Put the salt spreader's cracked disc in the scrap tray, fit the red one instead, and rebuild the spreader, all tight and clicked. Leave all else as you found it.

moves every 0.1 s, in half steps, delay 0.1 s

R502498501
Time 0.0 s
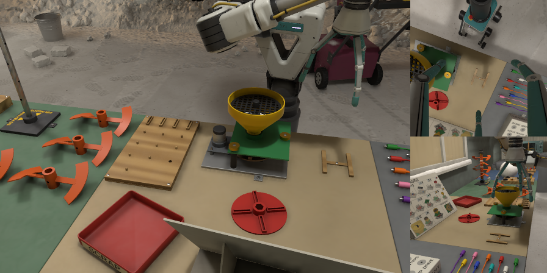C535 R588610463500600500592500461175t500404700i583548700m417548700e509575476

R494494501500504500500t500506500i495497500m505497500e488492503
R483488500500508500500t500512500i490494500m510494500e473474510
R468484499499514502500t500512500i490494500m510494500e458462516
R460486498500516500500t500511500i491495500m509495500e446456522
R455490497500518500500t500511500i490495500m510495500e441456526
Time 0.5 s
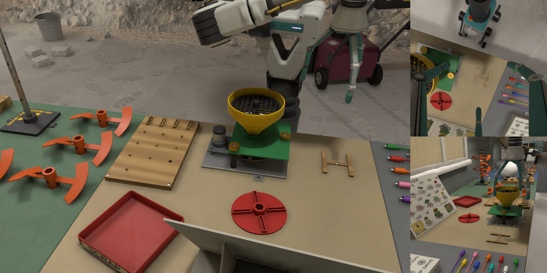C535 R585608462500600500590500457155t500416700i573542700m427542700e506572477

R451494496500518500500t500511500i490495500m510495500e440458528
R451498496500518500500t500511500i491495500m509495500e441462529
R451498496500516500500t500511500i491494500m509494500e442462532
R451500496500518500500t500511500i491494500m509494500e446470530
R451500496500518500500t500511500i490494500m509494500
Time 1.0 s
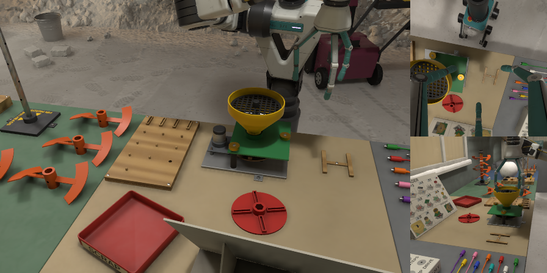C535 R574608461500600500584500446120t500434700i558533700m442533700e494563483

R451502496500518500500t500511500i490494500m510494500
R452502494500518500500t500511500i490494500m510495500
R454502496500518500500t500511500i490494500m510495500
R454502496502518501500t500512500i490494500m510494500
R451502496502518501500t500512500i490494500m510494500
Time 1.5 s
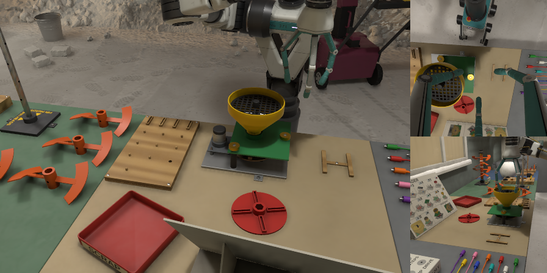C535 R564608460500600500576499436085t500452700i542524700m457525700e484562487

R451502496500516500500t500512500i489494500m510494500
R451502496499518502500t500512500i489494500m511494500e457498525
R452504497499518502500t500513500i489494500m511494500e458480534
R454504496500518500500t500506500i490494500m511494500e460478535
R454504496500518500500t500505500i495497500m505497500
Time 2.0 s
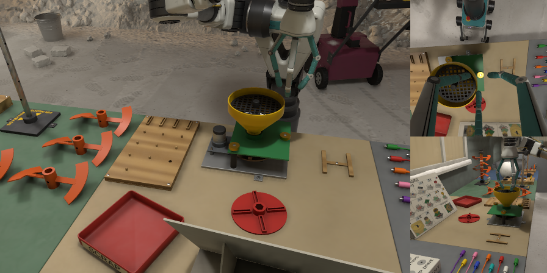C535 R553609459500600500568500426046t500473700i526515700m473515700e476562491

R451504496500518500500t500503499i498499499m502499499
R452506494500518500500t500510498i491495497m509495497
R454506496500518500500t500501500i499499500m502499500
R454506496500518500500m500500501
R454508496500516500500
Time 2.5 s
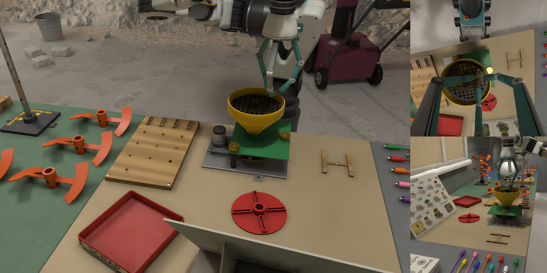C535 R543611458500600500558500418030t500479699i518510699m482511699e468561497

R452510497500516500500
R457514498502516501500
R462518497500516503500
R474516498500514503500
R486510499
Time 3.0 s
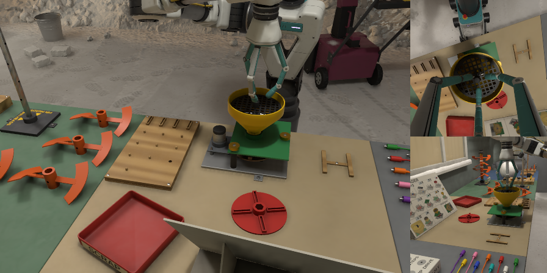C535 R534614457500600500548500412035t500476700i521512700m479512700e461563501

R496504499500504500500
R502500501
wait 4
R504496501
R506496502
hold
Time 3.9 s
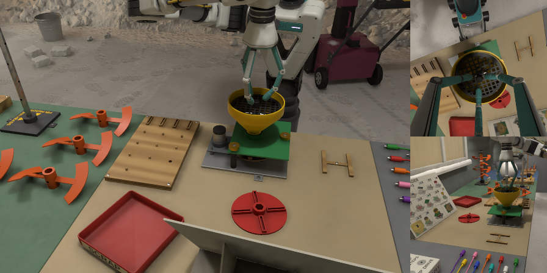C535 R532615457500600500546500411035t500476700i521512700m479512700e460564502

hold
hold
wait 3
R503508500
R503520500
R503528500
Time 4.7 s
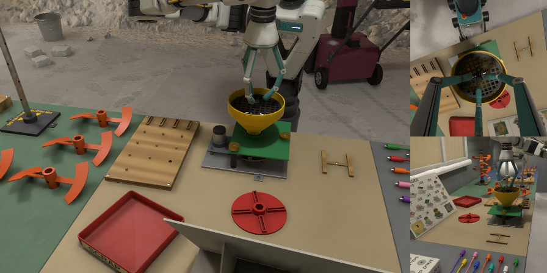C535 R533615457500600500546500411035t500476700i521512700m479512700e460564502

R503526500
R503518500e493508502
hold
hold
Rt500503500i497499500m503498500
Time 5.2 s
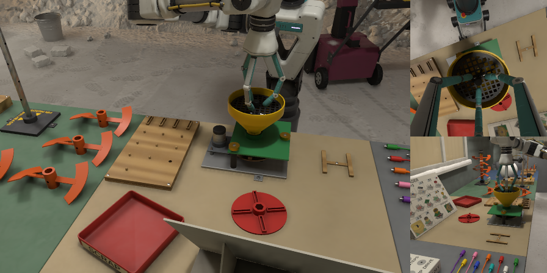C535 R533619456500600500546500411035t500476700i521512700m479512700e460566502

R503498502t500509500i492496500m508495500
Rt500512500i489494500m511494500
Rt500507500i494496500m506496500
Rt500505499i494496498m506496498
Rt500509496i489494495m511494495
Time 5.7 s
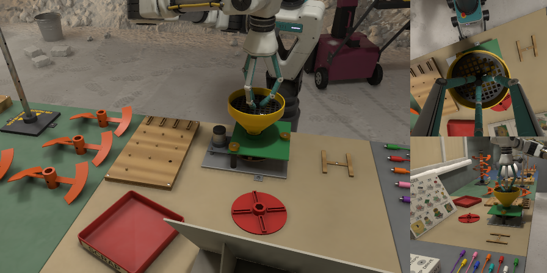C535 R533620456500600500546500411016t500486700i513507700m488507700e459566502

Rt500513495i484491493m516491493
Rm515492494
Rt500510496
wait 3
R502490501
R502480501
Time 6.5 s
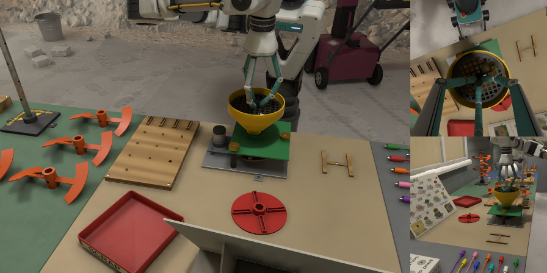C535 R533620456500600500546500411012t500488698i511507699m489506699e459566502

R503460500
R503444500
R498430496
R489424487500504500500
R464432461500512500500
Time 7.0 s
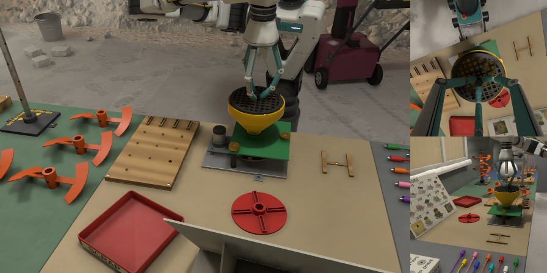C535 R533612456500600500546500411012t500488698i511507699m489506699e461563502

R439446435500518500500e503476510
R418458415500524500500e505464514
R408462405499526502500e510464510
R407466404499528502500e516476499
R406478401499528502500e519494487
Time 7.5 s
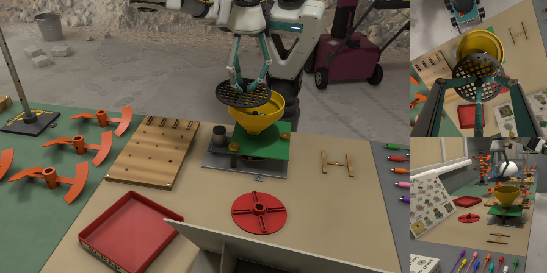C535 R521601443501600501534501406012t500488698i511507699m489506699e462556504

R408506405499528502500e516510482
R414536412499528502500
R431572429499528502500
R448602446499528502500
R469624465499528502500
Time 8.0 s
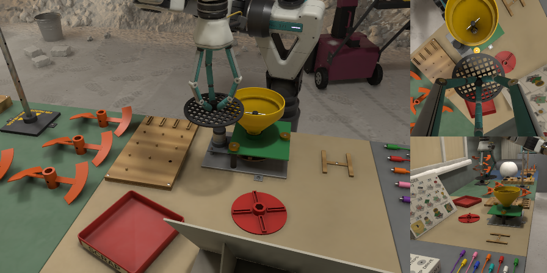C535 R502604424501600501515501401012t500488698i511507699m489506699e465558501

R484634481499528502500
R496638495497528500500t500509498i485490494
R502640501497526500500
R503640502497526500500
R503636502500526500500
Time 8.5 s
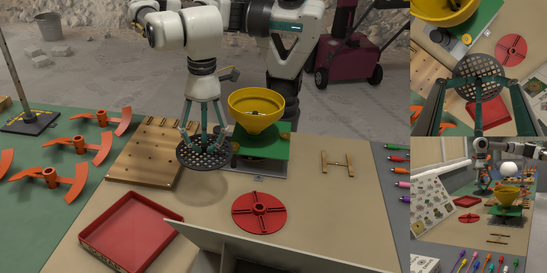C535 R498631419500600500496500400013t500487699i511506699m489506699e460571499

R504624501500524500500
R503606502500522500500
R503580502
R503558502500508500500
R502534501500504500500
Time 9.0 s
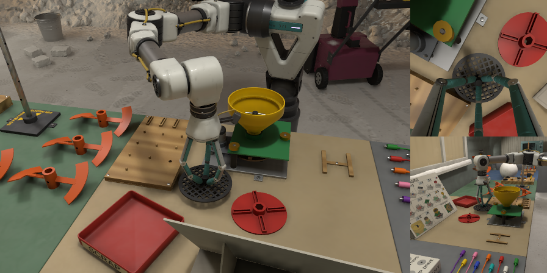C535 R498656419500600500480500402013t500487699i511506699m489506699e458583499

hold
hold
Rt500511496m515493494
hold
hold
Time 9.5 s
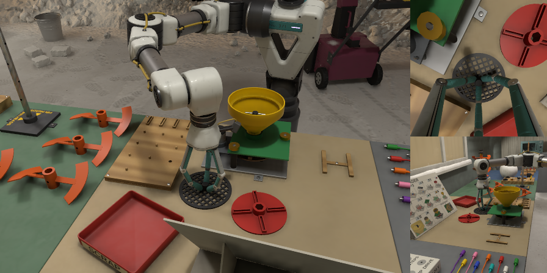C535 R498660419500600500478500402012t500487699i512506699m489506699e457585499

Rt500505498i492495497m507496497
R503496502t500499500i500499500m500499500
Rt500499500i501500500m499500500
Rt500498500i501501500m499501500
Rt500498500i501501500m498501500
Rt500497500i502501500m498501500
Rt500492500i507504500m493504500
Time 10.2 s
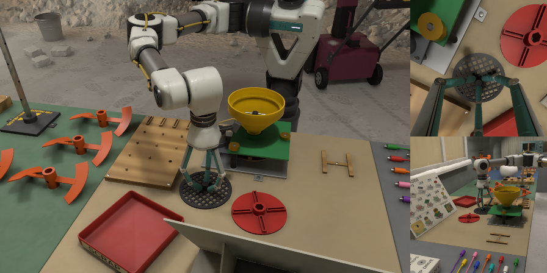C535 R498660420500600500478500402017t500485699i514507699m487507699e457585499

Rt500492500i507504500m493505500
Ri505504500m494504500
Ri502502500
hold
hold
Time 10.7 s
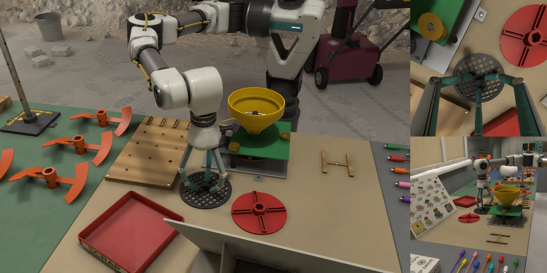C535 R498660420500600500478500402035t500476699i521512699m479512699e457585499

R503486500
R502464501
R503430502t500501500i497498500m502499500
R505398506t500505499i492495498m508495498
R511374513t500501500i498499500m502499500
R518362523i502501501m498501501
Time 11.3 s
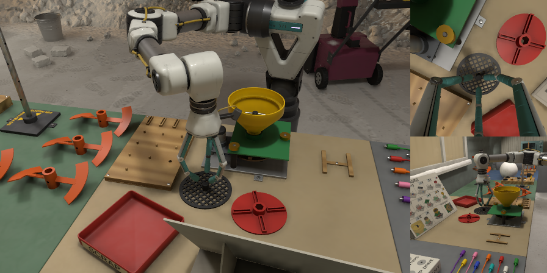C535 R498649420501600500478500402026t500479699i516509699m484510698e458581499

R526362536i505503501
R534366548
R544376562
R551386575e497444525
R560400587e495448526
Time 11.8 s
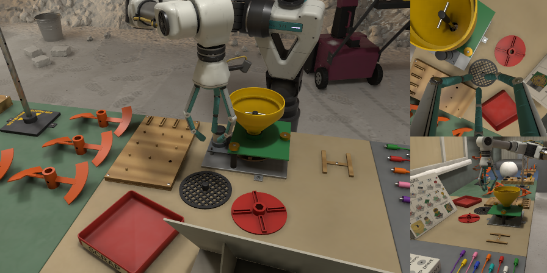C535 R504622428501600500478500402034t500477699i520512699m480512700e458569502

R568414597e492448534
R571432602e494446535
R573452606e493450537
R563482593e491470526
R546514566
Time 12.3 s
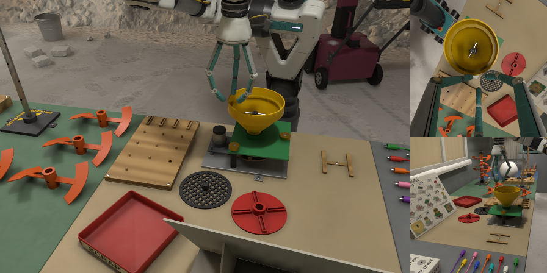C535 R517608448500600499478499402034t500477699i520512699m480512700e457557509

R526528539
R513524517
hold
hold
hold
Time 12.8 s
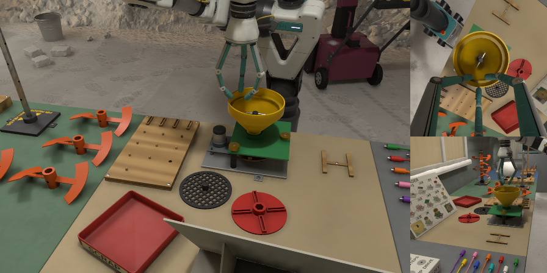C535 R521611455500600500478500402034t500477699i520512699m480512700e455556511

hold
B498504500
B492513500
B485523500
B483526500
B488519500
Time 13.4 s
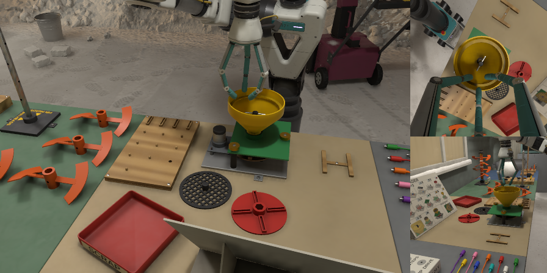C535 R526611456501600500478501402034t500477699i520512699m480512700e461556512

hold
hold
hold
hold
hold
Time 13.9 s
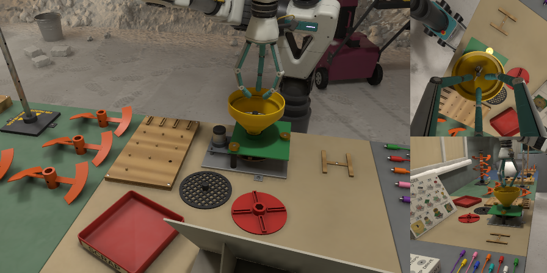C535 R532611457500600501478501402034t500477699i520512699m480512700e466557514

hold
hold
hold
hold
hold
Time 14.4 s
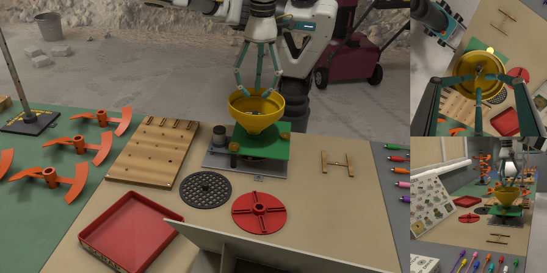C535 R533611457501600500478501402034t500477699i520512699m480512700e467556513

hold
R504522501
R504544501
R504562501
R504562501
R504542501
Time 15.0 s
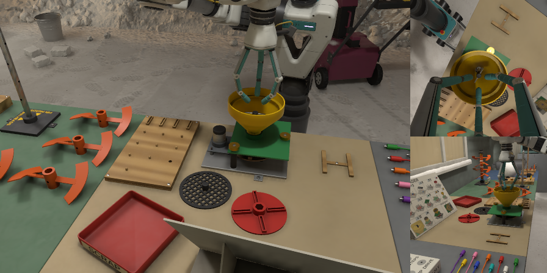C535 R533617457500600500478501402034t500477699i520512699m480512700e466559513

R504522501
hold
hold
hold
hold
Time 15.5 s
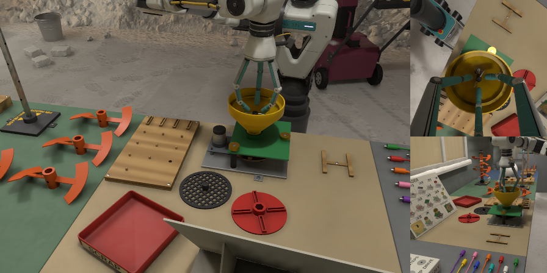C535 R533623457500600500478500402034t500477699i520512699m480512700e465562512

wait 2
R503512500499502502500
R503528500499504502500
R504540501500506500500
R503540500500506500500e494518498
R502528501e494512501
hold
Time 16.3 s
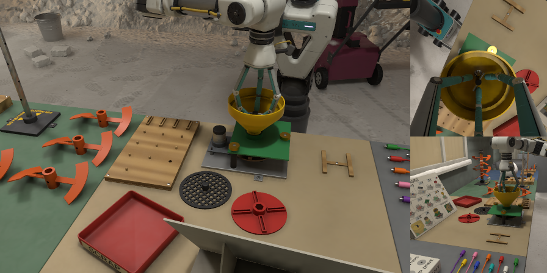C535 R533628456500600500475500403034t500477699i520512699m480512700e464564511

hold
R503500502t500501501i498499500m503498500
Rt500507501i493496500m508495500
Rt500511500i490494500m511493499
Rt500512500i490494500m505497500
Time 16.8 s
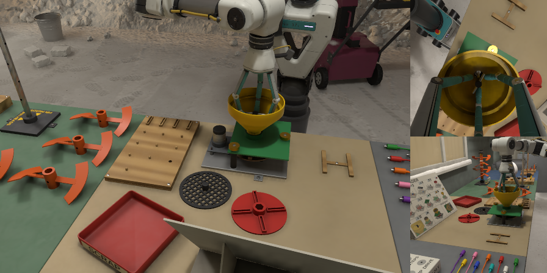C535 R533630457500600500475500403029t500479700i518511699m483510700e464565512

Rt500506500i496498500m505497500
Rt500501499m503499499
Rt500509496i488493495m515491494
Rt500517493i478487490m523486489
Rt500518493i477487489m524486489
Rt500518493i477488489m524486488
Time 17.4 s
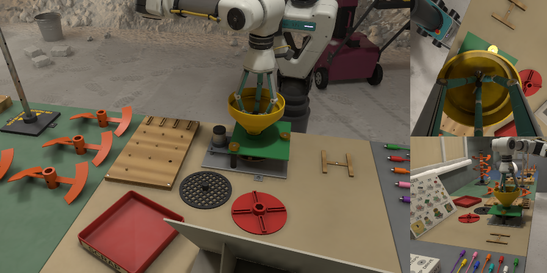C535 R533630457500600500475500403010t500488699i510505699m490506699e464565512

Rt500518493i477488489m526486488
Rt500518493m526485487
Ri476488489
hold
hold
R503490500
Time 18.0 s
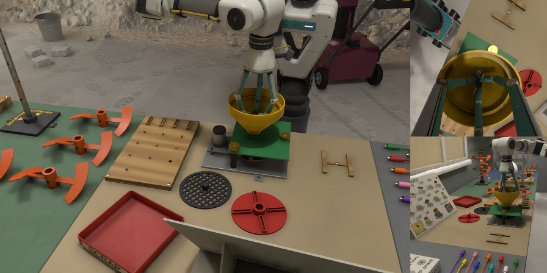C535 R533630457500600500475500403009t500489698i509505699m490506699e464565512

R503484500
R504476501
R503468502
R503452502t500519492i474488487m528483485
R502434501500502500500
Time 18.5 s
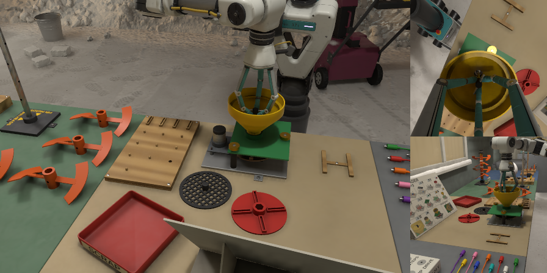C535 R533627457500600500475500403009t500490698i509505699m490506699e464564512

R497414500500504500500
R488398499500506500500t500518493e509456514
R461398496500510500500
R429416492500512500500
R398458487500512500500
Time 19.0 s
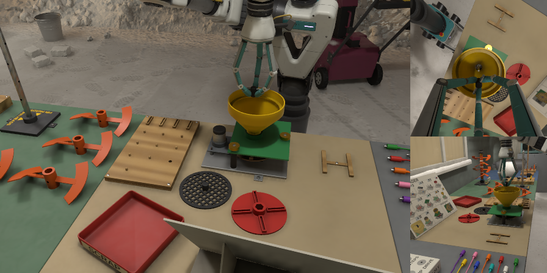C535 R530609456500600500471500404009t500490698i509505698m489506699e466556514

R381498487500512500500
R376536486500512503500e452534544
R376556486500514503500e452542544
R381566487499514502500e455542544
R382570485499514502500i474489488m529483485
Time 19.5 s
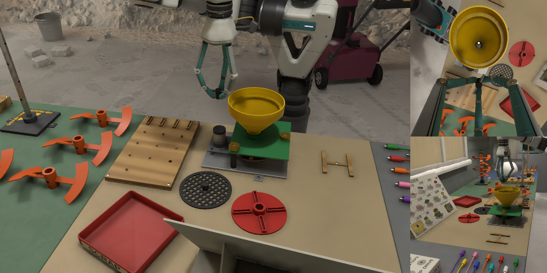C535 R505612453500600500462500407009t500490698i509505698m489506699e458560523

R382572485499512502500
R382570485499512502500
R383570486500512500500
R383570486500514500500i474488487m531482484
R383572486500514503500
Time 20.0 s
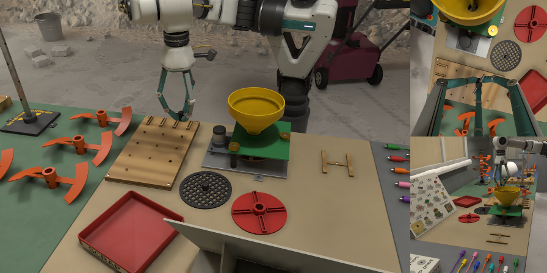C535 R481627449501600500454500411009t500490698i508506699m489506699e450569531

R383572486500512503500t499519493i472487487m532482483
R385574487499512502500t499520492i472487486m533482482e486536512
R391578487499512502500i471486486m533481482e490536507
R404578489499512502500t499521492i470486485m534481481e492536504
R423574490499510502500t499521492e495536496
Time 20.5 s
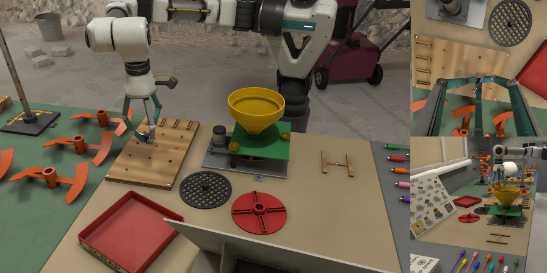C535 R457643446501600500446501416009t500490698i508506698m489506699e446577534

R449562495499508502500t499522491i469486484
R474552498t499522491i469485484m535480480
R493542500t499522491i468485484
R502536501t499522491
R503522500
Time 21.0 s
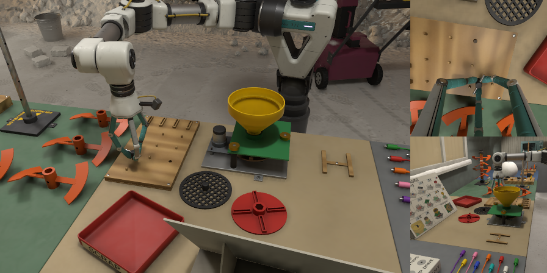C535 R448655445500600500443500418009t500490698i508506698m489506699e445582534

hold
hold
hold
Rt500511496i483492493m519490492
Rt500501500i500500501m500500501
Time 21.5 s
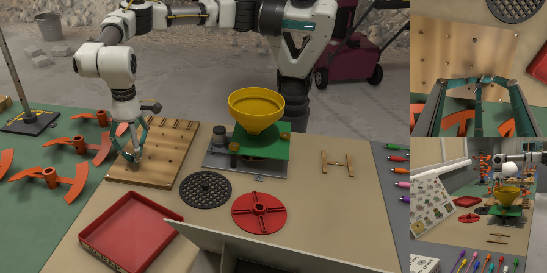C535 R448657444500600500443500418009t500490698i508506698m489506699e445583534

Rt500499500i501500500m499500500
Rt500499500i501501500m499501500
Rt500498499i501501499m499501499
Rt500498500i502501500m498501500
Rt500490501i509505500m492505500
R503496502t500485501i513507500m485509500
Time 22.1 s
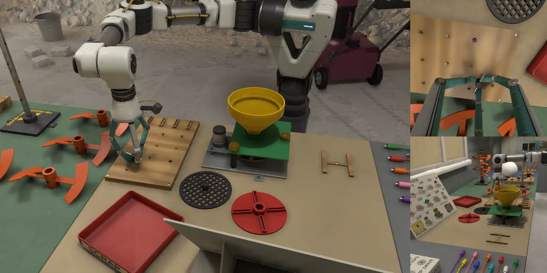C535 R448657444500600500443500418015t500487698i511507699m487507699e445584534

Rt500485501i514508501m481511500
Rm484509499
Rt500496500m494503500
Rm503498500
Rt500499500i502501500m506497501
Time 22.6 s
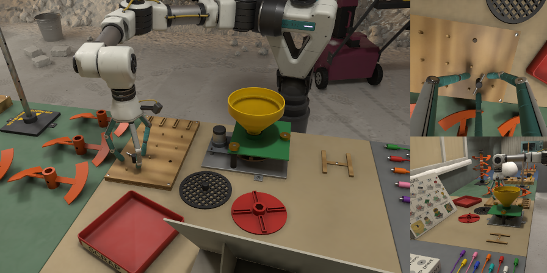C535 R448657445500600500443500418053t500469699i526515700m467519699e445583534

hold
hold
hold
R502486501i500499500
R502466501
R503438500
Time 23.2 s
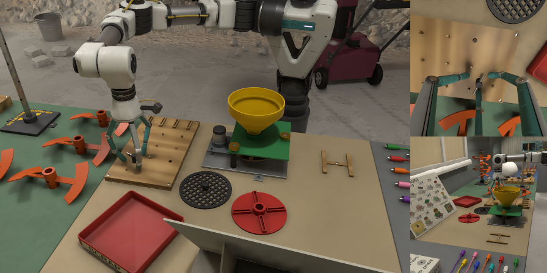C535 R448657445500600500443500418051t500468699i528516700m472516700e445583534

R504414501
R504392501t500494500i505503500m495503500
R503374502t500489500i509506500m490505500
R508362503500498500500t500484500i514508500m486508500e517444487
R515358503t500483500i515509500m485509500e521440485
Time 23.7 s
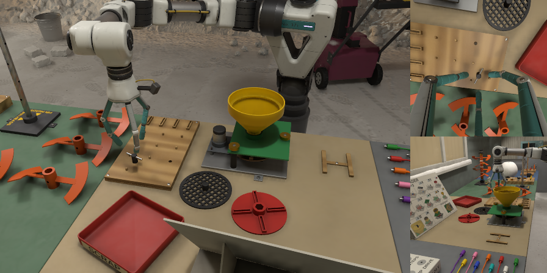C535 R448643444500600500443500418056t500465699i530517700m470517700e446577534

R529360504t500483500i516509500m485509500e523440485
R545364506t500483500i515509500m485509500
R563374509t500483500i515509500m485509500
R581384512t500483500i515509500m484509500
R598398515t500483500i516509500m484509500
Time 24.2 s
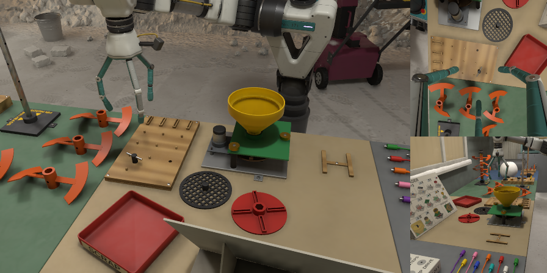C535 R454613445500600500443500418116t500435700i556532700m444532700e451565532

R613412516500498500500t500483500i515509499m485509499e529444491
R623428519t500483500i515509499m485508499e530436500
R630440519t500486500i513507500m487507500e534434498
R635448520e534444495
R633454518e537446490
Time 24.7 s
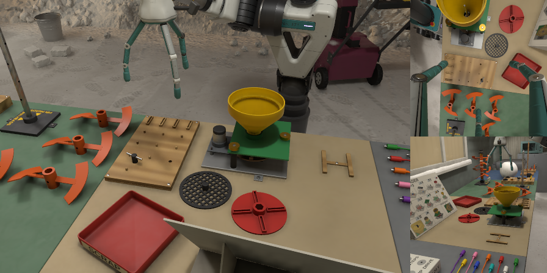C535 R476595449500600499444499417174t500407700i581547699m419546699e457552531

R635452520501498498500e541446488
R636452521e543452482
R636458521e544458478
R637466519
R636484521
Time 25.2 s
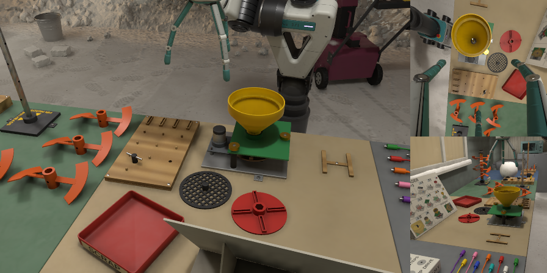C535 R503586452500600500445500417175t500404700i584548700m416548700e465541528

R635510520
R620548516500498500500
R595582513e510516470
R566608511e493530475
R538620508e481540481
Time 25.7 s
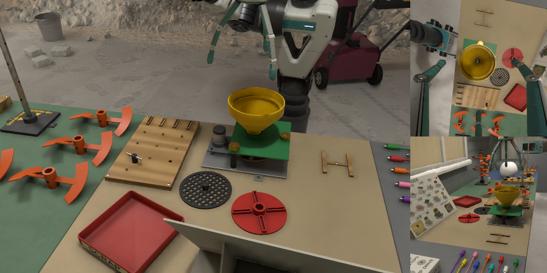C535 R528590456499600500445500416175t500404700i584548700m416548700e472538522

R519614504e477544483
R510594503e478542486
R504564501e484530491
R503532502
hold
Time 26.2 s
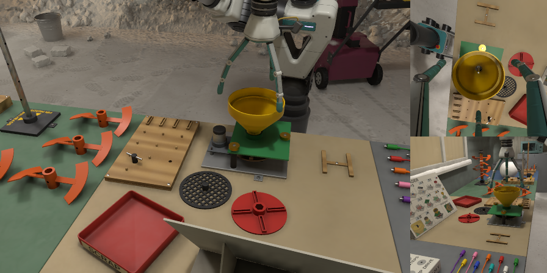C535 R533612457500600500446500416175t500404700i584548700m416548700e470545519

hold
hold
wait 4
R503514502
R504530501500498500500
R503544500
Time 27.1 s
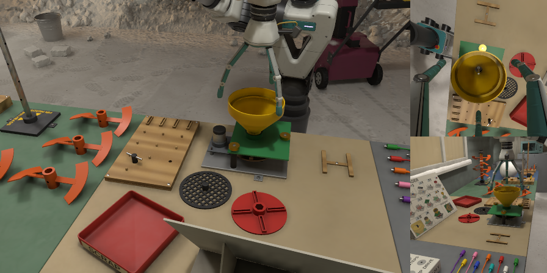C535 R533614457500600500446500416175t500404700i584548700m416548700e469546518

R503542500
R502530501
hold
hold
Rt500503500i497499500m503499500
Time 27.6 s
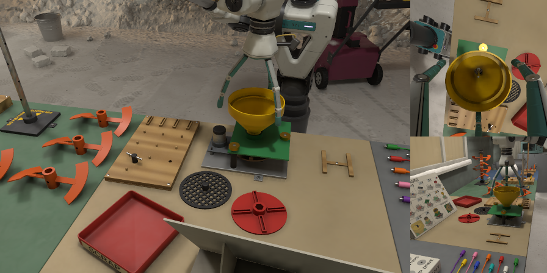C535 R533621456500600500446500416175t500404700i584548700m416548700e468549517

Rt500508500i492496500m508496500
Rt500512500i490495500m510494500
Rt500511500i491495499m509495499
Rt500511499i491495499m509495499
Rt500510500i491495500m509495500
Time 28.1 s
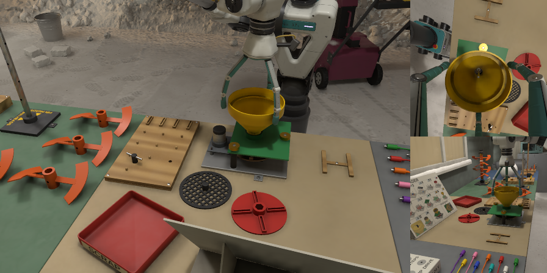C535 R533621457500600500446500416156t500416700i573542700m427542700e468549517

Rt500510502i489493503m512493503
Rt500526503i467481503m532481503
Rt500543501i446468498m554469498
Rt500547500i442465496m558466496
hold
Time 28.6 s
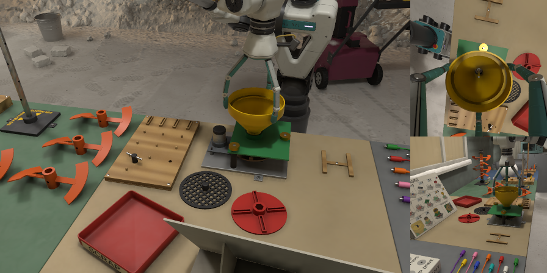C535 R533621457500600500446500416143t500422699i568540700m433540700e468549517

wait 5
R503482500
R503464500
R503438500e508478509
R504424501i442463496e513468512
R503414502
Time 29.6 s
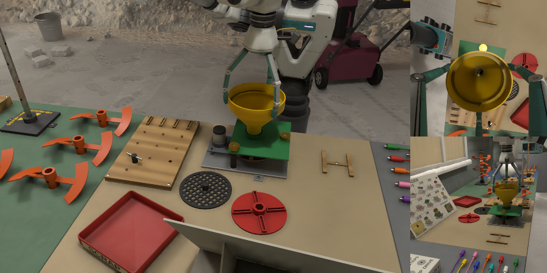C535 R533616456500600500446500416143t500423700i568541700m433540700e468548518

R503412502
R502410501
R505416496
R523444475
R544480450e548492456
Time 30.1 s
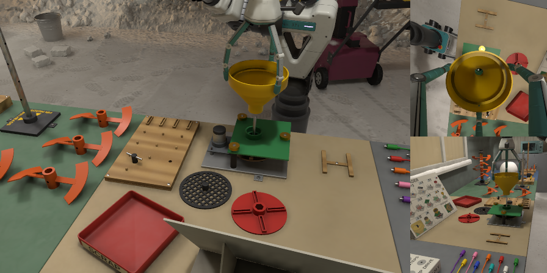C535 R533599456500600500446500416143t500423700i568541700m433540700e472541520

R565518426e563504432
R575540411e572516419
R582552406e578526414
R582556402e582532416
R582558402i443462496e588536418
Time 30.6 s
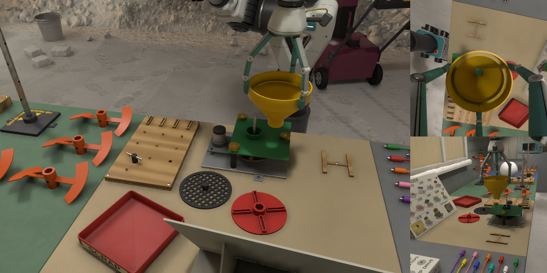C535 R546603440500600501446501416143t500423700i568541700m433540700e485541507

R582556402
R583558404
R583560404
R580562405
R579564407
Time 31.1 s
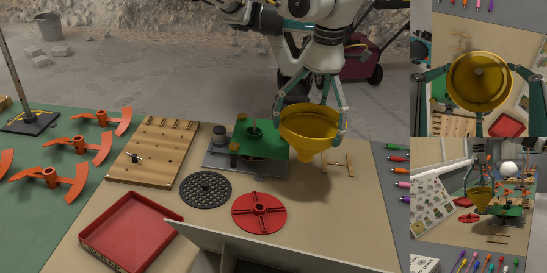C535 R563616420500600501446501416143t500423700i568541700m433540700e505549491

R574570413
R568574421
R553568442
R534558463
R517536483
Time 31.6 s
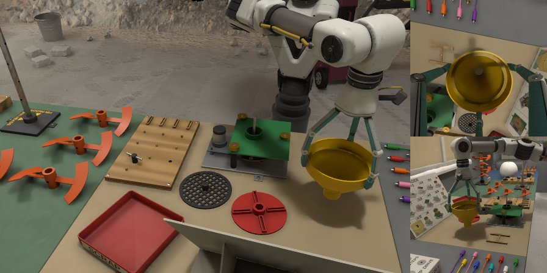C535 R576630404500600501446501416143t500423700i568541700m433540700e528564480

hold
hold
hold
hold
hold
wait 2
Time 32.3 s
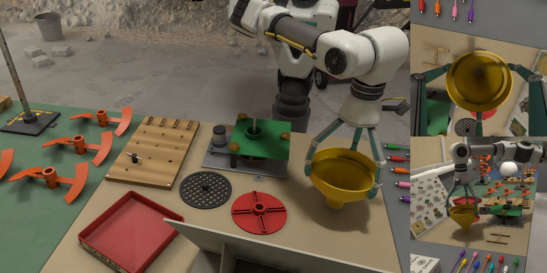C535 R577634402500600500446500416143t500423700i568541700m433540700e530567479

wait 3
R501498506499500502500
R502504504
R502510504
R500514503
R500516503
R500516503
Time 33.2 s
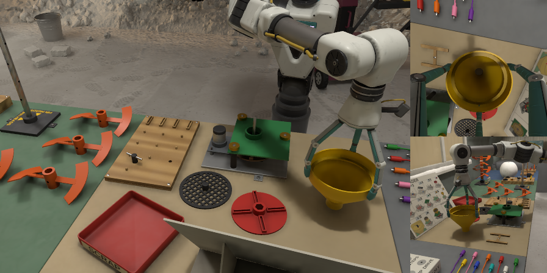C535 R577636403500600500446499416143t500423700i568541700m433540700e530567479

R503516502
hold
hold
R500500503
hold
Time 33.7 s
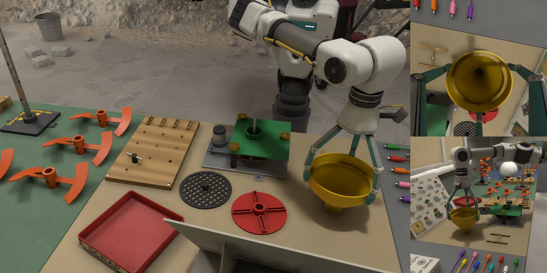C535 R577639402500600500446499416143t500423700i568541700m433540700e529568479

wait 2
Rt501534502i457471500m542474500
Rt500511501i485490502m514491502
Rt500499500i501500500m499500500
Rt500499500i501501500m499501500
Rt500499500i501501500m499501500
Rt500499500i501501500m499501500
Rt500493500i505502500m495502500
Rt500486500i511505500m489505500
Rt500486500i511505500m489505500
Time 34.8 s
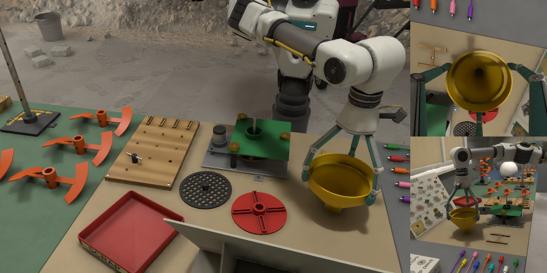C535 R577639402500600499446499416152t500419699i572543700m429543700e529568479

Rt500493501i506502500
Ri501500500
hold
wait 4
R502494504t500500499
R502476504
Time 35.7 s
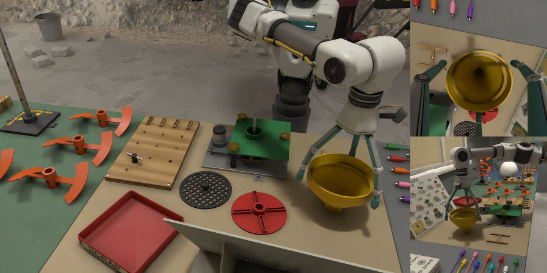C535 R577639402500600499446499416175t500406700i582547700m418548700e529568479

R500454503501500498500
R502434501501502498500
R498424506500510500500t500503500i498499499m501499499
R485434527500542500500t500509500i493496499m506496499
R470450550500578500500t500513501i490494500m509494500e437446525
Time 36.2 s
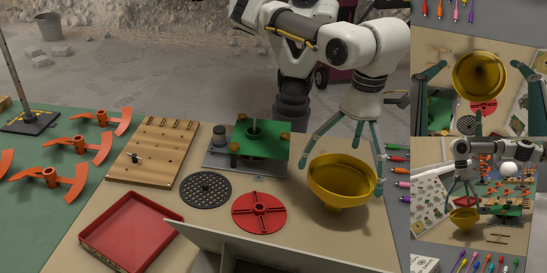C535 R577629403500600500444500417172t500408699i580546700m420547700e531565480

R453472570500606500500t500512500i489494500m510494500e406440533
R448486581500620500500t500512500i489494500m510494500e399440540
R444494586500626500500t500511500i489494500m510494500
R445496588501630498500t500511500i489494500m510494500
R445496588501630498500t500512500i489494500m510494500
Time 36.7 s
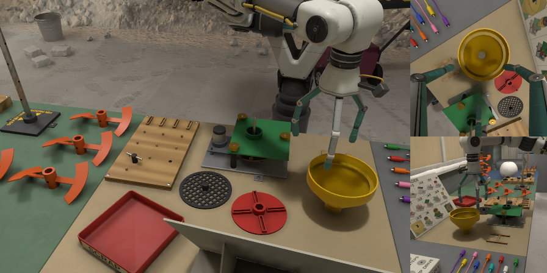C535 R568624416500600499402499478133t500428700i563536699m436537700e514553487

R445496588501630498500t500511500i489494500m510494500e423450557
R445496588503630500500t500511500i489493500m510494500e430446565
R446496587503630500500t500511500i489493500m510494500
R446498587502630501500t500511500i489494500m510494500
R446498587502630501500t500512500i489494500m511494500
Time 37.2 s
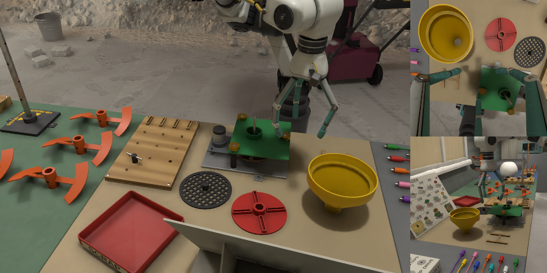C535 R556623434500600500423501564095t500447700i545526699m451528700e497541500

R446498587500630500500t500512500i490494500m511494500
R448496588500628500500t500512500i490494500m511494500e439474569
R446496587500628500500t500512500i490494500m510494500e431490566
R446498587503628500500t500512500i490494500m510494500e425510559
R444498586503630500500t500506500i496498500m509495500e422516562
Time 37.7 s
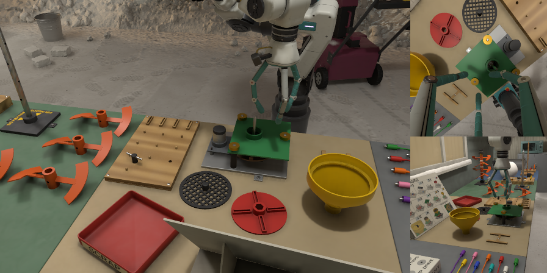C535 R544623452500600499503501600058t500466700i529517699m468518700e485533515

R447496585503630500500t500504500i497498500m505498500e425518564
R447496585502630501500t500503499i497498499m503499499e426518570
R447498585502630501500t500510497i488493497m510494497e427526568
R450512582502628501500t500500499i499500500m501499500e428538561
R453530574502628501500t500497501e437538555
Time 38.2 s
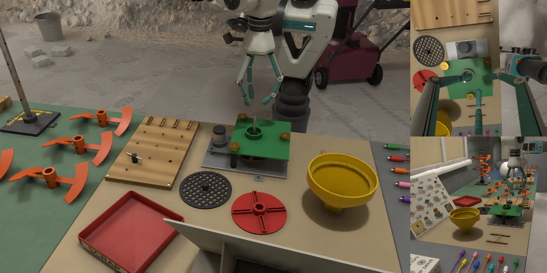C535 R532623469500600500581500559034t500477698i519511698m479512698e470536529

R468554553502626501500e453536533
R481570533502620501500e467540508
R494568515500600500500
R501556506500578500500
R503532502500548500500
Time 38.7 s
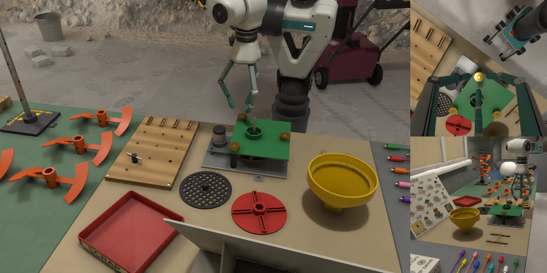C535 R526635478500600500598500482043t500471700i524514699m476514699e461542535

hold
hold
R502500501
hold
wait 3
R503498500
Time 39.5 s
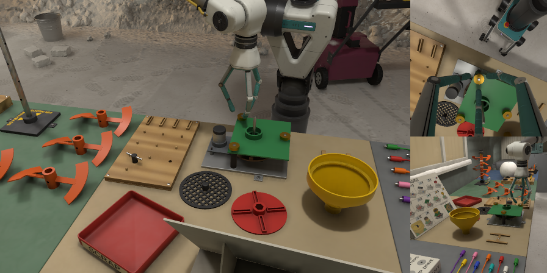C535 R526638478500600500594500467043t500471700i524514699m476514699e461543534

hold
hold
R504498501
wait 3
R503508500
R503520500
R503528500
R504528501
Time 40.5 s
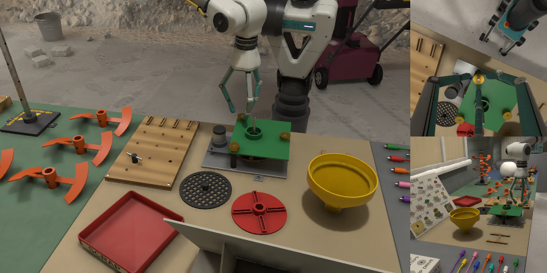C535 R526639477500600500594500467043t500471700i524514699m476514699e461544533

R503518502
hold
hold
Rt500503500i498499500m502499500
Rt500509500i494496500m507496500
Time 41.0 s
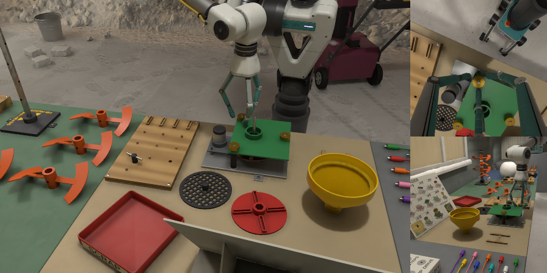C535 R527643478500600500594500467043t500472700i524514699m476514699e461545532

Rt500512500i491494500m510494500
Rt500511500i491494500m510494500
Rt500504499i496497499m504497499
Rt500508496i491495496m509495496
Rt500513494i484491493m516491492
Rt500514495m516490493
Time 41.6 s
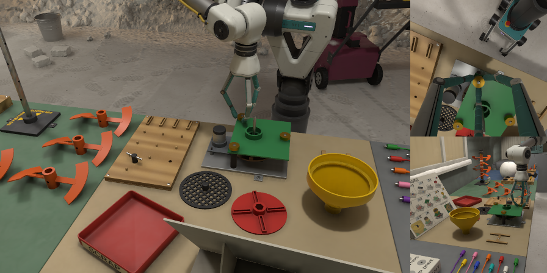C535 R526643478500600500594500467025t500481699i517509699m484509699e461545532

hold
Ri484491494m516490494
Rm517490494
Rm517490493
Rt500514495i483491493
Rm518489493
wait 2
R503496500500452500500
R503496500500404500500e486528495
R503496500500368500500
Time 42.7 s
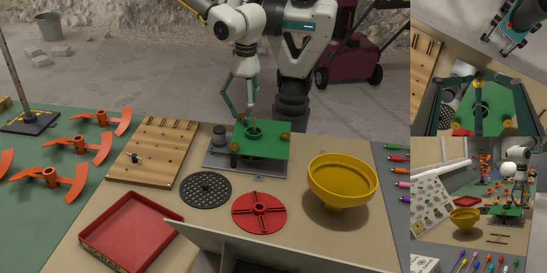C535 R526644478500600500598500478023t500482698i515509698m484509699e460545531

R503496500500354500500
R504496501500350500500e482542491
R504496501500348500500
R504496501500348500500e484534495
R504496501500346500500
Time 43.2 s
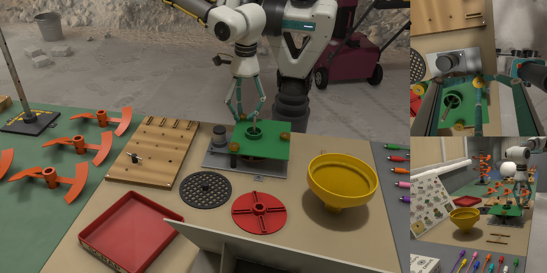C535 R526644477500600500570500572023t500482698i516509698m484509699e457553530

R504496501500346500500
R504496501500346500500e486536495
R504496501498348499500
R504496501498348499500e488530499
R503496502500348500500
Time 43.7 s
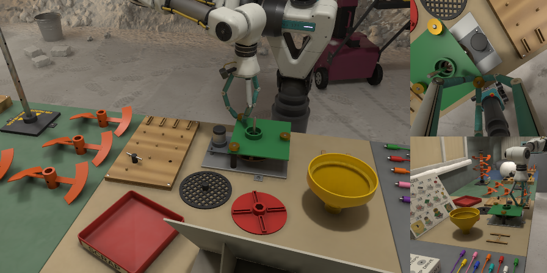C535 R526644477500600500470500596023t500483698i515509698m484509699e455559528

R503496502499348502500
R503496502500348500500e488532499
R503496502500348500500
R503496502500346500500t500513496i483490493m519489492e489526502
R503496502500346500500
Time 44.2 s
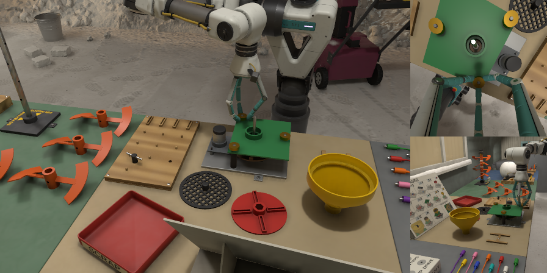C535 R527643477500600500402500520023t500483698i515509698m484509699e453565526

R502496501500348500500
R502496501500348500500e493526500
R502496501500348500500
R502496501500348500500
R503496500500348500500e493524500
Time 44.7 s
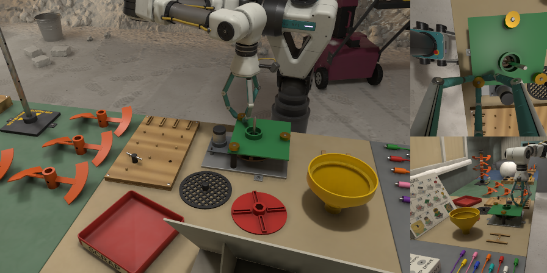C535 R527643477500600500435500424023t500482698i515509698m484509699e452570525

R503496500500348500500
R503496500500346500500
R503496500500354500500t500510497i487493495m514492494e496522499
R503496500500392500500t500503499i496498499m505497499
R503496500500436500500t500499500i501500500m500501500
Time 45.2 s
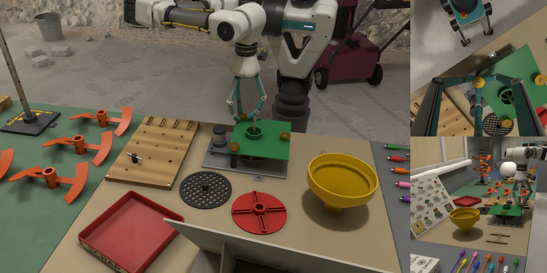C535 R527643478500600500534500406023t500481698i515509698m484508698e452575524

Ri501501500m499501500
Rt500499500i502501500m499502500
Rt500499500i502501500m498502500
Rt500499500
hold
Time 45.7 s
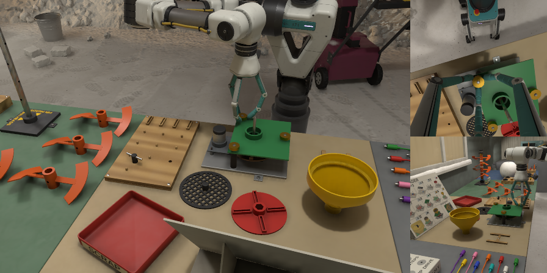C535 R527643477500600500551500414030t500478699i518510698m482510699e452575524

hold
R503498502500546500500
R503498502500594500500e501488506
R503498502500634500500m499500500
R502498501499648502500t500499500i501501500m499501500
R502498501500652500500t500498501i502502501m498501501e500480510
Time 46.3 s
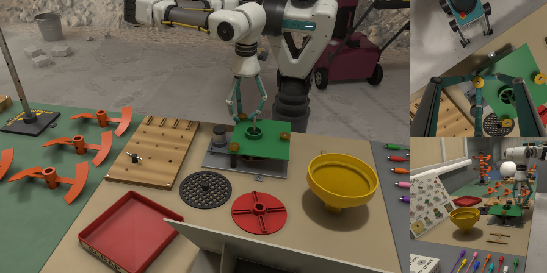C535 R527643477501600500514500401031t500478699i519510698m481511699e452574525

R502498501500652500500
R502498501500654500500t500498501i502501501
R503498502500654500500t500499500e500480510
R503498502500654500500
R503496502500654500500
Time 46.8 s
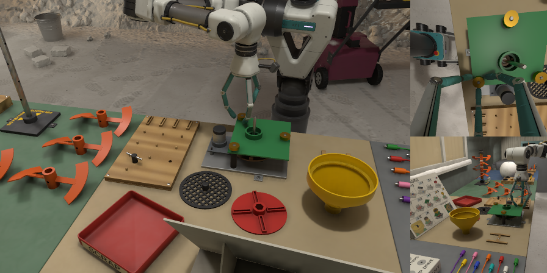C535 R526643477500600500419500441036t500475700i521512700m479512700e452570526

R502496501500654500500e503478510
R502498501500654500500
R502498501500654500500e506474509
R503498502500652500500
R503498500500652500500e507474508
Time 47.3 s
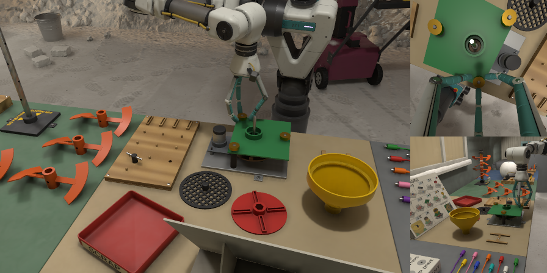C535 R527643478500600500410500543036t500475700i521512700m479512700e453564527

R502498501500654500500
R503498500500654500500e506472509
R502498501500654500500
R502498501500654500500e509470512
R502498501502654501500
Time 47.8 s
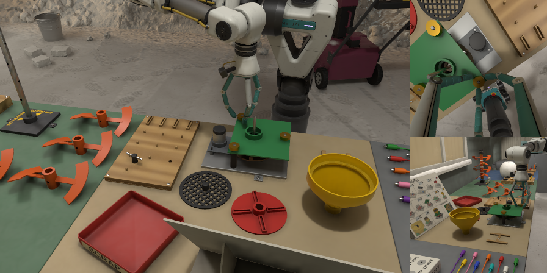C535 R527643477501600500495500600036t500475700i521512700m479512700e455558529

R503498500502654501500
R503496500500654500500t500503500i497499500m503498500e514468508
R503494502499654502500t500505500i495498500m505497500
R503498502500646500500t500505500m505497500
R502500501500608500500t500505500i496497500m505497500
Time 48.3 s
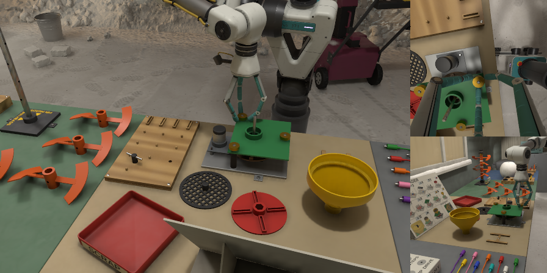C535 R527643477500600500580500560033t500477699i520512700m480511700e458551530

R503500500500556500500t500501500i499499500m501500500
R502498501500480500500t500505498i494496498m507495497e496506502
R503498502500416500500t500509497i487494496m512491495
R502498501500374500500t500512496i484492494m515489494
R502496501500356500500i486491494e482540494
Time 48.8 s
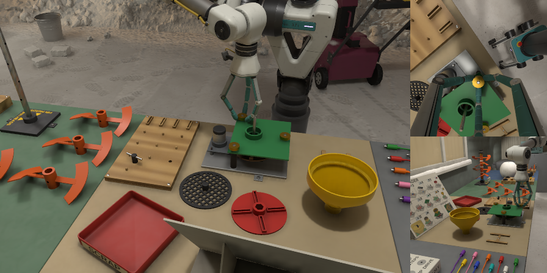C535 R527643478500600500597500526024t500481699i515510699m484509700e458550530

R503496500500350500500t500509497i491492496m513493495
R503496500500346500500e486532495
R503496500500346500500
R503496500499346502500m512493496
R504496501499346502500
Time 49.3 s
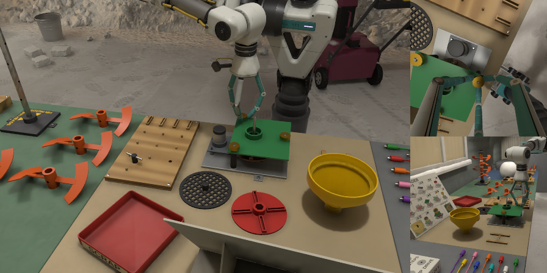C535 R526643478500600500527499596023t500482699i515510699m484509699e456557529

R504496501500346500500e488532496
R504496501500346500500
R504496501500346500500i489491495m513491495
R504496501500346500500t500508498i490491496m512492496e488530499
R503496502500346500500t500509498i488490495m513490495
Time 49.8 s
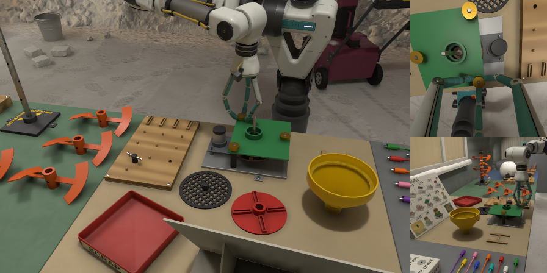C535 R526643478500600500428500569024t500482699i515510699m485509699e454563527

R504496501500346500500t500510497i486489495m515490494e489526502
R504496501500346500500t500512496i485488494m517489493
R504496501500346500500
R504496501500346500500e494526498
R503496502500346500500
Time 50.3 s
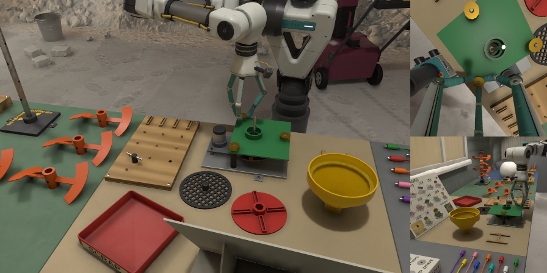C535 R526643477500600500405500469023t500482699i515510699m484509699e453568526

R503496502500346500500
R503496502500346500500t500508498i491491496m512492495e492528501
R503496502502346501500t500509498i489490496m514491495
R503496502502346501500t500508498i491491496m512492495e497520498
R503496502502354501500t500506498i493493497m509494497
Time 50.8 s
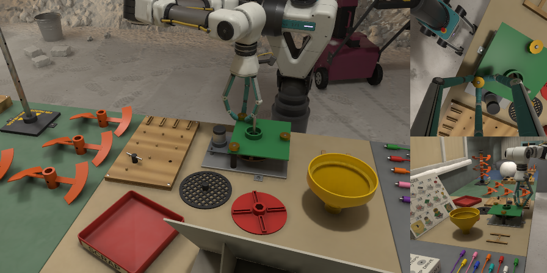C535 R526643477500600499483500401023t500482699i515510699m484509699e452573525

R503496502500392500500t500502499i498498499m503498499
R503496502500434500500t500499500i501500500m500501500
Rt500499500i501501500m499501500
Rt500498500i502501500m499501500
Rt500498500i502501500m498501500
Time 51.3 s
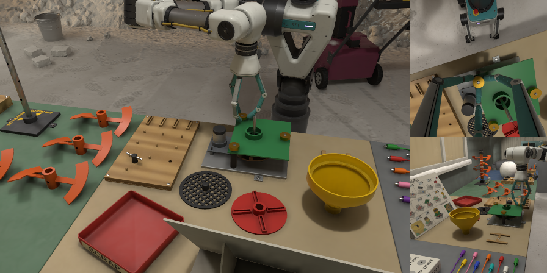C535 R527643478500600500550500414027t500480699i516511699m482510700e452576524

Rt500497500i503501500m497502500
Ri503501500
Rt500498500i503501500
R502498501500526500500i502500500m499501500
R502498501500572500500t500499500i502500500e496492509
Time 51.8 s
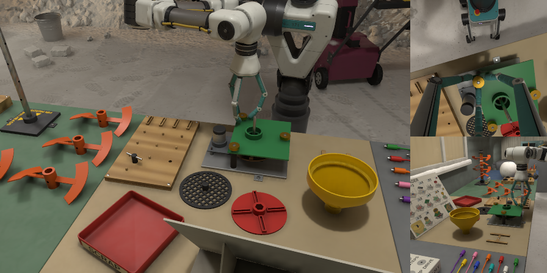C535 R527643478500600500551500414034t500477699i520513699m479512700e452576524

R502498501500614500500
R503498500500640500500e497482510
R503498500500650500500
R503498500500652500500e501480508
R503498500500654500500
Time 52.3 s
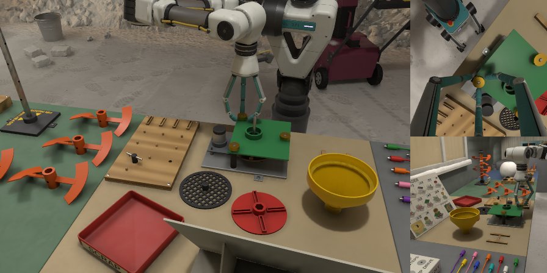C535 R526643478500600500482500402037t500476699i522513699m479512700e452573525

R502498501500654500500e503476510
R503498502500654500500
R503498502500654500500
R503498502500654500500e504478508
R502498501500654500500
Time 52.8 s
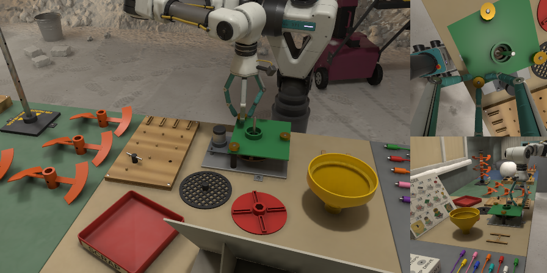C535 R527643478500600500405500469037t500476699i522513699m479512700e452568526

R502498501500652500500
R502498501500652500500e506474509
R503498500500654500500
R503496500499654502500
R504498501500654500500e505474506
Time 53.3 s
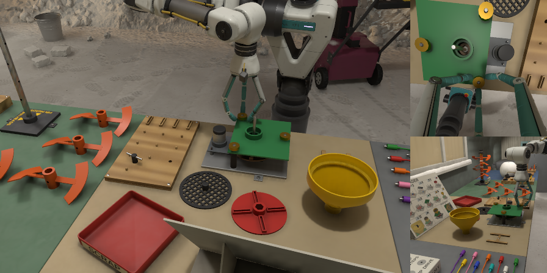C535 R526643477501600500428500569037t500476699i522513699m479512700e454563528

R502498501500654500500
R502498501500654500500
R502498501500654500500e510470510
R502498501502654501500
R504496501500654500500
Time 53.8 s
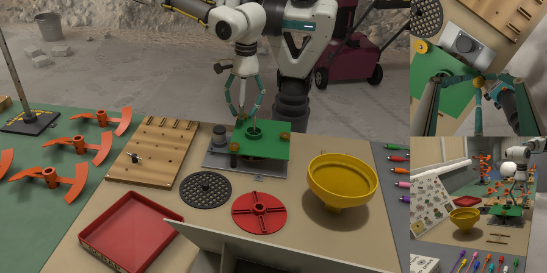C535 R526643477500600500527500596037t500476699i522513699m479512700e455557529

R503496500500654500500t500505500i496497500m505497499
R502498501500652500500t500509500e512468511
R502498501500628500500t500504500m505497500
R502498501500586500500t500499500i496498500m504498500
R503498502500520500500i496498500m499500500
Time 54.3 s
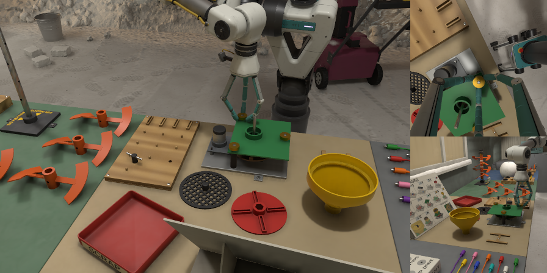C535 R526643477500600500597500524027t500481699i518510699m483510699e458550530

R503498502500446500500t500501500i499500500m501499500
R502498501500392500500t500506499i495497498m506496498e485530497
R503498500500362500500t500509498i491495497m511494497
R502498501500350500500t500507498i492494497m510495497
R502498501500348500500t500507497i491492496m511495496e485538494
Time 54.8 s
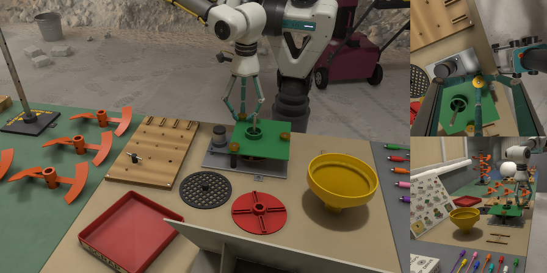C535 R527643477500600500585500552025t500481699i515510699m483509700e457552530

R502498501500346500500t500508497i490491495m513494495
R503496500499346502500i490491496
R503496500499346502500e486536495
R503496500500346500500m512494496
R503496500500346500500t500509498i489491496m513493496e488528499
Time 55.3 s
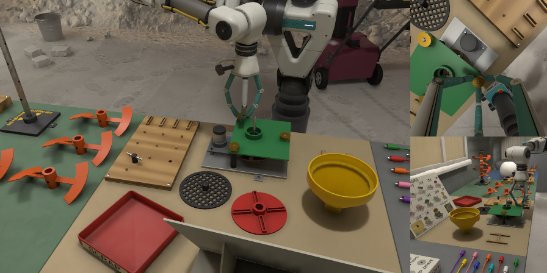C535 R527643478500600500494500600024t500482698i515510699m484509699e455559528

R503496500500346500500t500510497i487489495m515492495
R503496500498346499500t500511497i486488494m517491494
R503498500500346500500t500512496i485488494m518490493e488530499
R503496500500346500500t500510497i487488495m516491494
R504496501500346500500t500512496i486488494m518491493
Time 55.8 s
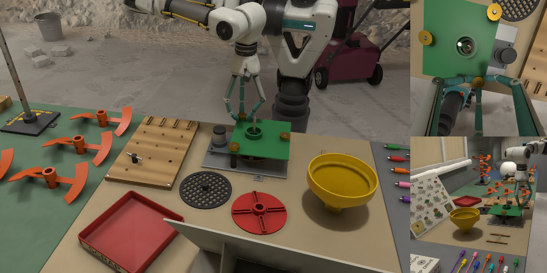C535 R526643478500600500409500542023t500482699i515510699m484509699e453565527

R504496501500346500500e491528498
R504496501500346500500
R504496501500346500500i486487494e493522500
R504496501500346500500
R504496501500346500500
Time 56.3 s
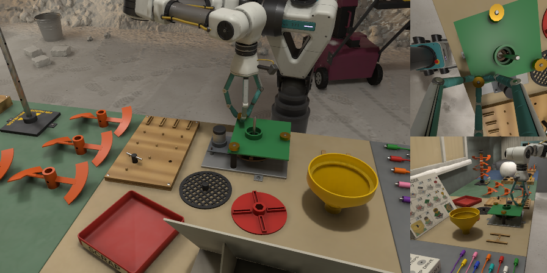C535 R526643477500600500420500440023t500482698i515510699m484509699e452570525

R504496501500346500500e493526500
R504496501500346500500
R503496502500346500500e493522502
R503496502500370500500t500506498i493494497m509495497
R503496502500414500500t500501500i500501500m500500501
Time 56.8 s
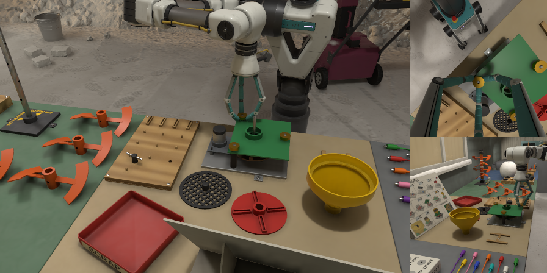C535 R526643477500600500515500401023t500482698i515510699m485509699e452575524

R503496502500456500500t500499500i501501500m499501500
Rt500499500m499501500
Rt500498500i502500500m499501499
Rt500497500i503500500m498501500
Ri503501500m498502500
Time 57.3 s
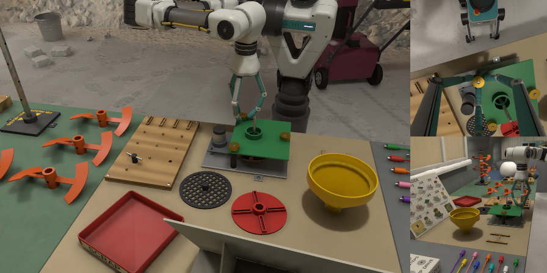C535 R527643477501600500551499414029t500479699i517511699m482510699e451576524

Ri503501500m497502500
R503498500502508501500t500499500i503501500
R503498500502548501500t500499500
R503498500500594500500t500498501e500486507
R502498501500630500500
R503498502500646500500
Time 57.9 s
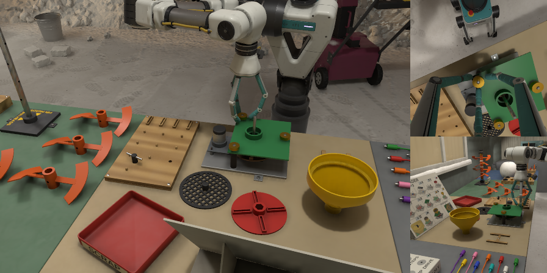C535 R527643477500600500532500405036t500476699i521513699m479512699e452575524

R503500502500650500500e500482510
R502500501500652500500
R502498501499654502500
R502498501499654502500e500478510
R503498500500654500500
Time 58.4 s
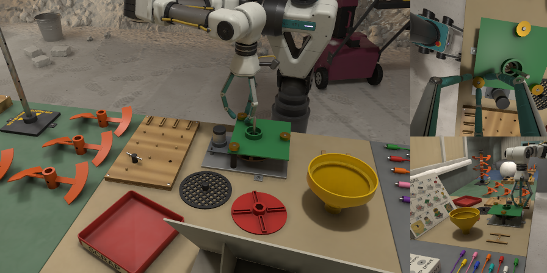C535 R527643477500600500434500425037t500475700i521513699m479512699e452571525

R504498501500654500500e500478510
R503498502500654500500
R502498501500654500500e503478510
R502498501500654500500
R502496501500654500500e504474511
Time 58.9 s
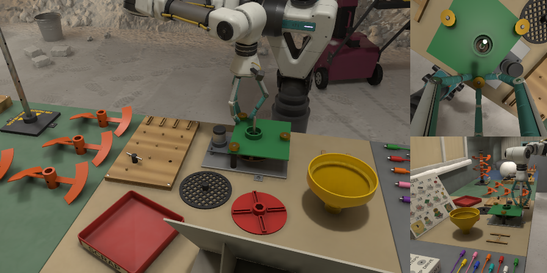C535 R527643477500600500403500523037t500475700i521513699m479512699e453566526

R504498501500654500500
R503498500499652502500e506472509
R503498502500652500500
R502498501500654500500
R502498501500654500500e507474510
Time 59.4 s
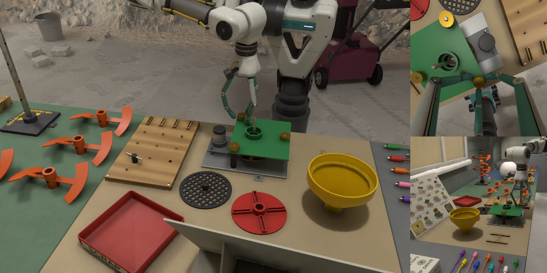C535 R527643477500600500474500596037t500475700i521513699m479512699e454560528

R503498500500654500500
R503498500502654501500e511466508
R503496502500654500500t500503500i498499500m502499500
R502496501500654500500t500506500i496497500m504498500
R503498502500646500500e512468511
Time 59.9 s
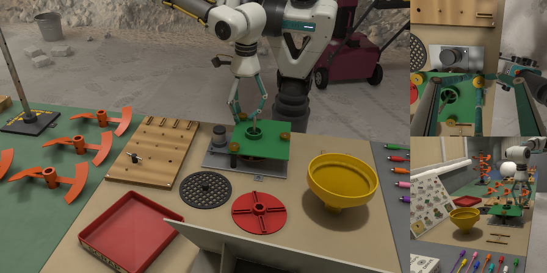C535 R527643477500600500573500569036t500475700i521513699m479512699e457554529

R502500501500608500500t500506500i496497500m504498500
R503498500500556500500t500501500i496498500m504498500
R503496502500480500500i500501500m504498500
R503498502500416500500t500506498i495498498m504497498
R502498501500374500500t500511496i490495496m509495496e486532495
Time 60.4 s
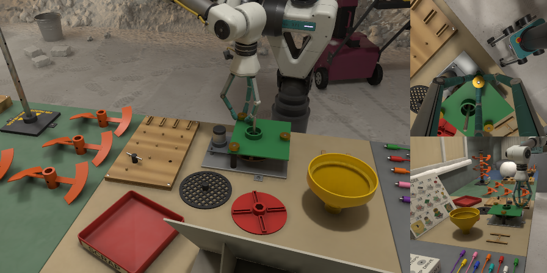C535 R527643477500600500599500513026t500480700i517510700m484509700e458549531

R502498501500356500500t500510497i491493497m510497497
R504496501500350500500t500510497i491492497m512497496
R503496502499346502500i490491496m513497496
R503496502499346502500t500510497i489491496m514496496e486534495
R503496502499346502500t500511497i488490496
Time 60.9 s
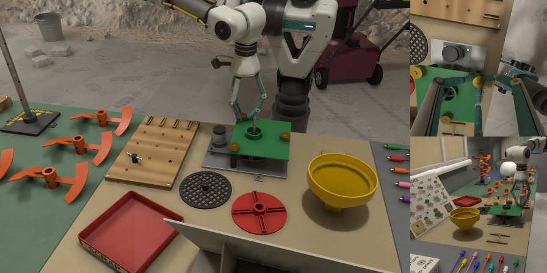C535 R527643477501600500547500588024t500482699i516510699m484508699e456556529

R502496501500346500500i488490495m514495495
R502496501500346500500e487534498
R502496501500346500500
R502496501500346500500e492526497
R502496501500346500500
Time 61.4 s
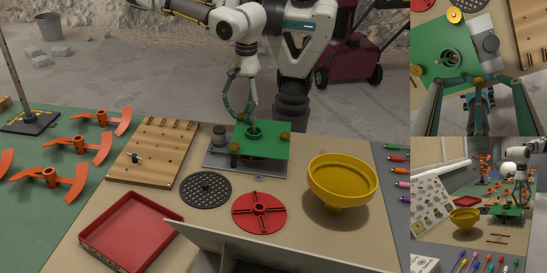C535 R527643478500600500444500583023t500483699i516510699m484509699e454562527

R503496500500346500500i487490495m514496496
R503496500500346500500e488530499
R503496500500346500500
R503496500500346500500e490526500
R503496500500346500500t500510497i488489495m515496495
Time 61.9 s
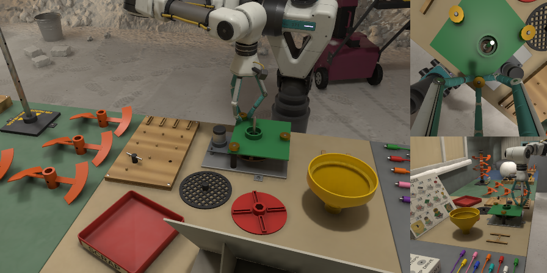C535 R527643478500600500401500489023t500483699i516510699m484509699e453568526

R503496500500346500500e494524498
R503496500500346500500
R503496500500346500500e492524501
R504498498500346500500
R506498499500346500500e497520498
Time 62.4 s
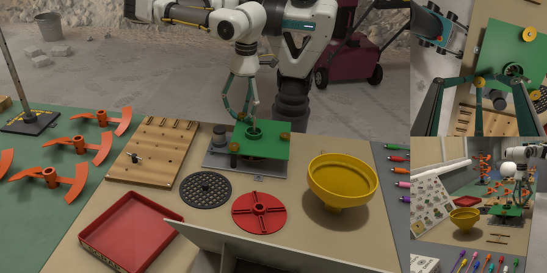C535 R526643478500600500462500407023t500483699i517509699m485510699e452572525

R506496499500354500500
R506492499500394500500i486492495m513495496
R506488502
hold
R506492502
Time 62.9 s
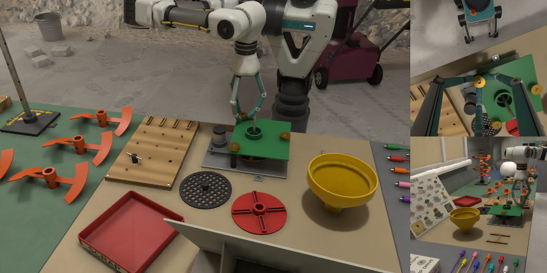C535 R526642477500600500546500411023t500482699i517509699m486510699e452575524

R504494501500498500500
R504496501
hold
hold
R506476502
R504454501500502500500
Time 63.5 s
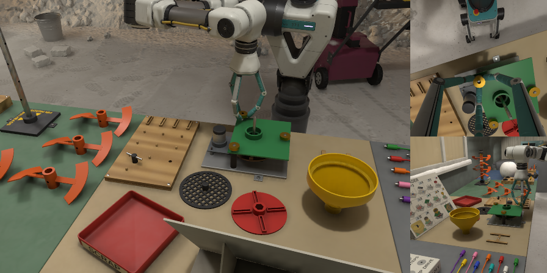C535 R526642477500600500549500413023t500483699i517509699m485510699e452575524

R498436499500508500500
R485436494500520500500i485492495m512494496
R452460484500552500500t500508498i486493495m510494496e484482538
R419490472500586500500t500509498i485492495m512493496
R393514463500612500500
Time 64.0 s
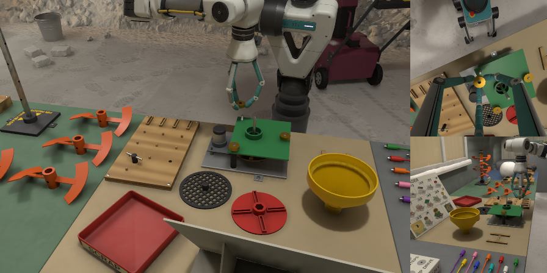C535 R522632476500600500534500406023t500483699i517510699m486510699e452571526

R379526458500624500500i484491494
R376530456500628500500e472520554
R376530456500630500500e477516548
R376532459499630502500i485492495m513494496e483518537
R376534459500630503500e485520531
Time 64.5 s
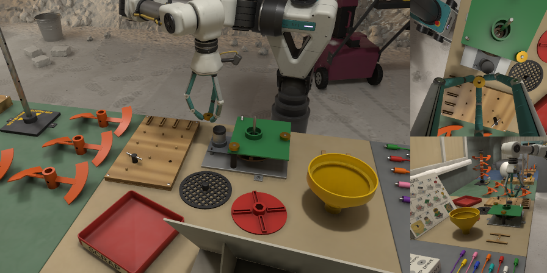C535 R498637467501600500450501414023t500483699i517510699m485509699e446574537

R379538458500630503500e489518522
R381542459499630502500e492518514
R391548462499624502500e493520510
R407554468499612502500
R437554478499584502500
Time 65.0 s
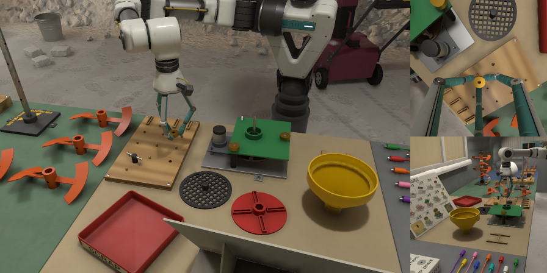C535 R473646458501600501401501486023t500483699i517510699m485509699e443577542

R465548487499556502500
R488542496
R497534500
R502524501
hold
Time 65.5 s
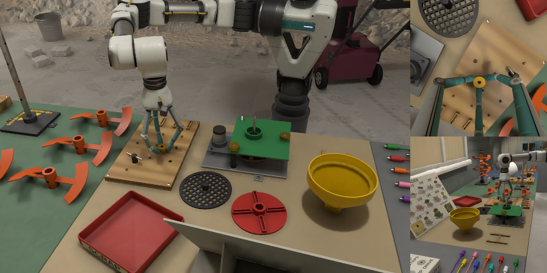C535 R467656456501600500402501518023t500483699i517510699m485509699e443581542

R503502500499500502500
hold
hold
Rt501509497m512495496
hold
hold
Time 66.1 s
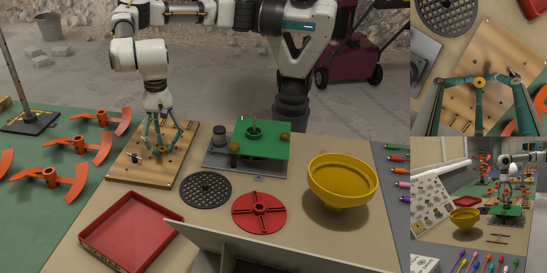C535 R467657456500600500402500518023t500483699i517510699m485510699e443582542

Rt500504499i492496498m506497498
R503496502t500500501i500499500m500499500
Rt500499500i501500500m499500500
R502496501t500498500i502501500m499501500
Rt500498500m498501500
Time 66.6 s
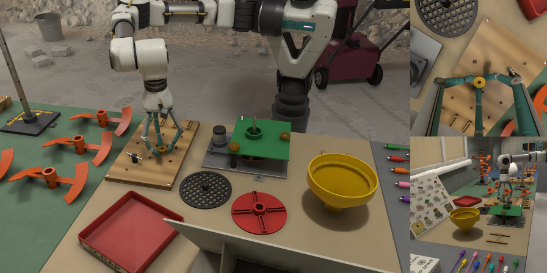C535 R467657456500600500402500518026t500482700i518511700m484510699e443582542

Rt500497500i502501500m498502500
Rt500492500i505503500m494503500
Ri504502500m494503500
hold
hold
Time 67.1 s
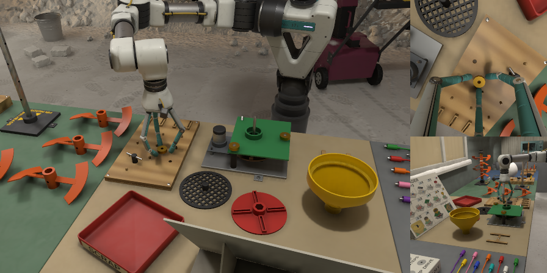C535 R466657456500600500402500518039t500474700i523513699m479513699e443582542

hold
hold
R503484502
R503464502
R511446498500520500500t500499500i501501500m499500500
R525442493500556500500
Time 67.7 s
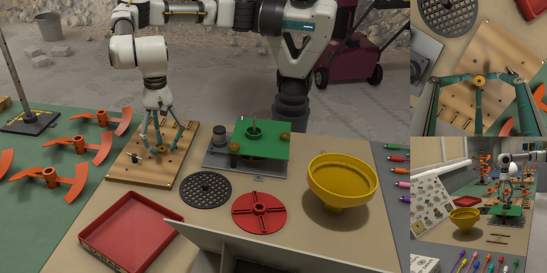C535 R467654456500600500402500519042t500472700i523513699m477514699e443581542

R541448488500594500500e513472475
R556454484500618500500e517472467
R566460481500630500500e519470464
R570466482500634500500e520474463
R571470481500636500500e521476461
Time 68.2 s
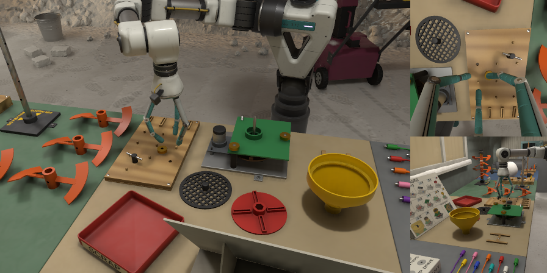C535 R476645453500600500436500577043t500472700i524514700m476514699e445576538

R574470480500636500500e524478458
R574472480500638500500e525474459
R574474480500638500500
R574474480500638500500
R574474480500638500500
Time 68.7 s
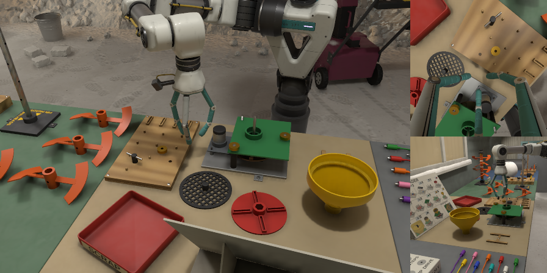C535 R490640449500600500527500596044t500472700i524514700m476514699e450570529

R575476479500636500500e534472458
R575478479500636500500e536470457
R575480479500636500500e537470460
R575484479500638500500e540470460
R575490479500636500500
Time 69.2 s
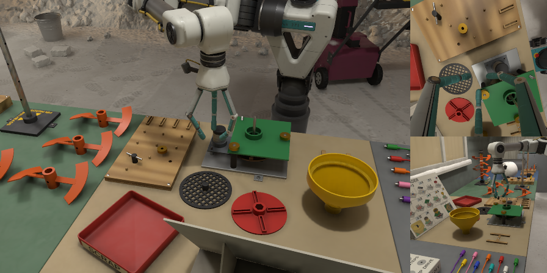C535 R505635444500600500594500534044t500472700i524514700m476514699e458563521

R573498479500634500500
R562508483500620500500
R544518488498598499500
R526518495498568499500
R513512499
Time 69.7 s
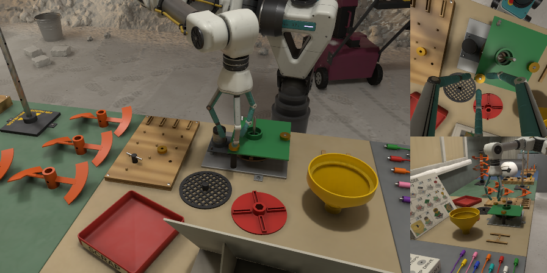C535 R517637441500600500588500453044t500472700i524514700m476514699e466558513

R506506502500516500500
hold
hold
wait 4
R502508501
R502518501
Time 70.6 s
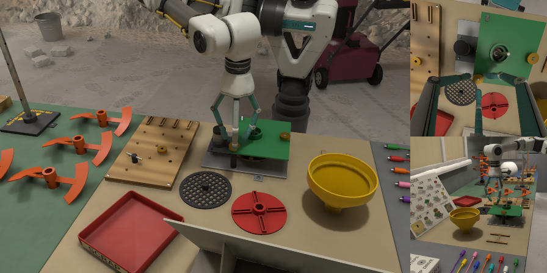C535 R518638440500600500582500443044t500472700i524514700m476514699e466558513

R502528501
R502528501
R502518501
hold
R502502501
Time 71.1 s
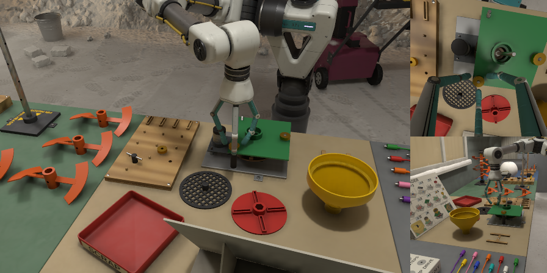C535 R518643440500600500582500443044t500472700i524514700m476514699e465561512

Rt500503500i498498500m502499500
Rt500509500i493496500m507496500
Rt500512500i490494500m510494500
Rt500507500i495497500m505497500
Rt500505498i493496498m506496498
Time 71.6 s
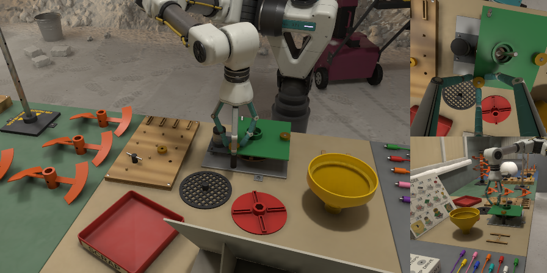C535 R518644440500600500582500443029t500480700i518510700m482511699e465561512

Rt500510496i486492495m513492495
Rt500516494i479488491m521488492
hold
hold
Ri481488492m519488492
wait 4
R502496501500452500500e498506499
R502496501500404500500
R502496501500368500500
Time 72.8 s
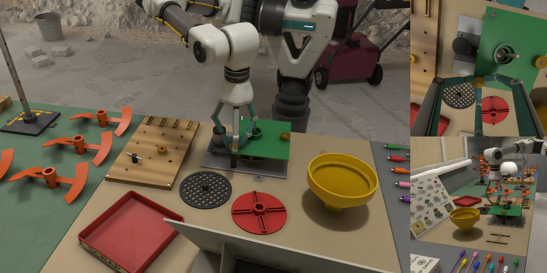C535 R518644440500600500589500453023t500483699i515510699m484509699e465561512

R502496501500354500500i482486492
R502496501500350500500
R502496501499348502500e494524495
R503496502499346502500
R503496502500346500500
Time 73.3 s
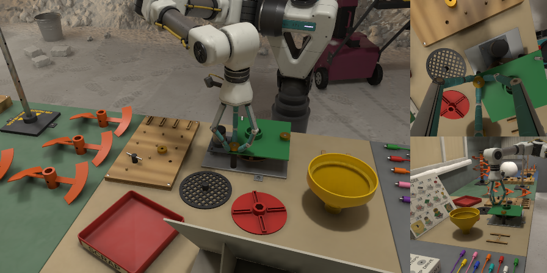C535 R518644440500600500586500551023t500483699i516510699m484509699e464566511

R502496501500346500500e495522496
R502496501500348500500
R502496501500348500500
R502496501500346500500
R502496501500346500500e497518498
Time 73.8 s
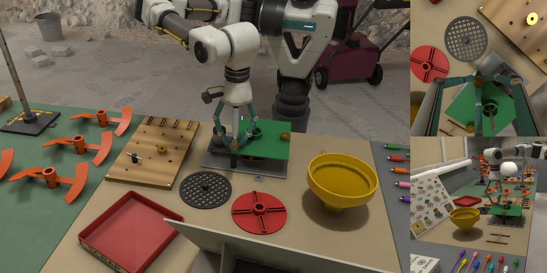C535 R518644440500600500496500600023t500483699i515510699m484509699e463569511

R502494501500346500500
R502496501500348500500
R503496502500348500500i483486492m520490492
R502496501500346500500
R502494501498346499500e497514498
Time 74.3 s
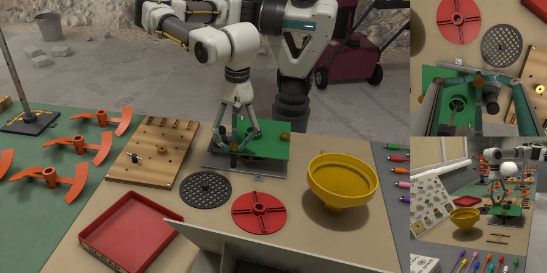C535 R518644440500600500410500544023t500482699i516509699m484509699e462573510

R502496501500346500500
R502494501500348500500
R504496501500346500500
R504494501500346500500e498514499
R503496502500346500500
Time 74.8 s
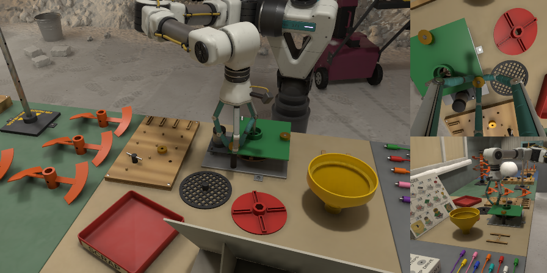C535 R518644440500600500419500442023t500482699i516508699m485509699e462576510

R503494502500348500500m518489492
R503496502500348500500
R502496501500354500500t500511497i486490495m513491495e500510497
R502494501500390500500t500504499i495496499m505497499
R503496502500434500500t500499500i501500500m500501500
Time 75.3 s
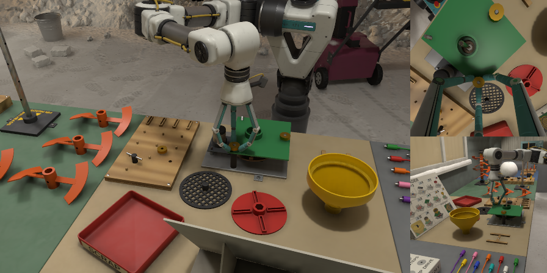C535 R518643440500600500510500400023t500482699i516509699m485509699e462578509

Rt500499500i501500500m499501500
Rt500498500i501500500m499501500
Rt500498500i502500500m499501500
Rt500497500i503501500m498502500
Ri502501499
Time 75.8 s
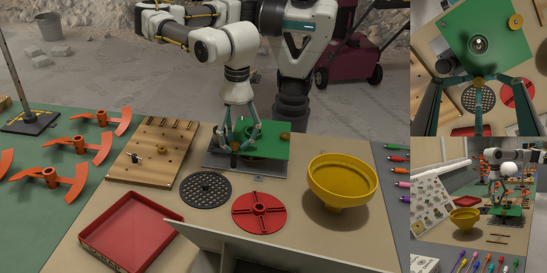C535 R518643441500600500529500404029t500479699i519510700m482511699e462578509

Rt500498500i502501500m498501500
R503496500500526500500i501501500m498500500
R502496501500572500500t500498500m498500500
R502496501500614500500
R502498501500640500500
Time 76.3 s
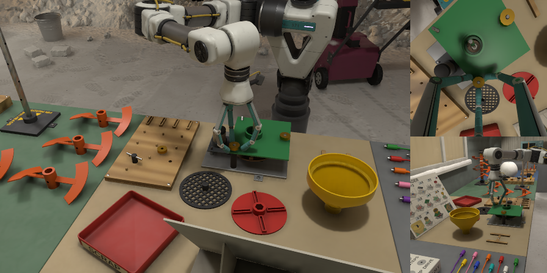C535 R518643440500600500508500400035t500476699i521511699m479512699e462578509

R502498501500648500500i500501500e502490501
R503498500500652500500
R503498500500652500500
R503498502500654500500
R502498501500654500500e502488501
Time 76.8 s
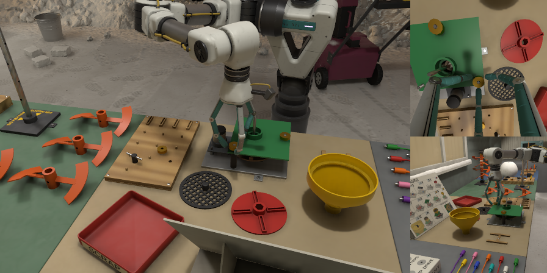C535 R518643440501600500418500443036t500475699i521512699m479512699e462576510

R502498501500654500500
R503498502500654500500
R503498502500654500500
R502498501502654501500e503484502
R502496501502652501500
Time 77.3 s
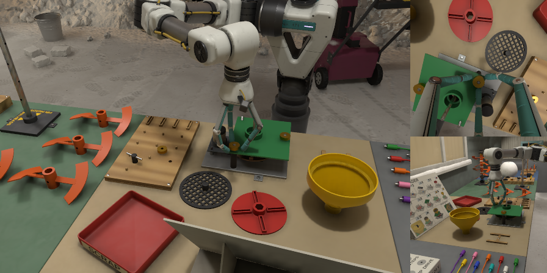C535 R518643441501600500411501545036t500475699i521512699m479512699e462574510

R503496500500652500500
R504498501500654500500
R502498501500654500500
R502498501500654500500e503482502
R503496502499654502500
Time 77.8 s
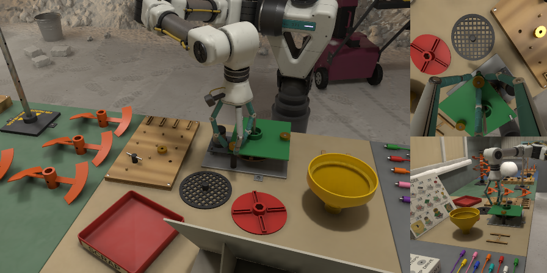C535 R518643440501600500498500600036t500475699i521512699m479512699e463570511

R503496502502654501500
R502498501502652501500
R503498500500652500500
R503498500500654500500t500504500i496497500m504498500e506482502
R502496501500654500500t500509500
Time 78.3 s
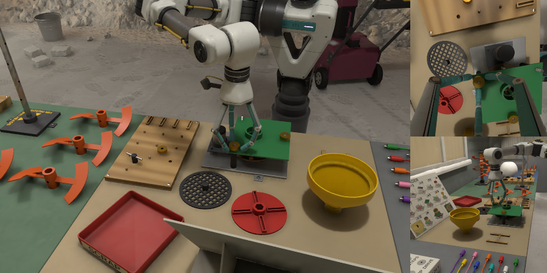C535 R518643440500600500587500550036t500475699i521512699m479512699e464566511

R503496502500630500500m504498500
R503498502500586500500t500504500i496498500m504498500
R503498502500518500500t500498500i496498500m504497500
R503498502500446500500t500502499i497499499m502499499
R503498502500392500500t500509498i492496497m508495497e495518496
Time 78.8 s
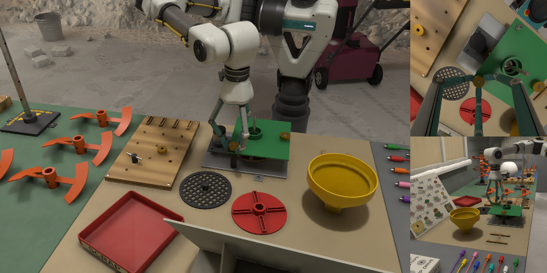C535 R518643440500600500599500489026t500480700i517509700m483509700e465563512

R502498501500362500500t500515495i487492494m516494494
R502498501500352500500t500515495i485489493m519492493
R503498502500348500500i485488494
R503496502500346500500t500513496m518493494e495520496
R503496502499346502500i486488494m518494494
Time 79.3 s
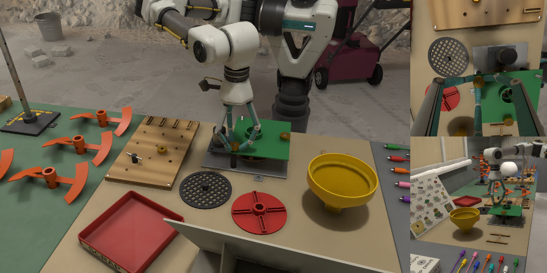C535 R518643440501600500566500575023t500483699i515510699m483508699e463567511

R503496502499346502500
R503496502500346500500
R502496501500346500500
R502498501500346500500e497518498
R500496503500346500500
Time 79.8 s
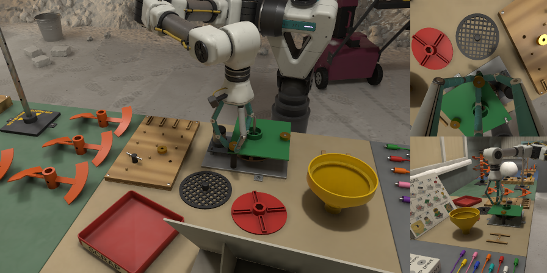C535 R518643440500600500465500594023t500483699i516509699m484509699e463571510

R500496503500346500500
R502498501500348500500
R500496500500348500500
R500496500500346500500e497516498
R500496500500346500500i485487494m518494494
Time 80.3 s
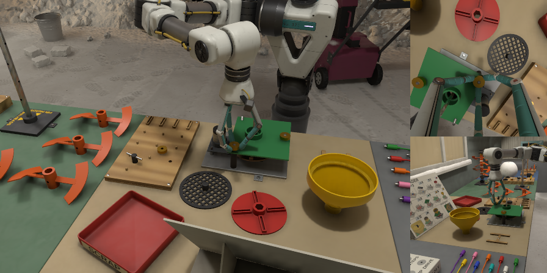C535 R518643441500600500401500514023t500483699i516509699m484508699e462574510

R500496500500346500500
R502496501498346499500
R503496500498346499500e498514499
R503496500500346500500
R503496500500346500500
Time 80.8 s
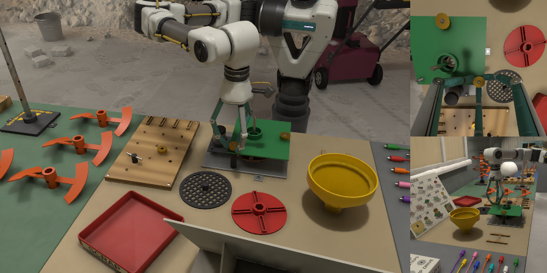C535 R518643441500600500441500419023t500483699i517508699m485509699e462577510

R503498500500346500500
R503496500500370500500t500506498i491494497m508497497
R504496501500414500500t500499500i500500501m500499500
R504498501500456500500i501500500m499500500
R504498501t500499500i502500500m499501500
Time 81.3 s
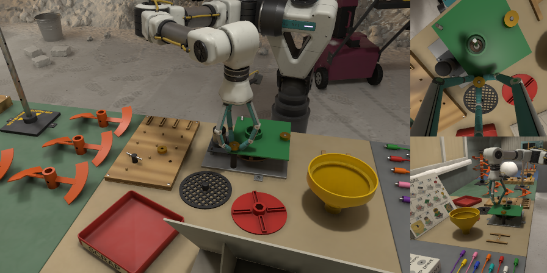C535 R518643440500600500525500403026t500481699i518509700m483509699e462579509

Rt500498500i502500500m499502500
Rt500497500i502501500m499502500
Rt500497500i503502500m498503500
Rm499502500
R502496501499508502500t500498500m498501500
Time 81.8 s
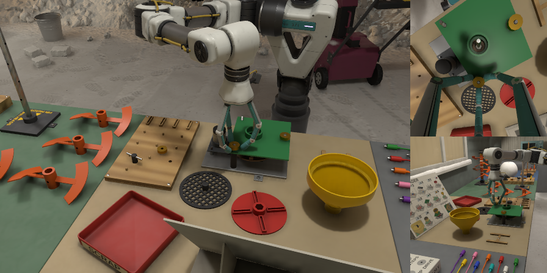C535 R518643440501600500529500404033t500478699i521510700m481512699e462579509

R502496501499548502500i500501500m498500500e499494502
R502496501500594500500t500498500
R503498502500630500500i500501500
R503500502500646500500i500501500e500488503
R503498502500650500500
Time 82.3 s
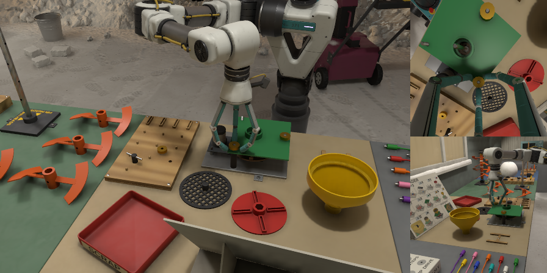C535 R518643440500600500479500402037t500475699i522512700m479512699e462578509

R503496502500652500500
R502498501500652500500
R502500501500654500500e500490503
R502498501500654500500
R503496502500654500500
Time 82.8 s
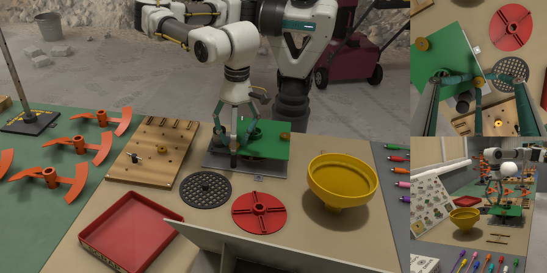C535 R518643441500600500404500472037t500475699i522512700m479512699e462576510

R504496501500654500500
R503498500500654500500e502488501
R502498501500654500500
R502498501500652500500
R502496501500652500500
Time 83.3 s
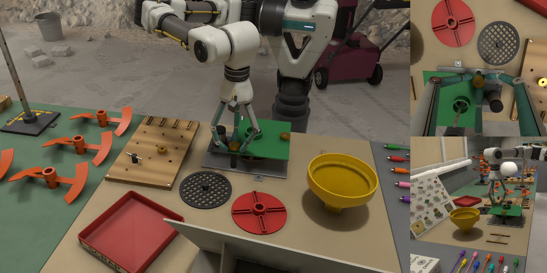C535 R518643440501600500430500571037t500475699i522512700m479512699e462573510

R503498502502654501500e504486501
R502498501502654501500
R503498502502654501500
R503498500499654502500e505478504
R503498500499654502500
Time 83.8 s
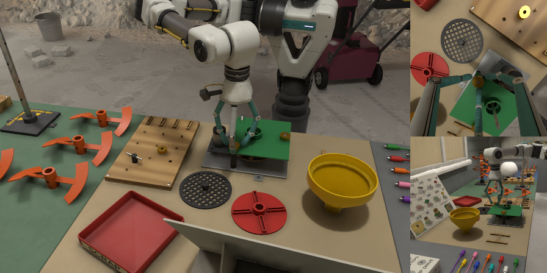C535 R518643441500600500529500596037t500475699i522512700m479512699e463569511

R502496501499652502500
R503496502500652500500t500501501i497499500m502499500
R502498501500654500500t500507501i495498500m504498500
R502498501500646500500t500509500i495497500e506482502
R503498500500608500500t500506500i495497500m504498500
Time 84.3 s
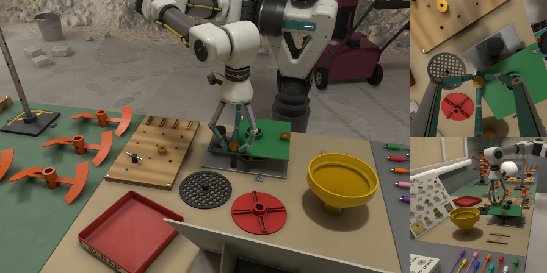C535 R518643441500600500598500520030t500479700i518511700m481511699e464565511

R503498502500556500500t500501500i496497500m504498501
R503498502500482500500i499500499m504497500
R504498501500418500500t500506498i494498498m504497498
R502498501500374500500t500511497i488495496m510494496
R502498501500354500500t500513496i487493496m512495495e492524497
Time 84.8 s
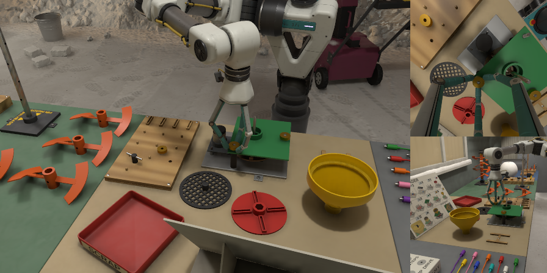C535 R518643441500600500599500511025t500481700i516509699m483509700e464563512

R504496501500348500500t500513496i486492495m515493495
R504496501500346500500t500514496i485491495m517492494
R504496501500346500500t500515495i484490494m518491493
R504496501500346500500e495522496
R503496502500346500500
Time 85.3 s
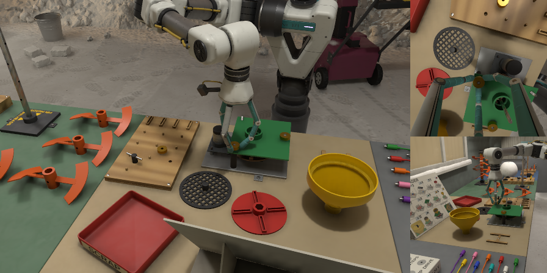C535 R518643440500600500539500592023t500483699i516508699m484509699e463568511

R505496504500346500500
R505496504500346500500
R503496502500348500500e497518498
R502496504500348500500i482492493
R502496504500346500500
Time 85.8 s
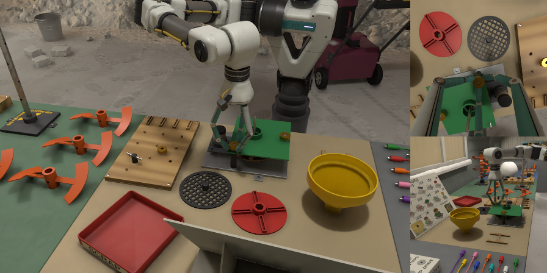C535 R518643440500600500437500578023t500483699i516508699m484509699e463572510

R502496504500346500500
R502496504500346500500e497518498
R502496504500346500500
R500496503500346500500
R500496503500346500500e498514499
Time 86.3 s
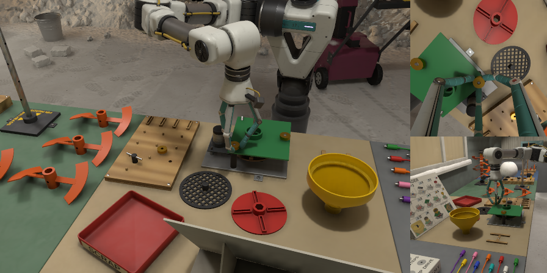C535 R518643440500600500402500482023t500483699i516508699m484509699e462575510

R500496503500346500500
R500496503499346502500
R500496500499346502500
R500496500500348500500
R500496500500354500500t500511497i487493496m513492496e500510497
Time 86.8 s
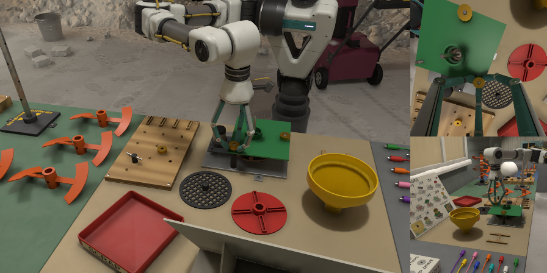C535 R518643441500600500470500405023t500483699i516508699m484509699e462578510

R500496500500392500500t500504499i496498499m505497499
R500496500499436502500t500499500i501500500m500501500
R503496500499472502500t500499500i501501500m499501500
Rt500499500i501501500m498501500
R503498500t500498500i501501500m498501500
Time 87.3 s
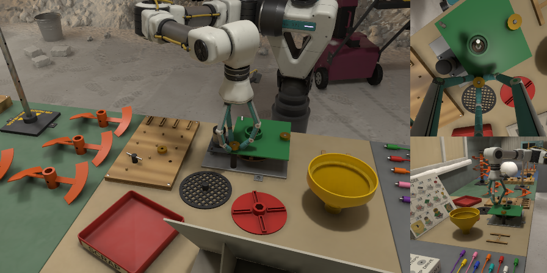C535 R518643441500600500528500404027t500480700i518509700m482510700e462579509

R502498501t500495500i504502500m496503500
Rt500494500i504503500m497502500
Rt500496500
Rt500499500
R503498502500526500500
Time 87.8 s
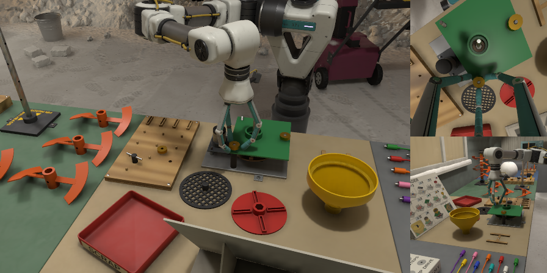C535 R518643441500600500529500404038t500474700i522512700m479513700e462578509

R503498500500570500500
R503498500500614500500
R503498500500640500500e503490500
R503498502500648500500
R503498502500652500500
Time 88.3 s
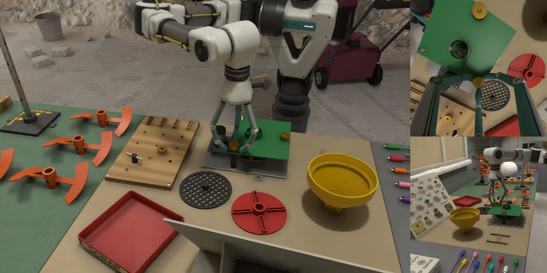C535 R518643440500600500469500405037t500475700i522512700m479513700e462578509

R503498502500652500500
R502500501500654500500e502490501
R502498501500654500500
R503498502500654500500
R503498502500654500500
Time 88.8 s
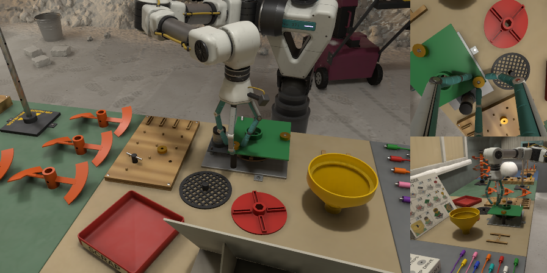C535 R518643441500600500402500482037t500475700i522512700m479513700e462575510

R503498500500654500500e500488503
R503496500500654500500
R502498501499652502500
R503498502499652502500
R503498502500654500500e502484504
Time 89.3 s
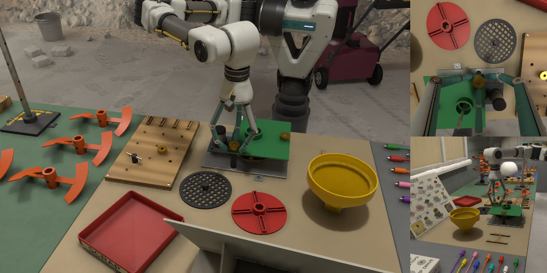C535 R518643441500600500438500578037t500475700i522512700m479513700e462572510

R503498502500654500500
R502496501500654500500
R502498501500654500500
R503498500500654500500
R502498501500652500500e504484501
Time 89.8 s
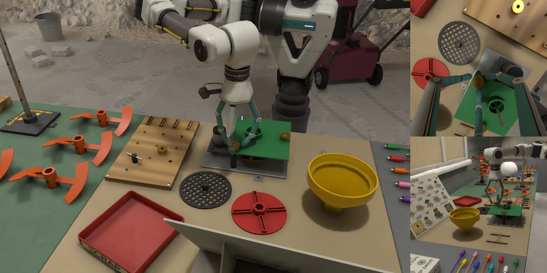C535 R518643441500600500540500592037t500475700i522512700m479513700e463569511

R503496500500652500500
R503496502500654500500t500506500i495497500m504497500
R503498502500654500500e506480502
R502498501500630500500t500506500i495497500m504497500
R502498501500586500500t500505500i495497500m505497500
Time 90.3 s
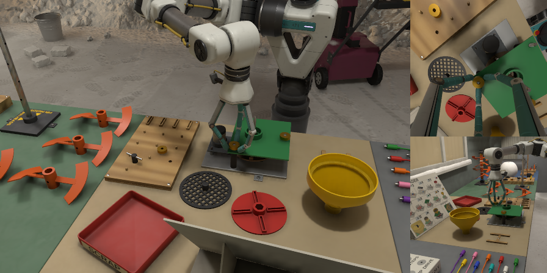C535 R518643441500600500600500509028t500480700i518510700m482510700e464565512

R502496501500518500500t500503499i497498499m503498499
R502498501500446500500t500507498i492496497m508495497
R502498501500392500500t500510496i486493495m512491495
R502498501500362500500t500511496i486491495m514491495e495520496
R502496501500352500500m514492495
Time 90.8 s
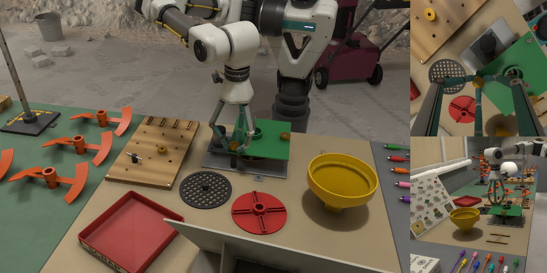C535 R518643441500600500598500521024t500482699i515510699m483509699e464565512

R504496501500348500500i488490495
R504496501499346502500i489490495
R504496501499346502500t500509497i491491496m512494496
R503496502500346500500t500507498i493493497m510496497
R503496502500346500500m509496497e497516498
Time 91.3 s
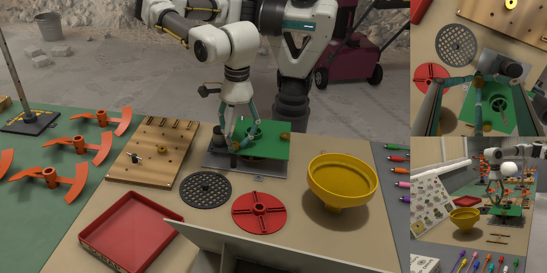C535 R518643441500600500529500596024t500482699i515509699m484509699e463569511

R504496501500346500500
R503496502500346500500
R503496502500346500500
R503496502500346500500t500509498i490492496m509494497
R503496502500346500500t500510497i488492495m511493496
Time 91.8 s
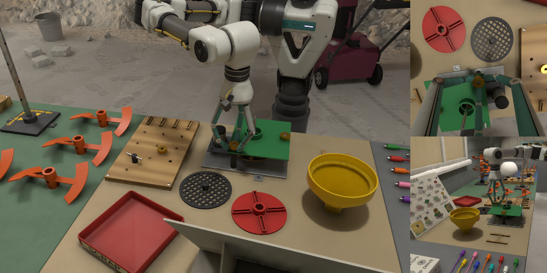C535 R518643441500600500429500571024t500481699i516509700m484510699e463572510

R503496502500346500500t500511497i487491495m512492496e497516498
R503496502500346500500
R503496502500346500500
R503496502500346500500
R503496502500348500500e498514499
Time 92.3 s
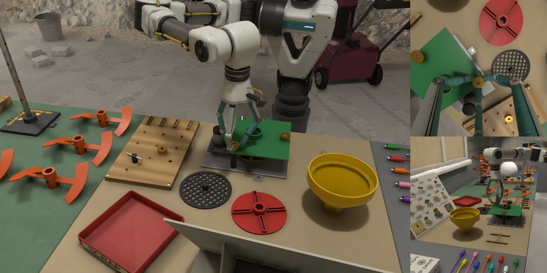C535 R518643440500600500404500471024t500482699i516509699m485510699e462575510

R503496502500348500500
R503498502500346500500i487490495m511490495
R503498502500346500500
R502498501500346500500e498512499
R502494501500372500500
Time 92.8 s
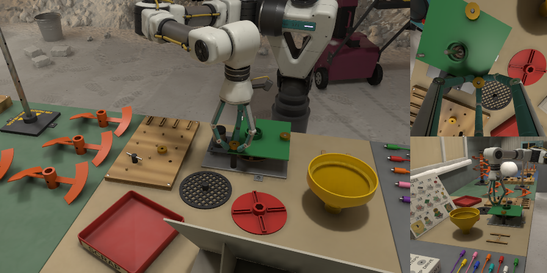C535 R518643440500600500480500402023t500482699i516509699m484510699e462578509

R502490501500418500500
R503488502
hold
hold
hold
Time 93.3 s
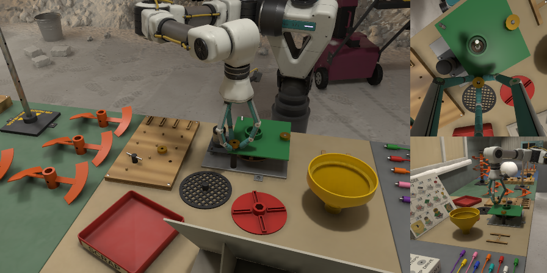C535 R518642441501600500526500404023t500482699i516509699m484509699e462578509

R502496501
hold
R502492501
R502476501t500509497i490492496m509492496
R503456502t500507498i492493497m507493497
R500436503500502500500
R495430506500510500500
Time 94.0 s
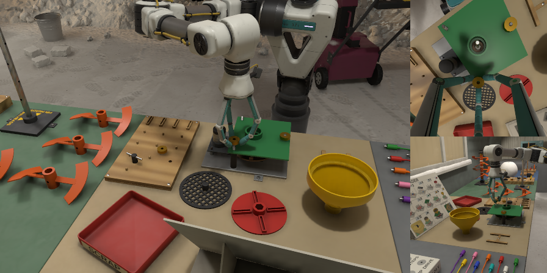C535 R518638441501600500526500404024t500481699i516509699m484509699e462577509

R469454522502540501500
R440488541502574501500t500509497i490493496m509493496
R414516556502602501500t500510497i489492496m510492496e441508576
R404530563500618500500t500511497i488491495m512491496e435514591
R400534565500624500500e438518594
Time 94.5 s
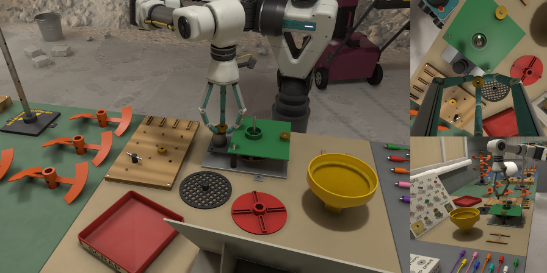C535 R508633447500600500485500401024t500481699i516508699m484509699e457574516

R401534566500626500500e443520597
R401536566502626501500
R401538566502626501500
R401542566502624501500
R404546563502624501500
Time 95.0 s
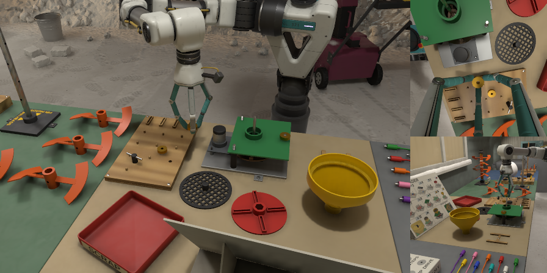C535 R487641460500600500414500449023t500481699i515508699m484509699e446578536

R413548558500616500500e473526584
R427550548500604503500e478522573
R452548534500576503500
R476544519499548502500t500509497i491492496m509492496
R492538507500524500500t500508498i493494497m507493497
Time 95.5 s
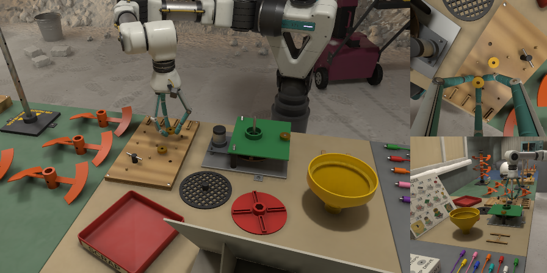C535 R471651470500600500402500518024t500481699i515508699m484509699e440583552

R500534503
R502522501m507494497
hold
hold
hold
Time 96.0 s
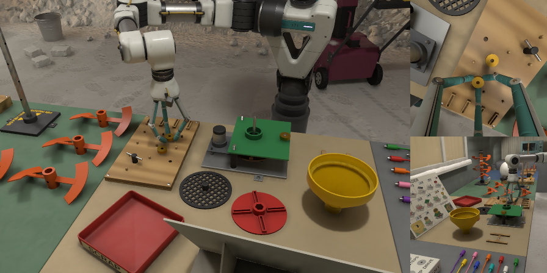C535 R470657470500600500403500525024t500481699i516508699m484508699e439585554

Rt500507498i495495498m505495498
Rt500502499i498498499m502498499
Rt500499500i501500500m499500500
Rt500499500i501501500m499501500
Rt500498500i502501500m498501500
Rt500498500i502501500m498501500
Rt500495500i505503500m495503500
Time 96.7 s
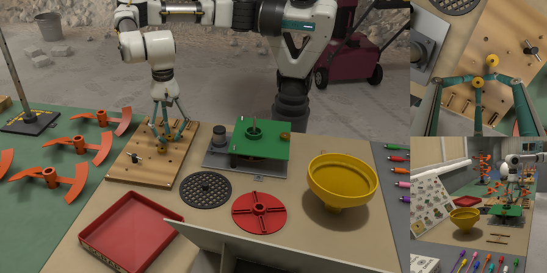C535 R470657470500600500403500525029t500478699i518509699m482509699e439585554

Rt500495500i505504500m495503500
Ri504503500m496503500
Ri502502500
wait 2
R502494501
R502476501
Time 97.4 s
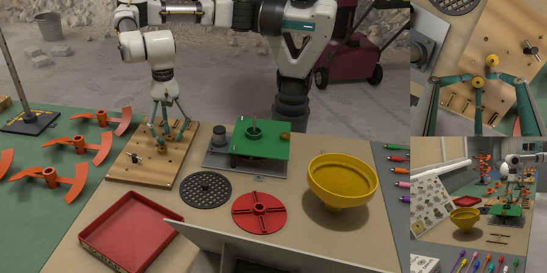C535 R470657470500600500403500525041t500473699i523513699m476513699e439585554

R504452501499504502500t500499500i501501500m499501500
R517428497499524502500
R536414494500548500500
R567414487500578500500e514462461
R594420480500600500500e522452444
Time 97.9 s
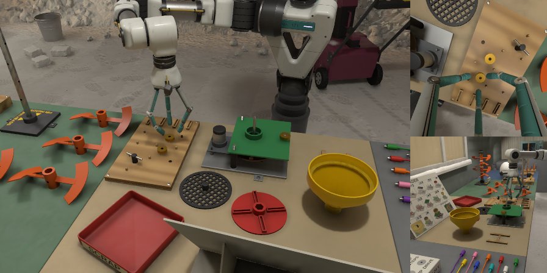C535 R473646469500600500408500540044t500472700i524514699m475514699e440582552

R618428475502614501500
R630436472500620500500
R633444471500624500500
R636450471500624500500e545448419
R637450472500626500500
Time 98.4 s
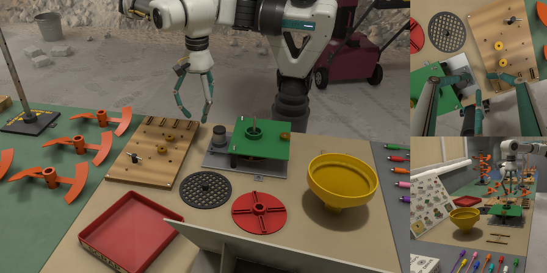C535 R497633464500600500465500594044t500472700i524514699m475514699e446572538

R637452472500626500500
R636452471500626500500
R636452471498624499500
R637458469498624499500e579440427
R640468472498624499500
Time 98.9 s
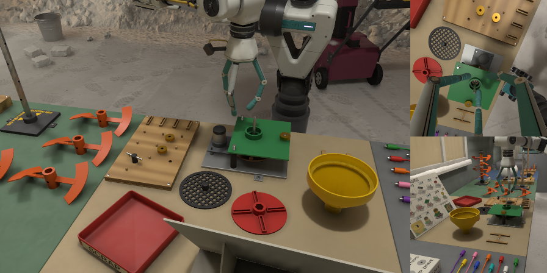C535 R524623458500600500549500587044t500472700i524514699m475514699e459560521

R639490470500626500500
R632516473500626500500
R609556476500622500500
R582582483498616499500e550500455
R549588491498598499500e529506471
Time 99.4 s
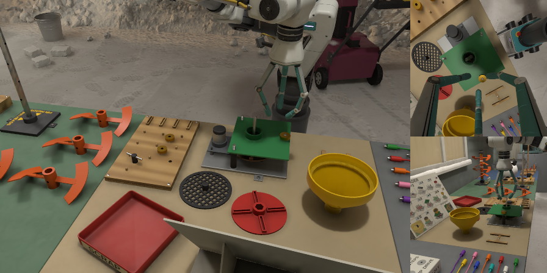C535 R550626452499600501598501519044t500472700i524514699m475514699e478550506

R525574496498576499500e511510481
R512546501498546499500
hold
hold
hold
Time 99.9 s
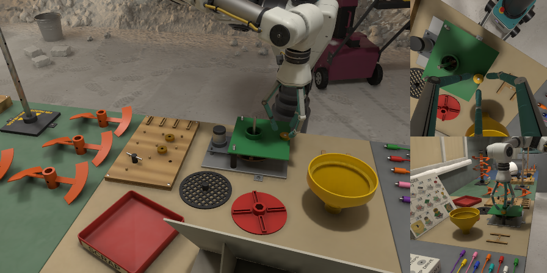C535 R554638452500600500597500477044t500472700i524514699m475514699e482551502

hold
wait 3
R503512500
R501524498
R501532498
R502530501
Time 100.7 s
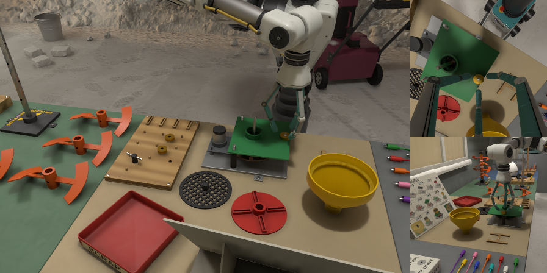C535 R554639452500600500597500477044t500472700i524514699m475514699e482552502

R503520502
hold
hold
Rt500503500i498499500m502499500
Rt500508500i493496500m507496500
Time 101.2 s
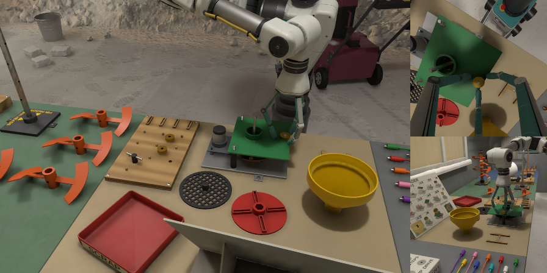C535 R554644452500600500597500477044t500472700i524514699m475514699e482554501

Rt500512500i490494500m510494500
Rt500510500i490494500m510494500
Rt500504499i496497499m504498499
Rt500509496i490494495m510495495
Rt500515494i482489492m518490492
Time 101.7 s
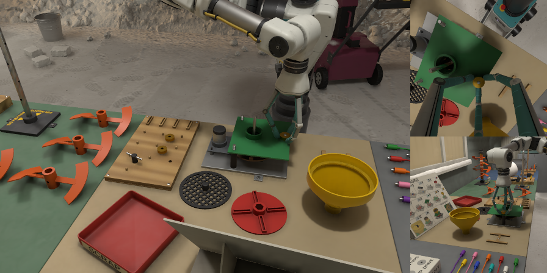C535 R554644452500600500597500477026t500481700i516510700m483509700e482554501

Rt500515494
hold
hold
Ri482490493
Rt500514496
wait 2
R503496500500454500500
R503496500500406500500
R503496500500368500500
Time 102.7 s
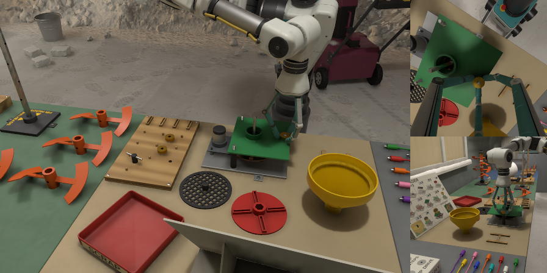C535 R554644452500600500598500481023t500482698i515510699m484508698e482554500

R503496500500354500500i484487493
R503496500500350500500e489536492
R502496501500348500500t500508497i490490495m512497496
R502496501500348500500t500509497i489490495m513496496
R502496501500348500500
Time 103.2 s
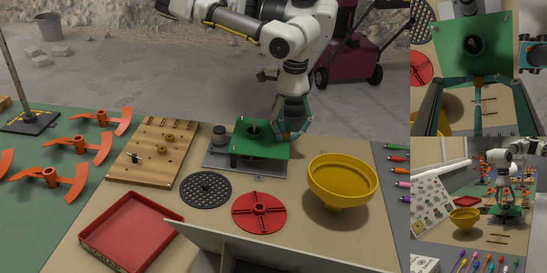C535 R554644451500600500570500571023t500482698i515510699m484508698e480561499

R502496501500348500500t500509498i490490496m513497496e492530494
R502496501500348500500
R502496501499348502500
R502496501500348500500t500510497i488490495m514495495
R502496501500348500500
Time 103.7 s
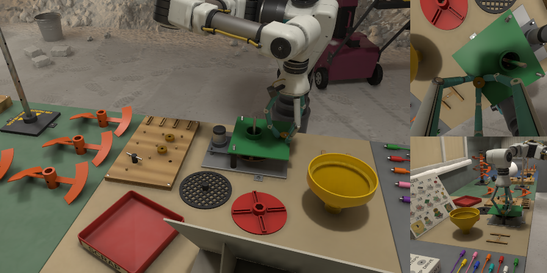C535 R554644451500600500472500596024t500482699i516510699m484509699e478567497

R502496501500348500500t500511496i486489494m516494494e492526497
R502496501498348499500t500513496i484488493m518493494
R502496501498348499500t500514495i483487492m519492493
R500496500500348500500t500514496e494522498
R500496500500346500500m519493493
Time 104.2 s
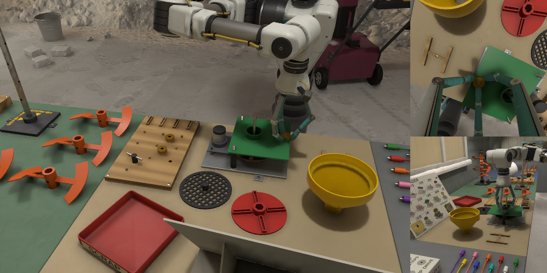C535 R554644452500600500402500521023t500482698i515510698m484508698e477573496

R501496498500346500500
R503496500500348500500
R503496500500348500500e501518496
R503496500500348500500
R503496500500348500500
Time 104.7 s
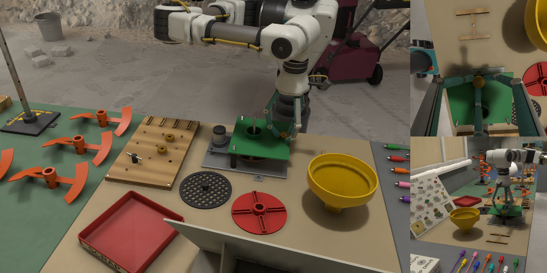C535 R554644452500600501434501425023t500482699i515509698m484508698e477577495

R503496500500348500500
R503496500498348499500
R503496500498354499500t500511497i488490495m514496496e498512499
R503496500500392500500t500504499i496497499m505499499
R504496501500434500500t500499500i500501500m499500500
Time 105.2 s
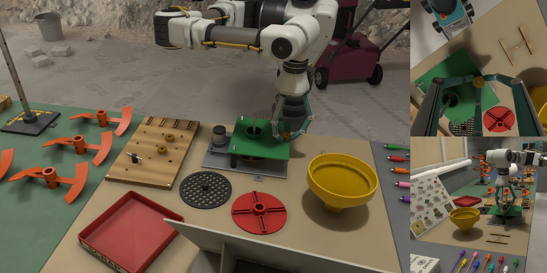C535 R554644452500600500534500406023t500482699i516509698m485508698e477580495

Rt500499500i500501500m498500500
Rt500498500i501501500m498501500
Rt500498500i502500500m498502500
Rt500498500i502501500
R502498501
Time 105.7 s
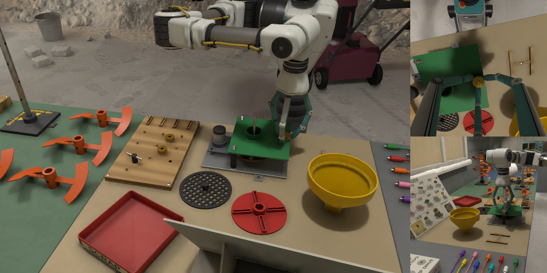C535 R554643451500600500559500419029t500478699i518511699m481509699e477580494

Rt500498500i502501500m498502500
R502498501499526502500i502501500
R502498501499572502500m498502500
R503498502499614502500m499502501
R503498502500640500500
R502498501500650500500t500499500e495486506
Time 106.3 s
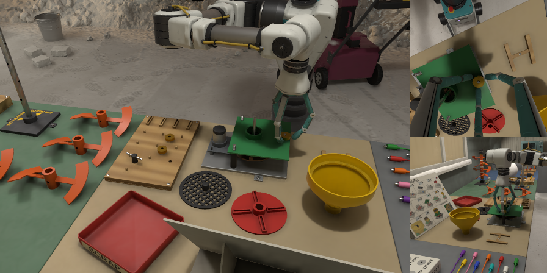C535 R554643451500600500532500405035t500476699i521512699m479512699e477580494

R500498503500652500500
R500496503500654500500
R503498502500654500500i501500501
R502498501500654500500e498484506
R502498501500654500500
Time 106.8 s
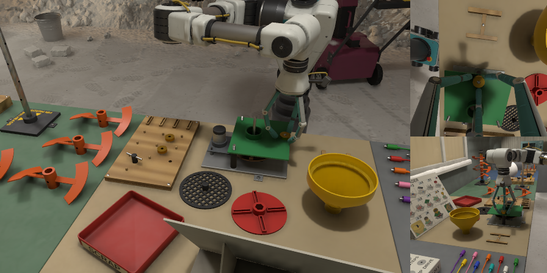C535 R554643452500600500433500426037t500475699i521512699m479513700e477576495

R502496501500654500500
R502498501500654500500
R502500501500654500500e501478506
R503498500499654502500
R503498502499654502500
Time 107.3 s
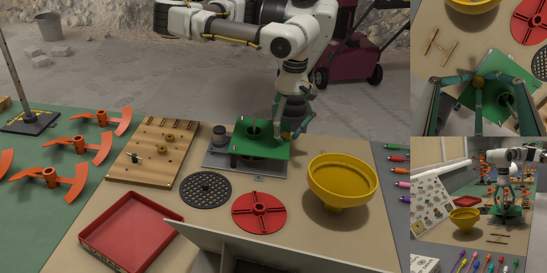C535 R554643452500600500403500524037t500475699i522512700m479513700e477573496

R502498501500654500500
R502498501500654500500
R502498501500654500500e502474507
R503498502500652500500
R504496501500652500500
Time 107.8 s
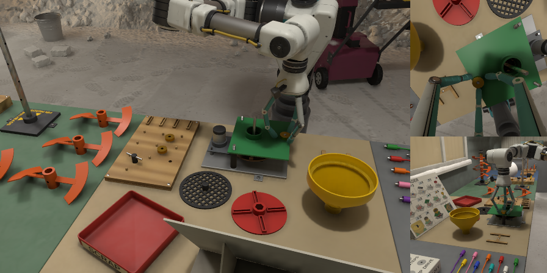C535 R554643452500600500476500597037t500475699i522512700m479513700e478567497

R502498501500654500500
R503498500502654501500e507470508
R502498501502654501500t500504501i495497500m505497500
R503498500500654500500t500510501
R502498501500630500500t500504501i495497500
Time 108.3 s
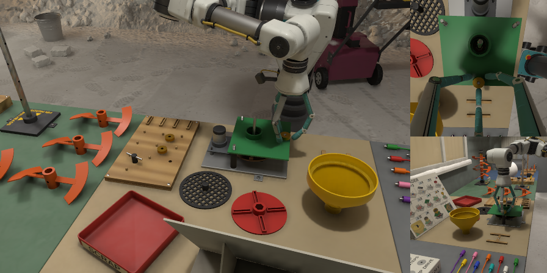C535 R554643452500600500574500567035t500476699i521512700m479512700e480561499

R502498501500586500500t500505500i495497500m505497500
R503498502500518500500t500505498i493497498m506496498
R504498501500446500500t500509496i487494495m512492495
R503498500500392500500t500510496i486494494m513491494
R503496500500362500500m514493495e492532491
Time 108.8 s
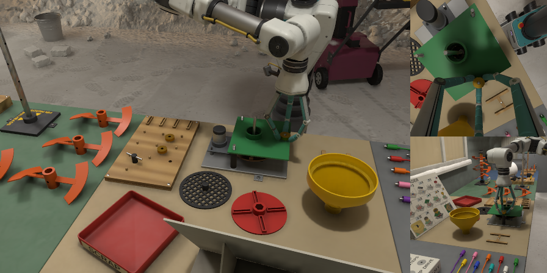C535 R554643452500600500596500527024t500482699i516508700m483510700e480558500

R503496500500350500500t500511497i487493495m516493495
R503496500500348500500t500512496i486492494m517492494
R503496502500346500500i485491494m518491494
R503496502500346500500t500513496i484491494m518491493e492532494
R503496502500346500500
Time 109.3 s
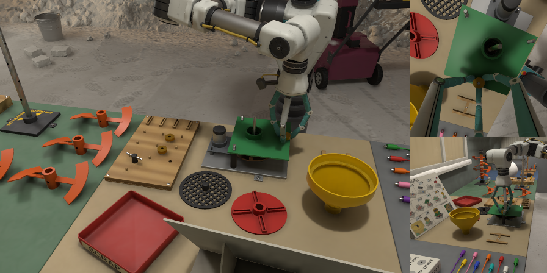C535 R554643452500600501528499596023t500483699i516507699m484510699e479565498

R503496502500346500500i484492494
R503496502500346500500e494528495
R502496504498346499500
R502496504500346500500
R502496504500346500500e495524496
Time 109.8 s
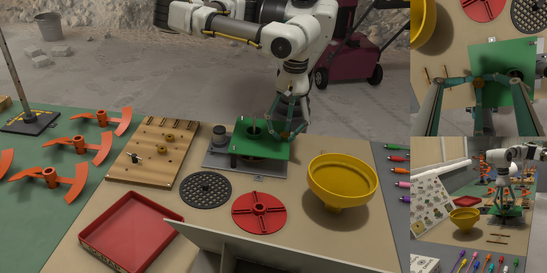C535 R554643451500600500429500570023t500483699i516507699m484510699e478570497

R500496503500346500500
R500496503500346500500
R500496503500346500500
R500496503500346500500e497520498
R500496503500346500500
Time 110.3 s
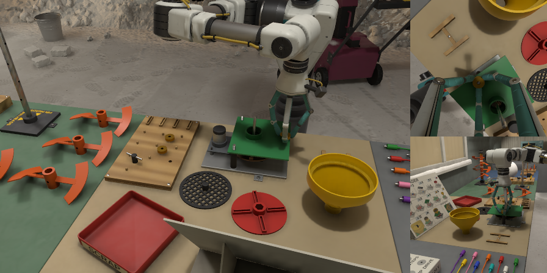C535 R554643451500600500405500470023t500483699i516507699m484510699e477575496

R499496502500346500500
R499496502500346500500
R499496502499346502500
R500496500499346502500e500514497
R500496500500346500500
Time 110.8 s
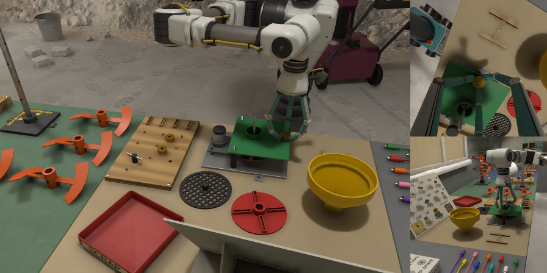C535 R554643452500600500481500402023t500483699i516507699m485510699e477579495

R500496500500370500500t500506498i491496497m509495497
R500496500500414500500t500499500i500499500m500499500
R500496500499456502500i501500500m499500500
Rt500499500i501501500m499501500
Rt500498500i501501500m498501500
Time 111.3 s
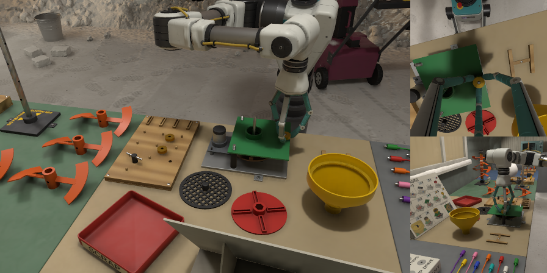C535 R554643452500600500557500418026t500481699i518508700m483510699e477581495

Rt500497500i501501500m498502500
Rt500495500i503503499m497502500
Rm497501500
R503498502500508500500i501503500
R503498502500548500500
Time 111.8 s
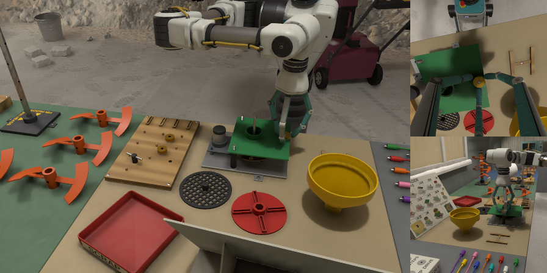C535 R554643452500600500559500419035t500476699i521511699m480513699e477581495

R504498501500594500500m499500500
R503498500500630500500e500486503
R504498501500646500500
R504498501500652500500
R503498502500652500500
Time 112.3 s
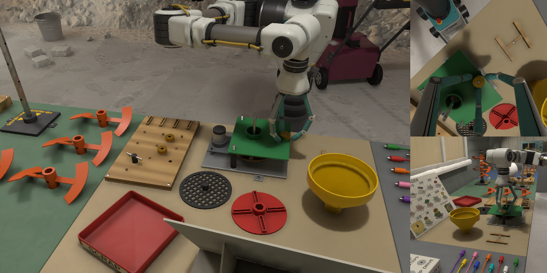C535 R554643452500600500502500400037t500475699i521512699m479512699e477579495

R504498501500654500500e499484504
R504496501500654500500
R503498500500654500500
R502498501500654500500
R502498501499654502500e498480506
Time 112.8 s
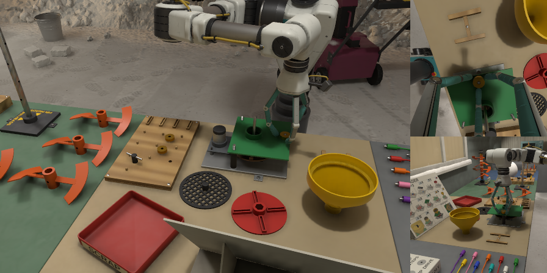C535 R555643452500600500413500451037t500475699i521512699m478512699e478575495

R502498501499654502500
R503498502499654502500
R503498502500654500500e500478507
R503498502500654500500
R502496501500652500500
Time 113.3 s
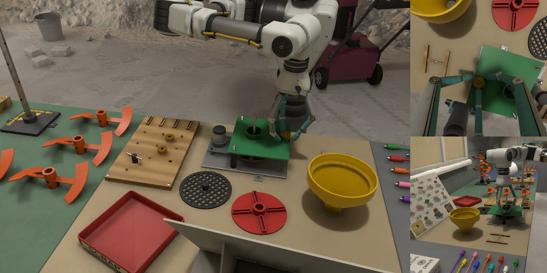C535 R555643452500600500416500554037t500475699i521512699m478512699e478571496

R503498500500652500500
R502498501500654500500e502474507
R502498501500654500500
R502498501500654500500
R503498500500654500500
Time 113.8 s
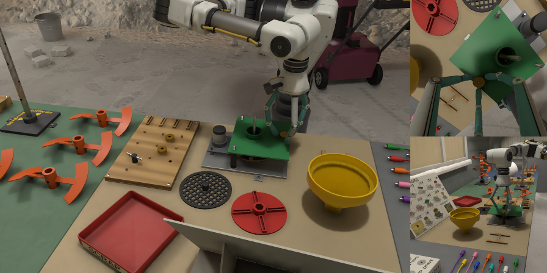C535 R554643452500600500508500600037t500475699i521512699m478512699e479565498

R502498501502654501500t500502500i498499500m502499500
R504496501502654501500t500507500i496498500m504498500e510468507
R502498501500646500500t500504500i496498500
R502498501499608502500t500504500i496498500m504498500
R502498501500556500500t500499500i496498500m504498500
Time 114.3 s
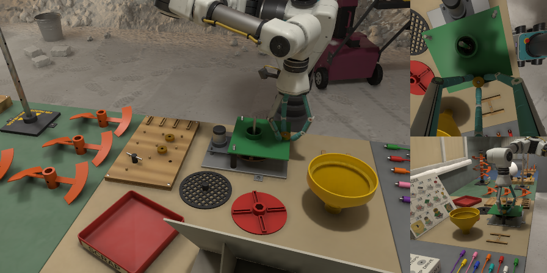C535 R554643452500600500591500541029t500480699i518511699m482511699e480559499

R503498502500480500500i496498500m504497500
R503498500500416500500t500504499i496498498m504497498
R502498501500374500500t500509497i491495496m509494496
R502498501500356500500t500510497i489493495m512494495e490532493
R502498501500350500500i490491496
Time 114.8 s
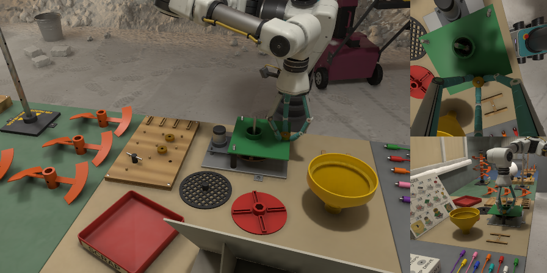C535 R555643452500600500586500552025t500481699i515511699m483509699e480560499

R502496501500346500500
R503498500500346500500i491490496
R503496500500346500500
R503496500500346500500e495528494
R503496500498346499500
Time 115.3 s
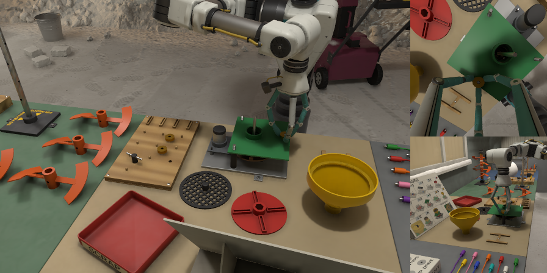C535 R554643452500600501496499600024t500482699i515510699m484509699e478567497

R503496500498346499500
R504496501498346499500
R504496501500346500500t500510497i488489495m514493495e496524495
R504496501500346500500t500512497i486487495m516492495
R504496501500346500500t500512496i486487494m516491494
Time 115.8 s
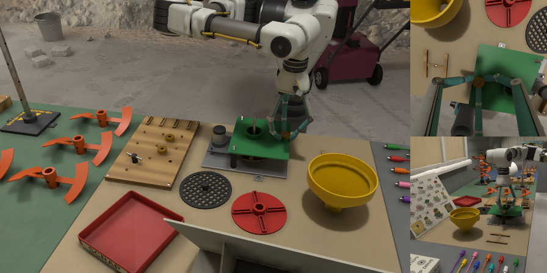C535 R554643452500600500410500544023t500482699i514510699m484509699e478572496

R504496501500346500500t500511497i488488495m515492495
R503496502500346500500t500512497i486486494m516491494e497522498
R504498501500346500500t500510497i488488495m514492495
R503496502500346500500t500511496i487487494m515491494
R503498502500346500500t500512496i486487494m516491494
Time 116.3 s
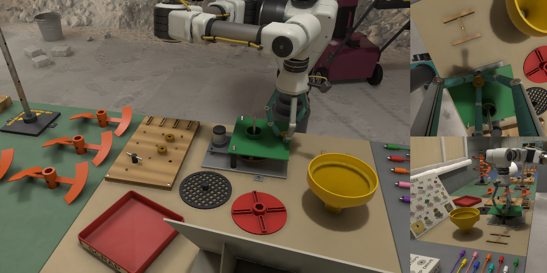C535 R554643452500600500419500441023t500482699i514510699m484509699e478576495

R503498502500346500500e496518499
R503496502500346500500t500510497i489488495m514493495
R503496502500346500500t500508498i491489496m512494496
R503496502500354500500t500507498i492491497m510495497
R503496502500390500500t500502499i497497499m503498499
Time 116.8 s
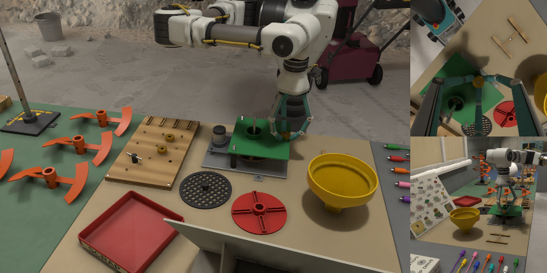C535 R554643452500600500513500401023t500482699i515510699m485509699e477579495

R503498502500434500500t500499500i500501500m499500500
Rt500499500i501501500m499501500
Rt500499500i502500500m499501500
Rt500498500i503500500m499501500
Rt500497500i503501500m498502500
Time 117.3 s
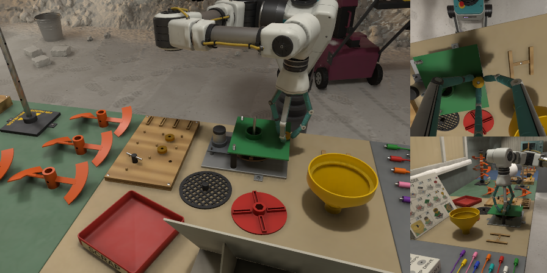C535 R555643452500600500559500419027t500480699i516512699m482510699e477581494

Rt500498500
Rt500498500i503501500m498501500
R503498500500526500500i503500500m498501500
R502498501500572500500t500498501e498492503
R502498501500614500500
R502498501502640501500
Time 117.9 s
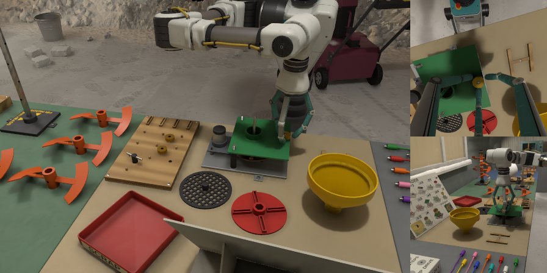C535 R555643452500600500548500412036t500476699i521513699m479512699e477581494

R502498501500648500500
R501498498500652500500e499484504
R502498501500654500500
R502498501500654500500
R502498501500654500500
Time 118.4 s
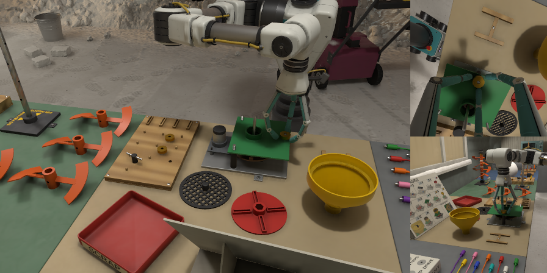C535 R554643452500600500450500413037t500475700i521513699m479513699e477577495

R502500501500654500500e499482504
R502498501500654500500
R503496502499654502500
R502498501500654500500
R503498500500654500500e501478506
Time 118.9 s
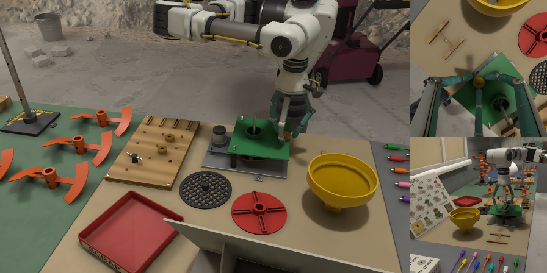C535 R554643452500600500400500503037t500475700i521513699m479513699e477573496

R503498500500654500500
R502498501500654500500
R502498501500654500500
R503498502500654500500
R502498501502654501500e505472506
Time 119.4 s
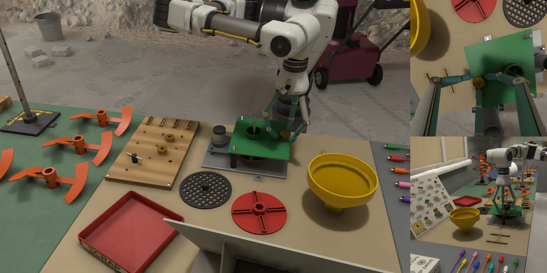C535 R554643452500600500456500590037t500475700i521513699m479513699e478569497

R503498500502652501500
R503498500500652500500
R503498500499654502500
R503498502500654500500t500505500i496497500m504498500
R503496502500654500500e507466510
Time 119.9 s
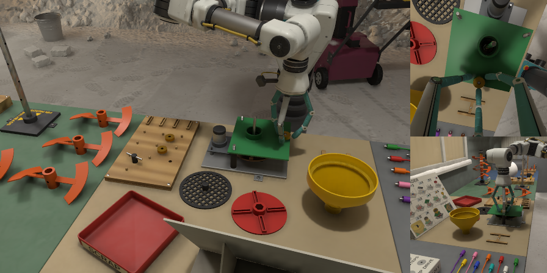C535 R554643451500600500558500582037t500475700i521513699m479513699e479563498

R503498502500630500500t500506500i496497500m504498500
R502498501500586500500t500505500i496498500m504497500
R502498501500518500500i496498500m504497500
R502498501500446500500t500502500i498500500m501499500
R502498501500392500500t500506498i493496498m505497498
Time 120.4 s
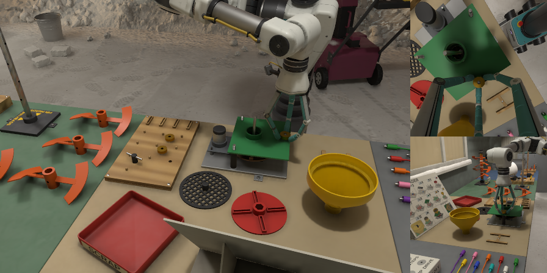C535 R554643451500600500598500519026t500481700i517509700m483510700e481557500

R502498501500362500500t500510496i488492495m512495495
R502498501500350500500t500509497i491492496m512497496
R503498502500348500500e494532491
R503498502500346500500t500507498
R503498502499346502500t500508497i490491496m513497496
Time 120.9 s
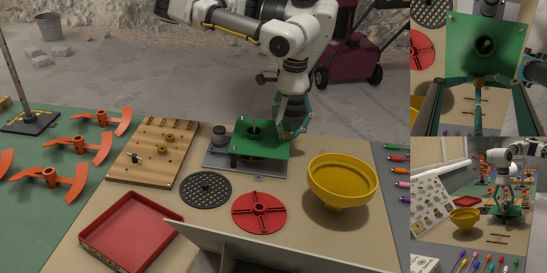C535 R554643451501600500548500588024t500483699i516510699m483508699e479564498

R502498501500346500500t500510497i489490495m514497496
R502496501500346500500t500511497i487490495m515496496
R502496501500346500500m516496495e494528495
R500496503500346500500i487490495m515496495
R502498501500346500500
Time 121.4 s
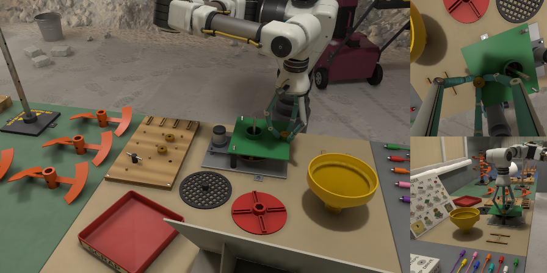C535 R554643451500600501445500584023t500483699i516509699m484509699e478570497

R500498500500346500500
R500496500498346499500e498522496
R500496500498346499500
R500496500498346499500
R500498500500346500500i487490495m515497496
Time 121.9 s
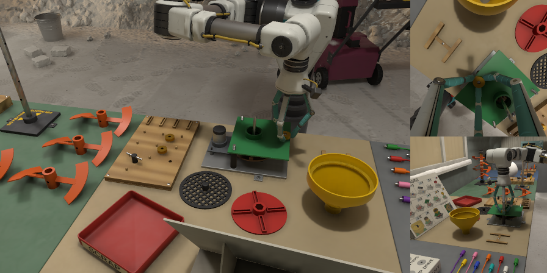C535 R554643452500600500400500491023t500482699i516509699m484509699e477574496

R501498498500346500500
R503496500500346500500e500516497
R503496500500346500500
R503496500498346499500
R503498500500346500500
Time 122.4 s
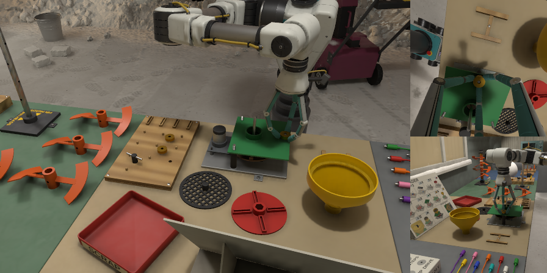C535 R554643452500600501461501408023t500482699i518508700m486510699e477578495

R503498500500346500500
R504496501500372500500i484492495m512495496
R504490501500418500500
R504488501
hold
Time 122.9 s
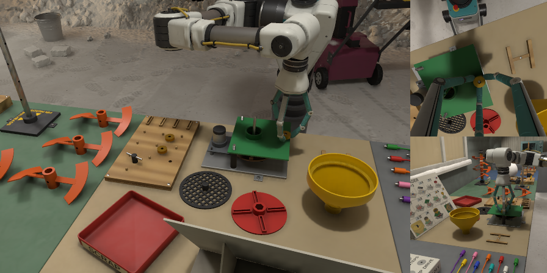C535 R554642452500600500552500415023t500483699i518508700m486510699e477581494

hold
Rt500510497i484492494m512494496
hold
hold
R503474502500504500500e498484503
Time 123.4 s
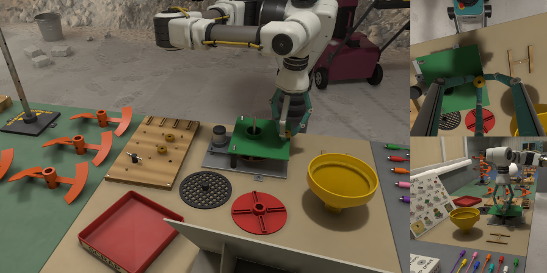C535 R554641452500600501557500418023t500483699i518509700m486510699e478581494

R502450501500512500500
R490416503499528502500
R474396508499544502500
R442398515500556500500i483493494m512494496
R413416523500562500500e441458563
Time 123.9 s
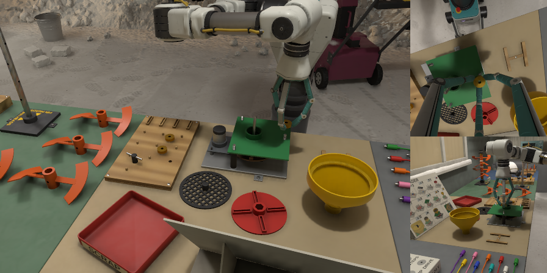C535 R553631452500600500546500411023t500483699i518509700m486510699e477574496

R387450529500564500500e422460586
R373482534500564500500e413476598
R369510533500564500500e415494599
R369528533502564501500
R369538533502564501500
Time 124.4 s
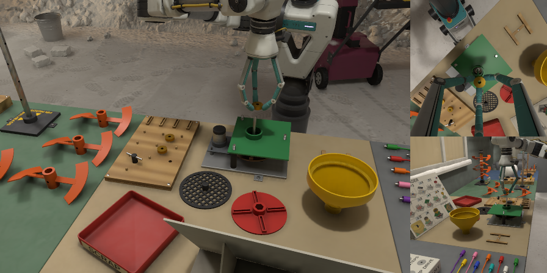C535 R531621457501600500503500400023t500483699i517510700m485510699e463567512

R371540534502564501500
R372540532502564501500
R372540532500566503500
R372540532500566503500t501508498i484491494e450528598
R371540534499564502500
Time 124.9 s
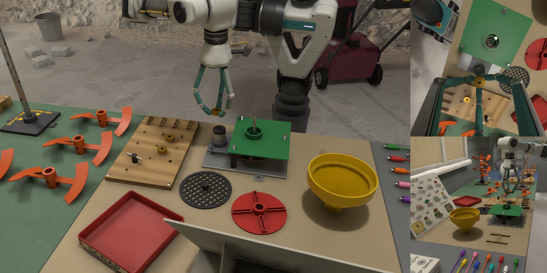C535 R503630463501600501459501409023t500483699i517510700m485510699e449574531

R372540532500564500500
R372544532500564500500
R372546532502564501500
R375550532500564503500
R381556529500564503500
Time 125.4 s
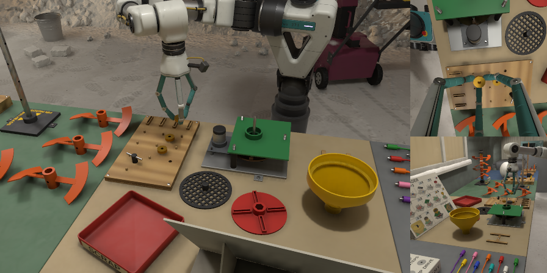C535 R477639469501600500423501437023t500483699i517509700m485510699e441580549

R393562528499560502500e488526561
R420562521499548502500
R451558513499536502500
R478550506
R493540502
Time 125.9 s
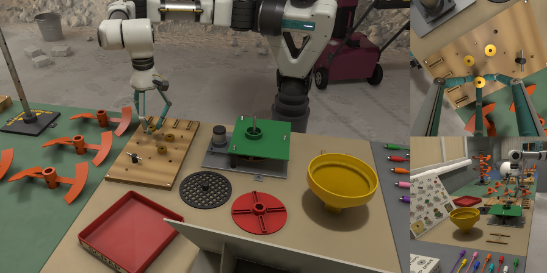C535 R456652474500600500404501471023t500483699i517509700m485510699e438585561

R500524503
hold
hold
hold
Rt501506498i487494495m509496497
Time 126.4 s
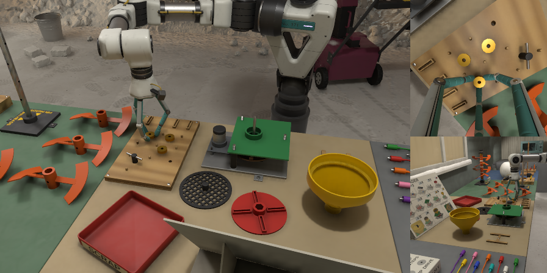C535 R455657474500600500403500474023t500483699i517509700m485510699e438587562

Rt500502499i496498498m503499499
Rt500499500i501500500m499500500
R502496501t500499500i501501500m499501500
Rt500498500i501501500m499501500
Rt500498500i502501500m498501500
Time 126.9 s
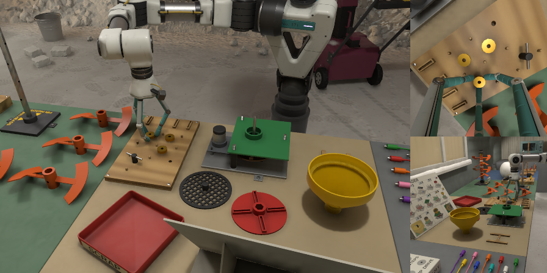C535 R455657474500600500403500474027t500481699i519510700m483510699e438587562

Rt500494500i504502500m495503500
Rt500493500i505503500m494503500
Rt500494500i503502500m495502500
Rm496502500
Rm496501501
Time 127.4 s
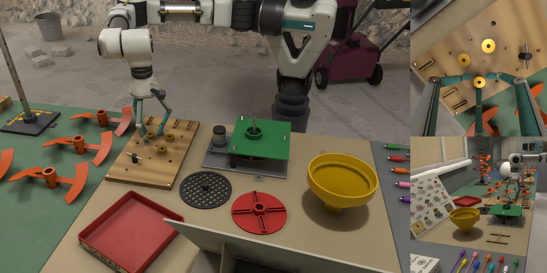C535 R455657474500600500403500474040t500473699i524513700m479513699e438587562

Rm495502501
R502494501
R502478501m495502501
R504456501t500497500i502502500m492503501
R511438498t500492500i507504500m490505500
R525428496t500488500i510506500m491505500
R554428488t500491500m495504500
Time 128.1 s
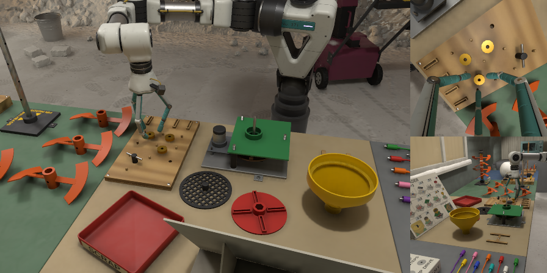C535 R455652474500600500403500474050t500469699i526515700m471516700e438585561

R586432481e510470453
R612438476e513468442
R622440473500498500500e517466433
R627444472
R627446472
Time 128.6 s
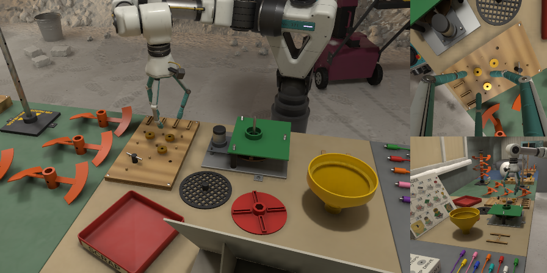C535 R471639470500600500403500474065t500461699i534519699m466520700e440579552

R629446473500498500500
R629444473
R627446472500498500500e540462418
R627446472e547460416
R629452473500498500500e552462416
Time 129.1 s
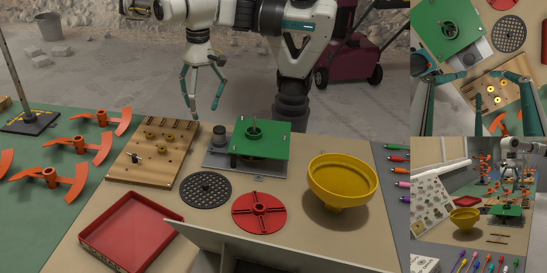C535 R497628464500600500404500473065t500461699i534519699m466520700e447572535

R632462473e556466417
R630486472e559476417
R625514473500498500500e555492422
R603552479e540516435
R576580484500498497500e526532452
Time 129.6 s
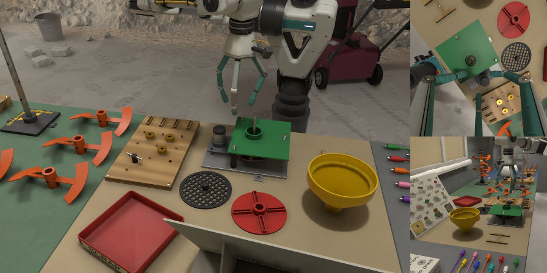C535 R523623459499600500404499472065t500461699i534519699m466520700e459565517

R545584493
R524570498
R510544500
hold
hold
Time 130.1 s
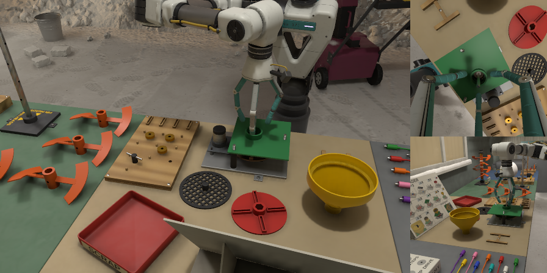C535 R533637457500600500404500471065t500461699i534519699m466520700e463570511

hold
hold
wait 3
R503510502
R503520502499498502500
R503528502
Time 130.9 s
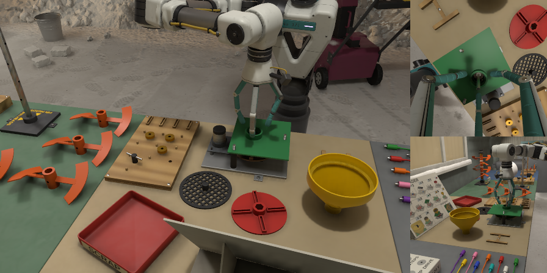C535 R533638456501600500404501471065t500461699i534519699m466520700e462571511

R502528501
R502520501
hold
hold
Rt500503500i498499500m503498500
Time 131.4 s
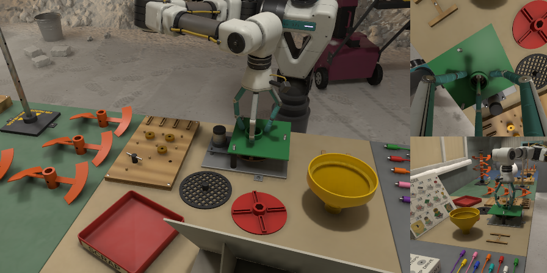C535 R533644457500600500405500470065t500461699i534519699m466520700e462573510

Rt500508500i493496500m508495500
Rt500512500i490494500m511494500
Rt500502500i499499500m502499500
Rt500508498i490494497m510494497
Rt500518495i477487493m521487493
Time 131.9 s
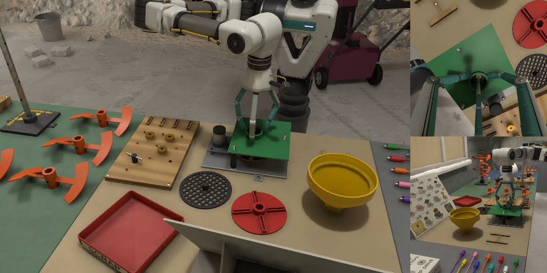C535 R533644457500600500405500470050t500469700i528516700m474515700e462574510

Rt500529491i465480486m534480486
Rt500528491i465480486m534481486
hold
Rt500526492i467479486
hold
Ri467478486
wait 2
R503490500
R503484500
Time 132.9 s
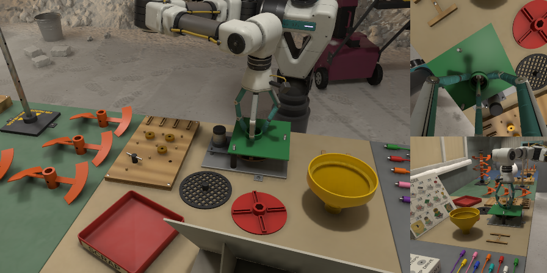C535 R533644457500600500405500470043t500472698i525515699m477514699e462574510

R503478500
R503474502
R503468502
R503460502
R503446500
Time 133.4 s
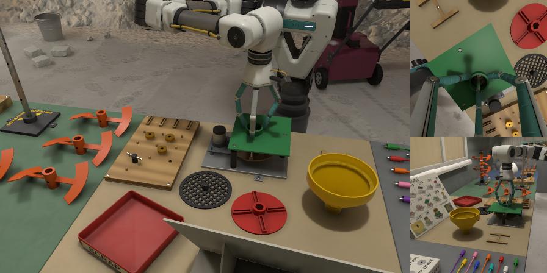C535 R533639457500600500405500470043t500472698i525515699m477514698e462572510

R503430500
R502416501
R504410501e512460504
R509410502e515456503
R521414498
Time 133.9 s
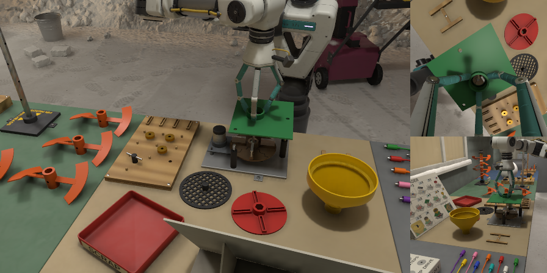C535 R533625456500600500405500470043t500472698i525515699m477514698e464566511

R557432490
R599454481
R631472474
R643482471e602478426
R646494471500500500500e605482431
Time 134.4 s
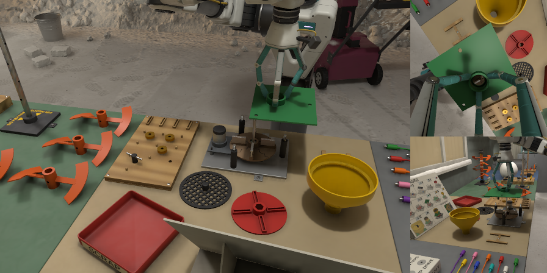C535 R548614453500600500405500470043t500472698i525515699m477514698e475558504

R643508474e606488437
R632538476
R615568478
R587600482
R564622487
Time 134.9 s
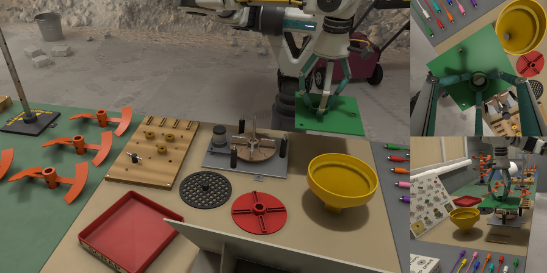C535 R575620448499600500405499470043t500472698i525515699m477514698e496556491

R538634493
R520638500
R509630502e496566482
R505614504e495558486
R503588502500498500500e494546491
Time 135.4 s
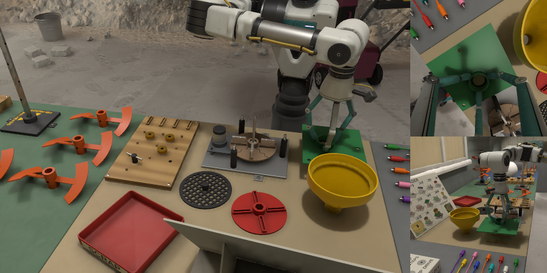C535 R581648447500600500405500470043t500472698i525515699m477514698e501569484

R503562502e498534493
R502534501
hold
hold
hold
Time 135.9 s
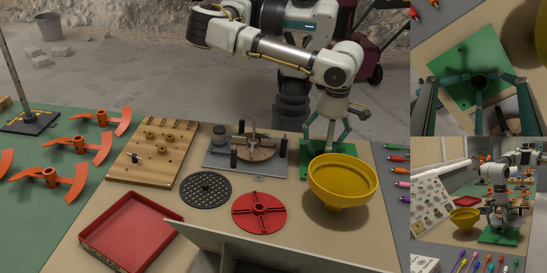C535 R581658447500600500405500469043t500472698i525515699m477514698e501575483

hold
Rt500513497i482488495m517490495
Rt500501500i500500501m500500501
Rt500499500i501500500m499500500
Rt500499500i501501500m499501500
Rt500498499i501501499m499501499
Rt500498500i502501500m498501500
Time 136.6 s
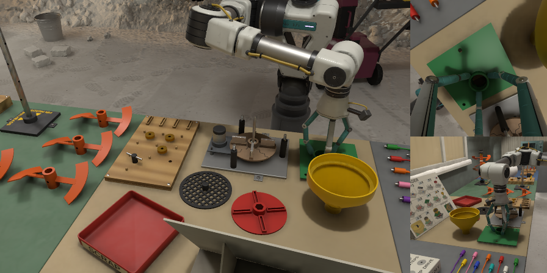C535 R581658447500600500405500469049t500470698i527516699m475516699e501575483

Rt500492500i507503500m492504500
Rt500492501
Rt500494501
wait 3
R502486501
R502464501
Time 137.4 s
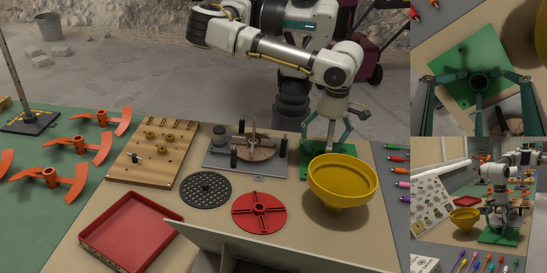C535 R581658447500600500405500469065t500461699i534519699m467520699e501575483

R499442502t500505500i496498500m504497500
R495426504500496500500t500511500i491495500m509494500
R472418507500488500500t500512500i490494500m510494500
R441416513500474500500t500512500i490494500m510494500
R409416520500462500500t500510500i490495500m509495500
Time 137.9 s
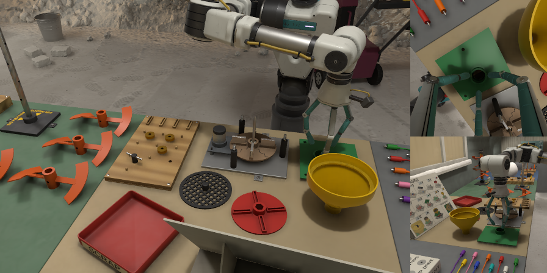C535 R580648447500600500406500467047t500471699i527515699m474515699e499570485

R391416524500456500500t500506498i492496498m508495498
R384418526500452500500t500501500i499500500m500500501
R383418528502452501500t500499500i500500501m499500500e411478566
R383420528502452501500t500510498i488493497m511493497
R381422527502452501500t500500501i499500501m501499501
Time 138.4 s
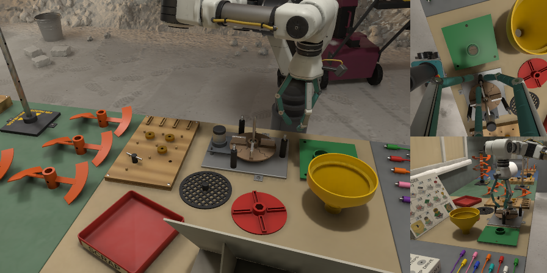C535 R559631451501600499419500441030t500479699i519511699m481511699e481565496

R377434526502452501500t500504499i494496498m506497499
R373452528502452501500t500495502i506503502m494504502
R379492525502452501500m497502501
R396544523500450503500e428546564
R425590517500452503500e444558546
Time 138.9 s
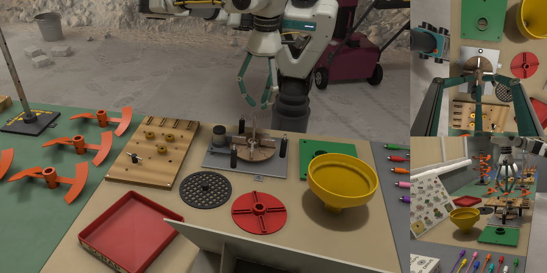C535 R533619456501600500443500418023t500481699i515509699m485509699e465565511

R457616511500452503500e460564528
R481616506500458500500
R496596502500466500500
R500568503500476500500
hold
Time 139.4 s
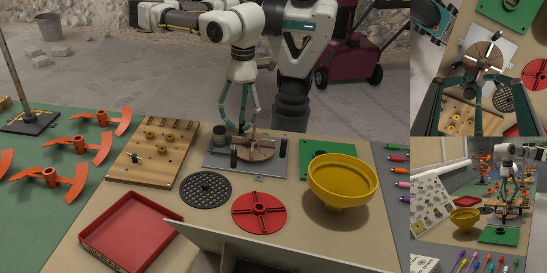C535 R522640458500600500472500404025t500481700i516509699m483510700e456577516

hold
hold
hold
hold
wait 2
R503510500500498500500
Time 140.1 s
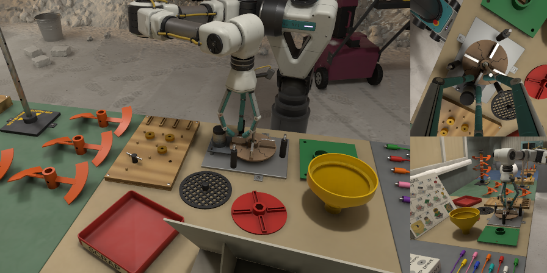C535 R523645458500600500478500403025t500481700i516509699m483510700e456579516

R504522498500496500500t500503500i498499500m503498500
R502530497500494500500t500505500i496498500m505497500
R502530497500494500500t500505500
Rt500505500i496498500m505497500
Rt500505500i496498500m505497500
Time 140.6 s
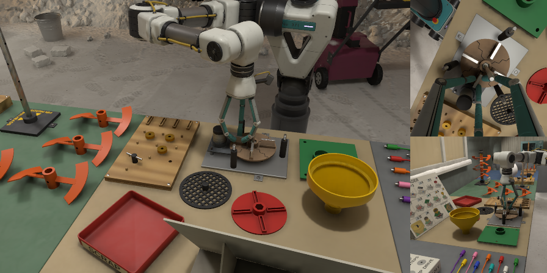C535 R523649458500600500480500402016t500486700i513508699m488507700e456582516

R503502502499498502500t500505500i496498500m505497500
Rt500505500i496498500m505497500
Rt500501500i496498500m501500500
R503498500500500500500i496497500
Ri496497500
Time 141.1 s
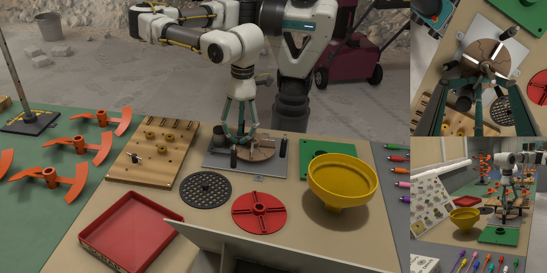C535 R523650458500600500482500402006t500490700i508505700m493505700e456582516

Ri496497500
Rt500503499i498498499m503498499
Rt500507498i494495497m508495497
Rt500511496i489493494m513492494
Rt500512495i487491493m513491493
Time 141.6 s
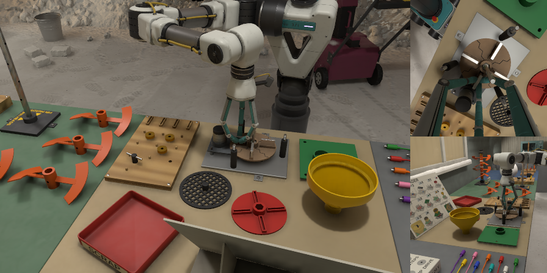C535 R523650458500600500481500402002t500491700i505504700m495504699e456582516

R502494501t500512495m513492494
R502488501m513492494
R502468501500506500500t500511496
R502444501500514500500
R496414505500528500500
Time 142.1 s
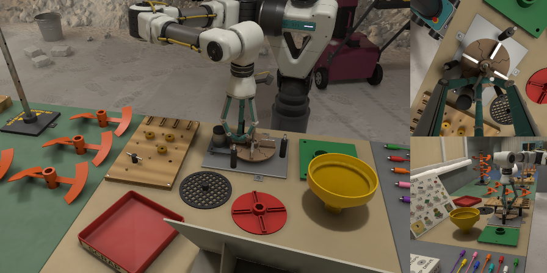C535 R522648458500600500480500402000t500492699i504504699m496504699e456582516

R487388511500544500500e497444520
R464380526500556500500
R438390541500562500500
R411422556500564500500
R393460568502564501500
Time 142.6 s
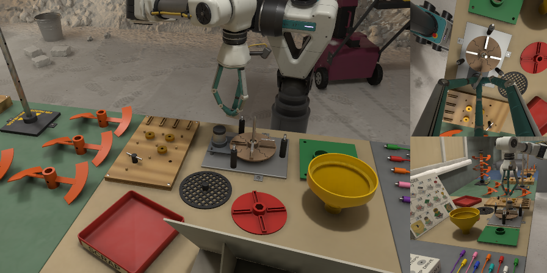C535 R516627462500600500449500414000t500492699i504504699m496504699e454572521

R382496572502566501500e442516619
R381522574502566501500e446526624
R381536574502566501500
R384544573502564501500
R384548573502564501500
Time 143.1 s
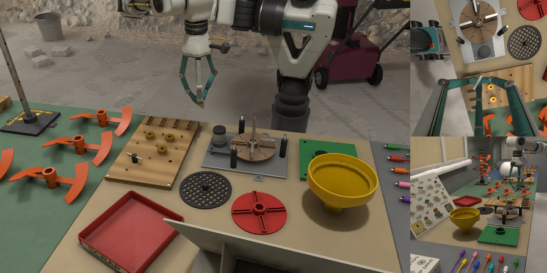C535 R491628476501600500416500446000t500492699i504504699m496504699e443574545

R384548573502564501500i487492494
R384548573499564502500
R384550573499564502500
R386554570500564503500
R391560567502564501500
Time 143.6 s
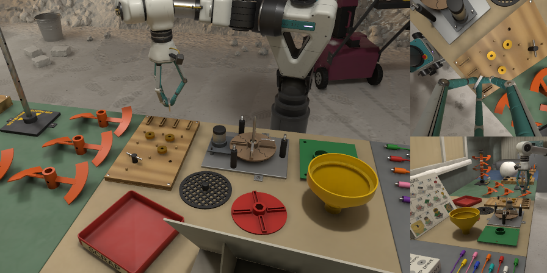C535 R467639490501600500401501489000t500492699i504504699m496504699e438583570

R410562555502556501500
R436560543502544501500
R464546526500530503500
R484526511
hold
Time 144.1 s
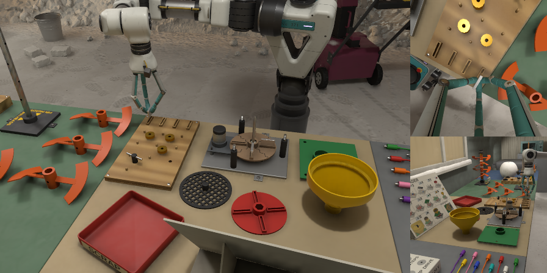C535 R451651499500600500402500522000t500492699i504504699m496504699e438590586

R502500501
hold
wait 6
R502498497
R502498494498498499500
R503500492
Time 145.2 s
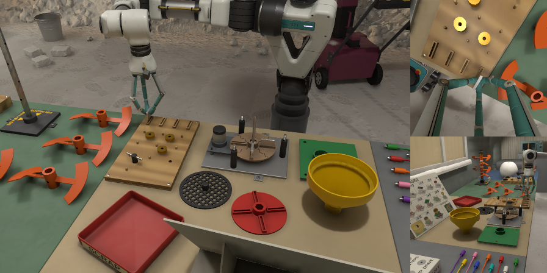C535 R451652499500600500403500524000t500492699i504504699m496504699e438590587

R503500492
R504500491
R504500491e499494492
R502504494e500494497
R502506497
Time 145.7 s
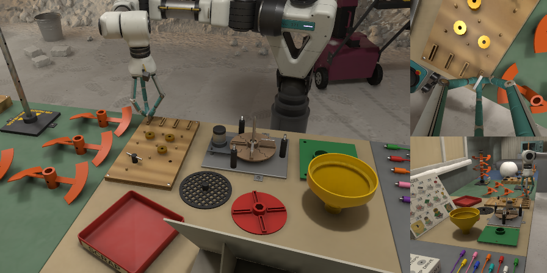C535 R451652497500600500403500523000t500492699i504504699m496504699e438590585

R503510500
R503512500
hold
hold
Ri487491494
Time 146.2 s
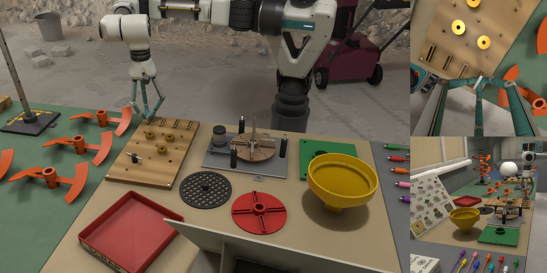C535 R451654497500600500403500523000t500492699i504504699m496504699e438589585

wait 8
R503498502
hold
hold
R503498500
Rt500508497i490493495m509494496
Rt500503499i497498499m503498499
R502498501t500499500i501500500m499500500
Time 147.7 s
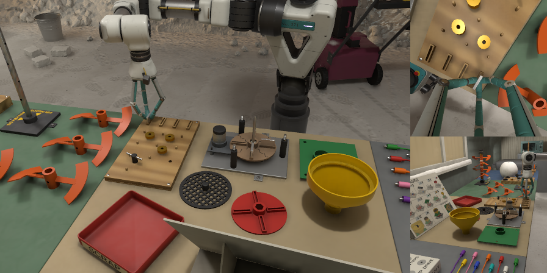C535 R451655497500600500403500523001t500491699i504504699m495504699e438589585

Rt500499500i501500500m499500500
Rt500498500i502501500m499501500
Rt500498500i502501500m498501500
Rt500494500i507503500m494503500
Rt500491500i510505500m490504500
Rt500494500
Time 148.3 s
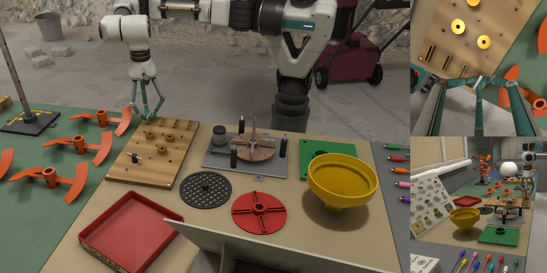C535 R451655497500600500403500523009t500487699i508506699m492506699e438589585

Ri505502500
hold
hold
R502492501
R502476501
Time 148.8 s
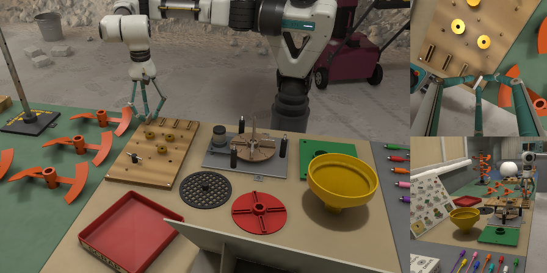C535 R451655497500600500403500523025t500481699i517510699m484510699e438589585

R504456501
R508438499
R519430494500498500500
R550438482
R585454468
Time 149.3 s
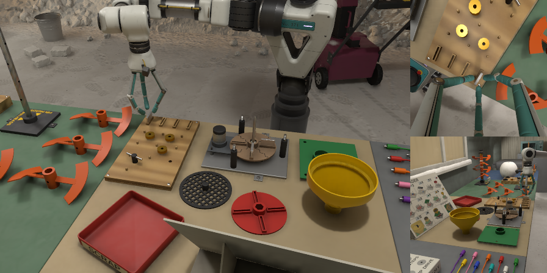C535 R452647497500600500403500523025t500481699i517510699m484510699e438588584

R612466459502498501500e496474428
R626472454
R630474454
R633476454
R633478454e512472399
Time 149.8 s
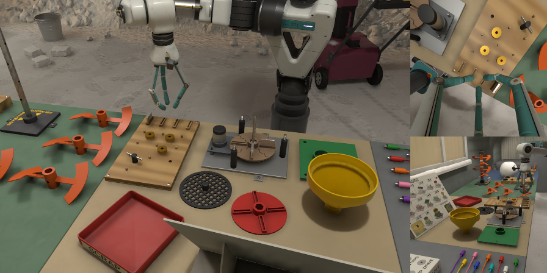C535 R472639489500600500402500521025t500481699i517510699m484510699e438583569

R633478454498498499500e519468397
R633478454
R630478454
R630478454501498498500
R632482453e546472387
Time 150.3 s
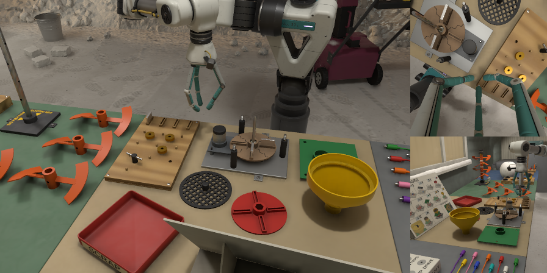C535 R499635480500600500402500521025t500481699i517510699m484510699e442576546

R633490454e557470385
R630502454498498499500
R621526457
R604546463498498499500
R572558476
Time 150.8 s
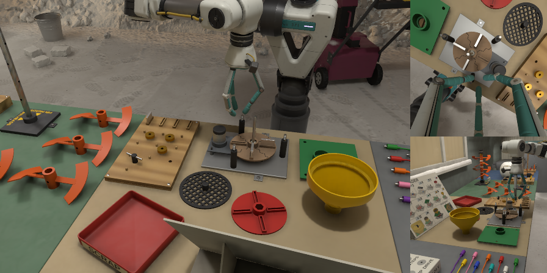C535 R525635470500600500402500519025t500481699i517510699m484510699e454570522

R542556486
R520538497
hold
hold
hold
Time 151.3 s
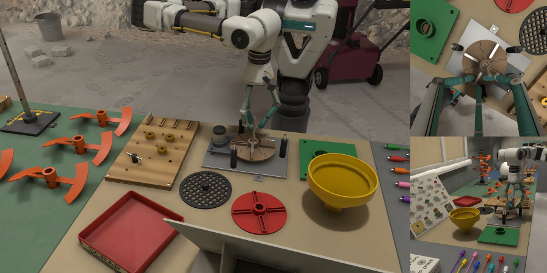C535 R534644467500600500402500519025t500481699i517510699m484510699e459574514

hold
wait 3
R503510500
R503522500500498500500t500502500i498499500m502499500
R503530500t500504500i496498500m503498500
R502528501m503498500
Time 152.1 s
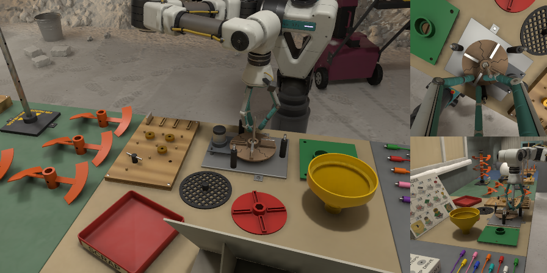C535 R534646467500600500402500519025t500482699i516510699m484509699e459575514

R502518501t500504500i496498500m503498500
Rt500504500i496498500m503498500
Rt500504500i496498500m503498500
R502500501t500504500i496498500m503498500
Rt500504500i496497500m503498500
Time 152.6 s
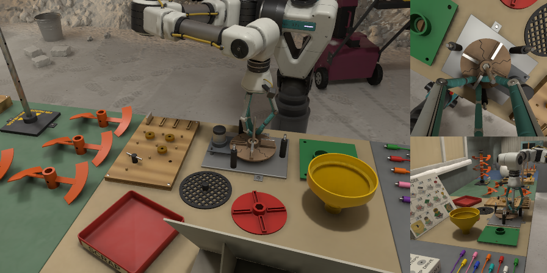C535 R534650467501600500402500518011t500488699i510506699m489506699e459577513

Rt500504500m503498500
Rt500499500i500499500m504498500
Ri501500500
Rm504497500
Rm504497500
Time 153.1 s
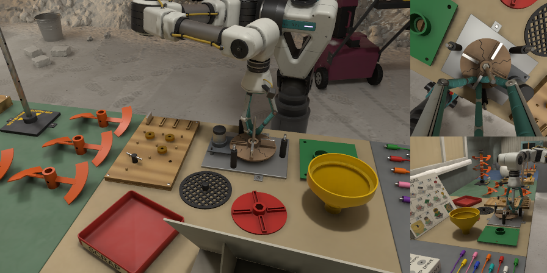C535 R534650467501600500402500518006t500489700i508505700m493504699e459577513

Rt500502499i497498499m502498499
Rt500507498i492495497m506496497
Rt500511496i487492494m510493494
Rt500511496i488493495m511492494
Rt500511496i488493494m512492494
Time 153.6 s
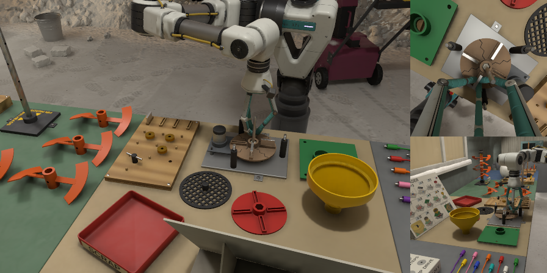C535 R534650467501600500402500518002t500490699i505504699m496503699e459577513

Ri488493495m511492495
hold
hold
R502490501
R502478501
R502454501e498476509
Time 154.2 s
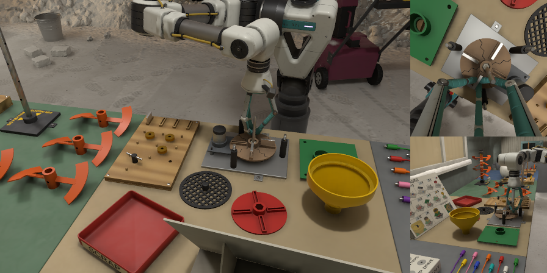C535 R534650467501600500402500518001t500491699i505503698m496503699e459577513

R495428504
R476404512
R452394522
R420412535500502500500
R394440543e442496602
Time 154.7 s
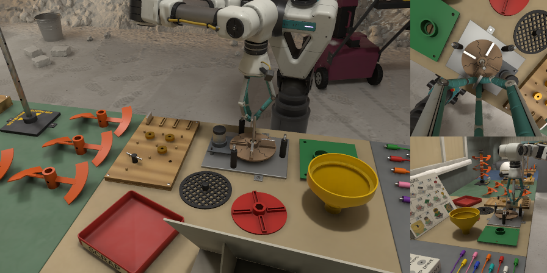C535 R531636468501600500402501518001t500491699i505503698m496503699e457570518

R378478551502504501500e436518614
R371504554e437530623
R370524556e443540625
R371534554e451542628
R372538555502502501500
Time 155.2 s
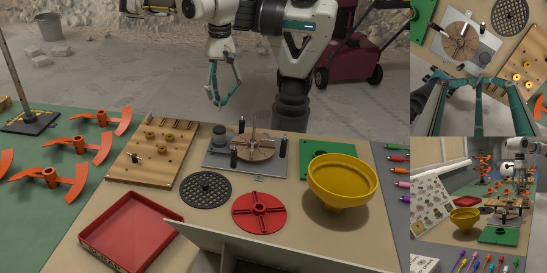C535 R506631477501600500402501520001t500491699i505503698m496503699e445573540

R372538552
R372542552500504503500
R372544552
R378550551
R390554548500502500500
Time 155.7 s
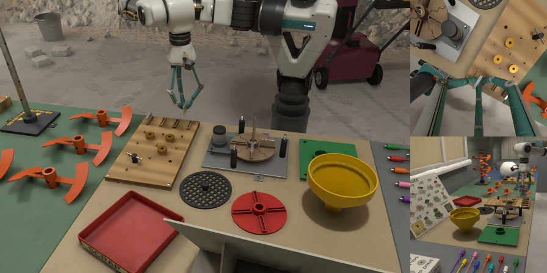C535 R479640488500600500402500521001t500491699i505503698m496503699e438582565

R416556537
R445552524
R473534513
hold
hold
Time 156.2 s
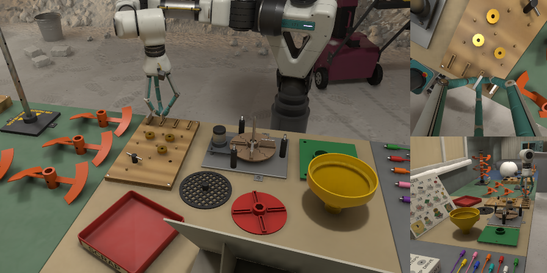C535 R462651495501600500403501522001t500491699i505503698m496503699e438588579

hold
R502498501
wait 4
Rt500510497m511491494
hold
hold
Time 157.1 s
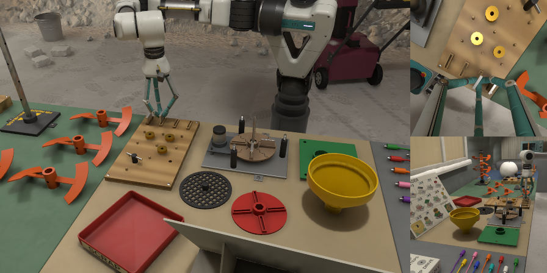C535 R462651495501600500403500522001t500491699i505503698m496503699e438588580

R503498500499500502500
R503502500
R503506500
R503510500
R502510501
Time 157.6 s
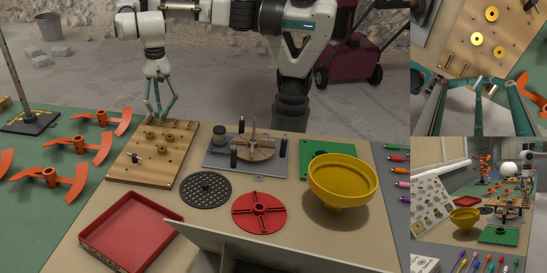C535 R462652495500600500403500522000t500491699i504503698m496503699e438589580

R502512501
R502508501
hold
R503500500
hold
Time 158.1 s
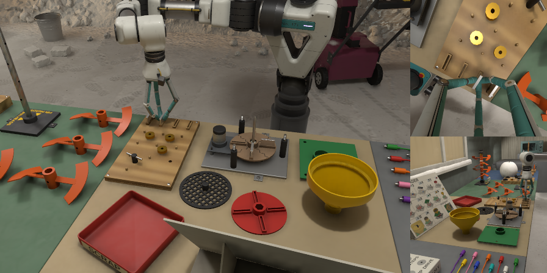C535 R462654495500600500403500522000t500491699i505503698m496503699e438589580

hold
Rt500505499i494496498m506495498
Rt500499500i500500501m501500500
R502496501i501500500m499500500
Rt500499500i501501500m499501500
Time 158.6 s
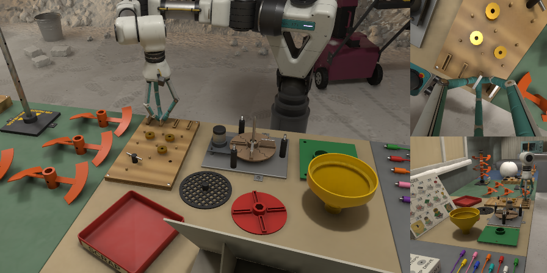C535 R462655494500600500403500522002t500490699i505504699m495503699e438589580

Rt500498499i502501499m498501499
Rt500497500m497501500
Rt500491500i509504500m489505500
Rt500493501i509505501
Rt500496500
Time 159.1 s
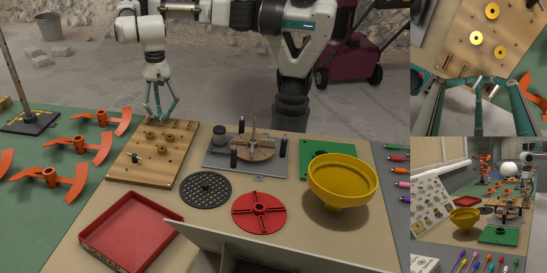C535 R462654494500600500403500522012t500485699i509506698m491505699e438589580

hold
hold
Ri501500500
R502486501
R502464501
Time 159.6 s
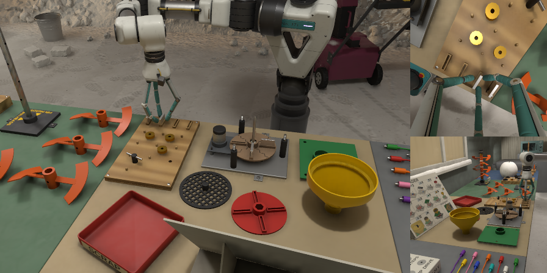C535 R462654494500600500403500522025t500481699i516510699m483509699e438589580

R510442497e500484490
R521430488e499478477
R544434470e499472454
R575442449
R601452430502498501500
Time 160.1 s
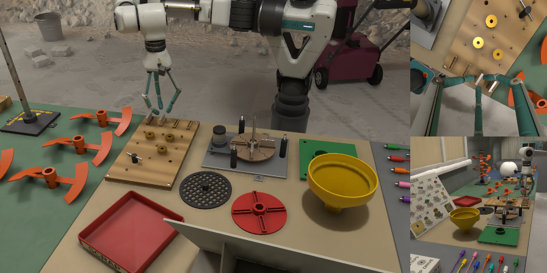C535 R464645493500600500403500522026t500481699i517510699m483509699e438586577

R616460419
R622464416500498500500e520466368
R623466417e529466370
R623464417498498499500e538464371
R624464415e545462374
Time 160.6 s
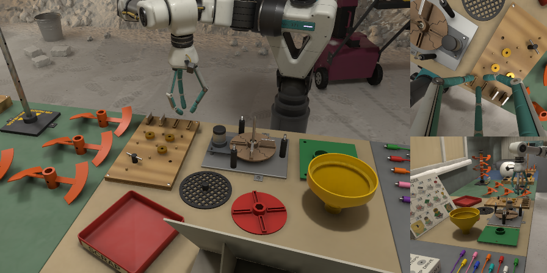C535 R486637477499600500402499521026t500481699i517510699m483509699e441578551

R623466414498496499500
R623468414
R623478417
R624492415500498500500
R617520422
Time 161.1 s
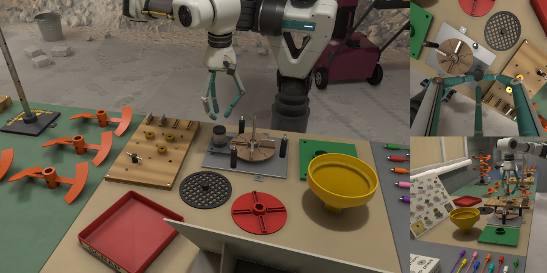C535 R511630460500600500402500520026t500481699i517509699m483509699e452571525

R601552430500498500500e564516410
R575572449498498499500e543528438
R546576472
R522560487
R510534497
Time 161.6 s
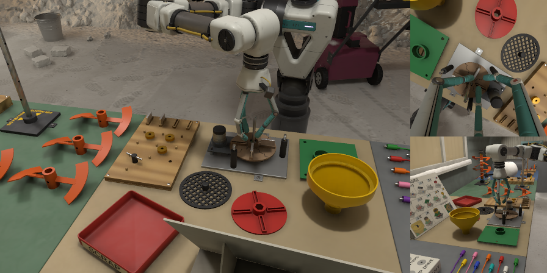C535 R529640447500600501402500518026t500481699i517509699m483509699e465573507

hold
hold
hold
hold
hold
hold
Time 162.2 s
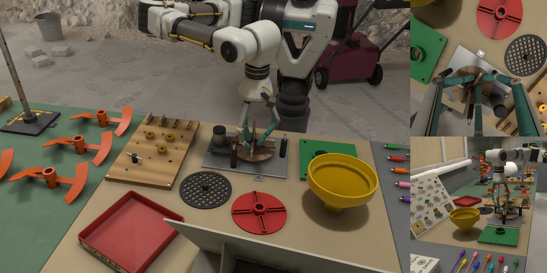C535 R530645446500600500402500518026t500481699i517509699m483509699e465575506

R502510501
R502522501t500502500i498499500m502499500
R502530501t500504500i496498500m504498500
R503530502
R503520502t500504500i496498500m503498500
Rt500504500i496498500m503498500
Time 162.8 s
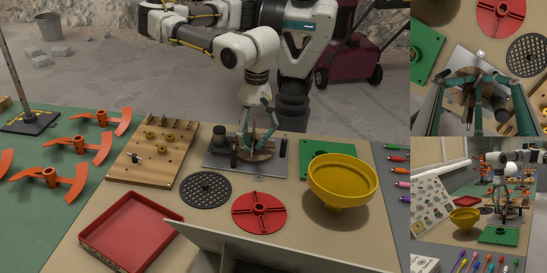C535 R530649446500600500402500518018t500484699i513508699m486508699e465578506

R502502501500498500500i496498500m503498500
Rt500504500i496498500m503498500
R502498501t500504500i496498500m503498500
Ri496498500m503498500
Rt500499500i496497500m504498500
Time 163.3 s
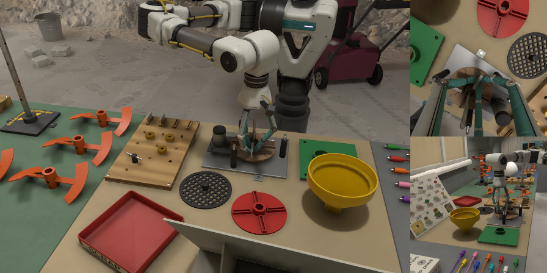C535 R530650446500600500402500517008t500490699i508505699m490505699e465578506

Ri496497500m499501500
Rt500502499i499498499m501500499
Rt500507498i495496497m506497498
Rt500511497i490493495m512493496
Rt500511496i487492494m513492495
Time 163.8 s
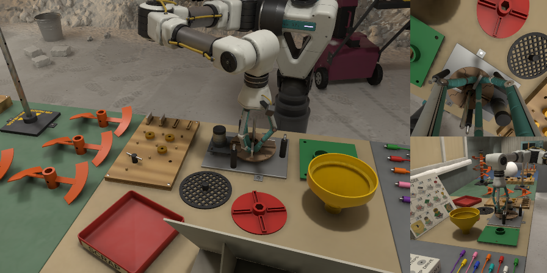C535 R530650446500600500402500517004t500490699i505504699m493505699e465578506

R502494501
R502486501
R502466501
R502440501
R493416510499502502500
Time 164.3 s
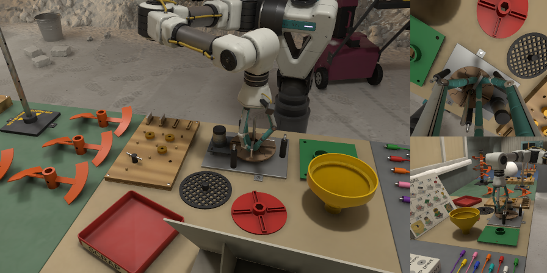C535 R530649446500600500402500517001t500491699i504504699m495504699e465578506

R476396522
R451402543e468456553
R427424563500502500500
R409458580
R399492587
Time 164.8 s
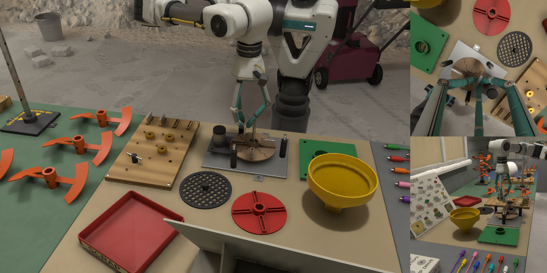C535 R523631452500600500402500518001t500491699i504504699m495504699e460569514

R395516589502502501500
R396530587502504501500
R399536587e440536622
R399538587e448534628
R399540587502502501500
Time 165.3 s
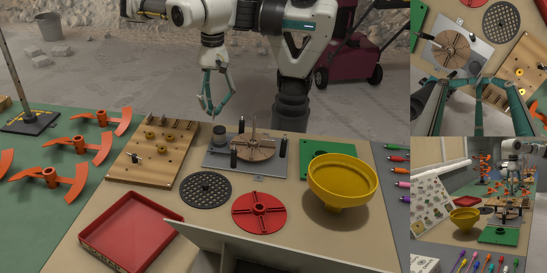C535 R502633469500600499402500520001t500491699i504504699m495504699e446575537

R400542585
R403548585502502501500
R406556580
R423556567502502501500
R447554548
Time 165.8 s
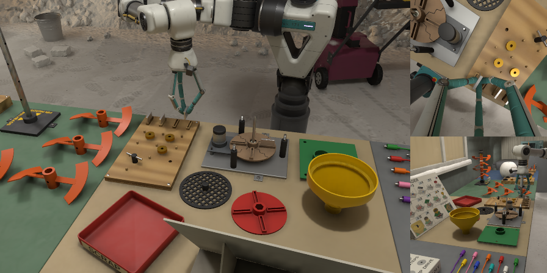C535 R481643486500600500402500521001t500491699i504504699m495504699e438583563

R470542527
hold
hold
R502500501
hold
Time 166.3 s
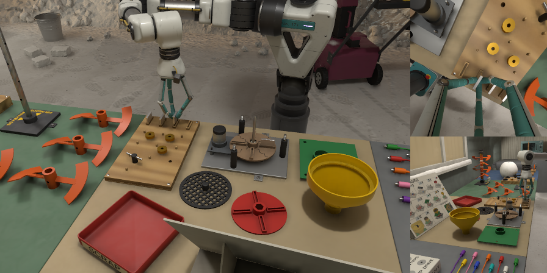C535 R473651492500600500402500522001t500491699i504504699m495504699e437587572

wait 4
R503498500
R503502500498502499500
R503506500
R503510500
R503510502
R503512502
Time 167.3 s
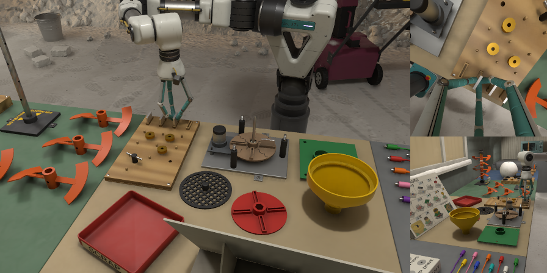C535 R473653492500600500403500523001t500491699i504504699m495504699e437587573

R502510501
hold
hold
R503496500t500510497
hold
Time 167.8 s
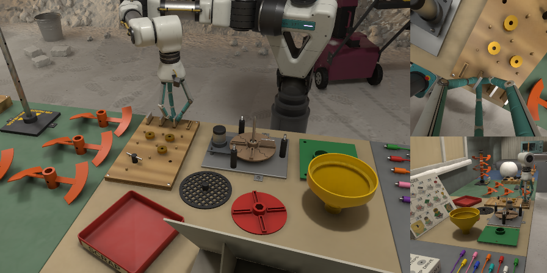C535 R473654492500600500403500523000t500492698i503504699m495504699e437588573

hold
hold
hold
hold
hold
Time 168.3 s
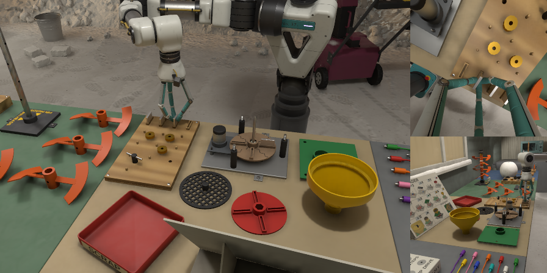C535 R473654492500600500403500523001t500492699i503504699m495504699e437588573

R504498505
R504496508
hold
R504498505
R502498501
R503500502
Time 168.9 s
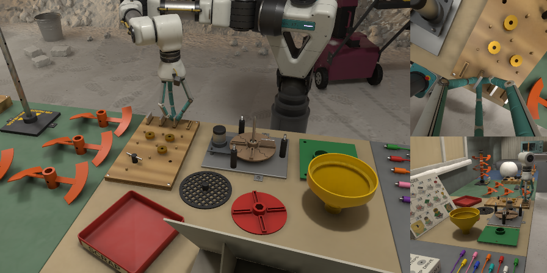C535 R473654493500600499403500523001t500492699i504504699m495504699e437588574

R503498502
hold
hold
hold
hold
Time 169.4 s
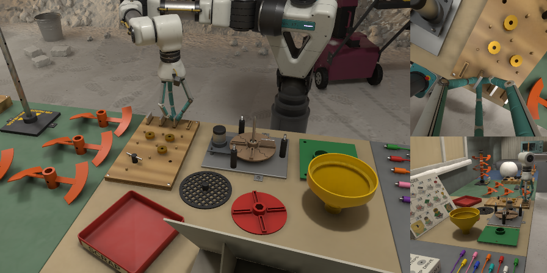C535 R473654493500600500403500523001t500492699i504504699m495504699e437588574

R503500502
R503500500
R503502500
R503502500
R502504501
R502502504
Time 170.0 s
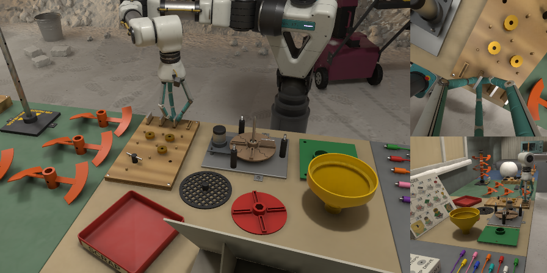C535 R473654492500600500403500523000t500492699i504504699m495504698e437588574

hold
hold
hold
R503500502
hold
hold
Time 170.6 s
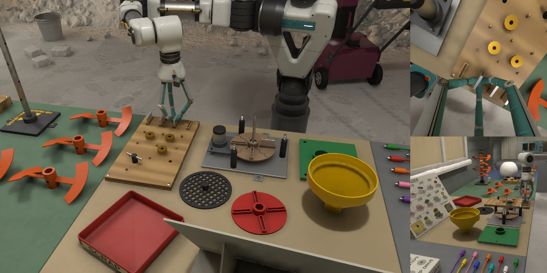C535 R473655492500600500403500523000t500492699i504504699m495504698e437588574

R503498502
R503500502
hold
hold
R502492504
R502484504
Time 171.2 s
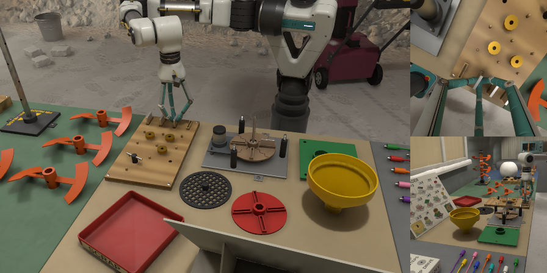C535 R473655492500600500403500523000t500492699i504504699m495504698e437588574

R502478504
R503478502
hold
hold
hold
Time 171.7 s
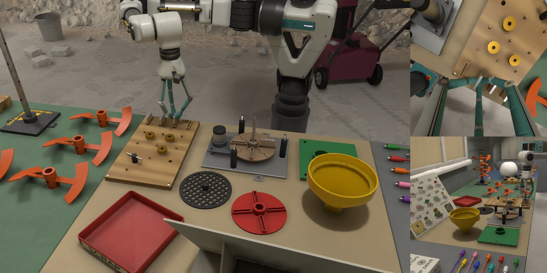C535 R473652493500600500403500523000t500491699i504504699m495504698e437588574

hold
R501498498503498500500
R500500493508498499500
R502504491511498498500
R502508494
R501510498506500499500
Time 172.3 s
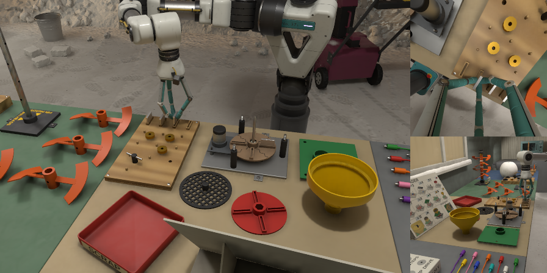C535 R473652492501600503402500522000t500491699i504504699m495504698e437587571

R502512501
R503510500
R503506500
hold
hold
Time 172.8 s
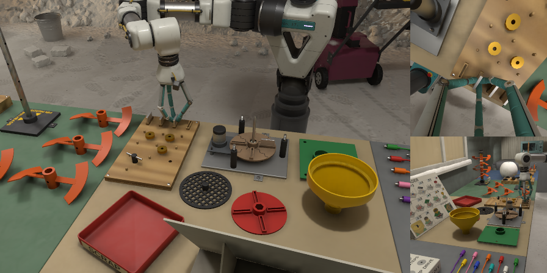C535 R473654492502600506402500522000t500491699i504504699m495504698e437588569

hold
Rt500505498i494496497m505496497
R502496501t500501500i500500501m500500501
Rt500499500i501500500m499500500
Rt500498500i502501500m499501500
Rm498501499
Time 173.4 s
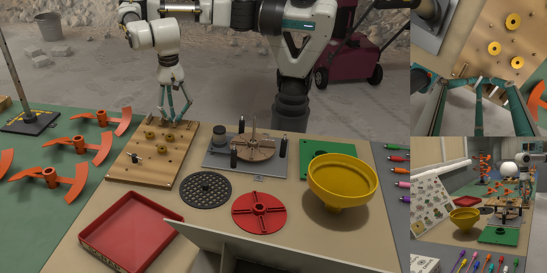C535 R473655492502600506402500522004t500490699i505505700m494505699e437588569

Rt500498500i502501500
Rt500492500i510505500m492504500
Rt500492500m492504501
Ri508503500m493503501
hold
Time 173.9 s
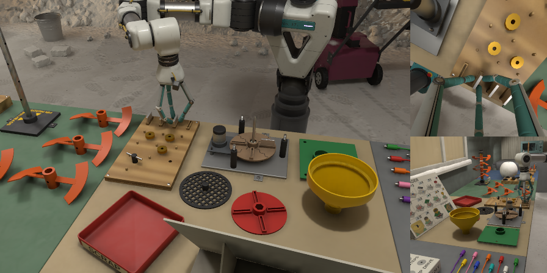C535 R473654492502600506402500522022t500481699i514509699m486509699e437588569

Rm498500500
Ri501500500
R503486502496500502500
R503468502490500503500
R506444502489502504500
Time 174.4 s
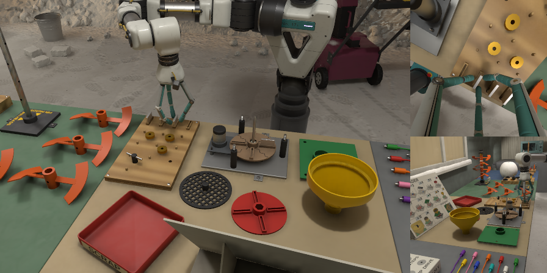C535 R473654492501600505402500522026t500481699i517509699m483509699e437588570

R511426498492506501500
R531416485496518502500
R560418469499536502500e504464444
R588422455500552500500e510454416
R604430447500562500500
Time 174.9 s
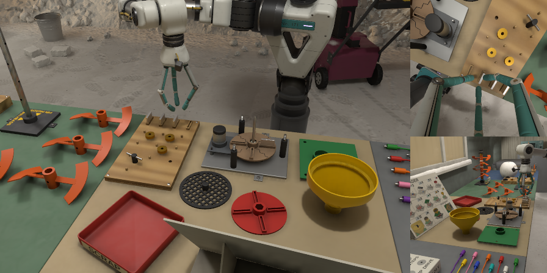C535 R478639489500600500406500534026t500481699i517510699m483509699e438584567

R610436445500568500500
R614440443500570500500
R617442442500572500500
R618444441500572500500e547444393
R617446442500572500500
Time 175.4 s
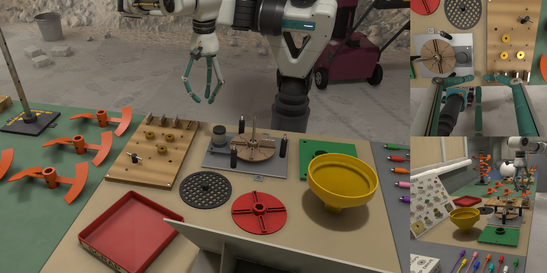C535 R501627477500600500432500573026t500481699i517510699m483509699e443574545

R617446442500572500500
R617450442500572500500
R619456439500574500500
R621476440498574499500
R618502441497574500500e575468419
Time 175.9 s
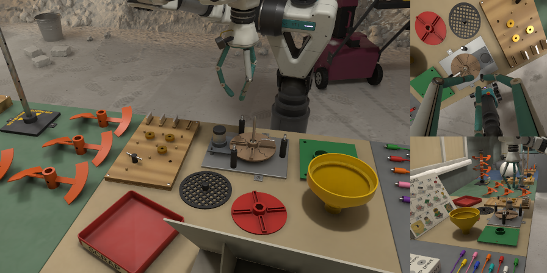C535 R524617465500600501476499597026t500481699i517510699m483509699e457562523

R605540448497566500500e565486429
R582576459499552502500
R557606473500536500500
R533620485498520499500
R516612495498510499500
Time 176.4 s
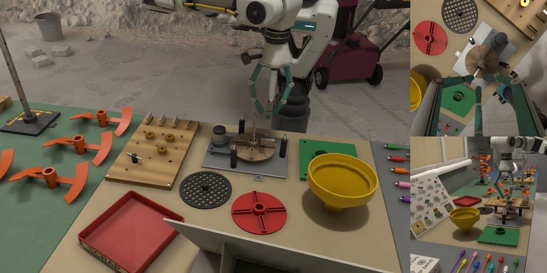C535 R542629456499600501515499599026t500481699i517510699m483509699e470559508

R507590500
R503562502
hold
hold
hold
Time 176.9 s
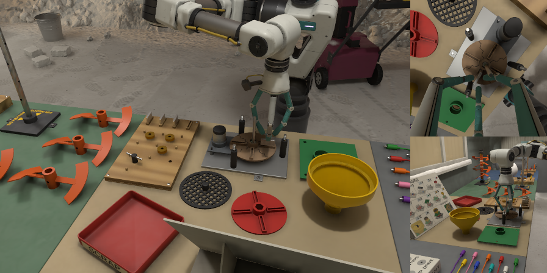C535 R543645455500600500518500598026t500481699i517510699m483509699e470568504

hold
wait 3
R503510500
R503520500t500501500i498499500m502499500
R503530502t500504500i496498500m504498500
R503528502500498500500
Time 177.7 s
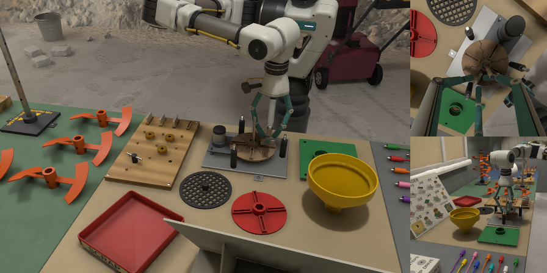C535 R543647455500600500518500598024t500481699i516509699m484509699e470569504

R503518502t500504500i496498500m504498500
Rt500504500i496498500m504498500
R502502501i496498500m504498500
R502500501t500504500i496498500m504498500
Rt500504500i496498500m504498500
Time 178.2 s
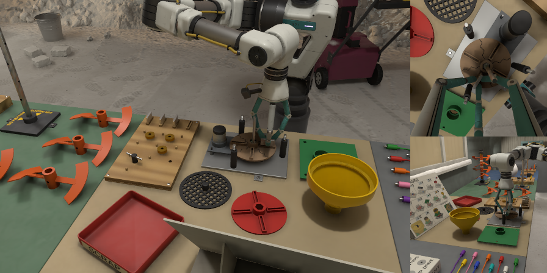C535 R543650455500600500517500599010t500488699i510506699m490506699e469571503

Ri496498500m504498500
Rt500499500i496497500m504497500
Ri496497500m499500500
Rt500501500i499499500m501499500
Rt500506498i495496497m506496497
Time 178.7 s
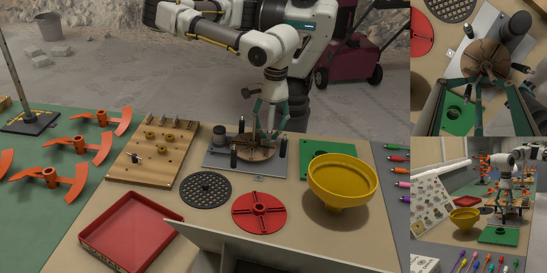C535 R543650455500600500517500599005t500488699i505503700m493504700e469571503

Rt500510497i490494495m512493495
Rt500512496i487492494m514492494
Rt500511496
R502494501
R502486501i488492494
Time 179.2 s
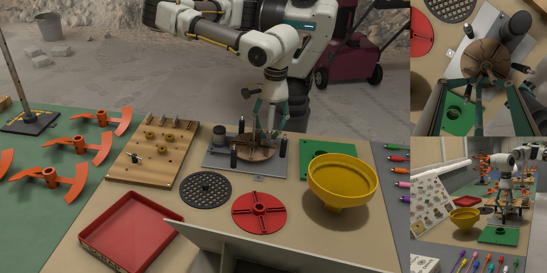C535 R543650455500600500517500599001t500491699i504503699m496503699e469571503

R503464500
R503438500e503468510
R503406500
R503376502
R495360506500494500500
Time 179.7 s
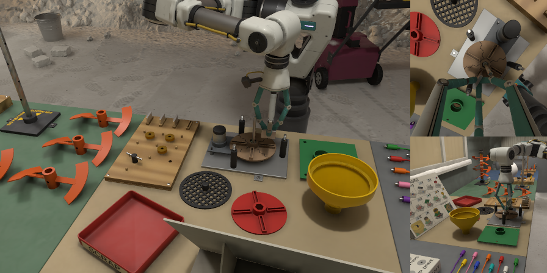C535 R543640455500600500517500599001t500491699i504503699m496503699e470566505

R483356513500486500500
R457374528500468500500
R428408547500444500500
R403456560500426500500
R390506568502416501500e415540589
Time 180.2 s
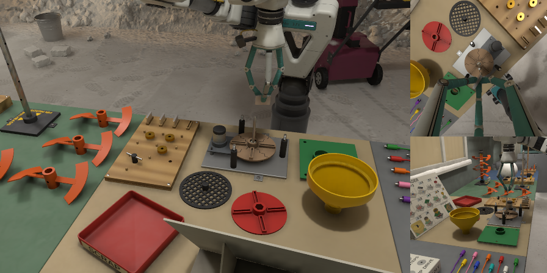C535 R536615460500600500497500600000t500491699i504503699m496503699e467557512

R386542570502414501500
R389564570502416501500
R390572568500416500500
R393576568500416500500
R394578566502418501500
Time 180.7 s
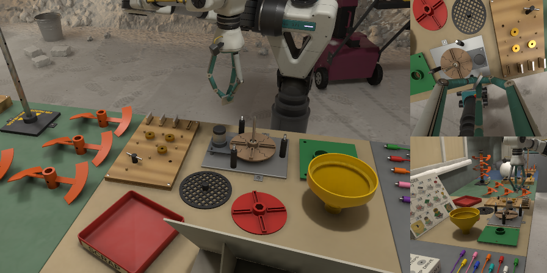C535 R512625473501600500441501581000t500491699i504503699m496503699e450568531

R394582566502418501500e449566619
R398584564500420503500e459558624
R405588562500424500500
R422584552500436500500
R444576536500454500500
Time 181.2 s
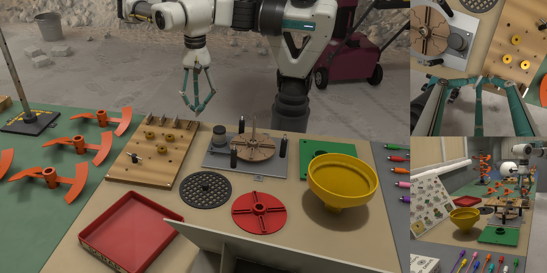C535 R490642486500600500407500538000t500491699i504503699m496503699e439581555

R467556521500474503500
R487532511500488503500
hold
R502500501
hold
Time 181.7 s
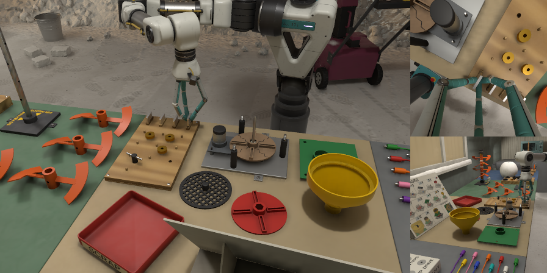C535 R484652490500600500403500522000t500491699i504503699m496503699e438587564

R502496501500500500500
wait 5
R503500500
R503502500
R503506500
R502508501
R502510501
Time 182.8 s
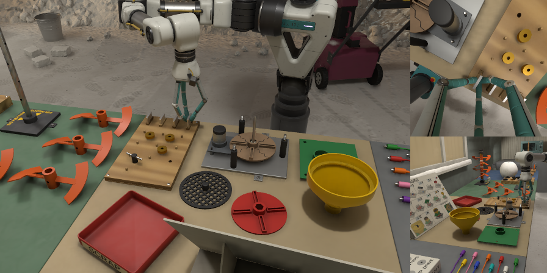C535 R484652490500600500403500522000t500491699i504503699m496503699e438587564

R503512502
R503510502
hold
hold
hold
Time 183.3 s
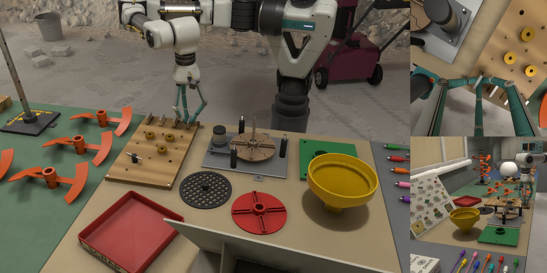C535 R484655490500600500403500522000t500491698i504503699m496503699e438588564

Rt500507498i491494496m509494496
Rt500502499i497498499m503498499
R502498501t500499500i501500500m499500500
Rt500499500i501501500m499501500
Rt500499500i501501500m498501500
Rt500498500i502501500m498501500
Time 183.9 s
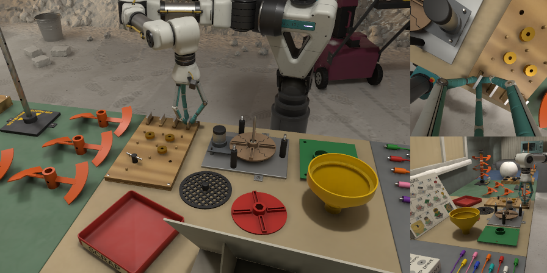C535 R484655490500600500403500522004t500489699i506504699m494504699e438588565

Rt500494500i506503500m493503500
Rt500491500i510505500m490505500
Rt500493500
Rt500498500
hold
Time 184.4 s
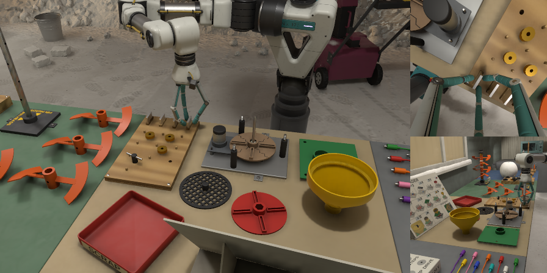C535 R484655490500600500403500522025t500480699i515509699m484510699e438588565

Ri501500500
R503494500t500500501
R503474500
R504452498t500496500i503502500m497502500
R515434493t500491500i508505500m492504500
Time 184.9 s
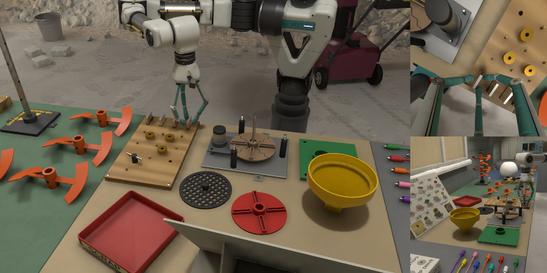C535 R484653489500600500403500522026t500481700i517510699m483510699e438588564

R530426483500502500500t500491500i508505500m492504500
R557424463500504500500t500494500i506503500m494503500e511462434
R583428444500508500500
R601430433500510500500
R609432429500510500500
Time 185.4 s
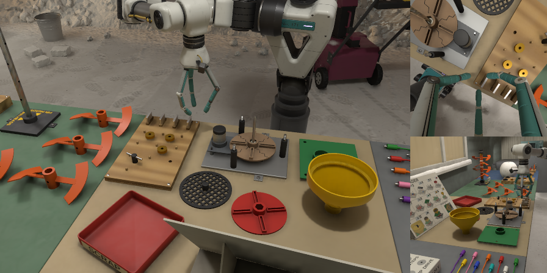C535 R493639483500600500403500525046t500471699i525515700m475515699e439582555

R611432427500510500500
R611432427500510500500e557450383
R611432427500510500500e565448389
R611434427500510500500e570450395
R612442429500510500500e576454400
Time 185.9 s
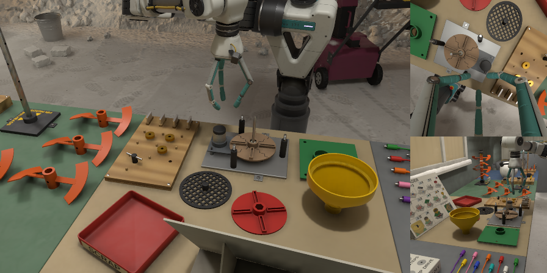C535 R515625468500600501405500532046t500471699i525515700m475515699e450571529

R608462431497510500500
R584514447497510500500
R554572468498508499500
R523614485500508500500
R508628496498508499500
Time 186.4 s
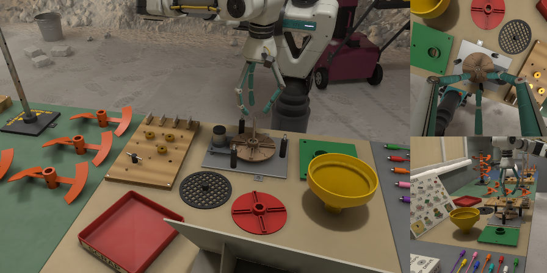C535 R533626457500600501408500538046t500471699i525515700m475515699e464566511

R504610501498508499500
R503584502498506499500
R503550502
hold
hold
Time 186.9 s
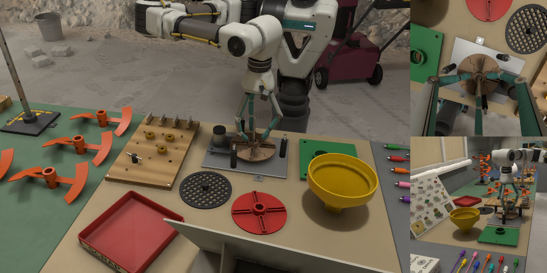C535 R533645457500600500409500542046t500471699i525515700m475515699e462577509

hold
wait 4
R502508501
R500520500500502500500
R500528500e496512502
R500528500
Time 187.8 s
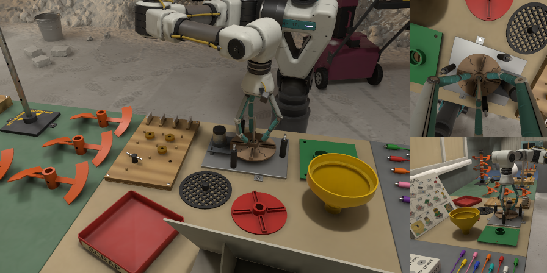C535 R533647457500600500409500542046t500471699i525515700m475515699e462578509

R502518501
hold
hold
R503500502t500503500i497499500m502499500
Rt500508500i493496500m507496500
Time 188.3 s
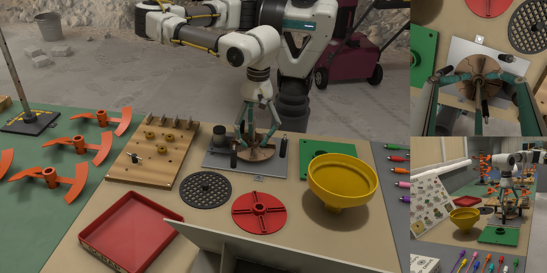C535 R533651456500600500410500543046t500471699i525515700m475515699e462579509

Rt500512500i489494500m510494500
Rt500511500i491494500m510494500
Rt500505499i494496498m506497499
Rt500506497i491494496m508496497
Rt500511497i486492495m512493496
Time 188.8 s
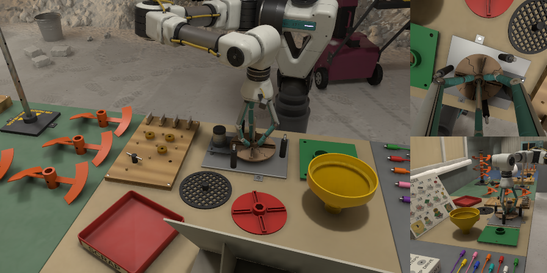C535 R533651457501600500410500543026t500481700i517510700m483510700e462579509

Rt500512497i486492496m513493496
Rt500512497i485491495m514492496
Rt500513496i483489494m515491495
Rt500514496i482488493m517490494
Rt500515495i481488492m518489493
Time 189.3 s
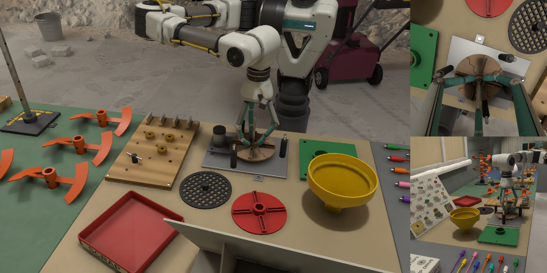C535 R533651457501600500410500543023t500482699i516510699m484509699e462579509

Rt500516495i480487492m519489493
Rt500517494i479486491m521488492
Rt500518494i477485491m522487491
Rt500519494i476485490m523487491
Rt500520493i475484489m525486490
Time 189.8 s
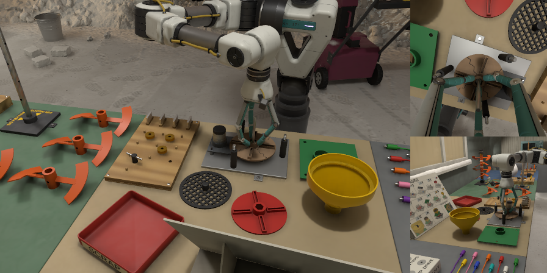C535 R533651457500600500410500543023t500483699i515509699m484509699e462579509

R502494501t500521493i474483489m526486489
R502488501
R503480500
R503472500
R503458500
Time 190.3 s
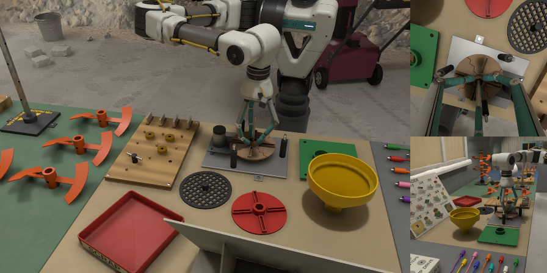C535 R533650456500600500410500543022t500483699i515509699m485509699e462579509

R502440501
R502424501
R503414502
R503410502
R503408502
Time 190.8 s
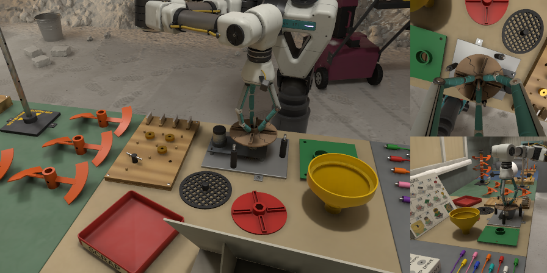C535 R533637456501600500410500543022t500483699i515509699m485509699e462573510

R498406499e510454507
R490404493
R469424475
R436458453
R408496432500498500500
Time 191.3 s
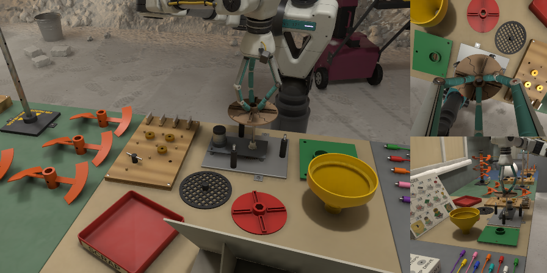C535 R530619454500600500410500543022t500483699i515509699m485509699e464564511

R392524421
R389538418499498502500
R390546419499498502500
R390548419
R390550419499498502500
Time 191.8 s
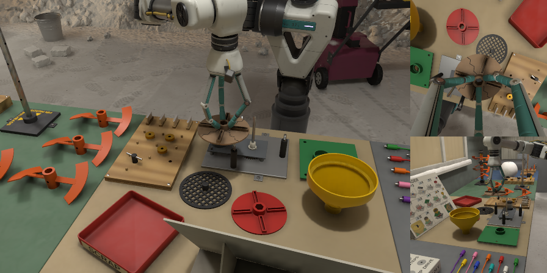C535 R508625438501600501409501542022t500483699i515509699m485509699e462569512

R390550419
R392552421499496502500
R392552421t500520493i474482488m526485489
R392552421
R394550422498498503500
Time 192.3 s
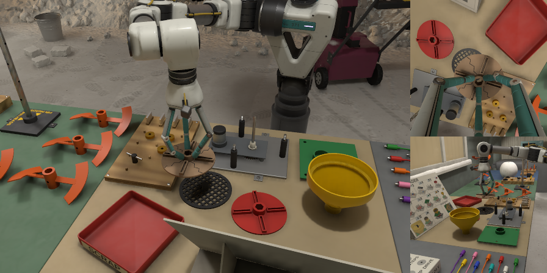C535 R486636421501600501408501540022t500483699i515509699m485509699e464576507

R397548424498498503500
R409542431
R427532444
R450520463
R474510481
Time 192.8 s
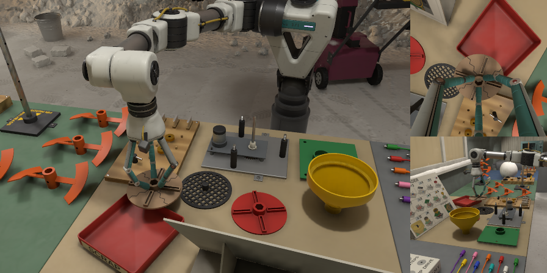C535 R466645406501600501408500539022t500483699i515509699m485509699e475581496

hold
hold
hold
hold
B501500500
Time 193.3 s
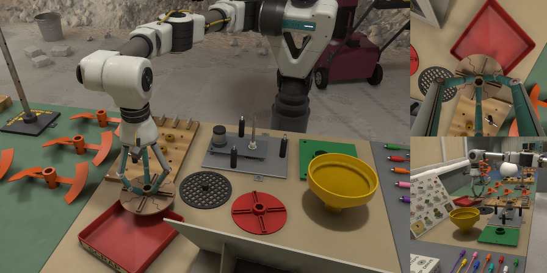C535 R464647404500600500408500539022t500483699i515509699m485509699e480582493

B509500500
B524500500
R503500500500498500500 B538500500
R503502500 B544500499
B541500499
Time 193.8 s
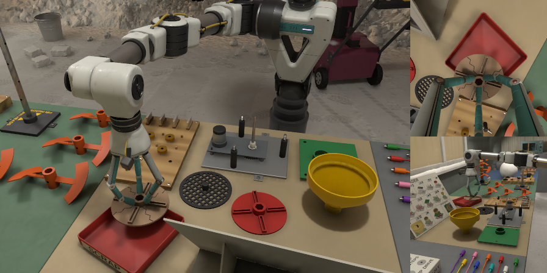C535 R459647393500600500408500539022t500483699i515509699m485509699e476582484

B529500500
hold
hold
hold
hold
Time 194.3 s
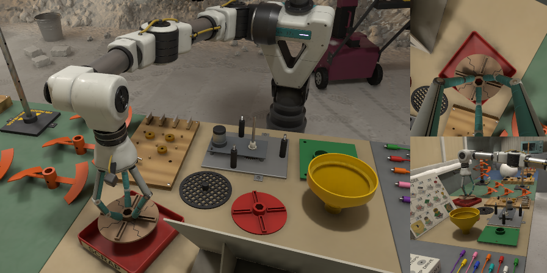C535 R455646385500600500408500538022t500483699i515509699m485509699e471582473

hold
hold
hold
hold
hold
hold
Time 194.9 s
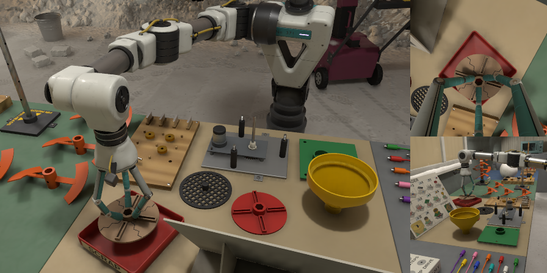C535 R455646385500600500408500539022t500483699i515509699m485509699e471582474

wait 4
R505496506
hold
hold
hold
R502496504
hold
hold
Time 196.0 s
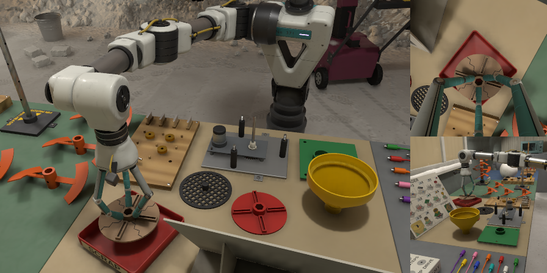C535 R456646385500600500408500538022t500483699i515509699m485509699e470582474

R509512504
R514526505
R512540507
R508544506
R505542504
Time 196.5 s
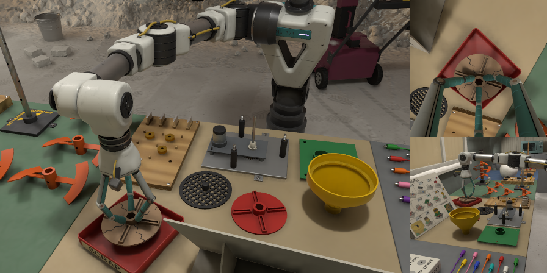C535 R457651385500600500408500538022t500483699i515509699m485509699e469584475

R505538504
R503524502
hold
R503502502
hold
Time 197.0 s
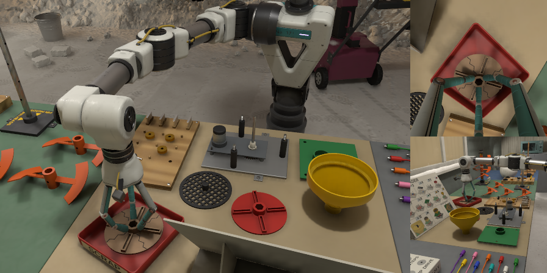C535 R457657385500600500408500539022t500483699i515509699m485509699e468587475

hold
Rt500510497i487490495m513492495
Rt500501500i500500501m500500501
Rt500499500i501500500m499501500
R502496504t500499500i501501500m499501500
Rt500498499i501501499m499501499
Rt500498500i502501500m498501500
Rt500491500i507504500m492504500
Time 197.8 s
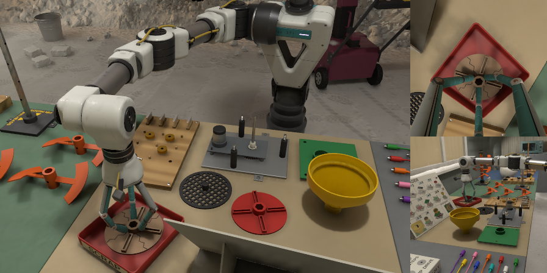C535 R457657386500600500408500538028t500480699i518511700m483511699e468587475

R503496502t500492501m493504501
Rm495503500
hold
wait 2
R503486502
R503466502
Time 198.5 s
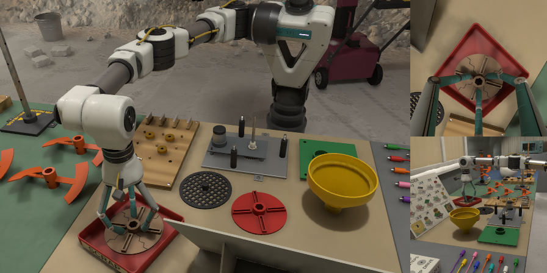C535 R457657386500600500408500539044t500472700i525515700m476514699e468587475

R509448504t500499500i501500500m499500500
R521438505
R549448511500498500500
R584466517500494500500
R615486523500492500500
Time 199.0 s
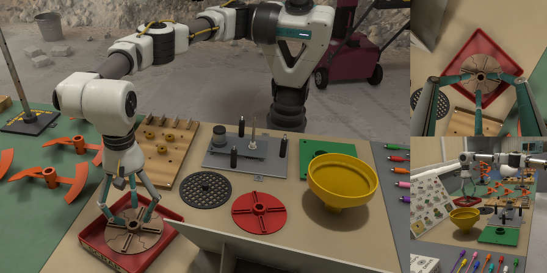C535 R459649386500600500408500538045t500471700i525515700m475514699e468583476

R633496526500490500500
R640500526500490500500
R641500527500492500500
R641502527501492498500
R641502527501492498500
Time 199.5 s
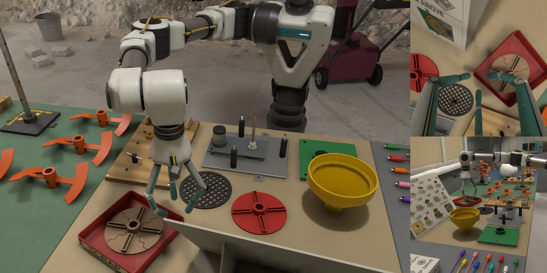C535 R484648390499600499405500532046t500471700i525515700m475514699e465582478

R640504526501490498500
R640506526500490500500
R638508525500490500500
R634512524500490500500
R616516521501492498500
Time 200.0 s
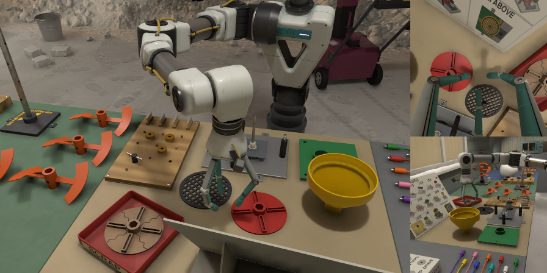C535 R513649396499600499404500526046t500471700i525515700m475514699e470582474

R591522518501494498500
R558520513
R531514508
hold
hold
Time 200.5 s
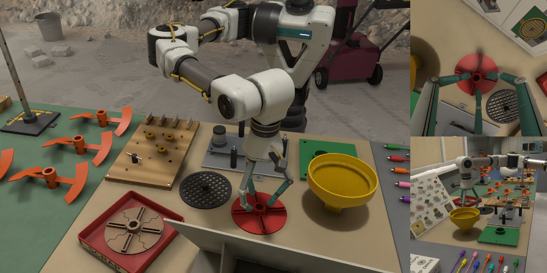C535 R530653399500600500403500523046t500471700i525515700m475514699e476584470

hold
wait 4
R501498498
hold
hold
hold
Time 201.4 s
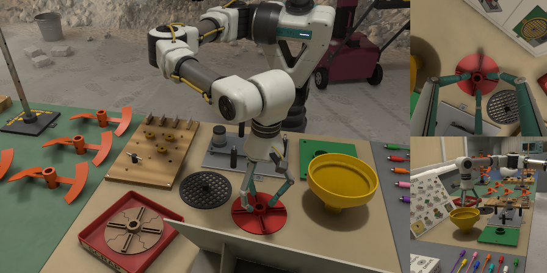C535 R530653399500600500403500522046t500471700i525515700m475514699e476584470

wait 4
R506508502500496500500
R509518504500492500500
R509526504
R506526502
R504520501
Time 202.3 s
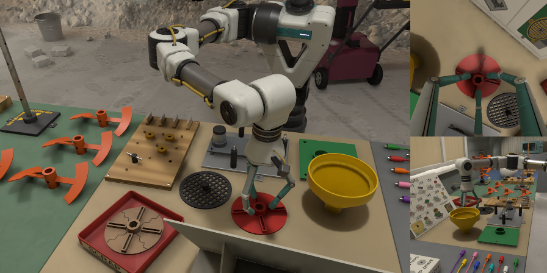C535 R531656399500600500402500519046t500471700i525515700m475514699e476586470

R503510502
hold
Rt500503500i497498499m502499500
Rt500509500i492495500m507496500
Rt500512500i489494500m510494500
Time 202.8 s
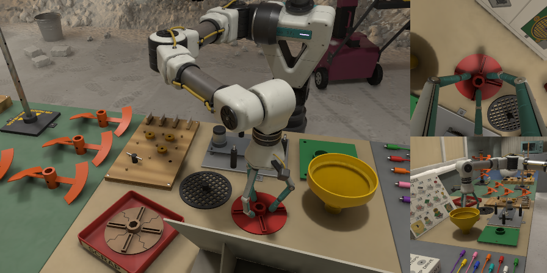C535 R531658399500600500402500519043t500472700i524514700m476514699e476587470

Rt500506500i491495500m510494500
Rt500505500m504498500
Rt500504499i494496498m504498499
Rt500513496i485491494m513493495
Rt500520492i475486489m523487490
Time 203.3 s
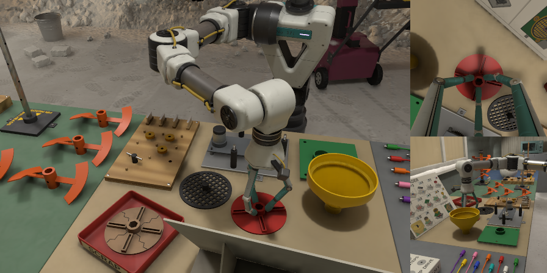C535 R531658399500600500402500519026t500481700i517510700m483510700e476587470

Rt500521492i473484488m526485489
hold
hold
hold
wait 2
R501476506500498500500
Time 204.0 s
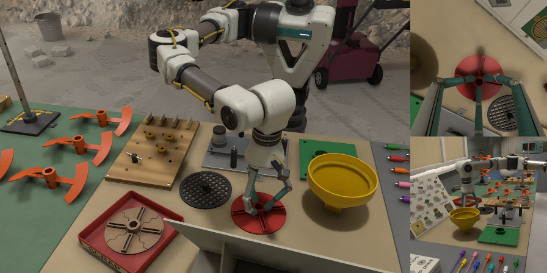C535 R531658399500600500402500519022t500484698i516510699m485509699e476587470

R501454513500494500500
R496426536500490500500e479460519
R492410561500486500500
R487402585500482500500
R486402599500480500500
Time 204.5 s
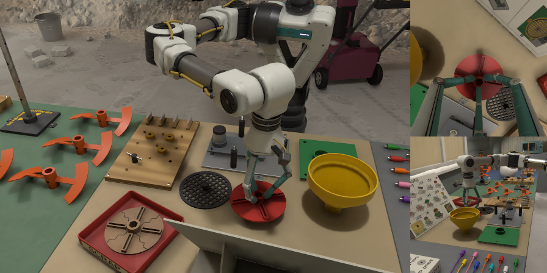C535 R530649403500600500401500515022t500484698i516509699m485510699e473582472

R485404605502480501500
R485406608502480501500
R485412608503480500500
R487416602503480500500
R489432586503484500500
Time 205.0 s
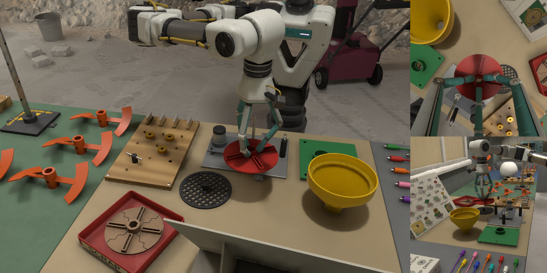C535 R527630424500600499400500500022t500484698i516509699m485510699e461573483

R493446567502488501500
R498468540
R500482520
hold
Rt500518494i473485488m525484489
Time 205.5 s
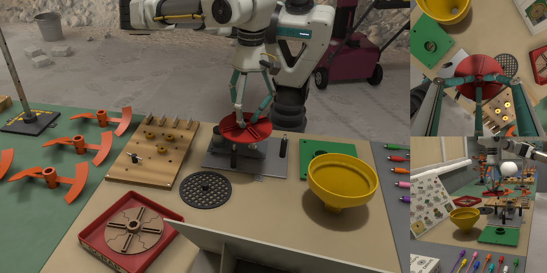C535 R524620437500600500400500492022t500484698i516509699m485510699e456569490

hold
hold
B496500500
B483500500
B468500500
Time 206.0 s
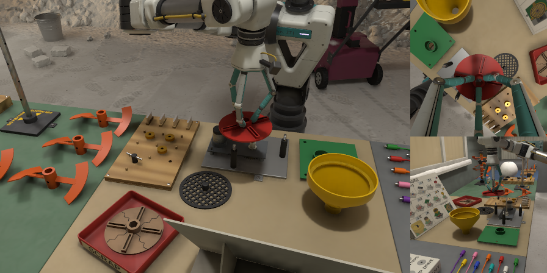C535 R524620437500600500400500492022t500484699i515510699m484509699e457569490

B457500500
B456500501
B464500501
B479500500
hold
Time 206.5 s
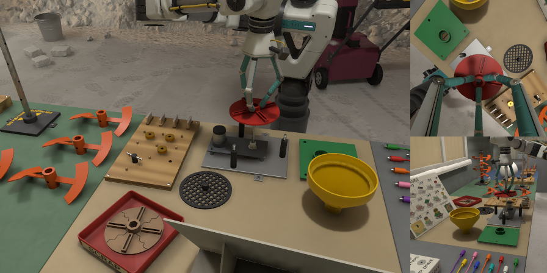C535 R533620456500600500400500492022t500483699i515510699m484509699e464569508

hold
hold
hold
hold
hold
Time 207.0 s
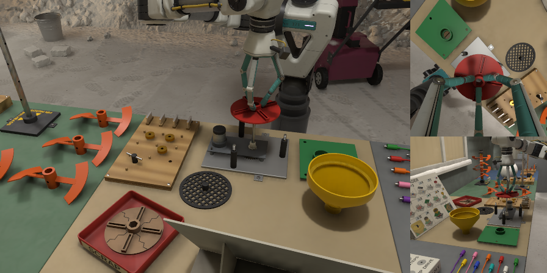C535 R533620457500600500400500492022t500483699i515510699m484509699e465569510

R502500501
R504514501
R504532501
R504550501
R503558500
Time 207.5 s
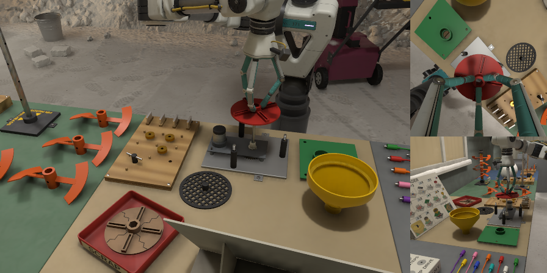C535 R533622457500600500400500492022t500483699i515510699m484509699e465570509

R502564501
R502564501
R502564501i473484488m526485488
R503564502
R503558502
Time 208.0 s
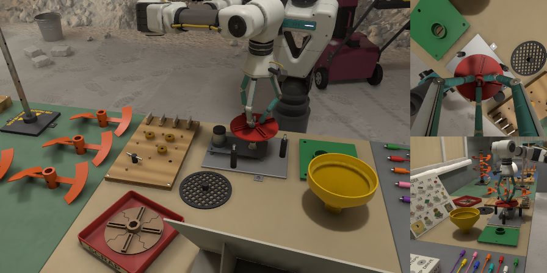C535 R533635457500600500400500492022t500483699i515510699m484509699e463577509

R502550501
R502532501
hold
hold
R504498501
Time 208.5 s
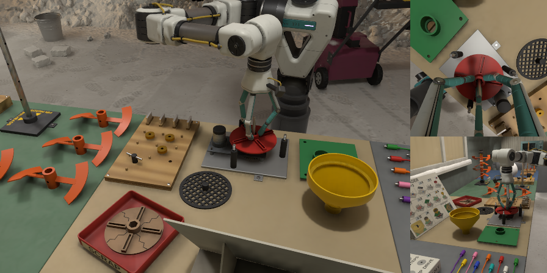C535 R533645457500600500400500492022t500483699i516509699m485509699e462582509

hold
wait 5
R502498501499504502500
R503502500496512502500
R504506501496514502500
R504510501
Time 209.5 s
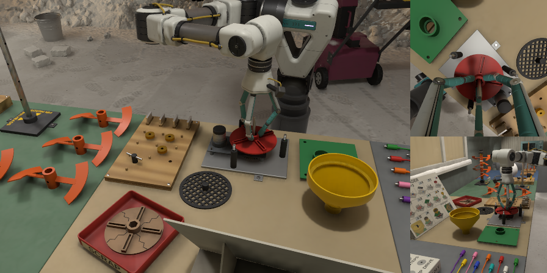C535 R533645457500600500400500494022t500483699i516509699m485509699e462582509

R503512500
R502512501
R502512501
R503512502t500517495i472486488m525484488e499502502
R503512502
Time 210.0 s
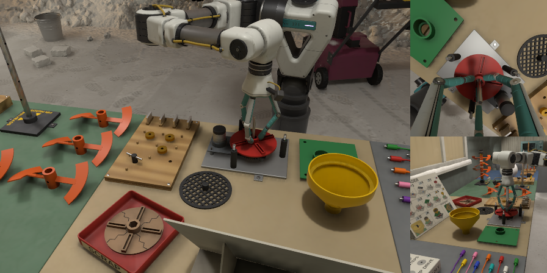C535 R533648456499600498400499499022t500483699i516509699m485509699e462583509

R503512502
R502512501
R502510501
hold
hold
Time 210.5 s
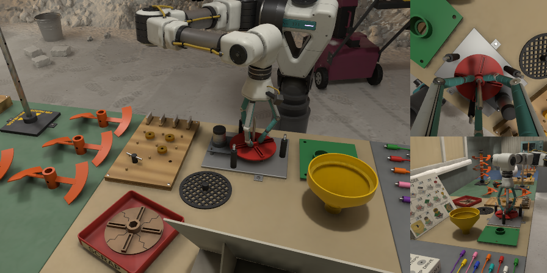C535 R533651457499600499400499499022t500483699i515509699m485509699e462583509

hold
Rt500512496i482490493m517490493
Rt500503499i496498499m504498499
Rt500499500i501500500m499500500
Rt500499500i501501500m499500500
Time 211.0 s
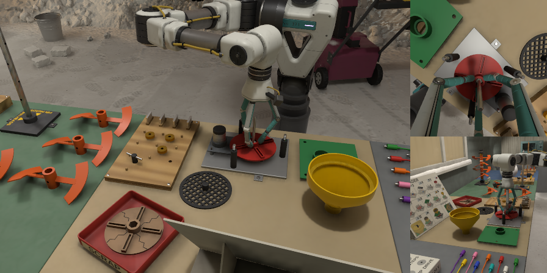C535 R533651457499600499400499499024t500482699i516510700m484509699e462584509

Rt500498500i501501500m499501500
Rt500498500i501501500m498501500
Rt500492500i506503500m494504500
Rt500490500i507503499m491505500
Rt500490500m491505500
Rt500493501i502501500m493504501
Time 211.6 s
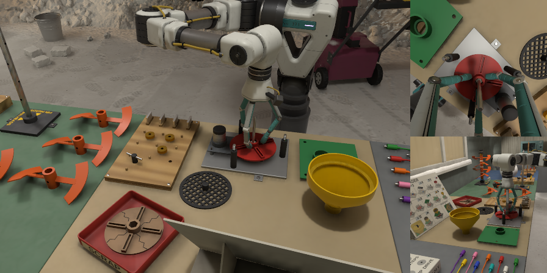C535 R533651457499600499400499499042t500472699i523513699m476514699e462584509

Rt500500501
hold
R503492500t500504499m499500500
R503472500503500500500t500502499m500500501
R503450500t500501500m501499500
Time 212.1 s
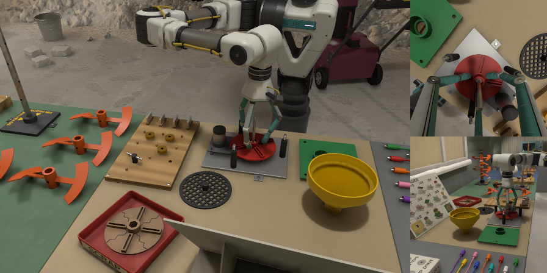C535 R533651457499600499400499499047t500471699i524514700m471516700e462583509

R502428501m503498500
R502416501501502498500m504498499
R502410501
R500410503t500504500i496498500m503498500
R490408510500502500500t500506500m507496500
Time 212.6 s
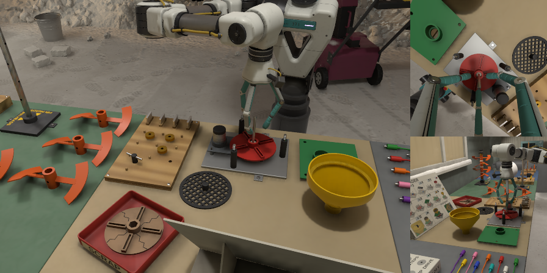C535 R533636457500600500400500500044t500472700i524514700m475514699e463578509

R471418523500504500500t500506500i496498500m504498500
R440448545500508500500t500505500i496497500m504498500e458480561
R411484564500512500500t500502499i498499499
R394514576502514501500t500508497i490494497m510494497
R389532580502514501500t500501500i498499500m502499500
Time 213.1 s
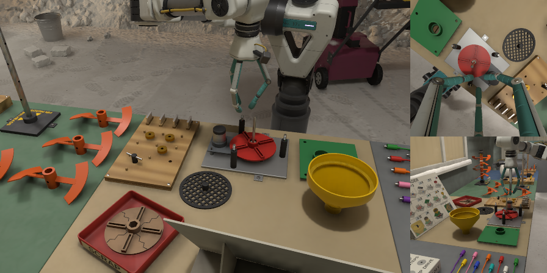C535 R523625464500600500400500504029t500480699i518510699m481511699e458572517

R390542578502514501500t500504499i494497499m506497498
R393548578502514501500t500497502i504502502m497502502
R394552576500514500500
R397558576500514500500i503502501e456540634
R401564571500514503500
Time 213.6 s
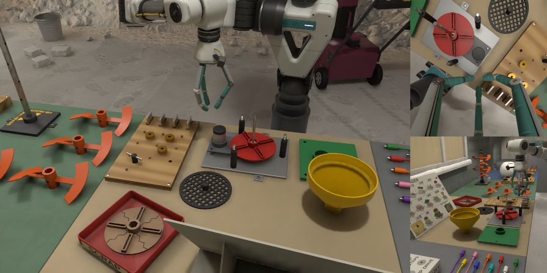C535 R500635479501600500401501514025t500481700i516509699m484509699e443580542

R414568563502512501500
R438564547502510501500
R463554530
R484534515
hold
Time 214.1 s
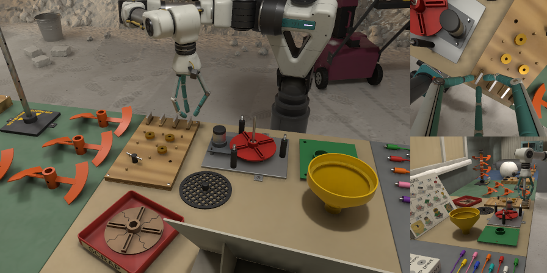C535 R485648489500600500402500521025t500481700i516510699m484510700e438587563

R499502502499502502500
hold
hold
R503496500500500500500
hold
hold
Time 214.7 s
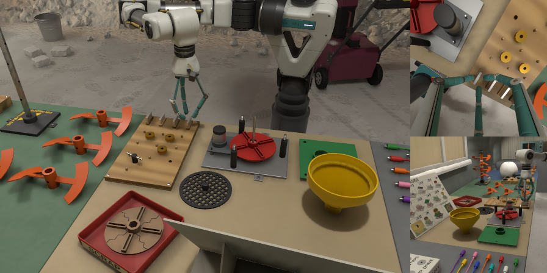C535 R484649490500600500403500522025t500481700i516510699m484510700e438588564

hold
hold
R504510501
R504522501t500504500i498499500m503498500
R504530501t500506500i496498500m505497500
R504528501t500506500
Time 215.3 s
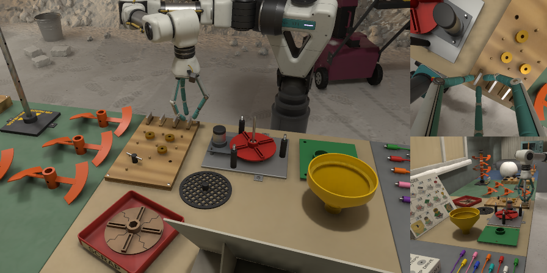C535 R484650490500600500402500522024t500481700i516509699m484509700e438589564

R503520502t500506500i496498500m505497500
Rt500506500i496497500m505497500
Rt500506500i496497500m505497500
Rt500506500i496497500m505497500
Rt500501499i496497500m500499499
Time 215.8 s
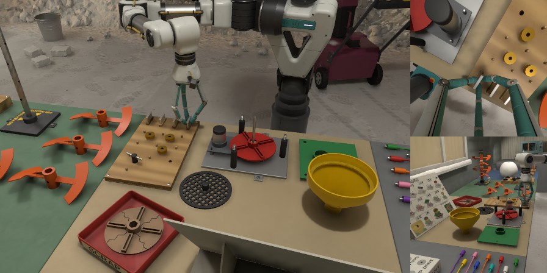C535 R484654490500600500402500522008t500491700i510506699m491505700e438590564

Ri495497500
hold
Ri499499499
Rt500506498i496496497m505497498
Rt500510496i491493495m510494496
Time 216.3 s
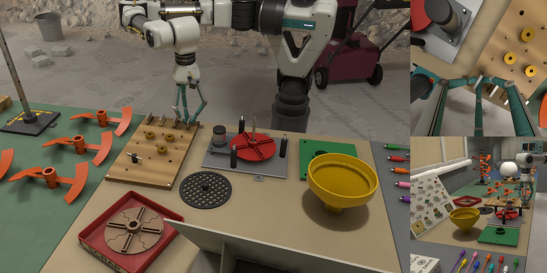C535 R484654490500600500402500522005t500490700i506505700m492505699e438590564

Rt500513495i487491494m514492494
Rt500512496m511492496
R503492500i488491495m509492496
R503484500
R503468500t500511496i489490495
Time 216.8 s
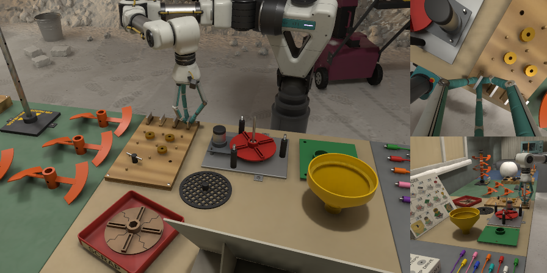C535 R484654490500600500402500522001t500492699i505504699m495504698e438590564

R503446500
R516430489498496499500
R541422468500488500500e508470446
R564420447500480500500i488492494m511493495e516464410
R581420433500474500500e525454392
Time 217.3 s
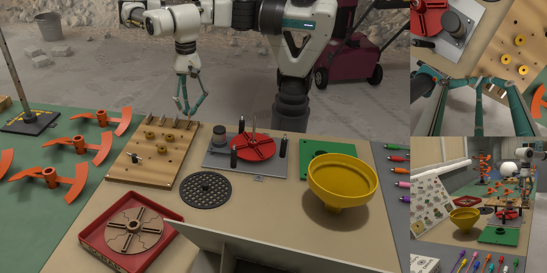C535 R486645488501600500402501520001t500492699i504504699m495504698e438587561

R588420428500472500500e533456385
R592420426499472502500
R595420426500472500500
R595422426500472500500e555444394
R595422426500472500500e562430406
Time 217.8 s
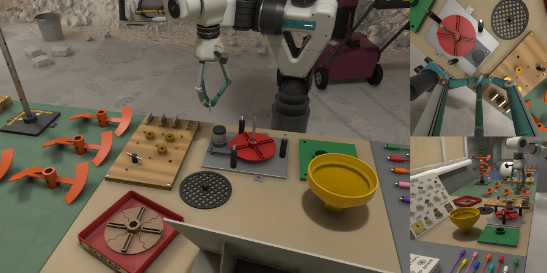C535 R503629473500600500400500501001t500492699i504504699m495504698e446577537

R593424424499472502500
R595432421497470500500e574432416
R599448419498468499500e580438418
R595480421498470499500
R588526431500474500500
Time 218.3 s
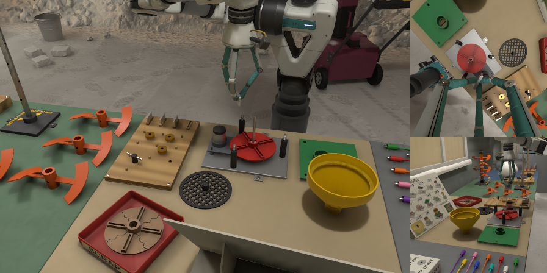C535 R522615457500600500402500481001t500492699i504504699m495504698e461563517

R568574445500480500500
R544608463497486500500
R526624482
R512628494
R506616499e488556493
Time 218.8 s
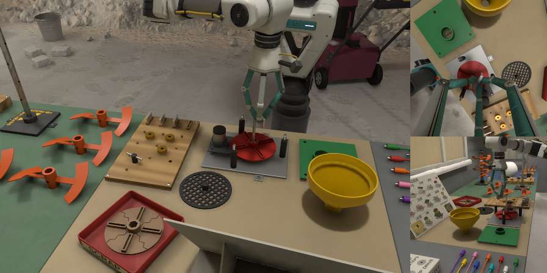C535 R535628447500600500405500467001t500492699i504504699m495504698e470567505

R503594500
R503562502
R503532502
R503512502
hold
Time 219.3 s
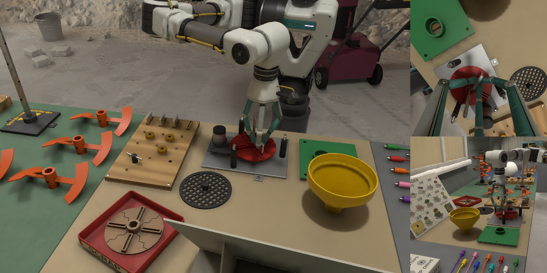C535 R536646446500600500406500467001t500492699i504504699m495504698e468575504

hold
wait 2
Ri489491494
hold
hold
R502500501
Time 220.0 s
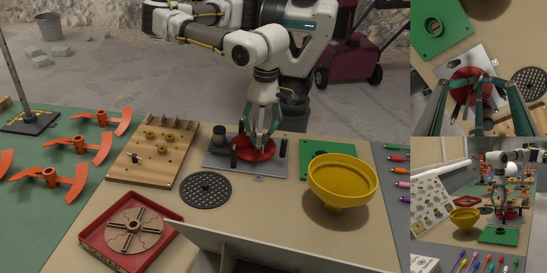C535 R536647446500600499406500467001t500492699i504504699m495504698e468576504

R502504501502502501500
R502508501
R504510501
R504512501
R503512502
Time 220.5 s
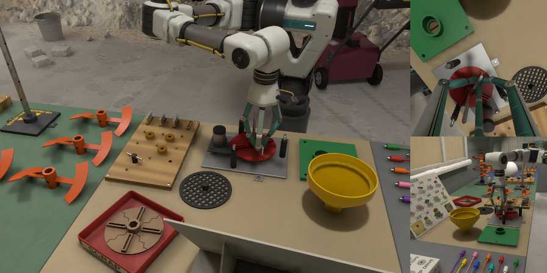C535 R536649446500600500405500468001t500492699i504504699m495504698e468576504

R502510501
R502506501
hold
hold
hold
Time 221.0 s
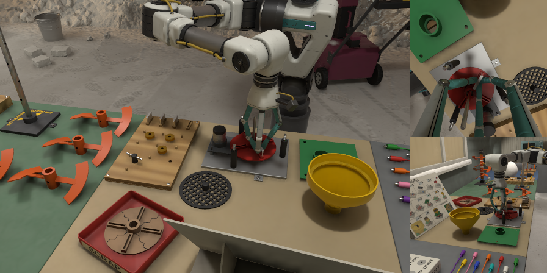C535 R536650446500600500405500468001t500492699i504504699m495504698e468577504

Rt500506498i494496497m505496498
R502498501t500499500i499500500m500500501
Ri501500500m499500500
Rt500498500i501500500m499501500
R502496501t500498500i502501500m498501500
Rt500498500i502501500m498501500
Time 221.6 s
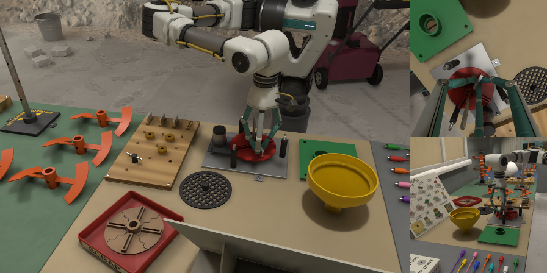C535 R536651446500600500405500468005t500489699i506505699m494505699e468577504

Rt500492500i510505500m492504500
Ri509504500m491504500
hold
Ri503501500
hold
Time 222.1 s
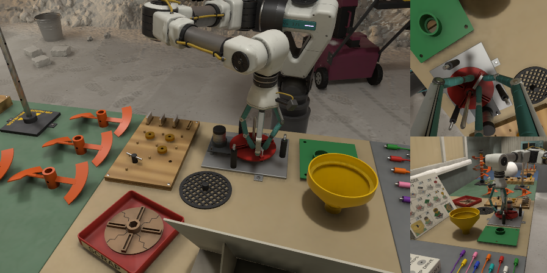C535 R536650446500600500405500468025t500481699i516510699m484510699e468577504

hold
R502488501
R502466501m499500500
R502436501498500499500
R502404501
R496384505500502500500
R488372513500504500500e499442522
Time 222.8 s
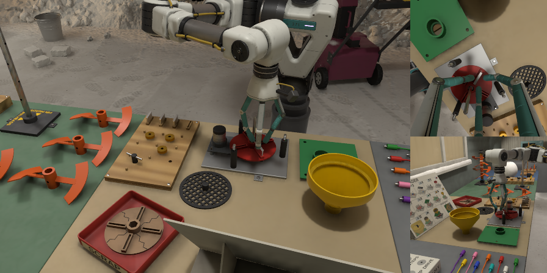C535 R535642446500600500405500468026t500481699i516510699m483510699e468574505

R470380527500508500500e487446535
R444398546500514500500e466456557
R422436562500520500500
R407478573500524500500
R400514578502526501500
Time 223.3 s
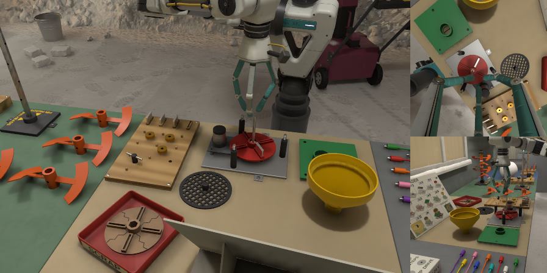C535 R528620452501600499403500474026t500481699i516510699m483510699e464564513

R399538577502526501500
R401552576502526501500
R404560576502526501500e435546609
R405562574502526501500e444542610
R405562574502526501500e449544616
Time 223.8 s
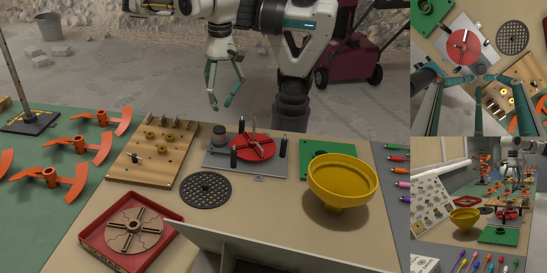C535 R506627468500600499400500492026t500481699i516510699m483510699e449571534

R405562574500526500500e457546620
R404562576500526500500e464550620
R405560574500524500500e472548619
R408558571502524501500e479544616
R421550563502520501500e488534601
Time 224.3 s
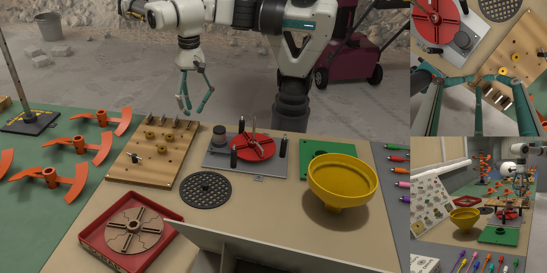C535 R486641482500600499401501511026t500481699i516510699m483510699e440580558

R438540551502516501500
R458526534500512500500
R479514519
hold
hold
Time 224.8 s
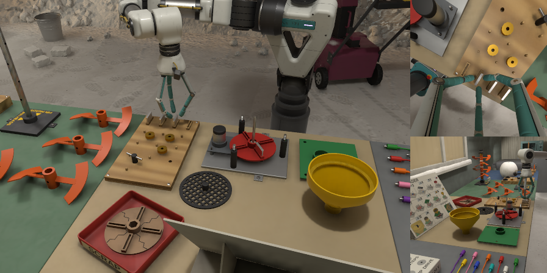C535 R473649492501600499402501522026t500481699i516510699m483510699e438585573

R502498501
hold
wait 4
R503508500
R503518500t500502500i499499500m501499500
R503528500t500504500i497498500m503498500
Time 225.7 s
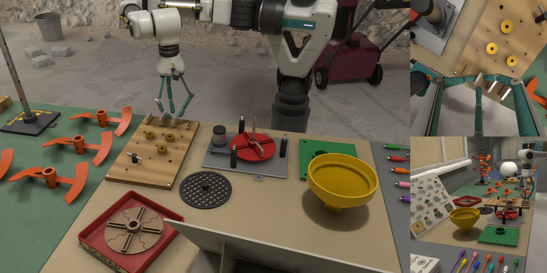C535 R473650492501600500403501522026t500481699i516510699m483510699e438585574

R503528500t500504500
Rt500504500i497498500m503498500
R504508501t500504500i497498500m503498500
Rt500504500i497498500m503498500
Rt500504500i497498500m503498500
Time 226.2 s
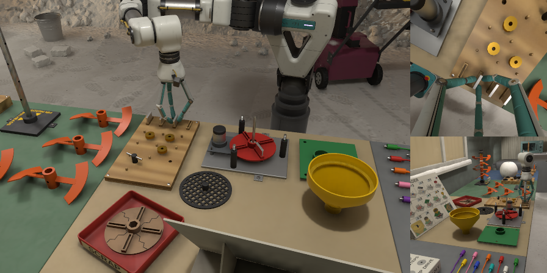C535 R473654492500600500403501522014t500488699i512507699m488507699e438586574

Rt500504500i497498500m503498500
Rt500504500i497498500m503498500
Rt500499500i496498500m503498500
Rt500499500i501500500m504498500
Rm504497500
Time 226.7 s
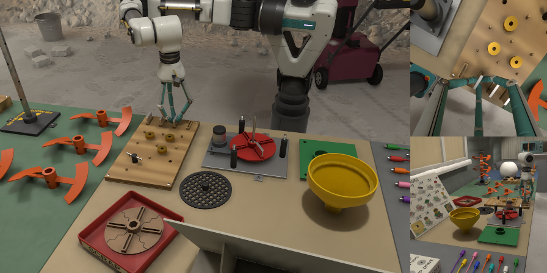C535 R473654492500600500403501522007t500490700i508505699m491505699e438586574

Rm504497500
Rt500502499i498499499m501499499
Rt500507497i492495497m506496497
Rt500511496i487493495m510493495
Rt500511496i488492495m512492494
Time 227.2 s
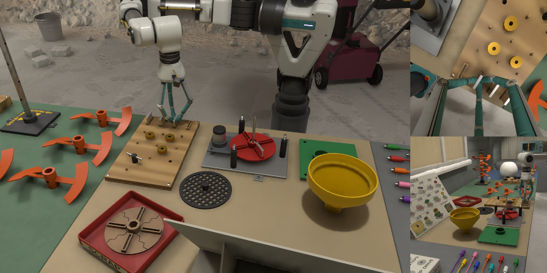C535 R473654492501600500403501522003t500491699i506504698m495504699e438586574

hold
hold
R502488501
R502476501
R506454499
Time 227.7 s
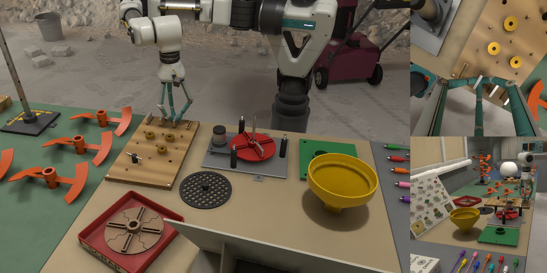C535 R473654492501600500403501522001t500491699i505504698m496504698e438586574

R514438495500504500500
R543432482500518500500
R577434467502532501500e505468429
R603440454502542501500e511458404
R617442449502548501500e518454391
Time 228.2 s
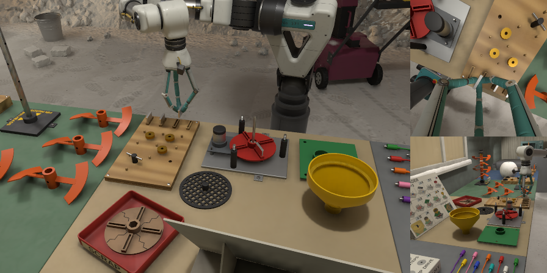C535 R480642489500600500406501533001t500491699i505504698m496504698e438583568

R621444447500550500500e526454387
R624446447500552500500m510492496e533452388
R624446447500552500500e540452388
R624446447500552500500e548450391
R624446447498552499500e557446395
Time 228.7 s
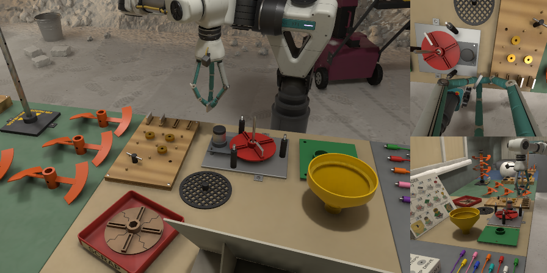C535 R505631478500600500423500563001t500491699i505504698m496504699e444572544

R624446447498552499500
R624446447498552499500
R624450447500550500500
R622464446500550500500i491492496m509491495
R614488450500548500500e576468420
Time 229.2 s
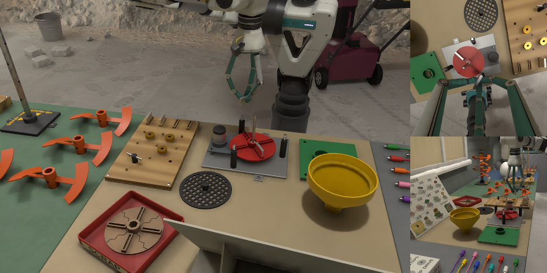C535 R529621467500600500450500587001t500491699i505504698m496504699e458561522

R585538466498536499500e551496441
R550586480
R520618493
R507624500498502499500
R503606502
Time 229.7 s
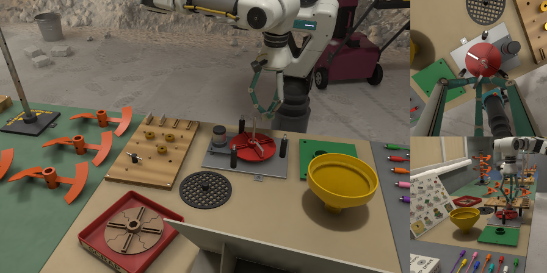C535 R543634461500600500468500595001t500491699i505503698m496503699e469560510

R503580502
R502548501
hold
hold
R504500501
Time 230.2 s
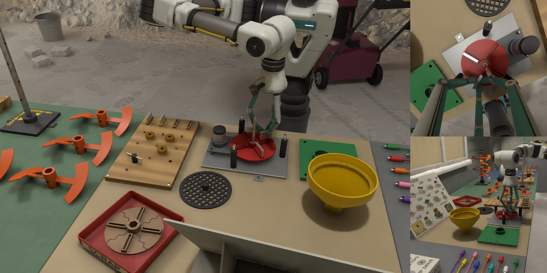C535 R542647461500600500468500595001t500491699i505503698m496503699e467568508

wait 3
R502498501
hold
hold
R502500501
R503502500500502500500
R503506500
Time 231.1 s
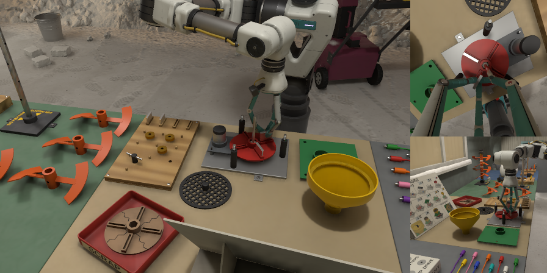C535 R543647461500600500468500595001t500491699i505503698m496503699e467568507

R503510500
R503512500
R502512501
R502510501
R502506501
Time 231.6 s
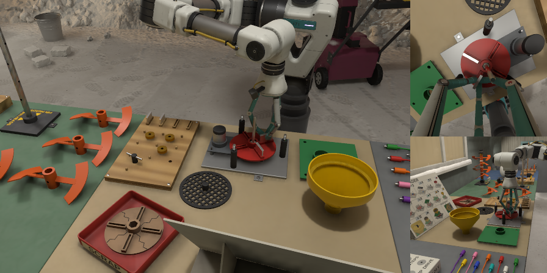C535 R543649461501600500469500595001t500491699i505503698m496503699e467569507

hold
hold
Ri492492496m509490495
hold
Rt500508497i494494497m507493496
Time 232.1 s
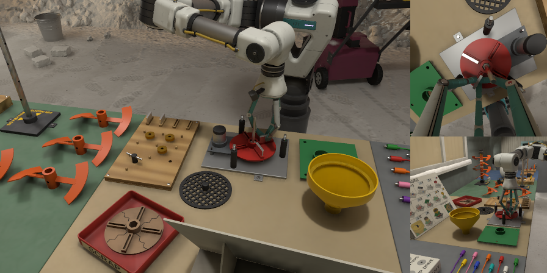C535 R543650461500600500469500595001t500491699i505503698m496503699e467570507

Rt500503499i498498499m502498499
Rt500499500i500501500m500501500
Rt500499500i501501500m499501500
Rt500498500i502501500m498501500
R503498502t500498500i502501500m498501500
Rt500494500i505502500m493503500e502494501
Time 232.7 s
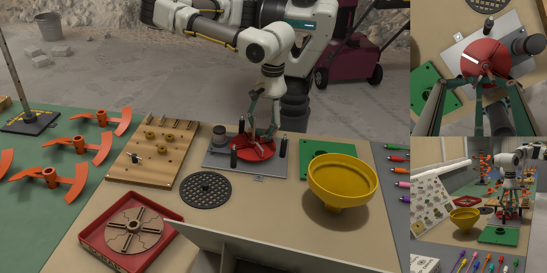C535 R543650461500600500469500595005t500489699i507505698m494505699e467570507

Rt500493500i508504501m490505500
Ri508504501
Rm495502501
hold
hold
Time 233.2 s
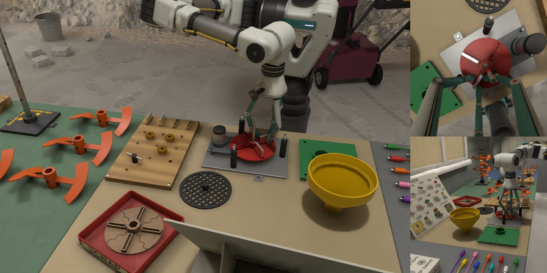C535 R543650461500600500469500595024t500481699i515509699m484510699e467569507

R502494501
R502474501
R502446501
R500410503
R496382505500498500500
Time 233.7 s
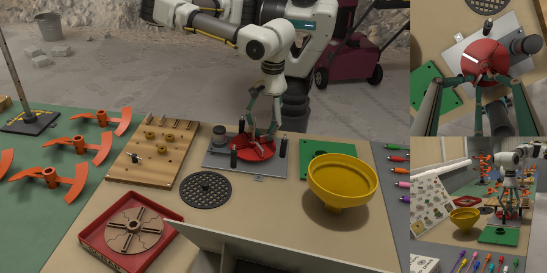C535 R543647461501600500469500595025t500481699i516509699m483510700e467567508

R483366510500492500500
R465366517500486500500
R435392531500476500500e460472565
R406426543502466501500e444490580
R385472552502458501500
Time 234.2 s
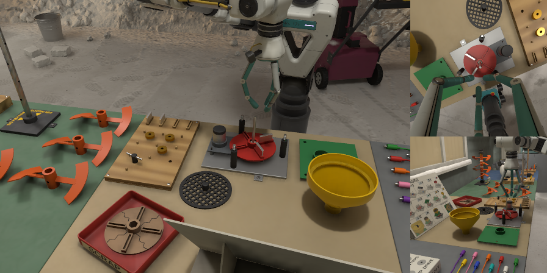C535 R537623463501600499462501593025t500481699i516509699m483510700e465558515

R377508556502454501500
R374536556499452502500
R376552557499452502500
R377558556500452503500
R378560557502454501500e445564616
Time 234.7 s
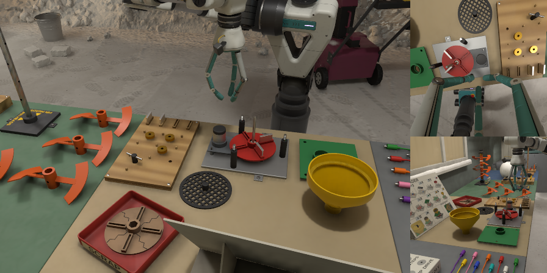C535 R512624473501600499436501576025t500481699i516509699m483510700e449566535

R380560555502454501500e454556620
R378560557502454501500
R378560554500454503500
R378560554500454503500
R381560554500454500500
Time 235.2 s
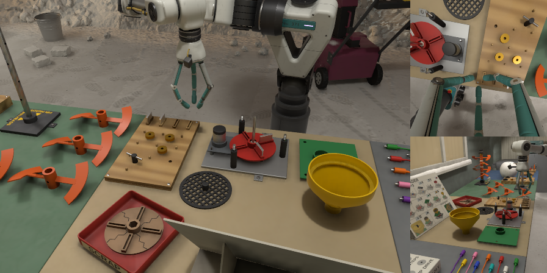C535 R487637484501600500414501552025t500481699i516509699m483510700e440578559

R388556551500456500500
R405546544500464500500
R428534534500472503500
R457520521500482503500
R480508510
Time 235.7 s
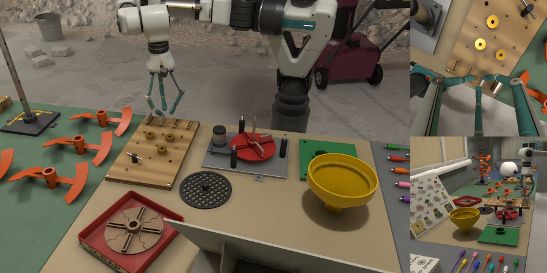C535 R465648494501600500403501526025t500481699i516509699m483510700e438586578

hold
hold
hold
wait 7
R506508499
R506520499t500501501i499499501m503498500
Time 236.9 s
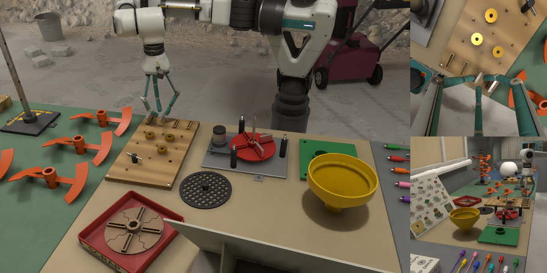C535 R462649495500600500402500522025t500481699i516509699m483510700e438587580

R506528499t500504501i497498501m505497500
R503528500i496498500e500502503
R503518500t500506500i495497500m505497500
Rt500506500i495497500m505497500
Rt500506500i495497500m505497500
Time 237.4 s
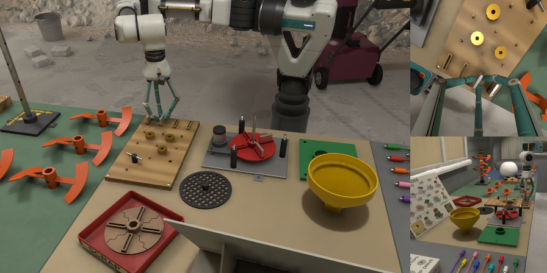C535 R462654494500600500402500522015t500486700i512507700m489506700e438588580

Rt500506500i495497500m505497500
Rt500501500i495497500m501499500
Ri495497499
Rt500505498i497498498m504497498
Rt500510497i495496497m509494496
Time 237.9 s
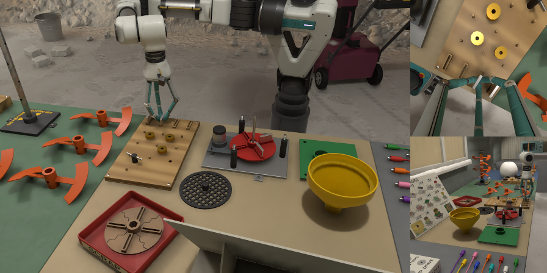C535 R462654494500600500402500522005t500490700i506504700m493505700e438587580

Rt500514495i491493495m514491494
Rt500514495i488491494m514490494
Rt500513495i487491494
hold
R502492501
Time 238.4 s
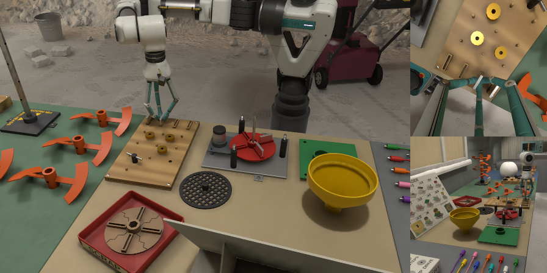C535 R462654494500600500402500522001t500492700i505504699m496504699e438587580

R502484501
R502466501500502500500
R503444500
R518428489500510500500
R547422470500524500500
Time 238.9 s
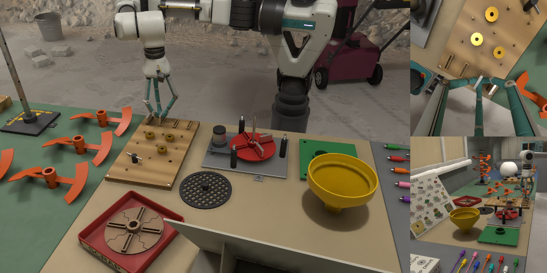C535 R462650494500600500403500523001t500492700i505504699m496504699e438587580

R576428451502536501500
R599440436502544501500e506460398
R611454427500548500500e513456388
R617462425500550500500
R620468422500550500500
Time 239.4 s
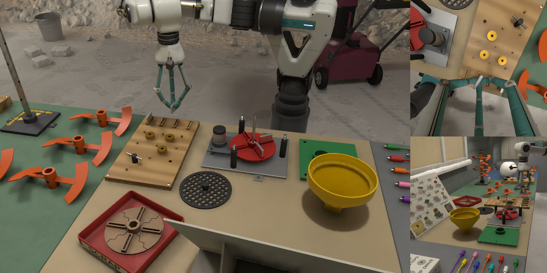C535 R476637485500600500410500544001t500492700i505504699m496504699e439580564

R621470423500550500500
R620474422500550500500e541466381
R621478423498550499500e549466382
R620490422497550500500e557466385
R620506422497548500500
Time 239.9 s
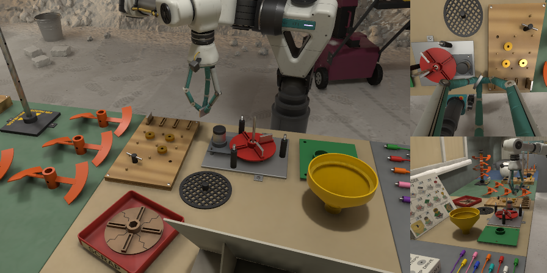C535 R500632469500600501431499573001t500492700i505504699m496504699e447571538

R608532431500548500500
R593562442498548499500
R565580459498542499500
R539578477498534499500
R519556491498522499500
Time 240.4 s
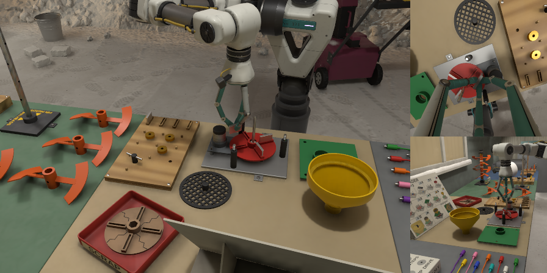C535 R521639455500600501459499591001t500492700i505504699m496504699e458570518

R508530499
R504512501
hold
hold
hold
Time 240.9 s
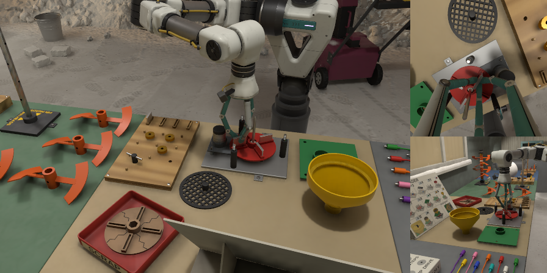C535 R523647454500600500468500595001t500492700i505504699m496504699e459573515

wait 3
R502500501
R502502501499502502500
R502506501i488490494m512489494
R502510501
R502512501
R502514501
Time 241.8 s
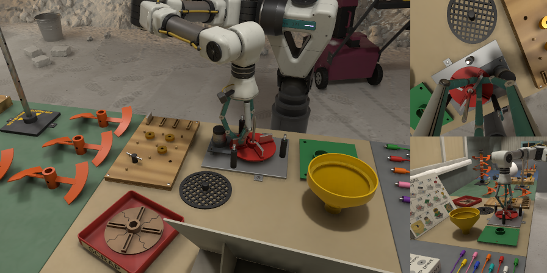C535 R523648454500600500469500595001t500492700i505504699m496504699e459574515

R503510502
hold
hold
hold
R503498500
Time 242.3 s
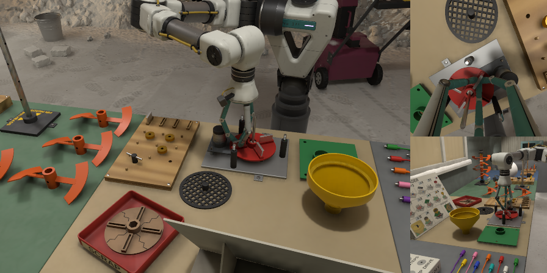C535 R523650454500600500469500595001t500492700i505504699m495504699e458575515

Rt500509497i491493496m509492496
R502498501t500503499i497497499m503497499
Rt500499500i501500500m499500500
Rt500499500i501501500m499501500
Rt500499500i502501500m498501500
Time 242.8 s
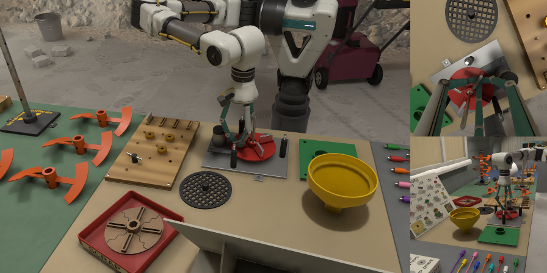C535 R523650454500600500469500595003t500491700i505505699m495504700e458575515

Rt500498500i502501500m498501500
Rt500495500i505502500m494503500
Rt500490500i509504500m490504500
Rt500493500i508504500
Ri506502500
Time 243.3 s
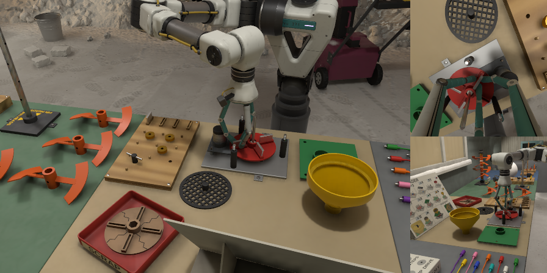C535 R523650454500600500469500595016t500484700i511507699m489508700e458575515

hold
hold
hold
hold
R502494501
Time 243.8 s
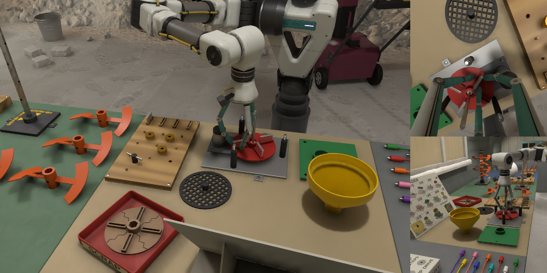C535 R523650454500600500469500595026t500481700i517509699m483510700e458575515

R502476501
R500456503500498500500
R491432508500490500500e495472516
R477420518500482500500e489468529
R447426535500470500500e470480555
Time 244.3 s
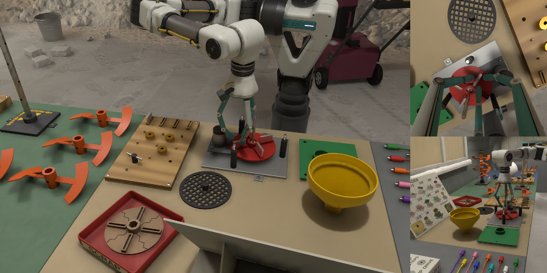C535 R522645454500600500467500595026t500481700i517509699m483510700e458573516

R419446552500462500500e452494582
R397472566502456501500
R388492571502456501500
R387506573502454501500
R387514573500454500500
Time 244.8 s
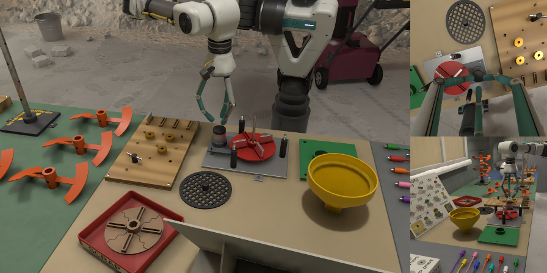C535 R506635464500600500445500583026t500481700i517509699m483510700e449571532

R387518573500454500500
R387520573502454501500e464532620
R385520572502454501500
R387520573502454501500
R387520573502454501500
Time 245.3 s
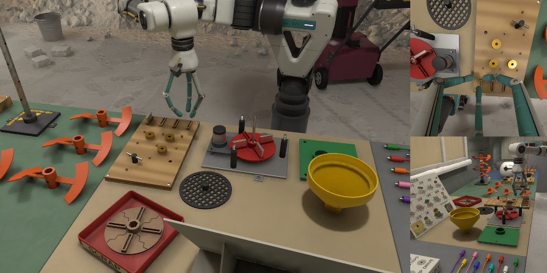C535 R482639478500600500421500561026t500481700i517509699m483510700e440578556

R388524571502456501500
R392526569500456500500
R398528564500458500500
R418530554500464500500
R442528539500472503500
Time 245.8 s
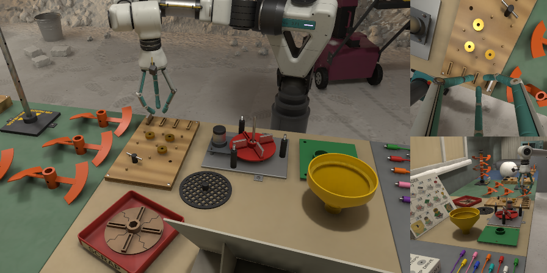C535 R459645492501600500406501534026t500481700i517509699m483510700e438585578

R469520522
hold
R498502503
hold
hold
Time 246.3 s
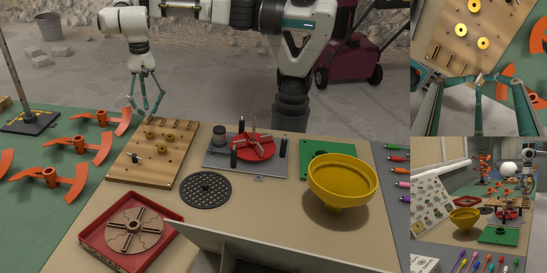C535 R451649497500600500403500522026t500481700i517509699m483510700e438588585

hold
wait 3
R504508501
R504520501t500504499i498499500m503498500
R504528501t500506499i496498500m505497500
R502528501t500506500
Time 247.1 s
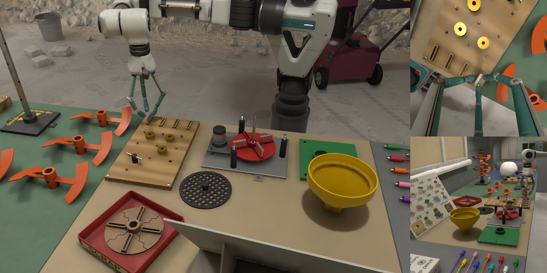C535 R451651497500600500403500522023t500483700i516509699m485509700e438588585

R502518501t500504500i496498500m505497500
Rt500504500i496498500m505497500
Rt500505500i496498500m505497500
Rt500505500i496498500m505497500
Rt500499500i496498500m501499500
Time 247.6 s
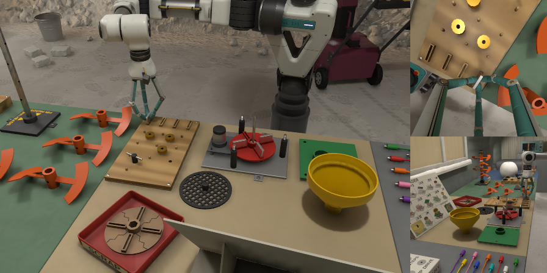C535 R451654497500600500403500522007t500490700i510506699m492505700e438589585

Rt500499499i496497500
Ri496497500
Ri496497500
Rt500502499i497498498m504497498
Rt500507498i493495496m509495496
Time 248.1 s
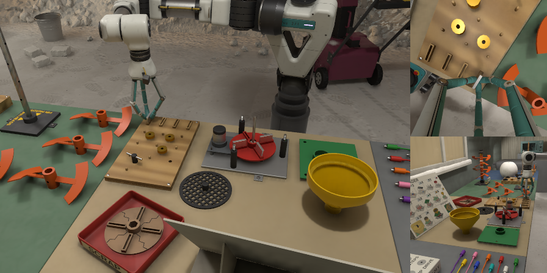C535 R451654497500600500403500522005t500489699i505504700m493504700e438589585

Rt500511497i488493494m514492494
Rt500511496i488492494m514492494
R504492501i488492494
R504486501
R503468500
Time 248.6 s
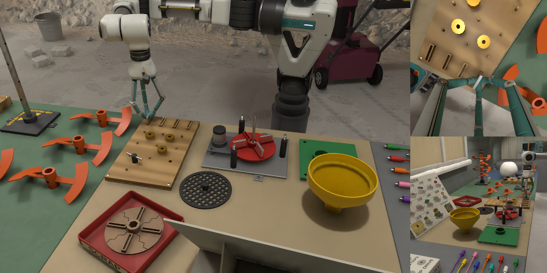C535 R451654497500600500403500522001t500491698i504503699m495503699e438589585

R503448500
R519434494500496500500
R547434483500492500500e498476466
R580440469500486500500e497472450
R604446460500482500500e498468432
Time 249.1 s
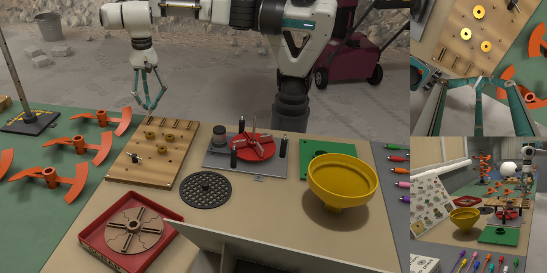C535 R455644496500600500402500520001t500491698i504503699m495503699e438587583

R618448455500480500500e500468418
R623450454500480500500e505466409
R626452454501480498500e510464403
R627452452501480498500e515460399
R627452452500478500500
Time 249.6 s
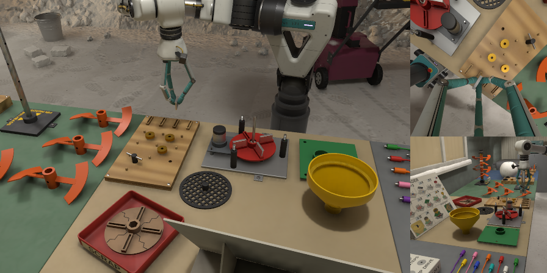C535 R478634486500600500400500506001t500491698i504503699m495503699e439579566

R626452451500478500500
R626452451500478500500
R627454452498480499500
R628466450498480499500e547462396
R631482450498480499500
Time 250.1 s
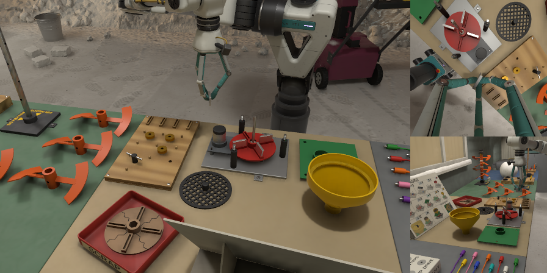C535 R503625476500600500400500491000t500491698i504503699m495503699e445570543

R623512454500478500500
R612548459501478498500
R587580467501480498500
R561604478498480499500e516546452
R536604489498482499500e507546470
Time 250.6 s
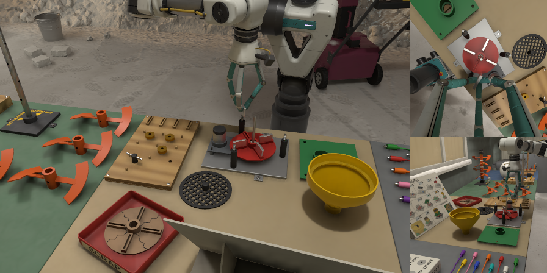C535 R526632467499600501403500477000t500491698i504503699m495503699e456568522

R518590496498486499500
R508562499
hold
R503512502
hold
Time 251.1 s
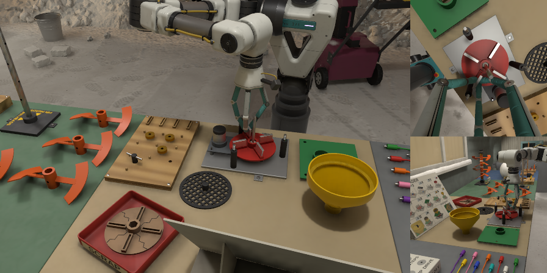C535 R529647466500600500405500469000t500491698i504503699m495503699e457575517

hold
R502498501500498500500
hold
hold
hold
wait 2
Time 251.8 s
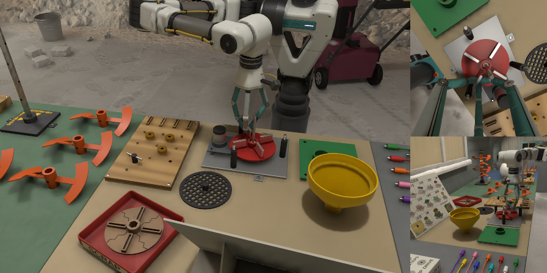C535 R529647466500600500405500468000t500491698i504503699m495503699e457575518

hold
R504498501499502502500
R504502501499504502500
R504506501499506502500
R504510501
R503512502
R502512501
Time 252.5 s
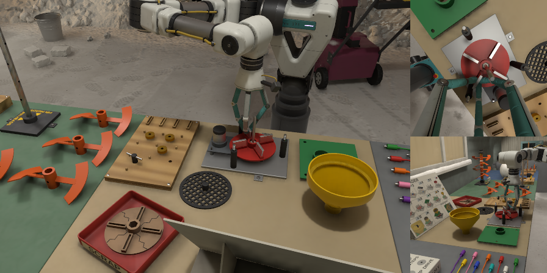C535 R529648466500600500404500471000t500491698i504503699m495503699e457576517

R502510501
hold
hold
hold
hold
Rt500505498i494496497m506496497
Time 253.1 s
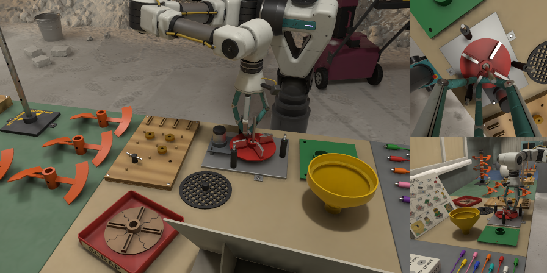C535 R529650466500600500404499471000t500491698i504503699m495503699e457577517

Rt500499500i500500501m500500501
Ri501500500m499500500
Rt500499500i501501500m499501500
Rt500498500i502501499m498501499
Rt500498500i502501500m498501500
Rt500491500i510505500m491505500
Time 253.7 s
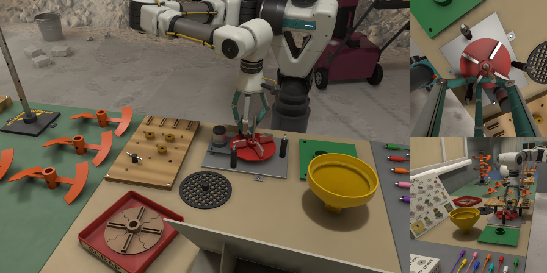C535 R529650466500600500404500471005t500488699i506504699m493505699e457577517

Rt500493501m491505501
Rt500496500
Ri503502500
Rt500501500
Rt500500501m499500500
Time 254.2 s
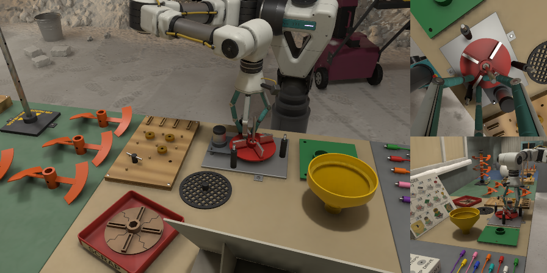C535 R529650466500600500404500471024t500481699i516509699m484510700e457577517

R502484501
R502460501
R501426498t500494500i505502501m495503500
R503394500500500500500t500489500i510505501m490505500
R504370501t500484500i514508501m486508500e510442510
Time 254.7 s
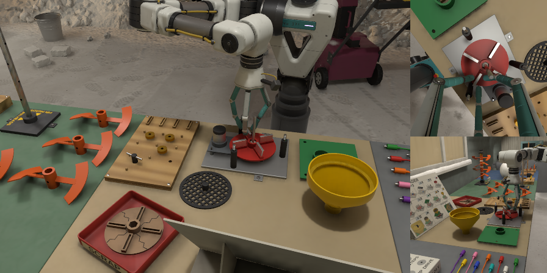C535 R529645466500600500404500471027t500480700i517510699m483510700e457575517

R507356500t500485500i514508500m487508500e516432509
R528380493
R563434479
R595496466
R614542457
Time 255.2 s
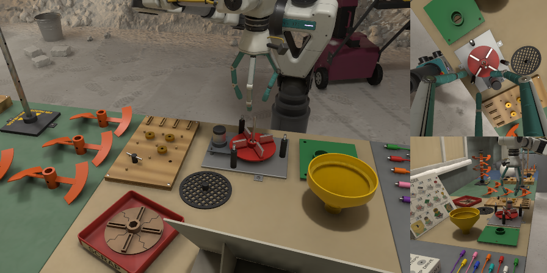C535 R532622465500600500404500471066t500461700i534520700m467520700e462563516

R619568456e576520414
R620578459e578526418
R620582459e583528422
R620584459498498499500
R618582458
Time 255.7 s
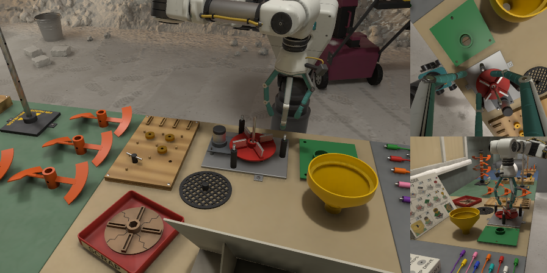C535 R556634456499600501404500471066t500461700i534520700m466520700e479565499

R617580459
R603570464
R584558470
R557540480
R533520489
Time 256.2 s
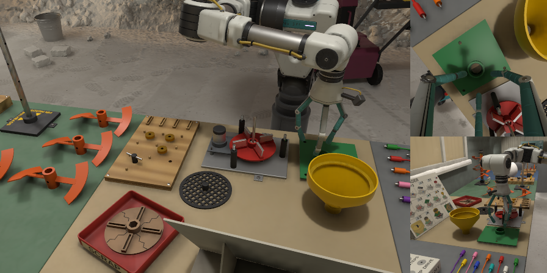C535 R577650448499600501405500470066t500461700i534520700m466520700e497573486

hold
hold
hold
hold
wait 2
R500500503
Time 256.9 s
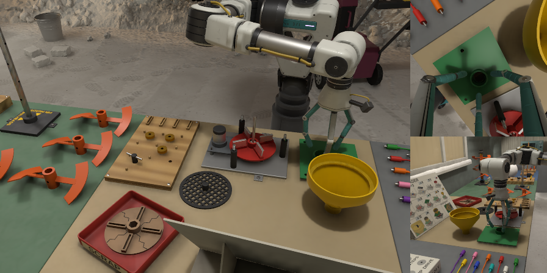C535 R581652447500600500405500470066t500461700i534520700m466520700e501574484

hold
hold
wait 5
R503510500
R504520498
R504530498
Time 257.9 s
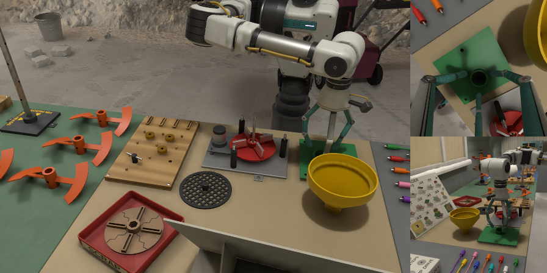C535 R581653447500600500405500470066t500461700i534520700m466520700e500575484

R504528498
R503520500
hold
hold
Rt500503500i497498500m503498500
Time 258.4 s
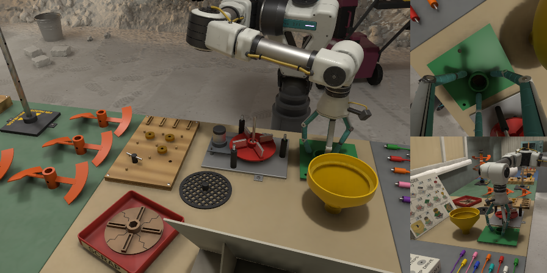C535 R581658446500600500405500470066t500461700i534520700m466520700e501577483

Rt500509500i492496500m507495500
Rt500512500i489494500m511493500
Rt500502499i498499499m502499499
Rt500509498i489493497m512494497
Rt500519494i477486492m523487492
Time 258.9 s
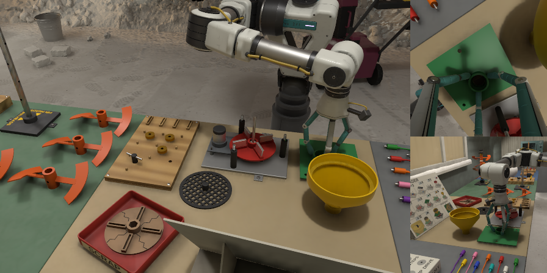C535 R581658447500600500405500470049t500469699i527516699m473515699e501577483

Rt500529491i465480487m535480487
Ri465480486m534480486
hold
Ri466479486
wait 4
R502476501
R502452501
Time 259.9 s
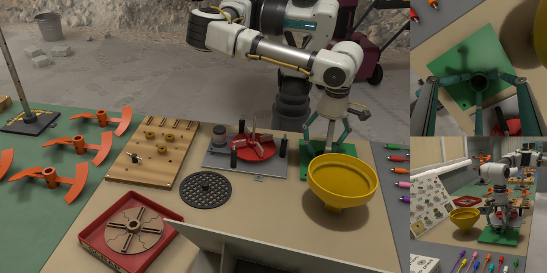C535 R581658446500600500405500470043t500473698i525515699m476514699e501577483

R503416500
R502390501500502500500e503444512
R499372502e504436515
R495362504e500432520
R481364506e493438522
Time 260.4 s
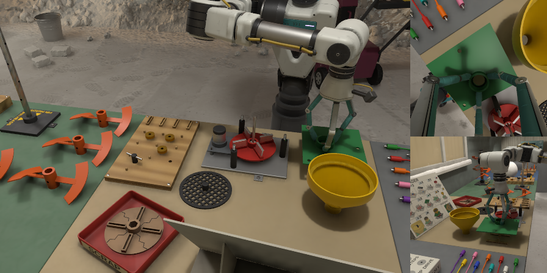C535 R581642446500600500404500471043t500473698i525515699m476514699e501569485

R463370510e479444529
R435386517e454454538
R412408522500502500500e431470546
R391442527e414484553
R379472530
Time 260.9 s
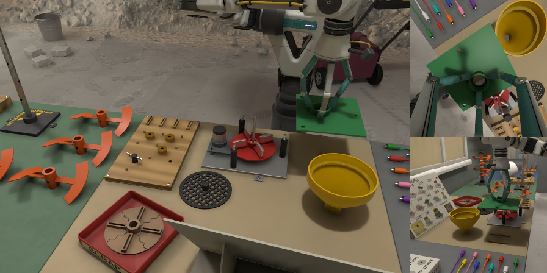C535 R572618448500600500404500471043t500473698i525515699m476514699e495557492

R372496532
R370512531502502501500
R371526530
R381536529
R411548524
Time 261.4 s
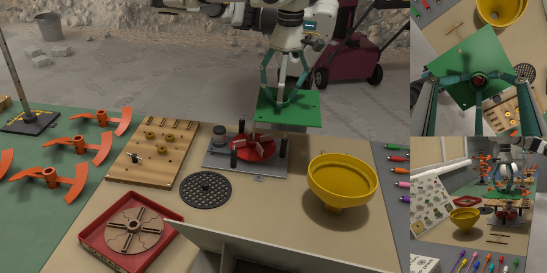C535 R546616454500600500404500472043t500473698i525515699m476514699e474560505

R444558516e452536534
R474566508e470536517
R492570504e484532505
R500564500
R502556501
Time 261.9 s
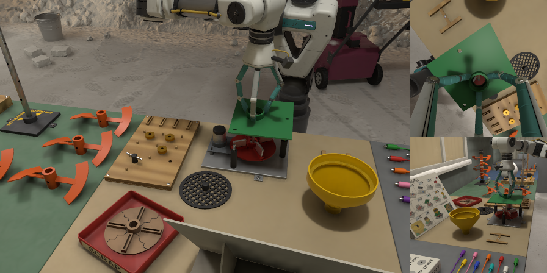C535 R533629457500600500404500473043t500473698i525515699m476514699e464567511

R503536500
R503518502
hold
hold
hold
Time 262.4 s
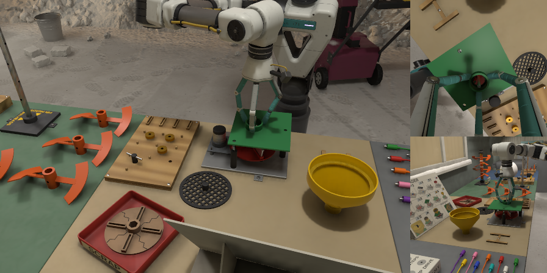C535 R533636457500600500404500473043t500473698i525515699m476514699e463571511

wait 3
R503500500
R506504499499500502500
R506508499
R506510499
R504510501
R502512501t500525493i466478486m534481486
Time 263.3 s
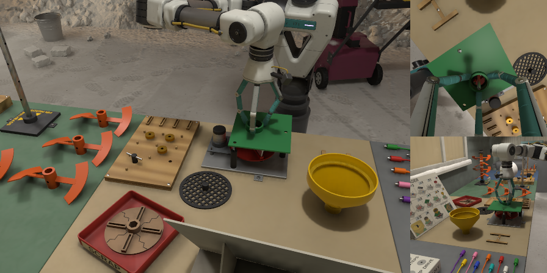C535 R533638456499600500404499473043t500473698i525515699m476514699e464571510

R502512501
R502512501
R503512502
R503512502
R503512502
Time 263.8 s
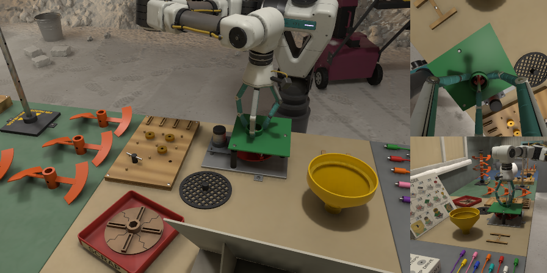C535 R533641456499600500404499473043t500473698i525515699m477515699e463573510

R504510501
R504506501500498500500
R503502502
R502500501500500500500
R502500501500502500500
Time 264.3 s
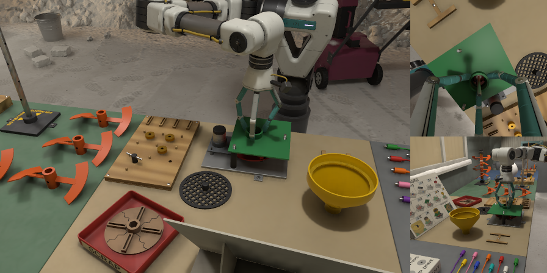C535 R533643457499600500404499472043t500473698i525515699m477515699e463574510

R503500500500504500500
hold
R503500500
R503500500500498500500
R502500501
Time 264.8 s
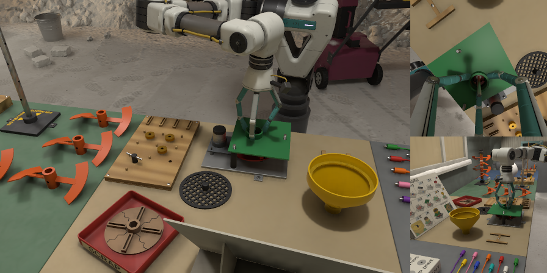C535 R533643457499600500403499474043t500473698i525515699m477515699e463574510

hold
hold
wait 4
R502498501501500498500
R502492501505500496500
R502492501506500495500
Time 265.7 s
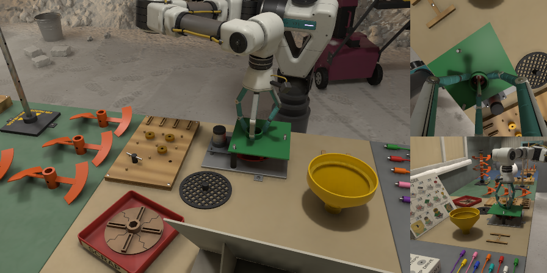C535 R533643457499600500404499473043t500472698i525515698m477514699e463574510

R503496500505498496500
R503500502
R502502501
R502502501500500500500
R500502500500502500500
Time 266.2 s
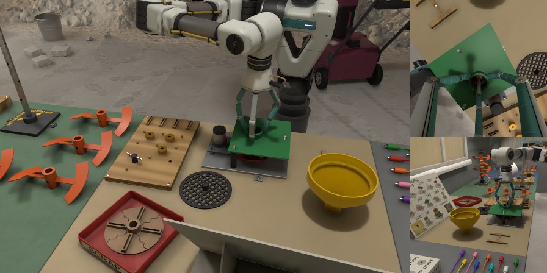C535 R533643457501600502404501472043t500472698i525515698m477514698e463575510

R501502498500504500500
R503502500
hold
R505500504501498498500
R503500502500496500500
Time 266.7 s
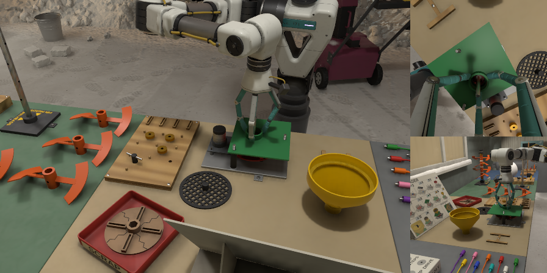C535 R533644456501600502403501474043t500472698i525514698m477514698e463575510

R502502501500498500500
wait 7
R502498501
hold
hold
hold
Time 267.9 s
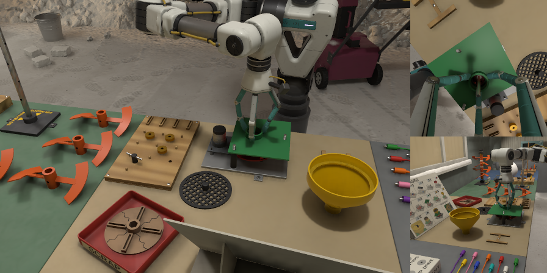C535 R533644457501600502404501473043t500472698i525514698m477514698e463575510

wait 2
Ri466480486m533480486
hold
Rt500518496i475486492m524486492
Rt500505499i493496498m507496498
R503500500t500499500i501500500m500501500
Rt500499500i501501500m499501500
Rt500498500i501501500m499501500
R503500502t500498500i502501500m498501500
Rt500494500i506503500m494503500
Rt500492500i509505501m492504500
Ri510505502
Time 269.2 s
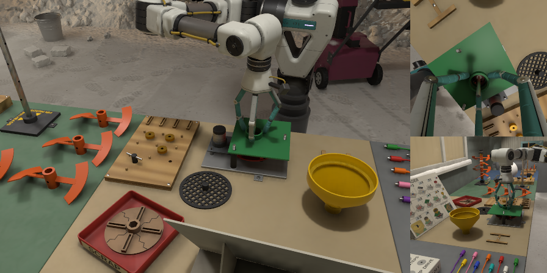C535 R533644457501600502404501473054t500466699i528517698m471517699e463575510

Rt500497501i509505502m497502501
Rt500499501i508504502
Ri507504501
R501496498
R503478500499500502500i506503501
R502454501496498502500t500504500i499499501m503498500
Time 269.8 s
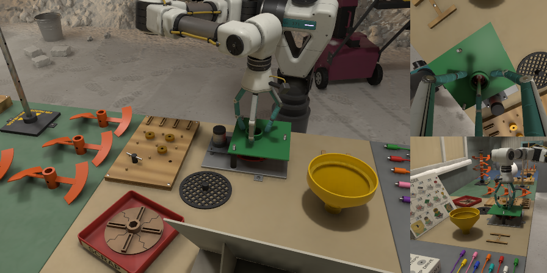C535 R533644457501600502404501473067t500461700i536521699m466520700e463575510

R499418504496496502500t500509500i490494500m508495500
R491392506499492502500t500505500m504497500
R471380509500488500500t500505500i489494500m505497500
R448388514500486500500t500504500i495497500m503498500
R417416521500486500500t500503499i498499499m503498499e462476562
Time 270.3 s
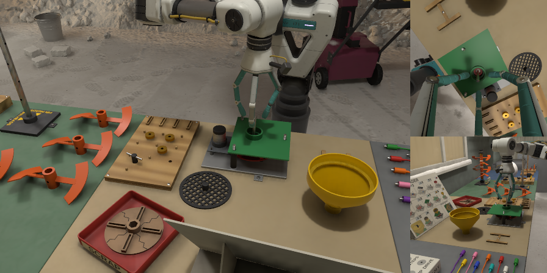C535 R531629457500600500405500470052t500468700i529516700m472516700e463569512

R393452528500486500500t500510498i489494497m513493497
R379492530502486501500t500501500i499499500m501499500
R373520531502486501500
R376540530502486501500i505503501
R379548530500486500500
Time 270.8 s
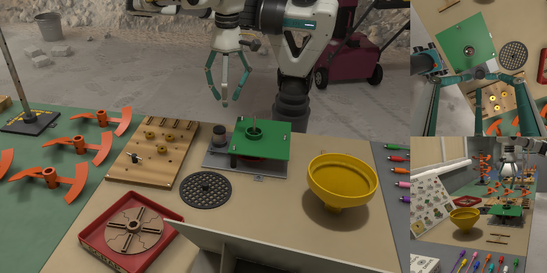C535 R510620461501600500408501460039t500473699i523513699m478513699e453568526

R379554530499486502500e453542587
R379554530499486502500e460540585
R379556530500486503500e464538586
R380556531502484501500e471538580
R381558529502484501500
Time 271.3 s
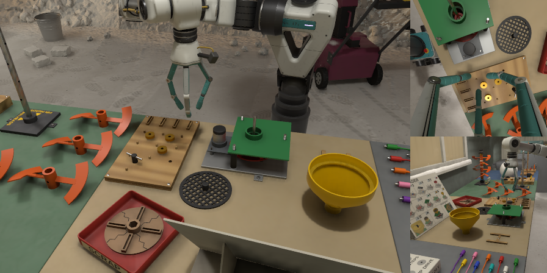C535 R485631467501600500413500451043t500472700i525514699m476514700e443577544

R384562529500486500500
R391568527499486502500
R402572525499488502500
R430566518499490502500
R456554512500492503500
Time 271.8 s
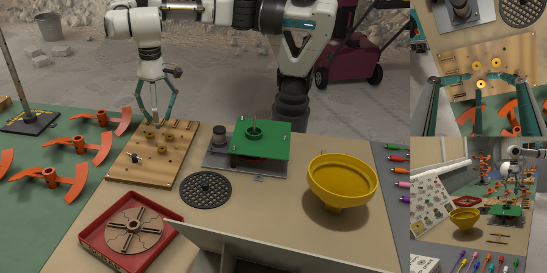C535 R461644472501600500418501442043t500472700i525514699m476514700e439584558

R481534506
hold
hold
R502498501500500500500
hold
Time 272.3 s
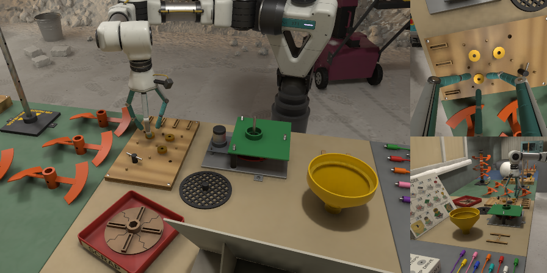C535 R455652474500600500420500439043t500472700i525514699m476514700e438587561

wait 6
R504496501
hold
hold
hold
R503508500
R503520500
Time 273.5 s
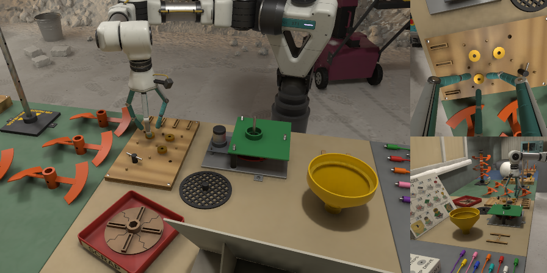C535 R455652474500600500420500440043t500472700i525514699m476514700e438587561

R502528501
R502528501
R502518501
hold
hold
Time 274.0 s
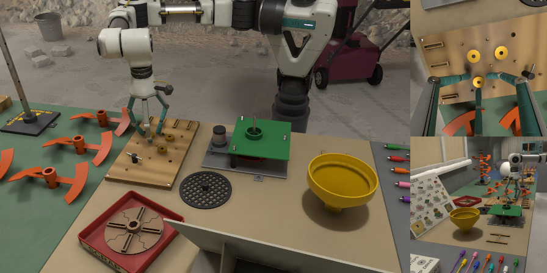C535 R455657474500600500420500439043t500472700i525514699m476514700e438589561

Rt500503500i498499500m503499500
Rt500508500i493496500m507496500
Rt500512500i490494500m510494500
Rt500505500i491495500m504497500
Rt500505500i496498500m504497500
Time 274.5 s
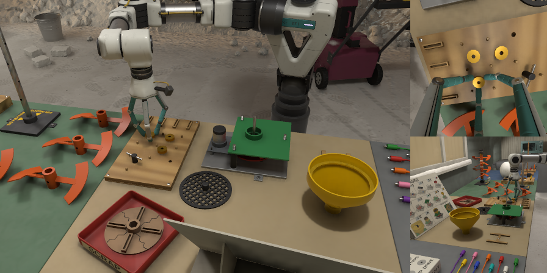C535 R455657474500600500420500439027t500481700i518510699m483510700e438589561

Rt500503499i497498499m504497499
Rt500508497i493496497m511495496
Rt500512496i487492495m515492494
Rm515492494
Rt500510497i486492495m514491495
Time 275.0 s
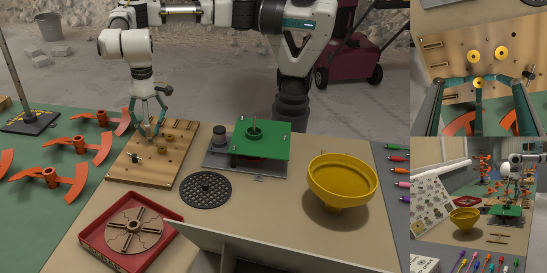C535 R455657474500600500420500440024t500483699i517509699m484510699e438589561

Ri486493495
hold
hold
hold
R504476501
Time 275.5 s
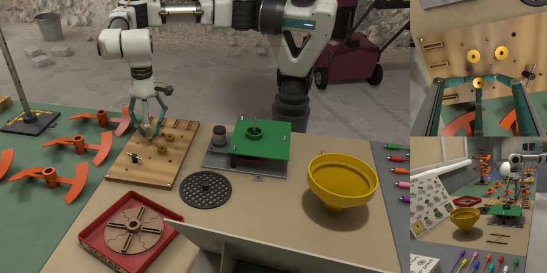C535 R455657474500600500420500440024t500483699i516509699m484510699e438589561

R508454499500496500500
R535432493500484500500e503476482
R567424487500470500500e507470468
R598426478500458500500e510470450
R618432475500452500500e513472438
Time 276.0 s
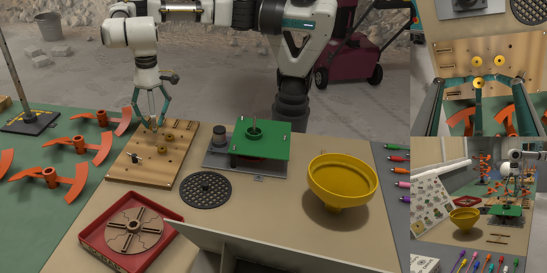C535 R461647472500600500427500432024t500483699i516509699m484510699e439586559

R627440472500450500500e518474429
R633444471500448500500e523474422
R635446472500448500500e526472420
R636450471500450500500
R636452471500450500500
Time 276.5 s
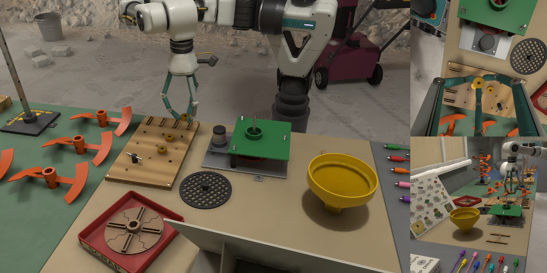C535 R487636467500600500455500410023t500483699i516509699m484510699e443579544

R636450471500450500500
R635450472500448500500
R635450472501448498500e556468410
R635452472501450498500
R636452471501450498500
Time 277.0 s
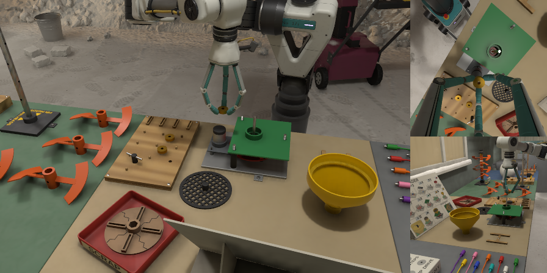C535 R514626461500600500490500401023t500483699i516509699m484510699e453573524

R637458472498450499500i486494495
R639468470498450499500
R636492471498450499500e583488417
R630518472500450500500
R605558478500450500500
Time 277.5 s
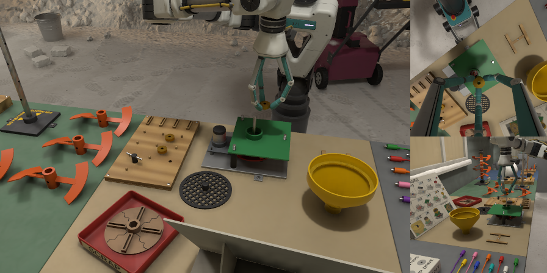C535 R541620454500600500525500403023t500483699i516510699m483509700e469567506

R579584484500452500500
R548588493498460499500
R524574498498470499500
R512546501
hold
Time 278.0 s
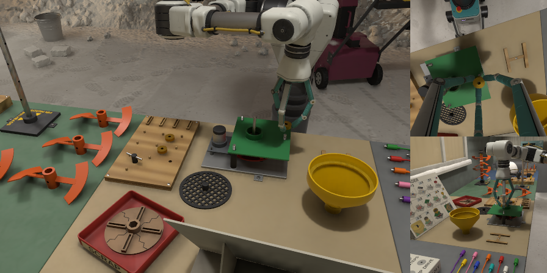C535 R554635452500600500552500415023t500483699i516510699m483509700e478574496

hold
hold
hold
hold
R502498501
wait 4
R503502502i488493495m516492494
R503506502
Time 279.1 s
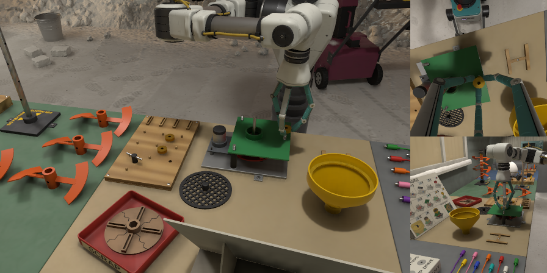C535 R554637452500600500553500415023t500483699i516510699m483509700e478576496

R503510502
R503512502
R503512502
R503512502
R504510501
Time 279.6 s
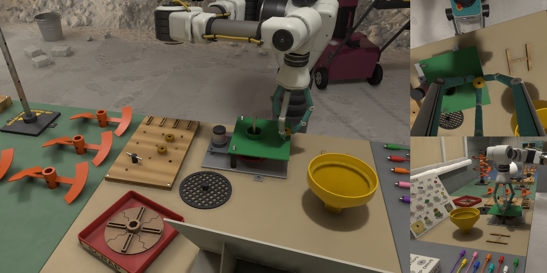C535 R554640452500600500553500415023t500483699i516509699m484510699e478577496

R504510501
R503510500
R502510501
R502508501
hold
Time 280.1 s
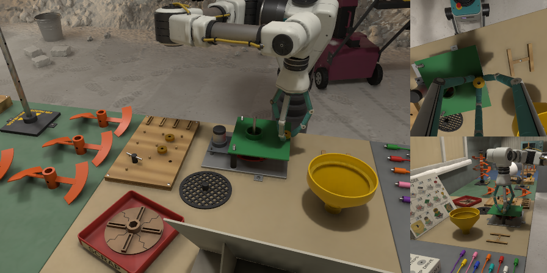C535 R554642452500600500553500415023t500483699i516509698m484510699e478578495

Rt499509497i487494496m515491494
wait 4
R503500502
hold
hold
R503500500500546500500i486495496m517489493e498494503
R501500498500594500500t499511497i483493495m519488492
R501498498500634500500
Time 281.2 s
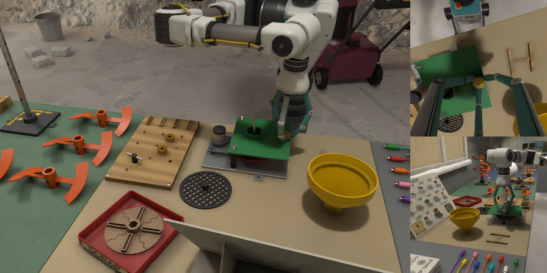C535 R554643452500600500549500413023t500483699i516509698m484510699e478579496

R501498498500648500500t499512497
R501498498500652500500e500484503
R501500498500652500500
R502500501500654500500
R502500501500654500500
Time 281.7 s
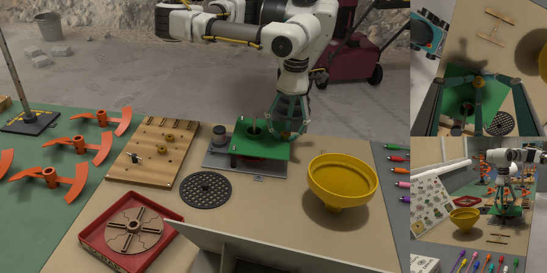C535 R554643452500600500455500411023t500483699i516508699m484509699e478575496

R502500501499654502500e498480506
R502500501499654502500
R502500501499654502500
R502500501500654500500e500478507
R502500501500652500500
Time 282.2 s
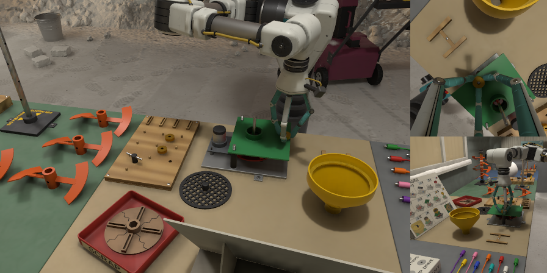C535 R554643452500600500400500498023t500483699i516509699m484509699e478571497

R502500501500652500500
R502500501500652500500i483495494m518488493
R502500501500654500500e502476507
R502500501500654500500
R503500502500654500500
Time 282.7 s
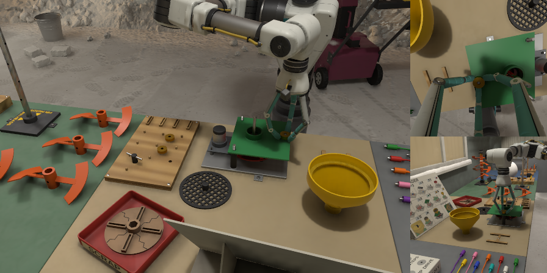C535 R554643451500600500450500587023t500483699i516509699m484509699e479566498

R503500502500654500500
R503500502500654500500e507470508
R504500501500654500500
R504498501500652500500
R504500501500652500500
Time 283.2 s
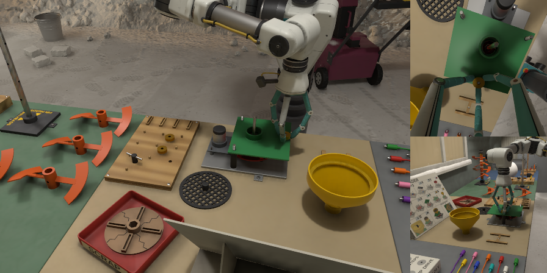C535 R554643452500600500553500585023t500483699i516509699m484509699e480560500

R503500500500654500500e514464508
R503500500500654500500
R503500500500646500500t500509497i488496496m514492495
R503500500500608500500t500503499i496499499m505497499
R503500500500564500500t500499500i501500500m499500500
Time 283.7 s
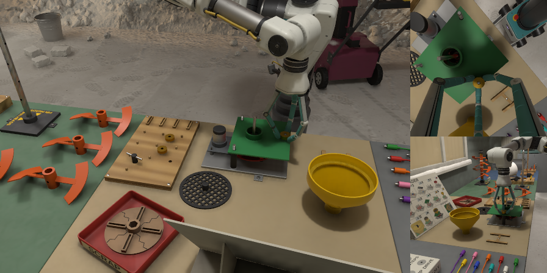C535 R554643452500600500600500495023t500483699i516509699m484509699e483552502

R503500500500530500500t500499500i501501500
Rt500498500i501501500m498500500
Rt500498500i501502500m498500500
R503496500500500500500t500496500i502502500m496502500
Rm497501500
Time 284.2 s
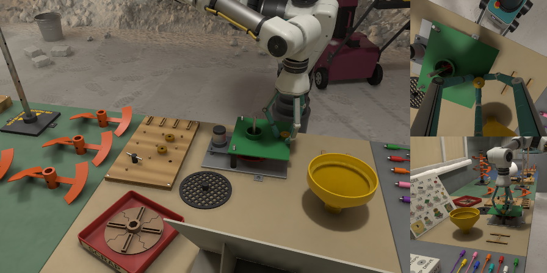C535 R554643452500600500594500466029t500480699i519510699m482510699e484550502

Rt500497500m498501500
R503498502500472500500t500498500m499501500
R503498502500426500500i501501500
R502498501500382500500
R502498501500356500500e482540491
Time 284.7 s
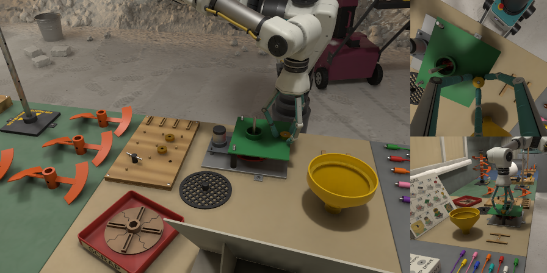C535 R554643452500600500598500480036t500476699i521512699m478512699e484551502

R502496501500346500500
R503494502500344500500
R504496501500344500500
R503498500500342500500e489536492
R502498501500342500500
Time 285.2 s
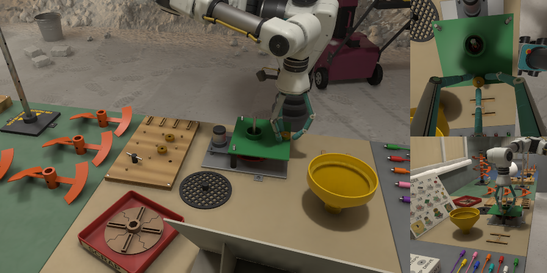C535 R554643452500600500567500575037t500475699i522513699m478512699e481559500

R502496501500342500500
R503498502500342500500
R502500501500342500500
R502500501500342500500e492532494
R502498501500342500500
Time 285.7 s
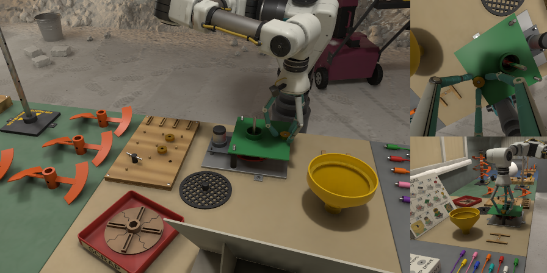C535 R554643452500600501463500593037t500475699i522513699m478512699e479566498

R503498500498342499500
R504498501498342499500e495524496
R503498502500342500500
R503498502500342500500
R502498501500342500500
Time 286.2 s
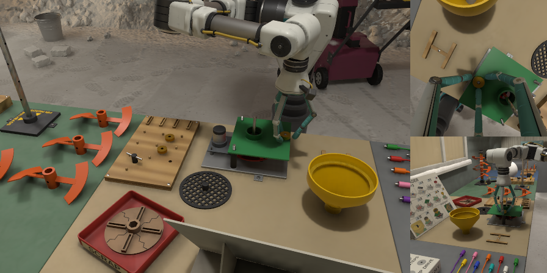C535 R554643452500600500400500508037t500475699i522513699m478512699e478570497

R503498500500342500500
R502498501500342500500e498520496
R503498502500342500500
R503498502500342500500t500504500i496498500m504498500
R503498500500342500500i492495500
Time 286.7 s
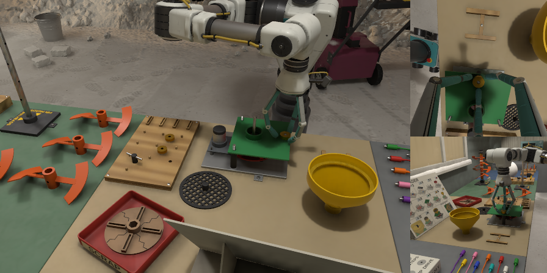C535 R554643452500600500448500414037t500475699i522513699m478512699e478575496

R503498500500368500500t500504500m504498500
R503498500500412500500t500504500i497498500m504498500
R502498501500480500500t500500501i501501500m504498500
R502498501500554500500t500502499i498498499m502499499e496490505
R502498501499612502500t500506498i490494497m508496497
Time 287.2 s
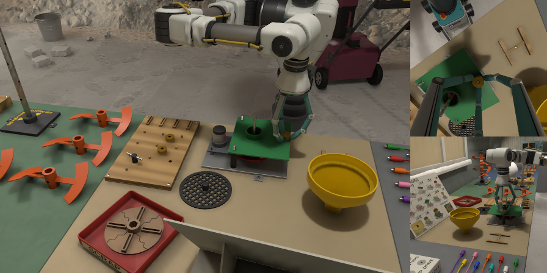C535 R554643451500600500524500403027t500480700i516510699m483510700e478578495

R503498502499642502500t500508497m508494497
R503498502500654500500t500509497i487494496m509493496
R503498502500656500500t500509497m510493496
R502498501500658500500i488493496e498482506
R503498500500658500500
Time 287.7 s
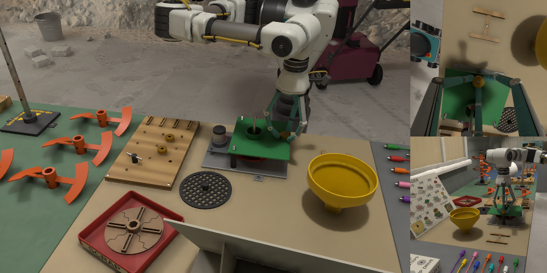C535 R554643452500600500439500421024t500481699i515509699m484509699e478575496

R503498500500658500500
R503498500500658500500
R503498500500658500500e500476507
R503498502499658502500
R503498502499658502500i487492495m512493496
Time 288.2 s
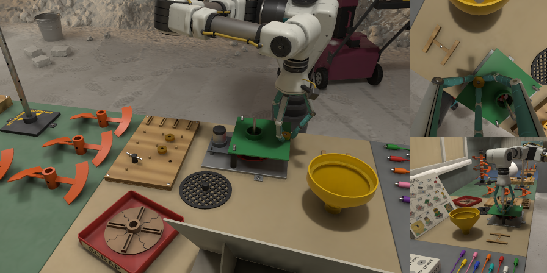C535 R554643452500600500402500520024t500481698i515509699m483509699e478571497

R504498501500658500500t500508498i488493496m511494497
R503498500500660500500
R503498500500660500500e501474508
R502498501500658500500i487493495
R502498501500658500500
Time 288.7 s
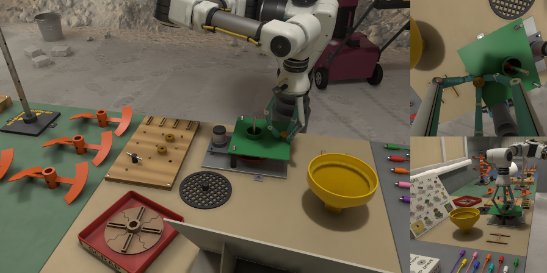C535 R554643452500600500474500597024t500482699i515509699m484510699e479565498

R502498501500658500500
R503498500500658500500e510468507
R503498500499658502500
R502498501500658500500
R502498501500658500500
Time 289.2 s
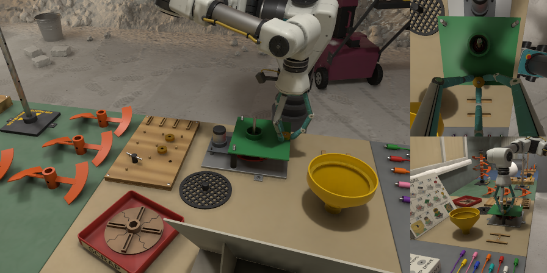C535 R554643452500600500575500566024t500481699i516509699m484509699e481558500

R502498501500658500500e512464511
R502498501500634500500t500504499i493497498m505497498
R502498501500590500500t500500499i500500501m501500500
R502498501500546500500t500499500i501500500m499500500
Rt500499500i501501500m499501500
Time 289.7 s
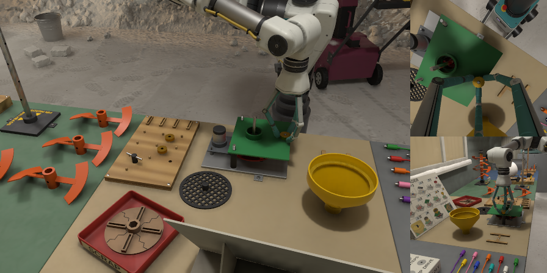C535 R554643452500600500597500474025t500481699i516509699m484510699e483551502

Rt500498500i501501499m498501500
Rt500497500i502502500m497501500
Rt500497500
Ri503502500m497501500
R504498501500492500500m498501500
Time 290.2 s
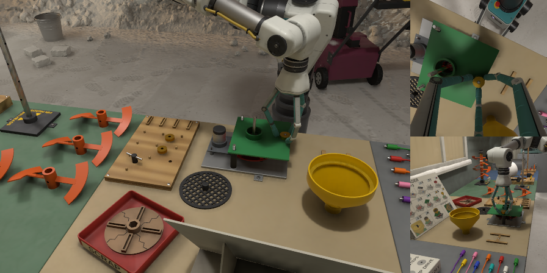C535 R554643452500600500594500467032t500477699i519511699m481511699e484550502

R504498501500452500500t500499501
R502498501500404500500
R502498501500368500500
R502498501500350500500
R503498500499344502500e489540487
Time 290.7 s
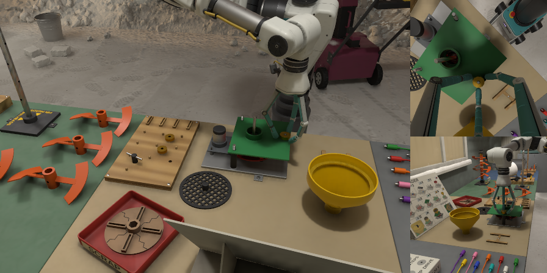C535 R554643452501600500600499508036t500475700i521512699m479512699e482554501

R503498500499342502500
R504498501500342500500
R503498502500342500500e490532493
R503498502500342500500
R502498501500342500500
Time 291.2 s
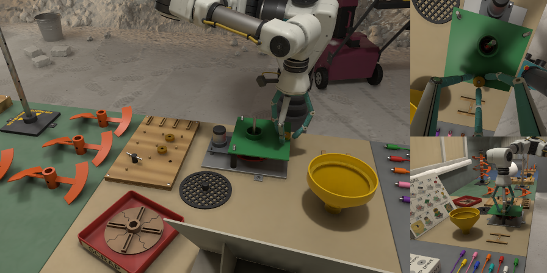C535 R555643452500600500538500592036t500475700i521512699m479512699e480562499

R502498501500342500500
R502498501500342500500
R502498501500342500500e494528495
R503498502500342500500
R503498500500342500500
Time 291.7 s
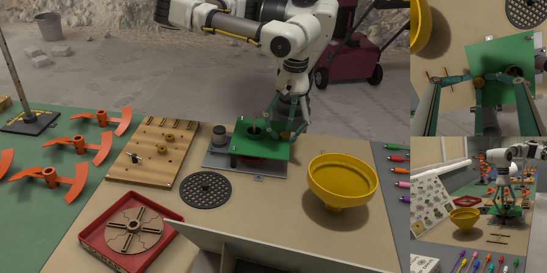C535 R554643452500600501434500576036t500475700i521512699m479512699e479568498

R503500502500342500500
R503500500500342500500
R502498501500342500500e494522498
R503498502500342500500
R502498501500342500500
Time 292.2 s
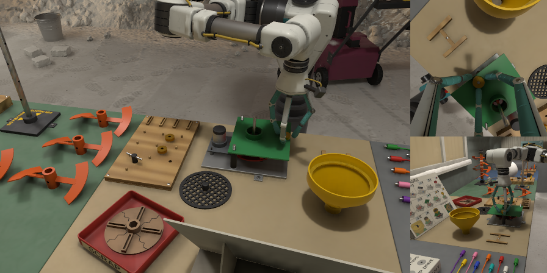C535 R554643452500600500403500475036t500475700i521512699m479512699e478573496

R503498502500342500500
R503498500500342500500t500503500i498499500m502499500
R503498500500342500500t500506500i496498500m504498500e497518498
R502498501500350500500
R503498502500388500500t500505500i496498500m504498500
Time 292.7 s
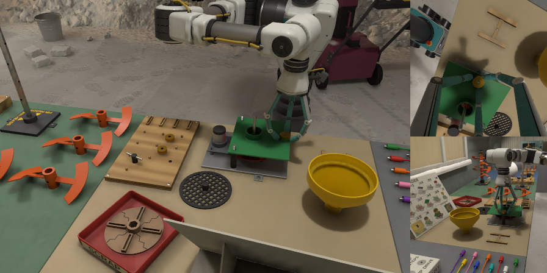C535 R554643451500600500479500402032t500478700i520511699m480511699e478577496

R503498502500442500500t500501500i496498500m504498500
R503498500500520500500i500499500m504498500
R503498500500586500500t500506498i495496498m506497498
R502498501500630500500t500512496i489493495m512493495e499486504
R503498502500650500500i488494495
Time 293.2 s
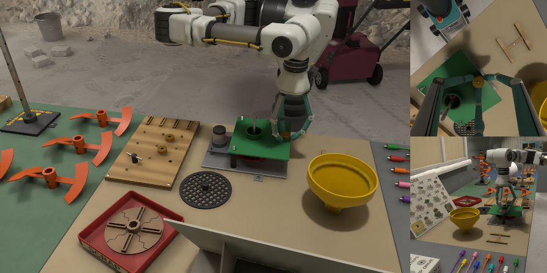C535 R554643451500600500508500400026t500480700i517509699m484510700e478578496

R503498502500656500500i489495497m509491496
R503498502500658500500
R503496500500658500500i489494497m509490496e498480506
R503496500500658500500
R502496501500658500500
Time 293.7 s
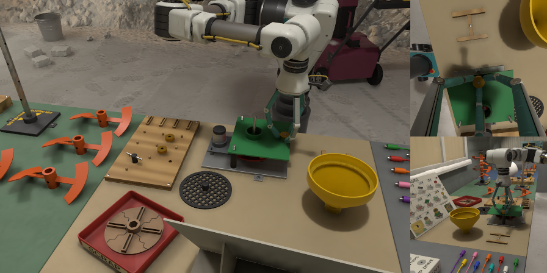C535 R554643452500600500416500445024t500482699i516510699m485511699e478574496

R503498502500658500500
R503498502500658500500e500478507
R504498501500658500500m509489496
R504496501499658502500
R504496501500658500500
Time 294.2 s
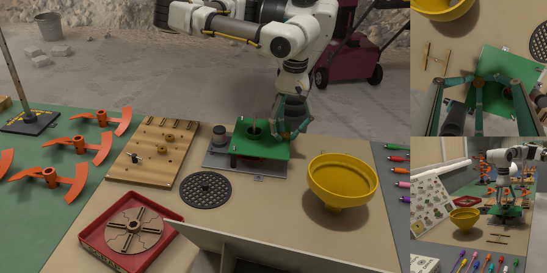C535 R554643452500600500414500551024t500482699i515510699m485510699e478569498

R504498501500658500500t500511497i488492495m510488495e506474505
R503498500500658500500t500512496i486491494m512487494
R504498501500658500500t500514496i484490494m514486494
R503498500500660500500
R503496500500660500500m513486494e507470508
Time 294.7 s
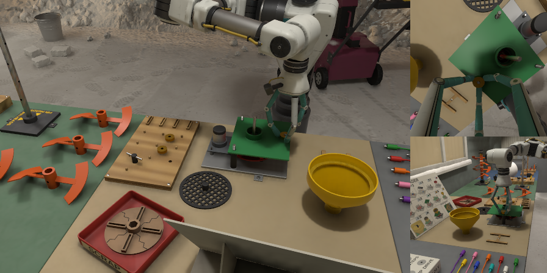C535 R554643452500600500507500600023t500482699i516510699m485510699e479564499

R503496500500658500500
R503496500500658500500
R503498500500658500500e511466508
R503498500500658500500
R503496500500650500500t500510497i488493496m509489496
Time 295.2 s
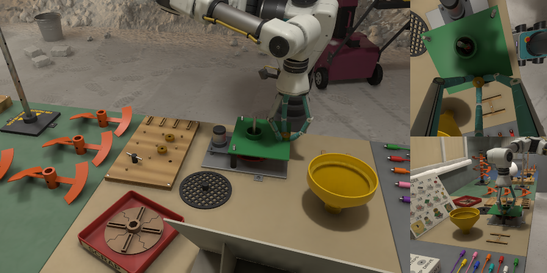C535 R554643452500600500592500538023t500482699i515509699m485510699e481557500

R502496501500612500500t500504499i496498499m503496499
R502498501500568500500t500499500i501500500m500501500
Ri501501500m499501500
R502498501t500498500i501501500m498501500
Rt500498500i502502500m498500500
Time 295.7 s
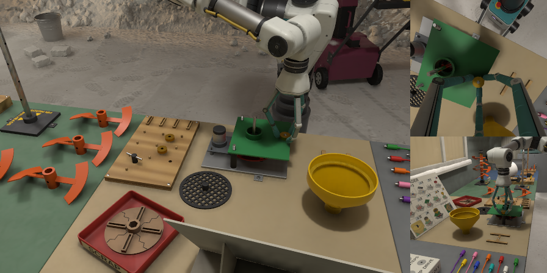C535 R555643452500600500595500468027t500480700i517510699m484511699e483552502

Rt500496500i503502500m496501500
hold
Ri502501500m497501500
R502498501500474500500t500499500
R502498501500428500500m499500500
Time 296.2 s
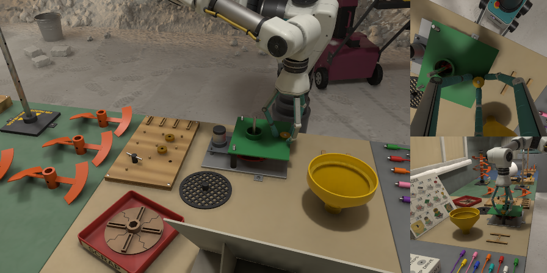C535 R554643452500600500594500467035t500476700i520512699m480512699e483552502

R503498500500386500500i501500500m499500500e489530492
R503498500500360500500
R502498501499350502500
R502498501499346502500
R502498501499346502500
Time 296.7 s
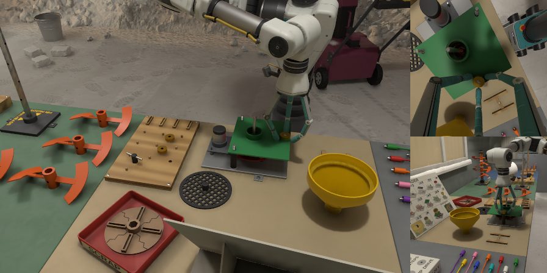C535 R555643451501600500593499537036t500475700i521512699m479512699e481557500

R502498501500346500500e488536493
R502498501500344500500
R502498501500344500500
R503498502500344500500
R503498502500346500500e495528494
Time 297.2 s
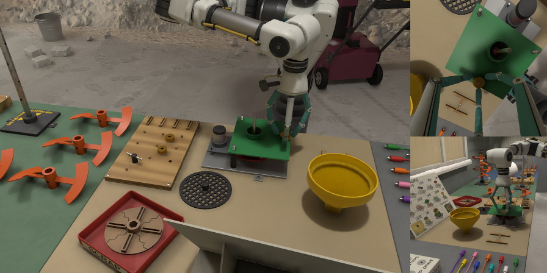C535 R554643451500600500510500600037t500475700i521512699m479512699e479564499

R502498501500346500500
R502498501500346500500
R503498500500346500500
R503498500500344500500
R503498502500344500500e495524496
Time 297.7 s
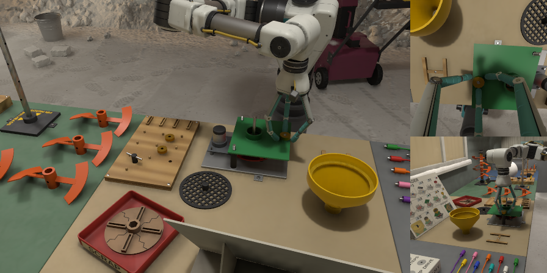C535 R554643451500600500417500555037t500475700i521512699m479512699e478569497

R503498502500344500500
R503498502500346500500
R503498500500346500500
R503498500500346500500
R502498501500344500500e497520498
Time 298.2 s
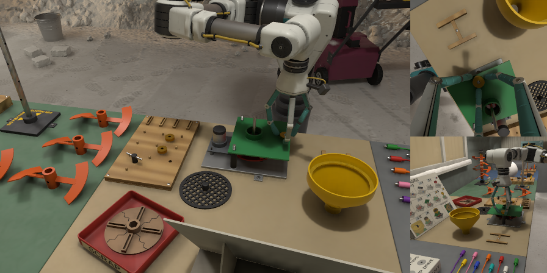C535 R554643452500600500412500452037t500475700i521512699m479512699e478574496

R503498502500344500500
R502498501500344500500
R502498501500346500500t500505500i496498500m504498500
R502500501500346500500e500518497
R504498501500370500500t500505500i496498500m504498500
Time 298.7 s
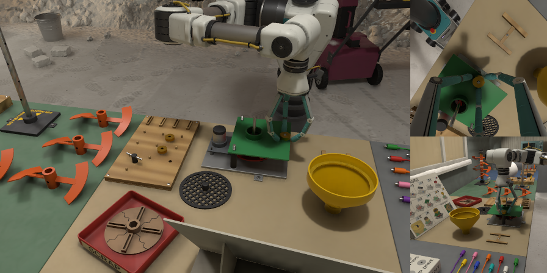C535 R554643452500600500502500400035t500476700i521512699m479512699e478578496

R503498502500412500500t500505500i496498500m504498500
Rt500505500i496498500m504497500
R502498501500482500500t500502499i499499499m501499499
Rt500507497i492494497m509495497
Rt500514495i484489494m517491494
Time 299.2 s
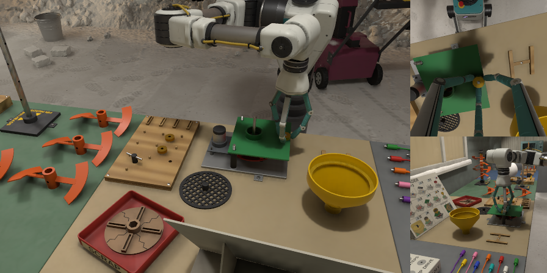C535 R554643452500600500558500419026t500481700i516511700m483510700e478579495

Rt500517494i480486492m521488492
hold
Rm519488492
hold
Ri482486492
R502496501
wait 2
R502496501500546500500
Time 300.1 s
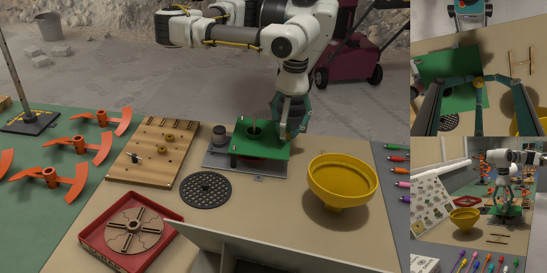C535 R554643452500600500559500419023t500482699i515510699m485510699e478580495

R502496501500590500500
R502496501500626500500e500486503
R502496501500638500500i480488492m516486493
R502496501500642500500
R502496501500644500500
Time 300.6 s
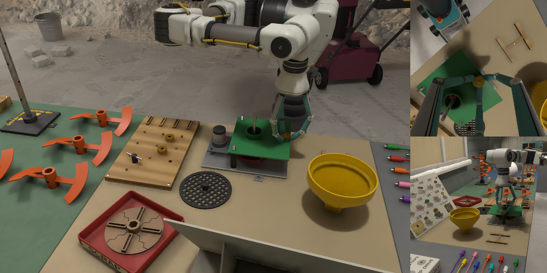C535 R554643452500600500505500400023t500482699i516508699m486510699e478578496

R502496501500644500500
R502496501502644501500e503480502
R503496500500644500500
R503496500500644500500i480489492m516485493
R503496500499644502500
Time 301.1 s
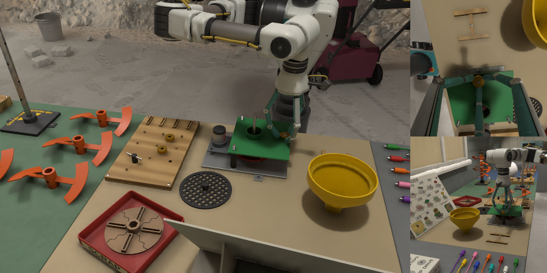C535 R554643452500600500418500442023t500482699i516508699m486510699e478574497

R503496500500644500500
R503496500500644500500e501478506
R502496501500644500500t500515496i484489494m515487493
R502496501500644500500t500516495i482487493m518486492
R504496501499644502500
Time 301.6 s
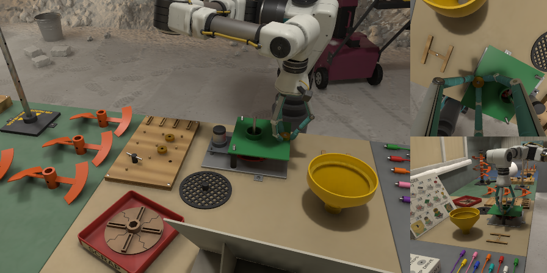C535 R554643452500600500408500538023t500482699i515509699m484509699e478570497

R503496500499644502500
R503496500500644500500i483487492e506474505
R503496500500644500500
R503496500500646500500
R503496500500646500500
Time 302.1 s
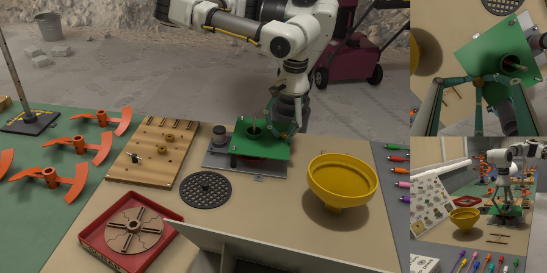C535 R554643452500600500483500599023t500482699i515509699m485509699e479565498

R501496498499644502500i481488492m517484492
R500496500499644502500e507470508
R500496500500644500500i479490492m515482492
R500496500500646500500
R502498501500490500500i477492492m512480492
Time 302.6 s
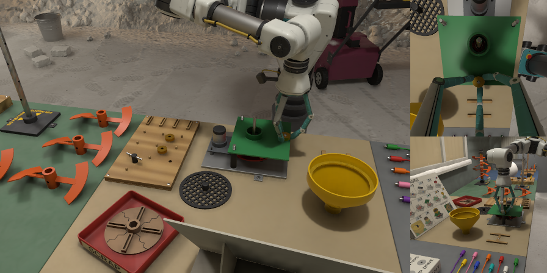C535 R555644452500600500575500567023t500482699i517506699m487512699e481559500

Ri476495492m510477493
Ri475496492
hold
Ri480492492m514480491
Rt500514496i484492494m515486493
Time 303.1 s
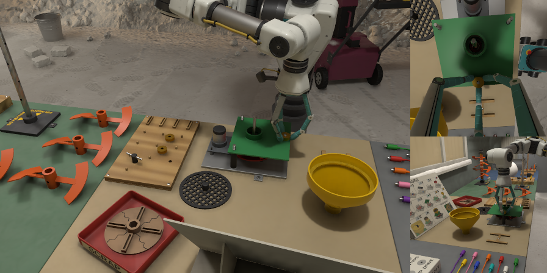C535 R554644452500600500572500569023t500482699i514509699m484509699e480560500

Rt500506499i493497498m506493498
Rt500499500i501500500m500500501
Rt500499500i501501500m499500500
Rt500498500i501501500m498500500
R503498500t500498500i501501500m498500500
Rt500496500i503502500m495502500
Rt500495500i506503500m495503500
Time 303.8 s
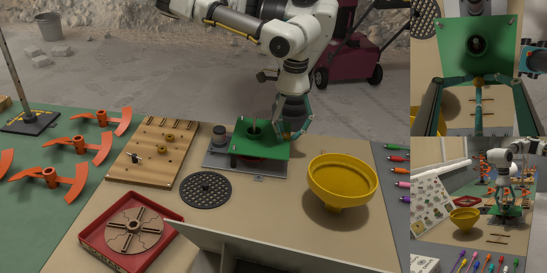C535 R554643452500600500572500570028t500479699i518511700m482510700e480560499

Rt500496500
Ri503501500
Rt500499500
hold
R503496502
R503480502
R502458501500496500500t500498500i501501500m499501500
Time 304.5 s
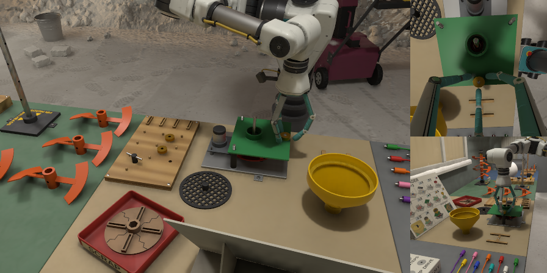C535 R554643452500600500572500570040t500474699i523513700m477513700e480560499

R496428502500480500500m498501500
R485402504500458500500
R460396510500440500500e473472537
R433404517500432500500
R402434525502428501500
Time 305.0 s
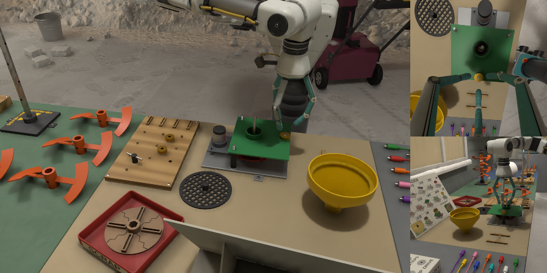C535 R552630452500600500558500582043t500472699i524514700m475514700e479555503

R384468529502426501500
R373500531502424501500
R372522532500424500500
R372534532500426500500
R375542532499426502500e425552581
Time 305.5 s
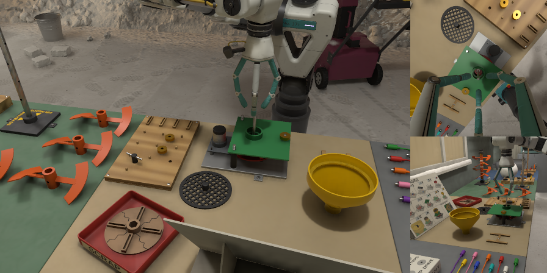C535 R529623457501600500509500600043t500472699i524514700m475514700e463559516

R376544530500426503500e432552582
R376544530500424503500e439546587
R376544530502424501500
R375544532500424500500
R376548530500424500500
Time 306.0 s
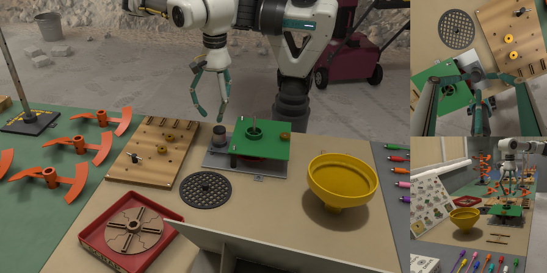C535 R503632463500600500458500591043t500472699i524514700m475514700e449569533

R376552530500426500500
R384556529499426502500
R393562528499430502500
R417560521500440503500e482530554
R445554514500452503500
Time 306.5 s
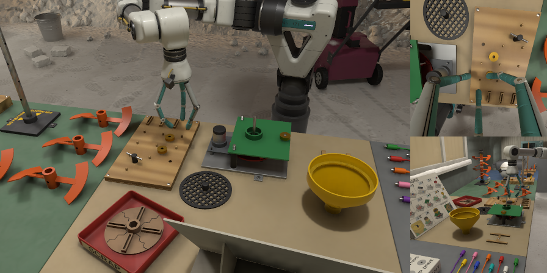C535 R478644468501600500419501558043t500472699i524514700m475514700e441580550

R472538507500468503500
hold
R498506503500494500500
hold
R502498501
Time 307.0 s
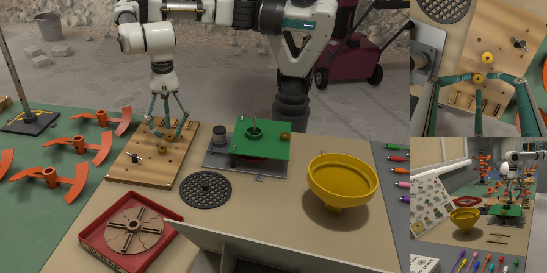C535 R470651470500600500408500539043t500472699i524514700m475514700e440582554

hold
hold
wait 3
R504508501
R506520502
R507528500
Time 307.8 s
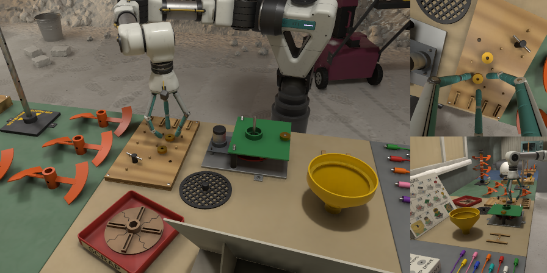C535 R470652470500600500408500539043t500472699i524514700m475514700e440582554

R506528502
R506520502
hold
hold
Rt500503500i497498500m503498500
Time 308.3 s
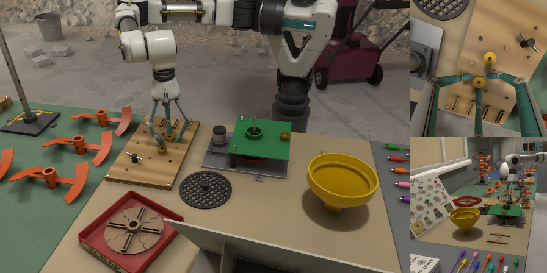C535 R471657470500600500408500539043t500472699i524514700m475514700e440584554

Rt500508500i493495500m508495500
Rt500512500i490494500m511494500
Rt500504499i495497498m506497498
Rt500507497i490494496m510494496
Rt500510496i486492494m514492494
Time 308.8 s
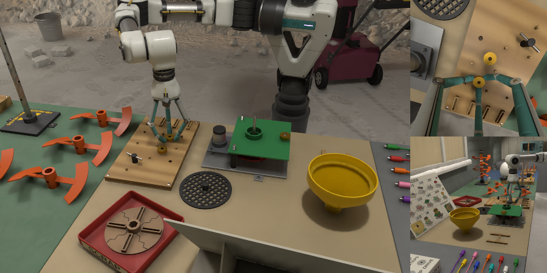C535 R471657470500600500408500539027t500480699i517510699m483510700e440584554

Ri487493496m513493496
Rt500509498i487493496
Ri486493496
hold
hold
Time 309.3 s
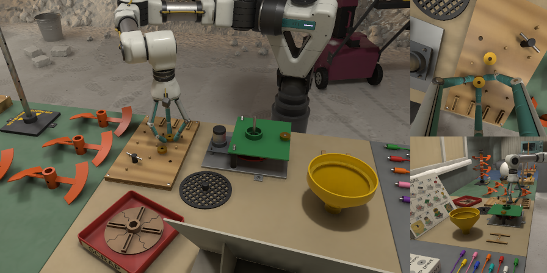C535 R471657470500600500408500539024t500482698i517509699m484509699e440584554

hold
R502476501
R504456498500496500500
R522438487500470500500
R543432475500438500500
R568438458500406500500e518474439
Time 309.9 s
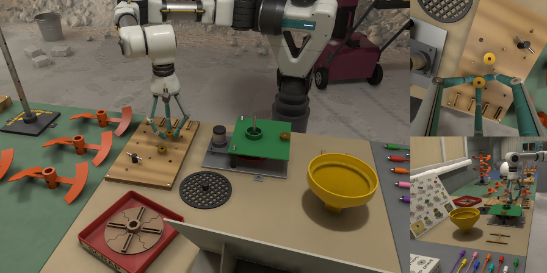C535 R471652470500600500406500535024t500482698i517509699m484509699e440583553

R582444449500388500500e525474422
R594452443500378500500e530476415
R599456439500376500500e535478412
R602460439500374500500
R601462438500374500500
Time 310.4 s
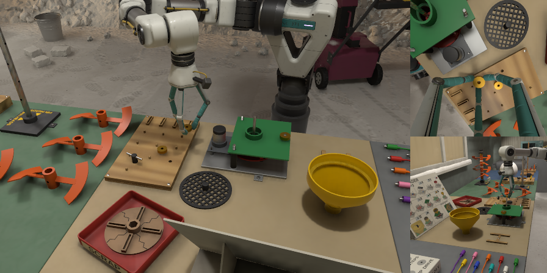C535 R487641460500600500408500462024t500482698i517509699m484509699e445577537

R601466438498374499500
R602470439498374499500
R601478440498378499500
R597488442498384499500i487492495m513495496e559494419
R575504456500404500500e545504439
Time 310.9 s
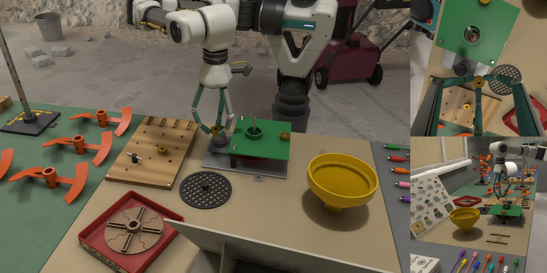C535 R507635447500600500471500404024t500482698i517509699m484509699e456575518

R551516471499428502500e530510460
R526518485499458502500e513516479
R512510494498480499500e503512492
Re500504500
hold
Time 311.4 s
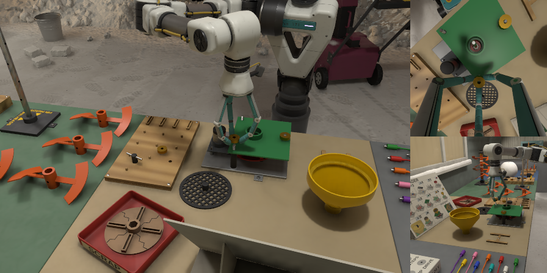C535 R517637440500600500519500402024t500482698i517509699m485510699e463576510

hold
Rt500508498i485493495m512493496
hold
hold
hold
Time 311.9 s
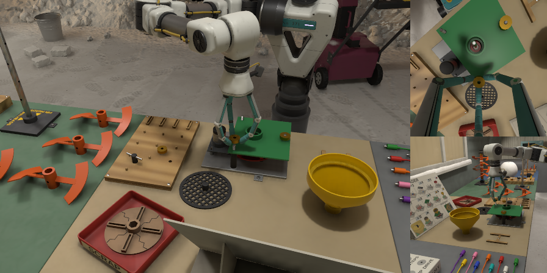C535 R518638441501600500519500402024t500482698i517509699m484509699e463575510

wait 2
R502498501
R503502502
R503506502
R504510501
R503512500
R503512500
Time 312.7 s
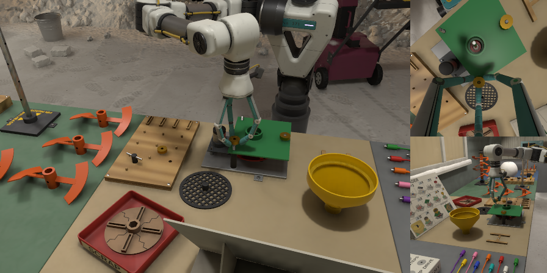C535 R518639441501600500519500402024t500482698i517509699m484509699e463576510

R503510502
R503510502
R503510502
R502512501
R502510501
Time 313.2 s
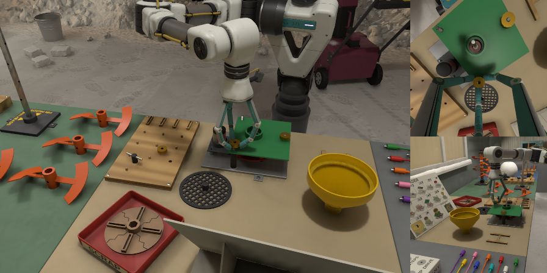C535 R518642441501600500519500402024t500482698i517509699m484509699e462577510

hold
hold
hold
R504498501499548502500t500509497i484491494m515494495
R504498501502596501500t500510497i483490494m516493495
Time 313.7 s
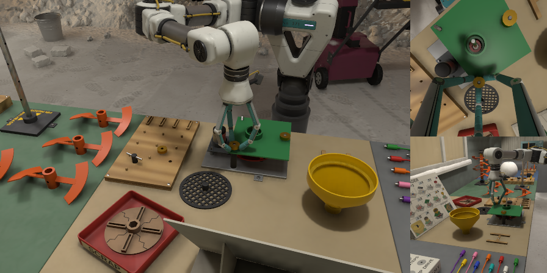C535 R518643441501600500518500402024t500482698i516509699m484509699e462578510

R504498501500632500500
R503498500500646500500i482491494m515491495e501494498
R503498500500652500500
R503498500500654500500
R503498500500654500500e502488501
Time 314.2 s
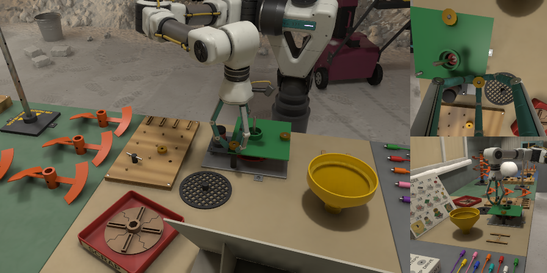C535 R518643441500600500433500426023t500482698i517508699m485509699e462577510

R503498500499654502500
R503498500499654502500
R503498500500654500500
R503498500500654500500e500490503
R501498498500654500500
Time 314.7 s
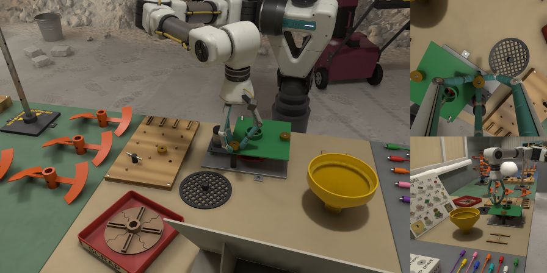C535 R518643441500600500403500524023t500482698i516509699m484509699e463574510

R503498500500654500500
R502498501499654502500e503484502
R502498501499654502500
R502498501500654500500
R500498500500654500500
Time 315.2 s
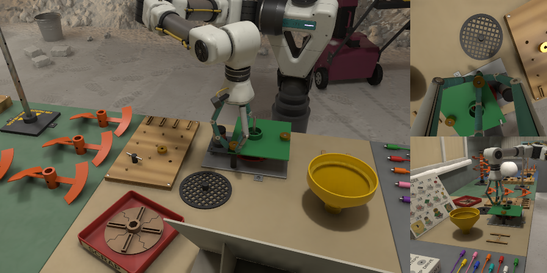C535 R518643440500600500475500597023t500482698i516509699m484509699e463571511

R500498500500654500500i482492493m515492494e503484502
R502498501500654500500
R502498501500654500500
R502498501500654500500
R502498501502654501500e506480502
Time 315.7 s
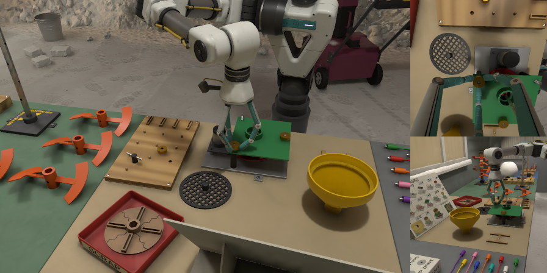C535 R518643440500600500574500567023t500482698i516509699m484509699e464567511

R502498501502652501500
R502498501500652500500
R503498502500654500500
R503498502500646500500t500508497i486494495m512494496
R503498502500610500500t500503499i495498499m504498499
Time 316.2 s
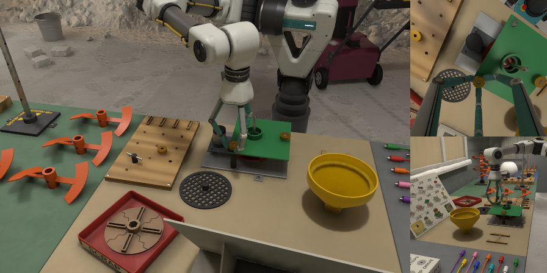C535 R518643440500600500594500467023t500482698i516509699m484509699e465563512

R503498502500564500500t500499500i501500500m499500500
R503498502500528500500t500499500i501501500m499501500
Rt500498500i502501500m499501500
Rt500498500i502502500m498501500
Rt500497500i502502500m498501500
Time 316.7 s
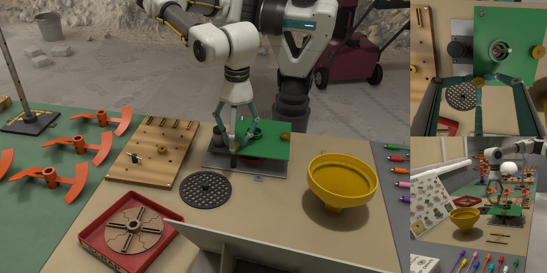C535 R518643440500600500575500434028t500480698i518510699m482510699e466561512

Rt500498500
Rt500498500i501501500m498501500
R502498501500474500500t500498501i501501500m498501500
R502498501500428500500e497512498
R502498501500384500500i501501500
R503496500500356500500
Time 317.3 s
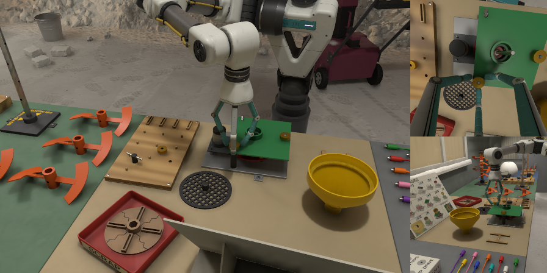C535 R518643441500600500583500445035t500476699i521512699m479512699e465562512

R503494500500346500500
R503494500499344502500e495520496
R502496501500342500500
R503496502500342500500
R502498501500342500500
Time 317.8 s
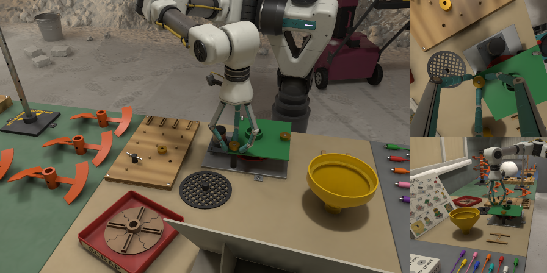C535 R518643440500600500590500544036t500475699i521513699m479512699e465566512

R503498500500342500500
R502496501500342500500e494522498
R503496502500342500500
R503498502500342500500
R503498502500342500500e496516499
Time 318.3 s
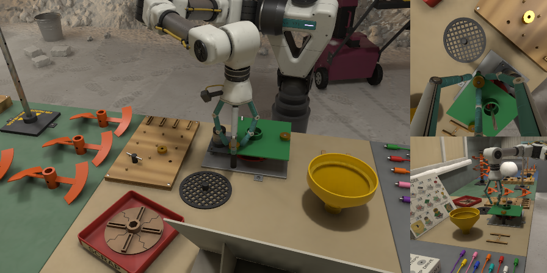C535 R518643440500600500500500600036t500475699i521513699m479512699e464570511

R502498501500342500500
R503496500498342499500
R503498500500342500500
R502498501500342500500e497518498
R502498501500342500500
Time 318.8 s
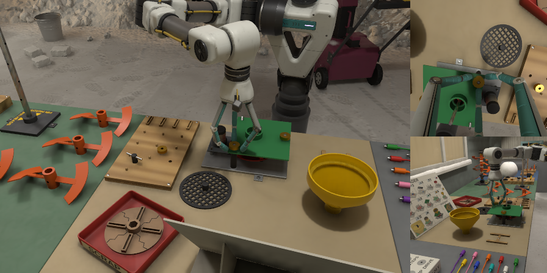C535 R518643440500600500411500545036t500475699i521513699m479512699e463573510

R503498502500342500500
R503498502500342500500
R503498502500342500500e498514499
R503498500500342500500t500505500i496497500m504498500
R503496500500342500500i492495500
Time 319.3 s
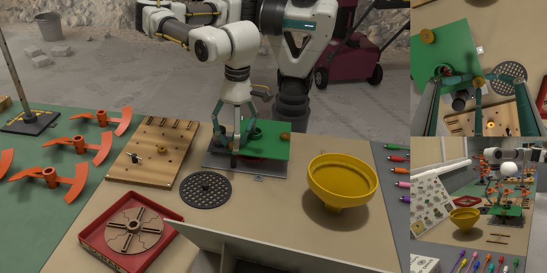C535 R518643440500600500420500440036t500475699i521513699m479512699e463576510

R503498500500368500500t500505500i496498500m504498500
R502498501500412500500t500505500i496498500m504498500
R502498501500480500500t500501500i501500500m504498500
R502498501500554500500t500505498i495496498m505497498e499494502
R502498501502612501500t500509497i489493496m510494496
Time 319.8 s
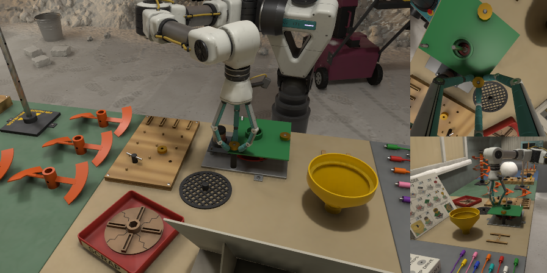C535 R518643440500600500486500401026t500480700i517510700m483510700e462578510

R502498501502642501500t500510496i486493495m511492495
R502498501500654500500t500509497m509492496
R502498501499656502500t500509497i486495495m509491496e500490503
R502498501499658502500i486496496
R503496502499658502500m510491496
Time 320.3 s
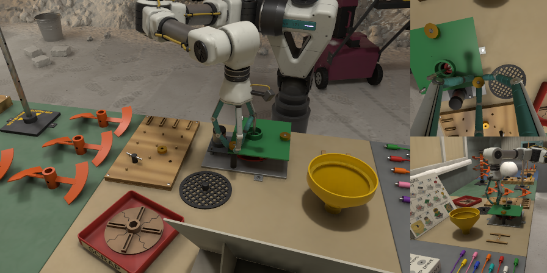C535 R518643440500600500414500450024t500481699i516508699m485510699e463576510

R503498502500658500500e500488503
R503496502500658500500
R503496502500658500500
R503498502500658500500
R503498502500658500500e503484502
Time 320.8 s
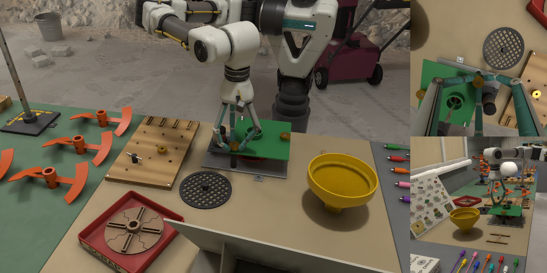C535 R518643440500600500416500555024t500482699i516509699m484510699e463573510

R504498501500658500500
R504496501499658502500
R503498500499660502500
R503498500500660500500t500510497i484494495m513490495
R503498500500658500500t500512497i482493494m514489494e503484502
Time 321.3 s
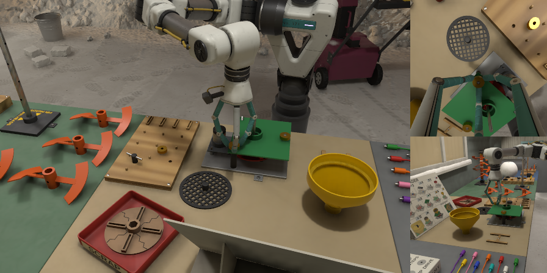C535 R518643440500600500512500599024t500482699i516509699m484510699e464569511

R503498500500658500500i481493494m515488494
R503496500500658500500
R503496500500658500500
R503498500500658500500i481493493
R503498500499658502500e509476502
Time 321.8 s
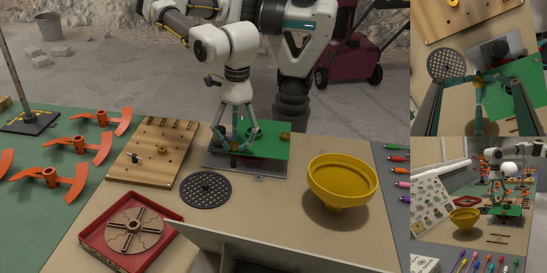C535 R518643441500600500594500534023t500482699i515509699m485510699e464566512

R503498500499658502500
R501498498500634500500t500506498i490497497m508494497
R501498498500590500500t500501500i500500501m500501500
R501498498500548500500t500499500i501501500m499501500
Rt500499500i501501500m498501500
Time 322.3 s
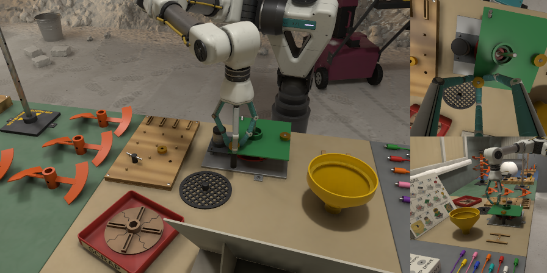C535 R518643440500600500580500440025t500481699i516509699m484510699e466561512

R502498501t500498500i501501499m498500500
Rt500498500i501501500m497501500
Rt500497500i502502500m497501500
Rm498501500
R502498501500490500500t500498500i502501500m498501500
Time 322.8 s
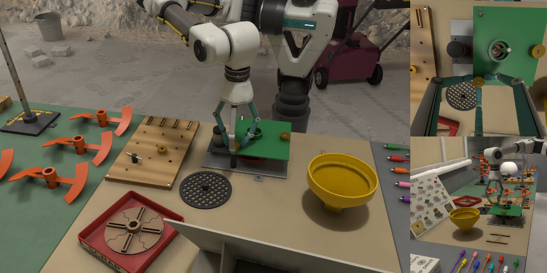C535 R518643440500600500575500434031t500478699i519511699m481512699e466561512

R502498501500450500500
R502498501500402500500t500499500i501500500
R503498502500366500500
R504496501500350500500e494524495
R502496501500346500500
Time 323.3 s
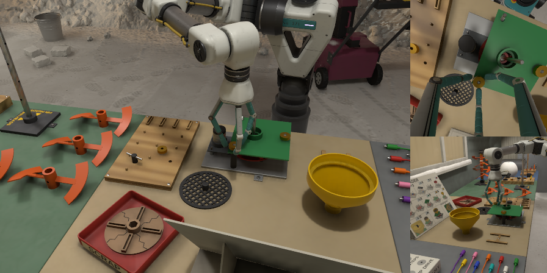C535 R518643440500600500595500470036t500476699i521512699m479513699e465563512

R502496501500344500500
R502498501500342500500
R502498501500342500500e495522496
R504498501500342500500
R502498501500342500500
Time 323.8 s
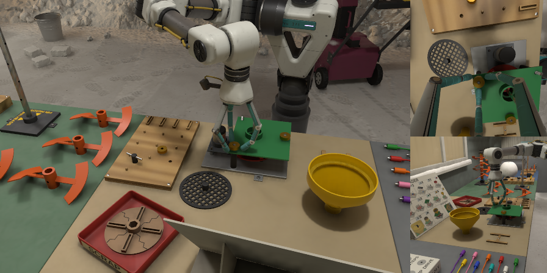C535 R518643440500600500570499571036t500476699i521512699m479513699e464568511

R503498502500342500500m499500500
R502498501500342500500e496518499
R504496501498342499500
R503496502500342500500
R503498502500342500500
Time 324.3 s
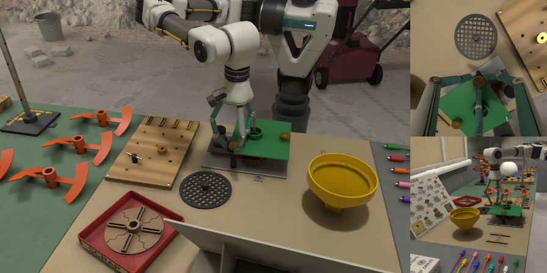C535 R518643440500600500468500595036t500476699i521512699m478513699e463571511

R502498501500342500500
R503498500500342500500e496516499
R502498501500342500500
R503498500500342500500
R504498501500342500500
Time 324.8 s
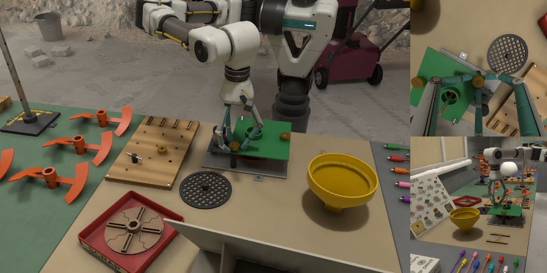C535 R518643440500600500401500513036t500476699i521512699m478513699e463574510

R503496502500342500500e497514500
R502498501500342500500t500502500i498499500m502499500
R502498501500342500500t500504500i496498500m507496500
R502498501500350500500t500504500m508495500
R502498501500388500500t500504500i496498500m504498500
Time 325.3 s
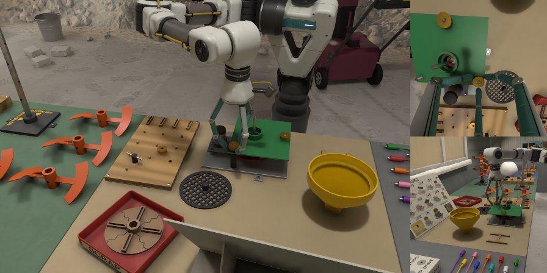C535 R518643440500600500444500417032t500477699i519511699m480511699e463577510

R503498500500442500500t500504500i496497500m500501500
R504498501500520500500t500504500i500499500m500502500e500498500
R504498501500586500500t500502499i496497498m506497498
R502498501500630500500t500507497i491494496m513492496
R503498500500650500500t500509497i487494496m514490495
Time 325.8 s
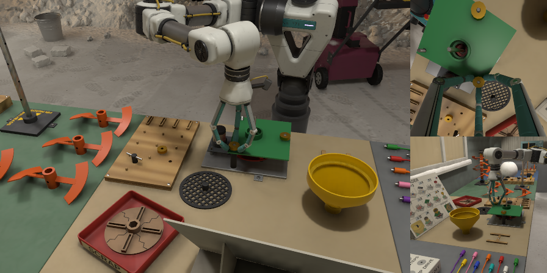C535 R518643440500600500470500405026t500481700i517510700m483510700e462578510

R503498500500656500500m512491496e500488503
R504496501500658500500t500510497i487495496
R504496501500658500500m513492495
R503498500500658500500i487494496m514492495
R502498501500658500500t500510497i487493495m515491494e500488503
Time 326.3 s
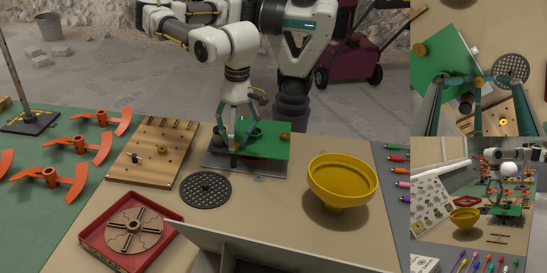C535 R518643441500600500402500481024t500482699i515510699m484508699e463575510

R502498501499658502500i486493495
R502496501499658502500t500512496i484492494m517490493
R502498501499658502500i484491494m518489493
R503498500500658500500e502488501
R502496501500658500500
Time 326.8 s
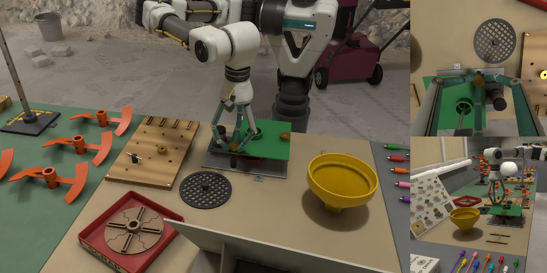C535 R518643441500600500439500579023t500482698i515510699m484508699e463572511

R502496501500658500500i483491494
R502498501500658500500
R502496501500658500500e503484502
R502496501500658500500
R502498501500658500500
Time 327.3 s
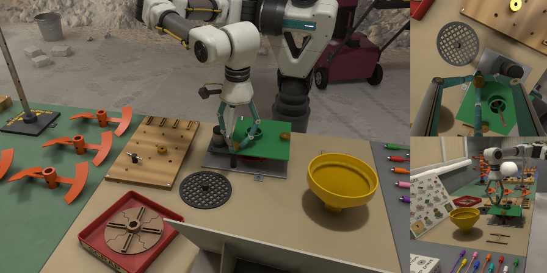C535 R518643440500600500544500590023t500482698i515510699m484508699e463569511

R502498501500658500500
R502498501500658500500e505480504
R502496501502660501500
R502496501502660501500
R502498501500652500500t500509497i487493495m513492495
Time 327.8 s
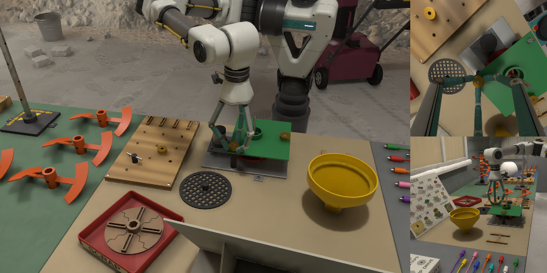C535 R518643440500600500600500501023t500482698i515510699m484508699e465565512

R502496501500612500500t500503499i496498499m504497499
R503496502500566500500t500499500i500501500m499500500
Ri501501500m499500500
Rt500498500i501501500m498501500
Rt500498500i502501500m498501500
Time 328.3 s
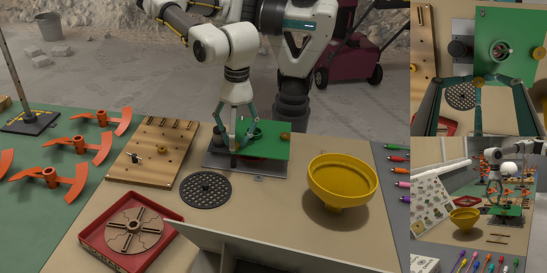C535 R518643440500600500576500435027t500480699i517511699m483509699e465562512

Rt500497500i502501500m497501500
Ri503502500m497501500
Rm498502500
R502498501499474502500t500499501i502501500m499502500
R502498501499428502500t500498501e497512498
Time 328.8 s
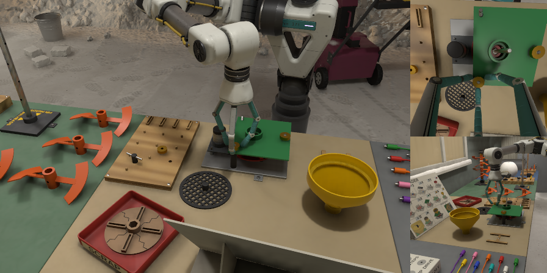C535 R518643440501600500575500434034t500477699i520513699m479511700e465562512

R502498501500386500500
R502498501500360500500m500501500
R502500501500350500500e494526495
R502500501500346500500
R503498500500346500500
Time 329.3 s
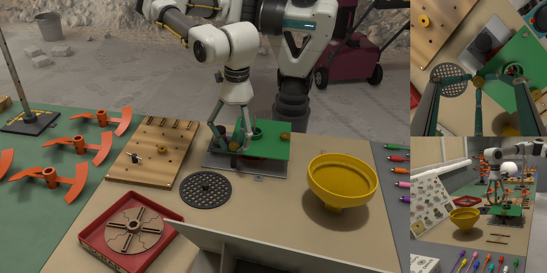C535 R518644441500600500599500511037t500475700i521513699m479512700e464565512

R503498500499346502500
R502498501500346500500e495522496
R502498501500344500500
R503496502500344500500
R503498502500344500500e497518498
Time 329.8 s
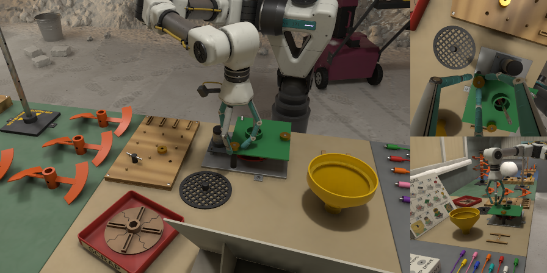C535 R518643440500600500536500593037t500475700i521513699m479512700e464569511

R503498500500346500500
R502498501500346500500
R502498501500346500500
R502498501498346499500
R503498502498344499500e496514499
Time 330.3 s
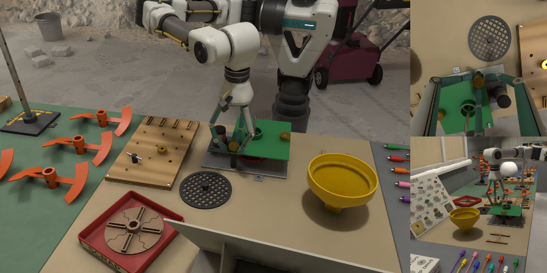C535 R518643440500600501435500576037t500475700i521513699m479512700e463573510

R503498502500344500500
R504496501500344500500
R503496500500346500500
R503496500500346500500
R502498501500346500500e498514499
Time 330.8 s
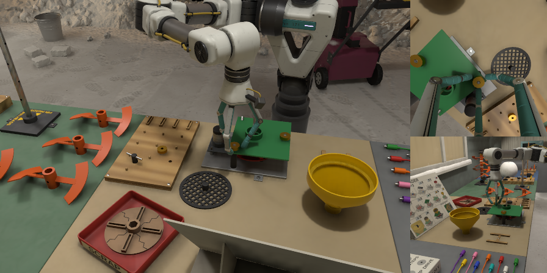C535 R518643440500600500403500477037t500475700i521513699m479512700e463575510

R502498501500346500500
R503498502500344500500
R503498502500344500500t500505500i496497500m504497500
R502498501500344500500e498512499
R503498500500370500500t500505500i496497500m504497500
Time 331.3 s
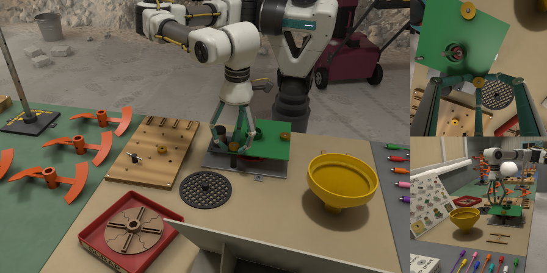C535 R518643440500600500475500403032t500478700i519512699m481511700e462578510

R502498501500414500500t500505500i496497500m505497500
R502498501500456500500t500502499i499499499m502499499
Rt500507498i492495497m509496497
Rt500511496i485491494m516493494
Rt500514495i482489493m519492493
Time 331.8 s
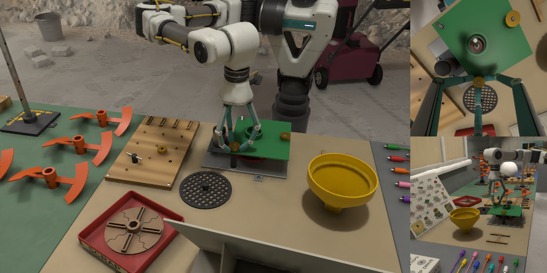C535 R518644440500600500524500403025t500482699i516510699m483508699e462579510

Rt500510497i486490495m515494495
R504496501
Rm515495495
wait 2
R507496500
Rt500510497m516495495
Rt500512496i484488494m519494494
Rt500514495i482487492m521493492
Rt500515495i481487492m522493492
hold
R504496501500506500500
R504496501500544500500
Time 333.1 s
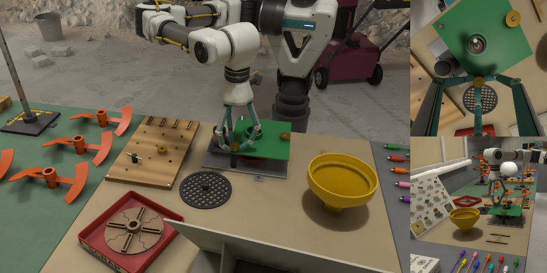C535 R518644440500600500524500403023t500482699i515510699m484508699e463579509

R504496501500588500500
R507496500500622500500
R507496500500636500500e500490503
R506496499499642502500
R506496499499644502500
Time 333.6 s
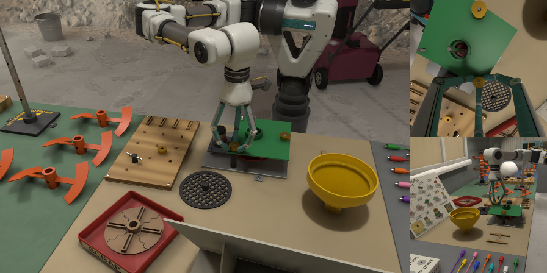C535 R518644441500600501468501405023t500482699i516509699m485509699e463578509

R506496499499646502500
R506496499498646499500
R504496498498646499500e498492503
R504496498498644499500
R504496498500644500500
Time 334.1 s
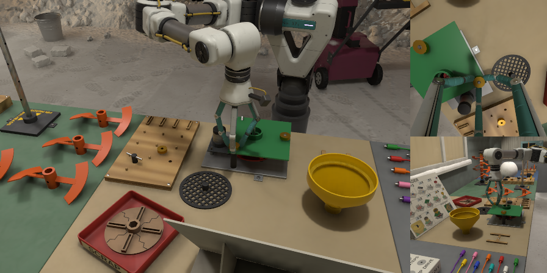C535 R518644441500600500403500476023t500483698i516509699m485509699e463576510

R504494498499646502500e500488503
R504494498499646502500t500513496i479489492m521490492
R501494498499646502500
R501496498500646500500e501484506
R501496498500646500500
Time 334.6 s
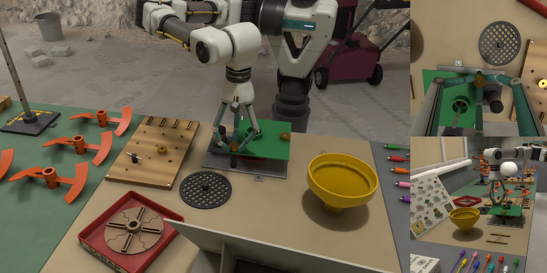C535 R518644441500600500428500569023t500483698i517510699m486510699e463573510

R500494500499644502500
R502496501499644502500
R502496501499644502500t500508498i484493495m514493495
R502494501500644500500t500509497i482492493m516492494
R502494501500644500500t500508498i483493494m513493495e502484504
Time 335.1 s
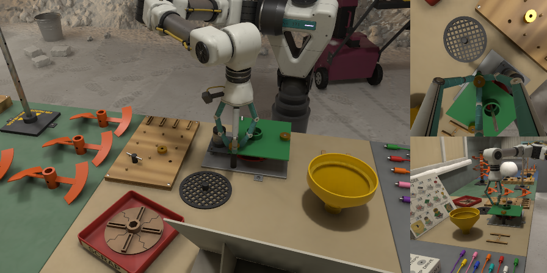C535 R518644440500600500521500598023t500483699i517509699m486509699e464570510

R500496503500644500500i482493494
R502496504500644500500i481494494
R502496504500644500500t500511497i479494493m513491495
R502496504500644500500t500513496i476494492m514488494e505480504
R503498502500486500500t501515495i473495491m515485493
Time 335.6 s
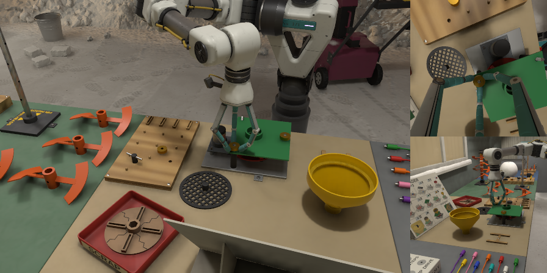C535 R518644440500600500594500535024t500482699i519507699m488512699e464566511

Ri475500492m515481492
Rt501514495i474502492m514479492
Rt501514495i475501492m515480492
R505496496
R503498500500502500500
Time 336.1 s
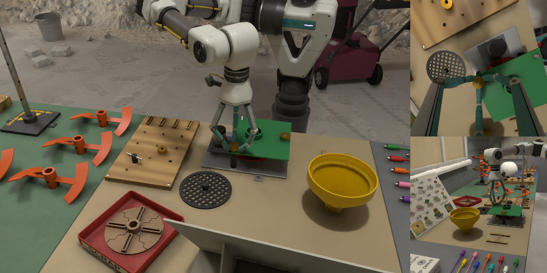C535 R518644441500600500592500539022t500483699i514508699m484511699e464566512

hold
hold
hold
Rt501511496i482495493m517484492
R507496498500498500500t500505498i491499497m508493497
R506496495499494502500t500499500i500501500m500500501
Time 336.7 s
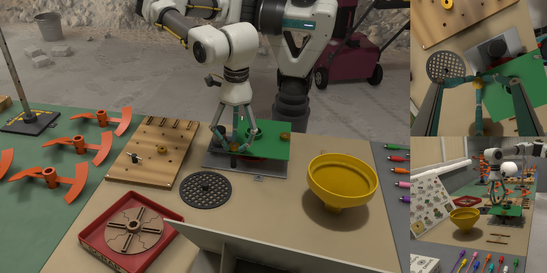C535 R518644441500600500593500538022t500483698i514507698m483511699e464566512

R508494493i501501500m499501500
R506496495499494502500t500499500i501502500m498501500
Rt500499500m497501500
Rt500497500i500502499m496502500
R504498501t500494500i503504500m496502500
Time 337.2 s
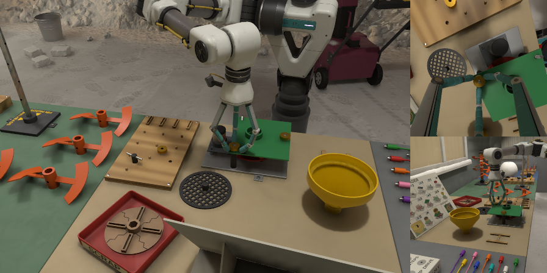C535 R518643440500600500592500540030t500480699i519509699m481512700e465566511

Ri504505500m497501500
Rt500496501
Ri502501501
hold
Ri500499500
R502482501
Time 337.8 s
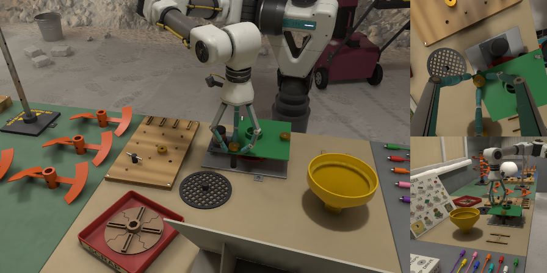C535 R518643440500600500591500541040t500473700i523514700m478513700e465566511

R502462501m499500500
R500440503500498500500t500498500i502501500m498501500
R498430503500492500500
R484446508500466500500
R463474513500430500500
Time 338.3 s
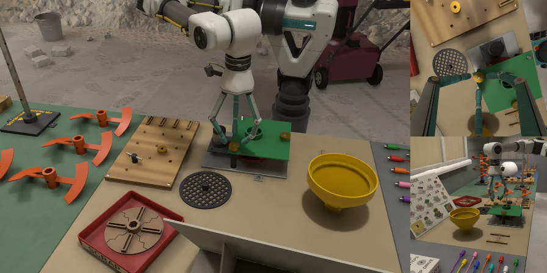C535 R518635440500600500590500543044t500472700i524514699m476514700e465563512

R447500518500400500500
R437512521500384500500e462528534
R435518521500376500500e462528539
R433518523500374500500
R433518523500372500500
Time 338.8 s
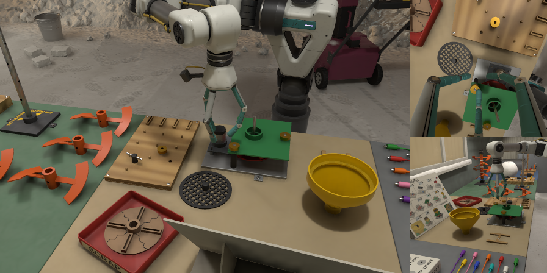C535 R506635443500600500540500592044t500471700i525514699m476514700e459566518

R433520523500372500500
R433520523500372500500
R433520523499372502500
R435520521499372502500e472524541
R435520521499372502500
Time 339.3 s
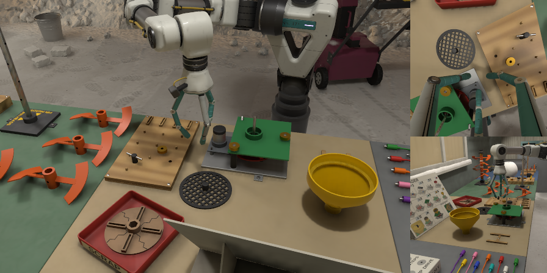C535 R492640448501600500453501588044t500471700i525514699m476514700e452573526

R436520523500372500500
R435522524500372500500
R435524524500372500500
R435524521499372502500
R437526521499374502500e483522533
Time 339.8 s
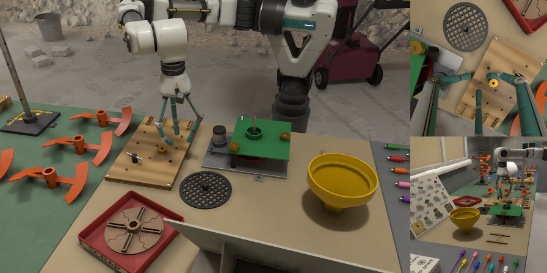C535 R480644452501600500404501527044t500471700i525514699m476514700e447578535

R441528519499376502500e485516534
R453528517502394501500e488516526
R468526513502416501500
R482518507500446500500
R493508502499470502500
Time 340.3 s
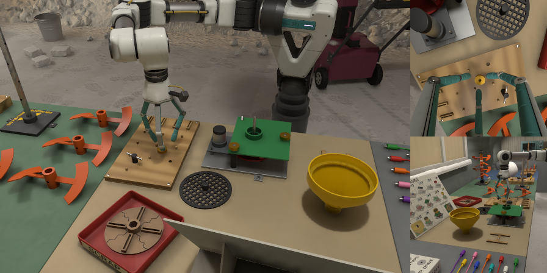C535 R468651455500600500415501447044t500471700i525514699m476514700e444581541

R499500502
hold
R503498502500500500500
hold
hold
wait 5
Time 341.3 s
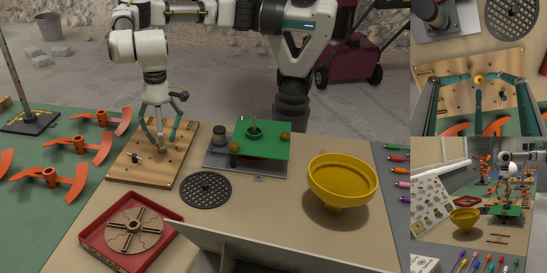C535 R467652456500600500420500440044t500471700i525514699m476514700e443582542

R500498500
hold
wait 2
R502508501
R499520502
R497528500
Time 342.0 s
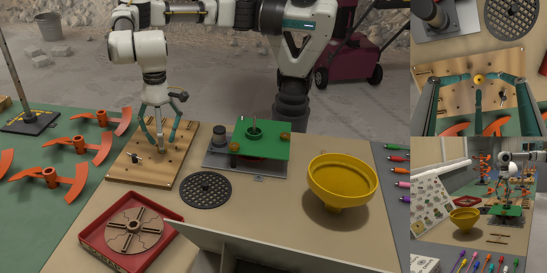C535 R467652455500600500420500440044t500471700i525514699m476514700e443582542

R497528500
R500518500
hold
hold
Rt500503500i498499500m503498500
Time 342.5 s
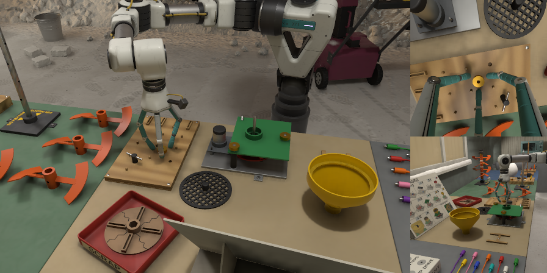C535 R466657455500600500420500440044t500471700i525514699m476514700e443584542

Rt500509500i493496500m508495500
Rt500513500i490494500m511494500
Rt500502499i498499499m503498499
Rt500506498i493496498m507496498
Rt500509496i488493495m511493495
Rt500511497i486492496m514492495
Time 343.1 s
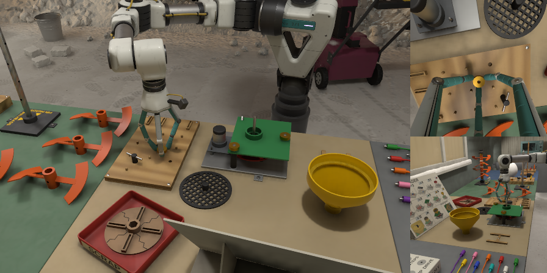C535 R466657455500600500420500440027t500480699i518510699m484510699e443585542

hold
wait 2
Rm512494496
hold
hold
R504476501500496500500
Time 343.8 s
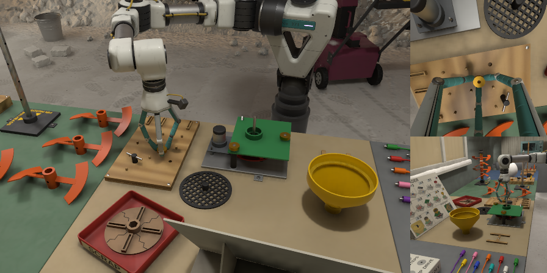C535 R466657455500600500420500440023t500482698i517510699m485509699e443585542

R508452503500490500500
R528426509500470500500
R553414519500450500500
R585420530500432500500
R605430540500424500500e506472495
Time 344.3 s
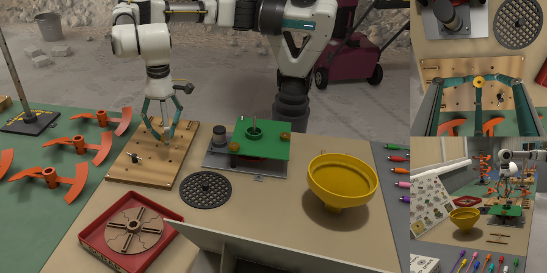C535 R471646457500600500433500426023t500482698i517510699m485509699e443581542

R620446543502422501500e507476490
R626456545502420501500e510476483
R630466546502420501500
R630472549500420500500
R630476549501420498500
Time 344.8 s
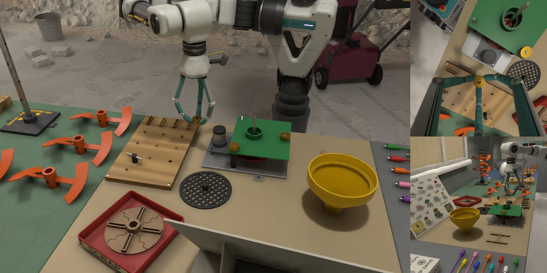C535 R495637466499600500482500402023t500482698i517510699m485509699e445576539

R630480549501422498500i486492495
R629488548501422498500
R621498545501428498500e524494451
R596512536500440500500e521500458
R565522523500456500500e514506471
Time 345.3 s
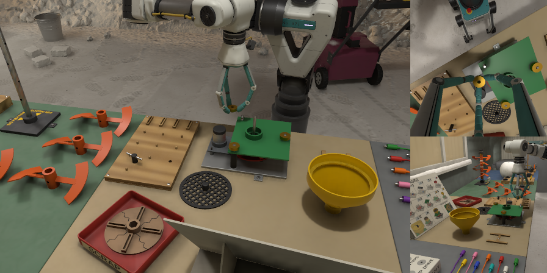C535 R520634475500600500536500407023t500482698i517510699m485509699e450574530

R535520513501474498500
R515512506501488498500
hold
hold
hold
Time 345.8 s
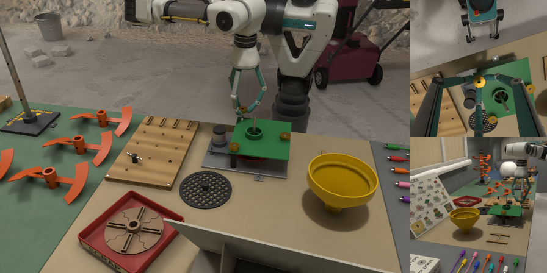C535 R526638478500600500550500413023t500482698i517510699m485509699e452574525

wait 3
R504500501
R504502501
R504506501
R503508500
R503510500t500508498m512495496
R503512500
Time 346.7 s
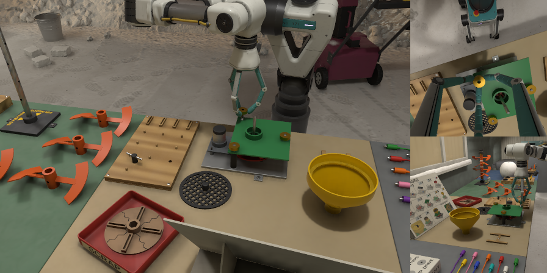C535 R526639477500600500550500413023t500482698i517510699m485509699e452575525

R503512502
R503512502
R502510501
R503510500
R503508500
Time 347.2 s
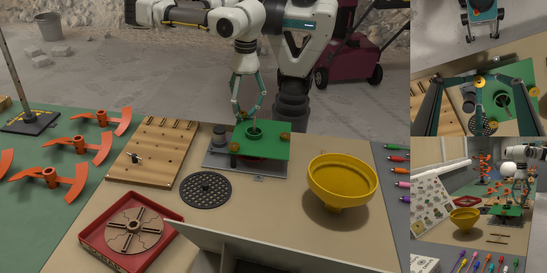C535 R526642477500600500550500413023t500482698i517510699m485509699e452576525

hold
hold
hold
R503498502500548500500t500510497i484492494m514494495
R505498504500596500500t500511497i482491493m515493495e497492508
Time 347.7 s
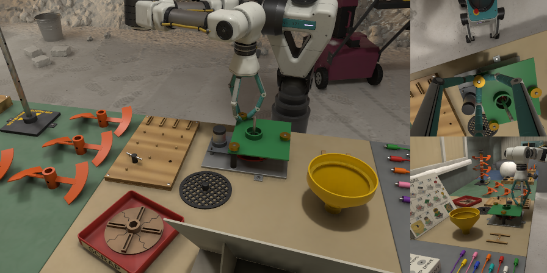C535 R526643477500600500550500413023t500482698i517509699m485509699e452577525

R506498502500634500500m515492495
R506498502500646500500e498482509
R504498501500650500500
R504498501500652500500e500478510
R504498501500654500500
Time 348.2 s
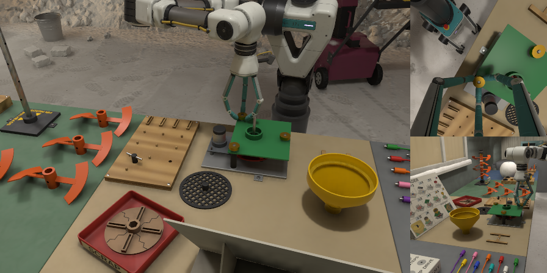C535 R526643478500600500470500405023t500482698i516510698m485509699e452574525

R504498501500654500500
R503498500500654500500e500480510
R503498500500654500500
R503498500499654502500
R503498500499654502500e501480508
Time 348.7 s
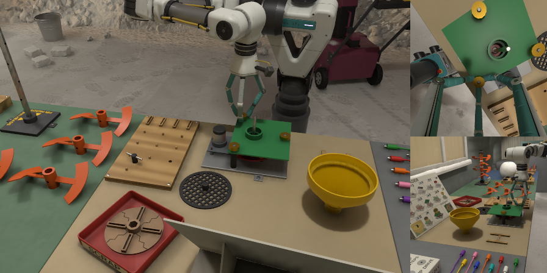C535 R526643478500600500402501481023t500482698i516510698m485509699e453569527

R501498498500654500500i484490494m517493494
R500498500500654500500e502478511
R500498500500654500500
R500498500500654500500e506474509
R500498500500654500500
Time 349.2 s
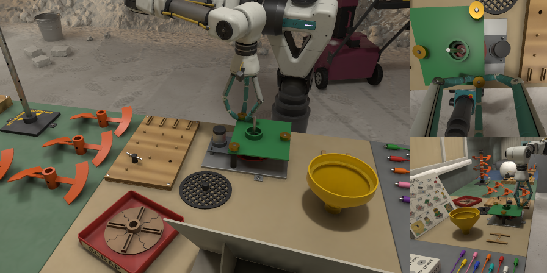C535 R527643478500600500437500578023t500482699i516509698m485509699e454565528

R500498500500654500500
R500500503500654500500e504476508
R500498503500654500500
R500498503502654501500
R500498503502654501500e507468510
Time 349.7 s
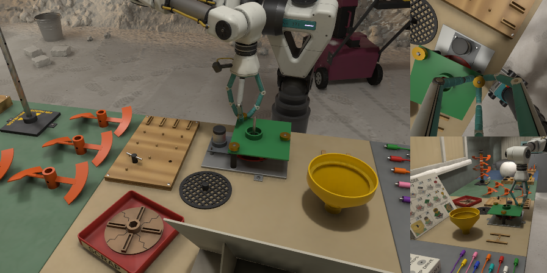C535 R527643477501600499539500592023t500482699i516509698m485509699e455559529

R500500503502654501500
R502498504500654500500i483491494m516492494
R502498504500652500500
R502500504500646500500t500508498i487494496m512494496e510470510
R502500504500608500500t500503499i496498499m504498499
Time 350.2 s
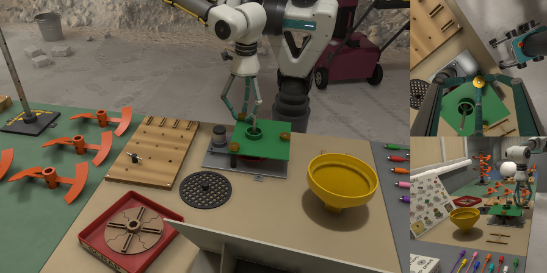C535 R526643477500600499600500510023t500483699i516509698m485509699e457553531

R502498504500564500500t500499500i501500500m500501500
R503500502500528500500t500499500i501500500m499501500
Rt500498500i502501500m499501500
Rt500498500i502501500m498501500
R503498502t500497500i503502500m498501500
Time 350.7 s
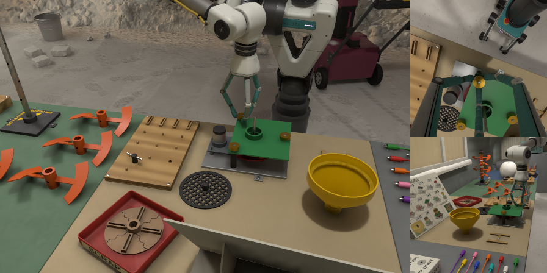C535 R526643477500600499592500462027t500480699i518510699m483511699e459549531

Ri501500500
Rt500498500i501500500m497501500
R503496500500474500500t500498500i501500500
R503496500500426500500
R503498500500382500500t500498501i501501501e485530497
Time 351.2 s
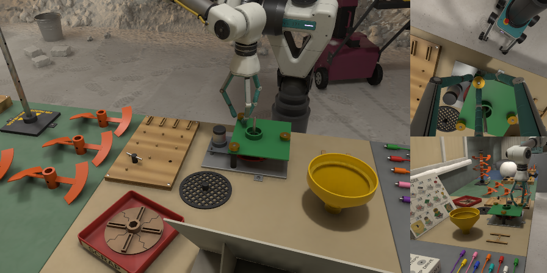C535 R526643478500600499593500464034t500477699i521511699m480512699e459549531

R502498501502356501500
R502496501500348500500
R504494501500344500500
R503496500500344500500e486534495
R502496501499342502500
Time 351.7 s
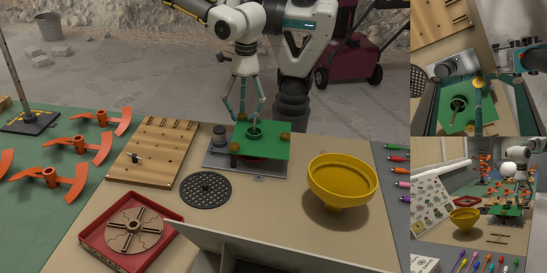C535 R527643478501600500585499553037t500475700i522512700m479512699e456556530

R503496502499342502500
R503498502499342502500e489534494
R503498500500342500500
R502498501500342500500e492528497
R502498501500342500500
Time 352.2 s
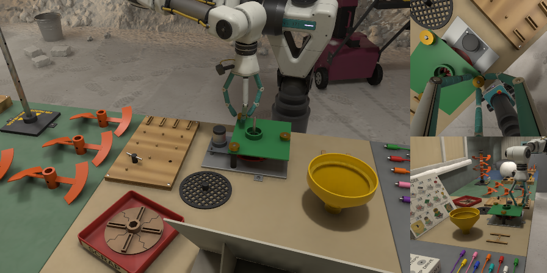C535 R527643478500600500490500599037t500475700i522512700m479512699e454562528

R502498501499342502500
R503498500500342500500e494528495
R503498500500342500500
R502498501500342500500
R503498502500342500500e490528500
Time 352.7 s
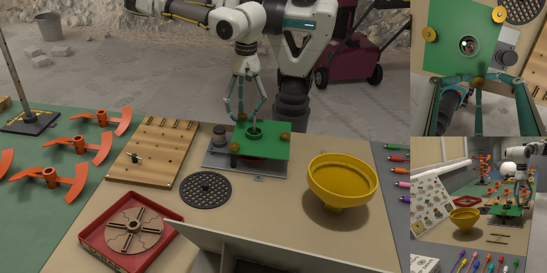C535 R526643477500600500406500535037t500475700i522512700m479512699e453567527

R503498502500342500500
R504498501500342500500
R503498500500342500500e494526498
R502498501500342500500
R502498501499342502500t500506500i495497500m504497500e496520499
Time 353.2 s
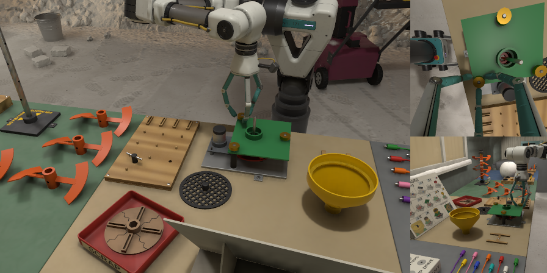C535 R527643478500600500427500432037t500475700i522512700m479512699e452572526

R503498502499342502500
R502498501500368500500t500506500i495497500
R504498501500412500500t500505500i495498500m504498500
R503498500500480500500t500501499i499499499m501500500e496504505
R503498500500554500500t500505498i494496498m506497498
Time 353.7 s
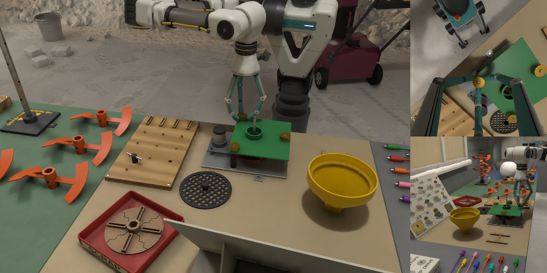C535 R527643478501600500516500401026t500481700i517510700m482510700e452576525

R503498500500612500500t500510496i489493495m512494495e500486507
R502498501500642500500t500514496i484492494m515491494
R502498501500654500500i483493494m514490495e500478510
R502496501500656500500
R502496501500658500500i483494494m514489494
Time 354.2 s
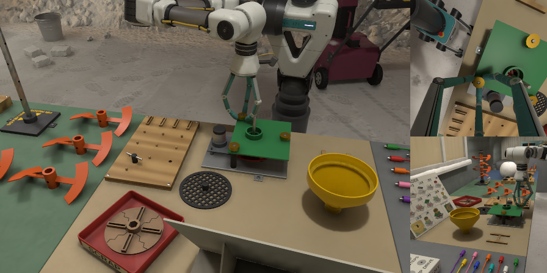C535 R527643478500600500452500412023t500483699i517508699m485510699e452574525

R502498501500658500500t500513496i481494494m515488494e501480508
R502496501500658500500
R502496501500658500500
R502496501500658500500e504476508
R503498502500658500500
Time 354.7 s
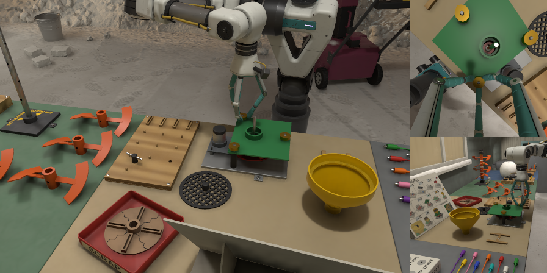C535 R527643477500600500400500503023t500483699i516508699m484509699e453569527

R503496502500658500500t500509497i487497496m511491496
R503498502500658500500e502476511
R503498502500660500500i486496496
R503498502500660500500t500511497i485495495m514489495
R503498502500658500500t500509497i486496495m512490495e506472509
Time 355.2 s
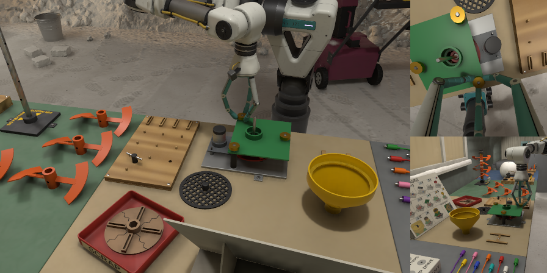C535 R526643477500600500458500591024t500483699i516509699m484509699e454563528

R503498502500658500500t500511497i484495495m514490495
R504496501500658500500t500512496i483494494m515489494
R504498501500658500500t500513496i482493494m516488493e507470510
R504498501500658500500
R504496501500658500500
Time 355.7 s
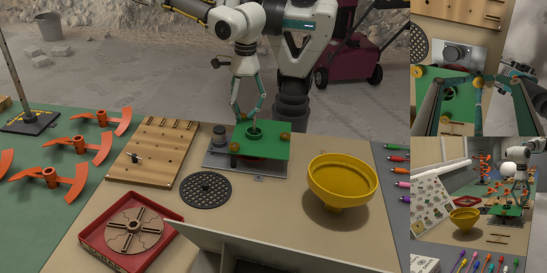C535 R526643478500600500563500578023t500483699i515509699m484509699e455557529

R504496501500658500500i482494494
R504496501500658500500e513466509
R504498501500634500500t500506498i491497497m508494497
R503496500500590500500t500501500i500499500m501500500
R503498500500546500500t500499500i501500500m499501500
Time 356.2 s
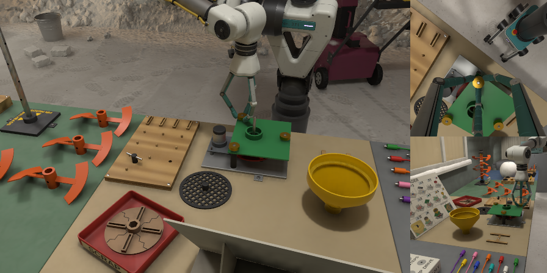C535 R526643478500600500598500481023t500482699i515509699m483509699e458550531

Rt500499500i501501500m499501500
Rt500498500i501502500m498500500
Rt500498500i501502500m497501500
Rt500497500i503503500m497501500
Rt500497500
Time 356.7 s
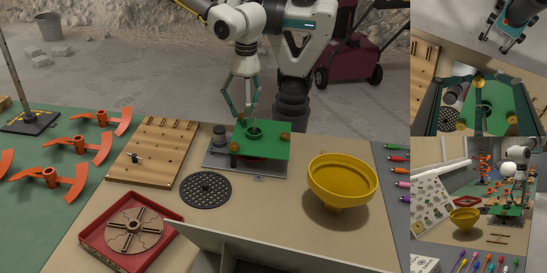C535 R526643478500600500592500461029t500479699i518510699m481511699e459549531

R502498501500492500500t500497500m499501500
R502498501500450500500
R503498500500404500500
R503498500499366502500
R503498500499350502500e485536494
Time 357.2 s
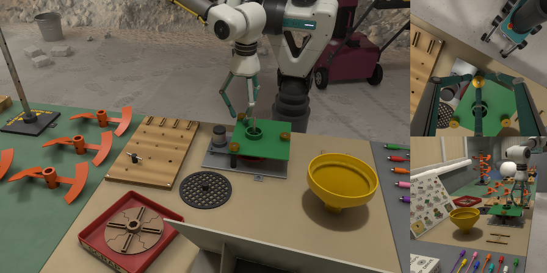C535 R527643478501600500598500483036t500476699i521512700m479512699e458551531

R502498501500344500500
R502498501500344500500
R502498501500342500500e487532498
R502498501500342500500
R503496502499342502500
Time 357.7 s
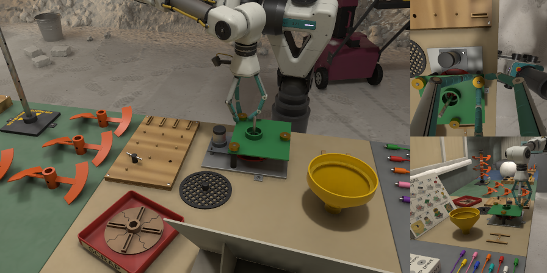C535 R526643477501600500562500578036t500476699i521512700m479512699e455558529

R502498501499342502500
R503498500500342500500e491530496
R503498500500342500500
R503498500500342500500
R502498501500342500500e491528498
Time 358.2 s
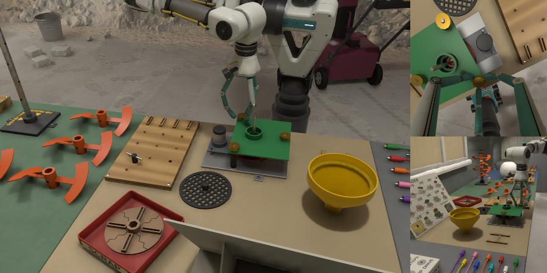C535 R526643477500600500458500591036t500476699i521512700m479512699e454564528

R503498502500342500500
R503496502500342500500
R503498502500342500500e494526498
R502498501500342500500
R502498501500342500500
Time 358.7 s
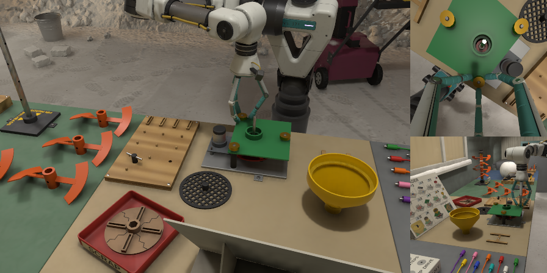C535 R526643477500600500400500502036t500476699i521512700m479512699e453569526

R503498500500342500500e494526498
R503498500500342500500
R503498500500342500500t500502500i498499500m502499500
R503498502500342500500t500504500i496497500m504498500e496522499
R502498501500350500500t500504500
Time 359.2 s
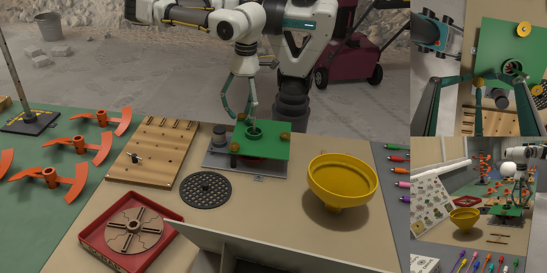C535 R526643477500600500453500412035t500476699i521512700m479512699e452574525

R503498502500390500500t500504500i496498500m504498500
R504498501500442500500t500504500i495498500m504498500
R503498500499520502500t500504500m500501500
R503498500499586502500t500502500i497497499m504498499e498490506
R502498501500630500500t500507497i491494496m511494496
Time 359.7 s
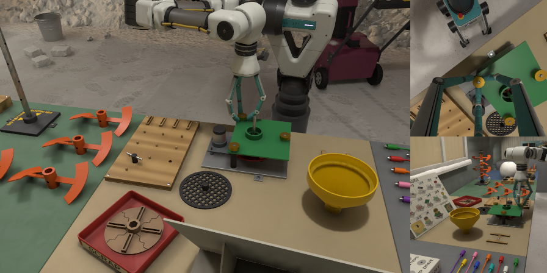C535 R526643477500600500516500401026t500481700i516510700m482510700e452576525

R502498501500650500500t500509496i487493495m513492495e496482512
R503498500500656500500i487494495
R504498501500658500500i487495496m511493497e500476510
R504496501500658500500t500509498m510494497
R503496500500658500500
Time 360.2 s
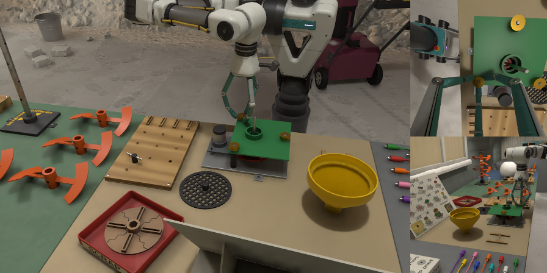C535 R526643477500600500426500432024t500481698i516508699m484509699e452572526

R503498500500658500500e500480510
R503498500500658500500
R502498501499658502500m512493496
R502498501499658502500t500509497i486492495m514492495e500480510
R502498501500658500500
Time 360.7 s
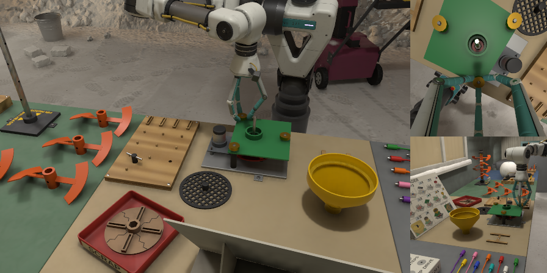C535 R526643477500600500407500536024t500482699i516509699m483509699e453568527

R502498501500658500500e501476513
R502498501500658500500
R503498500500658500500
R502498501499658502500e504472511
R502498501500658500500t500508498i487494496m511493496
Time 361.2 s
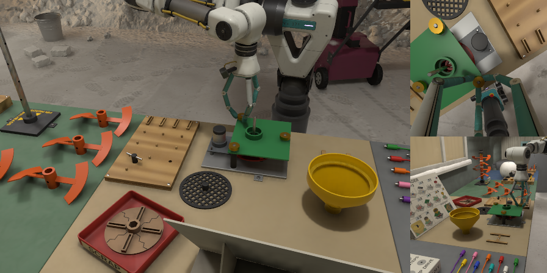C535 R526643477500600500490500600024t500482699i516509699m484509699e454562528

R502496501500658500500
R502498501500660500500e506470512
R502498501500660500500
R504498501500658500500
R503498502500658500500i486493495m512493496e511470508
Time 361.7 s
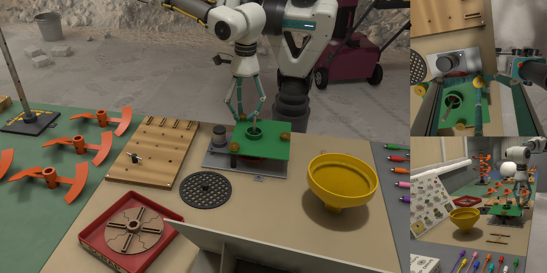C535 R526643477500600500585500553024t500482699i516509700m484509699e456556530

R502498501500650500500t500506498i490495496m509495497
R502498501500612500500t500502499i497498499m503498499
R503498500500566500500t500499500i500501500m499500500
R502498501500530500500t500499500i501501500m499501500
Rt500498500i501501500m498501500
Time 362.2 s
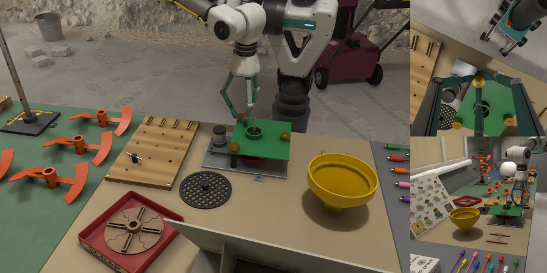C535 R526643477500600500594500466026t500481699i517509700m483510699e458551531

Rt500498500i501502500m498501500
Rt500496500i503502500m497502500
Rt500497500i504502500
Rm498501500
R504496501500474500500i501501500
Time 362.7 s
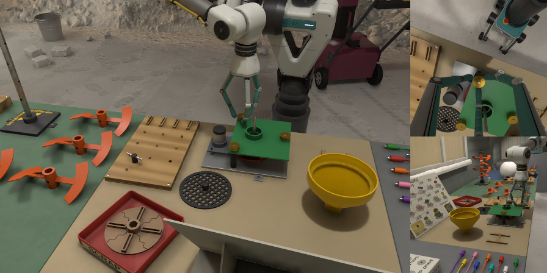C535 R526643477500600500592500461034t500476699i520512700m480512699e458550531

R504496501500428500500t500499501e491518498
R503498500500384500500
R502498501500358500500
R503498502500350500500e485534497
R503498502499346502500
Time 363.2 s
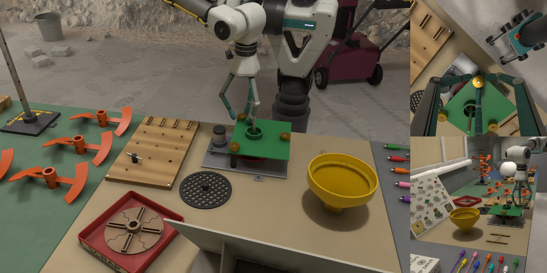C535 R527643477501600500599499512036t500475700i521513700m479512699e457554530

R504498501499346502500
R504498501499346502500e488532496
R503498500500346500500
R502498501500346500500
R502498501500344500500e491532496
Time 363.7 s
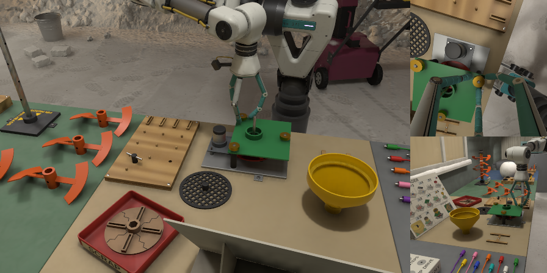C535 R527643477500600500537500593036t500475700i521513700m479512699e455560529

R502498501499344502500
R503498500499344502500
R503498500499346502500e492526497
R502498501500346500500
R502498501500346500500
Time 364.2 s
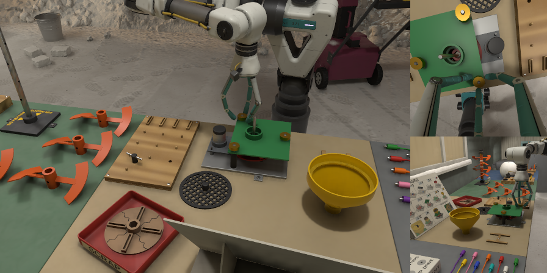C535 R527643477500600500434500575036t500475700i521513700m479512699e453566527

R503498502500346500500e494526498
R504498501500346500500
R504496501500344500500
R503498502500344500500e494526498
R502498501500344500500
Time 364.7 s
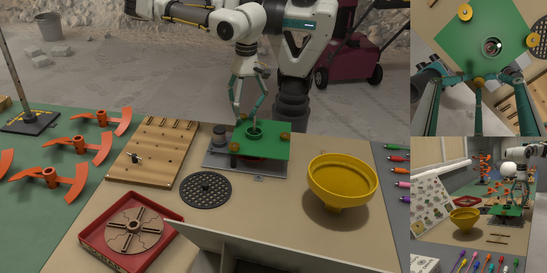C535 R527643477500600500403500477036t500475700i521513700m479512699e453570526

R502498501499346502500
R502498501499346502500e496522499
R502498501500346500500
R502498501500346500500t500506500i495497500m504498500e497518500
R503498500500344500500
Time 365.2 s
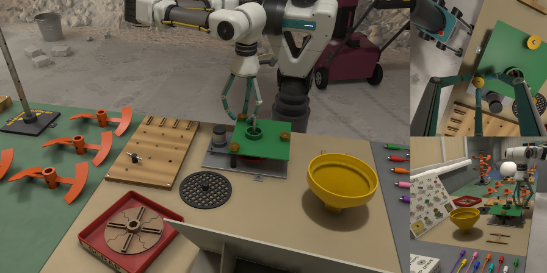C535 R527643477500600500475500403036t500475700i521513700m479512699e452575525

R503498500500368500500t500506500m504498500
R503498500499412502500t500501500i495497500m504498500
R503498500499456502500t500502499i499499500m501500500
Rt500507498i493496498m507497498
Rt500512496i488492495m512494495
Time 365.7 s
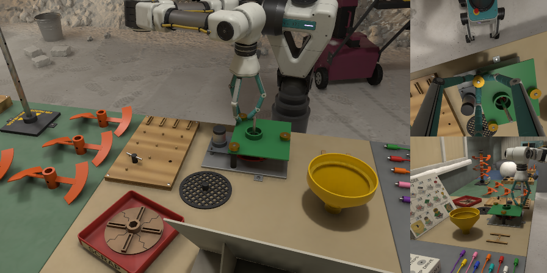C535 R526643477500600500552499415026t500480700i516510700m483510700e452578524

Rt500513496i486491494m515492495
Rm514492495
hold
R503496502500506500500i487491495
R503496502500544500500m512492495e498494506
R503496502500588500500
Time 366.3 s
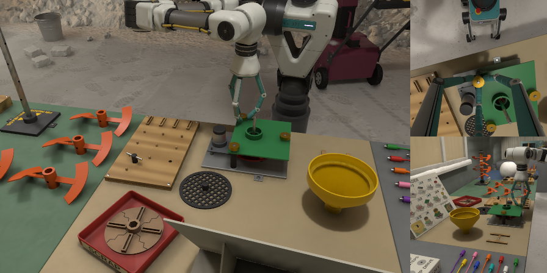C535 R527643477500600499552499415023t500481699i515509699m485510699e452578524

R503496502500622500500e498484509
R503498502500636500500
R504496501500640500500i488490495m513490495
R504496501500642500500e500482507
R504496501500644500500t500513496i485489494m515489494
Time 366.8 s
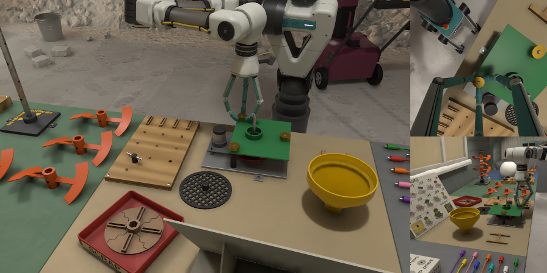C535 R526643477500600500471500404023t500482699i515510699m484510699e452575525

R503496502500644500500t500515495i483488493m517488493
R504496501500644500500t500516495i481486492m519486492e497482510
R504496501498644499500
R504496501498644499500
R504496501498644499500i482486492e499482512
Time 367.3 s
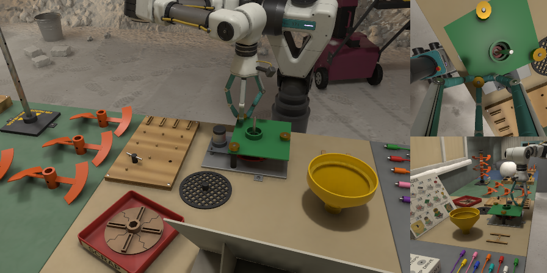C535 R526643477500600500407500464023t500482699i514510699m484510699e453571526

R504496501500644500500
R504496501500644500500
R504496501500644500500e500480510
R504496501500644500500
R504496501500644500500e502476511
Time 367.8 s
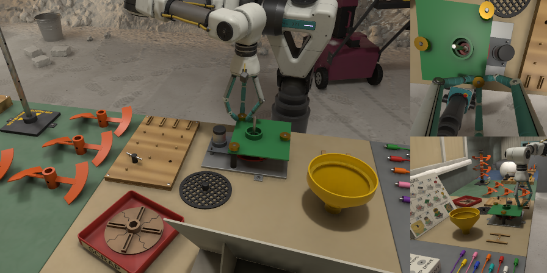C535 R526643478500600500426500568023t500482699i515509699m485510699e453567527

R503496500500644500500
R503496500500644500500
R503496500500644500500e506474509
R503496500499644502500t500514496i483489493m514487494
R503496500499644502500t500511497i486492495m510489496
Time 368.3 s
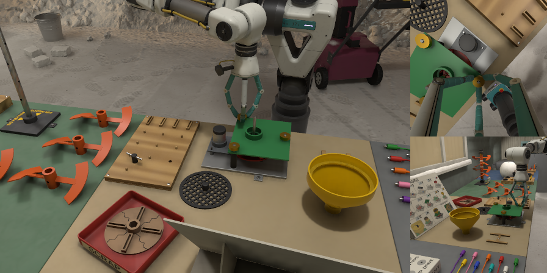C535 R527644478500600500518500598023t500482699i516508699m485510699e454562528

R502496501500644500500t500512496i481491493m512488494
R500496503500638500500t500514496i478491492m513488494e502476514
R502498501500472500500t500515495i474492491m513488494
Ri474494491m512488494
R504498501i475496491m513485493
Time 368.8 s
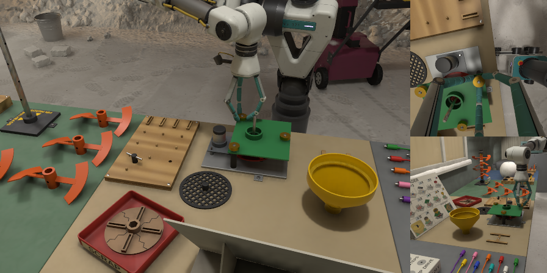C535 R527643477500600500576500565023t500482699i517506699m486509699e456557529

Ri477493491m515488493
Ri479489491m518491493
R504498501500506500500t500515495i480487491m521492492
hold
Rm521493492
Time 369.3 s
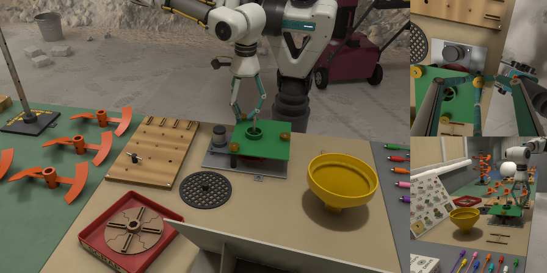C535 R526644477500600500556500583022t500483699i515509699m483506698e455559529

hold
hold
Rm521493493
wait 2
R503498502500498500500t500513496i482489493m518495494
R504496501500494500500t500505499i492495498m508498498
R507496500499490502500t500499500i501500500m499500500
Rt500499500i501501500
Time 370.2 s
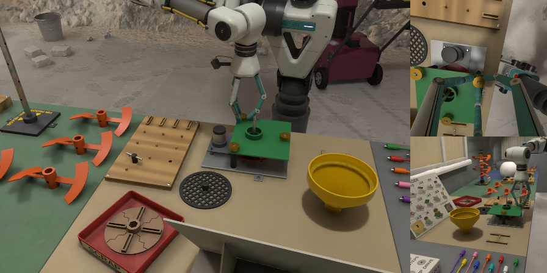C535 R526643477501600500557500582023t500482699i516509699m483507699e455559529

Rt500498500i501501500m498501500
R504498501500496500500t500498500i501501500m498502500
R502498501t500496500i503502499m496503500
Rt500495500i505503499m496504500
Ri504502500m497504501
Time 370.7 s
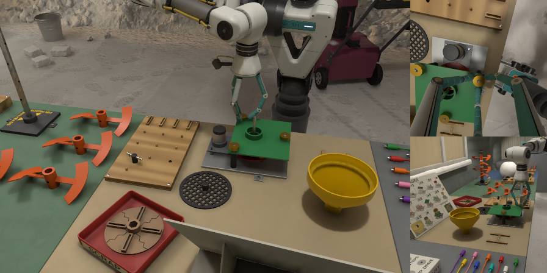C535 R527643477500600500553500585030t500479699i519511700m481508699e455559528

Rt500497500
hold
hold
R502496501m500501500
R503480502
R504456501t500498500i501501500m498502500
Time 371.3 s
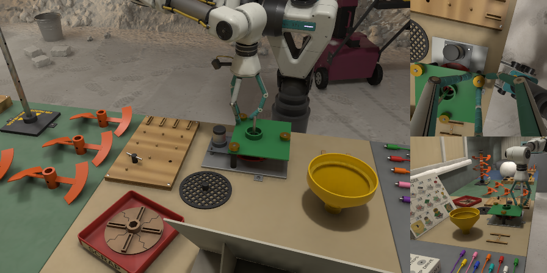C535 R527643477500600500553500585040t500474699i523513700m478513700e455559528

R504424501t500492500i506504500m493504500
R503396500t500487500i511506500m489506500
R502376501t500484500i514508500m486508500e510452527
R502364501t500483500i515509500m485509500
R503358502t500483500i516509500m484509500
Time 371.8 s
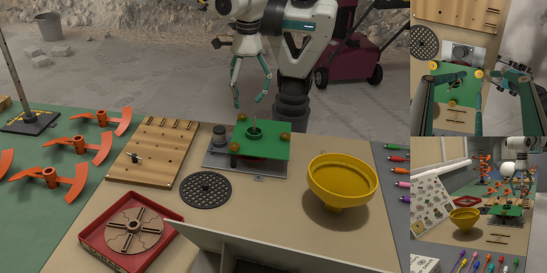C535 R527626477500600500553500585070t500458699i535520700m465521700e456554531

R503356502t500483500i516509500m484509500
R507356498t500483501i516509500m484509500
R509358492t500483500i515509499m485509499e534448505
R522366474t500483500i515509500m485509500
R536382452t500483500i515509500m485509500
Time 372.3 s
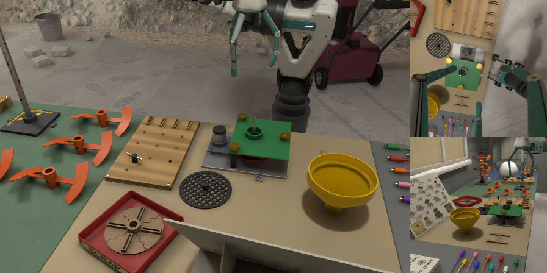C535 R527597476500600500553500585127t500430700i560535699m440535700e461543534

R555420426t500483500i515509500m485509500
R567464405t500483500i515508500m485508500
R573508395500502500500i511506500m489506500
R572538392m494503500
R573556395i501501500e570518412
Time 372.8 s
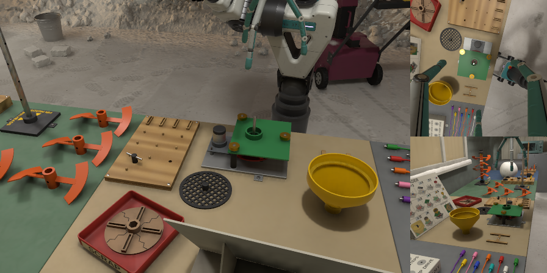C535 R539586460500600501554499584175t500404700i583548700m417548700e476535522

R573562397e572522416
R573566397
R571566396
R569568397
R570566398
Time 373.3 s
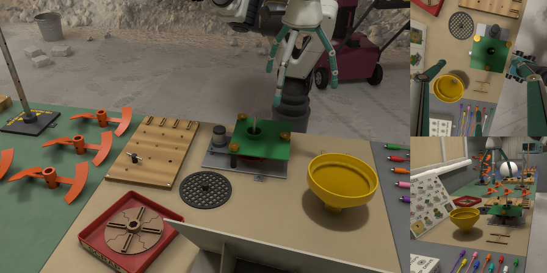C535 R553599438500600501554499584175t500404700i583548700m416548700e492540505

R572566399
R570568398
R569570399
R568572401
R566578407
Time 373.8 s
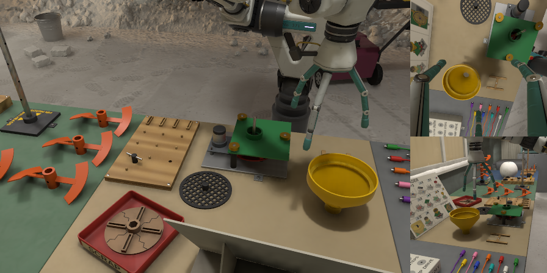C535 R567613417501600501554499584175t500404700i583548700m416548700e511550489

R560582415
R547576436
R532564457
R518542479
R509522492
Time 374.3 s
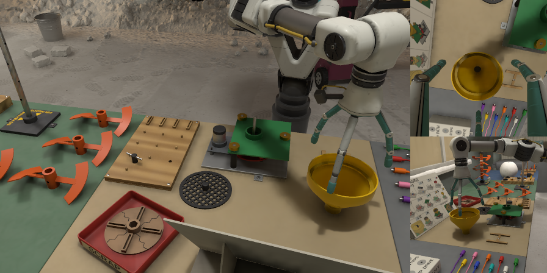C535 R577629402501600501554499584175t500404700i583548700m416548700e531565480

hold
hold
hold
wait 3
R499498504
hold
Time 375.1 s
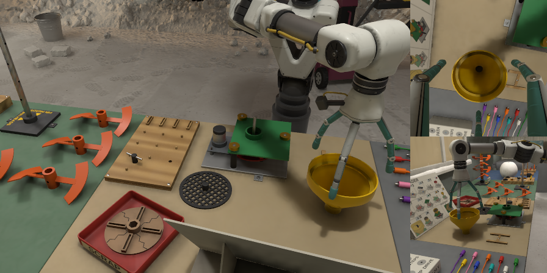C535 R577631402501600500554500584175t500404700i583548700m416548700e533567480

hold
hold
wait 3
R500514503
R502530504
R502544504
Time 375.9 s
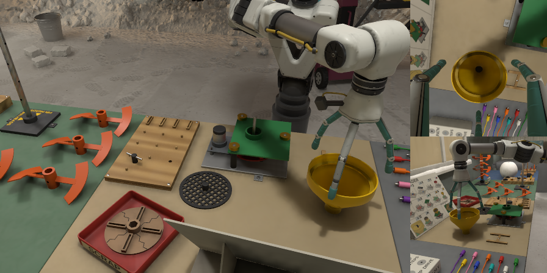C535 R577632402500600500554500584175t500404700i583548700m416548700e532567480

R502544504
R501530506
R500514503
hold
Rt500502500i498499500m503499500
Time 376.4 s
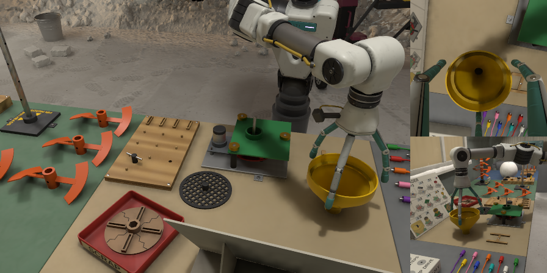C535 R577639402500600500554500584175t500404700i583548700m416548700e530569479

Rt500508500i493496500m507496500
Rt500511500i490494500m510494500
Rt500511500i491494500m509494500
Rt500511500i491495500m509495500
Rt500511500i491495500m509495500
Rt500503501i495497501m505497501
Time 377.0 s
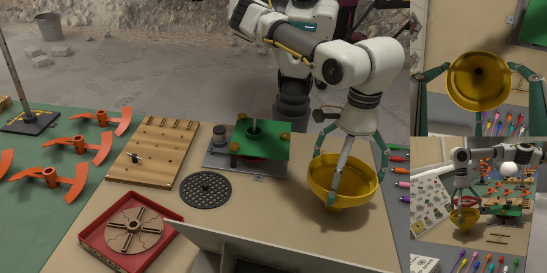C535 R577639402501600500554500584150t500419700i571541700m429541700e530569479

Rt500510502i485490503m514492503
Rt500518502i474484503m525485503
Rt500520502i473484503m526485503
hold
Ri473483502
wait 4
R502478504
R500454507500502503500
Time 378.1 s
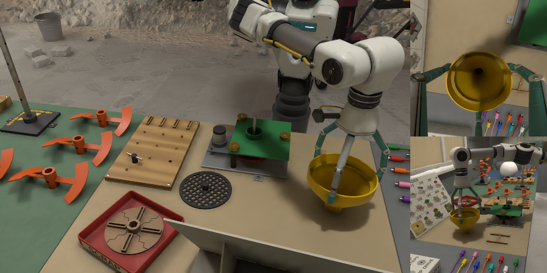C535 R577639402501600500554500584144t500422700i569540700m432539700e530569479

R487428521
R473416540
R450416565500500500500m525486502
R434420583i474482503e391428544
R423424597e378426557
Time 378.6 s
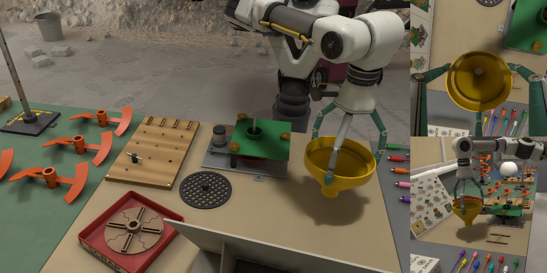C535 R573627407499600500555500584144t500422700i569540700m432539700e524561482

R421428603
R422430606
R420434605
R420434605
R420434605
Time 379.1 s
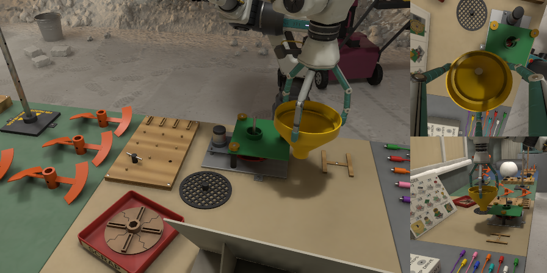C535 R557612427500600499554501584144t500422700i569540700m433540700e499547495

R422434606
R420438605
R421446603
R427458595e427490583
R449494569e443502560
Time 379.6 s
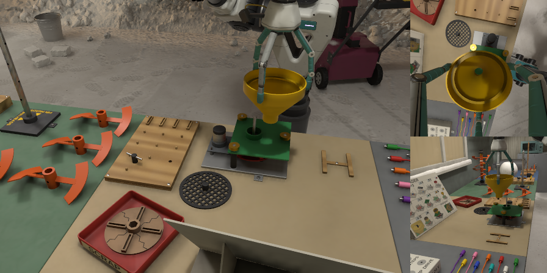C535 R540600448500600499554501584144t500422700i569540700m433540700e479541513

R472530541
R493558517
R501568506
R503568502
R502560501
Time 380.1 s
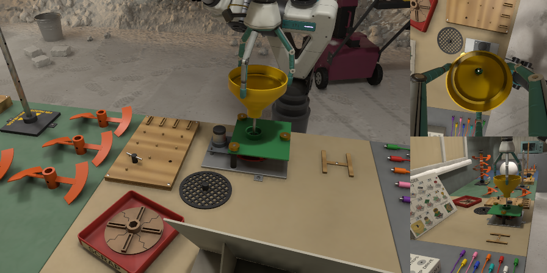C535 R533605457500600500554500584144t500422700i569540700m433540700e471543520

R502540501
hold
hold
hold
hold
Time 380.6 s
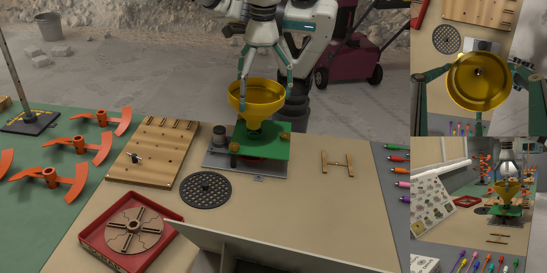C535 R533614457500600500554500584144t500422700i569540700m433540700e469546519

hold
hold
R506496499
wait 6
Rt501519502m524485502
hold
hold
R502500501t501532502i457474501m540476501
R502504501t501544500i442465496m554467496
R500508500t501545500i441464496m556466496
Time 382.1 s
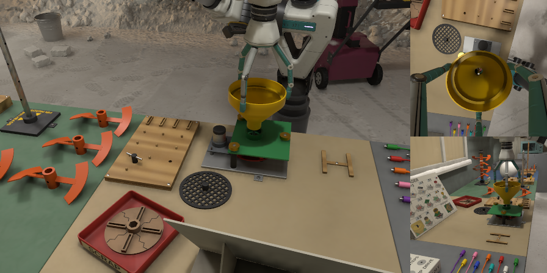C535 R533614456500600500554500584144t500422700i569540700m433539700e469546518

R501510498501500498500t501544500
R501510498t501543500i442462495m557466495
R503512500
R503512502
R503512502
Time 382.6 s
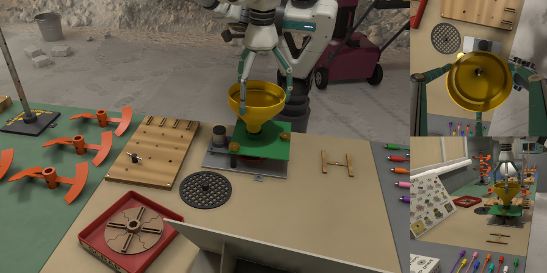C535 R533616456501600501554499584143t500424700i568541700m433540700e469548518

R503512502
R503512500
R503514500
R502498501
R502496501
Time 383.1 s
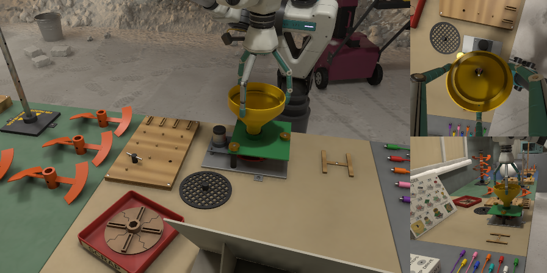C535 R533618456501600500555499584143t500424700i569541700m433540700e469548518

hold
hold
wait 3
R502500501
R502502501
hold
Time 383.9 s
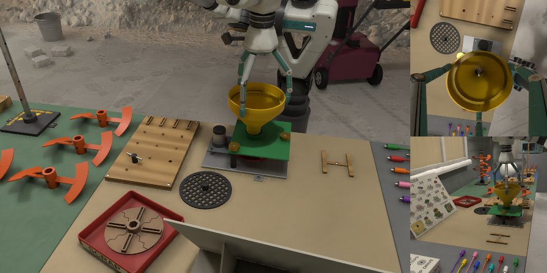C535 R533617456501600501554499584143t500424700i568541700m433540700e469548518

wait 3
R503500500t501544501i441462496m556467496
R502498501
hold
R502496504t501543500i441461495
hold
R505496504
R507494500
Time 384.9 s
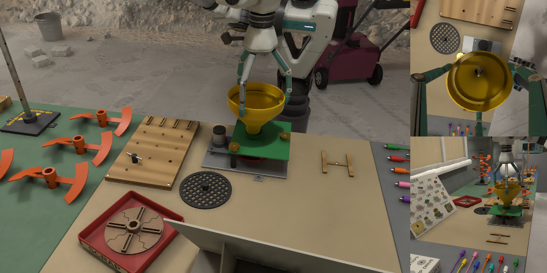C535 R532617456501600501554499584143t500424700i569540700m433540700e468548518

R507496500
R506498499t501544501i442462496
R504502501t501544501
R502504501t501544501
R503504502t501544500
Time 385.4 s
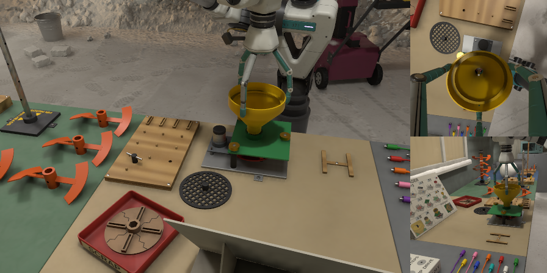C535 R533617456501600501554499584143t500424700i569540700m434540700e469548518

R502504501
R502504501t501544500i441462495
R502504501
R503504502497500500500
R503504502
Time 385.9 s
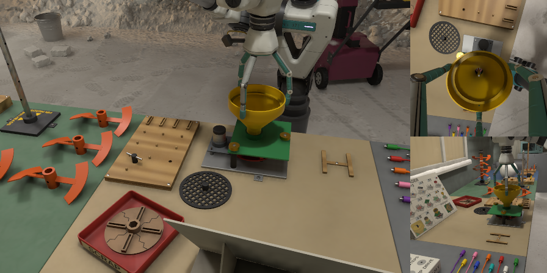C535 R533619456501600500554499584143t500424700i569540700m433540700e468549517

R503504502t501544500i442462496m555467496
R503504500t501544500
R503506500t501544500
R503506500t501544500i441462495
R503504502t501544500
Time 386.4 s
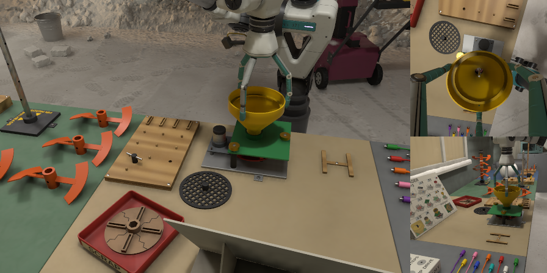C535 R533620456501600499554500584143t500424700i569540700m433540700e468549518

R503504502t501544500
R503504502t501544500
R502506501t501544500
R503506500503498500500t501544500i440462495
R503506500t501544500m554467496
R503506500506498499500t501544500
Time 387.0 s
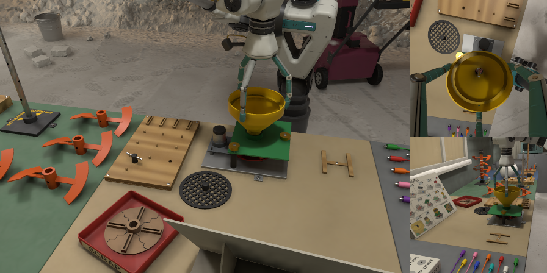C535 R533621456501600500554499584143t500423700i568540700m433540700e468550517

R503504500508500499500t501544500
R503502500508500499500t501544500
Rt501545500
R502498501500500500500t501545500m554468496
Rt501545500
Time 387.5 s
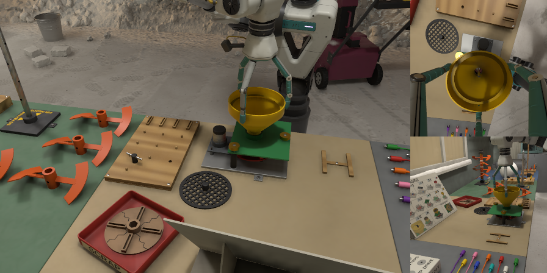C535 R533621456502600503554496584143t500423699i568540700m433539700e468551516

Rt501545500
Rt501544500
Rt501544500i441462495
Rt501544500
R504504501t501544501
R504508501t501544501i440462495m554468497
R503512502t501545500
R503516502t501545500i441462495
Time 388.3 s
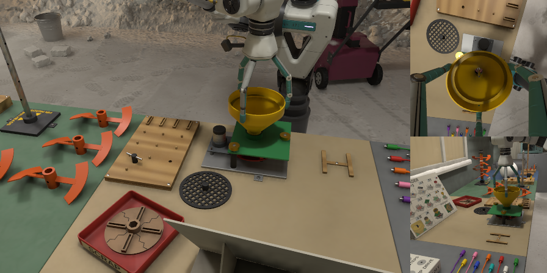C535 R533621456502600502554497584143t500423700i568541700m433540700e468551516

R502522501t501545500
R503526500t502544501i440462495
R503530500i441465496m557466496
R502534501
R501498498500500500500
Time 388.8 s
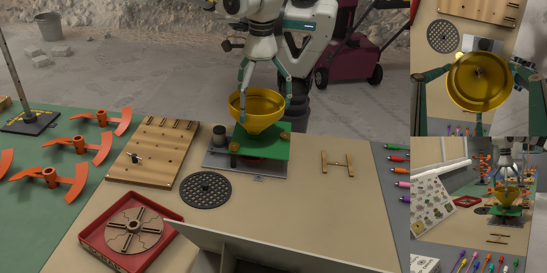C535 R533622456502600501554498584143t500424699i569541700m433540700e468551516

R503498500503500500500
R503500500
hold
hold
hold
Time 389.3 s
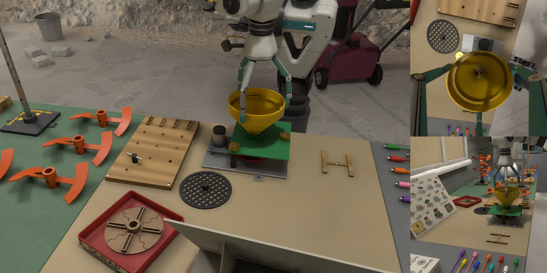C535 R533621456502600501554498584143t500424700i569541700m434540700e468551516

R504498501
R504496501
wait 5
Rt500522502i470482502m529482502
Rt500501500i500500501m500500501
Rt500499500i501501500m499500500
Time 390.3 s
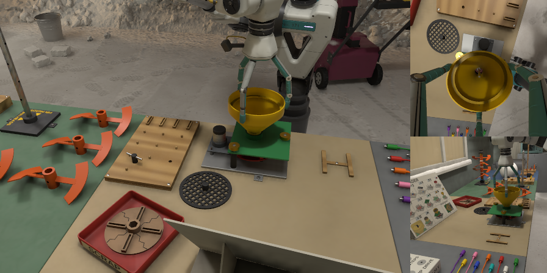C535 R533621456502600501554498584144t500423700i569541700m433540700e468551516

Rt500498500i501501500m499501500
Rt500498500i501500500m499500500
Rt500498500i501501500m498501500
R502498501t500490500i507504500m492504500
Rt500485500i511506499m487506499
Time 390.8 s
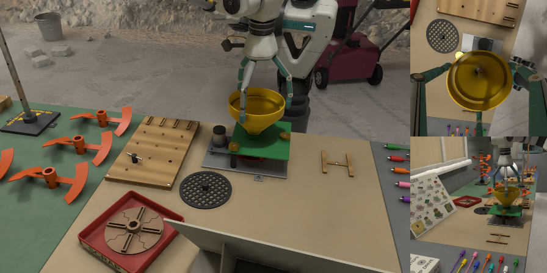C535 R533621456502600502554497584151t500420699i572543700m430542701e468551516

Rt500488500i509504500m490504499
Ri503501500
hold
Ri499499500
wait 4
R503486502499500502500
R503466502496500502500
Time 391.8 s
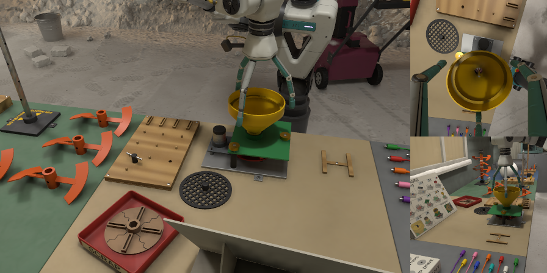C535 R533621456502600502554497584175t500405699i582547700m419547700e468551516

R503440502495500504500
R499422502
R483420500t500506500i496497500m505497500
R458430496t500512500i491494500m509494500
R432450492t500512500i490494500m510494500
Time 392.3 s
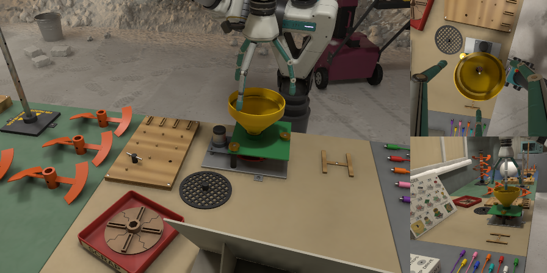C535 R531609456500600500554500584169t500409699i579546700m422545700e469547518

R413474490t500512500i490495500m510494500e468510533
R404494489t500512500i490495500m510495500e464516536
R401508489499502502500t500512500i490495500m510495500
R401516489t500512500i491494500m510494500
R402522488t500512500i491494500m510494500
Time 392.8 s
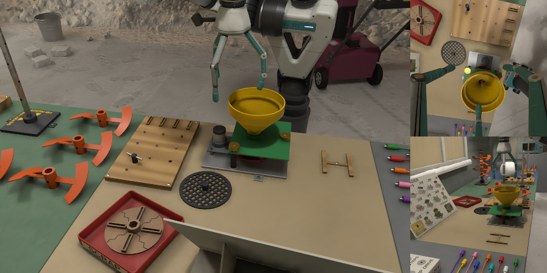C535 R513605453501600500554500584129t500430699i562536700m438536700e464548525

R404524489t500512500i491494500m510494500
R404526489502502501500t500512500i490494500m510494500
R403528490t500512500i490495500m510494500
R403528490t500512500i490494500m510494500
R404528489t500512500i490494500m510494500e477524521
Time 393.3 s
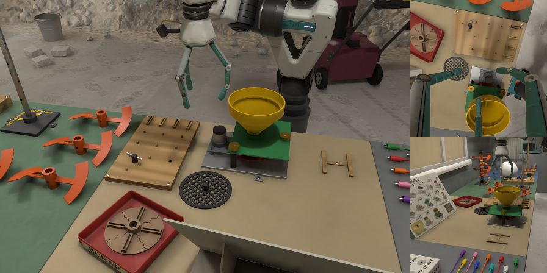C535 R493611450500600500555499583093t500450699i547527700m454526700e457554530

R406526490t500512500i490494500m510494500
R406528490499502502500t500512500i490494500m510494500
R406530490t500512500i489494500m511494500
R406536490t500512500i489494500m511494500
R408540490t500505500i489494500m511494500
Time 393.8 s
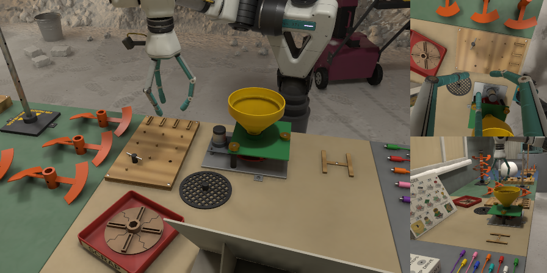C535 R473617448500600500556499583055t500469700i532518700m470517700e453558534

R416546490t500505500i490495500m505497500
R420556491t500503500i495497500m505497500
R427566491499502502500t500505499i495497498m505497498
R438576494t500514496i483490494m519489494
R449584495t500500501i499500500m501500500
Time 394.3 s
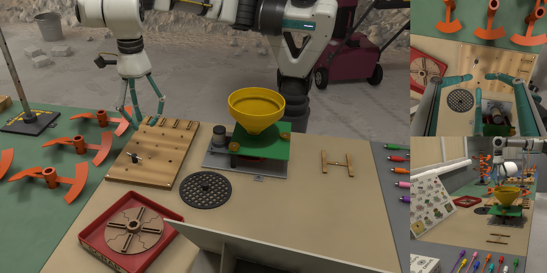C535 R455629446500600500557500582032t500478699i519511699m481511699e450565534

R462590497t500496501i504502502m495503502
R474588498e491538496
R486576499m496502501e494530495
R494556501
R500530500
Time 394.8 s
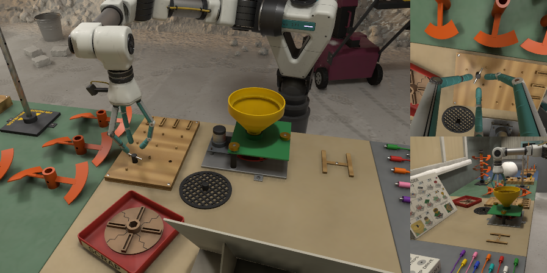C535 R448646445500600500557500582034t500476699i520511700m480512699e448572534

hold
R503502502500502500500
hold
hold
hold
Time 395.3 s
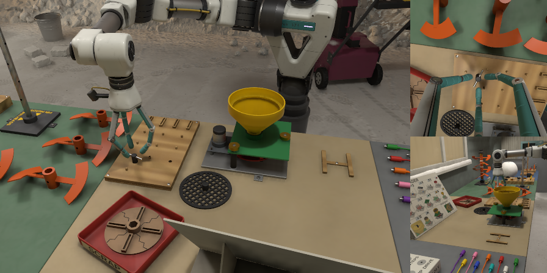C535 R448649445500600500558500582034t500476699i520511700m480512699e447574535

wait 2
R503512500500496500500
R503526500500492500500
R503538500500490500500
R502538501500492500500
R502526501
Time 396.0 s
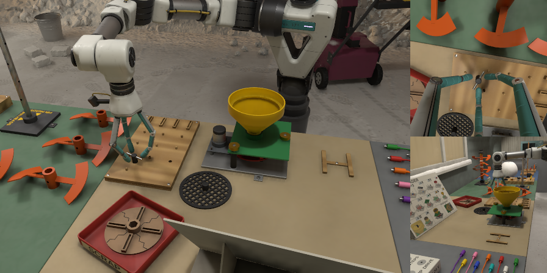C535 R448654444500600500554500584034t500476699i520511700m480512699e447576534

hold
hold
Rt500502500i497499500m502499500
Rt500508500i493496500m507496500
Rt500511500i489494500m510494500
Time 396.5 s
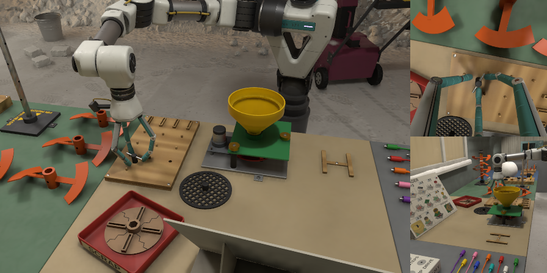C535 R448657445500600500553500585031t500478699i519511700m481511699e447577534

Rt500511500m510494500
Rt500503499i495497498m504497498
Rt500506497i491495496m509495496
Rt500508497i488493495m512493495
Rm511494496
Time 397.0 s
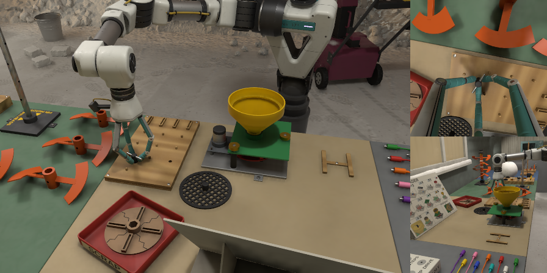C535 R448657444500600500553500585012t500487698i510506699m489506699e447577534

hold
hold
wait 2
R503474502500498500500
R506446502
R515410503499494502500
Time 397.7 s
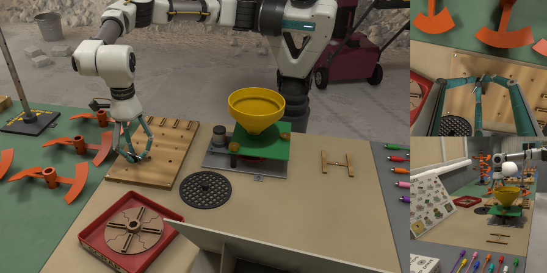C535 R448655445500600500553499585011t500488699i510506699m490506699e447577534

R531386505499492502500
R557376510500488500500
R581380512500488500500e516446499
R604392514500488500500
R620406516500488500500
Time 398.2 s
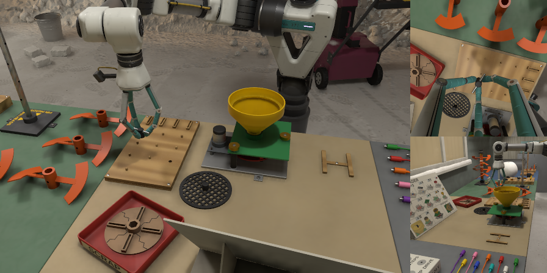C535 R457633446500600499547500588011t500488699i510506699m490506699e448569535

R630420519501488498500
R637432519501488498500
R640438519503488500500
R642442520502488501500
R642442520500486500500e531464471
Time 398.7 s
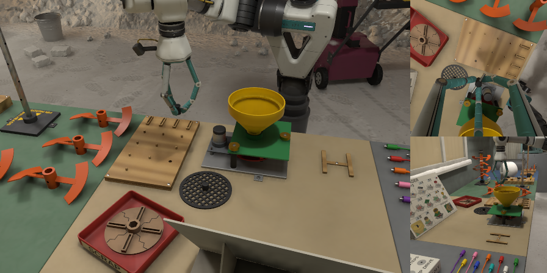C535 R483618449500600500540500592011t500488699i510506699m490506699e453560533

R642444520500486500500e534462470
R643448521501488498500t500508497i490493496m511496496e540460465
R645454520501488498500
R646476521501488498500
R642502520500488500500t500507498i489494496m510494496
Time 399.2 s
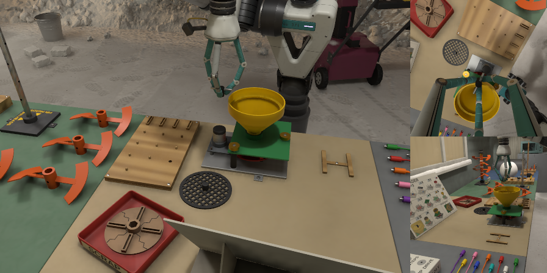C535 R512608453500600500531500595011t500488698i510505699m490507699e461551526

R620546516500488500500t500505498i490496496m507494497
R591580515501488498500t500504499i492498497m505494498
R556590509501490498500e503534470
R530578507500492497500i493498498m506496498e493530485
R512550504m507496497
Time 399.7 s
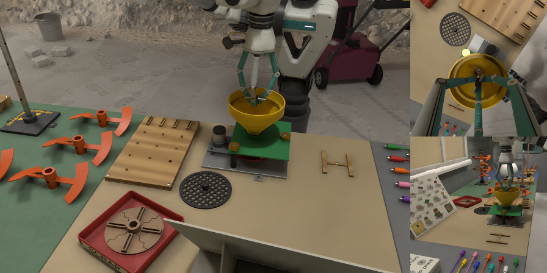C535 R532619456500600500523500597011t500487699i509506699m489506699e467551517

hold
hold
Ri493496497m508496497
Rt500506498
Ri492495497
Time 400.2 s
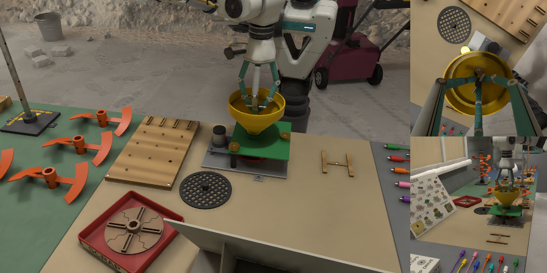C535 R533624457500600500522500598011t500488699i510506699m489506699e467553516

Rm509495497
hold
Ri491496497
hold
hold
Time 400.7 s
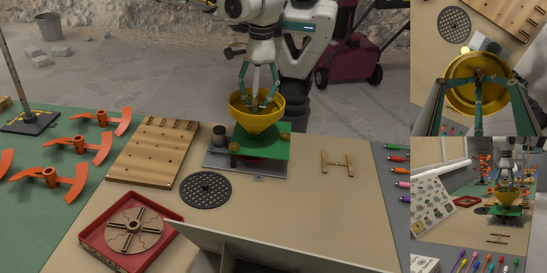C535 R533624456501600500522500598011t500488698i510506699m489506699e467553516

R504500501
R504502501
R504506501
R503508502t500507498i491495497m510494496
R503508502i490495497
R502510501
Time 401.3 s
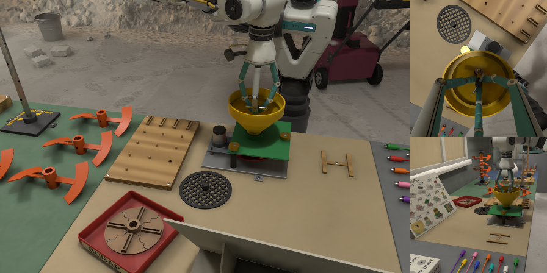C535 R533625456500600500522500598011t500488698i510506699m489506699e467553516

R502512501i490495496m511494496
R502514501
R502512501
R502512501
R504510501
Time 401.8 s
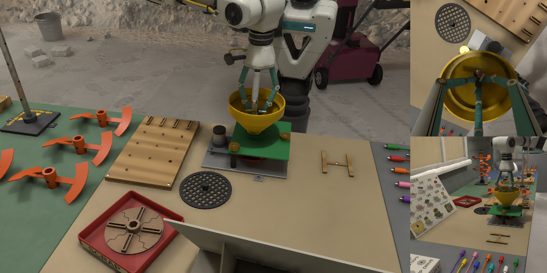C535 R533628457501600500522500598011t500488698i510506699m489506699e466555516

hold
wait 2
R502498501
hold
Rt500505498i492496497m508495497
Rt500502499i497499499m503498499
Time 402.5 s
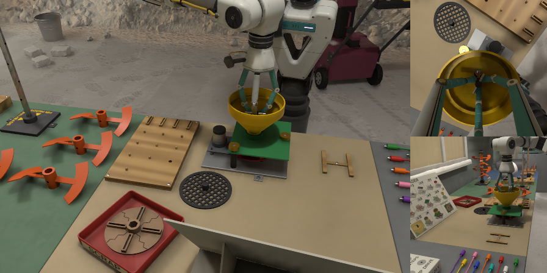C535 R533630456500600500522500598011t500488698i510506699m489506699e466555515

Rt500499500i501500500m499500500
Rt500499500i501501500m499501500
Rt500498500i502501500m498501500
Rt500498500i502501500m498501500
Rt500494500i506503500m495503500
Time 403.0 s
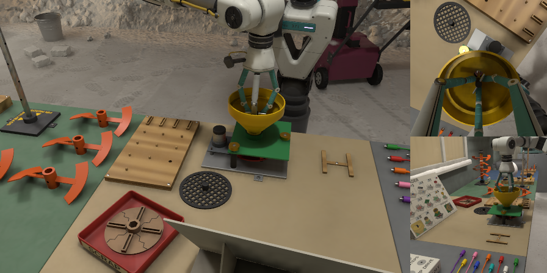C535 R533630456500600500522500598015t500486698i512507699m487507699e466555515

Rt500490501i509505500m492505500
Ri508505500m492504500
Rm495503500
Rt500498500i502501500
hold
hold
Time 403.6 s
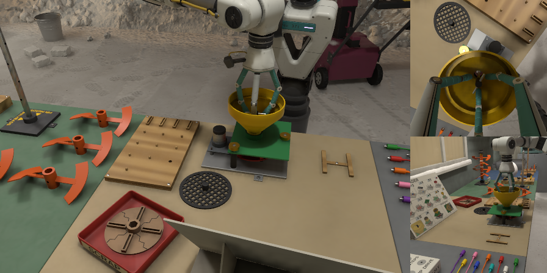C535 R533630456500600500522500598037t500475699i521512699m478513699e466555515

hold
R503496502
R503494502
R503490502
R503482500
R503476500t500502500i498499500m502499500
R502472501t500504500i496498500m504498500
R502470501t500504500
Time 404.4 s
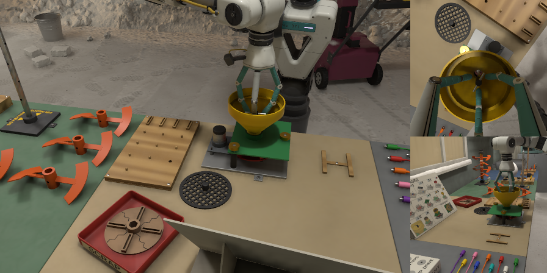C535 R533628456501600500522500598037t500475699i521512699m478513699e466555516

R502474501t500504500i496498500m504498500
R503480500t500504500i496498500m504498500
R502486501t500504500i496498500m504498500
Rt500504500i496498500m504498500
R503496502t500504500i496498500m504498500
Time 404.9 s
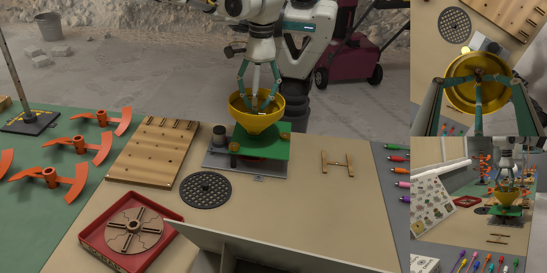C535 R533623456501600500522500598023t500482699i515509699m485509699e467553516

Rt500504500i497498500m503498500
Rt500504500i497498500m503497500
R503500500t500504500i497498500m503497500
R502500501t500504500i497498500m504498500
Rt500504500i496498500m504498500
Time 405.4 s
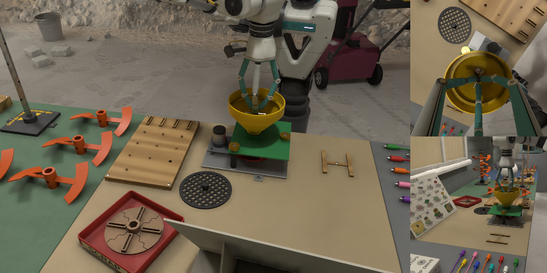C535 R533623457501600500522500598010t500488699i510506699m490505699e467553516

Rt500504500i496498500m504498500
Rt500504500i496498500m504498500
Rt500504500i496498500m504498500
Rt500504500i496498500m504498500
R504500501t500505498i493496497m507496497
R504506501t500505498m507496497
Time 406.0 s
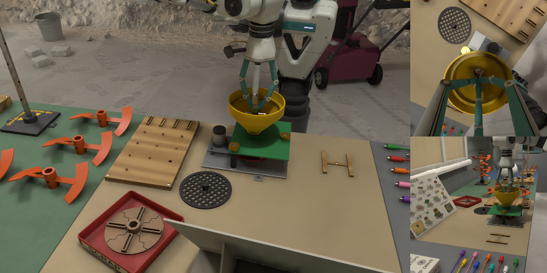C535 R533623457500600500522500598000t500494700i505504700m495503700e467553516

R504510501t500505498i493496497
R502512501
R502516501
R502520501
R500524500t500511496i487492495m513492495
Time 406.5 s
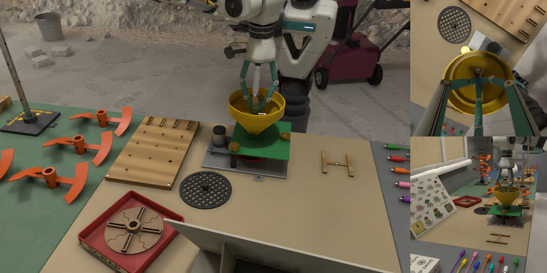C535 R533624457501600500522500598000t500494699i505503699m495503699e466554516

R501530498t500517494i479488491m521488491
R501532498t500518493i478488490m522488490
R503500500
hold
hold
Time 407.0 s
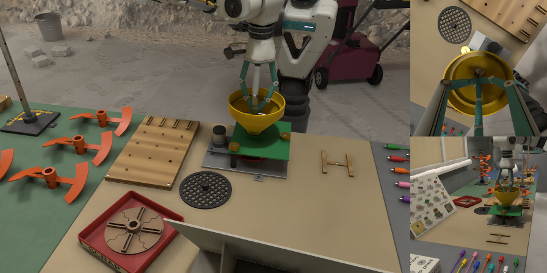C535 R533624457501600499522501597000t500495699i504502699m496502699e466554516

hold
hold
hold
R502476501
R497452498t500516493i479488490m520488490
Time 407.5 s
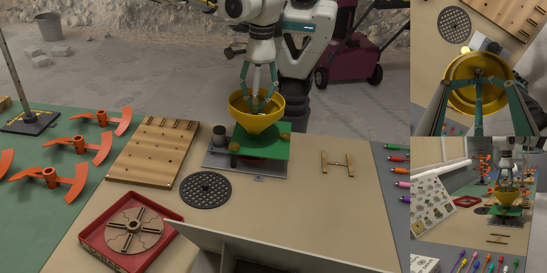C535 R533624456501600500522500598000t500496699i504503699m496503699e467554516

R483420483t500507496i488492494m512492494
R467406463t500492499i504502498m496502498
R442422437t500481501i516508500m484509500
R423452419t500482501i516510501m484510501e512498487
R410490406
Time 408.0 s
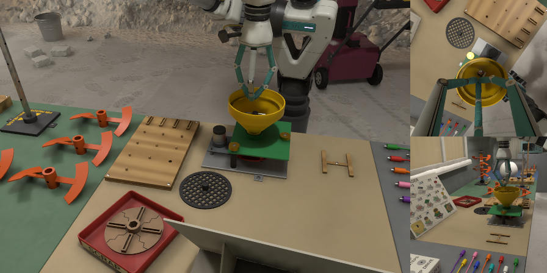C535 R528611451501600500522500598008t500488698i508505698m492505698e468550517

R405516403i505503501
R407542404
R413562409
R423582419
R434600431
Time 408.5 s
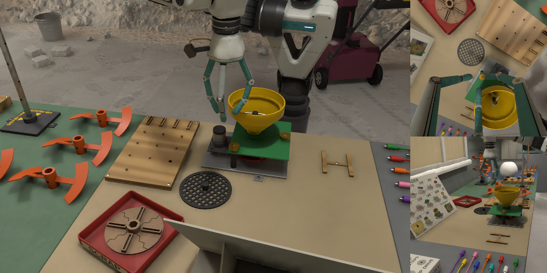C535 R509614432501600501522499598035t500476699i521512700m480512699e470555511

R448616446
R462628460499500502500
R478634476e491564481
R488632489
R496610495
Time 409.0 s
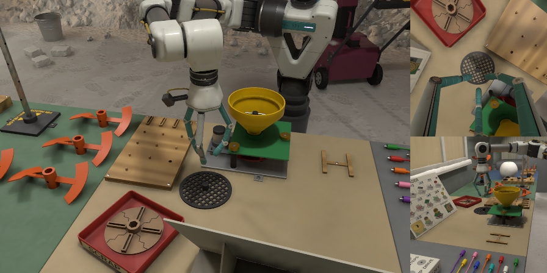C535 R498638420501600501522499598035t500476699i521512700m479512699e470568505

R500584500
R502550501
hold
hold
hold
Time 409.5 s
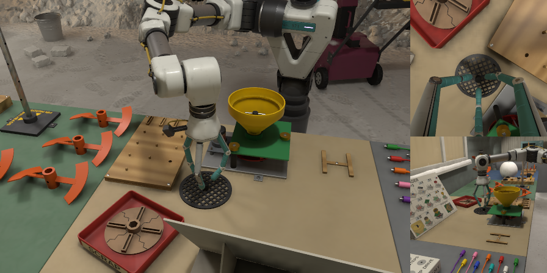C535 R498655420500600500522500598035t500476699i521512700m479512699e468575504

hold
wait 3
R504508501
R504518501
R507528500
R506528502
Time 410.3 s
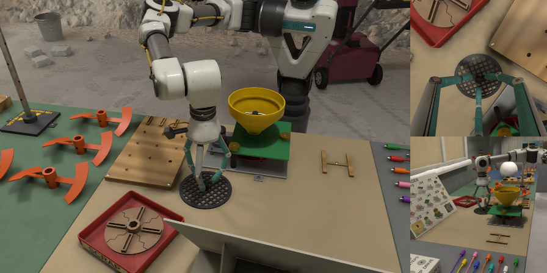C535 R498657420500600500522500598035t500476699i521512700m479512699e468576504

R504520501
hold
hold
Rt500502500i497499500m502499500
Rt500507500i493496500m507496500
Rt500511500i489494500m510494500
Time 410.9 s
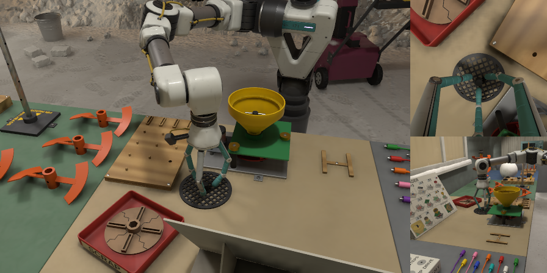C535 R498660419500600500522500598035t500476699i521512700m480512699e468578503

Rt500511500i490494500m510494500
R503496502t500504500i495497500m504497500
Ri498499499m502499499
Rt500504498i492495496m507496496
Rt500510496i487492494m513493494
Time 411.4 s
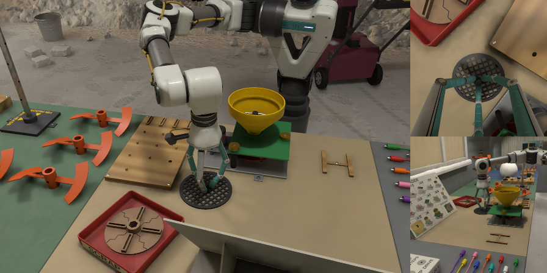C535 R498660420500600500522500598015t500485699i512507700m488507700e468578503

Rt500512495i484491493m516491493
Rt500512496m516492494
Rt500511497
Rt500510497
Ri484490494
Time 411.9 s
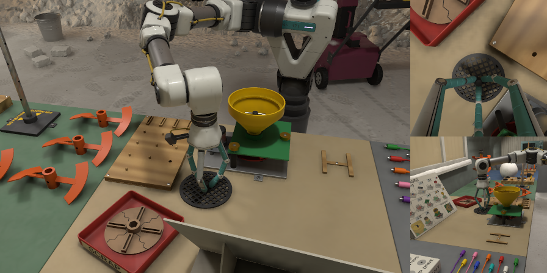C535 R498660420500600500522500598012t500487698i511507699m489506699e468578503

hold
hold
R502476501
R502450501500498500500
R503414500500496500500
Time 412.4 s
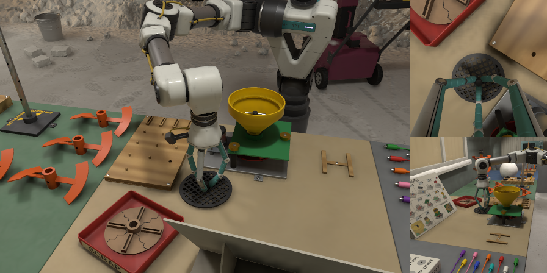C535 R498659420500600500522500598012t500487698i511506699m489506699e468577503

R503388502500494500500
R504370501500494500500
R503362502500494500500
R506358505500494500500e526438499
R512360511500492500500
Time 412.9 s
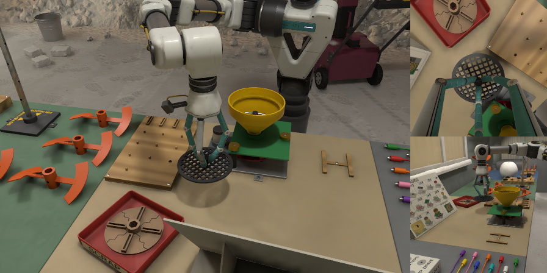C535 R498636419501600500518500598012t500487698i511506699m489506699e470568505

R522362521502492501500
R534370535502492501500
R552386554502494501500
R569408571500494500500
R583436586500494500500
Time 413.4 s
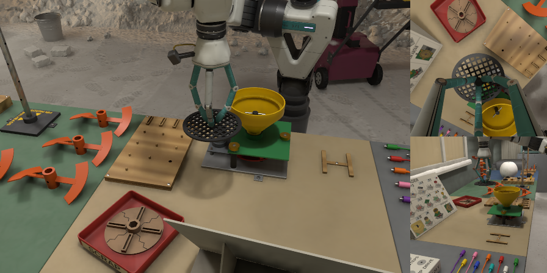C535 R504610426500600500513499599012t500487698i511506700m489506699e474555507

R590462596500492500500
R595484600500492500500e481480536
R597500601500492500500e483482533
R594514599
R588524592501494498500
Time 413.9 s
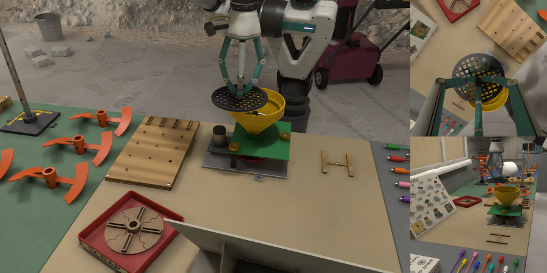C535 R522604445500600499508501600012t500487698i511506700m489506699e471549515

R568534573503494500500
R546538546
R524528525i483491493m515492495
R512514511
hold
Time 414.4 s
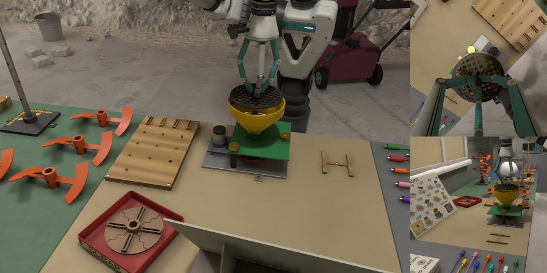C535 R533611457500600500505500600012t500487698i511506699m489506699e469549517

hold
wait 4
R503500500
R503504500
R504510498
R504512501
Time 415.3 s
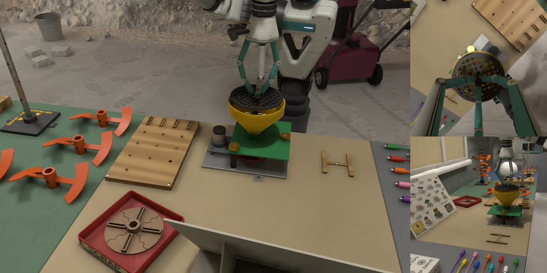C535 R533611457500600500505500600012t500487698i511507699m489506699e469549517

R504514501
R503512502
R502512501
R502512501
R503514500
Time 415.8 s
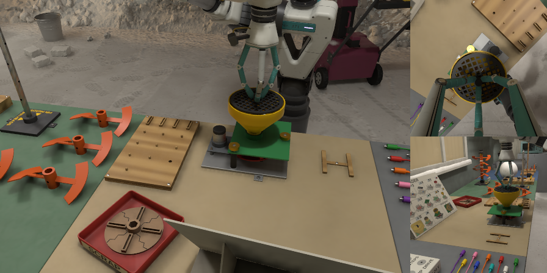C535 R533615457500600500505500600012t500487698i511507699m489506699e468551516

R504514501
R504514501
R503512502
R502512501
R502512501
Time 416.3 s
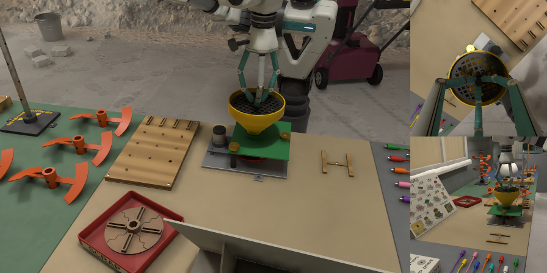C535 R533618456500600500505500600012t500487698i511507699m489506699e468552516

R502510501m516493494
hold
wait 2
Rt500509497i485491493m514493494
Rt500504499i493496498m506497498
R504496501t500499500i500501500m499500500
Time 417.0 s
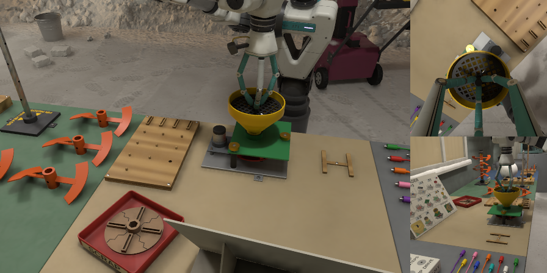C535 R533620456500600501505499600013t500487698i511506699m489506699e467553516

Ri501501500m499501500
Rt500498500i501501500m499501500
Rt500498500i502501500m499501500
Rt500496500i503502500m497502500
Rt500491500i508504500m492505500
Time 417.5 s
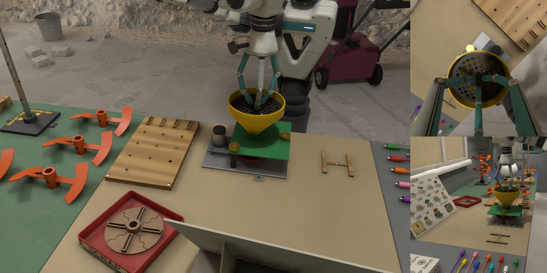C535 R533619456500600500505500600018t500484699i513508700m487508700e467553515

Rt500493501
Rm495503500
hold
Rt500499500
hold
R502486501
R502466501
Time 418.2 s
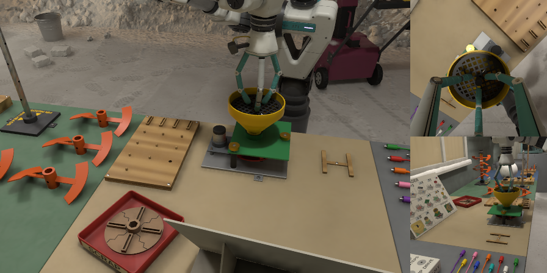C535 R533619456500600500505500600036t500476700i521512700m479512700e467553515

R502444501t500494500i506503500m495503500
R503426502t500489500i510506500m490506500e510472510
R503416502t500484500i514508500m486508500e514466511
R503412502t500483500i515509500m484509500
R503412500t500487500i512507500m488507500
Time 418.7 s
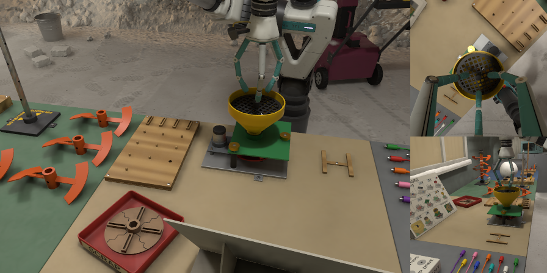C535 R533609456500600500505500600057t500464700i530517700m470518700e469548517

R503412500m493504500
R503420500
R503432502
R503454502
R502474501
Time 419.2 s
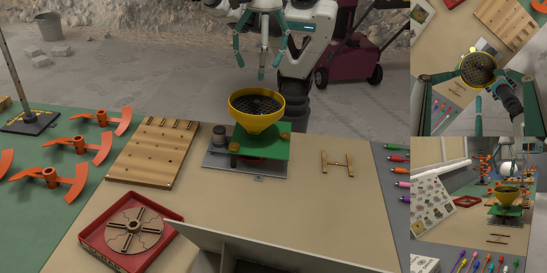C535 R533592456500600500505500600084t500452700i542524700m459524700e473542518

hold
hold
hold
hold
hold
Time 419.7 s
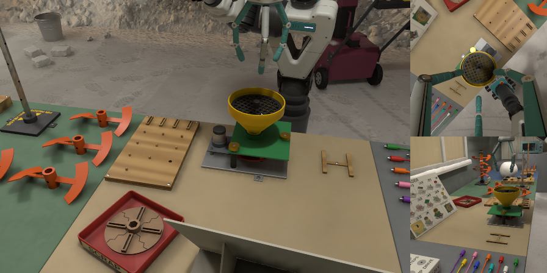C535 R533589456500600500505500600084t500452700i542524700m459524700e474541518

hold
R503498502
hold
hold
hold
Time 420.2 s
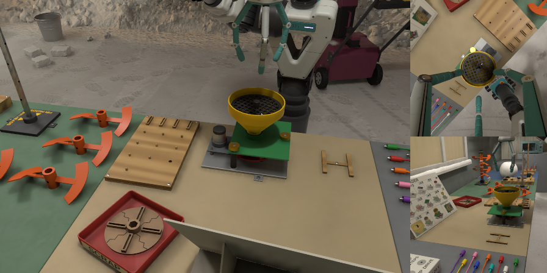C535 R533589456500600500505500600084t500452700i542524700m459524700e474541518

done
